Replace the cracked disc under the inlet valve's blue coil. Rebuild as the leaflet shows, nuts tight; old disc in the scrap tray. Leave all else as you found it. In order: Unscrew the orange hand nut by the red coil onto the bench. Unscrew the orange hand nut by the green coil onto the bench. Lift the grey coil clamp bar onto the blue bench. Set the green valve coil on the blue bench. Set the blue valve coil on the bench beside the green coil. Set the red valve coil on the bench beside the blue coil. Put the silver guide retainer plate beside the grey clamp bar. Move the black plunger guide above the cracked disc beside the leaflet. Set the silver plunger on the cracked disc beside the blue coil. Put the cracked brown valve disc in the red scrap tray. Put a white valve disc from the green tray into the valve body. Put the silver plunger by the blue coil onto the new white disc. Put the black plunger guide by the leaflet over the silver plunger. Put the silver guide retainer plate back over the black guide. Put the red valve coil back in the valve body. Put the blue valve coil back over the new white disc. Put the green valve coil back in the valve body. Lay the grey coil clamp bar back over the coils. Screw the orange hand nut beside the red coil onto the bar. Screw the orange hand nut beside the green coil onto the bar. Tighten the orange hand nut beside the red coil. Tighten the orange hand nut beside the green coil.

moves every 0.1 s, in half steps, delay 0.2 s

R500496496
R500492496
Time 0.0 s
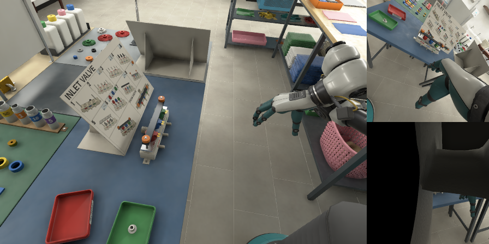C547 R580614352500600500406500534096t515488623i521606624m504606625r487607622l472604602e644618385

R500482496e510486501
R500470496e510474497
R502458496502500502500e513462495
R503450494e503462494
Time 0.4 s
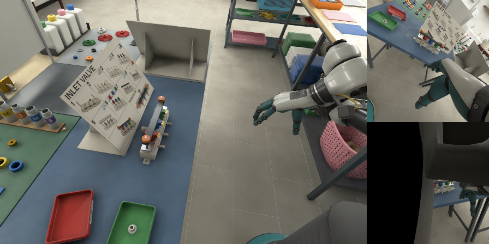C547 R580613352500600500406500534096t515488623i521606624m504606625r487607622l472604602e643618385

R500444496e495462491
R498446496e499460492
R500448496e507456493
R500452496e513456493
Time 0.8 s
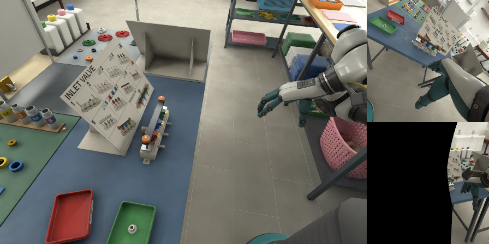C547 R580603352499600500406499534096t515488623i521606624m504606625r487607622l472604602e642611384

R500450498e515454493
R500448498e513454495
R500448498e513452495
R500450496e513452495
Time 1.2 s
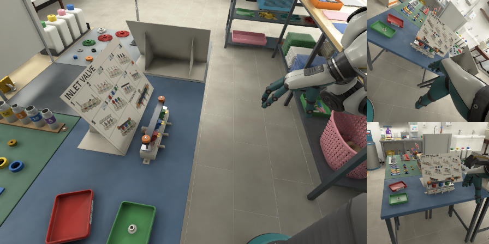C547 R580594352499600500406499534096t515488623i521606624m504606625r487607622l472604602e642603382

R500452496e513454495
R500446496e512452497
R498450496e512452497
R498450498e512452497
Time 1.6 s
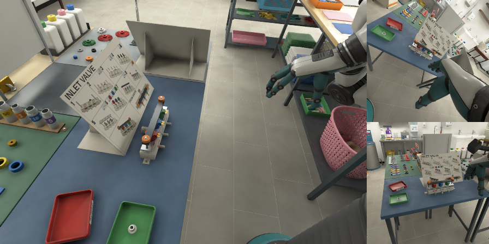C547 R580583352499600500406499534096t515488623i521606624m504606625r487607622l472604602e643591380

R498450498e512452497
R500448498e512450499
R500450496500500500500e512452499
R500454496e512454499
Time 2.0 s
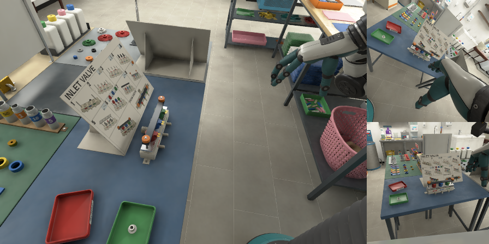C547 R580574353499600500406499534096t515488623i521606624m504606625r487607622l472604602e643585379

R498460496e514458499
R498470496e520464500
Re518476502
hold
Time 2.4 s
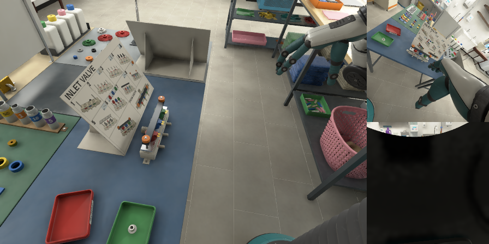C547 R580566353499600500406499534096t515488623i521606624m504606625r487607622l472604602e644576378

hold
hold
hold
hold
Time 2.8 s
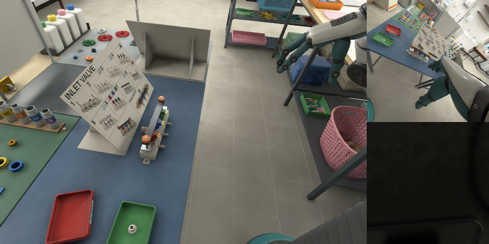C547 R580566353499600500406499534096t515488623i521606624m504606625r487607622l472604602e646574378

B500499501
B502494508
B505485520
B508475533
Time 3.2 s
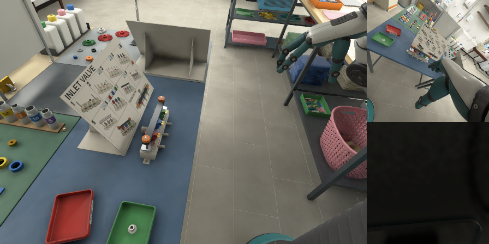C547 R580565352499600500406499534096t515488623i521606624m504606625r487607622l472604602e645574378

R497500510498500498500 B512466545
B515458555
B518452563
B520448569
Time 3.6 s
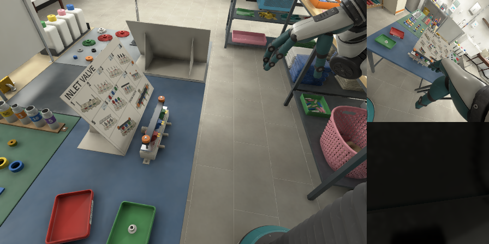C547 R570565357499600500403500523096t515488623i521606624m504606625r487607622l472604602e635573388

B521444574
B521444576
R499496494 B522444575
B520448570
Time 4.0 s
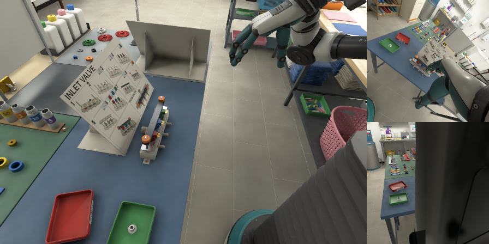C547 R550565363500600499400500502096t515488623i521606624m504606625r487607622l472604602e608574406

B518451566
B516457557
B513465546
B509474535
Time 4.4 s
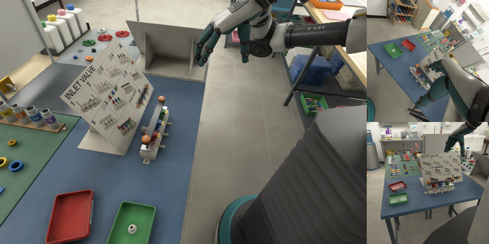C547 R529566364500600499402500481096t515488623i521606624m504606625r487607622l472604602e575574417

B505484522
hold
hold
hold
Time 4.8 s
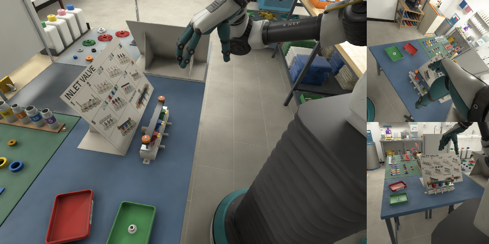C547 R520565363500600499404500472096t515488623i521606624m504606625r487607622l472604602e558574420

hold
hold
hold
hold
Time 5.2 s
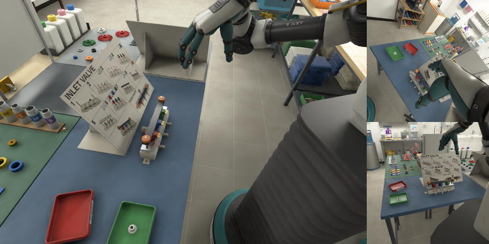C547 R521565362500600500404500473096t515488623i521606624m504606625r487607622l472604602e558574421

hold
hold
hold
hold
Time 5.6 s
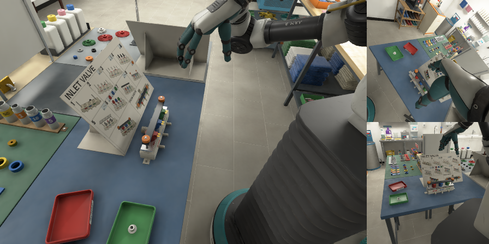C547 R521565363500600499404500473096t515488623i521606624m504606625r487607622l472604602e558574421

hold
Rr500499500
Ri501500500m501500500r500480501l501492504
Ri502500500m502500500r501448487l503463506
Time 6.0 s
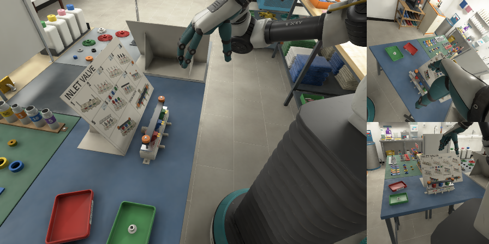C547 R521565363500600499404500473096t515488623i521606624m504606625r487607622l472604602e558574421

Ri502500500r502438457l507439486
Rr502460447l506448460
Rl504475456
Rr501499488l501496474
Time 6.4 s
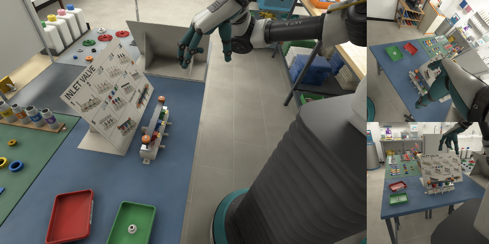C547 R521565363500600499404500473096t515488623i523605624m506606625r489544593l477551599e558574421

Rr500500498
Rr500500498
R502498496r500500498l500500498
R501498492496500500500r500500498
R500498484492500497500r500500498l500500498
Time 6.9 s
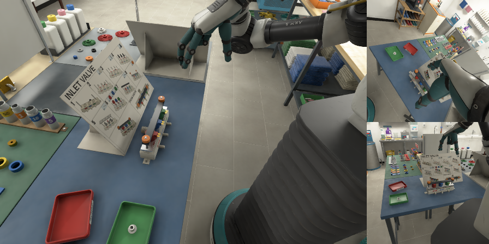C547 R521565363500600499404500473096t515488623i523606624m506606625r490540568l479538563e558574421

R500500478488500497500
R499500470482500494500
R497502466477500492500l500501499
R498500458473500491500
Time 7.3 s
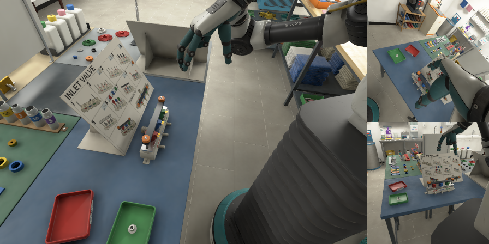C547 R520566360502600493404500472096t515488623i523606624m506606625r490540566l479539560e558575420

R499500452469502489500
R499498446463502486500
R500496442458504482500
R500492440454504479500
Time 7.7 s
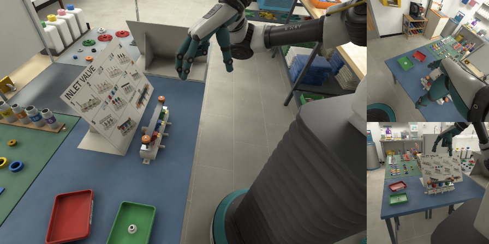C547 R520566351509596474404502473096t515488623i523606624m506606625r490540566l478539560e559578418

R498486438448506475500
R496482435445508470500
R494478437441512466500
R492472441438512460500
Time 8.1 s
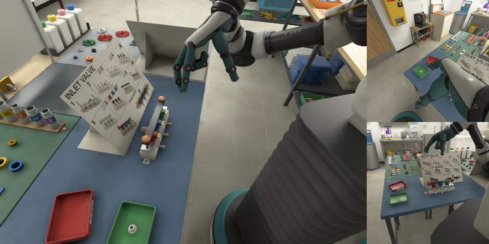C547 R520564338522580444404508475096t515488623i523606624m506606625r490540566l478539560e560583415

R487466446432514455500
R478462454429516449500
R469460465427518443500
R460460476424520436500
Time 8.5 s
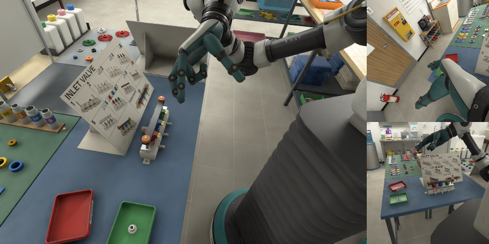C547 R518557326533541415406525476096t515488623i523606624m506606625r490540566l478539560e562590410

R449464489423522430500
R435472504419522426500
R426482519417524423500
R419494530417524421500
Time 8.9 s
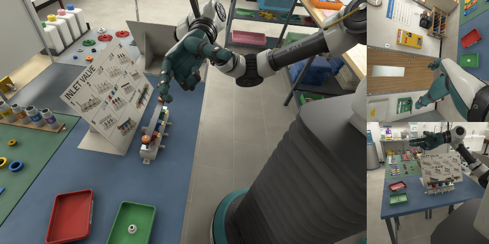C547 R508548322524479405420551468096t515488623i523606624m506606625r490540566l478539560e567598405

R416504540415524421500
R417516548415524423500
R420530554415526425500
R428546559413526427500
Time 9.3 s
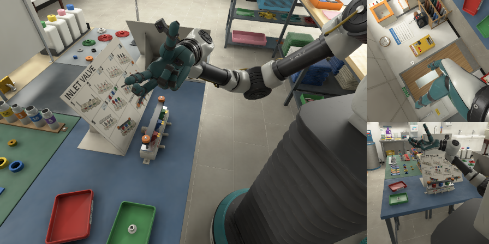C547 R490546330484428433445563445096t515488623i523606624m506606625r490540566l478539560e574607398

R433562564409526429500
R443580567408526431500
R451596567408526433500
R463600565410530439500
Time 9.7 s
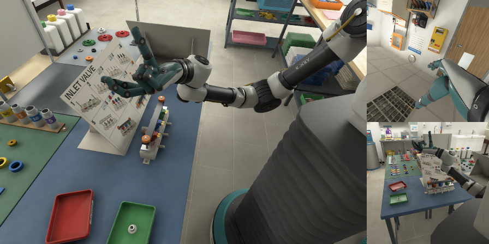C547 R474556344438423486462545419096t515488623i523606624m506606625r490540566l478539560e581613388

R474592562413534447500
R482570557420538460500
R489542553427540471500
R495508550436542482500
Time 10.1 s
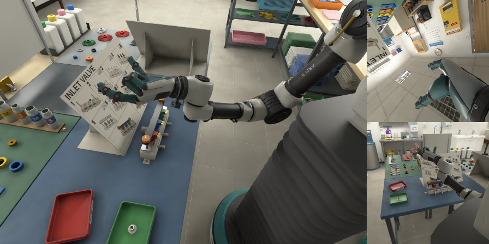C547 R465577359416461539455508411096t515488623i523606624m506606625r490540566l478539560e588618379

R499482550441544488500
R505460547446544495500
R512452543450544499500
R520452540452544501500
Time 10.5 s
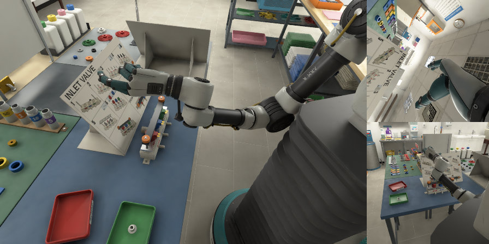C547 R464581371429496571431480430096t515488623i523606624m506606625r490540566l478539560e586617369

R527456535451544503500
R533460527451542505500
R538464522451542505500
R541472516449540505500
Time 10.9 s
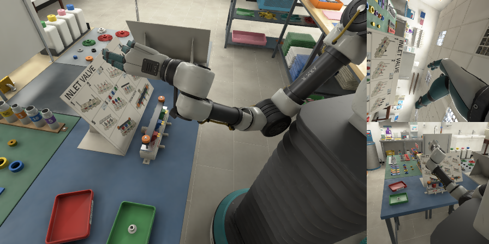C547 R468576380452524585416461463096t515488623i523606624m506606625r490540566l478539560e579613361

R538486506447538507500
R529506493441536506500
R516532479437532504500
R503552466435526504500
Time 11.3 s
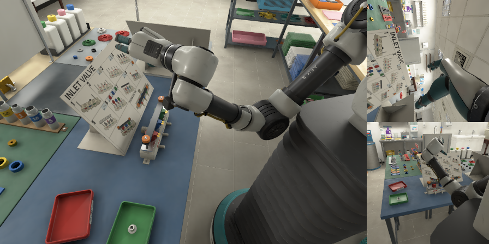C547 R476574382473553580412452502096t515488623i523606624m506606625r490540566l478539560e572608354

R496564461440522502500
R492568459446518501500
R492570457452518499500
R494568459456518498500
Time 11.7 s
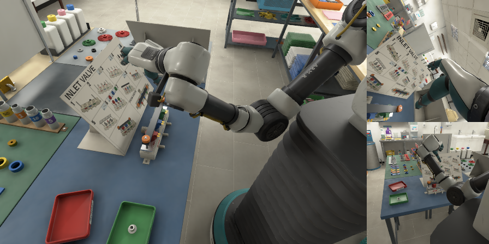C547 R477587375484582555417459537096t515488623i523606624m506606625r490540566l478539560e568604350

R496564461460516498500
R498560464464516496500
R501554466468516497500
R503548468470518495500
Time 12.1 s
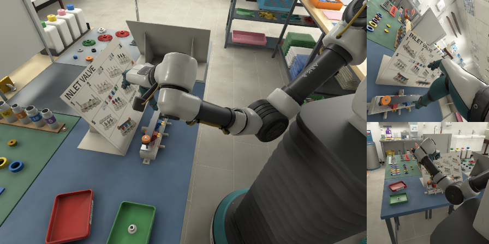C547 R475602367490595530422474556096t515488623i523606624m506606625r490540566l478539560e567603348

R505542472474516495500
R507536475478514496500
R506532479482512496500
R506526480484512494500
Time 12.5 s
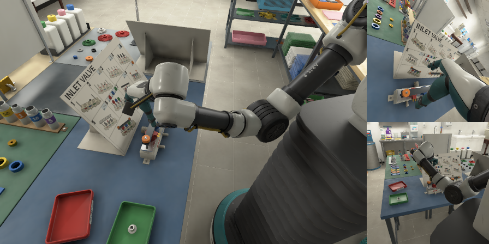C547 R476612360496599512428488569096t515488623i523606624m506606625r490540566l478539560e567602347

R506520484488510495500
R507514487490508497500
R505510490492506499500
R505506492
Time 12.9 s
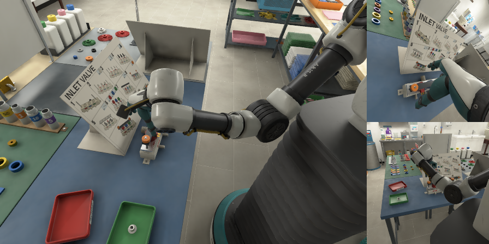C547 R477617356499600503433497575096t515488623i523606624m506606625r490540566l478539560e566602347

hold
hold
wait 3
R504494498
R504492498
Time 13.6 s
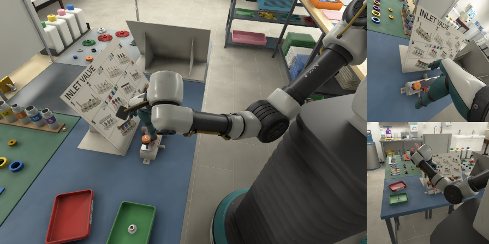C547 R477619355500600500435500576096t515488623i523606624m506606625r490540566l478539560e566602347

hold
hold
hold
R504506498t500505501i500492501m500494500
R504518500t500512501i500485501m500488500
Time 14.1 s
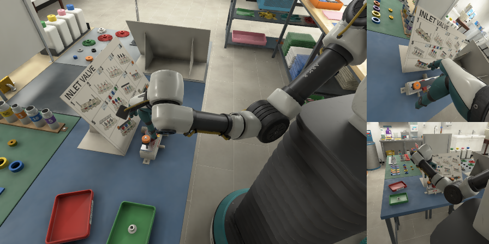C547 R477618355500600500435500576096t515488623i523606624m506606625r490540566l478539560e566602346

R506540503t500513501i500486501m500488500
R506556505t500513500i501489500m500488500
R506566503t500512500i501489500m500488500
R504560502500500500500t500513500i500490500m500488500
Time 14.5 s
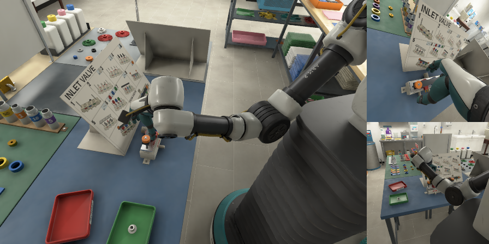C547 R478624356500600500435500576077t515500624i523590626m506594625r490540566l478539560e568603347

R504546500t500512500i500490500m500488500
R502528500t500511500i500491500m500488500
R502512498t500510500i500488500m500488500
R502504498t500509500i500487500m500488500
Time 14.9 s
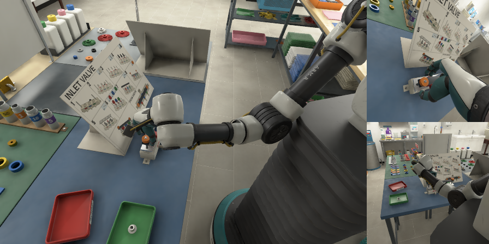C547 R478636356500600500435500576047t515516624i524577626m506579625r490540566l478539560e571606349

Rt500510500i500489500m500488500
Rt500510500m500495500
Rt500504500i499499499m500499500
Rt500502499i499494499m500497499
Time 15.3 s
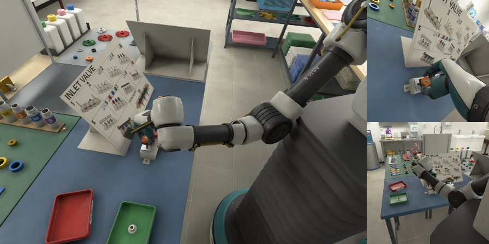C547 R478637356500600500435500576023t515527625i524565626m506564626r490540566l478539560e572607349

Rt501510496i499490497m500493497r500500498l501500498
Rt501517494i498486496m500489495r500500497
Rt502519494m500489496r500500497l501500497
Rr500500497
Rr500500497l501500498
R504496498500476500500i498487496m500491496r500500497l500500498
R504496498500432498500r500500497l500500498
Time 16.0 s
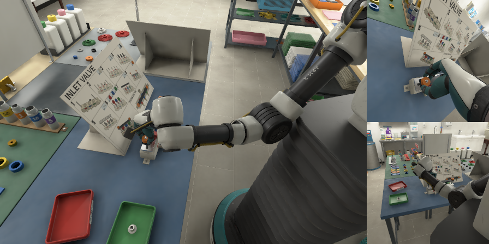C547 R478637356500600500435500576019t515529624i524564626m506563625r490540562l479540556e572607349

R504496498500394500500
R504496496500380500500t500518494r500501497l500501498
R504496496500376500500t500509497i499493498m500495498r500500499l500500499
R504496496500376500500t500499500i500499500m500499500r500500501l500500501
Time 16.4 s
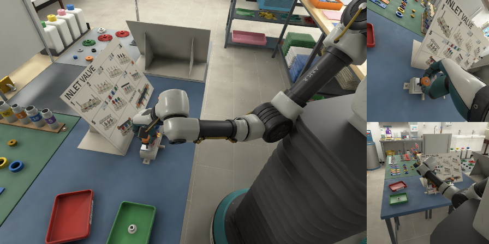C547 R478637356501600500412501547019t516529624i525564626m506563625r490540559l479540554e576611355

R508496499498400502500t501497500i500502500m500501500
R518494502498444502500t501496500i500504500m500503500
R525494494498480500500t500493500i499508499m500507499r500500502l500500502
R528496479t499496501m500506499l501499502
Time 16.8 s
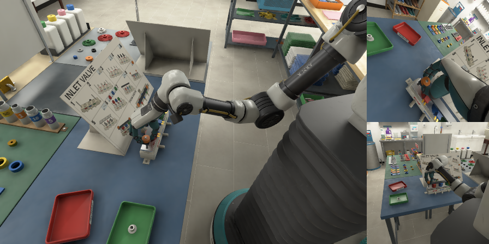C547 R478637357500600501404500471023t516528624i525566626m506565626r490540559l478540554e576613371

R531496469i498502498r500500502l501499504
R533496471i499499499r500500502
R506496479i500498500m501493498r500500502
R454496481m500493498r500500502l500500501
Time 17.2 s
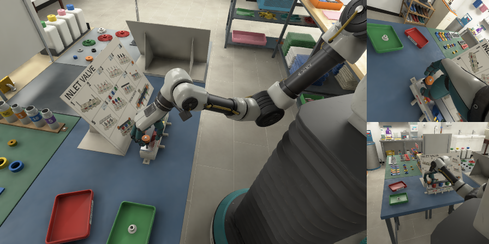C547 R482637354500600500407500463039t515522625i524574625m506579626r490540562l479539557e578614371

R432496495m500495499r500500502l500500501
R458496520m500499500r500500502
R484498539m500501501
R480494542t497502499m500501501
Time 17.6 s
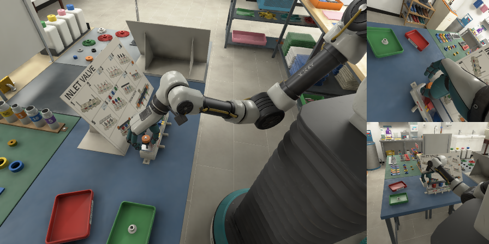C547 R477636351501600500407501463034t515522625i524572625m506571624r490540564l479539559e573611368

R491494545t493504499
R531494551t492508498
R555496538t496507499
R538496506t500501500
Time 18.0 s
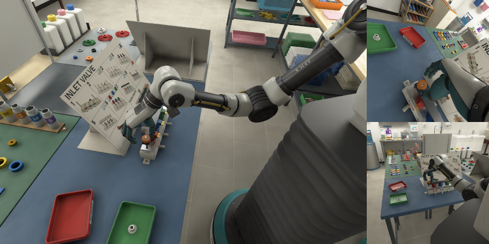C547 R473637358501600500407501463039t516517625i524572625m507571625r490540565l479539559e571610374

R513494473
R506496456t502499501i500495500
R513496451t501499500i501494500
R522496456i501492499
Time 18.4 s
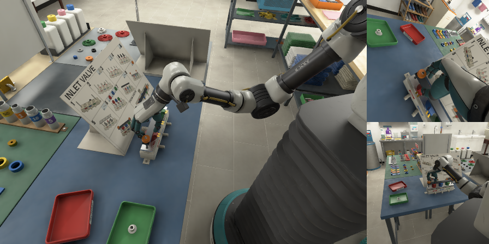C547 R479637362500600501407500463036t514523624i523576626m507571625r490540565l479539559e576613379

R530498465i500492499
R535498471i500497499m500495499
R506498479i500501500m500492498
R454498481i500503500m500491498
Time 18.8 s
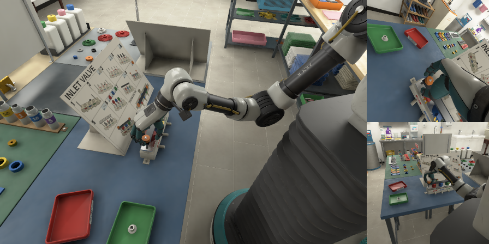C547 R482636354500600500407500463036t515522624i524569625m506578627r490540565l479539559e578614372

R432496493m500494498
R458496518m500499500
R484498537m500502500
R480496542m500503501
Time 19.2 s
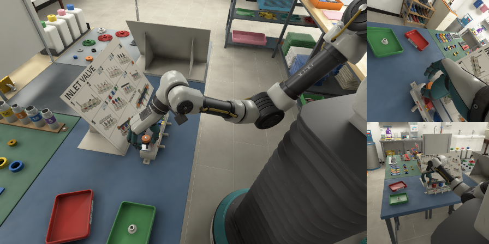C547 R477636351500600500407501463033t515522624i524571625m506569624r490540565l479539559e573611368

R493496546t493504500
R531494553t493509499
R555498538
R538496504t500501500
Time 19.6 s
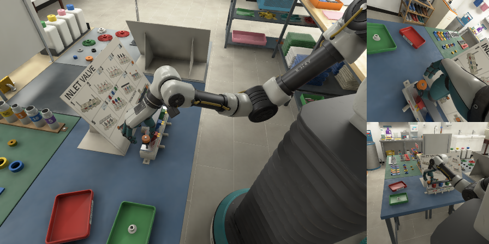C547 R473636358501600500407501463039t516517625i524571625m506571625r490540565l479539559e571610374

R513494473t501499500
R506496456
R513496451t501499500i501495500
R523496454i501492499
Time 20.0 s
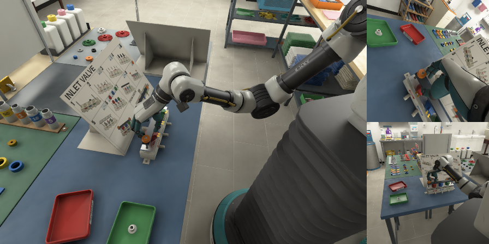C547 R479636362500600501407500463035t514523624i523575626m506571625r490540565l479539559e576613379

R530496465i500492499
R535498471i500497500m500495499
R506500479i500501500m500492498
R454500479i500503500m500491498
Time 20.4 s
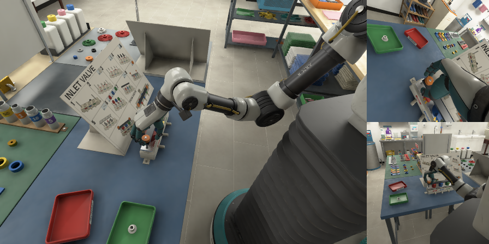C547 R482636354500600500407500463036t515522624i524569625m506578627r490540565l479539559e578614372

R432496493m500494498
R458496518m500499500
R493496531m500502501
R506496525t497502500
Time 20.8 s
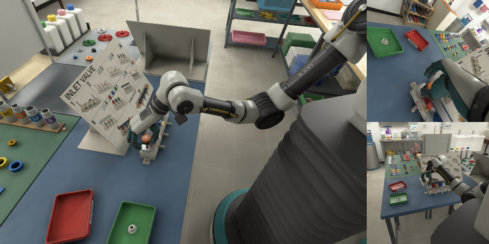C547 R477636351500600500407500463033t515522624i524571625m506569624r490540565l479539559e573611368

R505496511t494503500
Rt494504499m500501500
Rt496505499
R498496500t497505499
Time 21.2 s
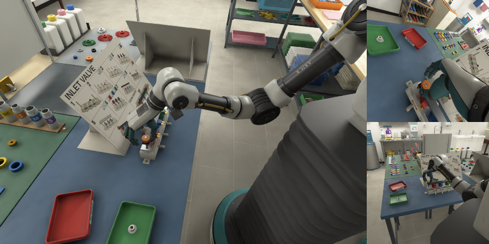C547 R476636355501600500407501463037t516519625i524571625m506571625r490540565l479539559e573611372

R483496510t498506499
R476494524
R508494541t498508499
R550496547t500509499
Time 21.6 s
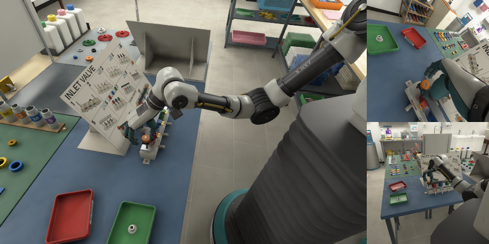C547 R475636356501600500407501463038t514518625i524571625m506571625r490540565l479539559e572610372

R552498523t502502500
R523494488t502498500
R506496462t502497501
R509496451i501496500
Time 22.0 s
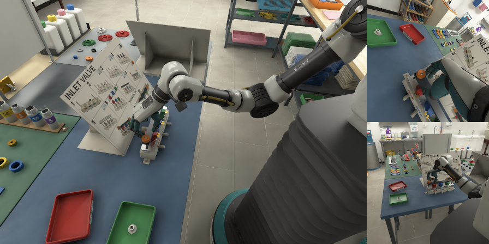C547 R479636364500600500407500463032t513526624i524574625m506571625r490540565l479539559e576612381

R519496450t501498500i501493500
R526496458t500499500i500492500
R531498469i500495499
R526500477i500500499m500493499
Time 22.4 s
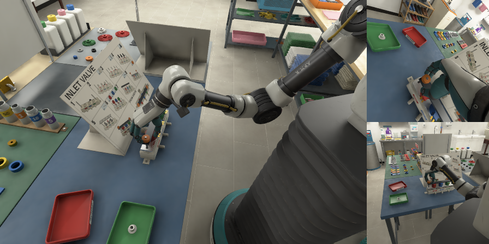C547 R480636357500600500407500463036t515523624i524573626m506575626r490540565l479539559e577613374

R482498480i500502500m500492498
R435498484m500493498
R439496506m500497499
R475498530m500501500
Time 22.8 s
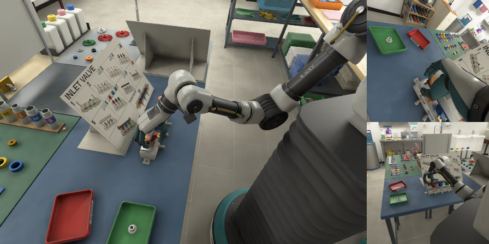C547 R483636351500600500407500463034t515522624i524570625m506572625r490540565l479539559e579614369

R486496543m500502501
R482494542
R509496549t493506499
R547496549t494509499
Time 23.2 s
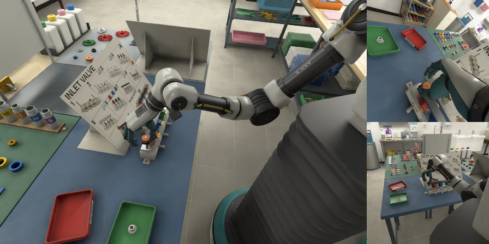C547 R475636355501600500407501463038t521518625i524571625m507570625r490540565l479539559e572610372

R550498521t499503499
R523494486t501500500
R506496462
R509496453i501496499
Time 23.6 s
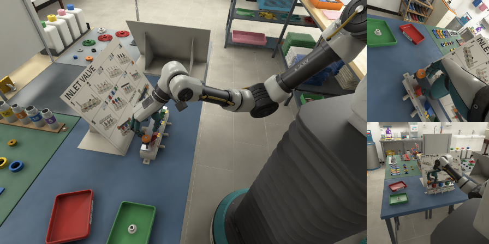C547 R479636364500600500407500463034t513524624i524574626m507571625r490540565l479539559e576612381

R519496452i501494499
R526496458i501492499
R531498467i500494499
R526500477i500499500m500493498
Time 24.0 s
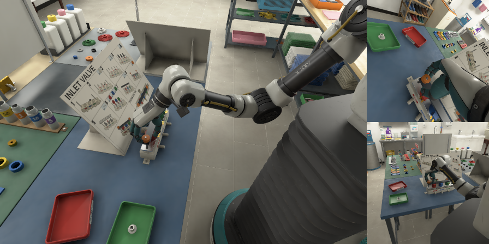C547 R480636357500600500407500463037t515523624i524574625m506574626r490540565l479539559e577613374

R482498480i500502500m500492498
R435498486m499494498
R441496506
R475498530m500501500
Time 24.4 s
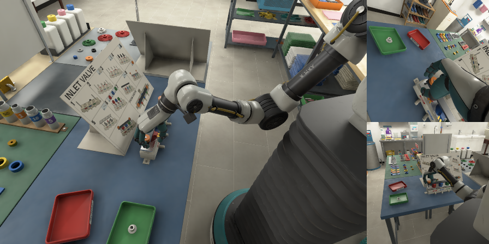C547 R483636351500600500407500463033t515523624i524570625m507571625r490540565l479539559e579614369

R486496541m500502501
R480496542
R509496551t492505499
R547496549t494509499
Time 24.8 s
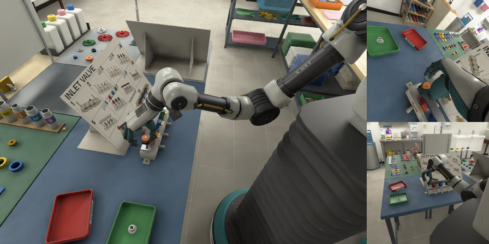C547 R475636355501600500407501463038t521518625i524571625m506570625r490540565l479539559e572610371

R550498523t499504499
R523494486t501500500
R508496463
R509496453i500496500
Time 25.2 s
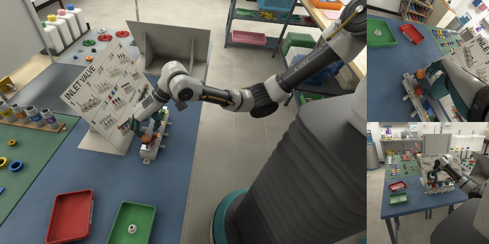C547 R479636364500600500407500463034t513524624i524574625m506571625r490540565l479539559e576612381

R519496452i501493500
R526496458i500491499
R531498467m501497499
R526500477i500499500m501493498
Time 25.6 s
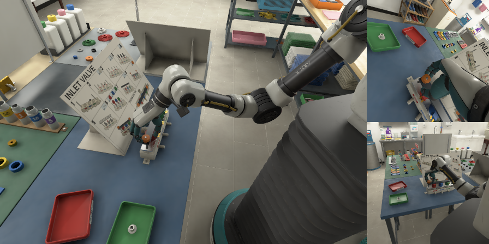C547 R480636357500600500407500463037t514523624i524574626m505574626r490540565l479539559e577613374

R482498480i500502500m501491498
R435498486
R439496506i500502500
R477496528m499501500
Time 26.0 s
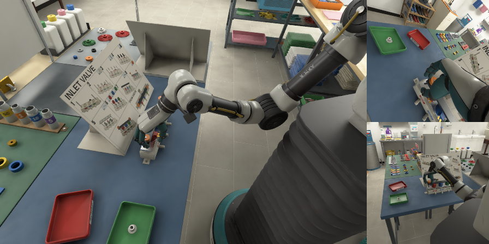C547 R483636352500600500407500463033t514522624i524569625m507571625r490540565l479539559e579614369

R503496528
Rm500502501
Rt494503500
Rt494504499
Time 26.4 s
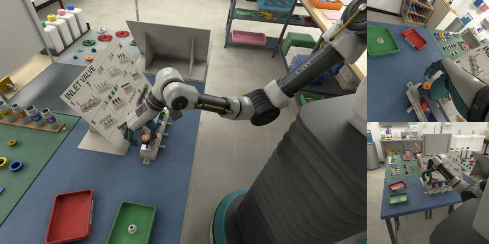C547 R476636354501600500407501463036t519520625i524571625m506570625r490540565l479539559e573611372

hold
R491496505t497505499
R476496518t498506499
R489494533t499507499
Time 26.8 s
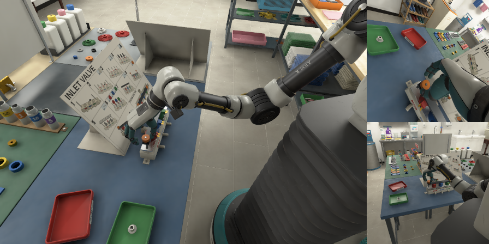C547 R476636355501600500407501463037t514519624i524571625m507571626r490540565l479539559e573611372

R533494548t500509499
R557498538t502504500
R538496506t502499501
R511494473t502497501
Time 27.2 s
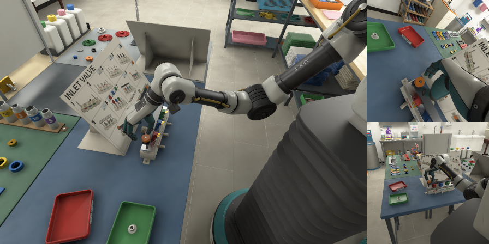C547 R475636361500600500407500463032t513525624i524571625m507571626r490540565l479539559e572610377

R504496456
R513496451i501495500
R523496454t500499500i501492500
R530498463i501493499m500499499
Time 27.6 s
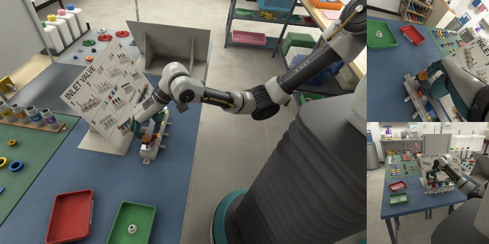C547 R479636360500600500407500463036t515523625i523577626m507571626r490540565l479539559e576613377

R535498471
R508498479i500501500m500493498
R454498481i499503500m499492498
R432498493m499494499
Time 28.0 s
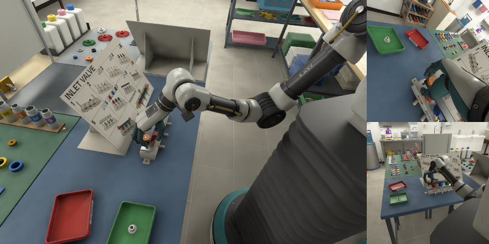C547 R484635353500600500407500463035t515523625i524569625m507577626r490540565l479539559e579615370

R458496518i500501500m500499500
R484498537m500502501
R480496542
R493496546t493504499
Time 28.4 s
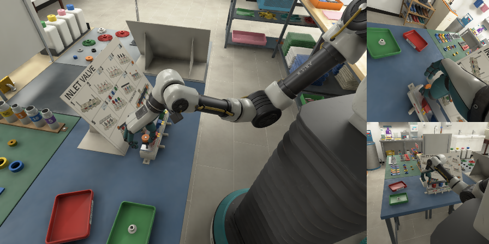C547 R475636352501600500407501463034t518521625i523571625m506569625r490540565l479539559e572610369

R531494553t492508499m500501500
R553498537t496507499
R538496506t500501500
R513494473t502499500
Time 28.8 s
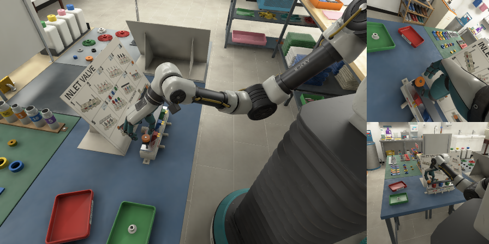C547 R475636361500600500407500463035t514522624i524571625m506571625r490540565l479539559e572610377

R506496456
R513496449i501495500
R523498454i501492499
R530498465i500493499
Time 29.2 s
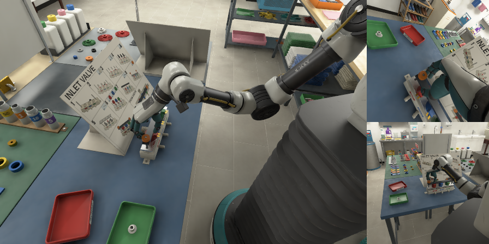C547 R479635360500600500407500463037t515522624i523577626m506571625r490540565l479539559e576613377

R535498473i500498500m501495499
R506498479i500501500m501492498
R454498479i500502500m500491498
R432498493m499494498
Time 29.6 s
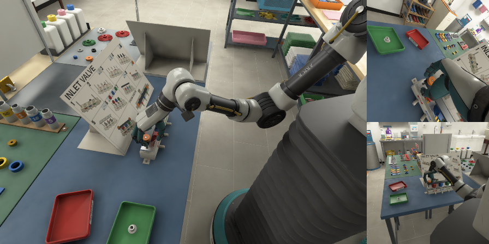C547 R483635353500600500407500463036t515522624i524569625m507578627r490540565l479539559e579614371

R460496518m499500500
R499498534m500502501
R519494532m500503501
R520496520t495501500i500490501m500496501
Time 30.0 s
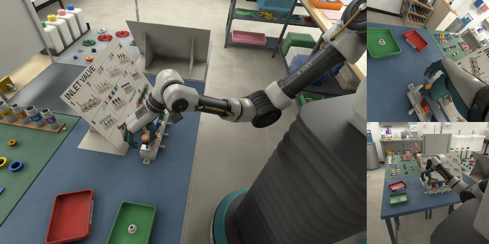C547 R475636353501600500407501463034t520521625i524571625m506569624r490540565l479539559e572611371

R512498505i500490500m500495500
Rt500503500i500500499m500499500
R502500496t500509499i499500499m500499499r500501499l500500499
R504498498500474500500t501513498i499499499m500497499r500500497l501500497
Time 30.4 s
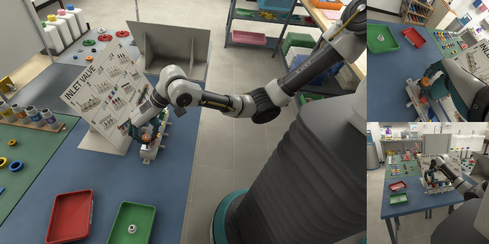C547 R478635357500600500407500463029t515521625i524565626m506567625r490540565l479539559e574612373

R504498498500430500500t501512497i499496499m500495498
R500496500500396500500t501509498i499495499m500495499r500500497l501501497
R500494500500380500500m500494498r500500497l501500497
R500492498498402502500l500500498
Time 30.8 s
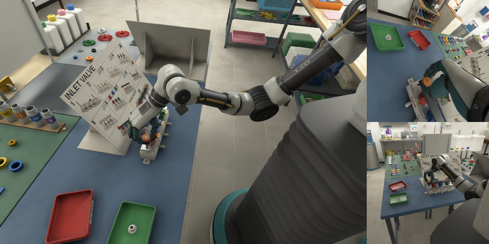C547 R478636356501600501416501446022t515529624i523566625m506566625r491540563l479539557e572610377

R500488496498446502500t500509498r500500497l500500498
R502488496l500500498
R502488498
R502492498i500496499m500496499r499501498l500501498
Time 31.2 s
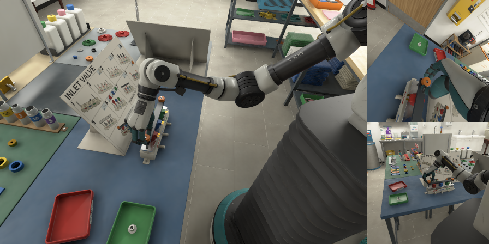C547 R477636356500600500464500407021t516529624i523565625m506565625r491540560l479539554e561602382

hold
hold
R502486498r500501499l500501499
R502472498
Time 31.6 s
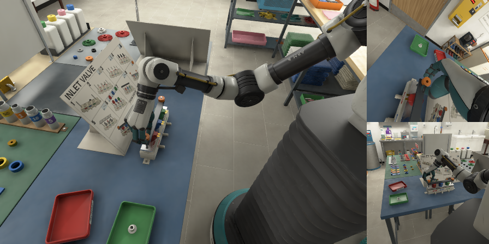C547 R478635356500600500465500406021t515529624i524564625m506565625r490541557l479540552e561601382

R506460501500502500500
R512458503500504500500r500502499l500501500
R529476513500508500500
R546502525500510500500
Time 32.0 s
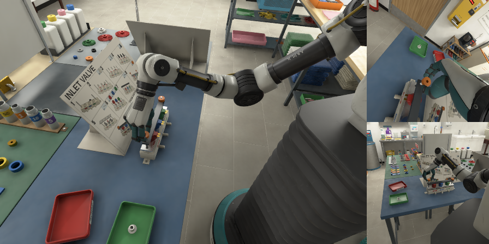C547 R478631356500600500464500407021t515529624i524564625m506565625r490541556l478541551e560601383

R565534535500514498500
R574554542500516498500
R580570544500520500500
R580574542500520500500
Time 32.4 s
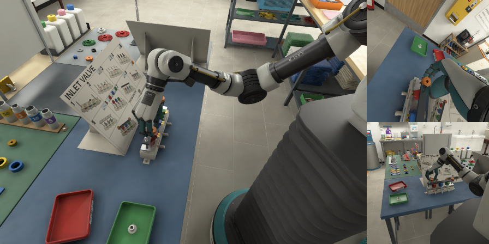C547 R485631361500600500458500409021t515529624i524564625m506565625r490543556l478542551e568605391

R576580540500520500500
R565582535498518500500
R546578523500516500500
R527566513500512500500
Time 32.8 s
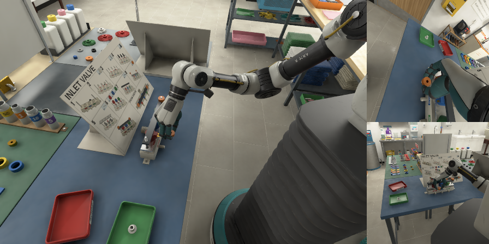C547 R500646369500600500446500416021t515529624i524564625m506565625r490543556l478542551e588611405

R510546503
R502526500
R500510498
hold
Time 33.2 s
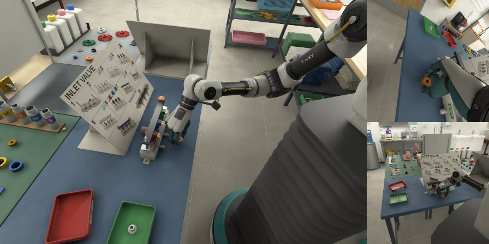C547 R507659373500600500439500421021t515529624i524564625m506565625r490543556l478542551e598612407

hold
hold
Rt500505499i500498499m500497499
R500494498t500501500i500499500m500499500
Rt500498500i500502500m500502500
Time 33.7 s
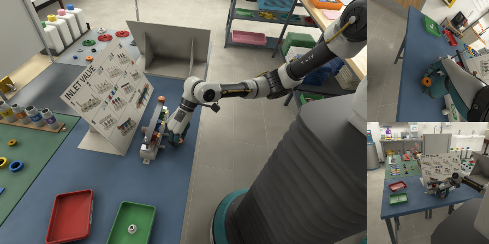C547 R507661373500600500439500421021t515529624i524564625m506565625r490543556l478542551e598613406

R500492498t500496500i500504500m500504500
R502484498
R502470500500504500500t500498500r500499501l500499501
R497452506500514500500t500497500i500504500m500503500r500498504l501498503
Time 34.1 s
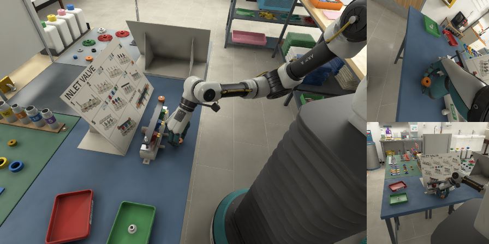C547 R507660373500600500439500421026t515527624i524567625m506568625r490543556l478542551e598613407

R493436511500526500500t500497500l501497504
R488432523500534500500r500499506l501499505
R483436534500538500500m500501500r500499505
R478446544500538500500r500499504l500499503
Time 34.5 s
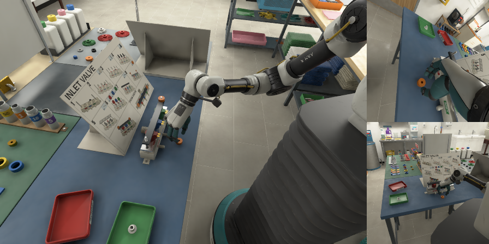C547 R506652374500600500433500426033t515523624i524571625m506571625r490541559l479540554e598611410

R473452552500538500500r500500502l500500502
R470458555500538500500r500500502l500500502
R468462557500538500500
R468464557502538500500
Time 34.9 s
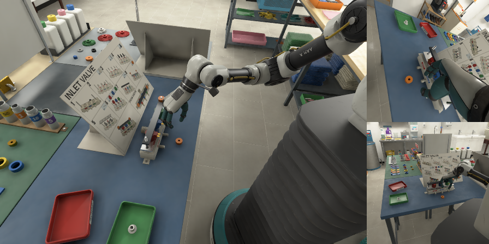C547 R502641383500600500416500446035t515522624i524572625m507572625r490540564l479539558e597605419

R468466559502538500500
R468468561502538500500
R468470559500538500500
R468474557500538500500
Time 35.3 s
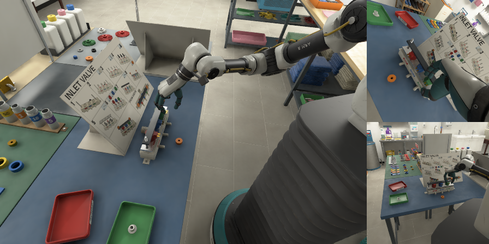C547 R495635395500600500405500470035t515522624i524572625m507572625r490540566l479539559e594599425

R473484554502534500500
R482506536502524500500
R490524519502516500500
R498532504
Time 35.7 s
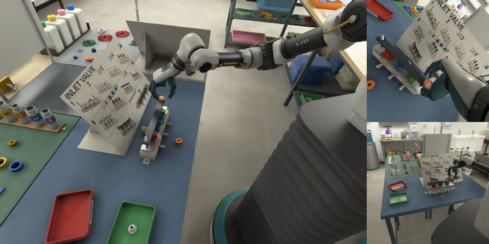C547 R488630408500600500400500497035t515522624i524572625m507572625r490540566l479539559e590596427

R500526500t500505500i500495500m500494500
R502514498t500511500i500489500m500489500
R502506498t500501500i499500500m500499500
Rt501505499i499500500m500499499r500500499l500500499
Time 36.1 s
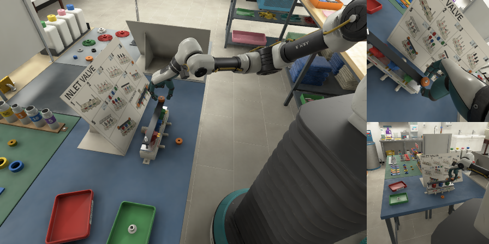C547 R488636409501600500400501502033t515523624i524571625m507571625r490540566l479539559e590599424

Rt501510496i499497498m499496497r500500497l501500497
Rt502516495i499492498m499492497
Rt501510497i499495499m500494498r500500497l501501497
Rt501511498i499493499m500492498r500500497l500500498
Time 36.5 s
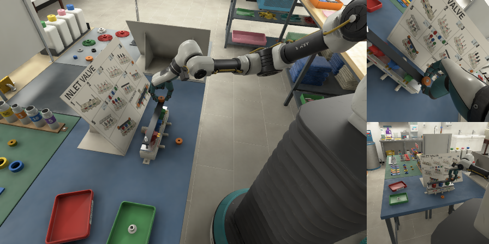C547 R488637409500600500400500502023t515530623i523568625m506568625r490540564l479539558e591600423

Rt501511497l500500498
Rt501513496i499492498m500491497r500500497l500500498
R502498498500482500500t502514496i499491498m500490497l500501498
R502498498500448500500r500501497l500501498
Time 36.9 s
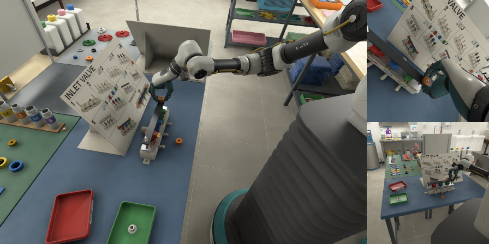C547 R488637409500600500400500501021t515531623i523567625m506567625r491540561l479539555e591600423

R502498498500420500500t502515496m500490497l500501498
R502498498498410500500t501516495
R502498498498410500500r499501499l500501499
R502498496500412500500t500511497i499494499m500493498
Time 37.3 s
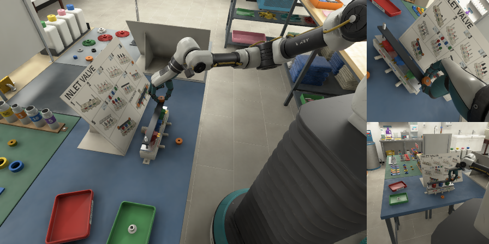C547 R488637410500600501406501465020t516531624i524566625m506566625r491541557l479541552e588592430

R502498496500410500500t500503499i500498499m500498499r500500501
R502498496500406500500t500499500i500501500m500501500r501499501l500499501
R502496500498422500500t501497500i500504500m500503500
R505494509498458500500t501496500i500505500m500504500
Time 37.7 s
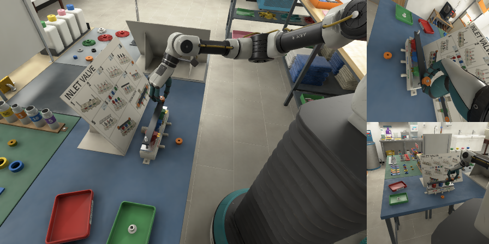C547 R488637410500600501436501423021t515531624i524566625m506567625r490541557l478542551e581589428

R513494513i500503500
R527494509t500497500m500501500r500500501l501500501
R538496504502504500500
R544496506
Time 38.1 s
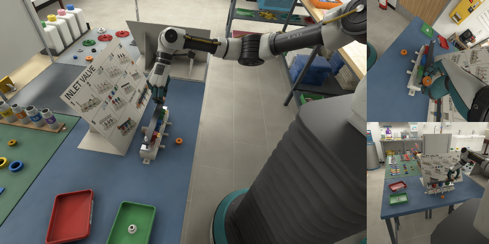C547 R488637411500600500467500406030t516527624i524571625m506572625r491541558l478541552e572588423

R521496488500504500500m500494498
R483496452500504500500m500493498
R457496445500504500500m500495499
R456496480500504500500t499499500i500501500m500500501r499500502l500499502
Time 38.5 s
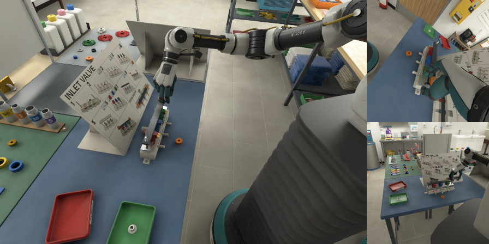C547 R494637411500600500465500406032t516525624i524570625m506573625r491541559l479541553e579586430

R459496512502504500500t499498500r499500504
R455496512502504502500m500502500
R462496522500504502500t491502500r500500502l500500502
R485498555500504502500t491508499m500501500r500500502
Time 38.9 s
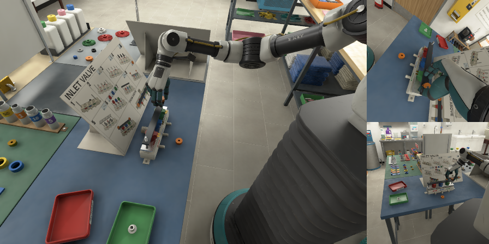C547 R487637406501600500463500407035t523521624i524571625m506570625r490540561l479540555e571590421

R510498563t495508499l500500502
R521496530502504500500t500502500r500500502l500500502
R527494489t502499500
R535494473500504500500r500500501
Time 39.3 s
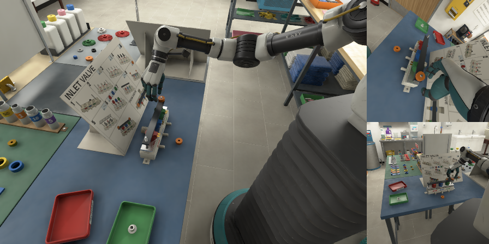C547 R482637415500600500460500408033t513523624i524571625m506571625r490540564l478540557e567587419

R543496476i501496500l501500501
R546496484500504500500
R543496492i500495500
R544498498500502500500m501495499
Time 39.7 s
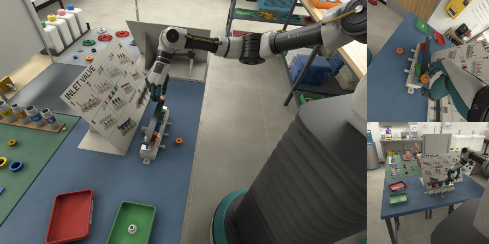C547 R487637412500600500458500409036t514522624i524574626m506572625r490540565l479540558e574588425

R519498486500502500500i500501500
R481498452500504500500m500492498
R453496447m500494499
R455496484500504500500m500499500
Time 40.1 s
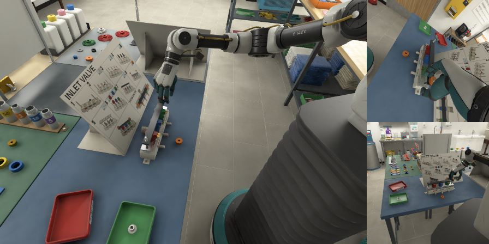C547 R494637410500600500457500410034t514522624i524570626m507574626r490540565l479540559e582585432

R460496516500504500500m500502501r500500501
R456496518500504500500t497502500
R463496526500504502500t494504500
R490498555t494508500
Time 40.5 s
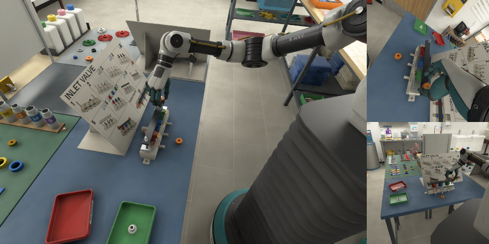C547 R486636407500600500454500411039t520517624i524571626m507570625r490540566l479540559e571590420

R516498562502502500500t497507500
R525496527502504500500t500501500
R527494487
R533496471500504500500
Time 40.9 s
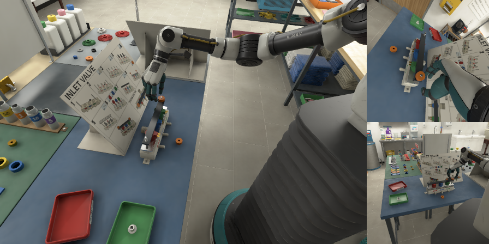C547 R483637415500600500452500412033t514523625i524571626m507571626r490540566l479540559e570587422

R539496472t501499500i501495499
R542496478500502500500
R543496488500502500500i500494499m500499499
R545498496500504498500i500499500
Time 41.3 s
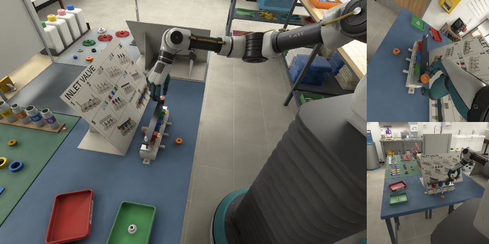C547 R488636412500600500450500414036t514523625i524574626m506572626r490540566l479540559e577587427

R519498486i500501500m500493498
R476498455500504500500m500492498
R448496453m499494498
R453496485500504500500m500499500
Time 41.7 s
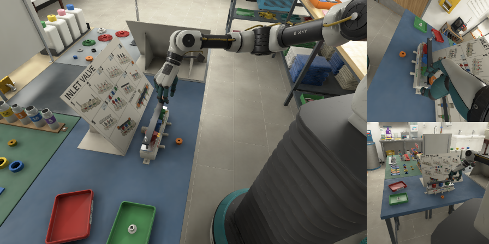C547 R494636410500600501448500415035t515522625i524570625m507574626r490540566l479540559e584585434

R474496518m500502501
R490496519
Rt493503499
Rt493504499
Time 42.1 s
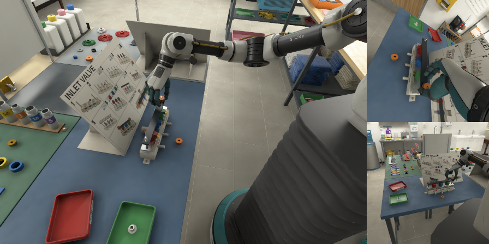C547 R487636406500600500446500416035t520520625i524571625m506570625r490540566l479540559e577590424

Rt494504499
R498496498t495505499
R482496498
R464496500500502502500t496506499
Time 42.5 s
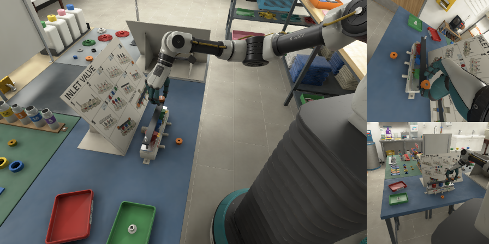C547 R486637407500600500446500416037t516519625i524571625m506571625r490540566l479540559e576590424

R477496528500504500500t497507499
R508496561500504500500t499509499
R529494555t502502500
R527494513500504502500t503498500
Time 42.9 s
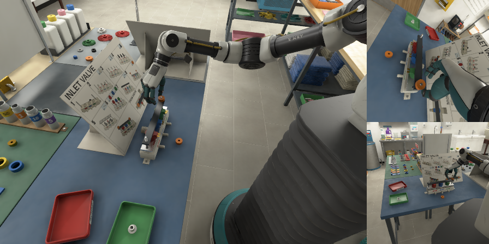C547 R482637409500600500445500417033t511523624i524571625m506571625r490540566l479540559e571590421

R524496476t503497501
R532498465500502500500
R539496470500502498500i501495500
R543496476500502498500i500494500
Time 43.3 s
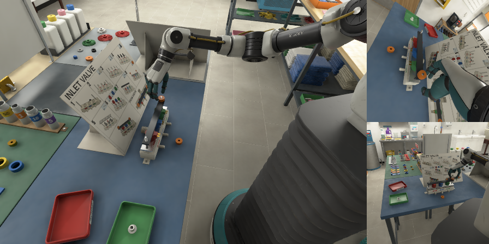C547 R485636414499600500443499418035t514524624i523575626m506571625r490540566l479540559e577587427

R544498486500504500500i500495500
R539498492i500499500m500494499
R504498476500504500500i500501500m500493498
R458498454m500492498
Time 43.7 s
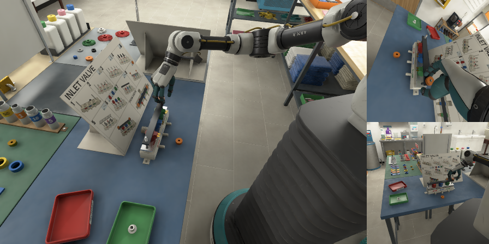C547 R492636410499600500441500419036t515523625i524570626m506577627r490540566l479540559e584585434

R443498464500504498500m500495498
R458496502m500499500
R465496525500504500500m500502501
R459494526500504502500
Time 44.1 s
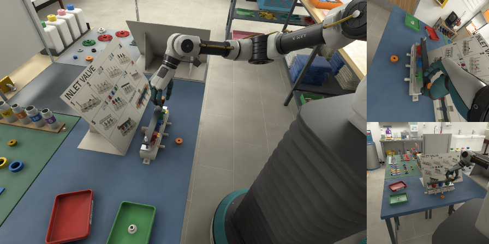C547 R488636404500600500439500421032t515523625i524571626m506569624r490540566l479540559e580591426

R478496540t492505499
R514496564500502502500t493509498
R531498549502504500500t498505499
R527494509t501500500
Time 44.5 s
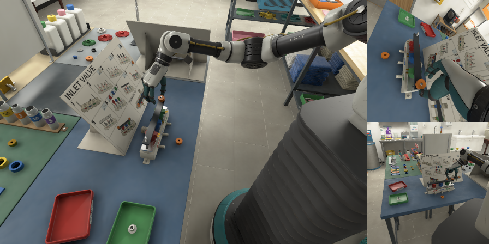C547 R482636410500600499437500422037t515519625i524571626m506571625r490540566l479540559e574590422

R523494472500504500500
R528496463
R536496465500502500500i501495499
R541496474500502500500i501494499
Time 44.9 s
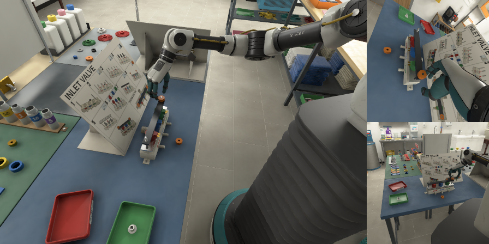C547 R486636414500600500435500424035t514523624i523576626m506571625r490540566l479540559e581587430

R542498484500502500500i500495499
R539498490500504500500i500499500
R502498478i500501500m500492498
R454498457500504500500m500492498
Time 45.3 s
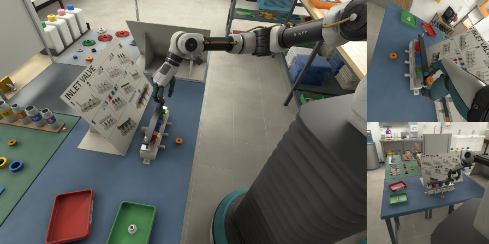C547 R492636409499600500434500425036t515523624i524570625m506577627r490540566l479540559e586584435

R441496470m500494498
R457496504500504498500m499500500
R467496529m500502501
R461496528500504502500
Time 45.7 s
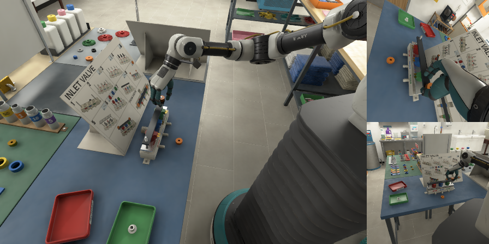C547 R488636404499600500432499427032t515522624i524571625m507569625r490540566l479540559e582591427

R482496540500504502500t492505499
R520498562t494509499m500501500
R535496548502502500500
R528494505500504500500t501501500
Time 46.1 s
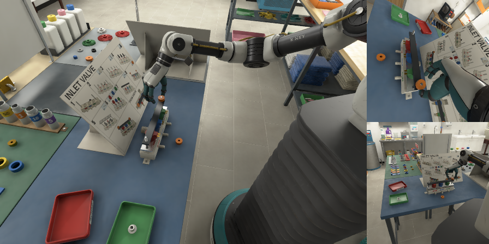C547 R482636410500600499430500428037t515519625i524571625m507571625r490540566l479540559e576591424

R521496470t502499500
R526496458500502500500
R534498463500502500500i501494500
R537496472500502500500
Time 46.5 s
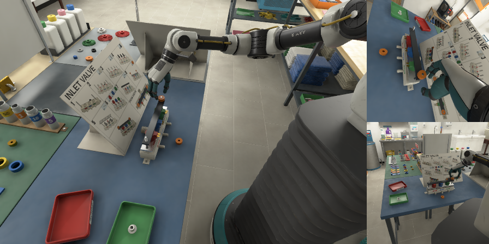C547 R486636415500600500428500430035t514523624i523575626m506571625r490540566l479540559e582586431

R538498480500504498500i499495499
R538498486i499500499m500494498
R500498478500504500500i500502500m500492498
R453498463m500491498
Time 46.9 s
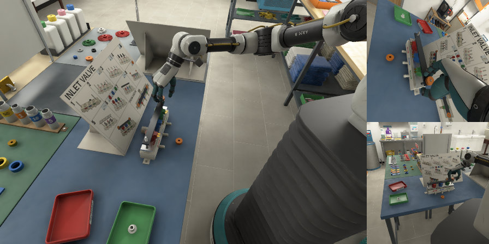C547 R492636409500600500427500432036t515522624i524569625m506577627r490540566l479540559e588584436

R438498474498504500500m500494499
R459496506m500499500
R485496527m500502501
R498496522502502502500m500503501
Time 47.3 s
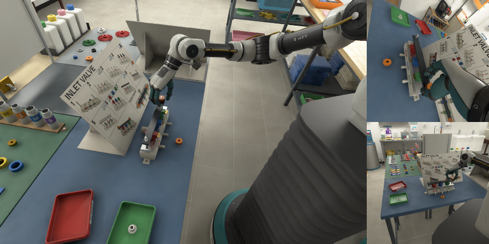C547 R486636404500600500425500434033t517521624i524571625m506568624r490540566l479540559e582592427

Rt493503500
Rt494504500
Rt495505499
R494496497
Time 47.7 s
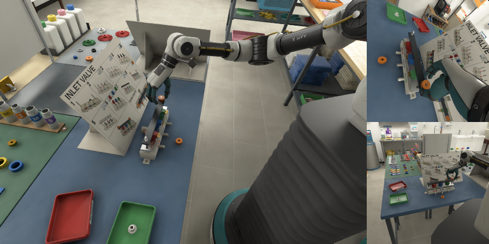C547 R486636408500600500425500434036t515520625i524571625m506571625r490540566l479540559e582591428

R476496504t498505499
R470496517t499506499
R502496544t499508499
R534498558t501507499
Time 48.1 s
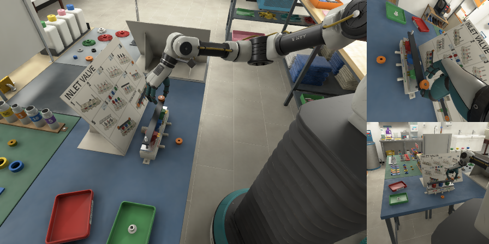C547 R484636409500600500424500434038t513518625i524571625m506571625r490540566l479540559e580591426

R537496530t502500500
R523494488t502497501
R518496464
R524496456i501495499
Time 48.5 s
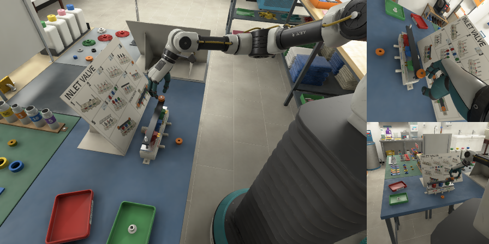C547 R486636417500600500425500434031t513526624i524573626m506571625r490540566l479540559e583585433

R534496461500498498500i501493499
R537496474i500493499
R540498482
R525498486i500501500m500494498
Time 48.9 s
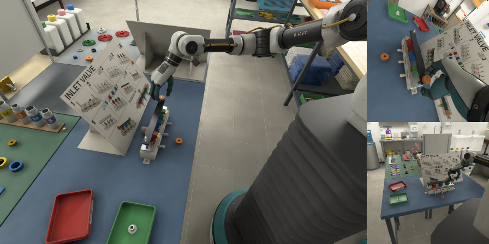C547 R489636410500600500425500434036t515522625i524572625m506575626r490540566l479540559e587586434

R482498474500500500500m500492498
R443498464m500494498
R443498484m500496499
R466496519m500501500
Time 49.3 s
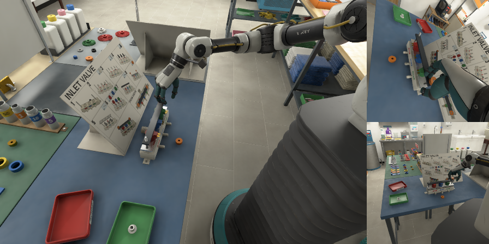C547 R491636406499600500425500434033t515522625i524571625m507570625r490540566l479540559e585590430

R471496533m500502501
R466496535t494502499
R493496548t492506499m500501501
R528496559t494509498
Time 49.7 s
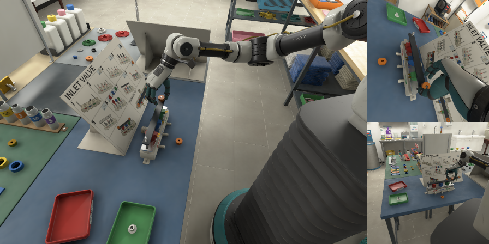C547 R484636408500600500425500434040t520515625i524571625m507570625r490540566l479540559e579591425

R539496536t499503499
R525494494t501500500
R517496466i500498500
R522496456i501496500
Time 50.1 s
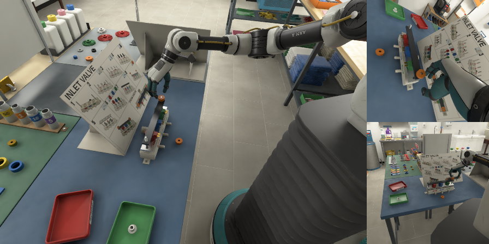C547 R486636417500600500425500434033t513524624i524573625m507571626r490540566l479540559e583585433

R532498461
R537496472t501500500i500493499
R540498482
R533498487i500501500m500494498
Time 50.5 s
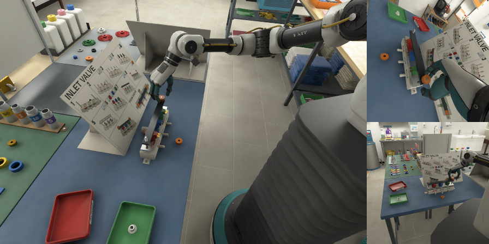C547 R489635410499600501425500434036t514522624i524573626m506574626r490540566l479540559e586586434

R492498477m500492497
R447498465
R440498478m499496499
R465498511m500501501
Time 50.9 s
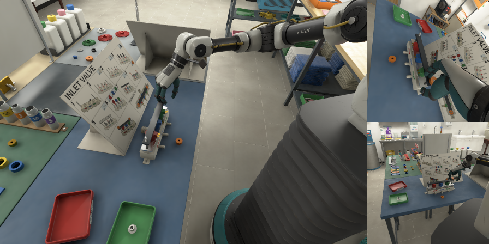C547 R494636407500600500425500434034t515522624i524571625m507572625r490540566l479540559e589584436

R495496534m500502501
R509494533t496500500i500497500m500498501
R510496519i500489500m500493500
R508500505t499503500i500499500m500499500
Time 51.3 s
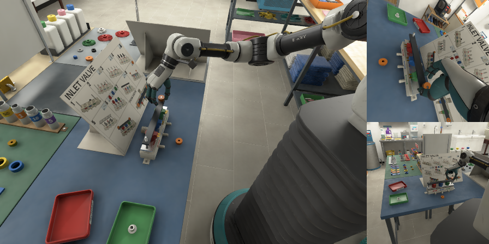C547 R486636407500600500425500434035t520520625i524571625m506570625r490540566l479540559e582591428

Rt500509499i499498499m500498499r500500498l500500499
R502498498500498500500t500513497i499498498m500497498r500500497l500500497
R502496498500472500500t500512498i499496499m500495499r500500497
R500496500500440500500i500496499m500496499r500500497l501500498
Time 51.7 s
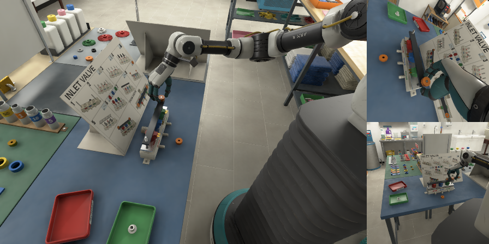C547 R487636410500600500425500434028t516524624i524567625m506567625r490540566l479540559e584589430

R500496498500418500500m500495499r500500497l501501498
R500496498502406500500t500508498i500494499m500494498r500500497l500500498
R500496498502400500500r500500497l500500498
R500494496500424498500r500500497l500500498
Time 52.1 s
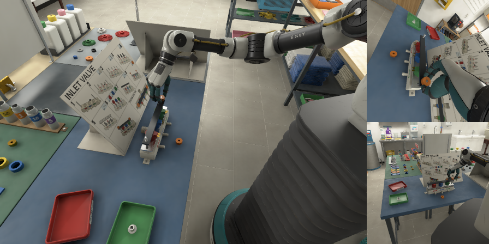C547 R487636410500600500450500414022t516529624i524566625m506566625r490540562l479540556e576589426

R503490494500460498500
R504488496t498510498r500501498l500501498
hold
hold
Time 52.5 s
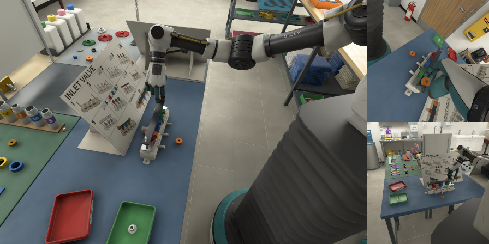C547 R487636409500600500498500400021t517528624i524565625m507564624r490540558l479540553e560586413

Rt500511497i499496499m500496499r499501499l500501499
hold
Rt500507498i499498499m500497499
R504496498t500502500i500499500m500499500r501500500l500499500
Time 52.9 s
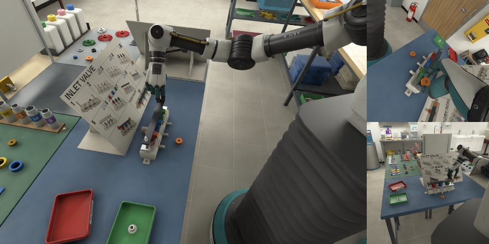C547 R487635409500600500498500400021t516528624i524565625m507565625r490542557l478542551e560586413

R506498501t500499500i500502500m500502500r501499501
R505498511t500497500i500504500m500504500
R510498517500502500500t500495500i500506500m500505500r500500501l501500501
R522498516500508500500i500506500m500505500r499500503l501498503
R537498514500512500500t499497500m500503499l501499505
R545498515500514500500r500499506l500499504
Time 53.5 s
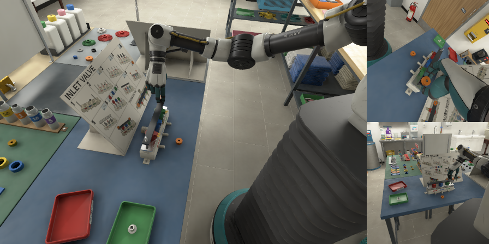C547 R487635411500600500498500400030t516525625i524570625m507570626r491541557l478541551e560585414

R534498501500514500500i500499501m500496499
R506498458500516500500m499494499r500500504l500500502
R477496429500516500500m499495499r500500502
R462498454500516500500i500499500m500498500r500500502l500500502
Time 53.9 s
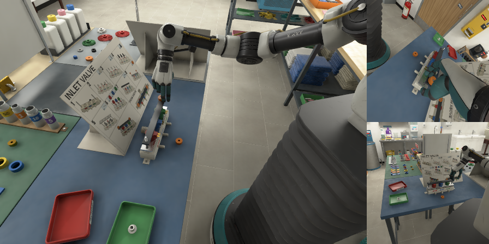C547 R493636413500600500488500401037t515522625i524572626m507574625r491540564l479539556e571587423

R458496496500516500500l500500502
R453498507500516500500t498502500
R457498508498514500500t496505499
R478498540500514500500t498508499
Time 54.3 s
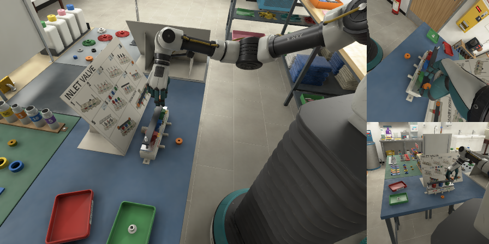C547 R488636406500600501478501402038t518518625i524571626m506571625r490540566l478539558e568589418

R503496569500514502500t500507499
R519494548502516502500t500502500
R526496505500516502500t501499500
R534498477500514500500i500499499
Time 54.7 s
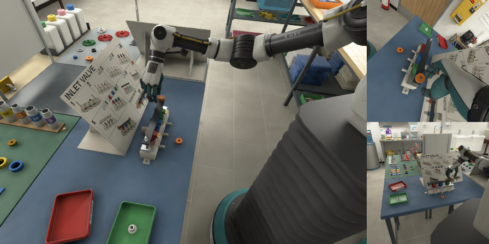C547 R482636413500600500468500405033t514524624i524571626m506571625r490540566l478539559e563586417

R541498474500514500500i500496499
R544496480502514500500i500494499
R546496486500516500500i500494499
R545498494500516498500
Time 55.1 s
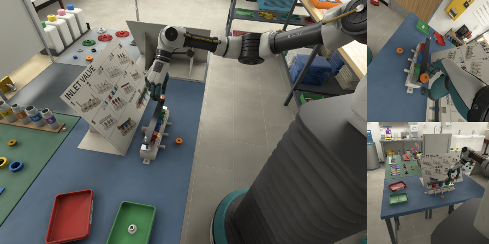C547 R487636412500600500459500409036t515523624i524575626m506571625r490540566l478539559e573587425

R529498491500514498500i500501500m500494499
R485498464500514500500m499493499
R451498447498516500500m499495499
R448498473498516500500
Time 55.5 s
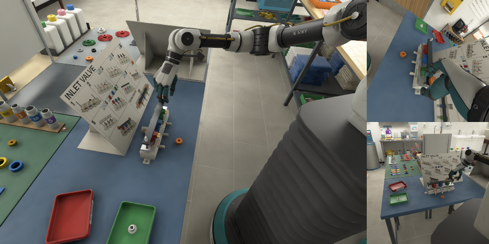C547 R494635410500600501449501414033t515523624i524570625m507572625r490540566l478539559e583586432

R461496512500514500500m500501500
R461496528502514502500
R463496530502516502500t493502500m500502501
R493496552500514502500t489506499
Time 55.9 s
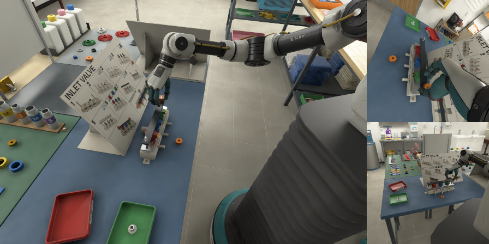C547 R486636406501600499441500419035t521521625i524571625m506569625r490540566l478539559e578590425

R526496563500514500500t493508499m500501500
R535496536502514500500t499502500
R525496490500516500500t502500500
R522496464500516500500
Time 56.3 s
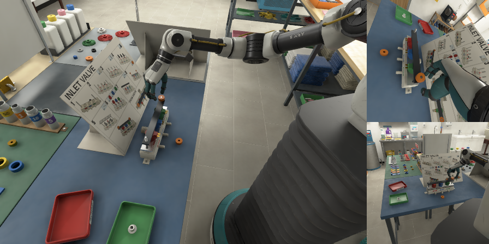C547 R485636417500600500432500427034t512523624i524573625m506571625r490540566l478539559e580586431

R522496460500512500500i501496500
R511496467500506500500i502494500
R498498482t501508500i500499500m500492500
R493500489t501503500i500499500m500498500
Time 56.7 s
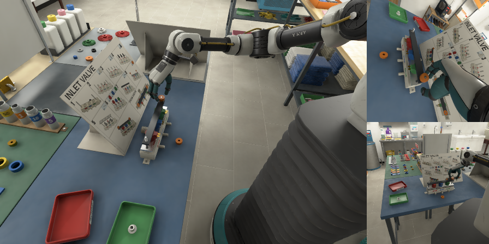C547 R488636412500600500426500433036t514523624i523575626m506572625r490540566l478539559e584586433

Rt501507499i499496499m500497499r500501498l501500499
Rt501509497i499493498m500496498r500500497l501500497
R500496498500490500500t501510498i499493499m500495499
R500496498502460500500m500496499r500500497l501500497
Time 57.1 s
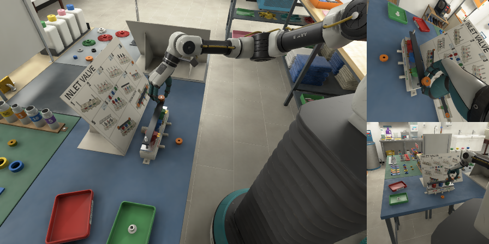C547 R487636410500600500425500434027t515528624i524571625m506568625r490540566l479539559e584588430

R500496496502430500500m500496499r500500497
R498496496500410500500t499508498i500495499m500495499l500500498
R498496496500404500500t497509498i500494499r499500497l500500498
R501496494500408500500l500500498
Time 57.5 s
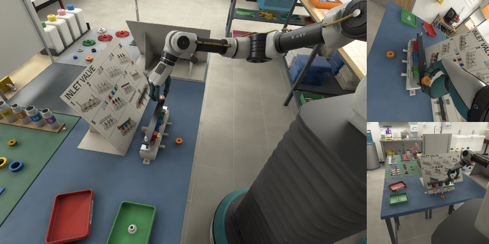C547 R487636410500600501443501418022t518530624i523568625m506566625r491540562l480539555e578589427

R505490492500438500500r500501497l500501498
R507488495
Rt498511497m500499500r500501498l500501499
hold
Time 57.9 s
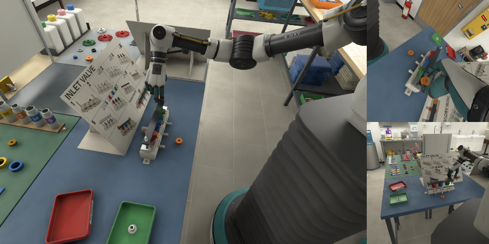C547 R486636410499600500495500400021t517529624i524566625m506564624r490540559l479540553e561586414

hold
R502492496i499497499m501497499r500501499l500501499
hold
R502488496
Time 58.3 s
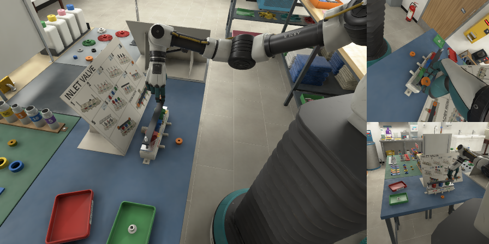C547 R487635410499600500498500400021t514529624i524566625m506565625r490541557l478541552e561586414

R502478496t501511497m500496498r499502499
R504466498500502500500
R508458499500508500500
R522470498500514500500
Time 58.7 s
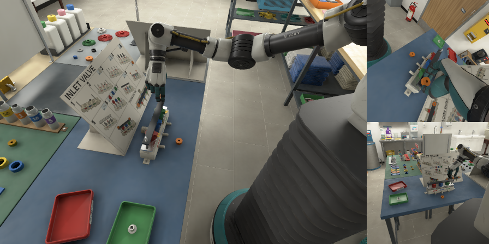C547 R487633409500600500498500400021t514529624i523566625m507565625r490542556l478542551e561585414

R538496498500520500500
R557526498500528500500
R565550496500534500500t502510497
R569564495498538500500
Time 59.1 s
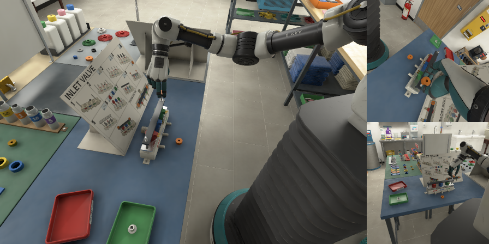C547 R490629409500600501490501401021t515530624i523567625m506566625r490543556l478542551e567586421

R567570493498540500500
R563574494500542500500
R557576496500540500500
R545576496500536500500
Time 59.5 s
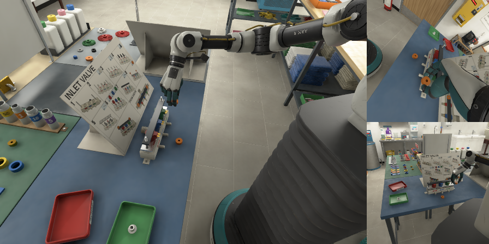C547 R504643409500600501462501407021t516531624i523567625m506566625r490543556l478542551e591582438

R528570497500530500500
R515554495500522500500
R504534496
R500516498
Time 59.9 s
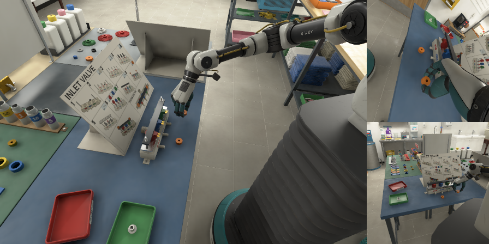C547 R512656408501600500443501418021t516531624i523567625m506566625r490543556l478542551e599584439

hold
hold
Rt500509498i499495499
Rt500504499i500498499m500498499
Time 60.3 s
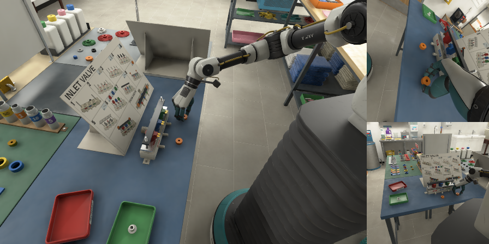C547 R512661408501600500439501421021t516531624i523567625m506565625r490543556l478542551e600588437

Rt500499500i500501500m500501500
R500496498t500498500i500503500m500503500
R500492498t500497500i500504500m500504500
R500480498
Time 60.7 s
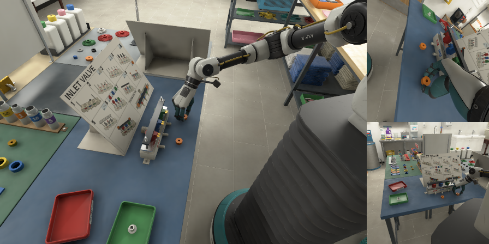C547 R512661408501600500439501420022t516530624i524568625m506566625r490543556l478542551e600588437

R500468498500502500500t500496500r500499502l500499501
R496452498500514500500i500499500r500498504l501498503
R493442493500528500500t499497500i500499500m500501500r501497505l501498506
R485436486500538500500r500499506l500500504
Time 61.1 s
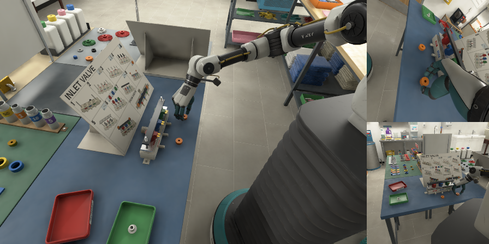C547 R512658408501600500439501421029t516526624i524571625m506570625r490543556l478542551e600585439

R478440480500540500500l500500502
R468444475500542502500r500500504l500500502
R463450472500542502500r500500502
R459454470500542500500t500499500r500500502
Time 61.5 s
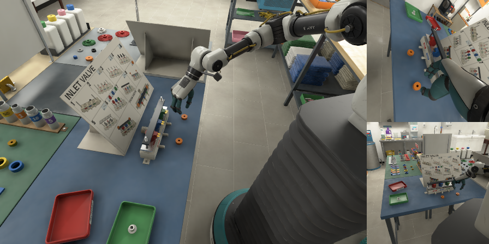C547 R509647407501600500423501436032t515524624i524570625m506571625r490541563l478540556e600576445

R457458468500542500500l500500501
R455462465500542500500
R453466467500542500500l501500501
R451468465502542500500
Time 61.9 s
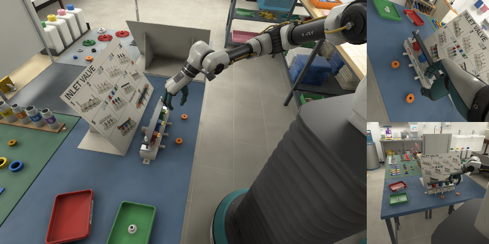C547 R501638401500600500408500460033t515523624i524570625m506571625r490541565l478540558e599587438

R449472465502540500500l501499501
R449484465502540500500
R451498465500540500500
R465522472502538500500
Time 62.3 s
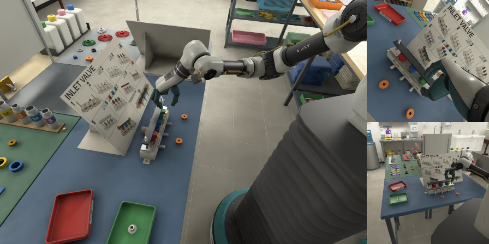C547 R492632395500600500401500488033t515523624i524570625m506571625r490541566l479539559e591604418

R478540482502534500500
R493544491502522500500
R500536496t500504500i500497500m500496500
R502520500
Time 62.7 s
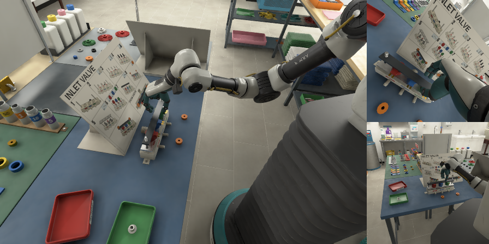C547 R484635390501600500401501514033t515523624i524570625m506571625r490541566l479539560e584612397

R502508500t500504500i500496500m500496500
Rt500503500i500497500m500496500
Rt500503500i500496500m500496500
Rt500503500i500496500m500501500
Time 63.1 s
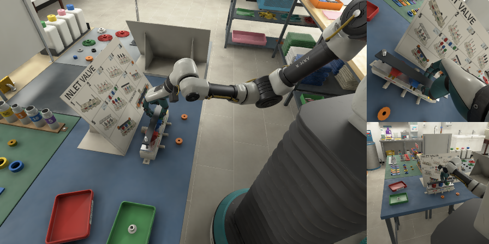C547 R484641389501600500402501518026t515526624i524567625m506567625r490541566l479539560e584613394

Ri500499500m500498500
Rt501513496i499495498m499493497r500500498l500501498
Rt502523492i498489496m499488495r500500497l500500497
R502498498t503526490i498487496m499487494
Ri498487496m500486495r500500497l501500497
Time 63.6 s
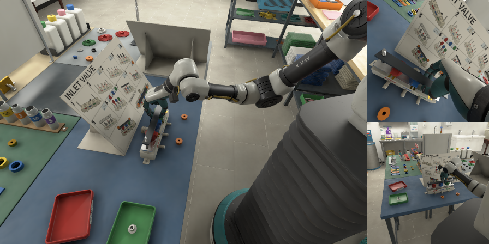C547 R484641389501600500402500518021t515530624i524565625m506565625r490541565l479539558e584613394

Rr500500497
R502496498498500502500l501501498
R502492500492500503500r500500497l500500498
R502490500488500503500
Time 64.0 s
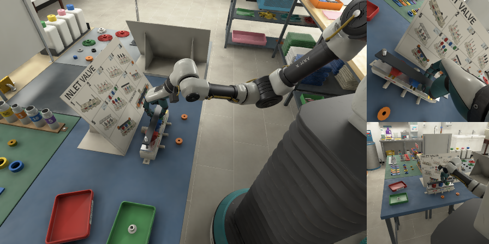C547 R484641389500600500402500518019t515530624i523565625m507565625r490540561l479539555e585613394

R502486500488500501500r500501497l500500498
R502484498492500501500
R502482498
R502482498t502524491r500501498l500501499
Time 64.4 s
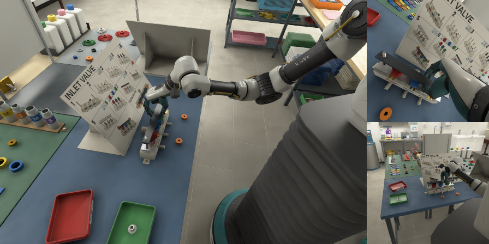C547 R484640389499600493402500518019t515531624i523565625m507565625r490541558l479540553e585612398

R502482498
R502482498
R502484498r499501499l500501499
R502484498
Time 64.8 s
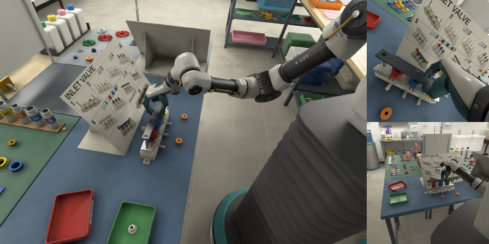C547 R484637389499600492402500518019t515531624i523565625m507565625r490542556l478541551e585612400

R502484498
R502482498
R500482498
R500482498
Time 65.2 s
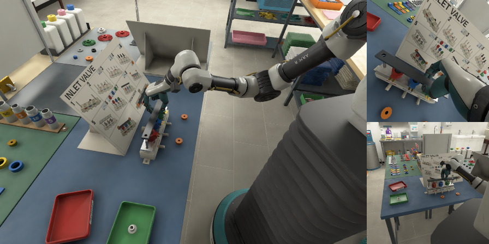C547 R484635389499600492402500518019t515531624i523565625m507565625r490543556l478542551e585611400

R502482498
R502486498
hold
hold
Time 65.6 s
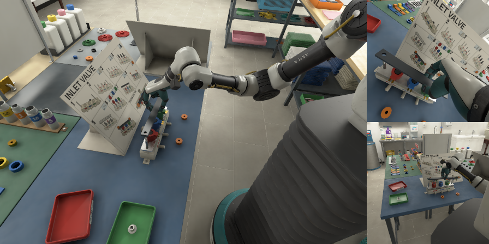C547 R484632389499600492402500518019t515530624i523565625m507565625r490543556l478542551e584611401

R502496498
hold
hold
R502492498504500500500
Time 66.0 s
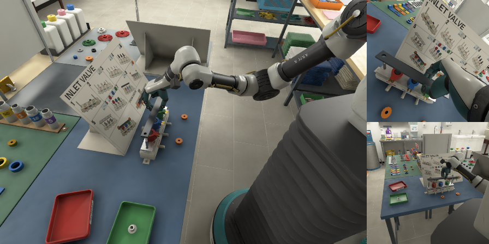C547 R484632389499600492402500518019t515530624i523565625m507565625r490543556l478542551e583610401

R502488496508500499500
hold
R500494496504500498500
hold
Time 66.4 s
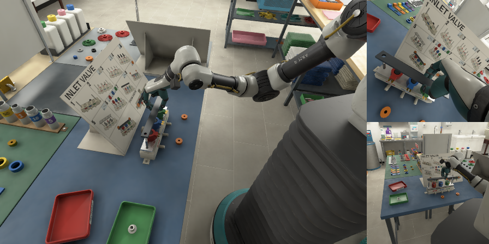C547 R484631389499600495402500518019t515530624i523565625m507565625r490543556l478542551e583611399

hold
hold
hold
R504486498
R508482501i499487496m498486494r500501500
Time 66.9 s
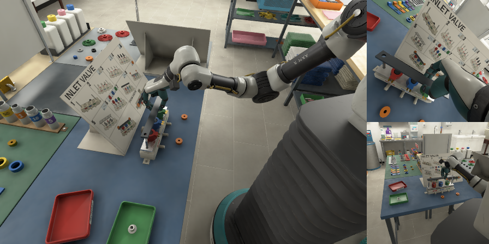C547 R484631389500600496402501518019t515530624i523565625m507565625r490543556l478542551e582611398

R522488504
R537504510
R557528516
R570546519498500502500
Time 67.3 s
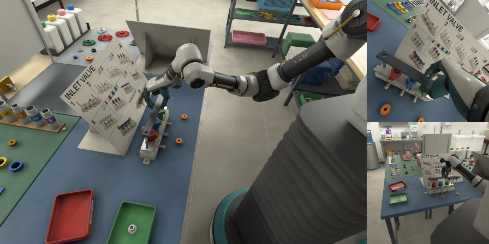C547 R487630390500600496402500518019t515530624i524565625m505565625r490543556l478542551e585611402

R580560522
R580564522
R572572519
R563576516
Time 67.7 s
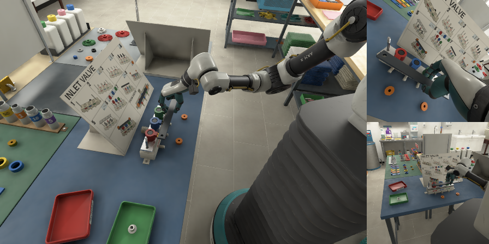C547 R500640394499600496402500518019t515530624i524565625m505564625r490543556l478542551e598611411

R541570510
R522558504
R508540501t501523491i498491497m501484492
R502522498t502522491i498491497m501488495
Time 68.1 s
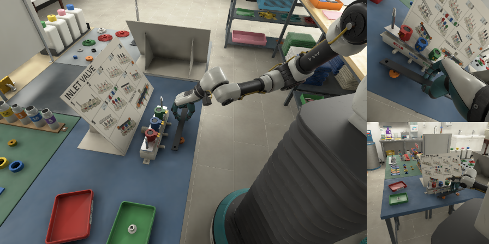C547 R510654397499600495402500518017t516531623i524562624m505565626r490543556l478542551e612609416

Rt501521492m501483493
R504514498498500498500
hold
Ri500494499m499481492
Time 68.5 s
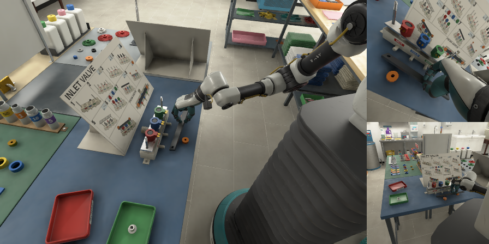C547 R510657397497600496402498518010t517537622i522557623m506566626r490543556l478542551e614611414

hold
R504514498500500496500t500511496i500497499m499491496
R504512498t500501500i500501500m500501500
Rt500499500i500503500m500503500
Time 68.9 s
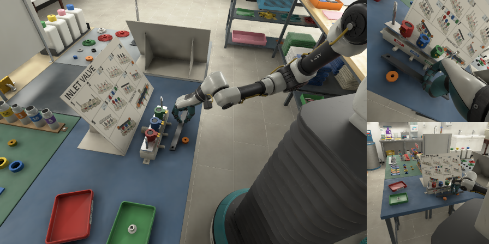C547 R510657397496600495402497517009t517536623i523556623m507565626r490543556l478542551e614610415

R504508498t500497499i500506500m500505500
R504500498t500500499i500503500m500502500
R502486498t500498500i500504501m500504501
R498464498500490498500t499486501i500518503m500511500r500498504l500499504
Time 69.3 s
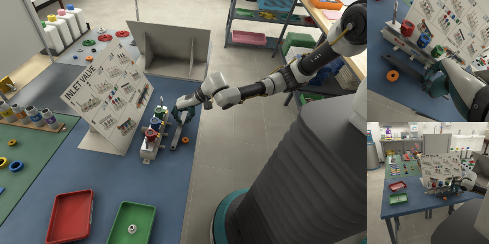C547 R511657397497600495402498517015t517533623i523559622m507568625r490543556l478542551e614611415

R496448498502476498500t499484502i501516503m500509500r500499503l500499503
R492440497502464500500r500498507l501498505
R486438497502458500500i501504500r500499504l500500503
R478442498502458500500t500498500m500499500r500500504l500500503
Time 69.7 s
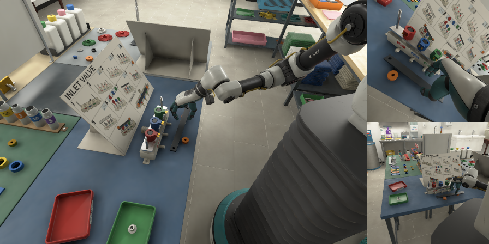C547 R510651398499600496400499508041t516520624i523575625m507578626r490542559l478540554e613607420

R468448499502458500500r500500502l500500503
R458456498502458500500r500500502l501500502
R450466499502458500500r500500502
R444476498502458500500t499499500r500500502l501500501
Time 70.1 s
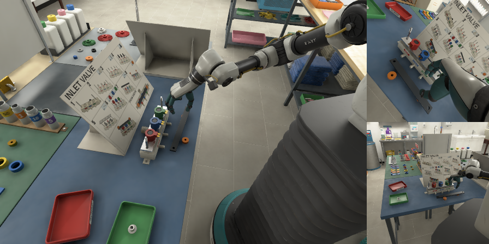C547 R506640398499600497402499479045t516517624i524577625m507577626r490541564l478540558e606594434

R442484498502460500500r500499501
R442490498502458500500l500499501
R442494498502458500500
R450506499502462502500
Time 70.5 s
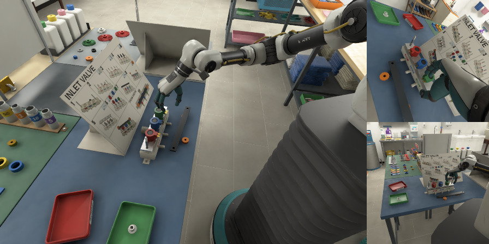C547 R495636398500600499412500452045t515517624i524577625m507577626r490540566l479540559e594593432

R464524496502468502500
R480534498502478500500
R492532497
R500522498t500512500i500489500m500487499
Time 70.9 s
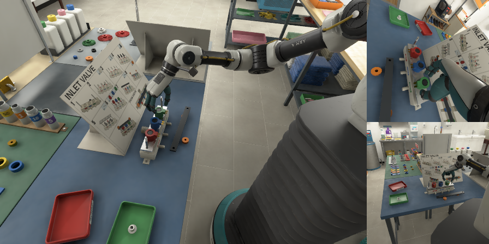C547 R486639398500600499426500432046t515516624i524577625m507577626r490540566l478539560e582596422

R504512500502500502500
Rt500505500i500495500m500496500
R502500498t501502499i499503500m499500499r500500499l501500499
Rt501507498i499501499m499498498r500500497l501500497
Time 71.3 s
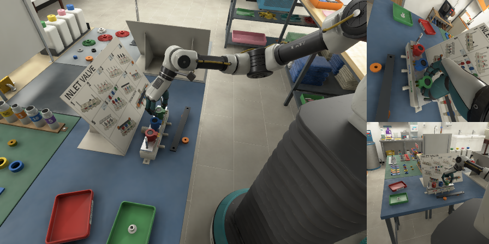C547 R485644398500600500428500430031t515523625i524569625m507569626r490540566l478539560e580599418

Rt501508498i499499499m500496498
Rt500509499i500496500m500494499r500500497l501500497
Ri500496500r500500497l501500497
hold
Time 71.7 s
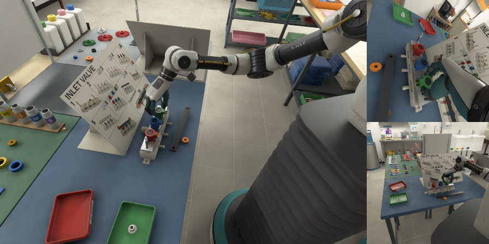C547 R485644398500600500428500430031t515524624i523570625m506570625r490540563l479539557e580599418

R502496498t500509498r500500497l500500498
R502486498r500501497l500500498
R502474498
R500462498
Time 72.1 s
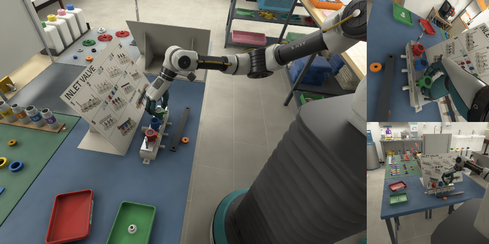C547 R485644398500600500428500430030t515524624i524569625m506570625r490540560l479539554e580599418

R502456498r500501498l500501499
R502448498
R505444494
R508444485t499508498r499501499l500501499
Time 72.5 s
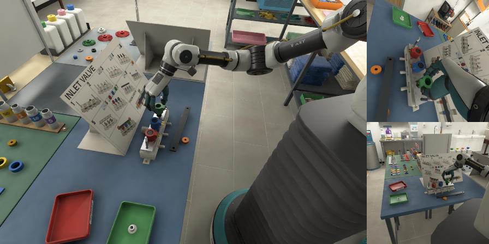C547 R485637398500600500428500430030t515524624i524569625m506570625r490541557l479540552e580597420

R515452471
R523470454
R530492437
R538516421
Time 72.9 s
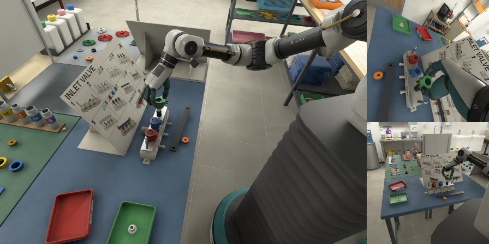C547 R487628394500600500428500430030t514524624i524569625m506570625r490542556l478541551e580594423

R541534414
R543548410
R543554408
R543558410
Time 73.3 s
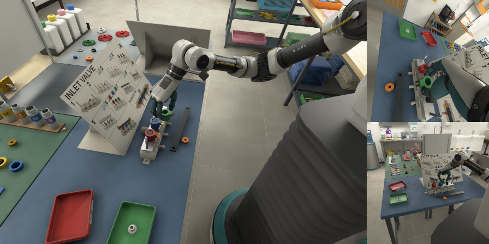C547 R494632379500600500428500430030t514524624i524569625m506570625r490542556l478541551e584602417

R543558410
R543560412
R541560416
R530558437
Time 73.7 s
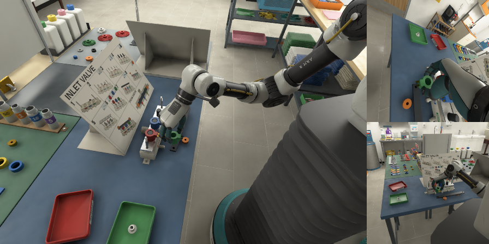C547 R502644362500600500428500430030t514524624i524569625m506570625r490542556l478541551e592615397

R520554460
R510538483
R505524494
hold
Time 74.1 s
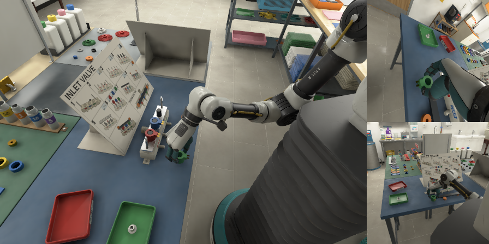C547 R508656351500600500428500430030t514524624i524569625m506570625r490542556l478541551e600621380

hold
R500498498
hold
hold
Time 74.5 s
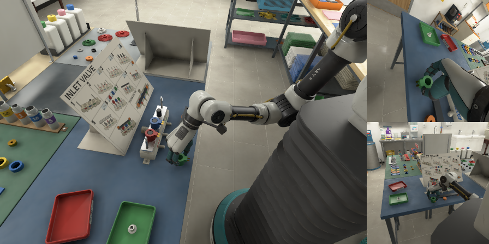C547 R508658351500600500428500430030t514524624i524569625m506570625r490542556l478541551e601621379

Rt500504499i500498499m500497499
R500494500t500501500i500501500m500500501
Rt500498500i500503500m500502500
R502492498t500496500i500505500m500504500
R502482498t500493500i500507500m500507499r500499502l500499502
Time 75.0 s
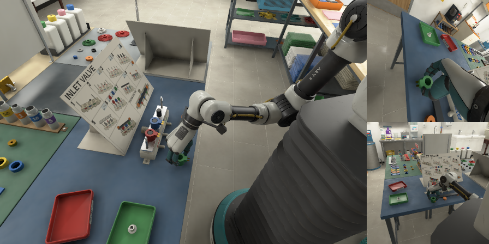C547 R508658351500600500428500430032t514523624i524570625m506571626r490542556l478541551e601621379

R500470500l501498503
R493454507t501497500m500503500r500499506l501499505
R484442519r500499504
R468438541l500500502
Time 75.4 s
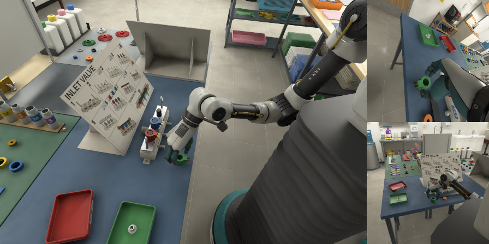C547 R507654351500600500428500430045t514517624i524577625m506577625r490541558l478539553e600621380

R452438562r500500502l500500502
R440440576
R438442580r500500502
R436446582r500500502l500500502
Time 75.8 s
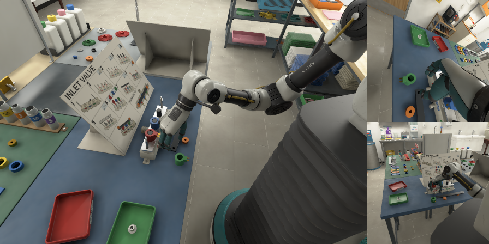C547 R500642360500600500428500430046t515516624i524577625m506577626r490540563l478539557e592617390

R438456578r500500502
R447476567r500500502
R459500552l501500501
R475530534
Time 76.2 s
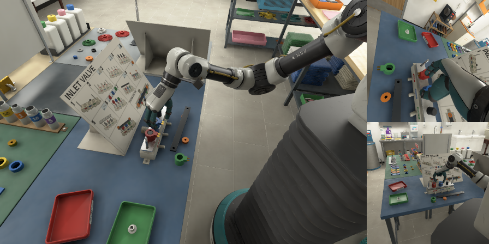C547 R487634376500600500428500430046t515516624i524577625m506577626r490540565l478539559e580607405

R486548517
R497548506
R502534500t500506500i500495500m500494500
R502516498t500512500i500489500m500488500
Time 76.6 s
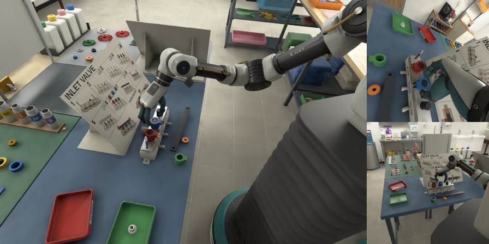C547 R482640383500600500428500430046t515516624i524577625m506577626r490540566l479539560e576604406

R502506498t500512500i500489500m500488499
Rt500502500i500499500m500499499l500500499
Rt500505498i500501499m500499498r500500498l500500498
Rt501508497i499500499m500497498r500500497l500500497
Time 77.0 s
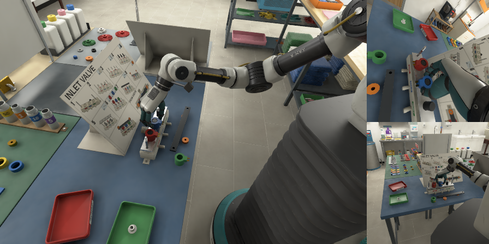C547 R482644383500600500428500430031t515523625i524568625m506569626r490540566l479539560e577605405

Rr500500497l501500497
Rt500508499i499496500m500494499r500500497
Rr500500497l501501498
Rr500500497l500500498
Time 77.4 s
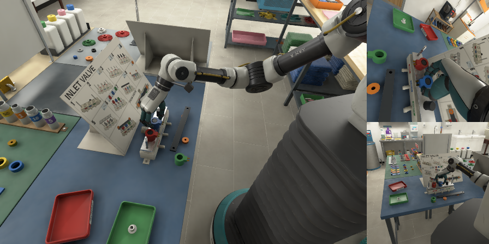C547 R482644383500600500428500430031t515524623i523570625m506570625r490540563l479539556e577605405

R502490498i500497499r500500497l500500498
R502480498r500501497l500500498
R500468498
R500458498t500509498r500501498l500501498
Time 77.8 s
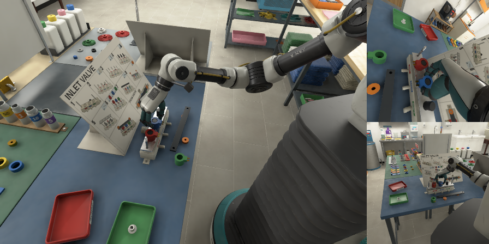C547 R482643383500600500428500430030t515524624i523569625m506570625r490540560l479540554e577605405

R502450498
R504446496
R507444491r500501499l500501499
R512448479
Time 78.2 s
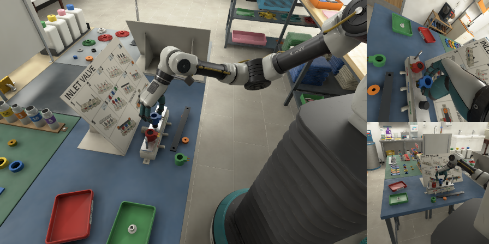C547 R482636382500600500428500430030t515524624i523569625m506570625r490541557l478541552e576604407

R520462462
R526480444r499501499
R535504429
R540526420
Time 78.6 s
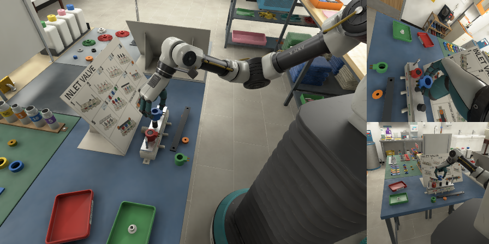C547 R485627376500600500428500430030t515524624i524569625m506570625r490542556l478542551e576604406

R543542412
R545552410
R545556410
R543558412
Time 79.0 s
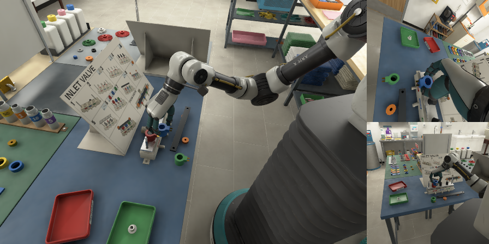C547 R492634362500600500428500430030t515524624i524569625m506570625r489542556l478542551e580611395

R543560410
R543562414
R535560427
R527556450
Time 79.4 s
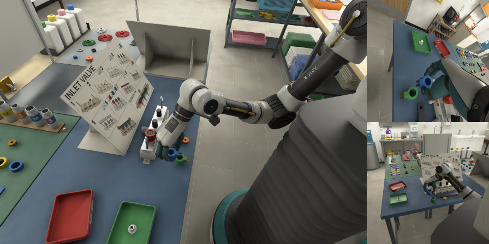C547 R501646345500600500428500430030t515524624i524569625m506570625r489542556l478542551e590619374

R515544473
R507530491
R502516496
hold
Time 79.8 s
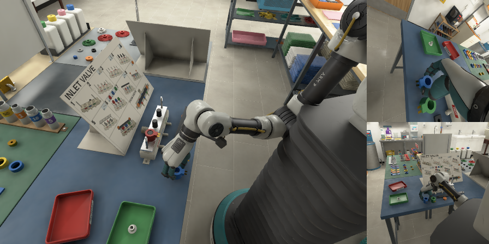C547 R505657336500600500428500430030t515524624i524569625m506570625r489542556l478542551e598620363

hold
hold
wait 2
R500498500
hold
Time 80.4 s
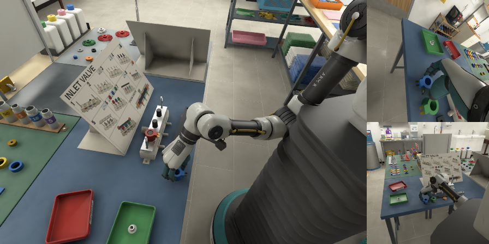C547 R505658336500600500428500430030t515524624i524569625m506570625r489542556l478542551e598620362

hold
R500498498
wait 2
Rt500504499i500499500m500498499
R500496498t500501500i500500501m500499500
Rt500498500i500502500m500502500
R502492498t500496500i500504500m500504500
R502484498t500493500i500507500m500507500r500499502l500499501
R502470500i500505500r501497503l500500503
R496450504500502500500i500503500m500503500r500499506l500499503
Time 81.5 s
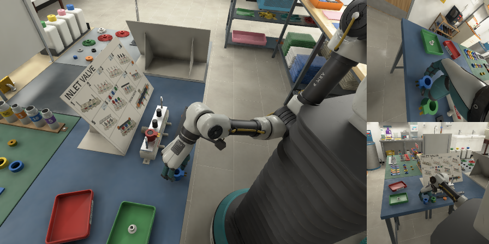C547 R505657336500600500428500430037t515521624i524572625m506573625r489542556l478542551e598620362

R489432513500506500500t500499500r500499504l501498506
R475424532500508500500i500501500r500500503
R461426550500510500500r500500502l500500503
R447430565500510500500r500500502l500500502
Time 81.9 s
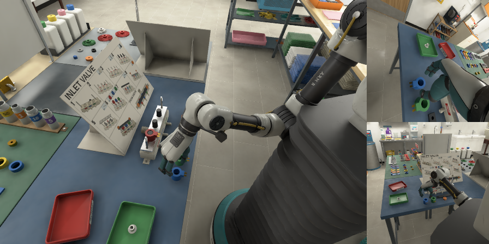C547 R503647338500600500427500432046t515516624i524577625m506577625r490540562l478539556e596620363

R443436571500512500500r500500502
R440444574500512500500r500500502
R443452573500512500500r500500502
R447466567500510500500
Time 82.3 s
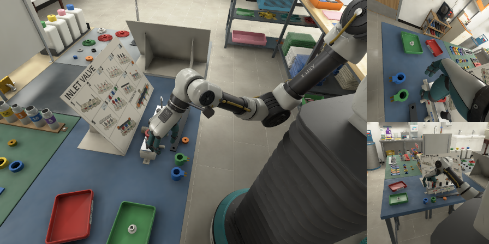C547 R493635351500600500422500438046t515516624i524577625m506577625r490540564l478539559e585617375

R454486558500508500500l501500500
R465510545500506500500
R475532534500506502500
R486550519502506502500
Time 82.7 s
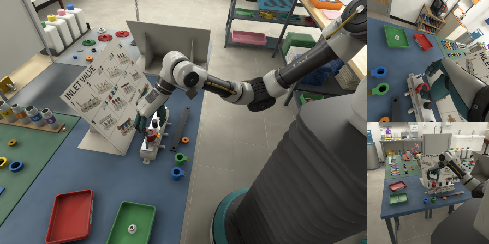C547 R482630363500600500418500443046t515516624i524577625m506577625r490540566l479539559e575611387

R495560508502506500500
R500550500
R502534500t500506500i500495500m500494500
R502516500500500502500t500512500i500488500m500488500
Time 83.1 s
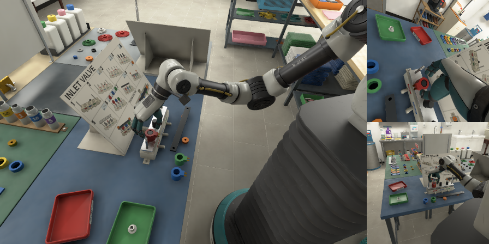C547 R479640367501600500416501446046t515516624i524577625m506577625r490540566l479539559e575610388

Rt500512500i500488500m500488500
Rt500502500i499500500m500499499
R502498498t501505498i499501499m500500498r500500498l500500498
Rt501508498i499499499m500499498r500500497
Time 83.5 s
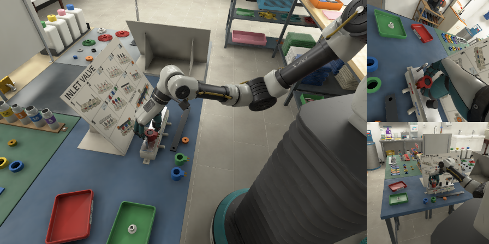C547 R479644367500600500416500446031t515523625i524569626m506569626r490540566l479539559e576611388

Rr500500497l501500497
Rt500508498i500495499m500495499r500500497
Rr500500497l501501498
Rr500500497l500500498
R502490498t500508499r500500497l500500498
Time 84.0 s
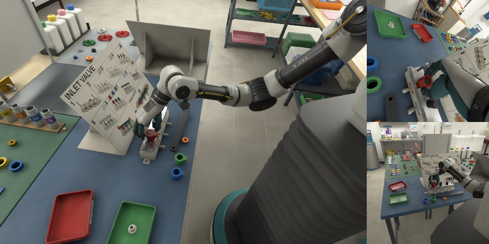C547 R479644367500600500416500446031t515524624i524570625m506570625r490540562l479539556e576611388

R502480498l500500498
R502466498r500501497l500501498
R502458498
R502450498
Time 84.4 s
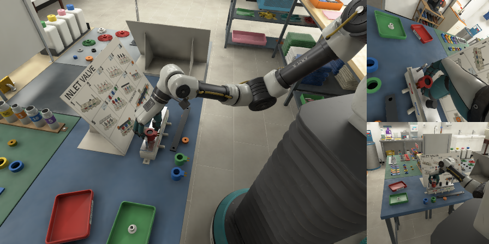C547 R479642367500600500416500446031t515524624i524570625m506569625r490540559l479540553e576611388

R502442498t501509498r500501499l500501499
R503436492
R506432484
R507440473r499501499l500501499
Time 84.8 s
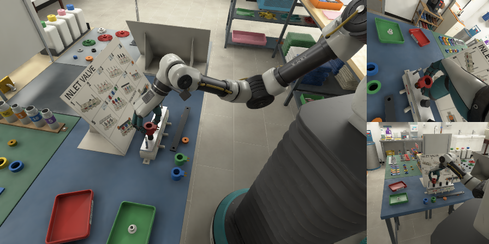C547 R479631367500600500416500446030t515524624i524570625m506569625r490541557l478541552e573609389

R508456459
R512484443
R513510431
R516536421
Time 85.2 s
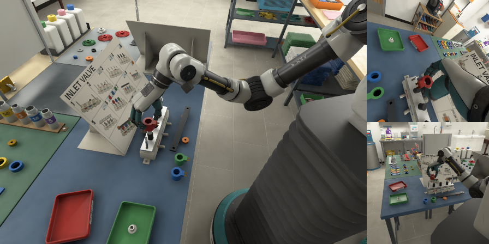C547 R480623361500600500416500446030t515524624i524570625m506570625r490542556l478542551e571608385

R516556415
R519566411
R519572411
R519578413
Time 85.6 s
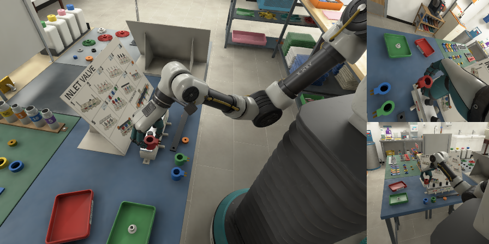C547 R483631346500600500416500446030t515524624i524570625m506570625r490542556l478542551e574612370

R516582421
R512580439
R508572463
R506554482
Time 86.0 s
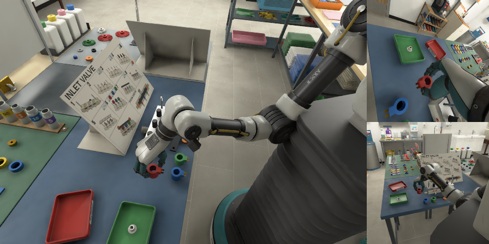C547 R486648330500600500416500446030t515524624i524570625m506570625r490542556l478542551e581614355

R503534492
R502514496
R502504498
hold
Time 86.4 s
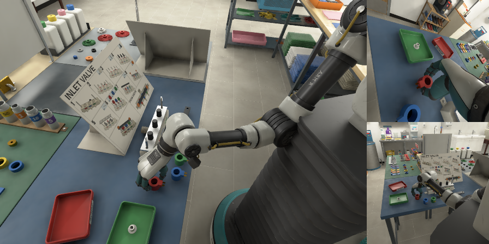C547 R486658326500600500416500446030t515524624i524570625m506570625r490542556l478542551e584614352

hold
R502496498t500504500i500498500m500498500
Rt500499500i500499500m500499500
R502494498t500498500i500502500m500502500
R502492500t500496500i500504500m500504500
R502482500t500494500i500507500m500507500r500499502l500499501
R502470500t500497500i500503500m500503500r500498503l500500503
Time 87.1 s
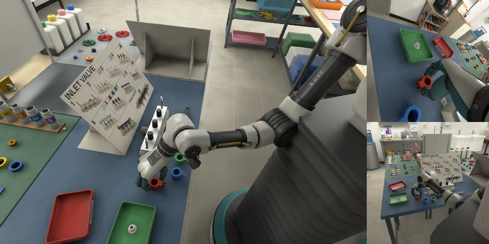C547 R486658326500600500416500446034t515522624i524571625m506571625r490542556l478542551e584614352

R501452506500504500500t500494500i500506500m500506500r500499506l500499504
R500440518500510500500l501498505
R497432546500520500500t500496500r500500503
R497430570500526500500r500500502l500500502
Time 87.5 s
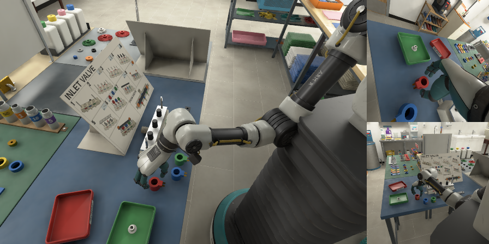C547 R486652327500600500415500448047t515516624i524578625m507578625r490540560l478541554e584614352

R495430588500528500500r500500502l500500502
R495430592500528500500r500500502
R495432592502528500500r500500502
R495434592502528500500r500500502
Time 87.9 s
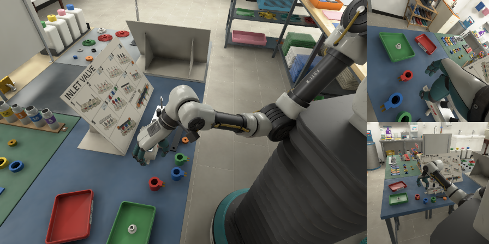C547 R485639342500600500407500463051t515514624i524580625m507580625r490540564l478540558e582615358

R495440590500528500500l501500501
R495448588500526500500
R496462580500524498500l501499501
R497476572500520500500
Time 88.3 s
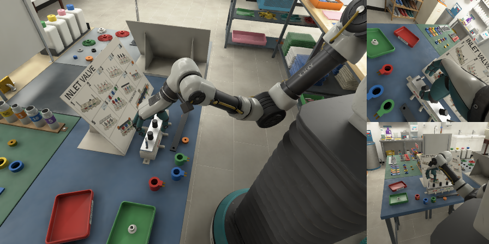C547 R484627360500600500402500481051t515514624i524580625m507580625r490540566l478540559e579614371

R498496564500518500500
R498512556502516500500
R499530546502516500500
R498546536500516500500
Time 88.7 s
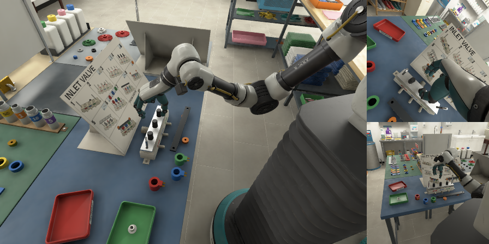C547 R483625376500600500400500496051t515514624i524580625m507580625r490540566l479539560e577612387

R501566528500520500500
R500576520500522500500
R501582510500522500500
R502578504502518500500
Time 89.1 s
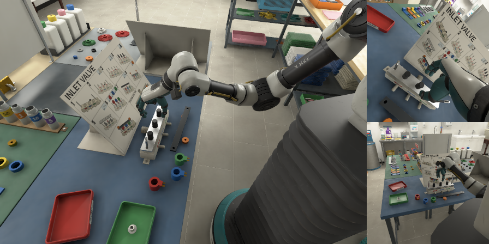C547 R482635381500600500400500507051t515514624i524580625m507580625r490540566l479539560e580613389

R502560500502510500500
R502538500t500505500i500495500m500495500
R502516500500502502500
R502504498t500505500i500495500m500495500
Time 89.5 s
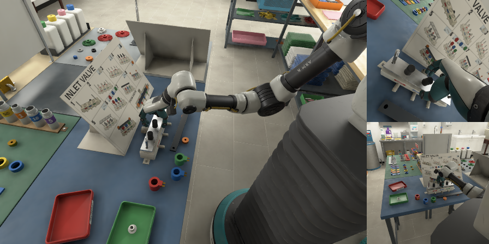C547 R482650383501600500402501517050t515514624i524579625m507579625r490540566l479539560e584615386

R502498498t500504500i500495500m500495500
Rt500499500i499500500m500499500
Rt501507499i499497500m500497499r500500499l500500499
Rt502516497i499494499m499494498r500500497l500500497
Rt502522495i499490498m499490497l501500497
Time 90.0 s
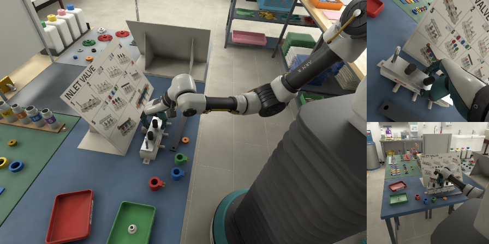C547 R482651383500600500402500518042t515517624i524575625m507575626r490540566l479539560e585616385

Rr500500497
Rt501521495i499489498m500488497r500500497l501501497
hold
R502494498m500489497r500500497l500500498
R502488498r500501497l500500498
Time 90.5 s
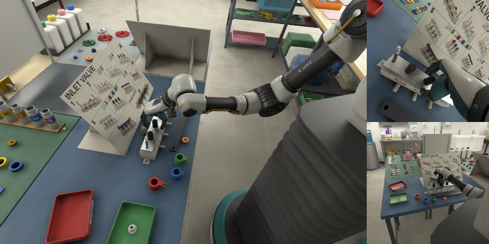C547 R482651383500600500402500518039t515520624i523574625m506574625r490540561l479540555e585616385

R502478498
R502470498
R502462498r500501498l500501498
R502458498
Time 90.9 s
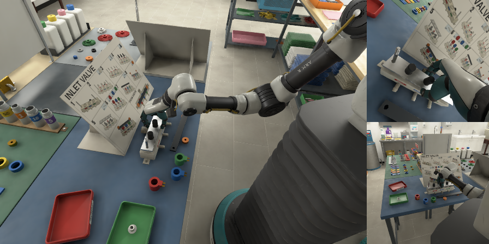C547 R482649383500600500402500518039t515520624i523573625m506574625r490541559l479540553e585616386

R502454498
R502456498r500501499l500501499
R502458498
R502458498
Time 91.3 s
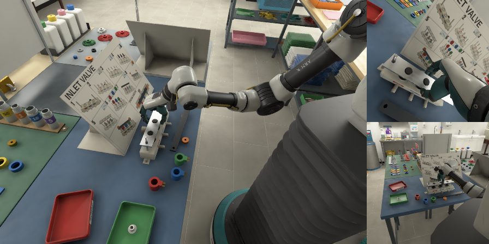C547 R482642383500600500402500518039t515520624i523573625m506574625r490542557l478541551e583615386

R502458500
R502458500
R502462498
R502470498
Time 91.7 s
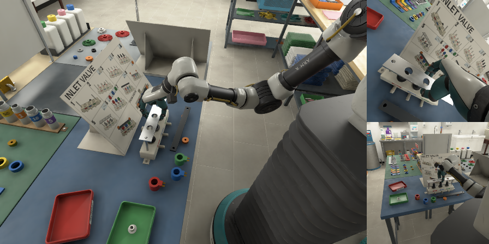C547 R482635383500600500402500518039t515520624i523573625m506574625r490542556l478542551e581614387

R502482498
hold
hold
R504488498
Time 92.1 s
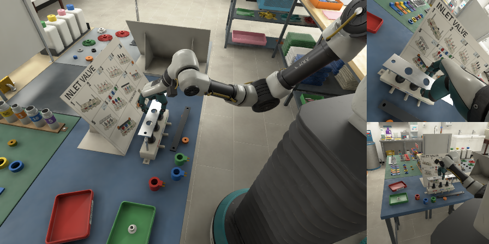C547 R482630383500600500402500518039t515520624i523573625m506574625r490542556l478542551e579613388

R508482499
R520486504
R537502510
R557528516
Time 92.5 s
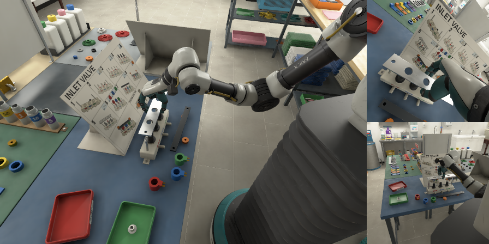C547 R483628383500600500402500518039t515520624i523573625m506574625r490542556l478542551e579612388

R572548519
R578560520
R578564520
R572572519
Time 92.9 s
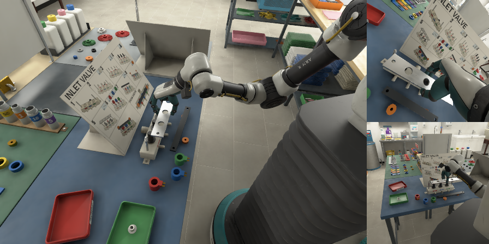C547 R494635386500600500402500518039t515520624i523573625m506574625r490542556l478542551e590615395

R563576516
R541568510
R522556504
R508538501
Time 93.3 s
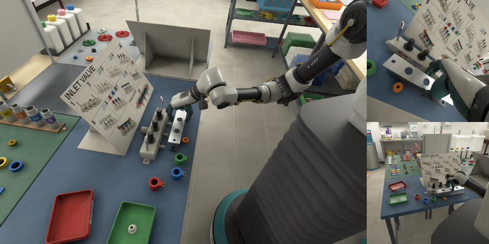C547 R507650390500600500402500518039t515520624i523573625m506574625r490542556l478542551e607616403

R502522498
R500508498
hold
hold
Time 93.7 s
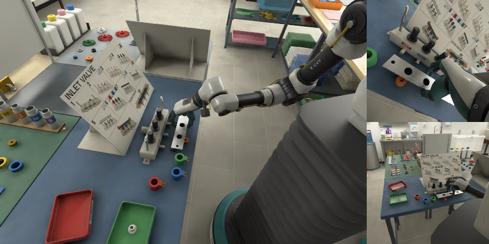C547 R509657391500600500402500518039t515520624i523573625m506574625r490542556l478542551e612617402

hold
Rt500511498i500495499m500494498
R500494498t501500500i500499500m500499500
Rt500498500i500502500m500502500
R500492498t500496500i500504500m500504500
R500482498t500495500i500506500m500507500r500499502l500499501
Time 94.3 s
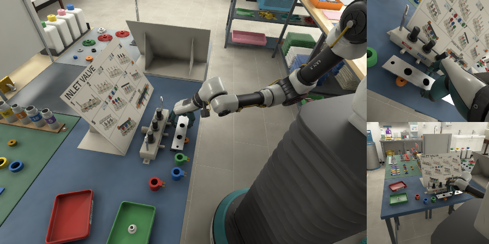C547 R509657391500600500402500518041t515518624i524574625m507574625r490542556l478542551e612617402

R498470498t500496500m500505500r500497503l501498505
R484452494r500499506l500499504
R467438489t500508500i500494500m500493500r500499508l501499507
R444430480t500503500i500499500m500499500
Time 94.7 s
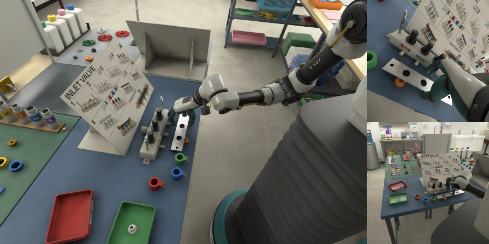C547 R509653391500600500402500518052t515513624i523580625m507580625r490540559l478540554e611616403

R426428475t501507500i500497500m500497500r500500502l501499502
R416432472t500504500i500495500m500495500r500500501l500500501
R416442472i500495500m500495500
R428466475t500503500i500495500m500495500
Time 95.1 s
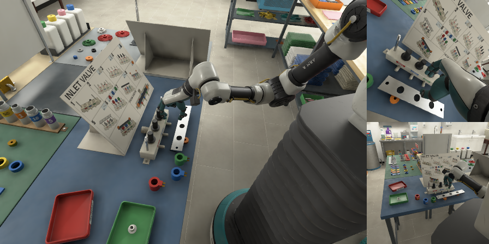C547 R497640387500600500402500518042t515519624i524577625m507577625r490540565l479539559e599616399

R444492480t500504500i500495500m500495500
R467526489t500499500i500499500m500499500
R484546494t500504499i500497499m500497499r500500499
R496548498t500502500i500499500m500499500r499500500
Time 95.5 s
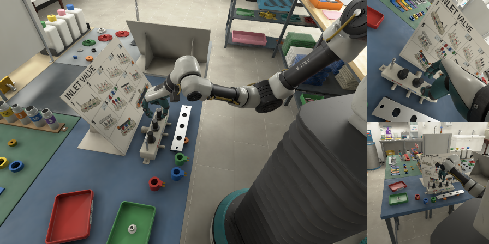C547 R483635383501600500402501518031t515524624i524569625m507570625r490540566l479539559e583614389

R502534498t500504500i500498500m500497500
R502516498i500497500m500496500r500500501
R502506498t500506500i500494500m500495500
Rt500504499i500498499m500498499r500501499
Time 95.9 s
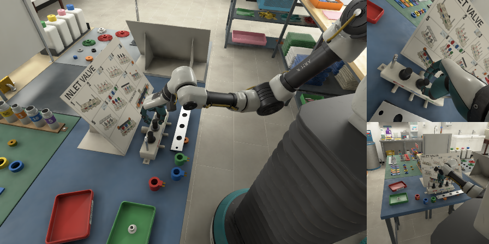C547 R482644383500600500402500518026t515526624i523568625m507568625r490540566l479539559e583615386

R502498498t500503500i500497500m500496500r500501500
Rt500503500i500496500m500496500
Ri500497501
Rt500498500i500496500m500501500
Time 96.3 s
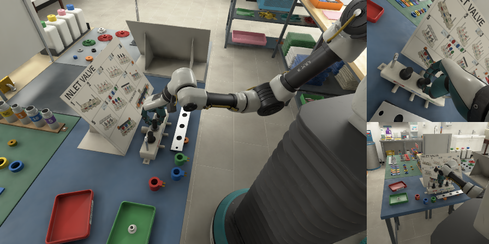C547 R482645383500600500402500518018t515530624i524563625m507563625r490541566l479539559e584615386

Rt500502499i500500499m500499499
Rt500507498i500498499m500496499r500500498l500500498
R502490498i500500499m500497499r500500497
R502480498t500504500l501500497
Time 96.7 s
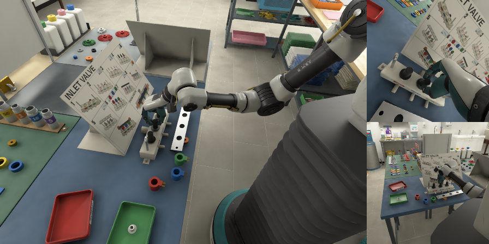C547 R482645383500600500402500518017t515530624i524561625m507562625r490541566l479539559e584615386

R502466498r500500497
R502456498t500504499i499498500r500500497l500501498
R500450502t500505498r500500497l500501498
R499446506t501506498i499497500m499496499l500501498
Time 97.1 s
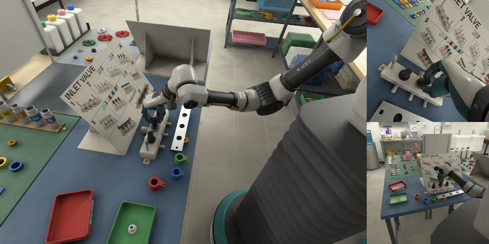C547 R482641383500600500402500518016t515531624i524561625m507562625r490541562l479539556e583615386

R497450526r500501498
R495458552l500500499
R490472581t500506499r500501498l500500499
R488488601
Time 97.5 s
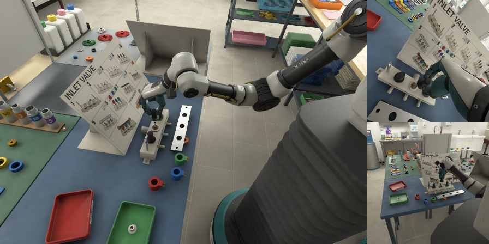C547 R482632386500600500402500518015t516531624i523561625m506561625r490541559l479541554e580613389

R487502607
R488514599
R490528581
R493542568t499507498i500497499m500496498r499501499l500501499
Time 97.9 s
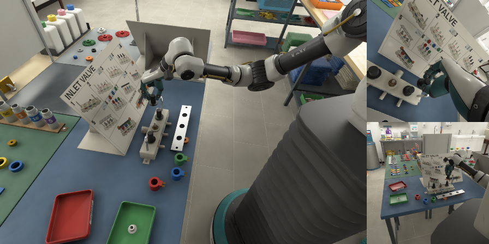C547 R479631406500600500402500518015t516532624i523561625m506561625r490542558l478541553e580605408

R495558554t499508498
R496572542i500496499m500495498r500501498l500501499
R497580528t500508498l500500499
R499576514
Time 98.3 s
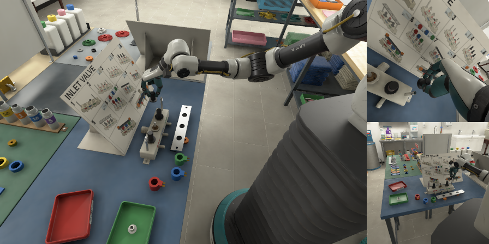C547 R477641419500600500402501518014t515532624i524561625m506562625r490542557l478542552e581601415

R502560502
R502536498
R502516498
hold
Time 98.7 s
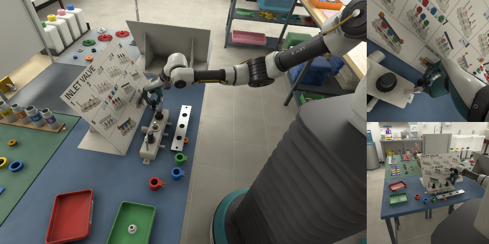C547 R477655422500600500402501518014t515532624i524560625m506561625r490543556l478542551e581604411

hold
hold
Rt501504499i500499499m500497499
Rt500501500i500499500m500499500
R502494498t500498500i500502500m500502500
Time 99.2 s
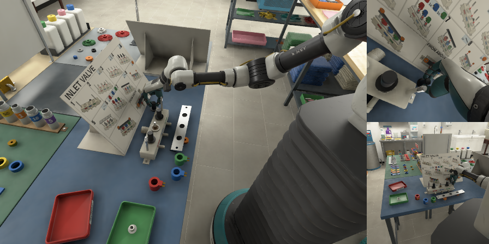C547 R477656422500600500402500518014t515532624i524560625m506561625r490543556l478541551e581604410

R502492498t500496500i500504500m500504500
R502484498t500494500i500508500m500506500r500499502l500500501
R502472498t500496500r500497503l501499504
R500452498r500498506l500499503
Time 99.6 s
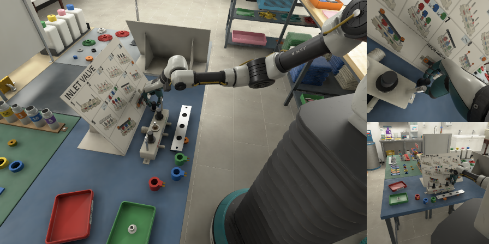C547 R477656422500600500402500518020t515529624i524563625m506564625r490543556l478541551e581604410

R500440498r500499504l501498505
R502444498l500500503
R502460498r500500502l500500502
R502478498r500500502l500500502
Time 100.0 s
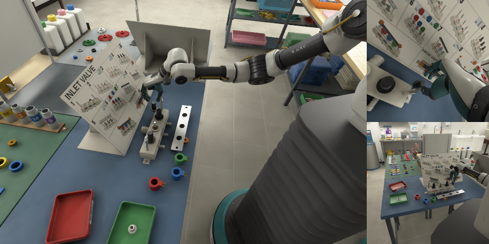C547 R476647422500600500402500518028t515525624i524569625m506568626r490540562l478540556e581602413

Rr500500502
Rr500500502
Rr500500502l501500501
hold
Rt500499500i499502500
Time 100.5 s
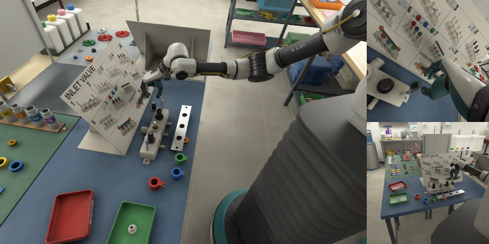C547 R476644422500600500402500518028t515525624i524569625m506568626r490540565l478540559e581601415

Rt500491501i498511502m500492494
Rt500478502i496524502m499481478
Rt500469500i495531499m500477460
Rt501472497i494524496m501486460l500499500
Ri495513496m501495474
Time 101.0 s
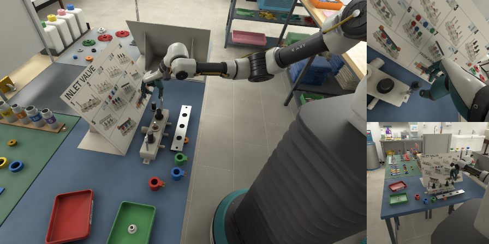C547 R476644422500600500402500518045t514510626i521587628m505553610r490540566l479540559e581601415

Ri497504498
Rm500500496
hold
R502492498t500513501i500492500
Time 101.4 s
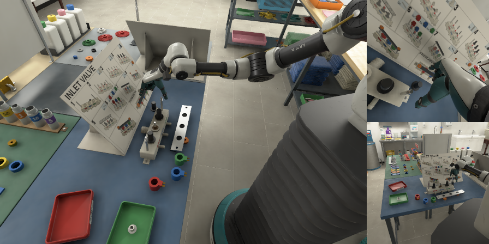C547 R476644422500600500402500518069t515488623i515602625m506543575r490540566l479539559e581601415

R502480498t500517501i500489500
R502462496t500515501i500489500
R503438488t500513500i500489500
R504426476t500514500i500487500
R506430462t500513500i500488500
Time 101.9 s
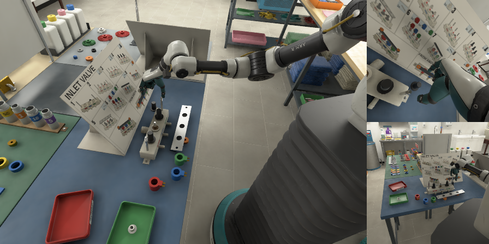C547 R477641421500600500402500518049t516503624i515591625m506544574r490540566l479539559e581600417

R509450447t500511500i500488500
R511474431t500509500i500488500
R512496419500498500500t500508500i500488500
R513518405t500509500i500494500
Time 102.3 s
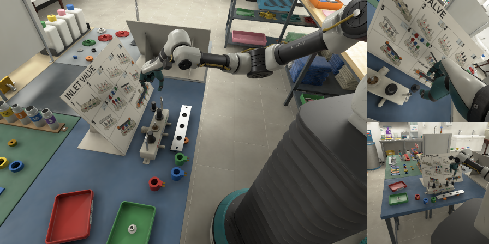C547 R477628415500600500402500518026t515519624i515576626m506544574r490540566l479539559e580599417

R516534397t500503500i500495500
R517544393t500504500
R515548405t500502499i500495499
R511552435t500501500i500499500
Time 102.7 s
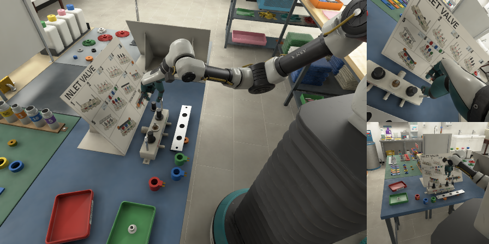C547 R480631397500600500402500517011t515528624i516565626m506544574r490540566l479539559e580608403

R506552462t500501500
R503544486
R502530496
R502514498
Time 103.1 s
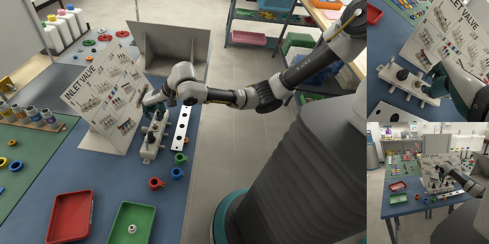C547 R482642383500600500402500517009t515529624i516563626m506544574r490540566l479539559e583614387

hold
hold
R502496498
hold
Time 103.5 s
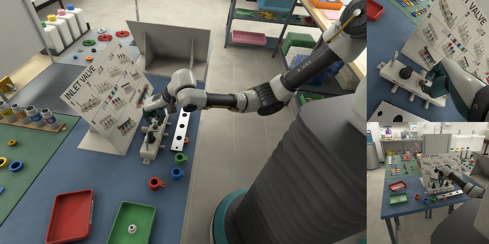C547 R482646383500600500402500517008t516530624i516563626m506544574r490540566l479539559e584615386

hold
R500498500
R500500498t499504500i500494500
hold
Rt500504500i501493500
Rt500504500i501493500
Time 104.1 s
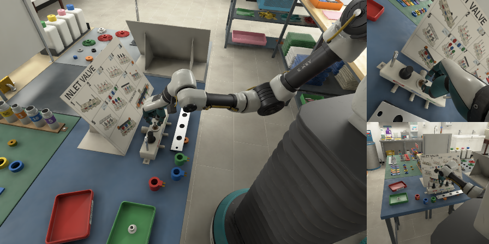C547 R482646383500600500402500517007t515531624i516562626m506544574r490540566l479539559e584615386

Rt500504500i501494499
Rt500501500i500496499
Rt501505498i501493497m500500499r500500499
Rt501509497i501494498m500500497r500500497l501500497
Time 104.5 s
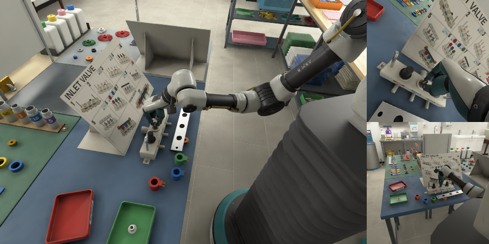C547 R482647383500600500402500517000t515535625i516555627m506544574r490540566l479539559e584615386

Rt501511497i501496498
Rt501509497m500500497r500500497
Rm500500497r500500497l500500497
hold
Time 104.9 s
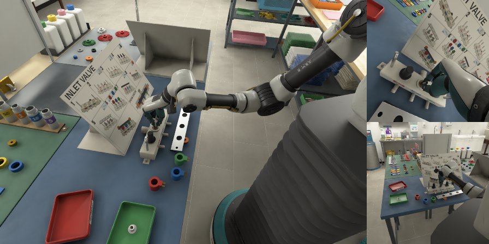C547 R482646383500600500402500517000t515533625i517551625m506544572r490540563l479539557e584615386

Rm500500497r500500497
Rm500500497r500501498l500501498
R502490498
R502480498m500500497r499501499
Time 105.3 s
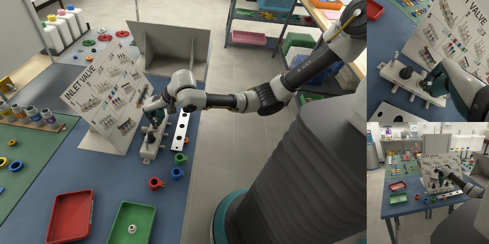C547 R482647383500600500402500517000t515533624i517551625m506544568r491540560l479539554e584615386

R502466496500498500500
R505456492500496500500m500501499r499501499l500501499
R508454477500492500500
R513464453500490502500
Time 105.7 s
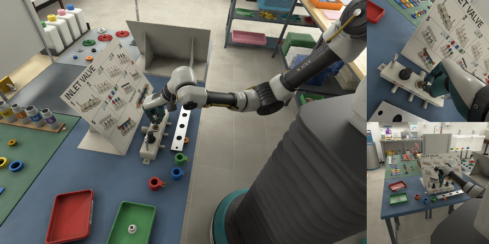C547 R482643383500600500401500517000t515533624i517551625m506544565r490541558l479540553e583615386

R520482424500486502500
R526502402500482502500
R529520392502480502500
R529532392502480502500
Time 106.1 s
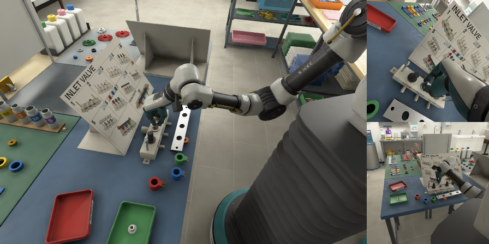C547 R485637372499600500400499509000t515533624i517551625m506545565r490542558l478541552e584616381

R526542402500480502500
R522550420500482502500
R518558443500484502500t502509498i500497499r500501499
R512560465500488504500
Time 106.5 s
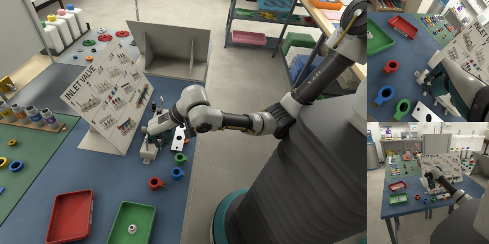C547 R490645352498600500400498495000t515533624i517551625m506545565r490542558l478541552e590618363

R508552483498492502500
R503534494
R500516498
hold
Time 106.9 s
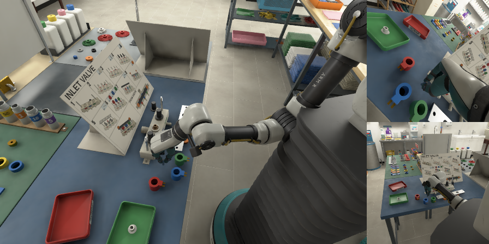C547 R491656346496600500401496488000t515533625i517552626m506545565r490542557l478541552e595619359

R502498498
hold
hold
Rt501505499i500498500
Rt500499500i500501500
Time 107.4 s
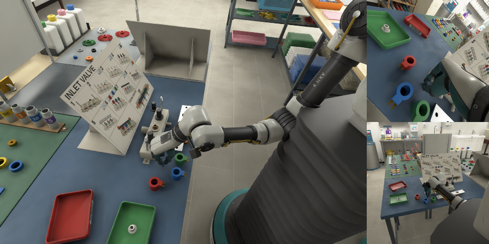C547 R491657346496600499401496488000t515533625i517552626m506545565r490542557l478541552e595619359

Rt500498500i500502500
Rt500495500i500503500
Rt500492500i498512500m500500502r500500502l500500502
Rt500494500i499510500r500498503
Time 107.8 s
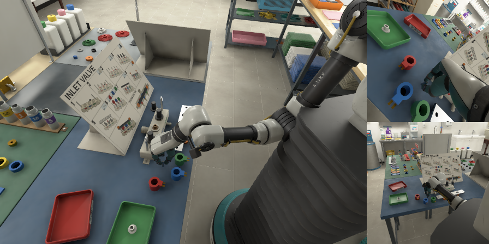C547 R491657346496600499401496488003t515532625i516554626m506545565r490542557l478541552e595619359

Rt499500500m500498505r501497504l501499505
Rt500504500i500501500m500498505r500498504l500499503
R502490498m500500502r500498503l500500503
R502480498m500500502r500500502l500500502
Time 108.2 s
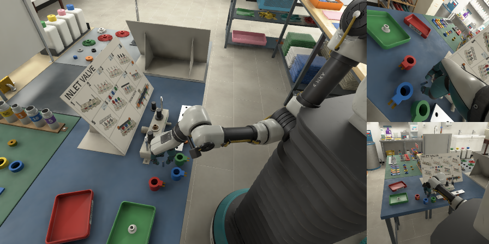C547 R491657346496600499401496488012t515527625i516564626m506543569r490540561l479540556e595619359

R502460500502502500500t500498500i500503500m500500502r500500502
R500436502502506500500m500500503
R497420508500510500500m500500502r500500502l500500501
R496418518500512498500m500501502r500501501
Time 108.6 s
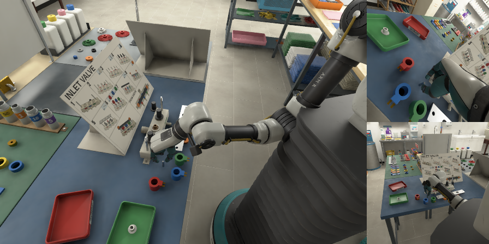C547 R491653346496600500401496488010t515529625i516565626m506543572r490539564l478540558e595619359

R495428530500512498500r500501501
R490442541500510498500m500500501r500501501l501499501
R486460555500510498500
R485476567500512498500
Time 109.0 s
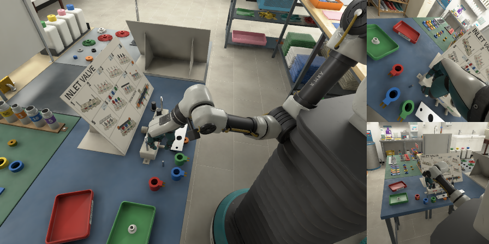C547 R490638350497600500400497496013t515527625i516567626m506544574r490540565l478540559e591618358

R482492581500514498500
R479506590500514498500
R479522594500516498500
R479532590500516498500
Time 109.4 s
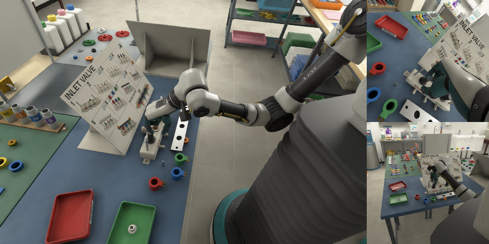C547 R487635364498600500400498505013t515527625i516567626m506543574r490540566l479539560e585617370

R485542573500514498500
R489548547500512500500
R496548522500508500500
R499538508
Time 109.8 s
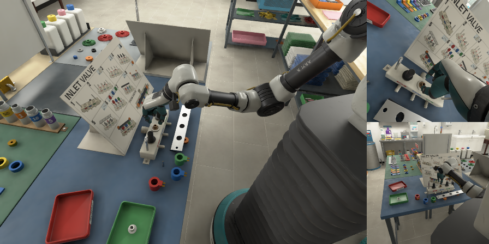C547 R483642381500600500401500514013t515527625i516567626m506543574r490540566l479539560e583615385

R502522500t500506500i500493500
R502510498
R502502498t500506500i500492500
Rt500501499i500497499
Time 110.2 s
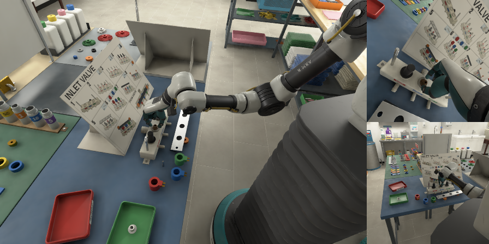C547 R482649383500600500401500517008t515530625i516563626m506543574r490540566l479539560e585615386

Rt500505498i501493498m500500499r500500499l500500499
Rt501510497i502489496m500500497r500500497l500500497
Rt501511497l501500497
Rm500500497r500500497
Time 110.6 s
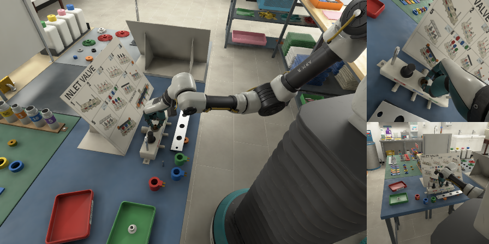C547 R482650383500600500401500517003t515533624i516558626m506543574r490540566l479539559e585615386

Rm500500497r500500497l501501497
Rm500500497
Rm500500497r500500497l500500498
R502490498m500500497r500500497l500500498
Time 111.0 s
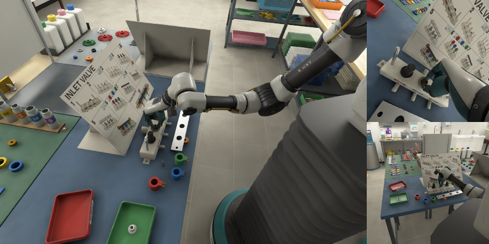C547 R482650383500600500401500517002t515534624i516558625m506544570r490540562l479540555e585615386

R502480498
R498464496500498502500m500500497r500501498l500501498
R495450489501494506500
R486444477501488508500m500500497r499501498
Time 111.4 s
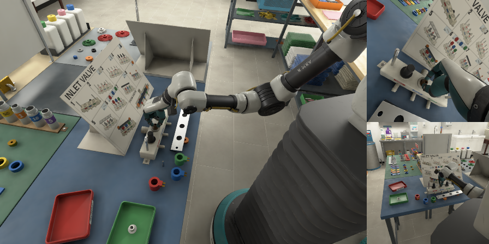C547 R482648383500600500401500517002t515534624i516558625m506544567r491540559l479540553e585615386

R474450461501484510500
R458464442499482512500m500501498r499501499l500501499
R443478426499480514500
R436490415500478516500
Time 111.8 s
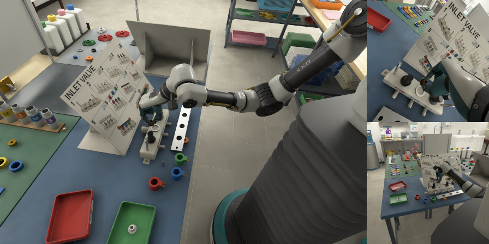C547 R478638378494600500401494509002t515534624i516558625m507544564r490541557l479541552e582614385

R432498413500478518500r500502499
R438506417500478518500
R443512424500480516500
R456516439501482514500
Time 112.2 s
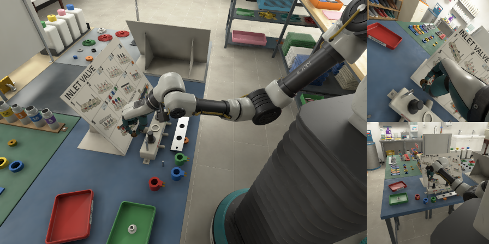C547 R464637361484599498401484494002t515534624i516558625m507545563r490543556l478542551e574612372

R474520463499488510500
R490516483499494506500
R500508496
hold
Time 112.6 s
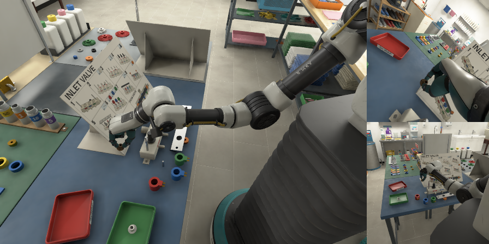C547 R456641351477597496404477484002t515534624i516558625m507545563r490543556l478542551e569608364

R504498500500500502500
hold
hold
B501500501
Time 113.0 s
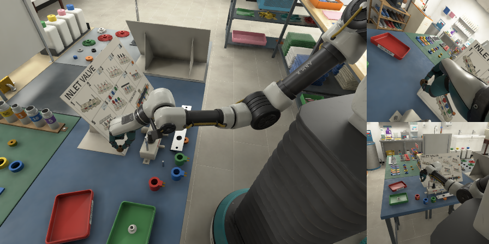C547 R456642351476597496405475483002t515534624i516558625m507545563r490543556l478542551e570609364

R502496498 B507500507
B517501518
B527501530
B533502537
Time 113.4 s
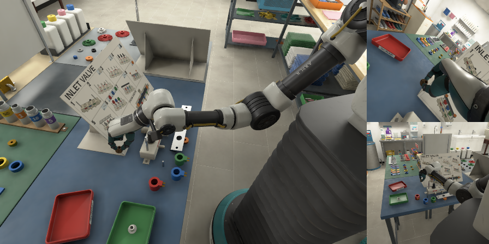C547 R455641348475597495405475482002t515534624i516558625m507545563r490543556l478542551e568609364

B534502538
B530502532
B521501523
hold
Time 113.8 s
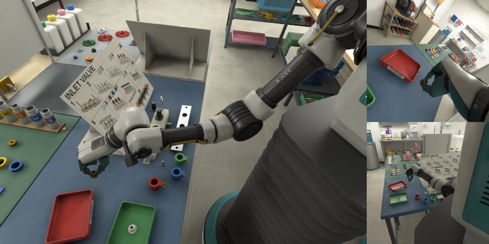C547 R439643324477597493407476472002t515534624i516558625m507545563r490543556l478542551e553608352

hold
hold
hold
hold
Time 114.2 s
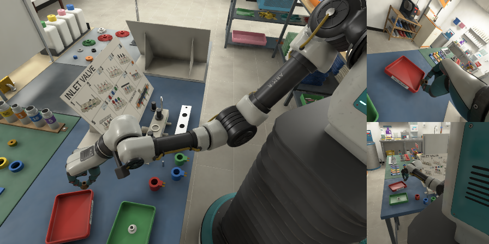C547 R437642318476597492408475469002t515534624i516558625m507545563r490543556l478542551e548609348

hold
hold
hold
hold
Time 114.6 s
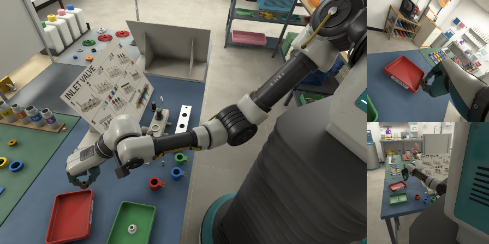C547 R436642318477597492408475469002t515534624i516558625m507545563r490543556l478542551e547609348

hold
hold
R498490496500500498500
R491488493502500496500
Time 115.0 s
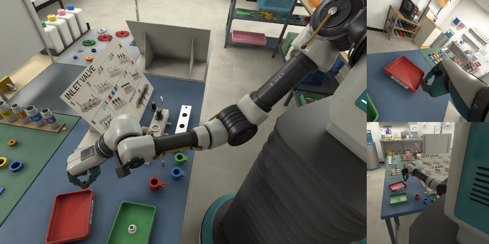C547 R437642318476597492408475469002t515534624i516558625m507545563r490543556l478542551e547609348

R477500486503500492500
R464520478505500486500
R460538474506500484500
R464544476506500484500
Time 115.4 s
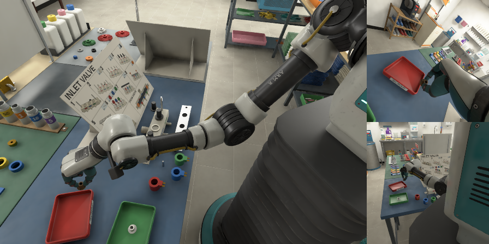C547 R434642316480598494407479469002t515534624i516558625m507545563r490543556l478542551e544606346

R478538484503500488500
R491520493
R502508498500500498500
hold
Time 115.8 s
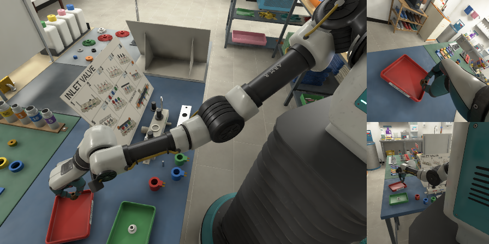C547 R427651312491599497406490468002t515534624i516558625m507545563r490543556l478542551e532593339

hold
hold
R502506500
R502514500
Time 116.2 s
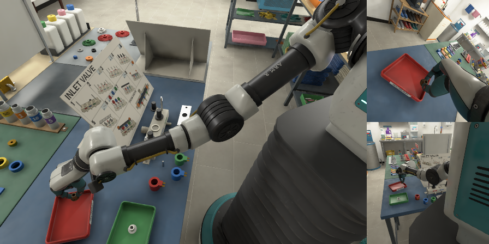C547 R428652312491600497406490468002t515534624i516558625m507545563r490543556l478542551e532593339

R502524500
R502526498
R502522498
R504512498
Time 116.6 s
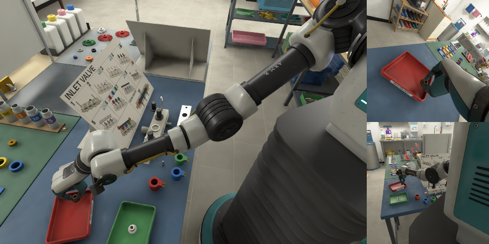C547 R427656312491600497406490468002t515534624i516558625m507545563r490543556l478542551e531592339

R504502500
R504498500
hold
hold
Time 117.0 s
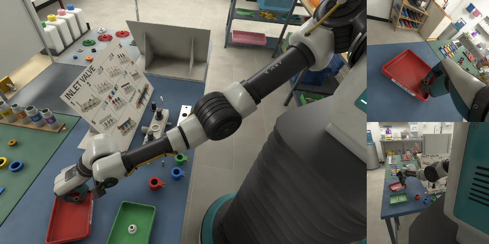C547 R427659312491600497406490468002t515534624i516558625m507545563r490543556l478542551e529590338

hold
hold
hold
R504494500
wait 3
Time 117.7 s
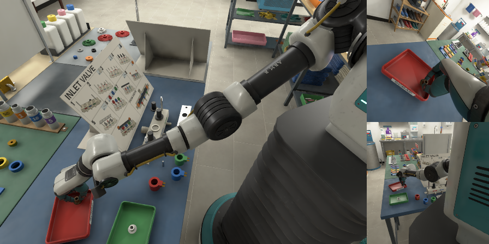C547 R427658312491599497406490468002t515534624i516558625m507545563r490543556l478542551e529590338

R504494498t501508498i501494498
Rt500503499i500498499
R504492498t500499500i500501500
R504490498
R504480500t500497500i500502500
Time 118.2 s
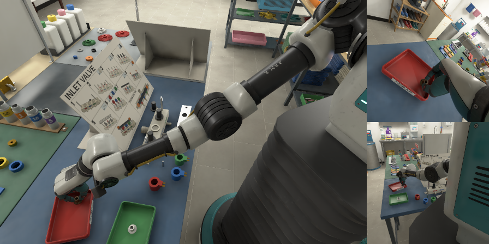C547 R428658312491600497406490468003t516534624i516559625m507545563r490543556l478542551e530590338

R506470499502498500500t500495500i500504500
R523462490502490498500t500494500i499507500m500499505r500498504l500498504
R546464478502480498500t500497500i499505500m500499504r500499503l500499503
R578472466502470496500m500499507r500498507l501498506
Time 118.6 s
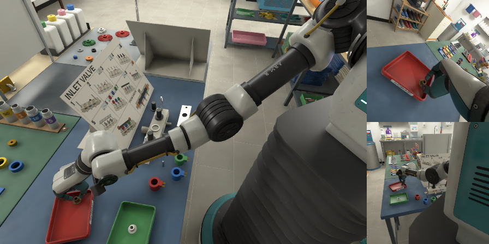C547 R428655312491600497406490467009t515529624i516562625m507545563r490543556l478542551e531592339

R599480456503464494500m500500504r500499504l501499504
R612486449505460494500m500501504r500500504l500500503
R614490447505460494500m499501503r500500502l500500502
R614492445505460494500r500500502
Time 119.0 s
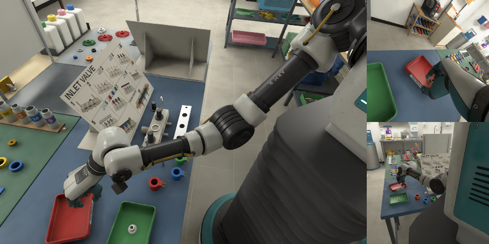C547 R443650305494600497414493449013t515527624i515566626m507544570r490541563l479539557e541603340

R612494449503460492500m500500502
R597500455503464492500r500500502l501500501
R578510464503470494500m500500502r500499501
R549514477502482496500
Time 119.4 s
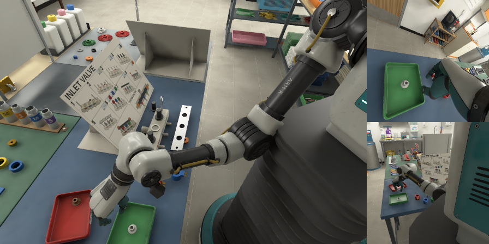C547 R467649295498600499433498426013t515527624i515566626m506544573r490541565l479539559e558611336

R521512488502490498500
R506506497
hold
hold
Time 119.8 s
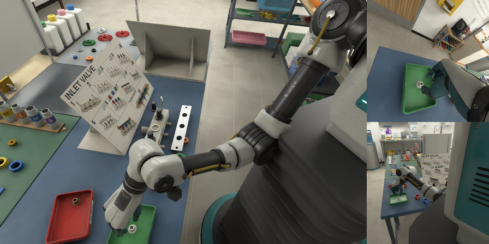C547 R473652292500600501440500420013t515527624i515566626m506544574r490540566l479539560e561612335

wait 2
R502510500
R502524500
R504532502
R504528500t499504500i500495500
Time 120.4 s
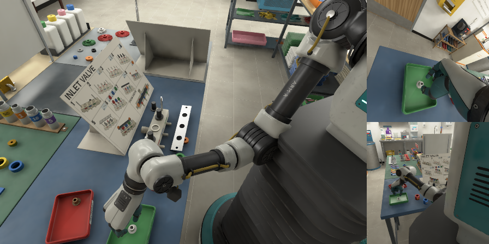C547 R473652292500600500440500420013t515527624i515566626m506544574r490540566l479539559e561612335

R502518500
R502508498t500504500i501494500
Rt500504500i500494500
Ri500496500
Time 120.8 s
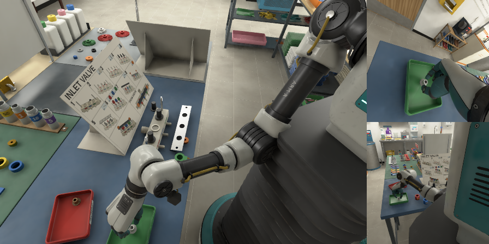C547 R473659292500600500440500420007t515531624i515562626m506544574r490540566l479539559e561613336

Rt500504500
Rt501502499i501496498
Rt501506498i502491497m500499498r500500498l500500498
Rt501509497i502489496m500500497r500500497
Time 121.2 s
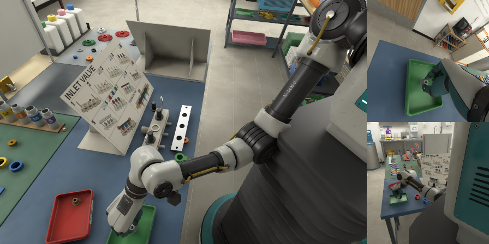C547 R473659292500600500440500420004t515533624i516559626m506544574r490540566l479539559e562613336

Rm500500497r500500497l501500497
R502490500i501491497m500500497r500500497
R502478500m500500497r500500497l501501497
R499458510500508500500m500500497r500500497
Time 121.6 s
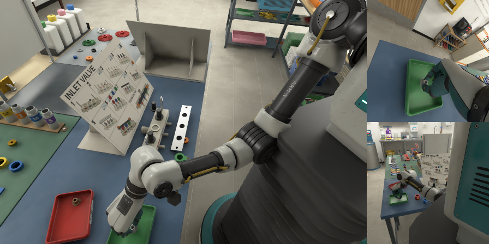C547 R473659292500600500440500420002t515533624i516557625m506544572r490540563l479539557e562613336

R493436529500518500500
R488422555500528500500m500500497r500501497l500500498
R485416575500534500500
R482422579500534500500
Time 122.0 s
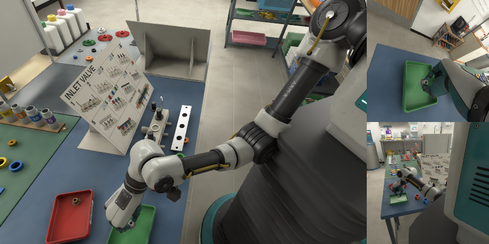C547 R472652295500600500435500424002t515533624i516557625m506544569r490540560l479540554e562613336

R483434575500530500500m500500497r500501498l500501498
R486456559500524500500
R492482537500516500500
R498498518t501510497m500501498r499502499l500501499
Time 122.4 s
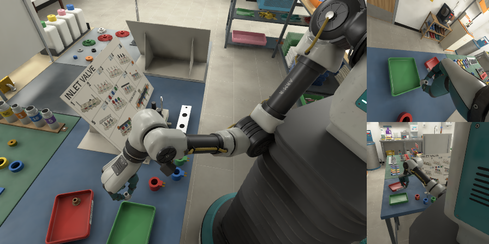C547 R469637309499600500420499440002t515533624i516557625m506544566r490541557l479540552e560614344

R502502504500504500500
hold
hold
hold
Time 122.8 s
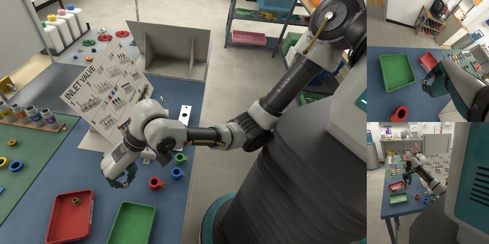C547 R467636315499600500416499446003t515533624i516557625m506545563r490543556l478542551e559615347

hold
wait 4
B496500495
B483499482
B468498467
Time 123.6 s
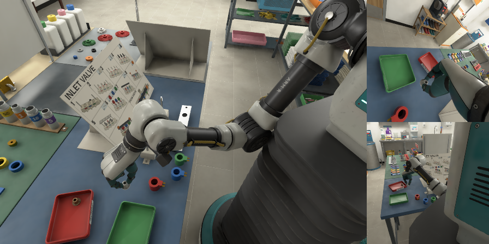C547 R467636315500600500416499446003t515533624i516557625m506545563r490543556l478542551e559615347

B458498458
B459499458
B469499468
B486499485
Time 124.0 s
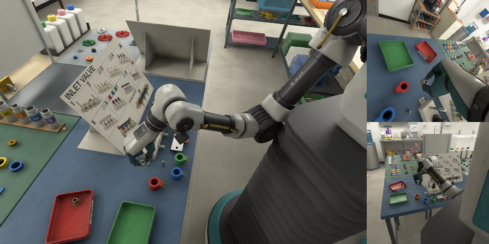C547 R481635336499600500411499455003t515533624i516557625m506545563r490543556l478542551e573615357

R481508488
R479510492502500498500
hold
hold
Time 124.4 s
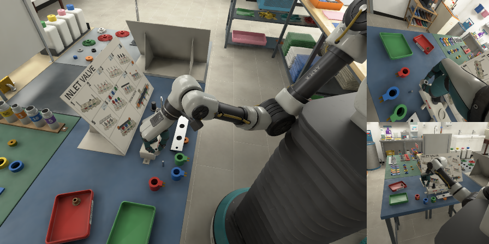C547 R486636343499600500409499459003t515533624i516557625m506545563r490543556l478542551e581614362

hold
hold
hold
hold
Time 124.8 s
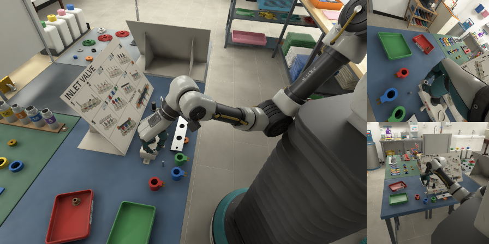C547 R486636344499600500409499459003t515533624i516557625m506545563r490543556l478542551e581615363

hold
hold
R502484502500504500500
R503472510500510500500
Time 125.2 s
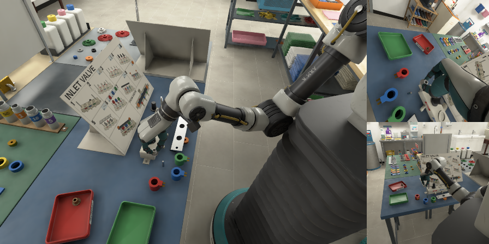C547 R485636344499600500409499459003t515533624i516557625m506545563r490543556l478542551e581615362

R501468534500518502500
R496474558500526500500
R494488584500532500500
R492502600500538500500
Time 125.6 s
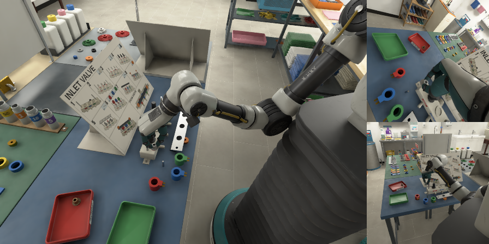C547 R485632348499600500406499467003t515533624i516557625m506545563r490543556l478542551e580615363

R493514606502540502500
R494520604502540502500
R495530594500538500500
R494538584500536500500
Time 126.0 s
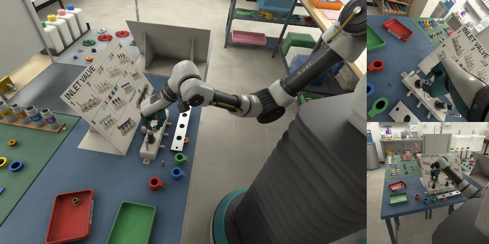C547 R483633368499600500400499492003t515533624i516557625m506545563r490543556l478542551e581615377

R496548556502528500500
R499550530502520502500
R503540508502512502500
R502522502
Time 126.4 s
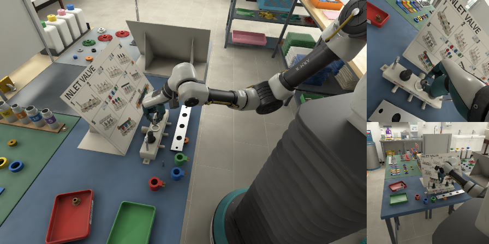C547 R482642382499600501401499514003t515533624i516557625m506545563r490543556l478542551e583615388

R502506498
hold
R502498498
hold
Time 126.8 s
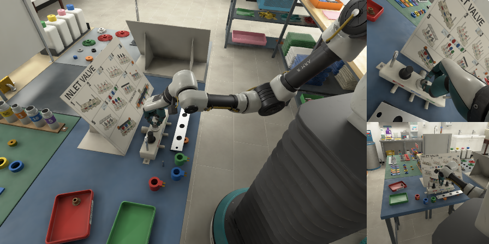C547 R482646383498600501402498518003t515533624i516557625m506545563r490543556l478542551e585616387

hold
R502498498i501492497
R502500498
R502502498
R502504498498500500500
R502506500
R502506500
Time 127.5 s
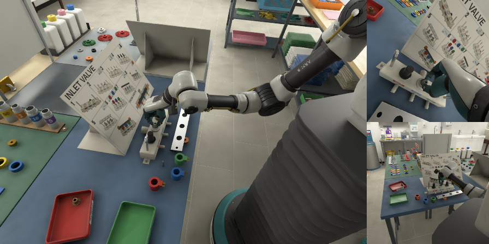C547 R482647383498600501402498517003t515534624i516557625m506545563r490543556l478542551e585616387

R502504498
R502502498
R502502498
R502502498
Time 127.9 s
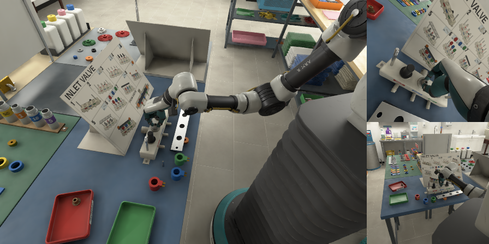C547 R482649383498600500402498517003t515534624i516557625m506545563r490543556l478542551e585616387

R502502498
hold
hold
hold
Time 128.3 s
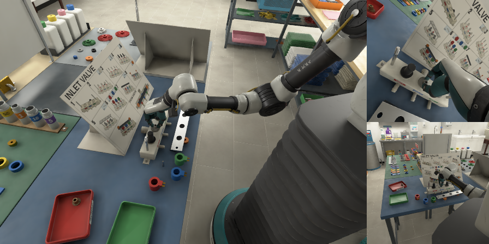C547 R482650383498600500402498517003t515534624i516557625m506545563r490543556l478542551e586616387

Rt501505499i501496499
R502494498t500499500i500499500
Rt500498500i500502500
R500490498t500496500i499504500
R500480500t500495500i499507500m500500502r500499502l500499501
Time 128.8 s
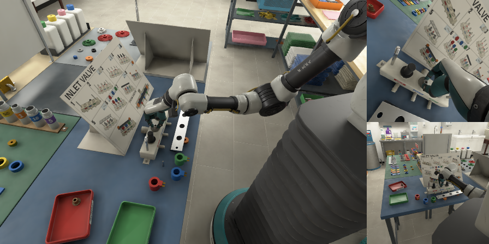C547 R482650383498600500402498517004t515533624i516558626m506545563r490543556l478542551e586616387

R502468496500498500500i499507500m500498507r501497503l501498505
R508456479500494500500t500498500m500499505r500499505l500499504
R513448455500490500500t500501500i500499500m500499509r500499509l501498507
R520446424500486500500t500506499i501493499m500500505r500500506
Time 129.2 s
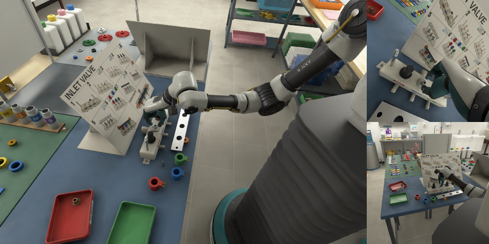C547 R482647383498600500401498517012t515528624i515565625m506545565r490542558l478541552e585616387

R526450402500482500500t500503500i500497500m500500505r500499504
R529458394500482498500t500504499i500497499m500500501r500500501
R528468400500484498500t500497501i500501501m500500501
R525488412500486498500t500499501i500501501
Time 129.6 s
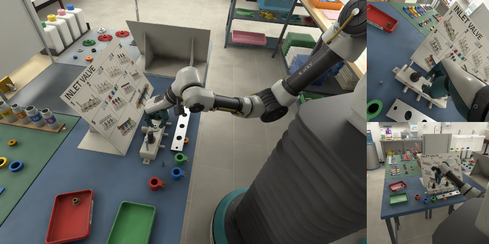C547 R486636368498600500400498507006t515531624i515562625m507544574r490540565l479539559e585617373

R521508428500486498500
R516532443500486498500
R513550455500488500500
R509564469500488500500
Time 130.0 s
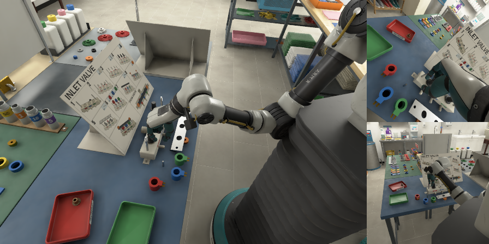C547 R490635352499600500400499498008t515530624i515563626m507544574r490540566l479539559e588617361

R508566483500488500500
R505550492
R502526496500496500500
R500508498
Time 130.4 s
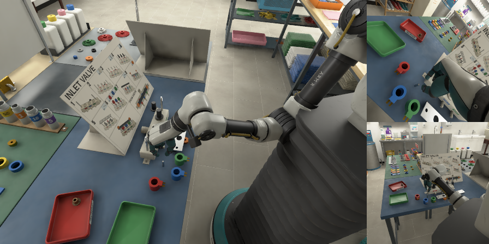C547 R492647346500600500401500489008t515530625i515563626m507544574r490540566l479539559e592618358

R502502498
hold
hold
hold
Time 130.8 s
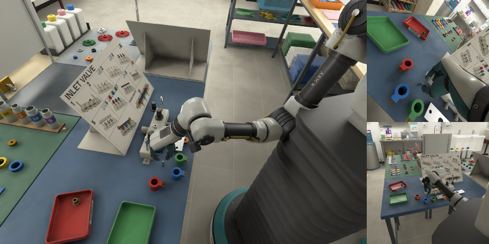C547 R492651346500600500401500487008t515530625i515563626m507544574r490540566l479539559e593618358

R502510498
R504522498
R504530498
R502528498
R502518498
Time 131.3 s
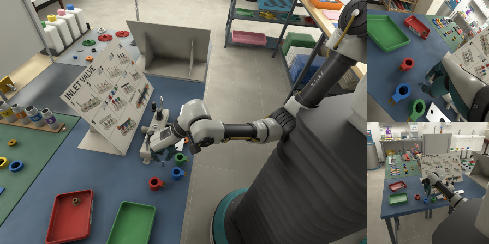C547 R492653346500600500401500488008t515530625i515563626m507544574r490540566l479539559e594619358

hold
hold
hold
hold
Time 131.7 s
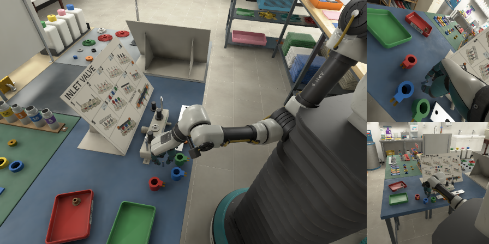C547 R492657346500600500401500488008t515530625i515563626m507544574r490540566l479539559e594619359

R500498498t500506500i501493500
hold
Rt500506500i501492500
R502498498t500505500i501493499
Rt500501500i500496499
Rt501506498i501493497m500500499r500500499
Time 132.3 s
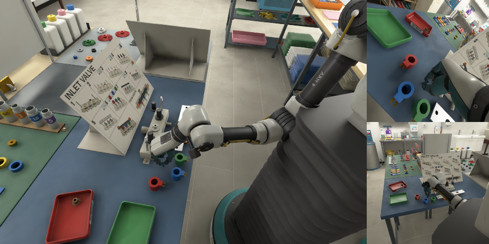C547 R492657345500600500401500488000t515536625i516557627m507544574r490540566l479539559e594619359

Rt501509497i501491497m500500497r500500497l500500498
Ri501492497l501500497
Rt500509497i501491497m500500497r500500497
Rm500500497r500500497l501501497
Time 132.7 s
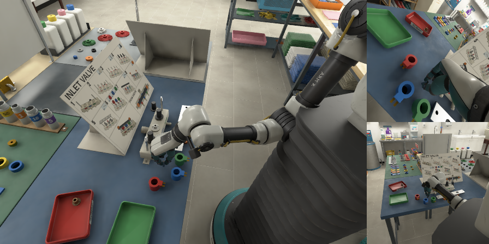C547 R492658345500600500401500488000t515536625i516555626m507544573r490540565l479539559e594619359

Rt500507498i501492498m500500497
Rt501505499i501494499m500500497r500501498
R502490500l500501499
R502478500
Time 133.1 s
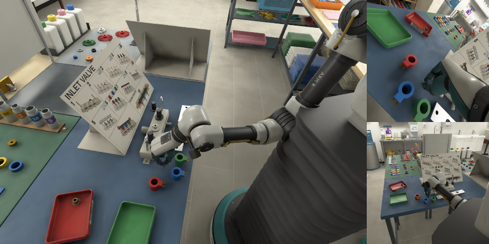C547 R492658345500600500401500488000t514537624i516555626m507544568r490540561l479539555e594619359

R496460516500506502500t501506498i501494498
R488442539500512502500
R483434567500516502500
R478432584500518502500
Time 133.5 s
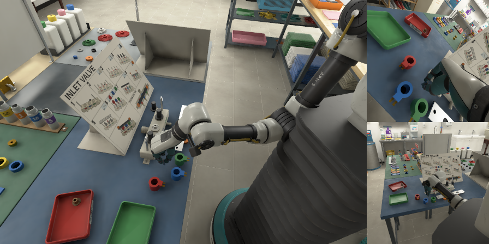C547 R492654346500600500401500489000t515536625i516554626m507544567r490541560l479540554e594619359

R476436596500520502500
R474436600502522502500
R475448594502520502500
R478466584502518502500
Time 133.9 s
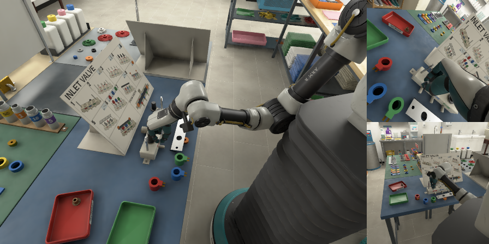C547 R488642362498600500400498501000t515536624i516555626m507544567r490541560l479540554e588618371

R483492567500514502500
R489518547500512502500
R495532526500508502500
R499526508
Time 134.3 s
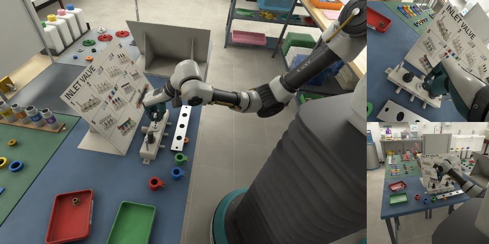C547 R483635379497600501401497513000t515536624i516555626m507544567r490541560l479540554e583615386

R502512500502502502500
R502504498
R502500498
hold
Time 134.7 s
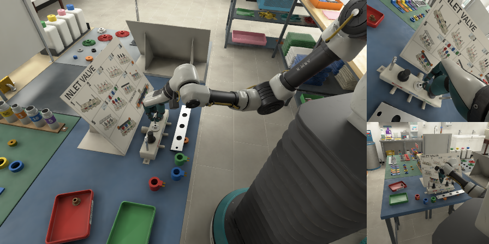C547 R482641383496600501402496517000t515536624i516555626m507544567r490541560l479540554e585615387

hold
R502498498
R502500498
R502502498t502506498m500500501r500500501l500500501
R502504498
R502506498
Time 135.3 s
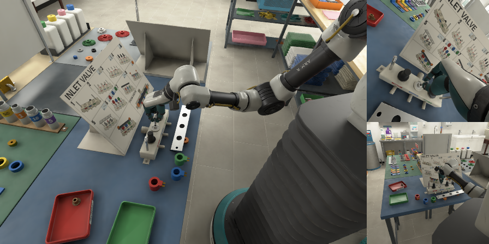C547 R482641383496600501402496517000t515536624i516555626m507544567r490541560l479540554e585616387

R502504498
hold
R502500498
hold
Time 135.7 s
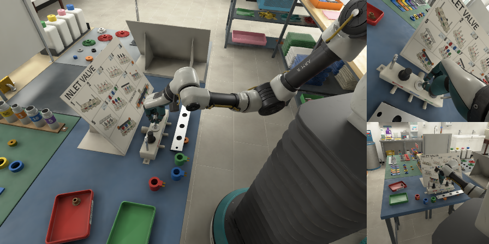C547 R482643383496600501402496517000t516536624i516555626m507544568r490541561l479540555e585616387

R502500498
R502500498
hold
R502502500
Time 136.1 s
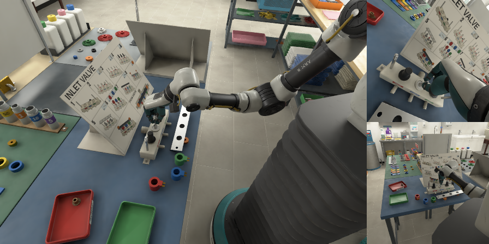C547 R482643383496600501402496517000t516536624i516555626m507544568r490541561l479540555e585616387

R502506500
R502508498
R502508498
R500504498
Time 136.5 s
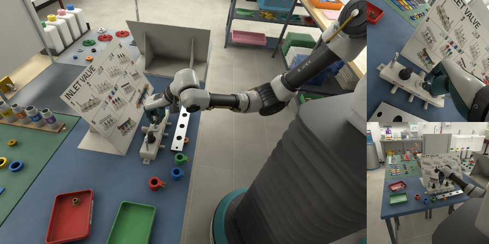C547 R482645383496600501402496517000t516536624i516555626m507544568r490541561l479540555e586616387

hold
hold
R502496498
hold
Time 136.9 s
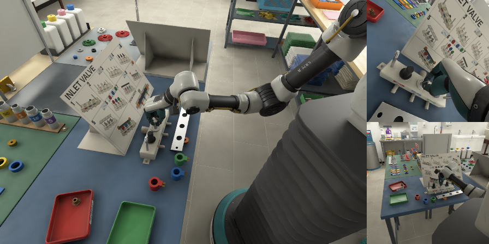C547 R482646383496600501402496517000t516536624i516555626m507544568r490541561l479540555e586616387

Rt501505499
Rt500502499i500498499
Rt500499500i500501500
Rt500498500i500503500
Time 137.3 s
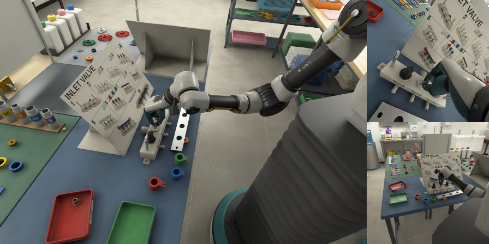C547 R482646383496600501402496517000t516536624i516555626m507544568r490541561l479540555e586616387

Rt500496500i500504500
Rt500492500i499510499m500500502r500500502l500500501
Rt500496500i499507499l500500502
Rm500500502
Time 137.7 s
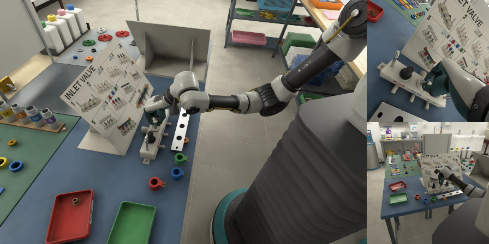C547 R482646383496600501402496517002t516534624i516557626m507544568r490541561l479540555e586616387

Rm500500502r500500502l500500502
R502488500i500499500m500500502
R502476500m500500502r500500502
R502466498m499500502l500500501
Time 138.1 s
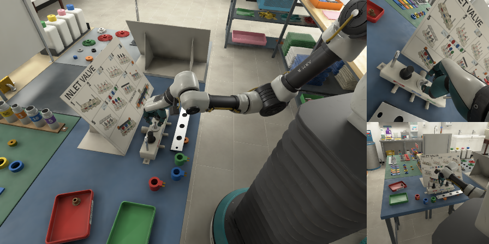C547 R482646383496600501402496517009t516530624i515564625m507544571r490541563l478540557e586616387

R502464498m499500502r500499501
R500472498m500500502r500499501l500499501
R500484498l501499501
hold
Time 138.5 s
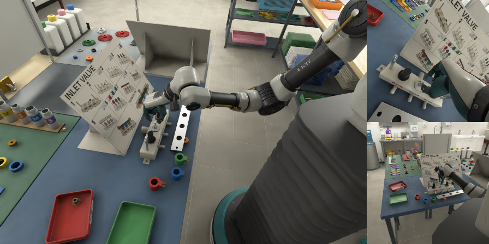C547 R482641383496600501402495517009t516530624i516563625m506544573r490541565l478540558e585616387

hold
hold
Rt499498501i500504501m500500502
Rt499488502i500516502m499502515
Rt499473502i504530502m498516537
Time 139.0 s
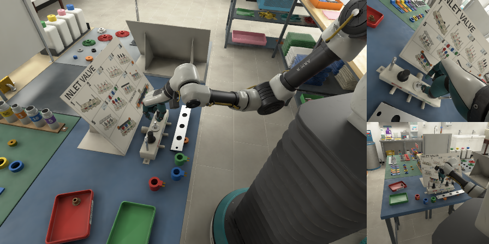C547 R482640383496600501402496517009t516530624i516563625m507544574r490540566l479539559e584615388

Rt500465499i504532499m497546546
Rt501471496i506526496m500554533
Ri505514497m502545512
Rm502523500
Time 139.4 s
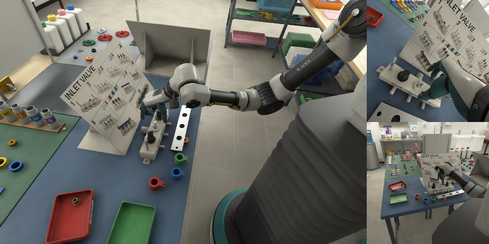C547 R482640383496600501402496517070t515499626i519596627m504573621r490540566l479539559e584615388

Rm501509499
hold
R502492500t500516501i501489500m500488500
R502482504t500517501i501488500
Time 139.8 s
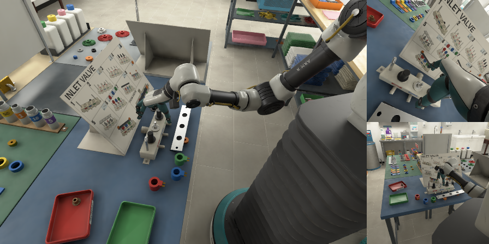C547 R482640383496600501402496517096t515488623i523604625m506606625r490540566l479539559e584615388

R500470520t500515501i500489500m500488500
R495460546498500498500t500513500i500488500m500488500
R491454569t499515500i500487500m500488500
R487452587t499513500i500488500m500488500
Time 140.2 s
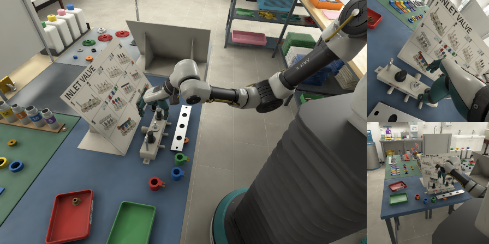C547 R482636385496600501402496517071t516506624i524591625m506592625r490540566l479539559e584615390

R489458593500500498500t500511500i500488500m500488500
R491466588t500508500i500488500m500488500
R492478578500500498500t500499500i500499500m500499500
R491494567t501505499i500498499m500497499r500500499l500500499
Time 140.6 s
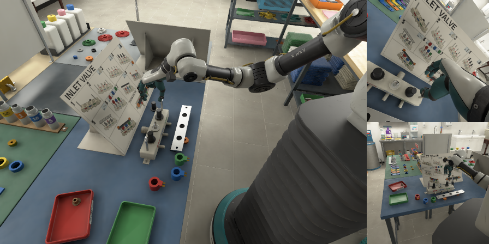C547 R479629403498600500401498517039t515521625i524574625m506576625r490540566l479539559e581607407

R492514558t500500499i500499500m500499500r499500500l500500501
R495532548t501506499i499494500m500495500r500500499l500500499
R496550538500500498500t501509498i499493499m500494499r500500497l500500497
R497568528t500500501i500499500m500497500r500500501l500500501
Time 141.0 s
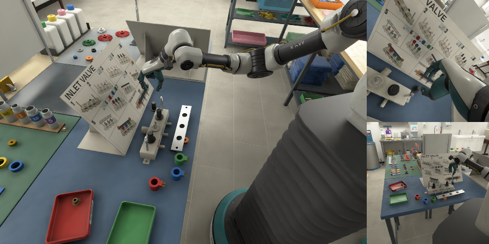C547 R477629416499600500401499517032t515525624i524571625m506572625r490540565l479539559e580599419

R498574518t500499501i500499500r500500501l500500501
R499570510500502500500t499495502i501502501r500500502l500500502
R502554504t499498500
R502532500500500500500
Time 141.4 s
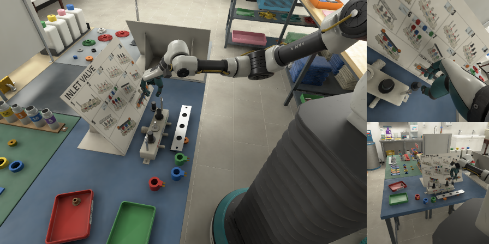C547 R477643421500600500401500517026t515527624i523567625m506568625r490540565l479539559e581600418

R502512500
R500502498500500500500
hold
hold
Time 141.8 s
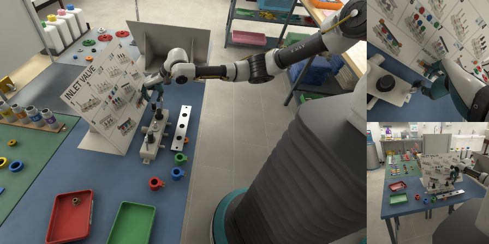C547 R477649422500600500402500517028t515525624i524568626m506569625r490540566l479539559e581602415

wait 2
R502510498
R502522498
R502530498
R502526498t500505500i500494500m500494500
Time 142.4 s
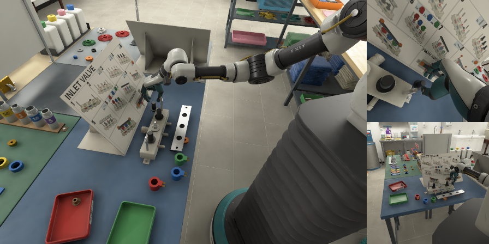C547 R476650422500600500402500518028t515525624i524568626m506569625r490540566l479539559e581603414

R502518496t500510500m500489500
R502508498i500494500m500495500
Rt500503500i500494500m500495500
Ri499498499m500498499
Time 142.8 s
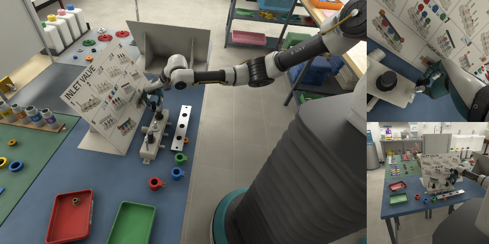C547 R477656422501600500402501518018t515530624i524563626m506563625r490540566l479539559e581604412

Rt501504498i499497498m500497498r500500497l500500498
Ri499499499l501500497
Rt501508498i500496500m500496499r500500497
Rt500507499r500500497l501501498
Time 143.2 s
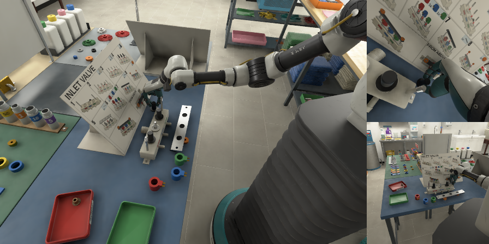C547 R477656422500600500402500518015t515531624i524561625m506561625r490540565l478539559e581604412

Rr500500497l500500498
R502490498
R502476498r500501498l500501498
R501452494
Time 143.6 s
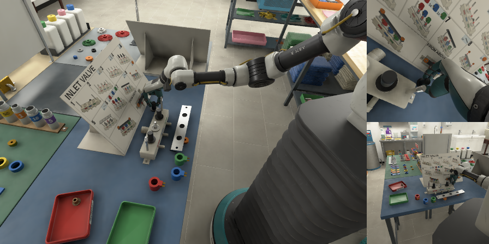C547 R477656422500600500402500518014t515532624i524560626m506561626r490540561l479540556e581604412

R503426490
R504412478t501507498r499501499l500500499
R507410467
R509420451t501508498
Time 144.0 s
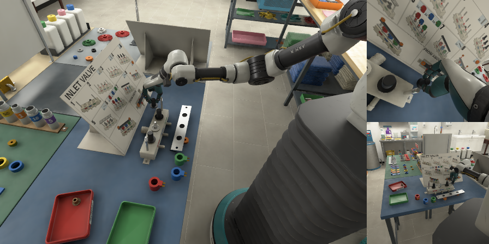C547 R477648421500600500402500518014t515531625i524560626m506561626r491541559l479541554e581603415

R511432435i499496498m500495498r500501499
R512450419t501509497i499495498r500501498l500501499
R513464405l500501498
R516478395r500501498
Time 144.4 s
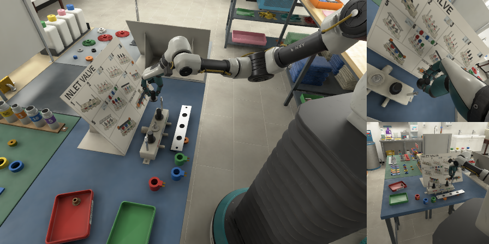C547 R478633412500600500402500518014t515532624i524560626m506561626r490542558l478541553e581602416

R517488389t501509498
R516506401t501507498i499496499
R513524427i499497499m500496498r500500501l501500501
R508532459
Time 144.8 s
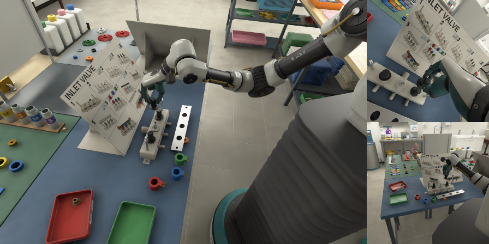C547 R481628393500600500402500518013t515532624i524560625m506561626r490543556l478542551e579609400

R506526482t501507499m500496499l501499501
R502514496r500499501l500499501
hold
hold
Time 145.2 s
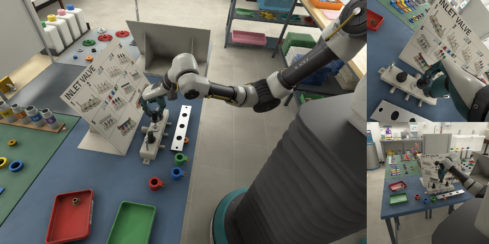C547 R482634383500600500402500518014t515531624i524560626m506561625r490543557l479541552e581614389

R502496496
hold
hold
hold
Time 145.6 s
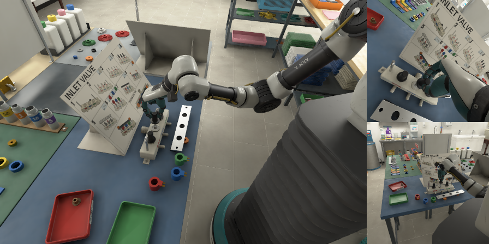C547 R483635383500600500402500518014t515531625i524560626m506560626r490542558l478541553e581614388

R500498500
R500500500500500498500
R500502500498500496500
R500506500
R500508500
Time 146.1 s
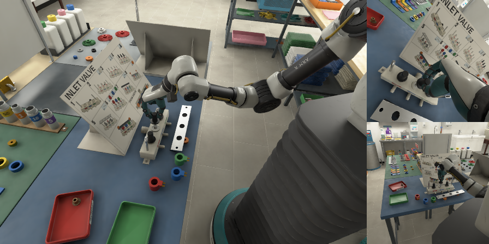C547 R482635383501600500402501518014t515531625i524560626m506560626r490542558l478541553e581614388

R502510498
R502508498
R504510498
R502508498
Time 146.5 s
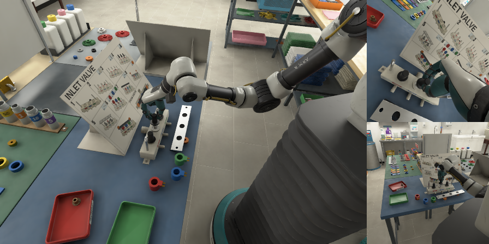C547 R482637383502600499402503518014t515531625i524560626m506560626r490542558l478541553e581613388

R502510498
R500508498
R502508498
R502508498
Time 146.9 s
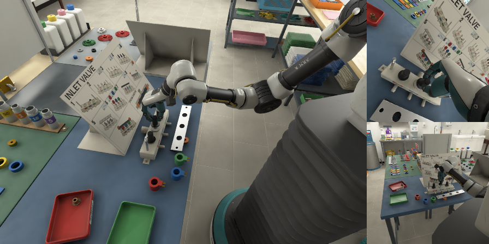C547 R482640383502600499402503518014t515531625i524560626m506560626r490542558l478541553e581614388

R502508498
R502508498
R502508498
R502510500
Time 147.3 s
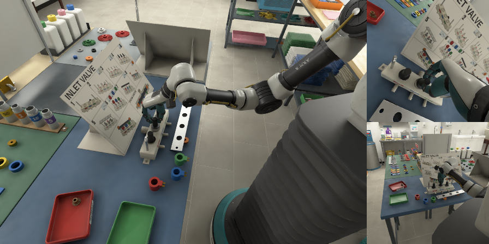C547 R482642383502600499402503518014t515531625i524560626m506560626r490542558l478541553e582614388

R502508500
R502504498
R502500498
Rt500507498i499498500m500496498
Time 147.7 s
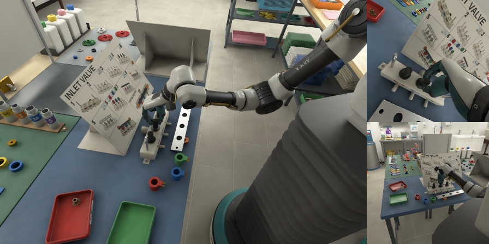C547 R482644383502600499402503518014t515531625i524560626m506560626r490542558l478541553e583615388

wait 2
Rt500504499i500498499m500498499
R502496498t500500501i500500499m500500501
R502494498t500498500i500502500m500502500
R500490498t500496500i500504500m500504500
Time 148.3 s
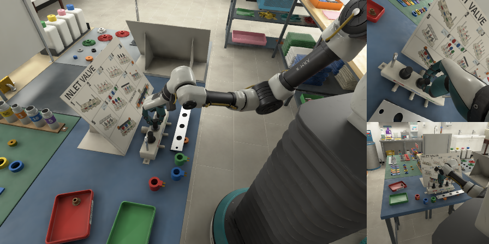C547 R482645383502600499402502518015t515531625i524561626m506561626r490542558l478541553e583615388

R500480498t500493499i500508500m500508499r500500502l500500502
R502466498t500498500i500503500m500503500r500499504l501498503
R510454501502500500500t500489500i500512500m500512500r500499504l501498503
R522452504502500498500t500488500i500513500m500513500r500499505l501499503
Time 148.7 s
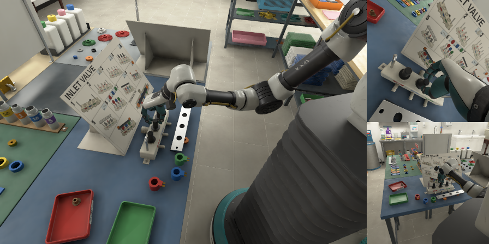C547 R482642383502600499402502518026t515526625i524567626m506567625r490542559l478540554e582615388

R545474511504500496500r500499503
R571504515505500494500r500500502l500500502
R592536521507500493500r500500502l500500502
R596550524507500491500
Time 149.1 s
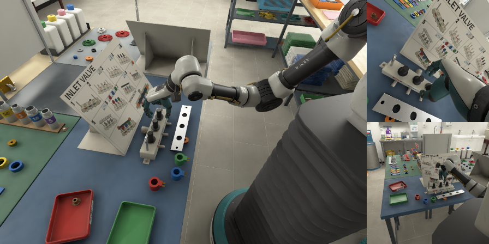C547 R488636385504600501402503518050t515514625i524580626m506579625r490540564l479539557e583614390

R584556520507502491500
R563550514
R536538506502500496500
R516524502502500496500
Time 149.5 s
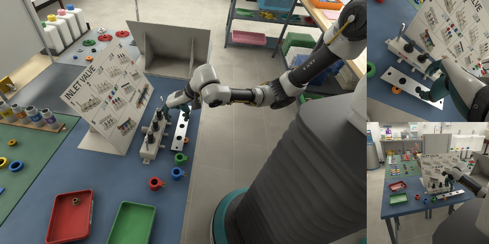C547 R505646389509599505402508519052t515513625i524580626m506580625r490540566l479539559e599617398

R502510498
hold
hold
hold
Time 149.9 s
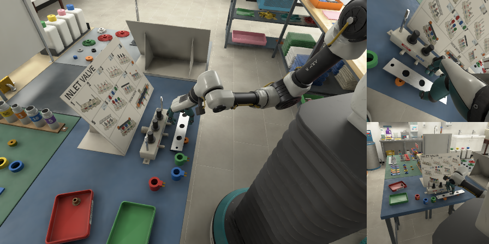C547 R509651390511599506402509519052t515513625i524580626m506580625r490540566l479539559e604618398

hold
R502510498
R502524498
R504532500
R504528500502500502500t500506500i500495500m500495500
R504518500
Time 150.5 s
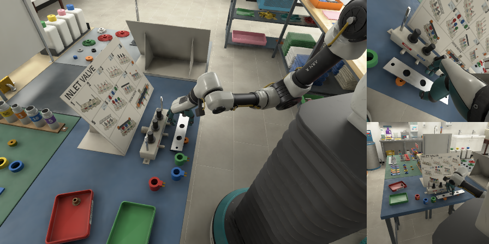C547 R509653390511599506402509519052t515513625i524580626m506580625r490540566l479539559e605618397

R502508498i500495500m500495500
Rt500504500i500494500m500495500
Rt500500499i500499500m500499500
Rt501508499i499496499m500497499r500500499
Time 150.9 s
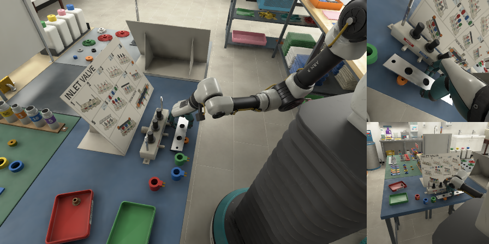C547 R509658390510599507402508519043t515518625i524576626m506576626r490540566l479539559e607619396

Rt501517496i499493498m500493497r500500497l500501498
Rt502523495i499490498m500490497l501500497
Ri499490498r500500497l501501497
Rt502522495i499489498m500490497r500500497l501501498
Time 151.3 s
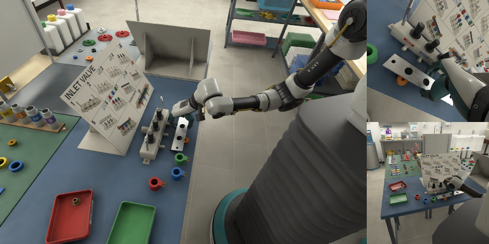C547 R509658390510599507402508519039t515520624i524574625m506574625r490540564l479539557e607619396

R500492498r500500497l500500498
R500480498r500500497l500500498
R490460495498498502500
R475434491498498504500r500501497l500501498
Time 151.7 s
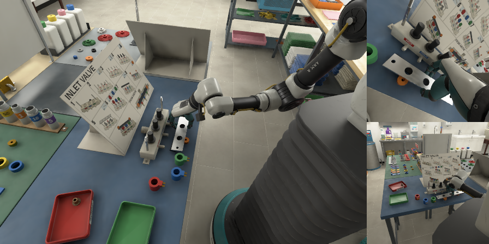C547 R509657390510599507402509519039t515520624i524574625m507574625r490540561l479540555e607619396

R457416488495500506500
R441408482495500508500
R432408479495500508500r499501498l500501498
R426410479495500506500
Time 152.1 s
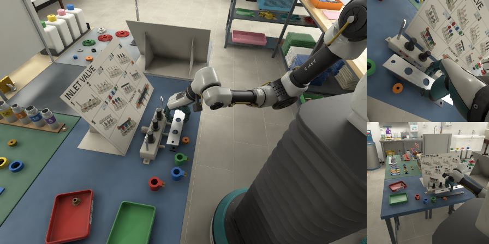C547 R503645389507600505402506518039t515520624i524574625m507574625r490541558l479541553e601618398

R430420479495500506500
R436440480495498506500r500502499
R451470483497500506500
R467502489
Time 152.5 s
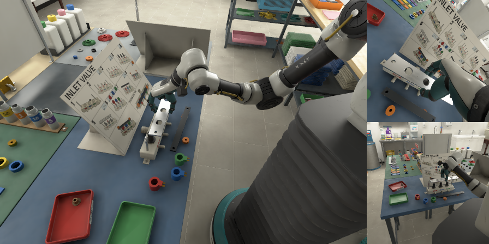C547 R489629385503600501402503518039t515520624i524574625m507574625r490542556l478542551e585614393

R484522494500500504500
R494522497
R500512498
hold
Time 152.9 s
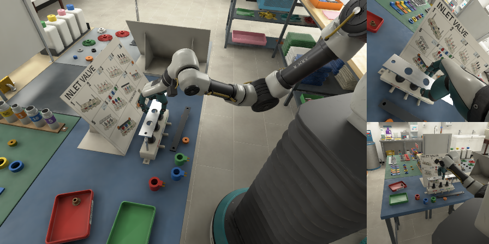C547 R482630383501600500402501518039t515520624i524574625m507574625r490543556l478542551e579613389

R502498498
hold
hold
R502496498
R500498498498500500500
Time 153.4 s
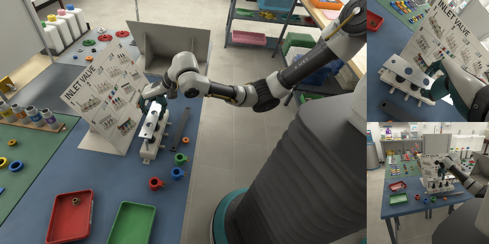C547 R482632383500600500402500518039t515520624i524574625m507574625r490543556l478542551e580613388

R500502498
R500504498
R502508498
R502508498
R502508498
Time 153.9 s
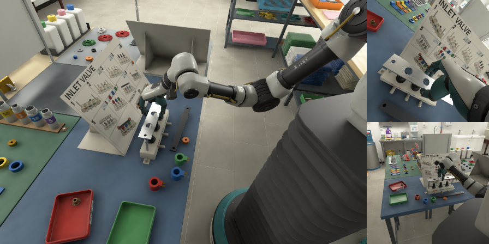C547 R482633383500600499402500518039t515520624i524574625m507574625r490543556l478542551e580613389

R502506498
R502506498
R502504498
R502502498
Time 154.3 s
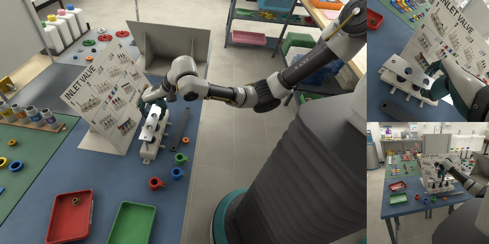C547 R482635383500600499402500518039t515520624i524574625m507574625r490543556l478542551e581614388

hold
hold
hold
R502496500
R502500500
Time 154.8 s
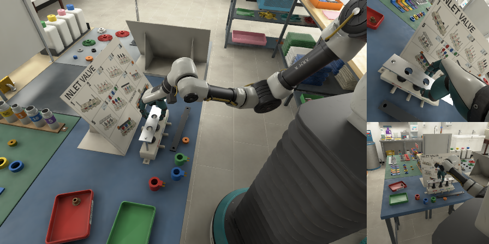C547 R482637383500600499402500518039t515520624i524574625m507574625r490543556l478542551e581614388

R502502498
R502506498
R502506498
R502508498
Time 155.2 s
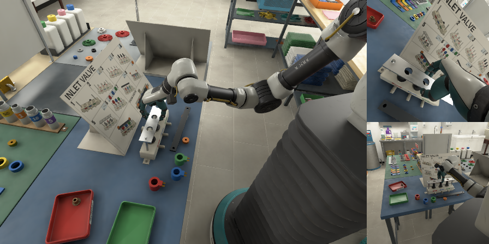C547 R482637383500600499402500518039t515520624i524574625m507574625r490543556l478542551e582614388

R502508498
R502508498
R502508498
R502508498
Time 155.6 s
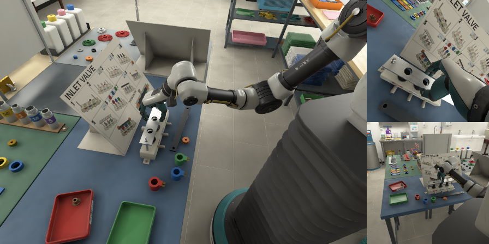C547 R482640383500600499402500518039t515520624i524574625m507574625r490543556l478542551e582614388

R502508498
R502508498
R502510498
R502508498
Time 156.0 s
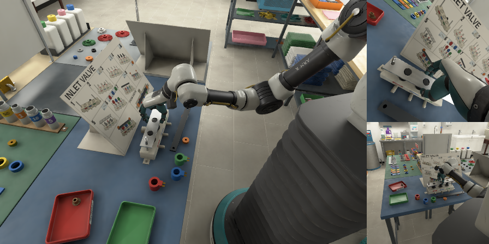C547 R482642383500600499402500518039t515520624i524573625m507574625r490543556l478542551e583615388

R502508498
R502508498
R502508498
R502506498
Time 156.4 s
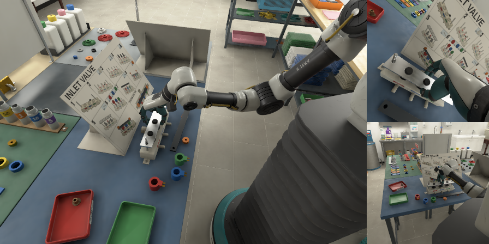C547 R482645383500600499402501518039t515520624i524574625m507574625r490543556l478542551e584615387

R502506498
R502508498
R500508500
R500508500
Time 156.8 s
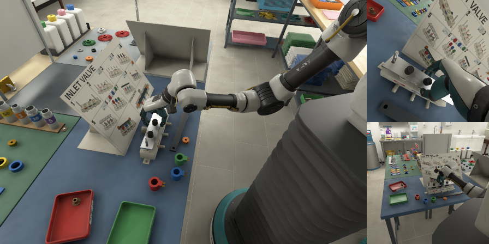C547 R482647383500600499402500518039t515520624i524574625m507574625r490543556l478542551e584615387

R502506498
R502506498
R502504498
hold
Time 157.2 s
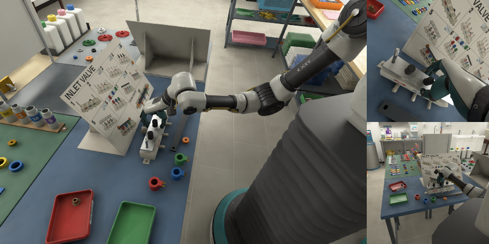C547 R482649383500600499402500518039t515520624i524574625m507574625r490543556l478542551e584616387

R502498498
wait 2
R502494498t502518496i499491498m499492498
Rt501507499i500497499m499497499
Rt500499500i500501500m500501500
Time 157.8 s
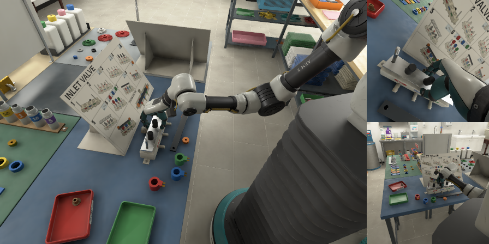C547 R482650383500600499402500518039t515520624i524574625m506574625r490543556l478542551e585616386

R502490500t500497500i500503500m501503500
R502480500t500495500i500505500m501505500
R502464498500498500500t500494500i500506500m500506500r500499502l500499501
R502440496500490500500t500496500i500503500m499503500r500498506l501498505
R501418492500482500500t500502500i499498500m499498500r500498504l500499504
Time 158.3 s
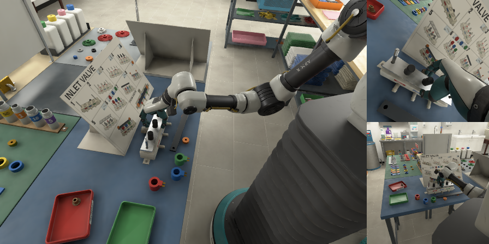C547 R482648383500600499402500518048t515516624i524578625m507578625r490543556l478542551e585616387

R502408484500478500500r500497504l500499503
R502412476500476500500r500499505l500500502
R505426466500478500500i500499500
R504440456500480500500r500501503l501500502
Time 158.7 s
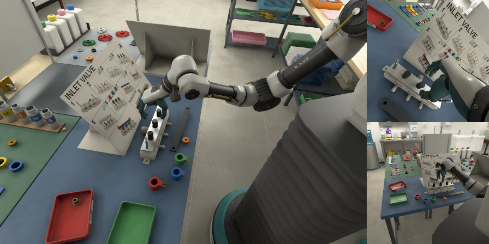C547 R482633381500600499400500506047t515516624i523578625m506578625r490540561l478540555e581613390

R505462446500482500500r500500502
R506478436500482500500r500500501l500500502
R507498428500480500500
R508516420500478500500
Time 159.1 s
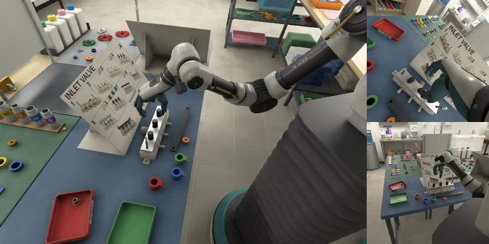C547 R483623372500600500400500492046t515516624i524577625m506577625r490540566l479540558e577612386

R507536412500476500500l501500501
R508548404500474500500
R508556400500470500500
R510560399500468500500
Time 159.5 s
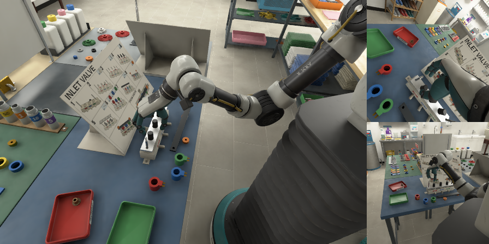C547 R484628356500600500403500477046t515516624i524577625m506577625r490540566l479540559e577614373

R510562400500470500500l500499500
R510562402500470502500
R508558418500474502500
R506552440500478500500
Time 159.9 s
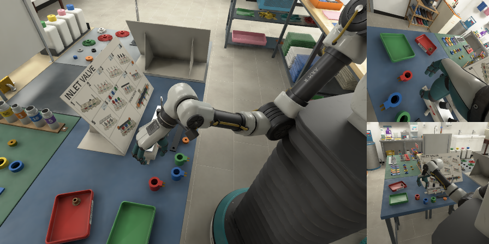C547 R485641337501600500410501457046t515516624i524577625m506577625r490540566l479539559e581614358

R505538466500486500500
R504522484500492500500
hold
hold
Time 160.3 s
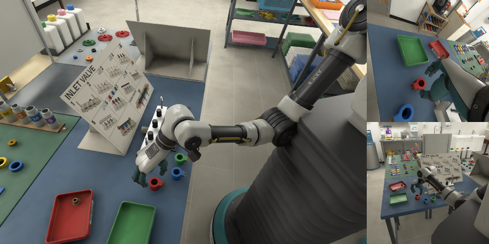C547 R486650326501600500416501446046t515516624i524577625m506577625r490540566l479539559e582613352

hold
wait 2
R502510498
R502524498500502502500
R502532500
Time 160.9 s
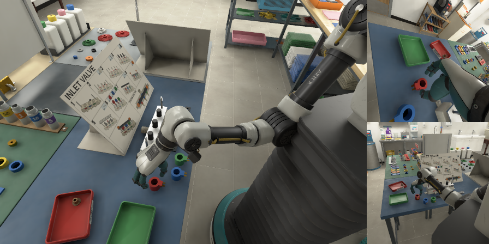C547 R486651326501600500417501445046t515516624i524577625m506577625r490540566l479539559e582613352

R504528500t500506500i500494500m500495500
R502518500500500500500t500512500i500488500m500489500
R502508498t500512500i500489500m500488500
Rt500502500i500500499m500500499
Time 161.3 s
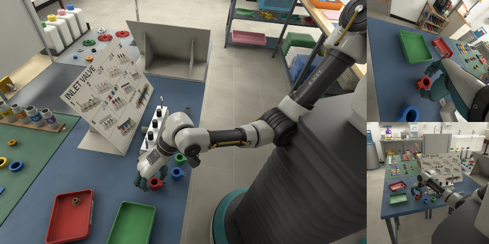C547 R486657326500600500416500446040t515519624i524574625m506575625r490540566l479539559e583614352

Rt500505498i499500499m500502499r500500498l500501498
Rt501508498i499499499m500501499r500500497l501500497
Rt501509498i499495499m500496499r500500497l501500497
Rt501507499i500494499m500495499r500500497l501500498
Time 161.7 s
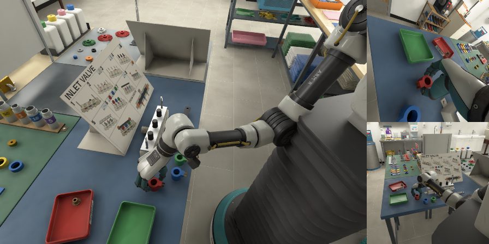C547 R486658326500600500416500445032t515524624i523571625m506571625r490540565l479539558e583614352

Rr500500497l500500498
Rr500500497l500500498
R502490498t500508498r500500497l500500498
R502476500
R501454508t500509498r500501497l500501498
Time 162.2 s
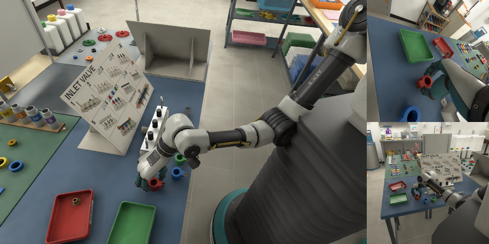C547 R486658326500600500416500445030t515524624i524570625m506570624r490540561l479539555e583614352

R498428524t501509498m500496499
R495412546i499495499
R491406567r499501499l500501499
R490408581
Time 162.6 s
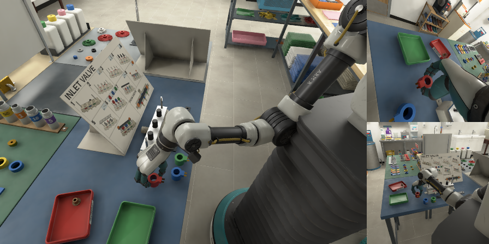C547 R486651328500600500416500445030t515524624i524570625m506570625r490540557l479540552e583614353

R487412587
R487416589r500502499l500501499
R489424589
R492440582
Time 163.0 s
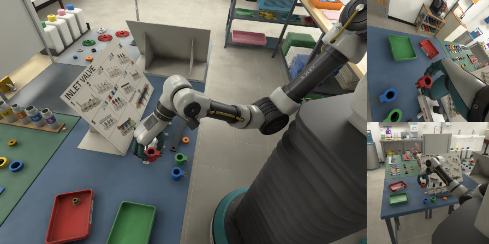C547 R483633343500600500416500446030t515524624i524570625m506570625r490541557l478541551e576613365

R491460573
R492490560
R495516550
R499540534
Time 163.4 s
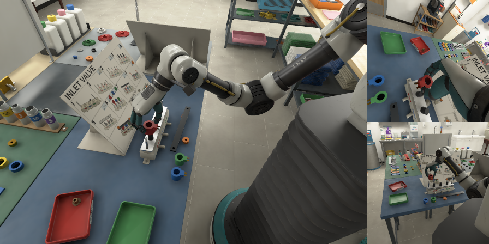C547 R481622360500600500416500445030t515524624i524570625m506570625r490543556l478542551e570609383

R500556520
R501556508
R502536502
R502516500
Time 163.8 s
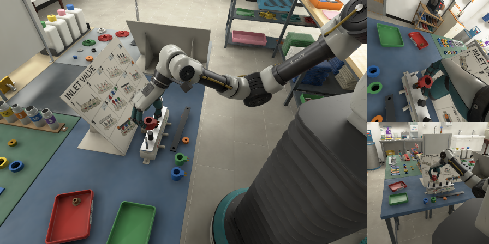C547 R480631368500600500416500445030t515524624i524570625m506570625r490543556l478542551e573609391

hold
hold
hold
hold
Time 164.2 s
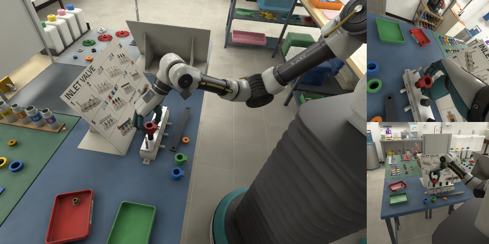C547 R480634368500600500416500445030t515524624i524570625m506570625r490543556l478542551e574610391

hold
R502496498
R502500498
R500504498500502500500
R502506498
R502506498
R502508498
R502510498
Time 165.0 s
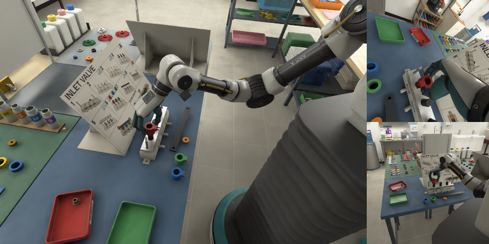C547 R480636368500600500416500446030t515524624i524570625m506570625r490543556l478542551e574610390

R502510498
R502508498
R502508498
R504508498
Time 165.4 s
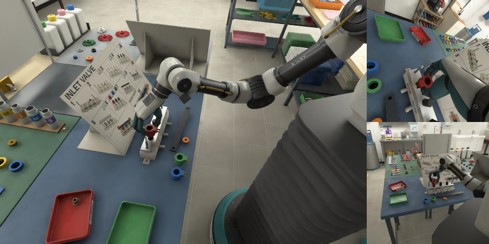C547 R480638368500600500416500446030t515524624i524570625m506570625r490543556l478542551e575610390

R504508498
R502508498
R502508498
R502508498
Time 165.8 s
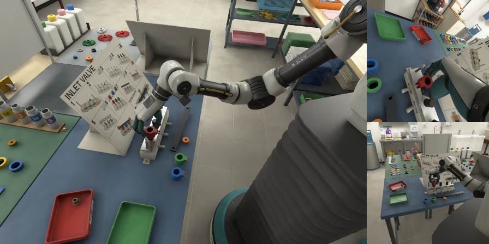C547 R480640368500600500416500446030t515524624i524570625m506570625r490543556l478542551e576611389

R502508498
R502506498
R502504500
R502502500
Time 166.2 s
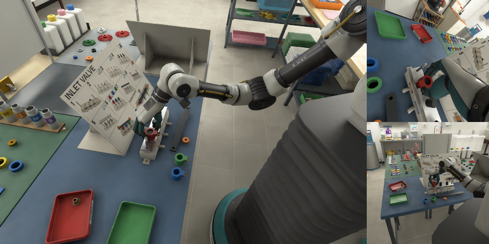C547 R480643368500600500416500446030t515524624i524570625m506570625r490543556l478542551e576611389

hold
hold
hold
Rt500504500i500497500m500498500
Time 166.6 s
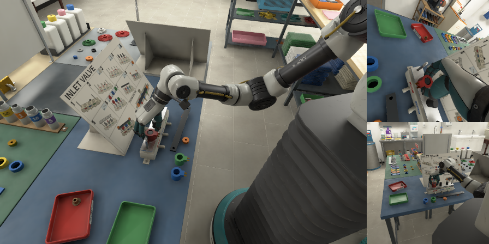C547 R480644368500600500416500446031t515524624i524570625m506570625r490543556l478542551e576611389

R502494498t500499500i500499500m500499500
Rt500498500i500502500m500502500
R502490498t500496500i500505500m500504500
R502480498t500494500i500507500m500507500r500499502l500499501
R502466498i500505500r500497503l501497503
R505446494500496500500r500498506l500499504
R509430489500494500500r500499504l500499503
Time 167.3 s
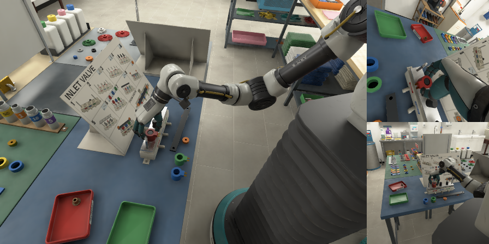C547 R480643368500600500416500446040t515520624i524575625m506574625r490543556l478542551e576611389

R520436476500492500500l501499506
R530454461500492500500r500500502
R544482444500492500500r500500502
R553506431500490500500r500500502
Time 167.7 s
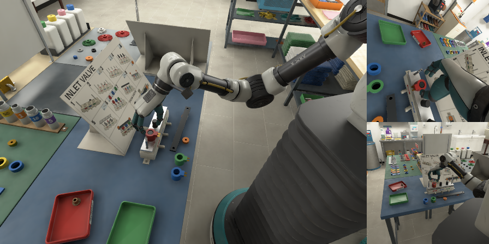C547 R481632366500600500417500443046t515517624i524577625m506577625r490540561l478539556e574610390

R562530420500488500500r500500502
R565544416500488500500r500500502
R567556414500488500500r500500502
R562562420500486500500
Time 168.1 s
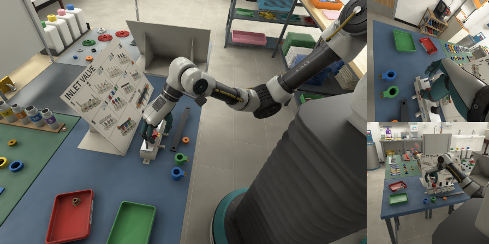C547 R490632353500600500421500438046t515516624i524577625m506577625r490540564l479539559e580615380

R548564438500488500500
R532560457500490500500
R518544478
R509526491500496500500
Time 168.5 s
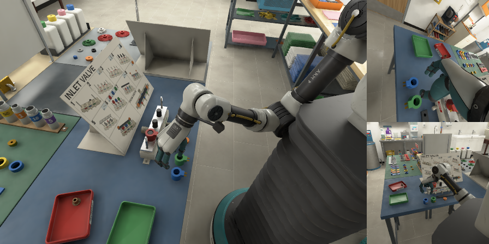C547 R502644338500600500427500432046t515516624i524577625m506577625r490540566l479539559e593619365

R502510498
hold
hold
hold
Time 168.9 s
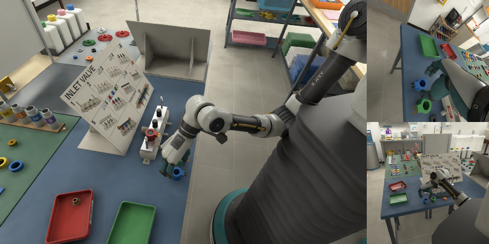C547 R504651336500600500429500429046t515516624i524577625m506577625r490540566l479539559e596620363

hold
R502510498
R502524498
R502532500
R502528500t500506500i500494500m500495500
R502518498t500512500i500488500m500489500
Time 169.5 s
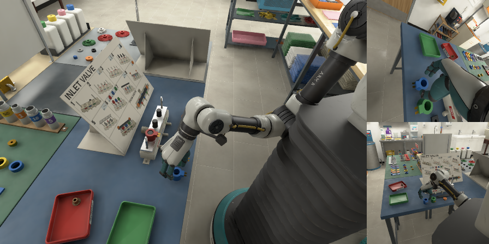C547 R504653336500600500429500429046t515516624i524577625m506577625r490540566l479539559e597620363

R502508498t500512500i500489500m500489500
Rt500502500i499500500m500500499
Rt501507498i499499499m500499499r500500498l500501498
Rt501510498i499497499m500497499r500500497l501500497
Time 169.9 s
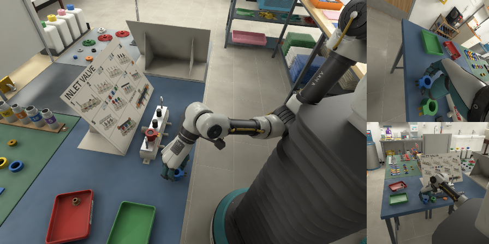C547 R504658336500600500429500429031t515523625i524569626m506570626r490540566l479539559e598620363

Rt501509498m500496499r500500497l501500497
Rt500509498i500494499m500494499r500500497l501500497
Rr500500497
Rr500500497l500500498
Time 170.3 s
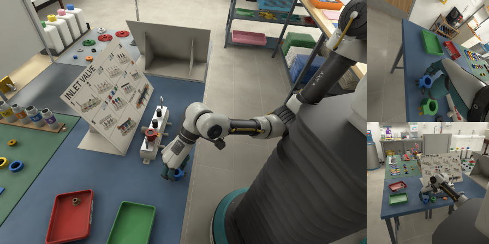C547 R505658336500600500429500429031t515525624i524570625m506571625r490540563l479539556e598620363

R500492498t500510498i499495499r500500497l500500498
R502480498
R497462506r500501497l500501498
R490442521
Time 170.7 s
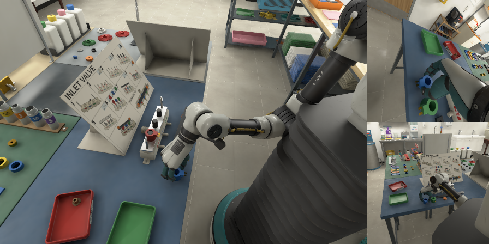C547 R504657336500600500429500429030t515524624i524569625m506570625r490540559l479539554e598620363

R480430542
R472430563t501510498r499501499l500501499
R464434579
R461440587
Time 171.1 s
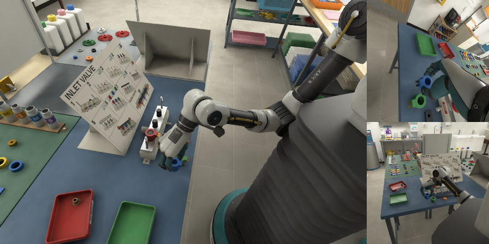C547 R502647341499600500429500429030t515524624i524569625m506570625r490541557l479540552e594620367

R459442588r500502499l500501499
R461446589
R459448588
R459452590
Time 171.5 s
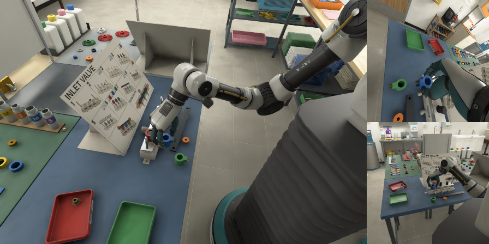C547 R494636359500600500429500429030t515524624i524569625m506570625r490543556l478542551e584615387

R461464585
R468482575500502500500
R476504556
R486526535
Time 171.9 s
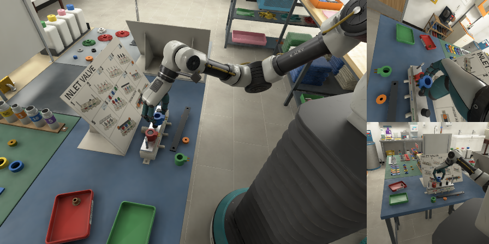C547 R485628376500600500429500429030t515524624i524569625m506570625r490543556l478542550e576605405

R492532517
R499524506
R502512500
hold
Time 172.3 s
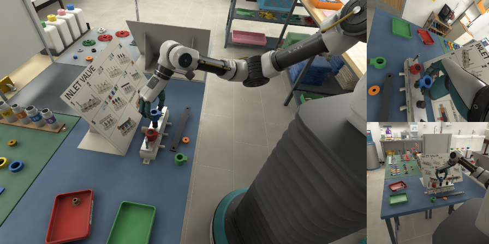C547 R482633383500600500429500430030t515524624i524569625m506570625r490543556l478542550e575602409

hold
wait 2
R502498496
R502502496500502502500
R502506498
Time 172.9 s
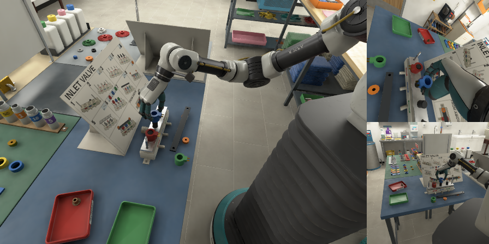C547 R482634383500600500429500430030t515524624i524569625m506570625r490543556l478542550e576603409

R502508498
R502508498
R502508498
R502508498
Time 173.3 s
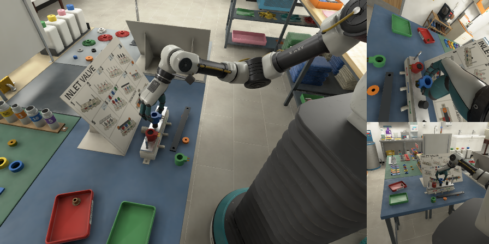C547 R483636383499600500428499431030t515524624i524569625m506570625r490543556l478542550e576603409

R502508498
R502508498
R502508500
R502508500
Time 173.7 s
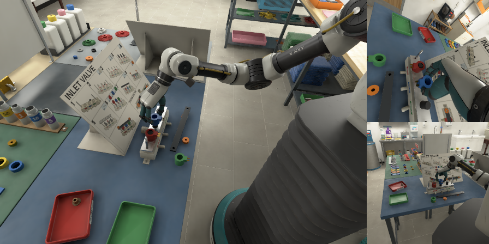C547 R483639383499600500428499431030t515524624i524569625m506570625r490543556l478542550e577604408

R502508498
R502508498
R502508498
R502508498
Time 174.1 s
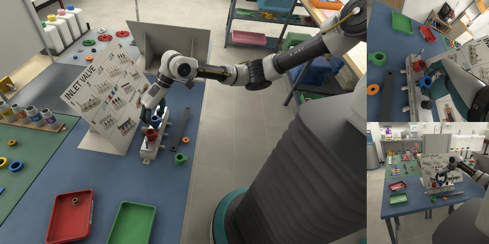C547 R483641383499600500428499431030t515524624i524569625m506570625r490543556l478542550e577605408

R502508498
R502506498
R502504498
hold
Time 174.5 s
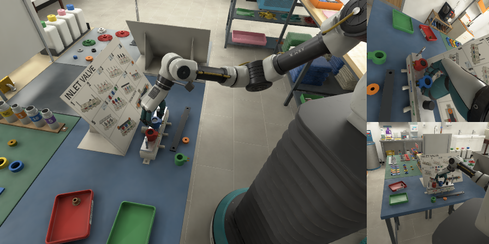C547 R483643383499600500428499431030t515524624i524569625m506570625r490543556l478542550e577605407

hold
Rt501507499i500497500m500496499
R500494498t500502500i500499500m500499500
Rt500499500i500501500m500501500
R502492498t500497500i500503500m500503500
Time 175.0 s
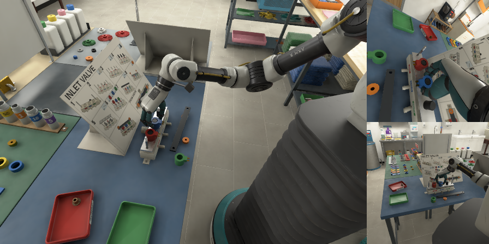C547 R483644383499600500428499431031t515524624i524569626m506570625r490543556l478542550e578605407

R502482498t500495500i500505500m500505500
R504472498t500493500i500507500m500507500r500498504l500498504
R507464495t500495500m500504500l500499503
R514462485t500498500r500498507l501498505
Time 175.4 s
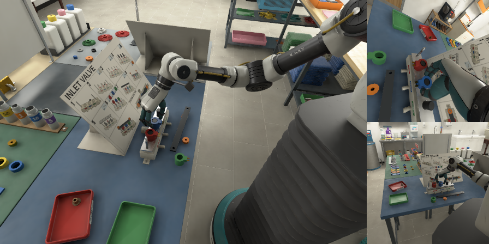C547 R482642383499600500428499431039t515520625i524573626m506574626r490543556l478542551e577605407

R528470465r500500504
R542484442r500500504l500500502
R556498423r500500502l500500502
R565508414500498498500r500500502
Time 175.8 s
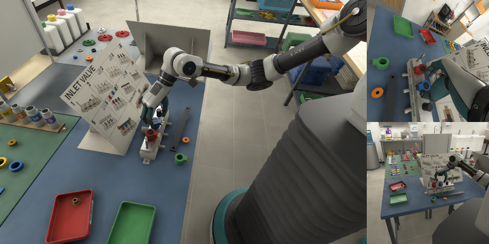C547 R486636379499600500428499431046t515516625i524577626m506577626r490541563l479539556e578605408

R567514412r500500502
R565520414l500500502
R556530425r500499501
R546540438
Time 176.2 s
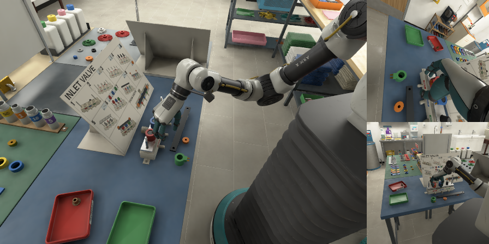C547 R498639362500600500429500430046t515516625i524577626m506577626r490541565l478539558e587614397

R532546457l501500501
R521548472
R509536487
R505520494
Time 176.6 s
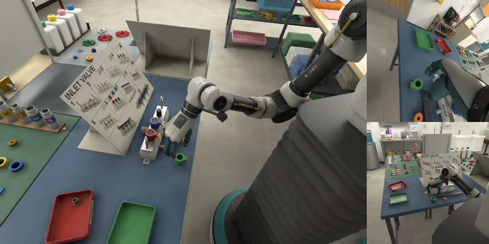C547 R507648351500600500429500430046t515516625i524577626m506577626r490540566l479539560e598620381

R500506498
hold
hold
hold
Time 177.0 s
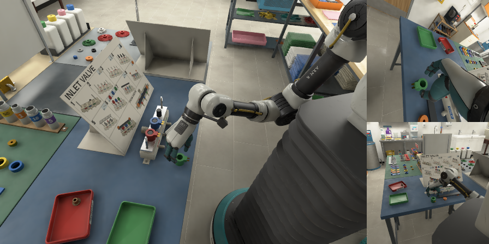C547 R507651350500600500429500430046t515516625i524577626m506577626r490540566l479539560e599621380

hold
R502510500500498500500
R502524500500496500500
R502532500
R502528500t500506500i500494500m500494500
R502518498t500512500i500488500m500488500
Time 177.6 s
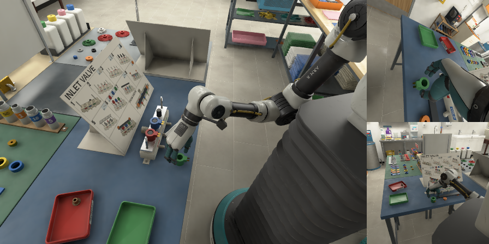C547 R507654351500600500430500429046t515516625i524577626m506577626r490540566l479539560e599621381

R502508498t500506500i500494500m500494500
Rt501505499i499498499m500498499r500500499l500500499
Rt501509498i499499499m500498498r500500497l500500497
Ri499497499m500497498
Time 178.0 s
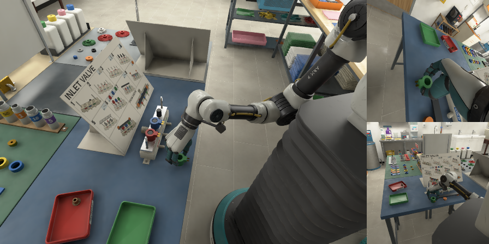C547 R507658351500600500430500429032t515522625i524570626m506570626r490540566l479539560e600621381

R500498498t500509498i500495499m500495498r500500497l501500497
Rt500506499i500496500m500496500r500500497l501501498
Rr500500497l501501498
Ri499497500r500500497l500500498
R500492498m500496499r500501497l500500498
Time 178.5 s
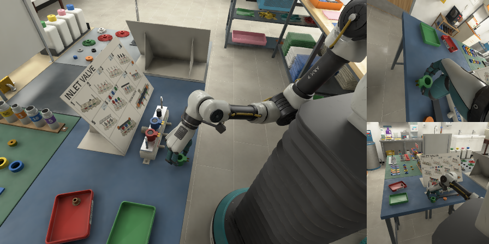C547 R507658351500600500430500429031t515524624i524570625m507570625r490540562l479540556e600621381

R500482500
R497462508
R492442521i500497499r499501499l500501499
R480430542
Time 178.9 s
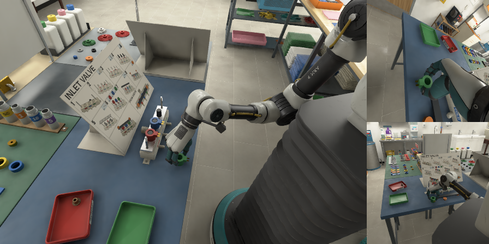C547 R507657351500600500430500429031t515524624i523570626m507570626r490541559l479540553e600621381

R470430563t500507498r500501499l500501499
R464434579500502500500t500508498m499495498r500501499
R461440587t500510498i500496499r500501499l500500499
R459442588t500506499i500498500m500497499r500501499
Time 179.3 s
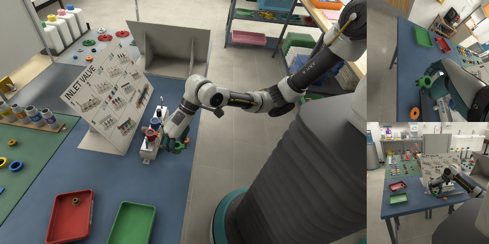C547 R503645358500600500430500429031t515524624i524569625m507570626r490541558l478541552e594618391

R459446588
R461448591
R459450590500502500500i499497499m500496499
R461464587
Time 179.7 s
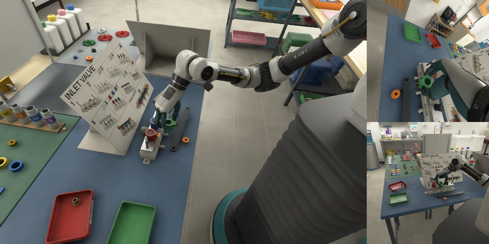C547 R495635376500600500429500429031t515524624i524570626m506570625r490542557l478541552e586606412

R466484575
R476506556
R486526535t500508499
R494532518t500506499
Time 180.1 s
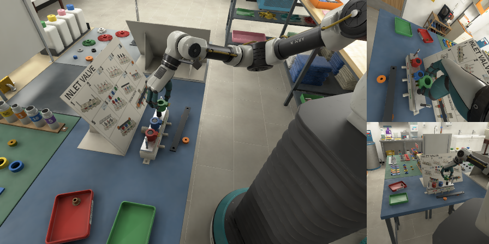C547 R487628393500600499429500430031t515524624i524569625m507570625r490543557l478541551e580594425

R498524504
R500512498r500500501
Rl501500501
hold
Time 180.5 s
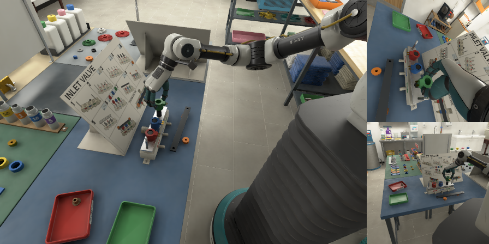C547 R485634398500600499429500430031t515524624i524569625m507570625r490543557l478541551e580594424

hold
hold
R502498498502502500500
R500502498
R500506498500502500500
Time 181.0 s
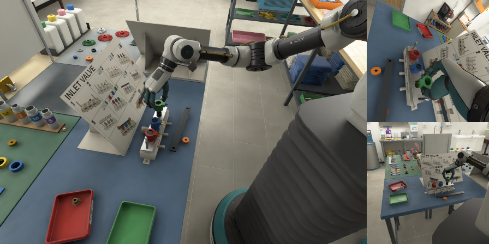C547 R485634398500600500429500430031t514524624i524569625m507570625r490543558l479541552e580595424

R500508498
R502508498
R502508498
R502508498
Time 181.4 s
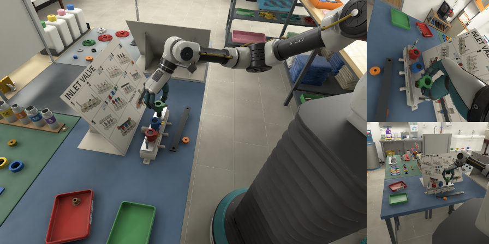C547 R485636398500600500428500431031t514524624i524569625m507570625r490543558l479541552e580596423

R502508498
R502508498
R502508498
R502508498
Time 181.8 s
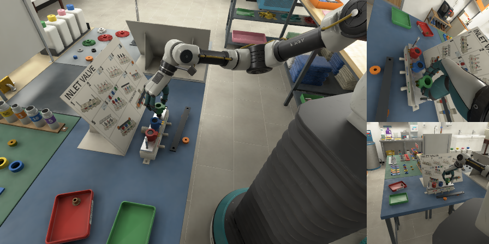C547 R485638398500600500428500431031t514524624i524569625m507570625r490543558l479541552e580597422

R502508498
R502510498
R502510498
R502508498
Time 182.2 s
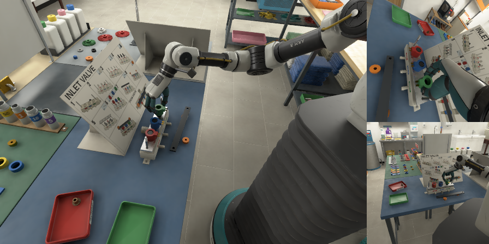C547 R485641398500600500428500431031t515524624i524569625m507570625r490543558l479541552e580597421

R500506498
R500504498
R500502498
hold
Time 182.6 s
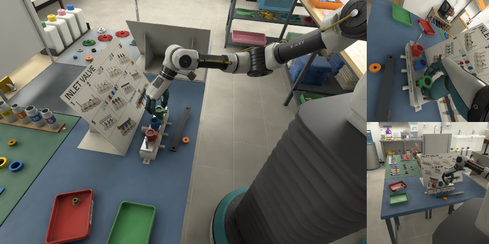C547 R485643398500600500428500431031t514524624i524569625m507570625r490543558l479541552e581598420

hold
Rt500505499i500499500m500497499
R502496498t500502500m500499500
R502494498t500499500i500501500m500501500
R502492498t500497500i500503500m500503500
R502480498t500495500i500505500m500505500
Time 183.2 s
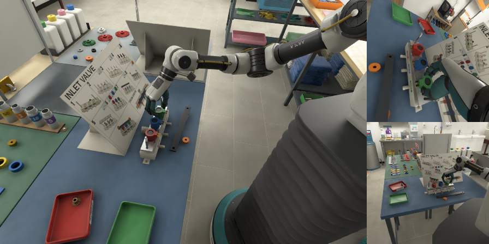C547 R485644398500600500428500431032t514523624i524570625m507570625r490543558l479541552e580599419

R504466498500502500500t500494500i500506500m500506500r500498503l500498502
R508456497502514500500r500498504l501498503
R515454493504526500500t501498500r500499503l501498503
R529466487504536502500i500501500r500500502l500500505
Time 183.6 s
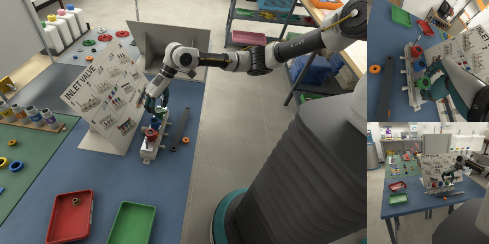C547 R485640398500600500427500432043t514517625i524575625m507576626r490541559l479540554e581597421

R542480484504540502500t501506500i500495500m500495500r500500505
R550498481504542502500t500506500i500495500l500500503
R548508481504542500500t500505500i500495500m500495500
R548518481502542500500t500504499i500499500m500498499
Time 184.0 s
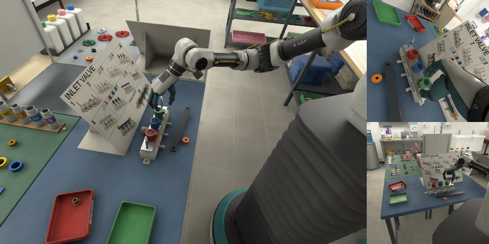C547 R491635396499600503413501452040t515519625i524574625m507575626r490540564l479539559e588597426

R546520482504542500500t500499500m500499500
R544526482504542500500t500504499i500498499m500498499r500500499
R540530484504542500500t500507499i500496499m500496499r500500497l500500498
R534536485504542500500t500499500i500501500m499500500r499500500l500500501
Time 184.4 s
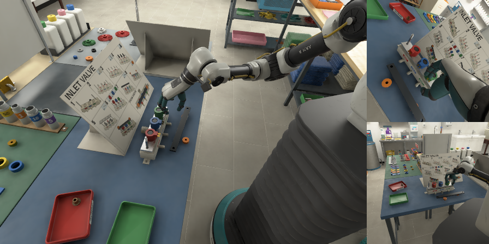C547 R500638393499600505402501479034t515523624i524572625m507572625r490541566l479539559e598604422

R527538487506540501500t500497501i500501501m500501501r500500501l500500501
R521544490506540501500
R515544493504540500500
R507536495504530500500
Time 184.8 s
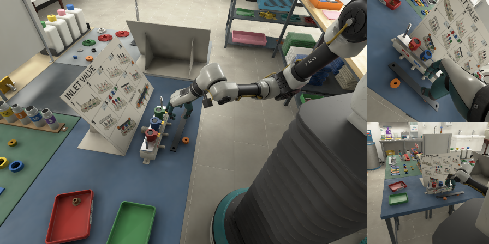C547 R507646391501600507400500507032t515523624i524571625m506571625r490540566l479539560e606614407

R502522496504520500500
R500510498
hold
hold
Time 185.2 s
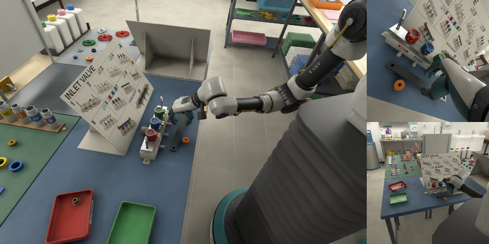C547 R508652390502600509403499526033t515523625i524571626m507571625r490541566l479539560e608619395

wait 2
R500510500
R502524500498502500500
R502532502
R502530502t500506500i500494500m500495500
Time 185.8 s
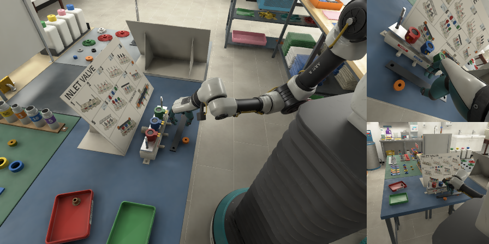C547 R508653390502600510403499526033t515523625i524571626m507571625r490541566l479539560e608620394

R500518500
R502508498t500506500i500494500m500495500
R500500498t500505500i500494500m500495500
Rt500500499i500499500m500494500
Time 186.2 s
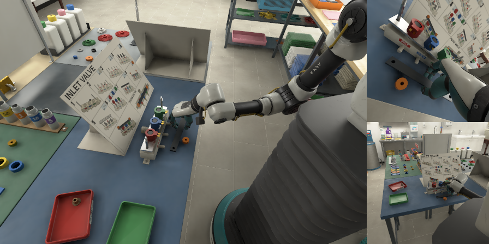C547 R508659391502600509404500527025t515527625i524566626m506567625r490541566l479539560e610620394

Rt500504499i499497499m500498499
Rt501509497i499496498m500498498r500500498l500501498
Rt501513497i499495498m499498498r500500497l501500497
Rm499497498l501500497
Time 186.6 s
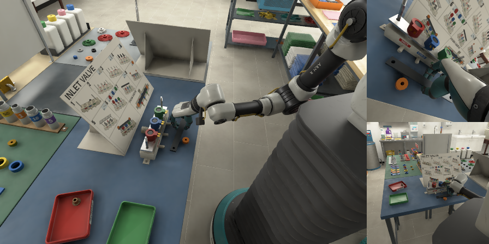C547 R508659391502600509404500527022t515527625i524564626m507564626r490541566l479539560e610620393

Rm500496499r500500497l501501497
R500492498t501510498i500494499r500500497l501500498
R500480498l500500498
R494460497500498500500r499500497l500500498
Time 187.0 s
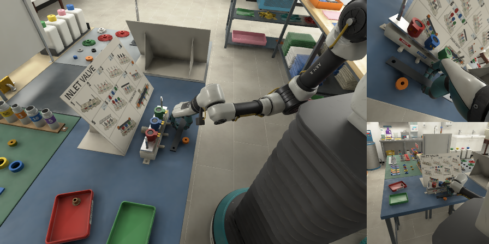C547 R508660391502600509404500527021t515529624i523565625m506565625r491541562l479540556e610620393

R481432492498496500500
R465412488496494502500m499495498r500501497l500501498
R447400483494494501500
R436400480494494501500
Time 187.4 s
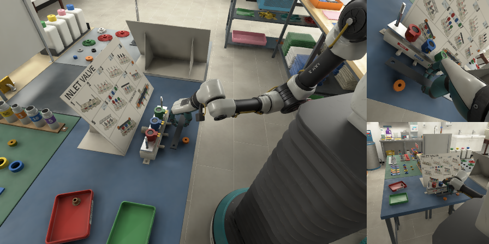C547 R507653391502600508403500526021t515529624i524564626m507565626r490540559l479540554e607619395

R428404477494494499500r499501499l500501499
R426416477494494499500
R430434477494494501500
R444462480496494502500r500501499l500500499
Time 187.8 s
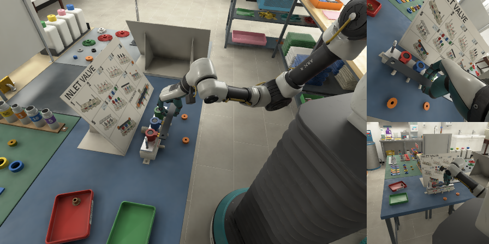C547 R495635387501600504402500522021t515529625i524564626m506565625r490541557l479541552e591616394

R463498486498496502500
R479520492498498502500
R492524495
R498514498
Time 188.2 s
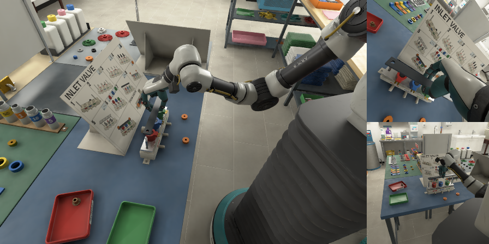C547 R483627383501600501402501518021t515529625i524564626m506565625r490542556l478541551e579612389

hold
hold
hold
R502496498
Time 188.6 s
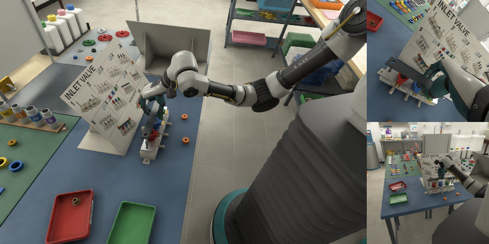C547 R482631383501600500402500518021t515529625i524564626m506565625r490543556l478541551e579613388

R502500498498502502500
R502502498
R502502498
R502502498
R504504498
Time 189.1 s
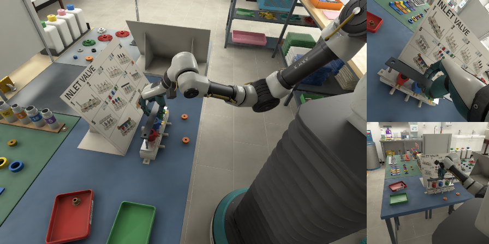C547 R482632383500600499402500519021t515529625i524564626m506565625r490543556l478541551e580613389

R504504498
R502504498
R502504498
R502506498
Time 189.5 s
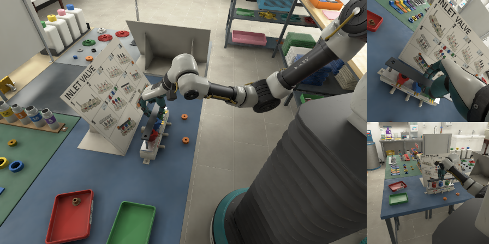C547 R482634383500600499402500519021t515529625i524564626m506565625r490543556l478541551e581613388

R502506498
hold
R502500500
hold
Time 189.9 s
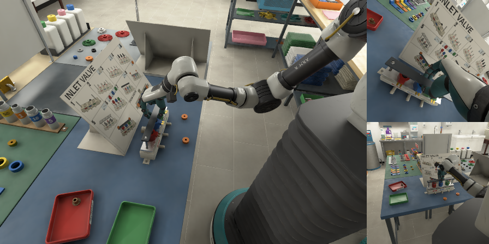C547 R482636383500600499402500519021t515529625i524564626m506565625r490543556l478541551e581614388

Rt502510497i498494498
hold
hold
hold
R502498498
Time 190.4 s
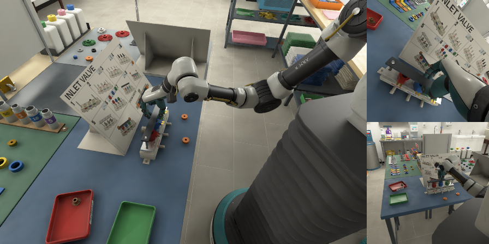C547 R482636383500600499402500519021t515529624i523564625m506565625r490543556l478541551e581614388

R502502498
R502506498
R502506498
R502506498
R502504498
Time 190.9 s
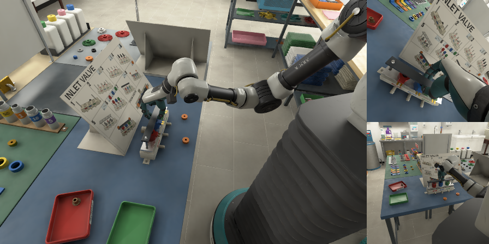C547 R482637383500600499402500519021t515529624i523564625m506565625r490543556l478541551e582614388

R502504498
R502504498
R502496498
hold
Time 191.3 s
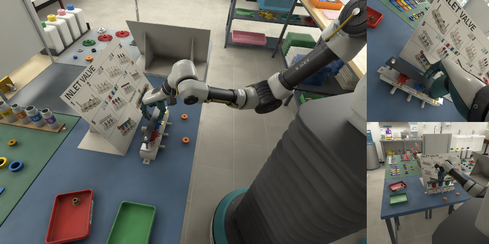C547 R482638383500600499402500519021t515528624i523564625m506564625r490543556l478541551e582614388

hold
Rt501510498m500496499
hold
hold
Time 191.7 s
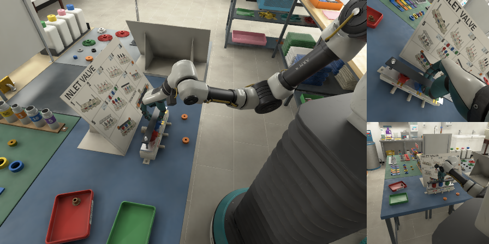C547 R482638383500600499402500519021t515528624i523564625m506564625r490543556l478541551e582614388

hold
R502492498
R502488498
R502488498
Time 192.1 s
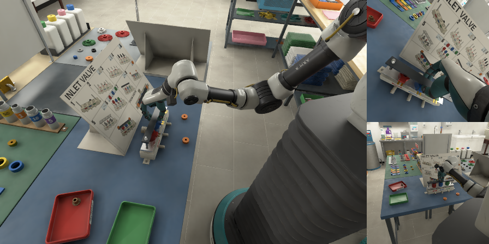C547 R482638383500600499402500519021t515528624i523564625m506565625r490543556l478541551e582614388

R502492498500502500500
hold
R502498498
R502500498
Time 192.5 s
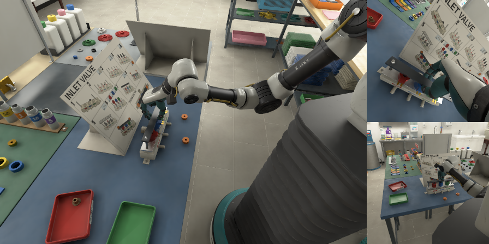C547 R482637383500600499402500519021t515528624i523564625m506565625r490543556l478541551e582614388

R502502498
R504504498
R504504498
R502502498
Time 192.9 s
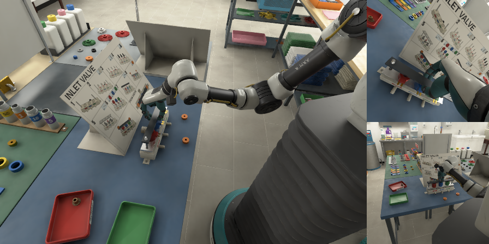C547 R482638383500600499402500519021t515528624i523564625m506565625r490543556l478541551e582614388

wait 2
Rt500509498i500495499
Rt500504499i500498499m500498499
R502494498t500499500i500501500m500501500
R502490498t500497500i500503500m500503500
R502482500t500496500i500504500m500505500
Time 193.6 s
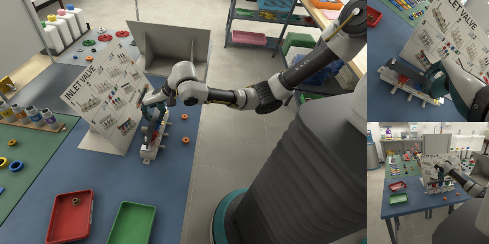C547 R482639383500600499402500520022t514528624i523564625m506565625r490543556l478541551e582614388

R502474500t500495500i500505500m500505500r500498502l501499502
R502468498t501497500r500498506l501498505
R502468498r500500505l500499504
R502478498r500500503l500499502
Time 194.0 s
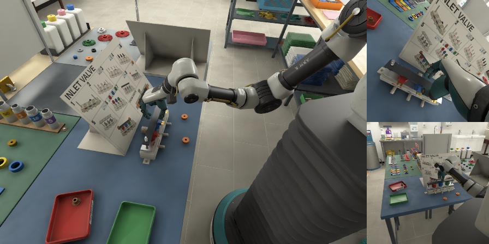C547 R482636383500600499402500520032t514523624i523569625m506570625r490541557l478541552e582614388

Rr500500502l500500502
Rr500500502
Rr500500502
Rr500500502l501500502
R502504498r500500502
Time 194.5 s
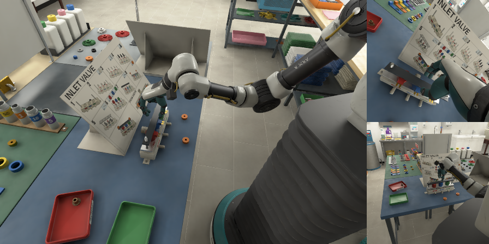C547 R482633383500600499402500520033t515522624i523571625m506571626r490541563l478540557e580613388

R502516498r500500502l500500502
R502526498
R502528498r500499501l500500501
R502520500
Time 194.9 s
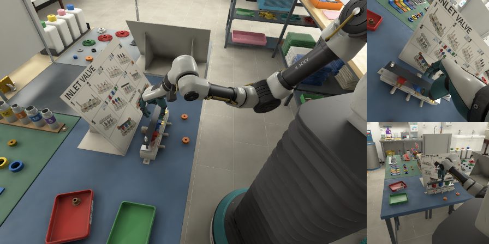C547 R482635383500600499402500520033t515522624i523571625m506571626r490541565l478539559e581614388

hold
hold
hold
Rt500505500i500495500m500494500
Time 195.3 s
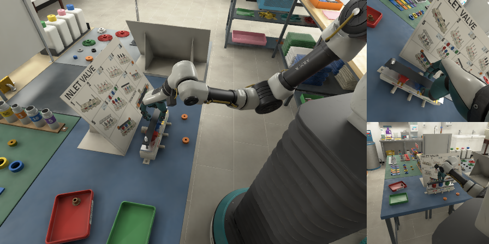C547 R482639383500600499402500520033t515522624i523571625m506571626r490540566l478539559e582614388

hold
Rt500505500i500495500m500494500
Rt500505500i500494500m500494500
Rt499500500m500499500
Rt500502499i500499499m500498499
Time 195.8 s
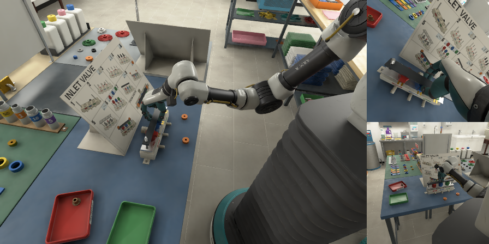C547 R482639383500600499402500520023t515527625i523565626m506565626r490540566l478539559e582614388

Rt500507498i500498499m500496498r500500499l501500499
Rt501512497i499496498m500494497r500500497l501500497
Ri499495499
Rr500500497l501500497
Rr500500497l500500498
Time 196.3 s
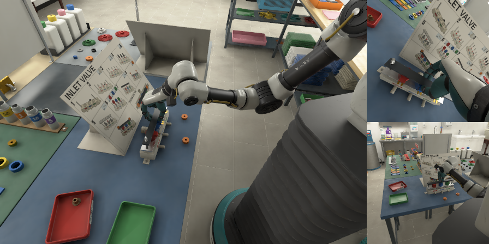C547 R482639383500600499402500520021t515528624i524564625m507564625r490540564l479539558e582614388

R500498498l500500498
Rr500500497l500500498
R500498496
R502498496r500501497l500501498
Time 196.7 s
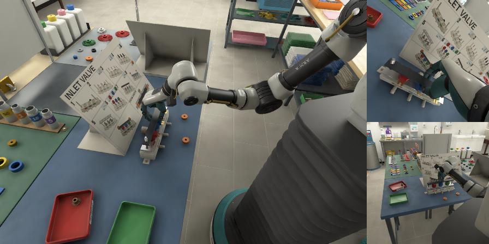C547 R482639383500600499402500520021t515528624i523564626m507564625r490540560l479540554e582614388

R504496496
hold
R504496498r500501498l500501498
R504496500
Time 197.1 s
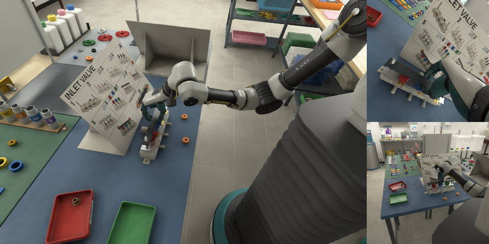C547 R482639383500600499402500520021t515529624i523564626m507564625r490541558l478541552e583615388

R502496502
Rt501509498r499502499
R500496500
R500496498
hold
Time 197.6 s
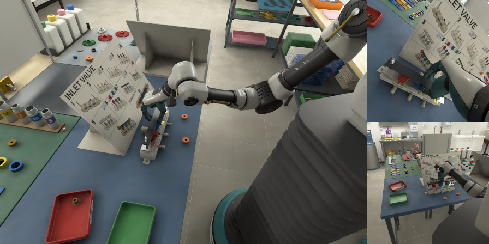C547 R482639383500600499402500519021t515528624i523564626m507564625r490542556l478541551e583614388

R502494496
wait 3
Rt501505499i500497499m500497499
R502494498t500501500i500499500m500499500
Rt500498500i500502500m500502500
R502490498t500496500i500505500m500504500
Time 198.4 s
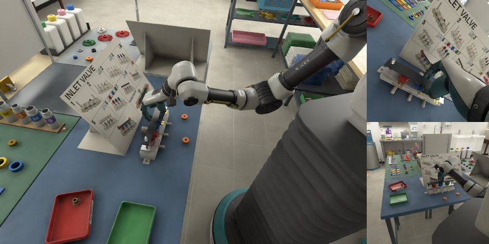C547 R482639383500600499402500520022t515528624i524564626m507565625r490543556l478541551e582614388

R502482498t500495500i500507500m500506500r500499502l500499501
R502474498t500496500i500505500r501497503l501498505
R502468500t500498500r500498506l500499504
R502468500r500499504l500499503
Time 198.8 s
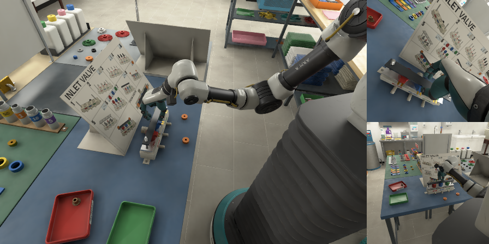C547 R482637383500600499402500520032t515523624i524570626m507570626r490542557l478541551e582614388

R502478500l501499504
R502488498r500500502l501499504
Rr500500502
Rr500500502
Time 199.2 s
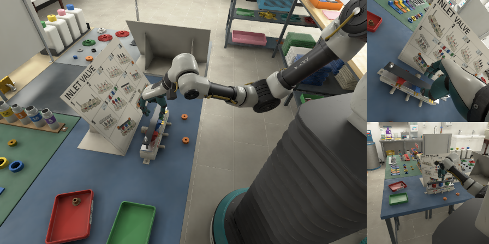C547 R482633383500600499402500520034t515522624i524571626m507571626r490540562l479539557e580613389

Rr500500502l500500501
R504492496500498500500r500500502
R506484497500492500500r500500502
R517484496500484500500
R531494491500474500500
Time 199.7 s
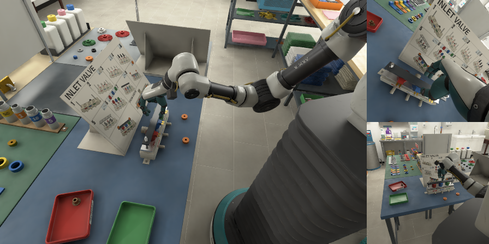C547 R482632383500600499402500519034t515522624i524571626m507571626r490540565l478539559e580613389

R541504488500466500500t500501500i500499500m500499500
R546512486500462500500
R546518486500462500500
R546522486500462500500
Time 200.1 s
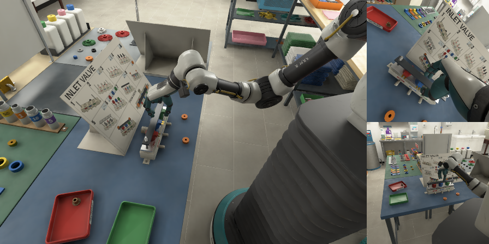C547 R488632381500600499400500500033t515523624i524571626m507571626r490540566l478539559e584614394

R544522486500462500500
R544522486500462500500
R544522486498462500500
R544524486498462500500
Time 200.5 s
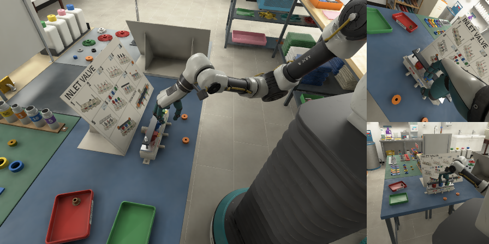C547 R497637379500600500403500474032t515523624i524570626m507570626r490540566l478539559e593613403

R541526488500462500500
R539528488500462500500
R537530488500462500500
R535532487500462500500
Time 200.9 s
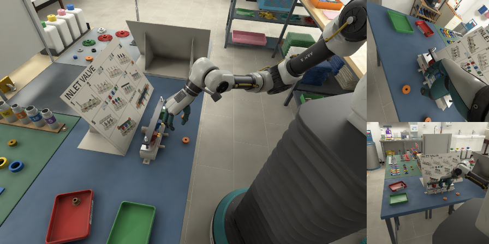C547 R505642377500600500413500450032t515523624i524570626m507570626r490540566l478539559e599611412

R531536489500462500500
R525538492500462500500
R515534493500470500500
R508524497500480500500
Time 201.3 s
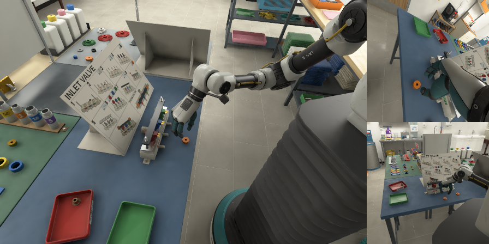C547 R512649375500600500430500429032t515523624i524570626m507570626r490540566l478539559e603609416

R502512496500488500500
hold
hold
hold
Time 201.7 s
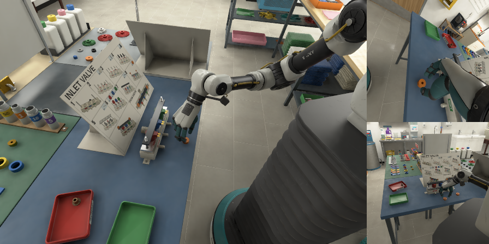C547 R513654374500600500440500420032t515523624i524570626m507570626r490540566l478539559e603609416

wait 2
R500510498
R500524498
R500532498
R500528498t500505500i500494500m500494500
R500520498
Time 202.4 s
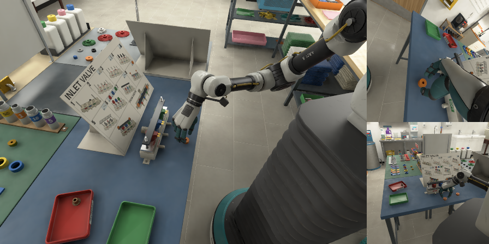C547 R513656375500600500440500420032t515523624i524570626m507570626r490540566l478539559e603610414

Rt500505500i500494500m500494500
Rt500505500i500495500m500495500
R500498498t500504499i500498499m499498499
Rt501508498i499496499m499497498r500500498l501501498
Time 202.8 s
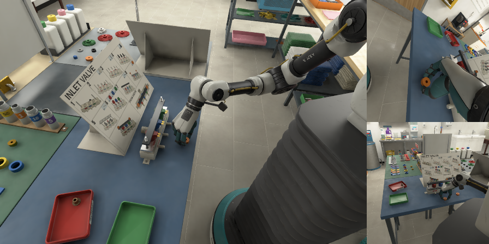C547 R513661374500600500440500420023t515527625i524565626m507565626r490540566l478539559e603612412

Rt501511497i499496498m499496498r500500497
Rt501510497m500496498r500500497l501501497
Rt501511497i499494498m500494498r500500497
Rr500500497l500500498
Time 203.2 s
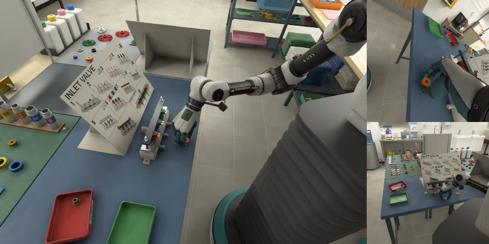C547 R513661374500600500440500420021t515528624i524564626m506564625r490540564l479539558e603612412

R500490498t500510498r500500497l500500498
R500478498500498500500
R487458491500492500500r500501497l500501498
R464438480500482500500
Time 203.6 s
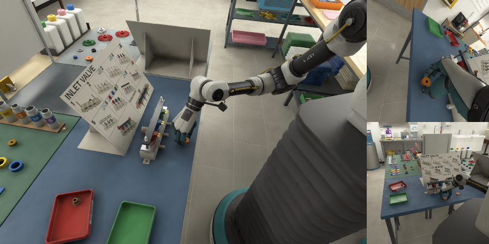C547 R513661374500600500440500420021t515528624i524564625m506564625r490540561l479540555e603612412

R439424468500474500500m500495498r500501497l500501498
R422420460500468498500
R414422453500466498500
R412422453500466500500t501511497r499501499l500501499
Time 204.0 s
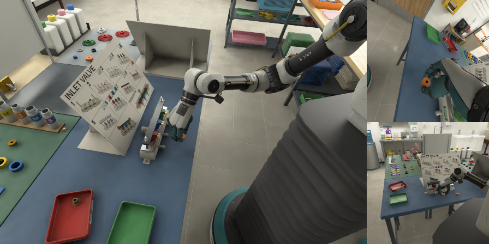C547 R507650372500600500448500414021t515528624i523564625m506563625r490541558l478541553e594610411

R416424453500468500500
R418424456500468502500
R429440463500472502500
R447464471500480502500
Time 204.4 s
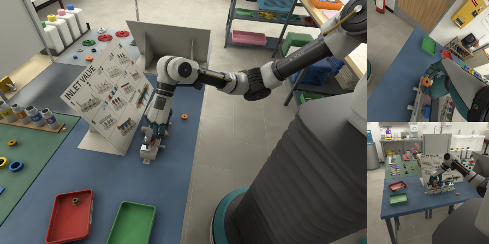C547 R490636363501600500469500405020t515528624i523564625m506564625r490542556l478542551e571606395

R468490481502488500500
R487504491502494500500
R498506498
hold
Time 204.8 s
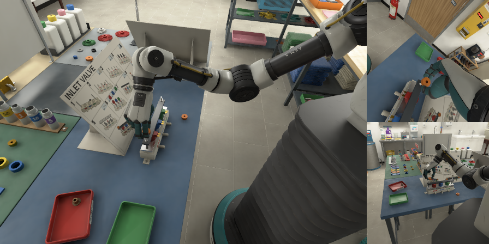C547 R478628357500600500484500401020t515528624i523564625m506564625r490542556l478542551e556597383

R504498498
hold
hold
hold
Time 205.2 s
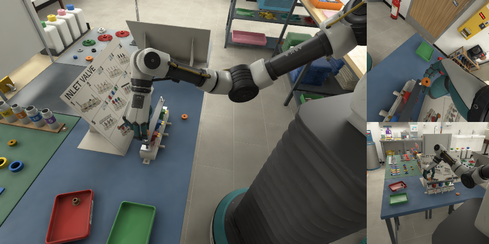C547 R477630357500600500485500401020t515528624i523564625m506564625r490542556l478542551e555597382

hold
R502500498
R502502498
R502504496
R502504496
R504504498
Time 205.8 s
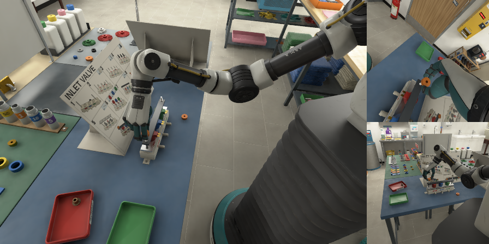C547 R477630356500600500485500401020t515528624i523564625m506564625r490542556l478542551e555597382

R504504500
R502502500498498502500
R502504498
R502506498500500500500
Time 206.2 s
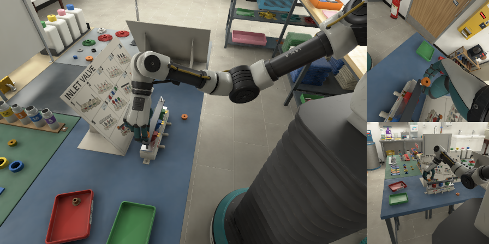C547 R478632356500600500485500401020t515528624i523564625m506564625r490542556l478542551e556597382

R504508498
R502508498
R502508498
R502506498
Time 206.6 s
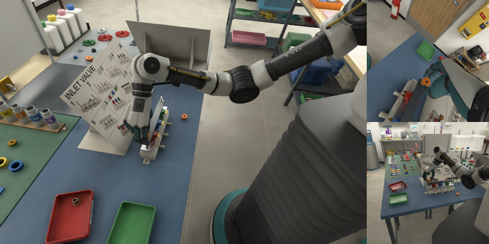C547 R478634356500600500485500401020t515528624i523564625m506564625r490542556l478542551e556597382

R502504498
hold
hold
hold
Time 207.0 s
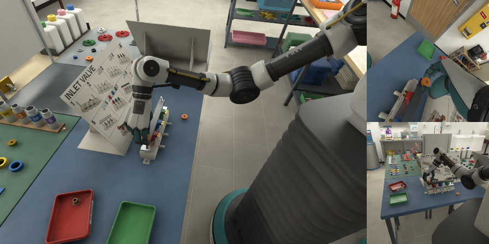C547 R477636356500600500485500401020t515528624i523564625m506564625r490542556l478542551e556598382

R502498498500544500500t500512497i499494499m500495499r500501500
R502498498500588500500
R504498498500614500500
R504498498500620500500t501510498i499495499m500496499
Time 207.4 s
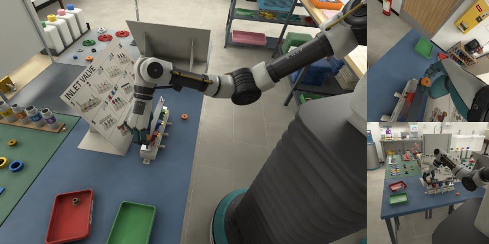C547 R477636356500600500459500409020t514528624i524564626m506564626r490543556l478542551e562603383

R502498498500624500500t501504499i500498499m500498499
R502498498500618500500t501499500i500501500m500500499
R512498501500582502500t501497500i500503500m500502500
R520496504t502495500i500505500m500504500
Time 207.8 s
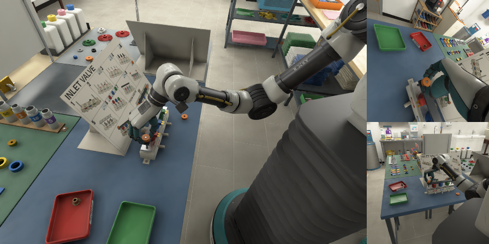C547 R478636356501600499409500458021t513528624i524564626m506565626r490543556l478542551e572611377

R518498520502510500500t501495500i500508500m500506500r500500503l500499501
R513498533t501497500m500503498r500498506l501497503
R514498540i499502499r500499504l501497504
R513498533i498497498m500500499r500497504l501499505
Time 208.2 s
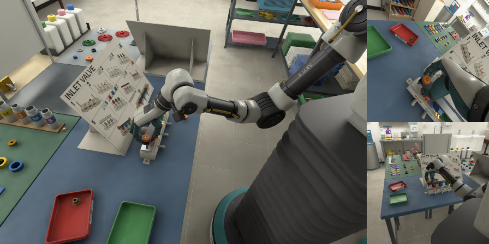C547 R480636359500600499401499483037t514522624i525576626m506572626r490542559l478541553e578614372

R479498510i498493498r500498504l500500504
R440496480i499493499m500499501
R450494459l500500502
R492496455i501499501r500501501
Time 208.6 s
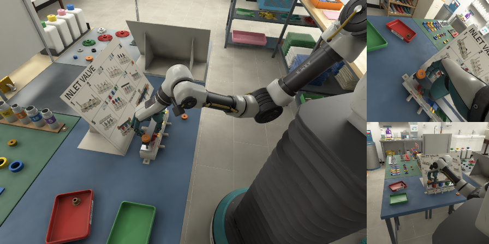C547 R478636363500600499401500483036t515522624i523573624m506572625r490539564l478539558e578614376

R511498453r500501501
R507496448t506504500
R532496459t508507500
R566496478t507510500
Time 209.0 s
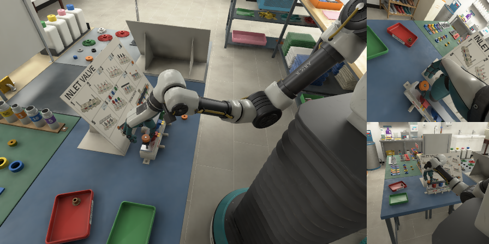C547 R474636353500600499401500483042t511515625i524571625m506572626r490540566l478539559e573611366

R558500504t502504500
R518498518t499500500
R489496529
R484498539m499497499
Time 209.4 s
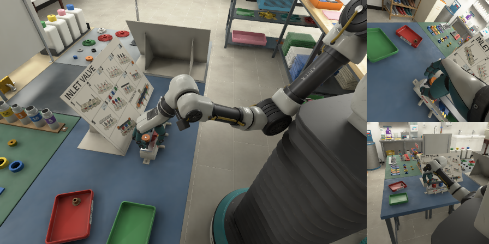C547 R483636351500600499401499483033t517524625i524571625m507573626r490540566l478539559e580615364

R491498545t499499500m499495499
R500498544m499493498
R510496539m499494498
R513496533m500499500
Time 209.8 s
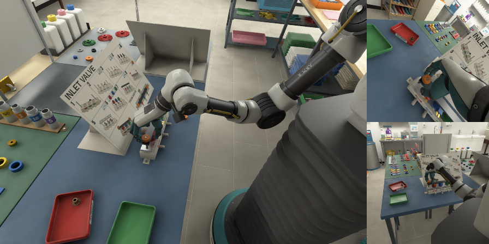C547 R480636358500600499402500483036t515523624i525575626m507573626r490540566l478539559e578614370

R479498510i498492499m500501501
R442498480i498490499m500502501
R452496459i499496500
R492496455i500501500m500501500
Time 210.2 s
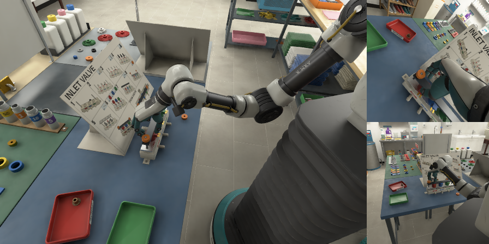C547 R478636362500600499401500483033t515522624i523571625m506570625r490540566l478539559e578614376

R511496455i501502500
R505496450t506503500i501502500
R532496459t508506500
R567498476t508510499
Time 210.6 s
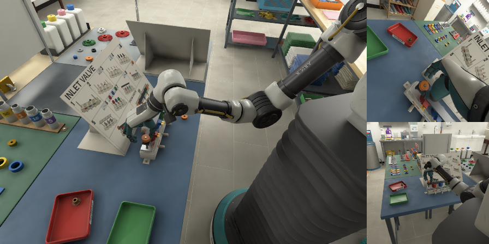C547 R474636355500600500401500483040t509515625i523571625m506571625r490540566l478539559e573611368

R560500502t502505500
R518498518t499500500
R487496531
R482498540
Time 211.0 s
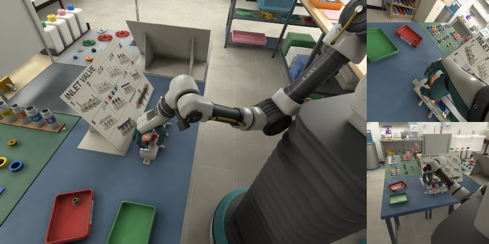C547 R483636351500600499402499483034t517524624i524571625m507574626r490540566l478539559e580615365

R489498545m499495499
R500496544m499493498
R510496539
R513496533i498495500m500499500
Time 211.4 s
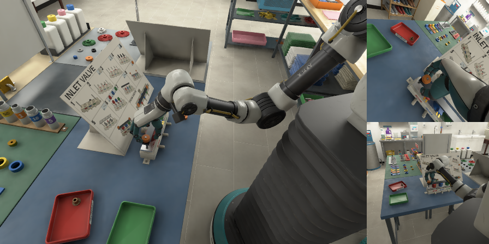C547 R480636359500600499402500483036t515522624i525576626m506571625r490540566l478539559e578614372

R479498508i498492499m500501500
R442498480i499491499m500502501
R452496461i500497499
R494496457i500501500
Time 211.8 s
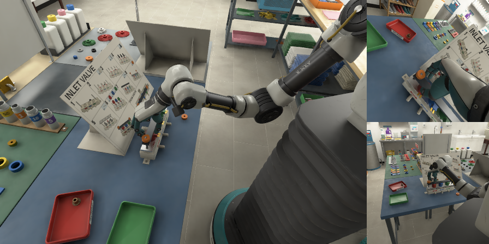C547 R478636362500600499401500483033t515522624i523571625m506570625r490540566l478539559e578614376

R519496472
hold
Rt507504500
Rt505505500
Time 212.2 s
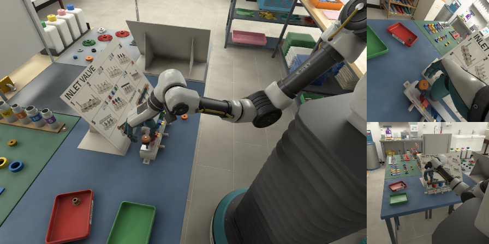C547 R475636357500600500401500483037t511519624i523571625m506571626r490540566l478539559e574612369

Rt504506499
R497498488
R489496471t503507499
R506496460t503508499
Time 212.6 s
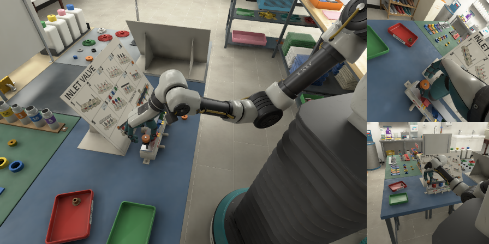C547 R475636356500600499401500483037t515519625i523571625m506571626r490540566l478539559e574612369

R549496473t502511499
R569498493t499506499
R541498512t497498500
R502496522
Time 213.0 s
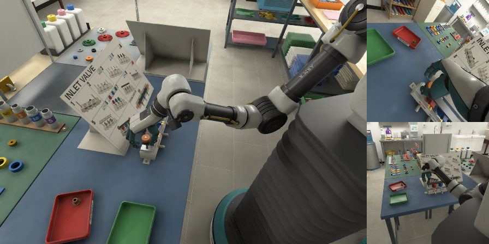C547 R480636350500600499401500483030t518526624i523571625m506572626r490540566l478539559e576613364

R485498533t498496501
R486498543m499496498
R493498546m498493498
R506498543
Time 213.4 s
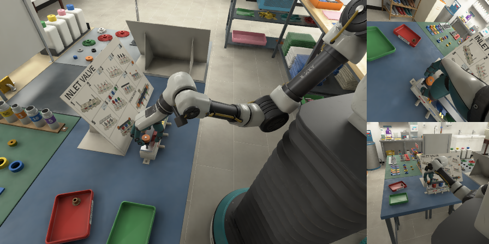C547 R481636354500600499402500482036t515523624i523571625m507577627r490540566l478539559e579614367

R514498540i500497500
R500498522i499493499m500501500
R456498494i499491499
R441496468i500493499
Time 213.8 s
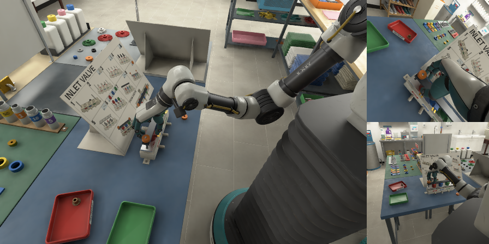C547 R481636363500600499401500483036t515522625i524577626m506570625r490540566l478539559e579614375

R472496457i500499500
R507498454i500502501
R507496450
R515496453t507505500i500502500
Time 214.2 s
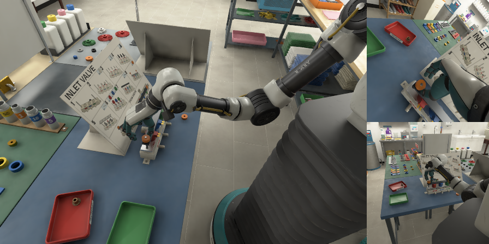C547 R473636358500600500401500483035t510520624i524569625m506571625r490540566l478539559e572611371

R552496467t509509499
R567498491t505509499
R539498510t500501500
R500496524
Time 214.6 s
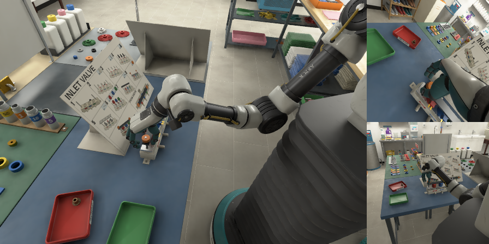C547 R480636350500600499401500483033t516523624i523571625m506571625r490540566l478539559e576613364

R484498535m500497500
R488498543t499499500
R495498546m499494499
R506498543m500493499
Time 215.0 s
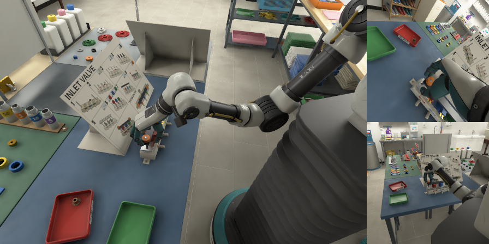C547 R480636354500600499402500482036t516523624i524572625m507576626r490540566l478539559e579614367

R514496540i499496499m500497499
R500498522i499493499m500501500
R456498494i499491499
R439496468i500493499
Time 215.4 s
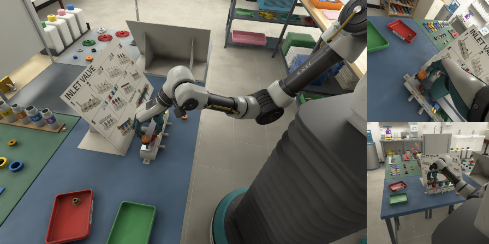C547 R481636363500600499401500483036t515523624i524577626m506569625r490540566l478539559e579614375

R472494457i500499500
R507498454i500502500
R507496450
R515496453t508504500
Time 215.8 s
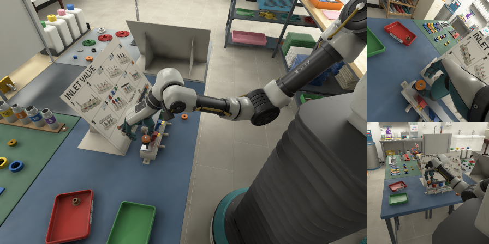C547 R473636358500600500401500483035t510520624i524569625m506571625r490540566l478539559e572611371

R552496467t509509500
R569498491t505509499
R539498510t500502500
R500496524t498499500
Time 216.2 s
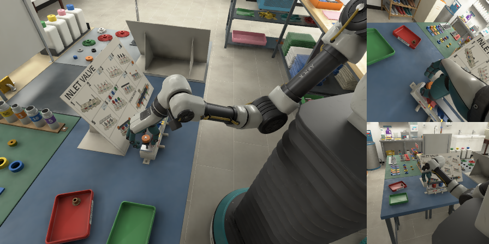C547 R480637350500600499401500483034t517522624i523571625m506571625r490540566l478539559e576613364

R484498535
R488498543m499497499
R495498546m499494499
R506498543m499493498
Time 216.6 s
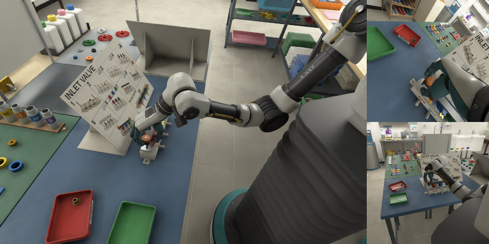C547 R480636354500600499402500482036t515523624i523571625m507576626r490540566l478539559e579614367

R514496540i499496500
R500498522i499493500m500501500
R456498494i499491499
R441496468i500493499
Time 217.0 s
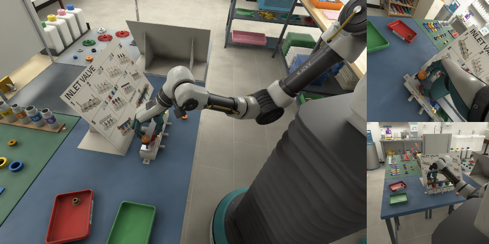C547 R481636363500600499401500483036t515522624i524577626m506569624r490540566l478539559e579614375

R472494457i500499500
R510498465i500502500
R518496478
Rt506504500
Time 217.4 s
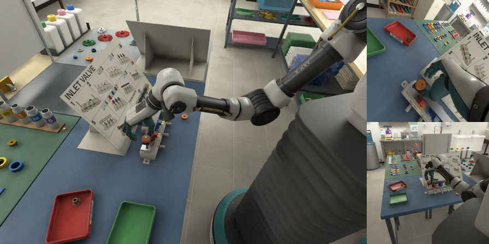C547 R474637358500600500401500483035t510520624i523569625m506571625r490540566l478539559e573611371

Rt506505500
Rt505505499
R498498496t504506499
R492496479
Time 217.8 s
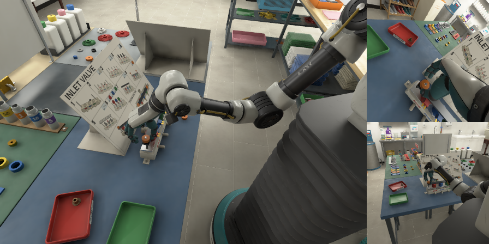C547 R475637356500600499401500483037t515519625i523571625m506571625r490540566l478539559e574612369

R490496463t503507499
R526496464t503509499
R566496480t501510499
R562498504t499502500
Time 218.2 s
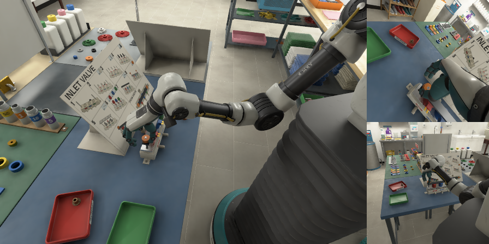C547 R474636352500600499401500483036t518521624i523571625m506571625r490540566l478539559e573611366

R518496518t497497500
R489496529t497496501
R482498538
R489498545m499495499
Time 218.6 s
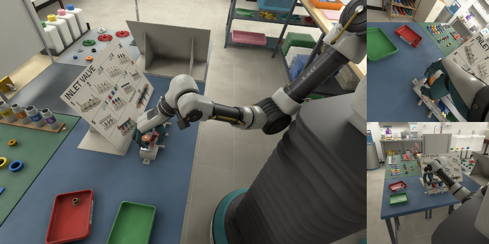C547 R482636352500600499402499482033t516524624i523571625m507574626r490540566l478539559e581615365

R499498546m499493499
R510498541i500498500m499494499
R513498533m500499500
R479498508i499492499m500501500
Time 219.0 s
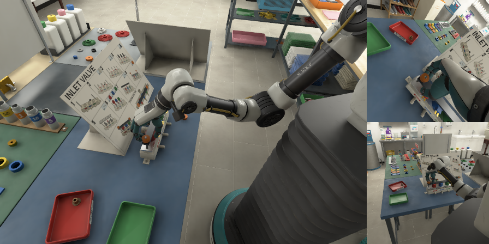C547 R480637360500600499402500483036t515522625i525577626m506570625r490540566l478539559e578614372

R442498478i499491499m500502500
R452494459i499496500
R494496455i500501500
R511496455
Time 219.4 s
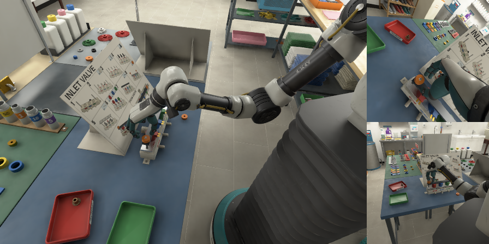C547 R474637360500600499401500483033t515522625i523569625m506571625r490540566l478539559e575612374

R505496450t506503500
R530496459t509506499
R566498478t508510499
R560500502t502504499
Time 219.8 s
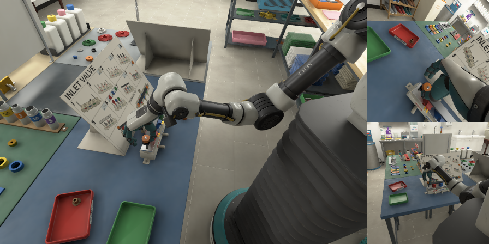C547 R475637352500600499401500483040t513516625i524571625m506571625r490540566l478539559e573611366

R518496518t499500500
R487496531
R482498538t498499501
R481498530
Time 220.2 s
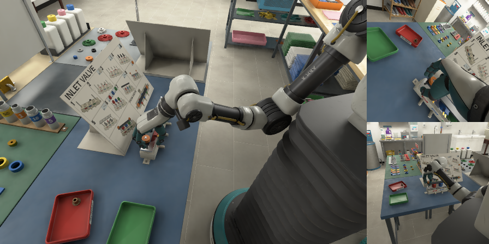C547 R482637352500600499402499482034t516523624i524571625m507574626r490540566l478539559e581615365

R483496512m499494499
R488494499
Rm500499500
Rm500501500
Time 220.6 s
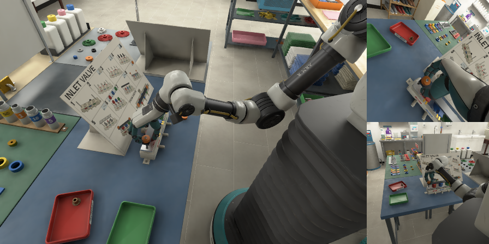C547 R478637357500600499401500483034t515522625i524571625m506571625r490540566l478539559e577613370

hold
hold
R502484500
R504470500500498500500
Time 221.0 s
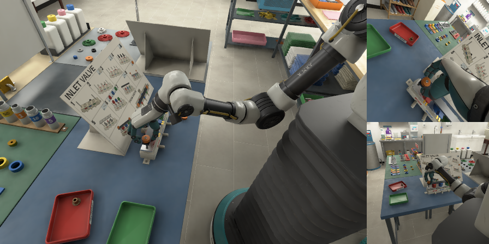C547 R478637356500600499401500483034t515522625i524571625m506571625r490540566l478539559e576613369

R509456509500492500500
R520458524500486500500t500502499i500501500
R535476552500478500500t500501499i500499500m500499500
R551500573500472500500
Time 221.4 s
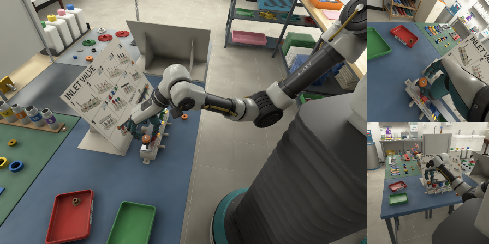C547 R478631357500600499402500480034t515522625i524571625m506571625r490540566l478539559e575613370

R562518589500466500500
R565528591500464500500
R567534593500464500500
R565536591500464500500
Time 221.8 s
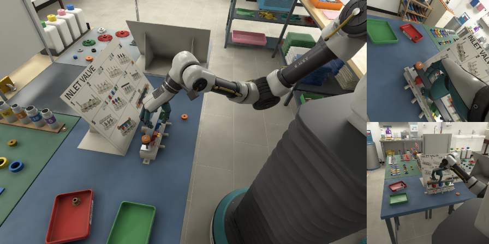C547 R488632372500600500408500461032t515523624i524570625m506570625r490540566l478539559e581613392

R565536591500464498500
R565536591500464498500
R564540589498466500500
R558546584498466500500
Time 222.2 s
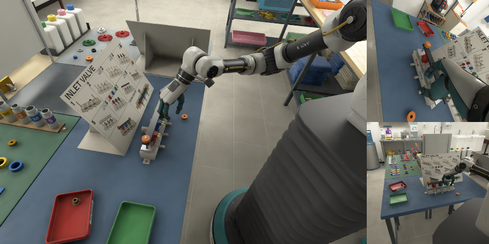C547 R501640391500600501420500440032t515523624i524570625m506570625r490540566l478539559e594600425

R544552567500470500500
R528550545500476500500
R516538522500484500500
R507522509
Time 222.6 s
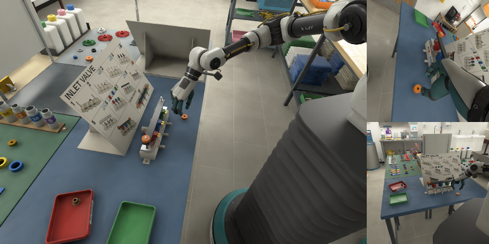C547 R511649406500600500435500424032t515523624i524570625m506570625r490540566l478539559e599577444

R502508500
hold
hold
hold
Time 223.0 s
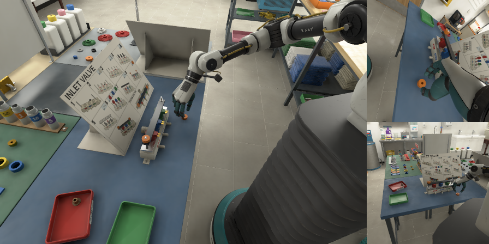C547 R512654408500600500439500420032t515523624i524570625m506570625r490540566l478539559e599580443

hold
R500512498
R500524498
R500532498
R500528498t500504500i500495500m500495500
R500518498t500500501i500500501m501500500
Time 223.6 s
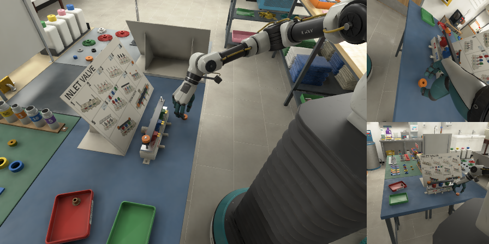C547 R512657408500600500439500421032t515523624i524570625m506570625r490540566l478539559e600583441

R500508498t500505500i500499500m500498500r500500499l501500499
Rt500504500i500495500m500496500r500500501l501500500
Rt500505500r500500501
Rt500504500i500495500m500495500l500500501
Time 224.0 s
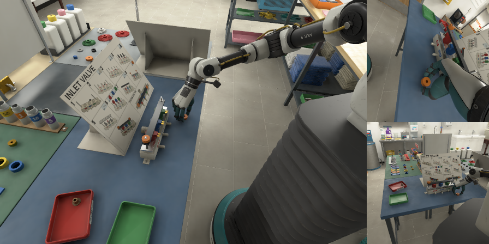C547 R512661408500600500439500421029t515525624i524569626m507569625r490540566l478539559e600588438

Rt500501500i500499500m500499500
Rt501506498i499497499m500499499r500500499l500500499
Rt501510497i499495498m500497498r500500497l500500497
Rm500496498l501500497
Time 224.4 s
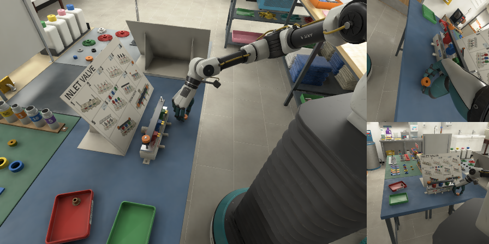C547 R512661408500600500439500421023t515527625i524565626m506565626r490540566l479539560e600588438

R500490498500498500500t501510498i499494499m500495499r500500497
R500476498500496500500i499494499r500500497l501501498
R490454499500490500500l501500498
R474430499500480500500r500500497l500500498
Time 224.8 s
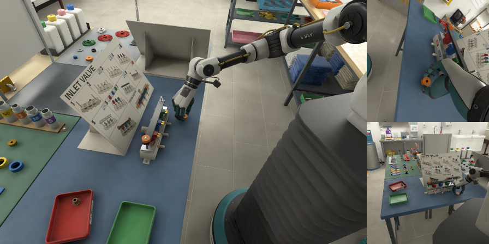C547 R512660408500600500440500420021t515529624i524565626m506564625r490540563l479539556e600588438

R456410500500472500500l500500498
R443400502500466498500r500501497l500500498
R435398504500464498500
R431398503500462500500r500501498l500501498
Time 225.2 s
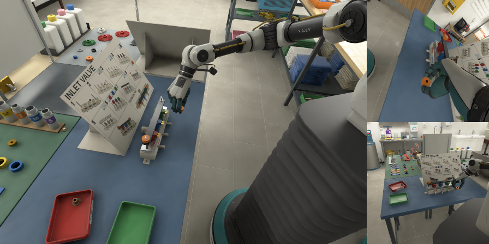C547 R506647408500600500452500412021t515529624i524564626m506564625r490540560l479540554e594581441

R436412502500466500500
R442430500500472500500
R456462500500478500500r500501499l500501499
R470498501502482500500
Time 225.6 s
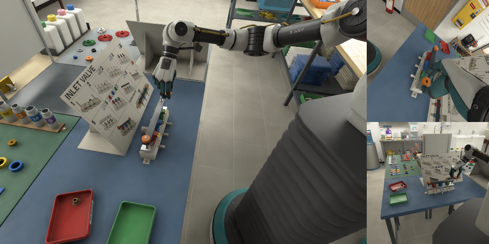C547 R493629409500600500474500403021t515529624i524564626m506564625r490541557l478541552e577584432

R486520501502488500500
R496522498r499501499
R502512498502498500500
R502502498
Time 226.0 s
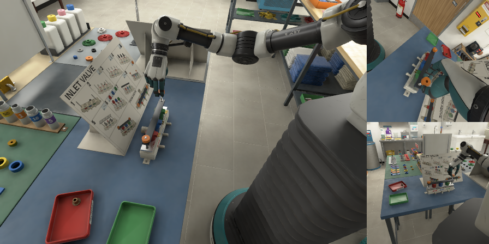C547 R487629410500600500485500401021t515529624i524564626m506564625r490542557l478542551e565585421

hold
hold
hold
R504498498
R504500498
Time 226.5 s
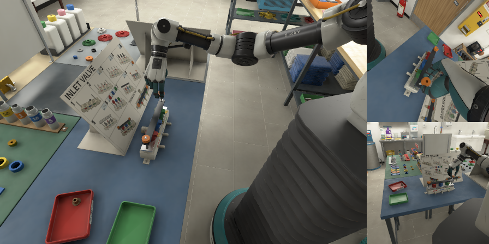C547 R487630410500600500486500401021t515529624i524564626m506564625r490542556l478542551e565586420

R502502500
R502504500
R502504498
R502504498
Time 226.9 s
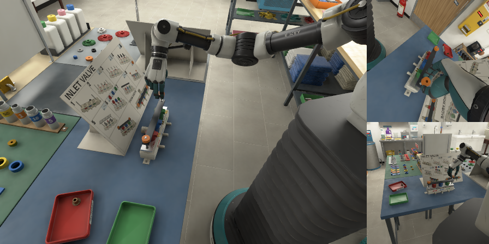C547 R487631410500600500486500401021t515529624i524564626m506564625r490542556l478542551e565586419

R502504498
R502502498
R504504496
R504506498
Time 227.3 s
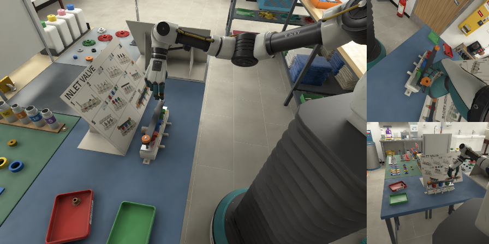C547 R487632410500600500486500401021t515529624i524564626m506564625r490542556l478542551e564586419

R502508498
R502508498
R502508498
R502506498
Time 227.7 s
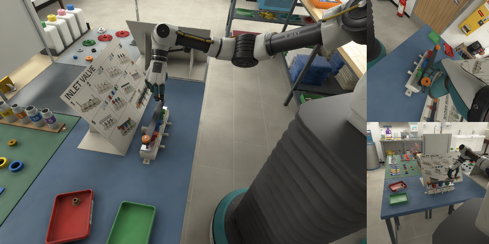C547 R487634410500600500486500401021t515529624i524564626m506564625r490542556l478542551e565587418

R502502498
hold
R502496500500500500500
hold
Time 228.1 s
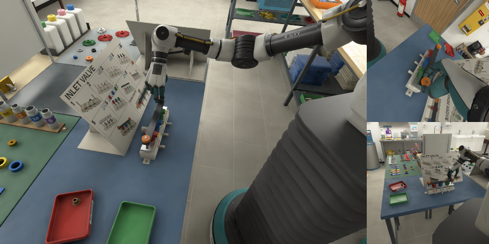C547 R487636410500600500486500401021t515529624i524565626m506564625r490542556l478542551e564587418

R502498498
R502498498500506500500t499510497
R502498500500538500500t499511497m500495498
R502498500502574500500
R504498500502594500500
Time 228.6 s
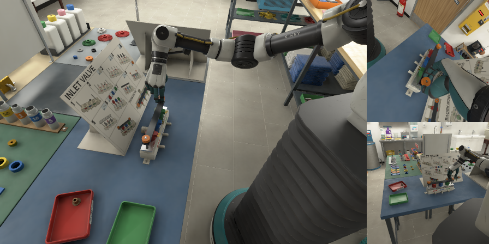C547 R487636410501600500482500402021t515529624i524565626m506564625r490542556l478542551e567588420

R504498500500594502500t500510497i499493498
R502498498498590502500t501509498i499494498m499495498
R500498498500588502500t501503499i500498499m500498499
R500498498500588500500t500499500i500501500m500501500
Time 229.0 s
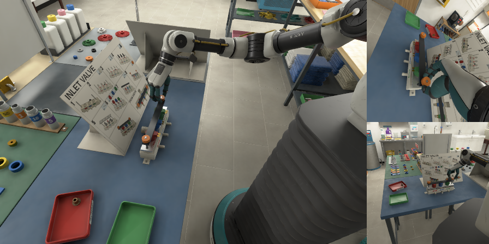C547 R487636410501600501435501424020t514529624i524565626m507565625r490542556l478542551e580589429

R502496498500582502500t500497500i500503500m500503500
R510496499500556502500t500496500i499505500m500505500
R520494500t501494500i499507500m500506500r500500503l500499503
R517496514t501496500i499504500m500504500r500499504
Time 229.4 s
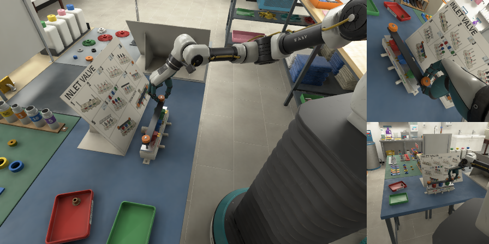C547 R487636410501600500404501472024t514527624i525567626m506566625r490542556l478542551e589593430

R511496529r501497504l501498506
R511498535r500499505
R509498531i499494499m500499500r500499505l500500503
R479500510i499491499r500500504l500500502
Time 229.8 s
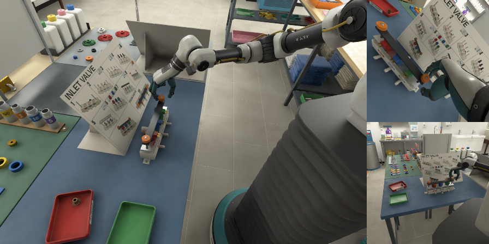C547 R489636412500600500402500482037t515522624i524577626m506572625r490541560l478540554e592590434

R443498482i500491498l500500502
R450496459i500498500r500500502
R489496451i500501500r500500501
R509498453i500502501
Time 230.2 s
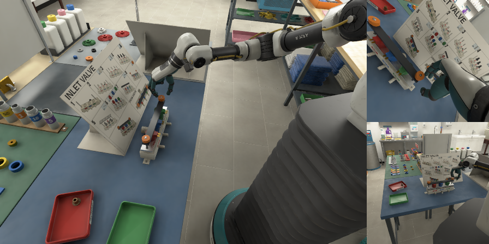C547 R485636416500600500402500483034t515522624i523570625m506571625r490540565l478539558e589592431

R503496450
R522496458t507506500
R561496474t507510500
R563498496t502506500
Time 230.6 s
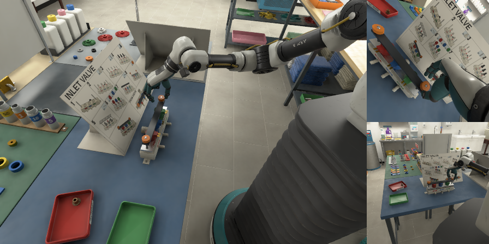C547 R484636407500600500402500482041t511515624i523571626m506571625r490540566l478539559e586599423

R525498513t499501500
R491498525t498498500
R483498534m499496499
R488498543m498495499
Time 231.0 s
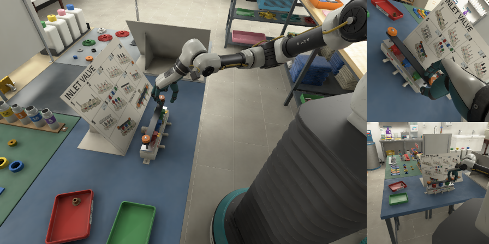C547 R492636405499600500402499482034t516524624i523571626m507575626r490540566l478539559e593595430

R496498544m498492498
R506498541m499493498
R514498538i499495499m500498499
R490498519i499492499m501502501
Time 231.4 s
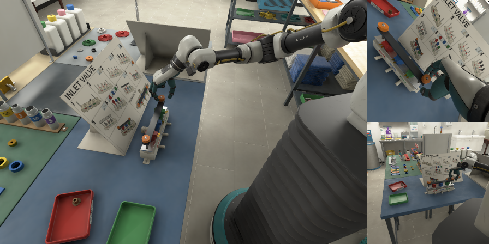C547 R489636411500600500402500482036t515522624i525576626m506572625r490540566l478539559e592591434

R453498491i499491498
R441496464500498500500
R476498453i500501500
R507498454
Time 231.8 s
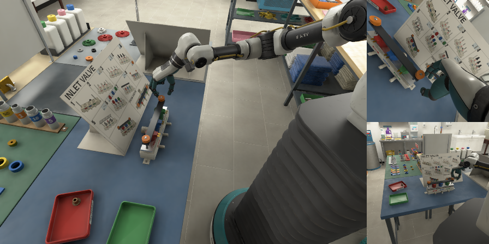C547 R486636416500600500402500482033t515522624i524570625m506571625r490540566l478539559e590591433

R507496450t503502500
R515496453t507504500
R549496469t508508500
R567498491t505508499
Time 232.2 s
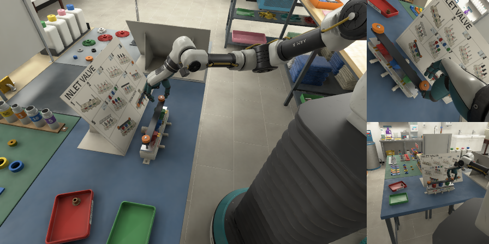C547 R484636408501600500402501481040t509516624i524571625m507571626r490540566l478539559e586598424

R537498508t500502500
R500498520t498499500
R483498532m499497499
R484498541
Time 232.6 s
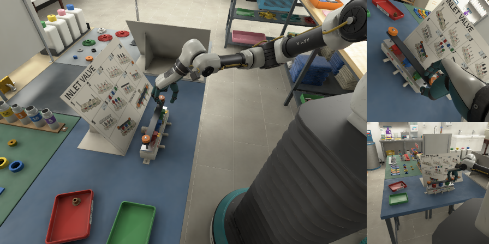C547 R492636404500600500402500481033t517524624i524571625m507574626r490540566l478539559e594595430

R491498545m498494498
R504498543m499493498
R514498540
R499498526i499493499m500500501
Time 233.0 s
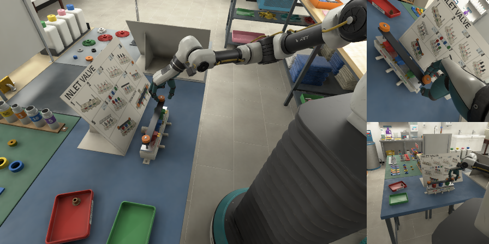C547 R489636411500600499402500481036t515522624i524574626m506573626r490540566l478539559e592591433

R464498498i499491499
R438498472i499492499m500502500
R464496456500498500500i500499500
R502496458i500502501
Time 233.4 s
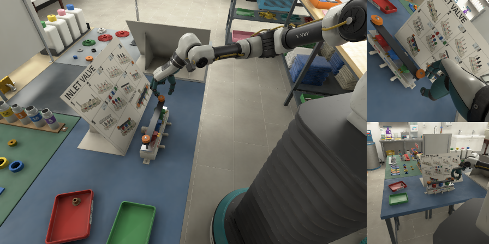C547 R488636416500600500402500482033t515522624i524571625m506570626r490540566l478539559e591590434

R519496474
R514496485t506503500i500501500
Rt507504500
Rt505505500
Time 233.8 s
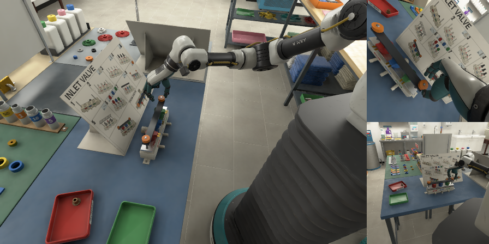C547 R484636410500600500402500481037t510519624i524571626m506572625r490540566l478539559e587596426

hold
R493498487t503506499
R487498469t503507499
R512498463t503508499
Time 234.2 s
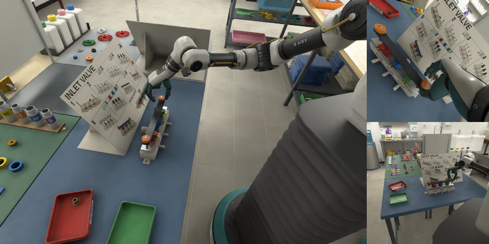C547 R485636409500600500402500481037t515519625i523571625m506572625r490540566l478539559e587596426

R557498475t502510499
R567498497t499503499
R531496511t497498500
R494496523t497496500
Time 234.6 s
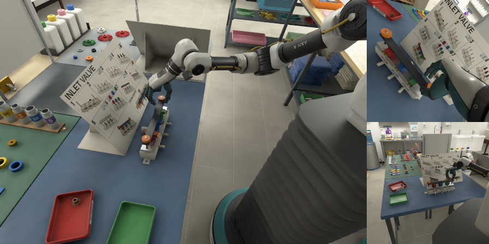C547 R488636404500600500402500481031t518525624i523571625m506572625r490540566l478539559e590598426

R481498534t498497501m500496500
R484500543
R493500546m499493499
R506498541m499493498
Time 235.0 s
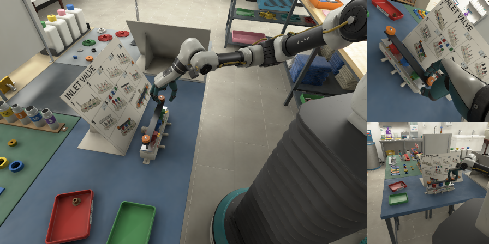C547 R490636407500600499402499480036t515523624i523571625m507576626r490540566l478539559e592594431

R514498538m500497499
R494498520i499493499m500501500
R456498494i499491499
R441496466i499494500
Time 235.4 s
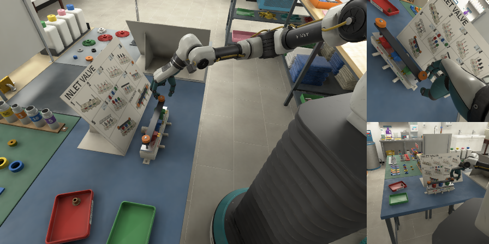C547 R490636415500600499402500480036t515522625i524578626m506569625r490540566l478539559e593587437

R472496455i500499500m500501500
R505498454i500502500
R509498453500498500500
R513496453t507504500
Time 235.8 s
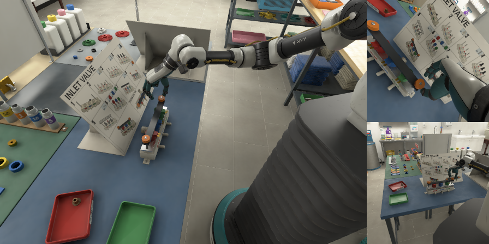C547 R482636412500600500402500481034t512520625i523569625m506571625r490540566l478539559e586596426

R548496467t509508499
R567498489t506509499
R541498508t500502499
R502496520t498499500
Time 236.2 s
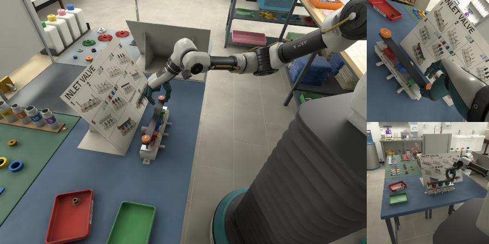C547 R487636404500600500402500480035t515521625i523571625m506571625r490540566l478539559e589599425

R483498530
R484498541
R491498545m498494499
R502498542m499493499
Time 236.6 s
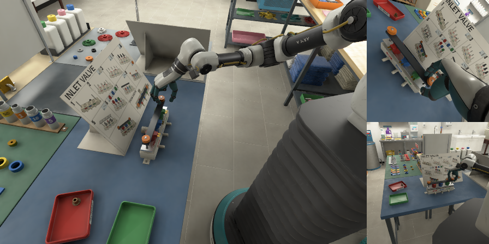C547 R490636406500600499402500479036t516523624i523571625m507576626r490540566l478539559e592594431

R512498539m500495499
R503498526i499493499m501500500
R468498501i499491499m500502500
R438498474i500491499
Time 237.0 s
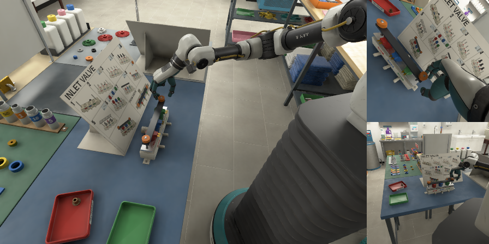C547 R489636415500600499402500480036t515522624i524578626m506569625r490540566l478539559e592587436

R460496456i500498500
R499498454i500501500
R511496453i500503500
R507496450t506503500
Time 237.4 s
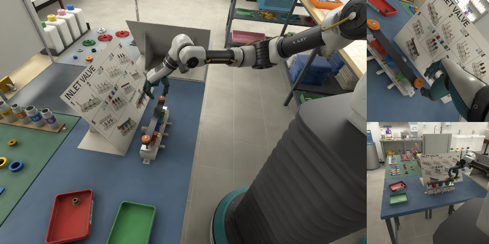C547 R482636412501600499402500480034t513521624i524568625m506571625r490540566l478539559e585595426

R534496461t508507500
R566496482t507510500
R554498505t501503500
R514498518t499500500
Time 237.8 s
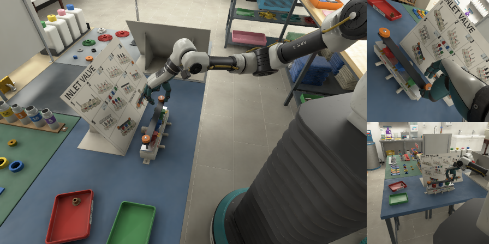C547 R486636404500600499402500480036t515520624i524571625m506571625r490540566l478539559e587599423

R485498527t498498500
R482498536m499496499
R490498543m499494499
R497498546502500500500m499493499
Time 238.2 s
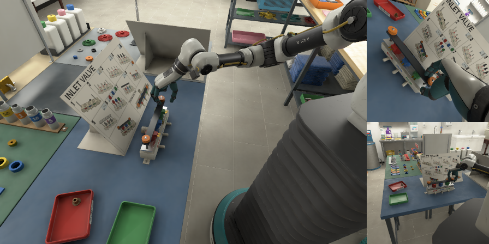C547 R491636406500600499402500479035t516523624i524571625m507576626r490540566l478539559e592594431

R508498541i500498500m500494499
R509498533i499494500m500498500
R479498508i499491500m500501500
R444498480i499490499m500502500
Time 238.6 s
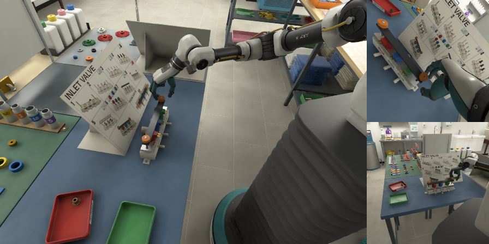C547 R489636414500600500402500479036t515522624i525578626m506570625r490540566l478539559e592588436

R450498459i500497499m500502500
R490498455i500501500
R517496470i500503500
Rt505503500
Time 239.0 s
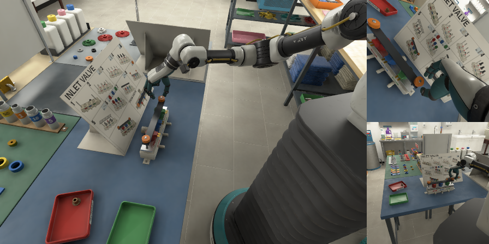C547 R483637413500600499402500479033t515522624i524568625m506571625r490540566l478539559e586595427

R507496493t506504500i500501500
Rt505505500
Rt504505499
R497498492t503506499
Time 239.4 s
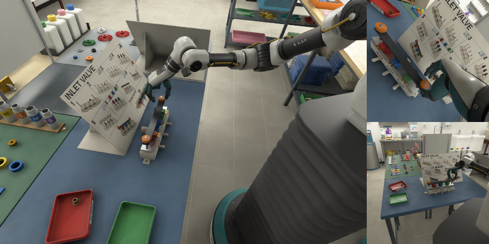C547 R485637409500600500402500479037t514519625i524571625m506571625r490540566l478539559e587597426

R490496475
R498496462t502507499
R537496470t502509499
R567498489t500508499
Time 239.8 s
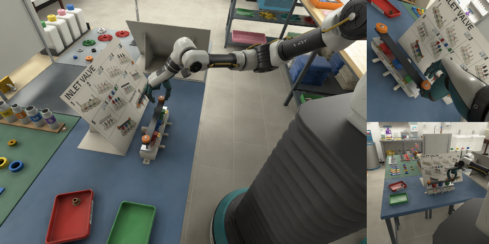C547 R484637408500600500402500479038t515518625i524571625m506571625r490540566l478539559e587598424

R549498509500498500500t498499500
R508496519t498496501
R483498530
R480500540
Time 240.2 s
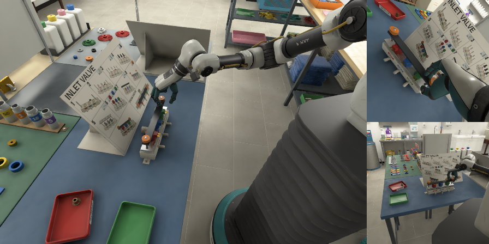C547 R492637404500600500402500479031t517526624i524571625m507573625r490540566l478539559e594595430

R489500545m498494499
R500498544m499493499
R510496541m499495499
R505498529i499494500m500499500
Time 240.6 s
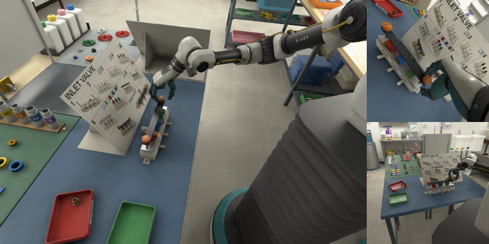C547 R489637412500600499402500478036t516522625i525575626m506572625r490540566l478539559e592590434

R472498503i499491499m500501500
R440498476i499491499m501502500
R456496455i499497499
R497498451i500501500
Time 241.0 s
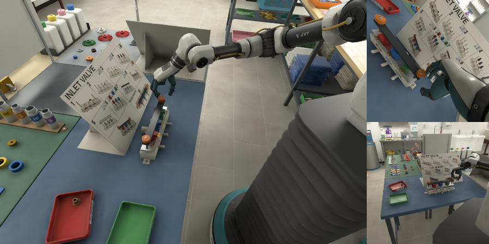C547 R488637417500600500402500479034t515522625i524572626m506570625r490540566l478539559e591589435

R513496453
R507496450t506503500i500502501
R530496463t508506499i500501500
R564496480500500500500t506509499
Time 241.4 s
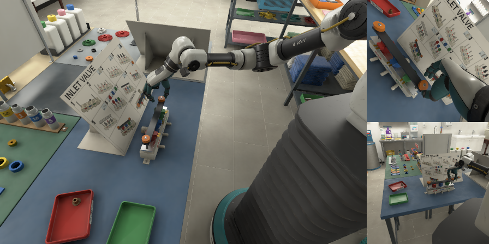C547 R484637409500600500402500478038t509517625i523570625m507571625r490540566l478539559e587597425

R558500504t501504500
R519498516t499500500
R487498527t498499500
R480498536m499497500
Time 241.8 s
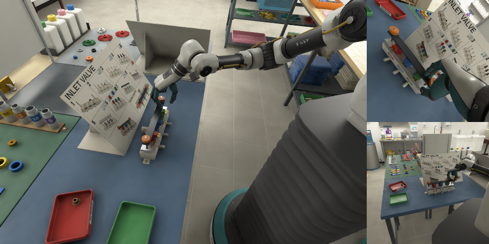C547 R492637405500600500402500478034t517524624i523571625m507574626r490540566l478539559e593595431

R486498543m498495499
R495498546500500500500m498493499
R508498541m499494499
R511498535m500499500
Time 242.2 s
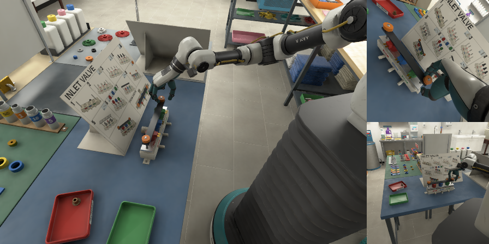C547 R489637410500600500402500478036t515523624i524572625m507574626r490540566l478539559e592592432

R483498512i499492499m500501500
R445498485i499490499m500502500
R448496459i500496500
R487496452i500501500
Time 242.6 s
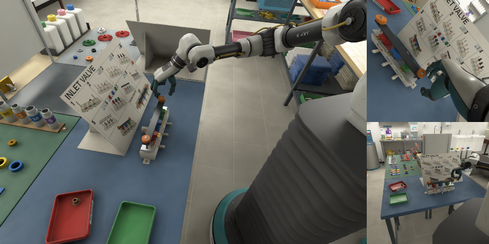C547 R489637417500600500402500478034t515523624i524573625m506570625r490540566l478539559e592588436

R511498455
R505496450500500500500i500502500
R520496456t508505500
R561496474t508509500
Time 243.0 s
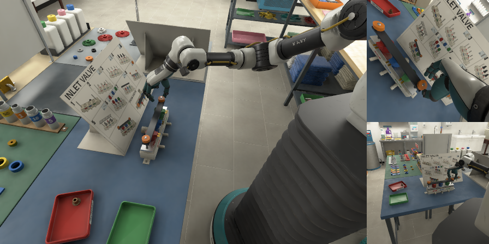C547 R484637409500600500403500478039t509517624i524571625m506571625r490540566l478539559e586598424

R564498498
R529498513t500501500
R492498523t498499500
R481498532
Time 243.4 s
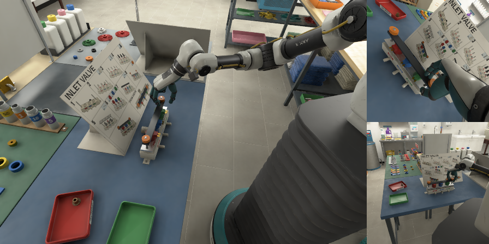C547 R492637404500600500403500478033t517523624i524571625m506572625r490540566l478539559e593595430

R479498532m499496499
R480496518t500501500m499497499
R486496503500500500500t500510500i500490500m500499499
R492496495t500504500i500498500m500499500
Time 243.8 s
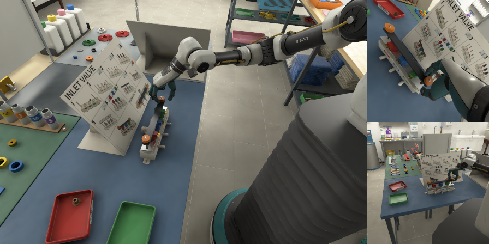C547 R489637409500600500403500477036t515522624i524571625m506575626r490540566l478539559e591593431

Rt500508498i500497499m500495499r500500497l501500498
Rt501507498i499498499m500494499
Rt501505498i500498499r500500497l501501497
Rt501506499r500500497
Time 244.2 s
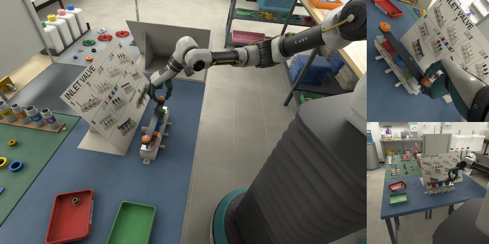C547 R487637410501600500403500477026t515528624i524567625m506571625r490540565l478539559e589594429

Ri500498500m500499500r500500497l500500498
Rr500500497l500500498
Rt501507498m500499500r500500497l500500498
R500498498500506500500t501510497i499496499m500497499l500501498
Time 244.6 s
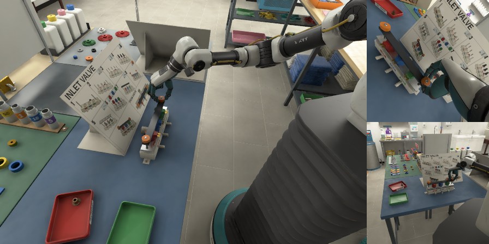C547 R487637410500600500403500477023t515529624i524566625m506567624r490540561l479540555e589594429

R500498498500526500500t501515495i499494498m500495498r500501498l500501498
R500498496500550500500r500501498l500501498
R498496498500562500500t502517495i499491498m500493498l500501498
R498496498502566500500t503517495r500501499
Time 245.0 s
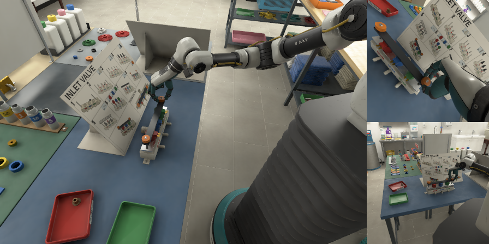C547 R487637410500600499401500488021t514530623i524566625m506566624r490540558l478541553e590596428

R498496498502566500500t504517495
R498496498502568500500r499501499
R500496500500568500500r499501499
R500496500500564500500
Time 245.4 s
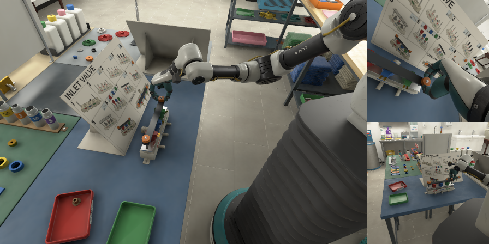C547 R487637409500600499405500531020t513530623i524565625m506565624r490541557l478542551e589604417

R500496500502548498500
R500496500502532498500
R500496500502524500500t505518494r500501500
R500496500502524500500
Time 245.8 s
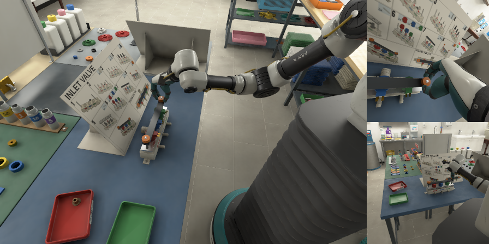C547 R487637409500600499423501563020t513530624i524564625m506565624r490542556l478542551e584610404

R500496500500524500500
R500496500500522500500
R500496500500522500500
R502496500502522500500t506518494
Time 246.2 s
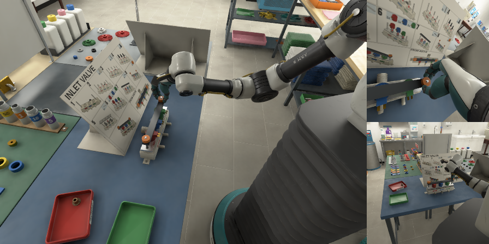C547 R487637409500600499433501575020t513530624i524564625m506565624r490543556l478542551e581611399

R502496500502522500500
R500496500500524500500
R500496500500524500500
R500496500500522500500
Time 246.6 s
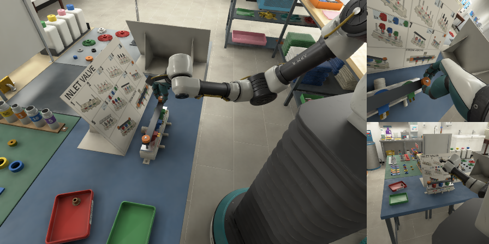C547 R487637409500600500445500583020t514530624i524564625m506565624r490543556l478542551e579611395

R500496500500522500500
R502496500500522498500
R502496500500522498500
R502496500502522500500
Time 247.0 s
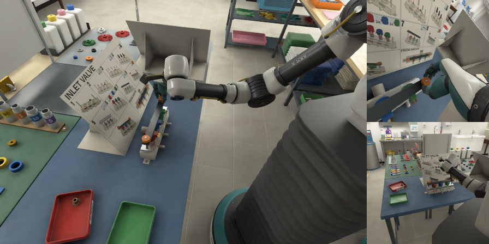C547 R487637409500600499458501591020t514530624i524564625m506565624r490543556l478542551e576610391

R502496500502524500500t507518494
R502496500500524500500
R502496500500524500500
R502496500500522500500
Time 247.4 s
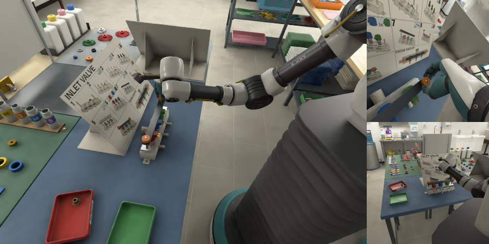C547 R487637409500600500472500596020t515530624i524564625m506565624r490543556l478542551e573609388

R502496500500522500500
R502496500500522500500
R502496500500522500500
R502496500500522500500
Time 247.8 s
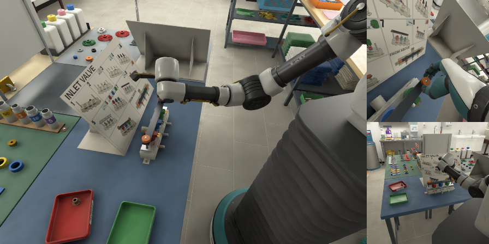C547 R487637409500600499486501599020t515530624i524564625m506565624r490543556l478542551e570608386

R502496500500524500500
R502496500500524500500
R502496500500522500500
R502496500500522500500
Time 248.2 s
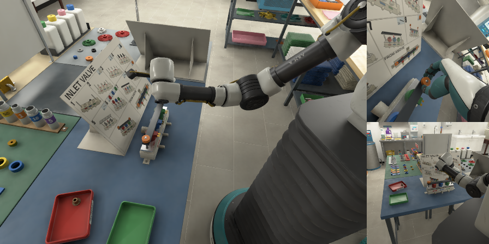C547 R487637409500600499501501600020t515530624i524565625m506565624r490543556l478542551e566606383

R502496500500522500500
R502496500500520500500
R502496500500514500500
hold
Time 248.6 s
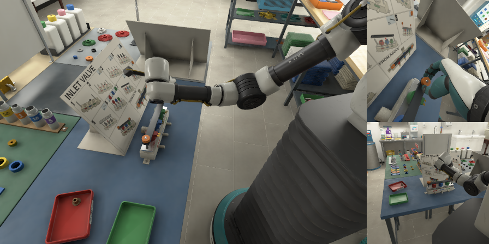C547 R487637409500600499515501599020t514530624i524564625m507565624r490543556l478542551e563604382

hold
Rt508518495m499495499
Rt504509498i499496499m500497499
R502494500t500499500i500501500m501500500
Rt500498500i500502500m500502500
R502490500t500496500i500505500m500504500
R502480498m500504500
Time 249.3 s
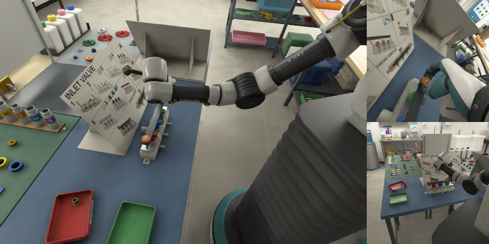C547 R487637409500600499520501598022t514529624i524565625m507566624r490543556l478542551e561603381

R502470496500498500500m500501500
R503464490500486500500t501498500m500501500r500499502l500499501
R500466482500472500500t501498500i500501500l501498503
R499474472500462500500r500498506l501498506
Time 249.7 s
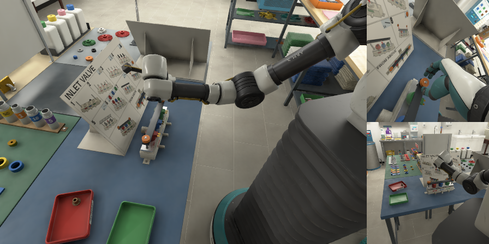C547 R487634409500600499519501598030t514525624i524570625m507570624r490543556l478542551e561602381

R498484464500458500500i500501500m500501500r500499504l500500504
R496490459500458500500m500501501l500499502
R496492459500458500500r500500502l500500502
R496494461500458500500
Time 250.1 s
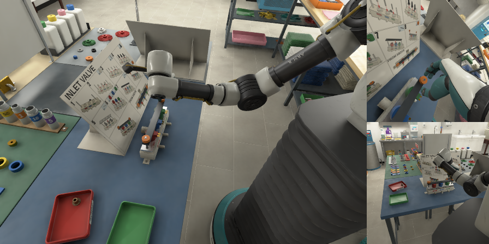C547 R486629405500600499497501600032t515523624i524571625m507570624r490541561l478540556e564605380

R496496461500458500500r500500502
R496496461500458502500t500499501r500500502l500500501
R496494459500460502500r500500502
R496496459500458502500l501500501
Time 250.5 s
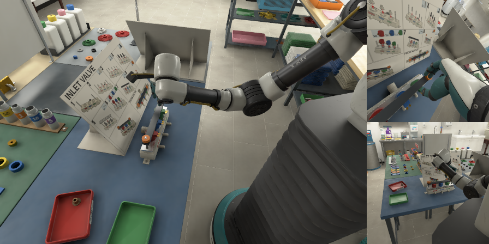C547 R485629397501600499468501595033t515523624i524571625m507571625r490541563l478540558e568608378

R494496459500458500500r500500501
R496496459500458500500l501499501
R496496459500460500500
R496496461500460502500
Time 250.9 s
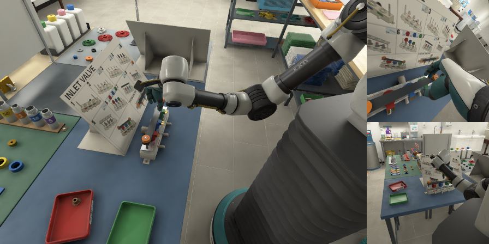C547 R483629389500600500443501582034t514522625i524571625m507571625r490541565l479540559e572610375

R496496461500458502500
R496496459500458500500
R496496459500458500500
R496494459500458500500
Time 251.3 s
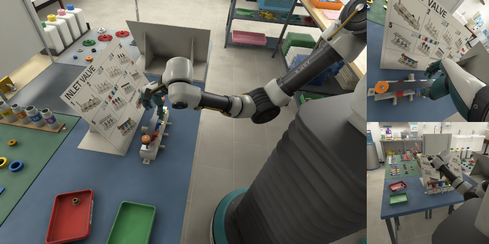C547 R482628382500600500422500563034t514522625i524571625m507571625r490541566l479539560e575612374

R496496461500458502500
R496496461500458500500
R496496459500460500500
R496494459498460500500
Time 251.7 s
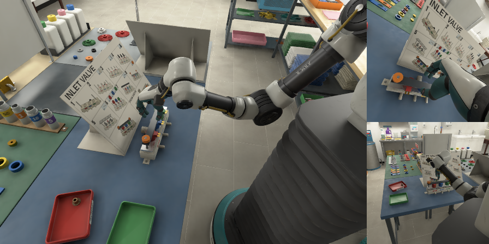C547 R481628374500600500408500538034t514522625i524571625m507571625r490541566l479539560e576613372

R496496459498458502500
R496496461500458502500
R496498461500458500500
R494500461500458500500
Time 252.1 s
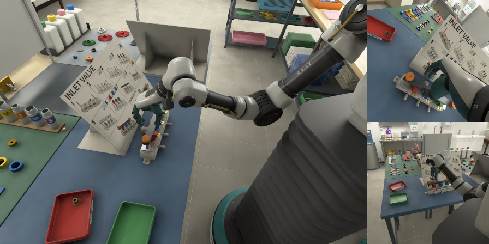C547 R480628366501600500401501511034t514522625i524571625m507571625r490541566l479539560e576613372

R496506463500460500500
R499518470498464500500
R500528478498468500500
R501532490500480502500
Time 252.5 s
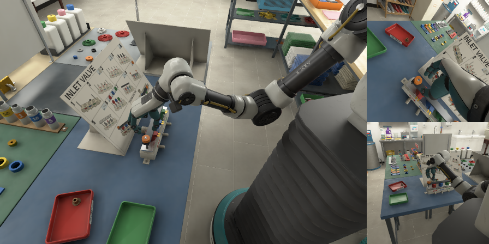C547 R478629359500600501402501482034t514522625i524571625m507571625r490541566l479539560e574612371

R500530496t501507500i500495501m500495500
R502518498i500490501
R502506498t500507500i500495500m500495500
Rt500506500i499494500m500495500
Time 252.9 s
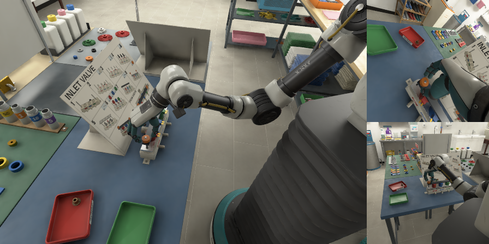C547 R478635356500600500405500467031t515524625i524570625m507570625r490541566l479539560e575612373

Rt500501499i499496499m500497500
Rt501505498i499494499m500498499
Rt501510497i499492498m499496498r500500497l500500498
R504498500t501514496i499492497
Rm500496498r500500497l501500497
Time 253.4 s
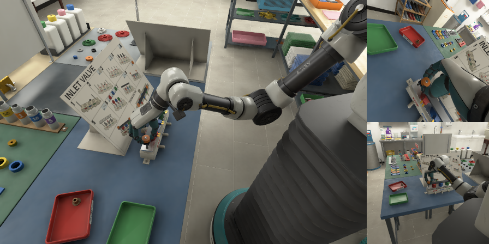C547 R478637356500600500405500468022t515528625i524564626m507565626r490541566l479539560e575613373

Rt501512497r500500497l501501497
R502496500500514500500t502517495i498489497m500493497
R502496498500536500500t502519494i498487496m499491497r500500497l500500498
R502496498500556500500r500500497l500500498
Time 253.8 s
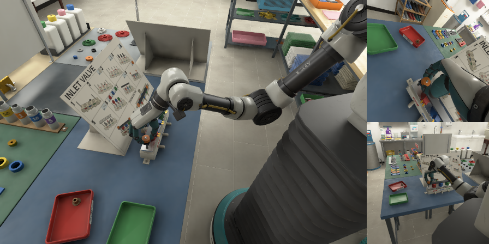C547 R478637356500600500405500468020t515529624i525564626m506565625r490540562l479539556e575613373

R502496498500562500500t503520494l500500498
R502496500500566500500r500501497l500501498
R502498500500566500500
R502496500502564500500
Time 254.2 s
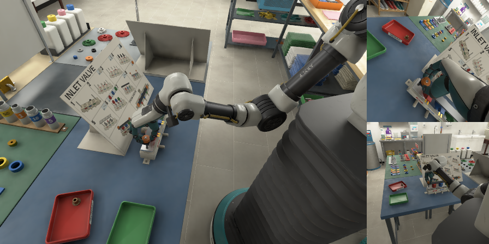C547 R478637356500600499400500498019t513530624i525563626m506565625r490540559l479540553e577613365

R502496500502564500500t506520494r500501499l500501499
R502496500502566500500
R502496500500566500500
R502496500500566500500i496488496r499501499
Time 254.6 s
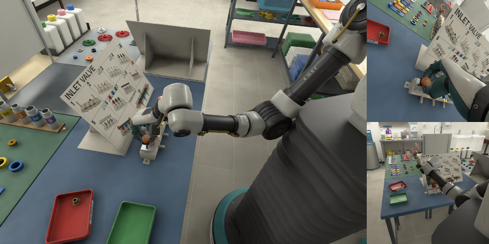C547 R478637356500600499409500541019t513530624i525563626m506564625r490541557l478541552e576611356

R502498500500564500500
R504498500500564498500
R504496500500566498500
R504496500500558500500t508520493
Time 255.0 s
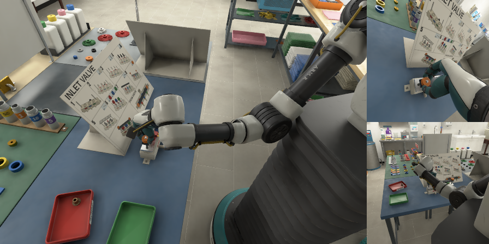C547 R477637356500600499435500576019t513529624i524563626m506564625r490542556l478541551e571607350

R504496500502540500500
R506496501500528500500
R504496500500522498500
R504496500500522498500
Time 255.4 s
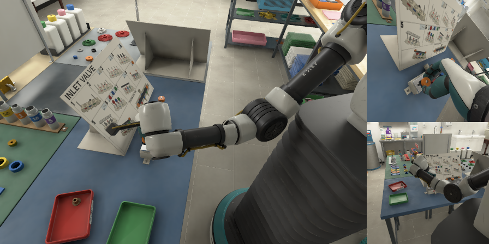C547 R477637356499600500467500595019t513529624i524563625m506564625r490543556l478541551e565601347

R504496500500522500500
R502496498500500500500
hold
hold
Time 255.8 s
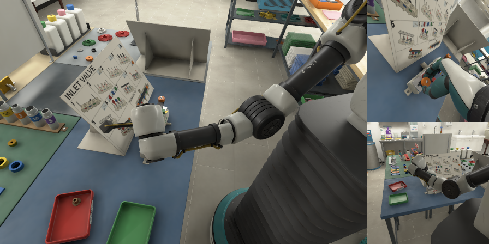C547 R477637356500600500482500598019t513529624i524563625m506564625r490543556l478541551e561597346

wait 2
Rt508520494m500493497
R504494500t504510498i499495499m500496499
Rt500499500i500501500m500501500
R504492498t500498500i500502500m500502500
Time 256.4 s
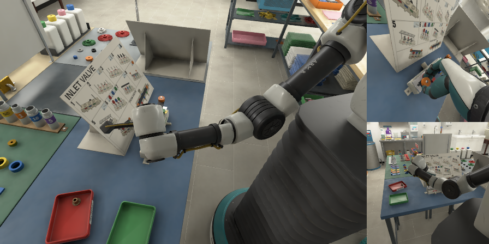C547 R477637356500600500478500598019t513529624i524563626m506564625r490543556l478541551e562598346

R502490498t500496500i500504500m500504500
R502480498t501494500i499508500m500507500r500499502l500499502
R502470500500498500500t502495500m500505500r500499504l501497503
R505464515500488500500t502498500i500504500r501497505l501498505
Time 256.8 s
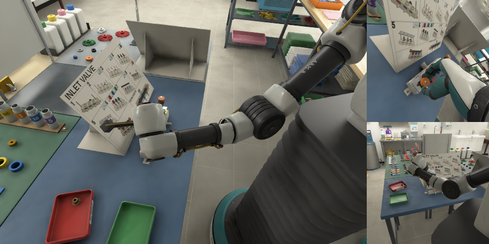C547 R477636356500600500478500598027t513525624i524566626m506567625r490543556l478541551e562598346

R509464533500476500500m501501500r500499506
R515474556500466500500
R515482570500460500500r500501503l500500502
R517490576500458500500r500500502
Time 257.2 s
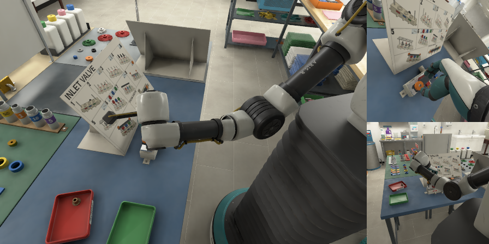C547 R478630360500600500468500595035t515522624i524572626m506571625r490540562l479539556e563600348

R517494576500460500500r500500502l500500502
R517496576500460500500
R517496576500458502500r500500501
R517494576500458502500l501500501
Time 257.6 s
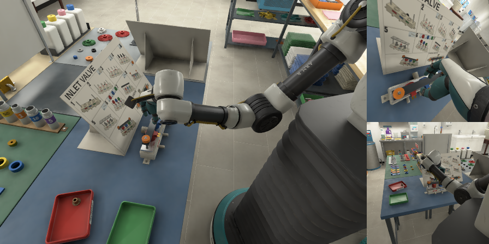C547 R481629376500600500443500582035t515522624i524572626m507572625r490540565l478539559e569608361

R517494576500458500500
R517494576500460500500
R516496578500460500500
R517498576500460500500
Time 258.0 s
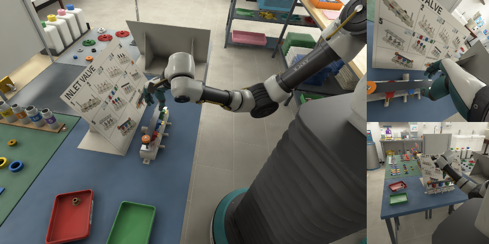C547 R484628391500600500422500562035t515522624i524572626m507572625r490540566l479539560e575612381

R517502572500460500500
R515514554500466500500
R511528535500474500500
R504534517498486502500
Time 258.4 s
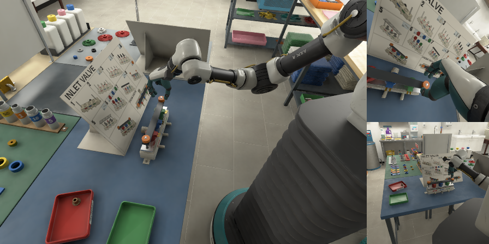C547 R486629406501600500408500539035t515522624i524572626m507572625r490540566l479539560e583608407

R502532504500494502500t500506500i500493499m500494500
R500520498t500511500m500489500
R500510498500500500500i499494500m500495500
Rt500504500i499500500m500501500
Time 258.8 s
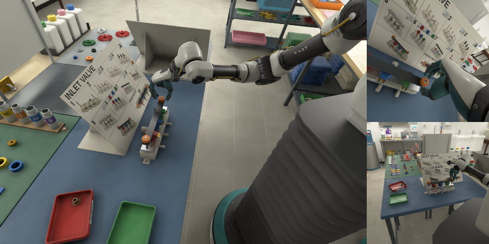C547 R487636409500600500405500530028t515525624i524568625m507568625r490540566l479539560e588605416

Rt500503499i499499500m500498499
Rt501507498i500497499m499495498r500500498l500500498
Ri500496499r500500497
Rt500508498i500495499m500494499r500500497l501500497
Rr500500497
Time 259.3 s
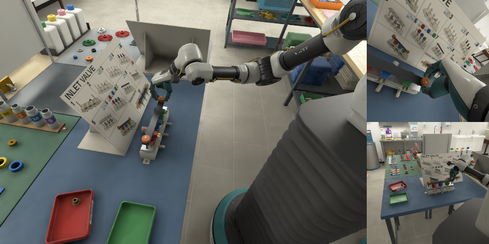C547 R487637410500600499405500530022t515529625i524566625m506566625r490540565l479539559e589605416

Rr500500497l501501497
R502498498500512500500t500512497i499494499m500494498r500500497
R502498496500534500500t500514496i499493498m499493497r500500497l500500498
R500498496500554500500t500515496m499492497r500501497l500500498
R500498498500560500500t501516495i498492498m500491497l500500498
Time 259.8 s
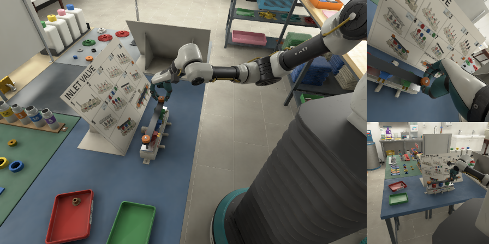C547 R487636410500600499405500533021t515529625i524565625m507565626r490540561l479540555e588605415

R500498498502562498500t503514496i498493498m500492497r500501498l500501498
R502498500502562498500t506516495i498493498m500491496
R502498500500562500500t508518495i498492498m499490496r499501498l500501499
R502496500500562500500t509520494i498491498m499488496l500501499
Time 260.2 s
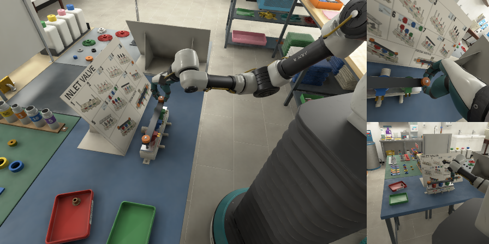C547 R487637409500600499424500565019t511530624i524564625m507565626r490541558l479540552e583610403

R500496496500552500500t509520494i498490497m500492497r500501499
R498496496502538500500t510520494r500501499
R498496496502526500500t512519494i498489496
R498496496500522500500
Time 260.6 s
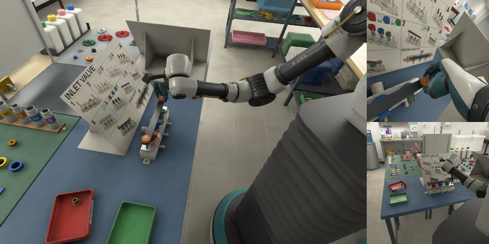C547 R487637410500600499459500591017t508531623i524564625m506562625r490542556l478541551e575610391

R496496496500520500500t514519494m499494498
R494496495500520500500
R494496495500528502500
R494496495500544502500t515518494i497488496m500497499
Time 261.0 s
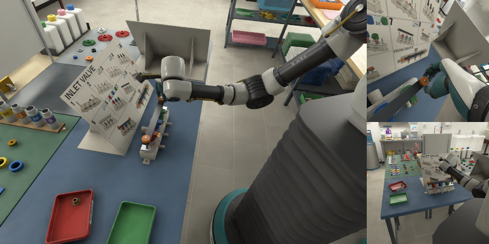C547 R488637410500600500472500596015t509532623i525564625m506560624r490543556l478541551e573609388

R492496495500546502500
R492496495500536502500
R490494497500526502500t516517495i498487496
R488494497498522502500
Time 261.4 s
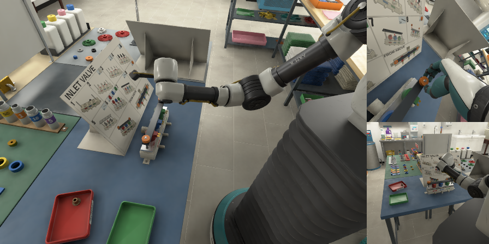C547 R489637410501600500497500600012t509534623i524565625m506558623r490543556l478541551e568607384

R488494499498520502500
R488494499500520502500i497486495
R488496499500516502500
hold
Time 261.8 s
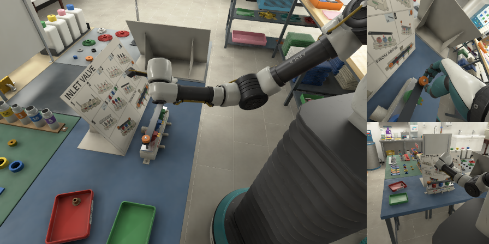C547 R489637409501600500515500599012t508534623i524565625m506557623r490543556l478541551e563604382

hold
hold
R500498498500500500500
hold
Rt516517494m500499500
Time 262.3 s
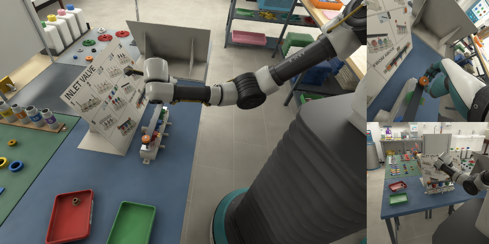C547 R488637409501600500520500598013t509533623i523565625m506558623r490543556l478541551e562603381

hold
R500496498500500500500
hold
Rt514516494m500497498
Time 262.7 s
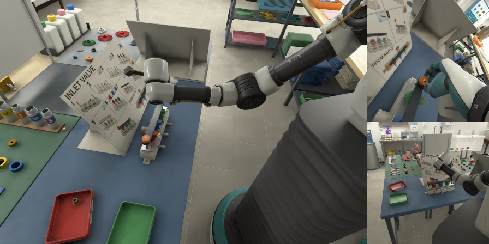C547 R489637409501600501521499598013t511534623i523565625m506557624r490543556l478541551e562603381

hold
hold
R488496503498458504500t509512496i499489497
R481496504497420506500t504505499i500496499
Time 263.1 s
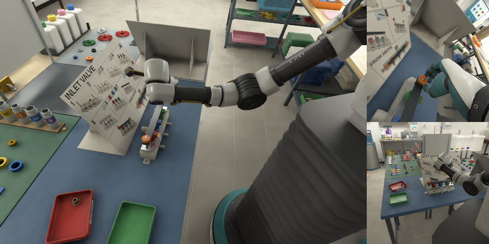C547 R490637409502600501521499598010t514534623i522565625m506555622r490543556l478541551e562603381

R482494502497396506500t500499500i500501500m500502501
R484494500498394502500t500499500i500502500m500504501
R486496499500392502500t501498500i500504500m500506501
R486496497500392504500t501493500i501507500m501516503r500498503l501498502
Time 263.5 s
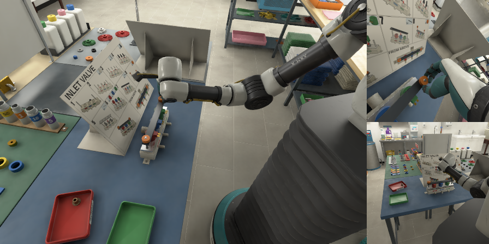C547 R489637410501600500473501596016t513530624i522567625m505555622r490543556l478541551e571609387

R491496493500394502500t502492500i501505500m501517503r500498506l500498505
R497494494500394500500t503493500i501500500m501513502r500499504l500499504
R500494496500394500500t502497500m500504501r500501505l500500503
R502494498498394502500t500501500m500499500r500500505
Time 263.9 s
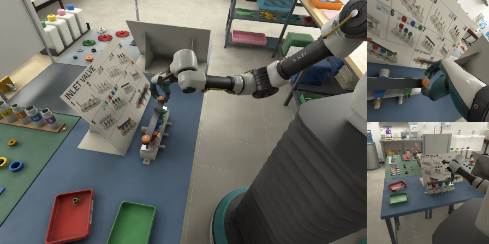C547 R486637410501600500417501555035t514522624i523573625m506571625r490541560l478539554e583610403

R502494498498398502500m500497500l500500502
R500494498498404502500
R498492498498434502500l500500502
R498492496498468502500t500504500i500495500m500496500r500500501l501499503
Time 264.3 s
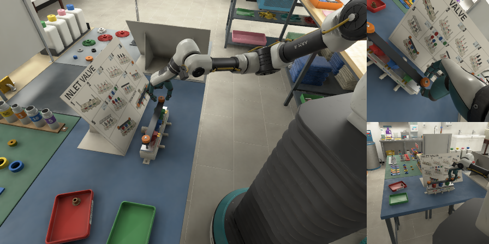C547 R486637410501600501401501489034t515522624i523571625m506572625r490541565l478540557e589599424

R500494496t500503500i500497500m500498500
Rt500505499m500498499r500500499l501500500
R502498498t501509498i500497499m500497499r500500497l501500497
Rt501510498i500496499m500496499
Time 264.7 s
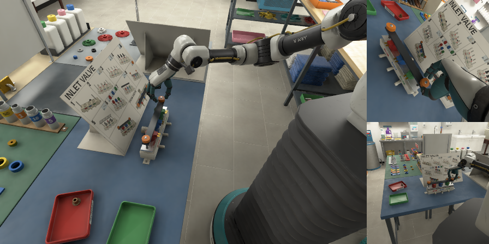C547 R486636410500600500405500468029t515524624i523568625m506569625r490541566l479539560e588593430

Rt501510498i500496499m500496499r500500497l501500497
Rt501509498i500497499m500497499r500500497l501500497
Rt501509498i499496499r500500497
Rm500498500r500500497l500500498
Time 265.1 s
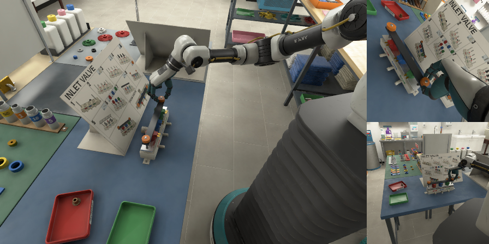C547 R487637410500600500405500468022t515528624i524565625m506564624r490540562l480539555e588593430

Rt501510498r500500497l500500498
R498496498500512500500t502515496i500495499m500496499l500501498
R498496498500536500500t502518495i499493498m500495498r500501498
R500496496500558500500t502519495i499492498m500494498l500501499
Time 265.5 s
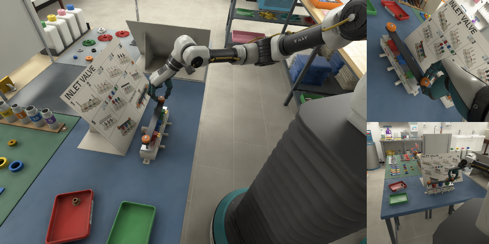C547 R487637410500600500405500468022t515528624i523565625m506564624r490540559l479539553e588593430

R499496494500568500500i499492498r499501498l500501499
R498496496500570500500t505518495r499501499
R498496496500570500500t508518495l500501499
R498496496502570500500t511518495r500502499
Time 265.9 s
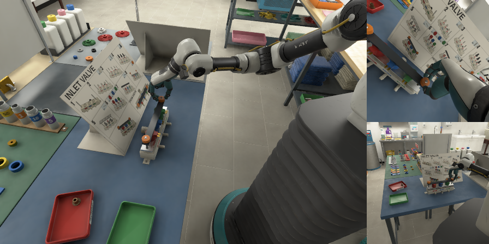C547 R487637410501600499401501511019t509529623i524563625m507563624r490541557l479541551e589601422

R498496496502570500500i498492498m499494498
R499496494502570500500
R499496494500570500500t512518495
R497496494500570500500
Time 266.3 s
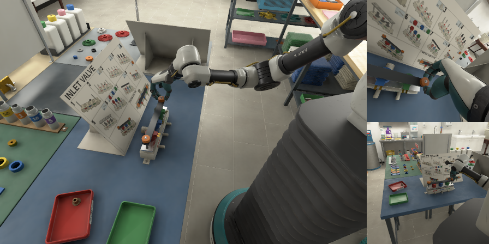C547 R487637410501600499413501549018t509530623i524564625m506561623r490543556l478541551e586607411

R497496492500570502500t514517495i498491497m500498499
R495496489502562502500
R498498498500500500500t517516495i498490497
hold
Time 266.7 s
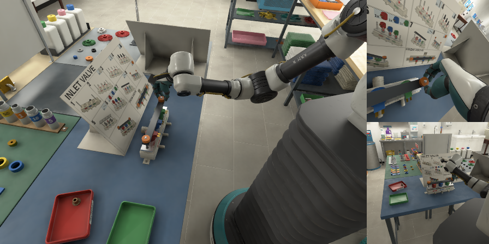C547 R488637411500600499444501583014t507532623i524564625m506559623r490543556l478541551e580611397

hold
Rm500499500
Rt514514495
hold
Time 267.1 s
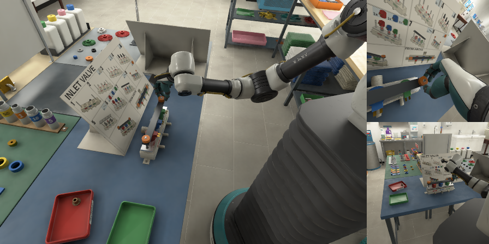C547 R488637411501600499439501579014t511533623i523564625m506558622r490543556l478541551e580611398

Rt507507499i499495499
R493496491t500500501i500501500m500501500
R493494491t500498500i500502500m500503500
R495494493t502496500i500504500m500505500
R496486496t505489500i500510500m500513501r500498502l500499501
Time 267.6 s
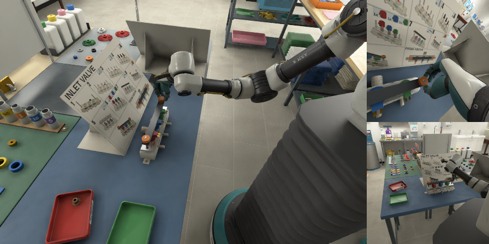C547 R488637411501600499439501579016t508531623i523565625m506558622r490543556l478541551e580611398

R498474496t506493500i500505500m500511502r500497504l500499503
R502452498500492500500t505487500i500510500m500514502r500498506l501497504
R506432499500478500500t502480501i500519500m501521502r500499505l501499505
R512418497500466500500t501479501i500520500m501521501
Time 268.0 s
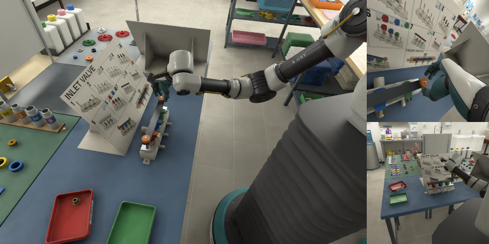C547 R487635410500600499439501580034t513522623i523573625m506569623r490541558l478540552e579610398

R522414496502462502500r500500502l500500502
R535418493500460502500t500494500m500506500r500500502l500500502
R543422492500460500500r500500502
R541434490500466500500r500500502l500500502
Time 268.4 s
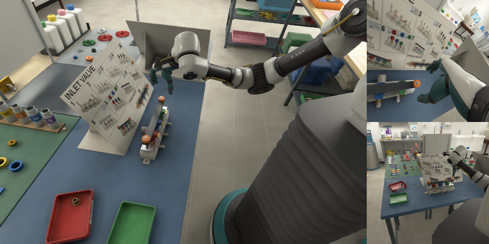C547 R489620410500600500425500567077t515501625i523593625m507592625r490540563l479539557e580606407

R531452491500476500500
R519472492498486500500
hold
R500496496500498498500
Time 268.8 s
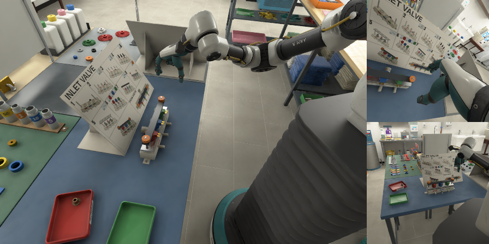C547 R496608409499600500412499548080t515499625i523594625m506594626r490540566l478539559e585595427

hold
R498496496500500500500
hold
hold
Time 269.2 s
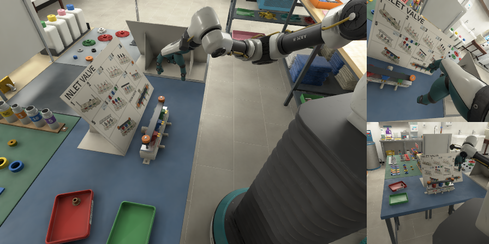C547 R497607409500600500411500545080t515499625i523594625m506594626r490540566l478539559e586592430

R500498498
hold
hold
hold
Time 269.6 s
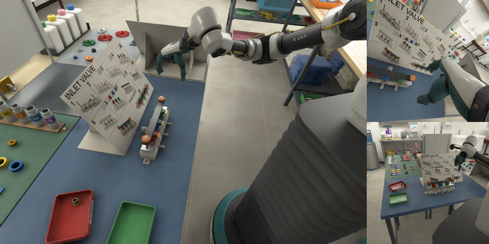C547 R497607409500600499411500545080t515499625i523594625m506594626r490540566l478539559e586591430

hold
hold
hold
hold
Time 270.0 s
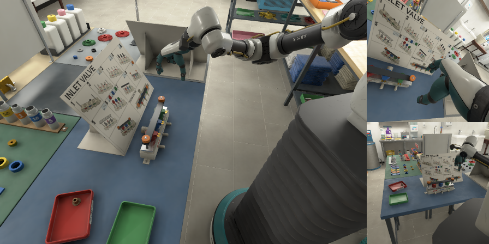C547 R497607409500600500411500545080t515499625i523594625m506594626r490540566l478539559e586591430

hold
hold
hold
hold
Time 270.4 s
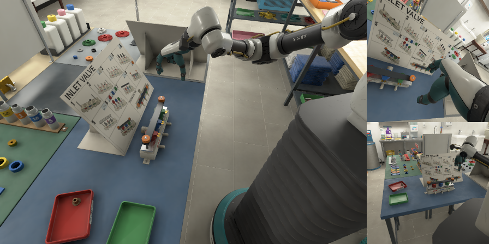C547 R497607409500600500411500545080t515499625i523594625m506594626r490540566l478539559e586591430

done
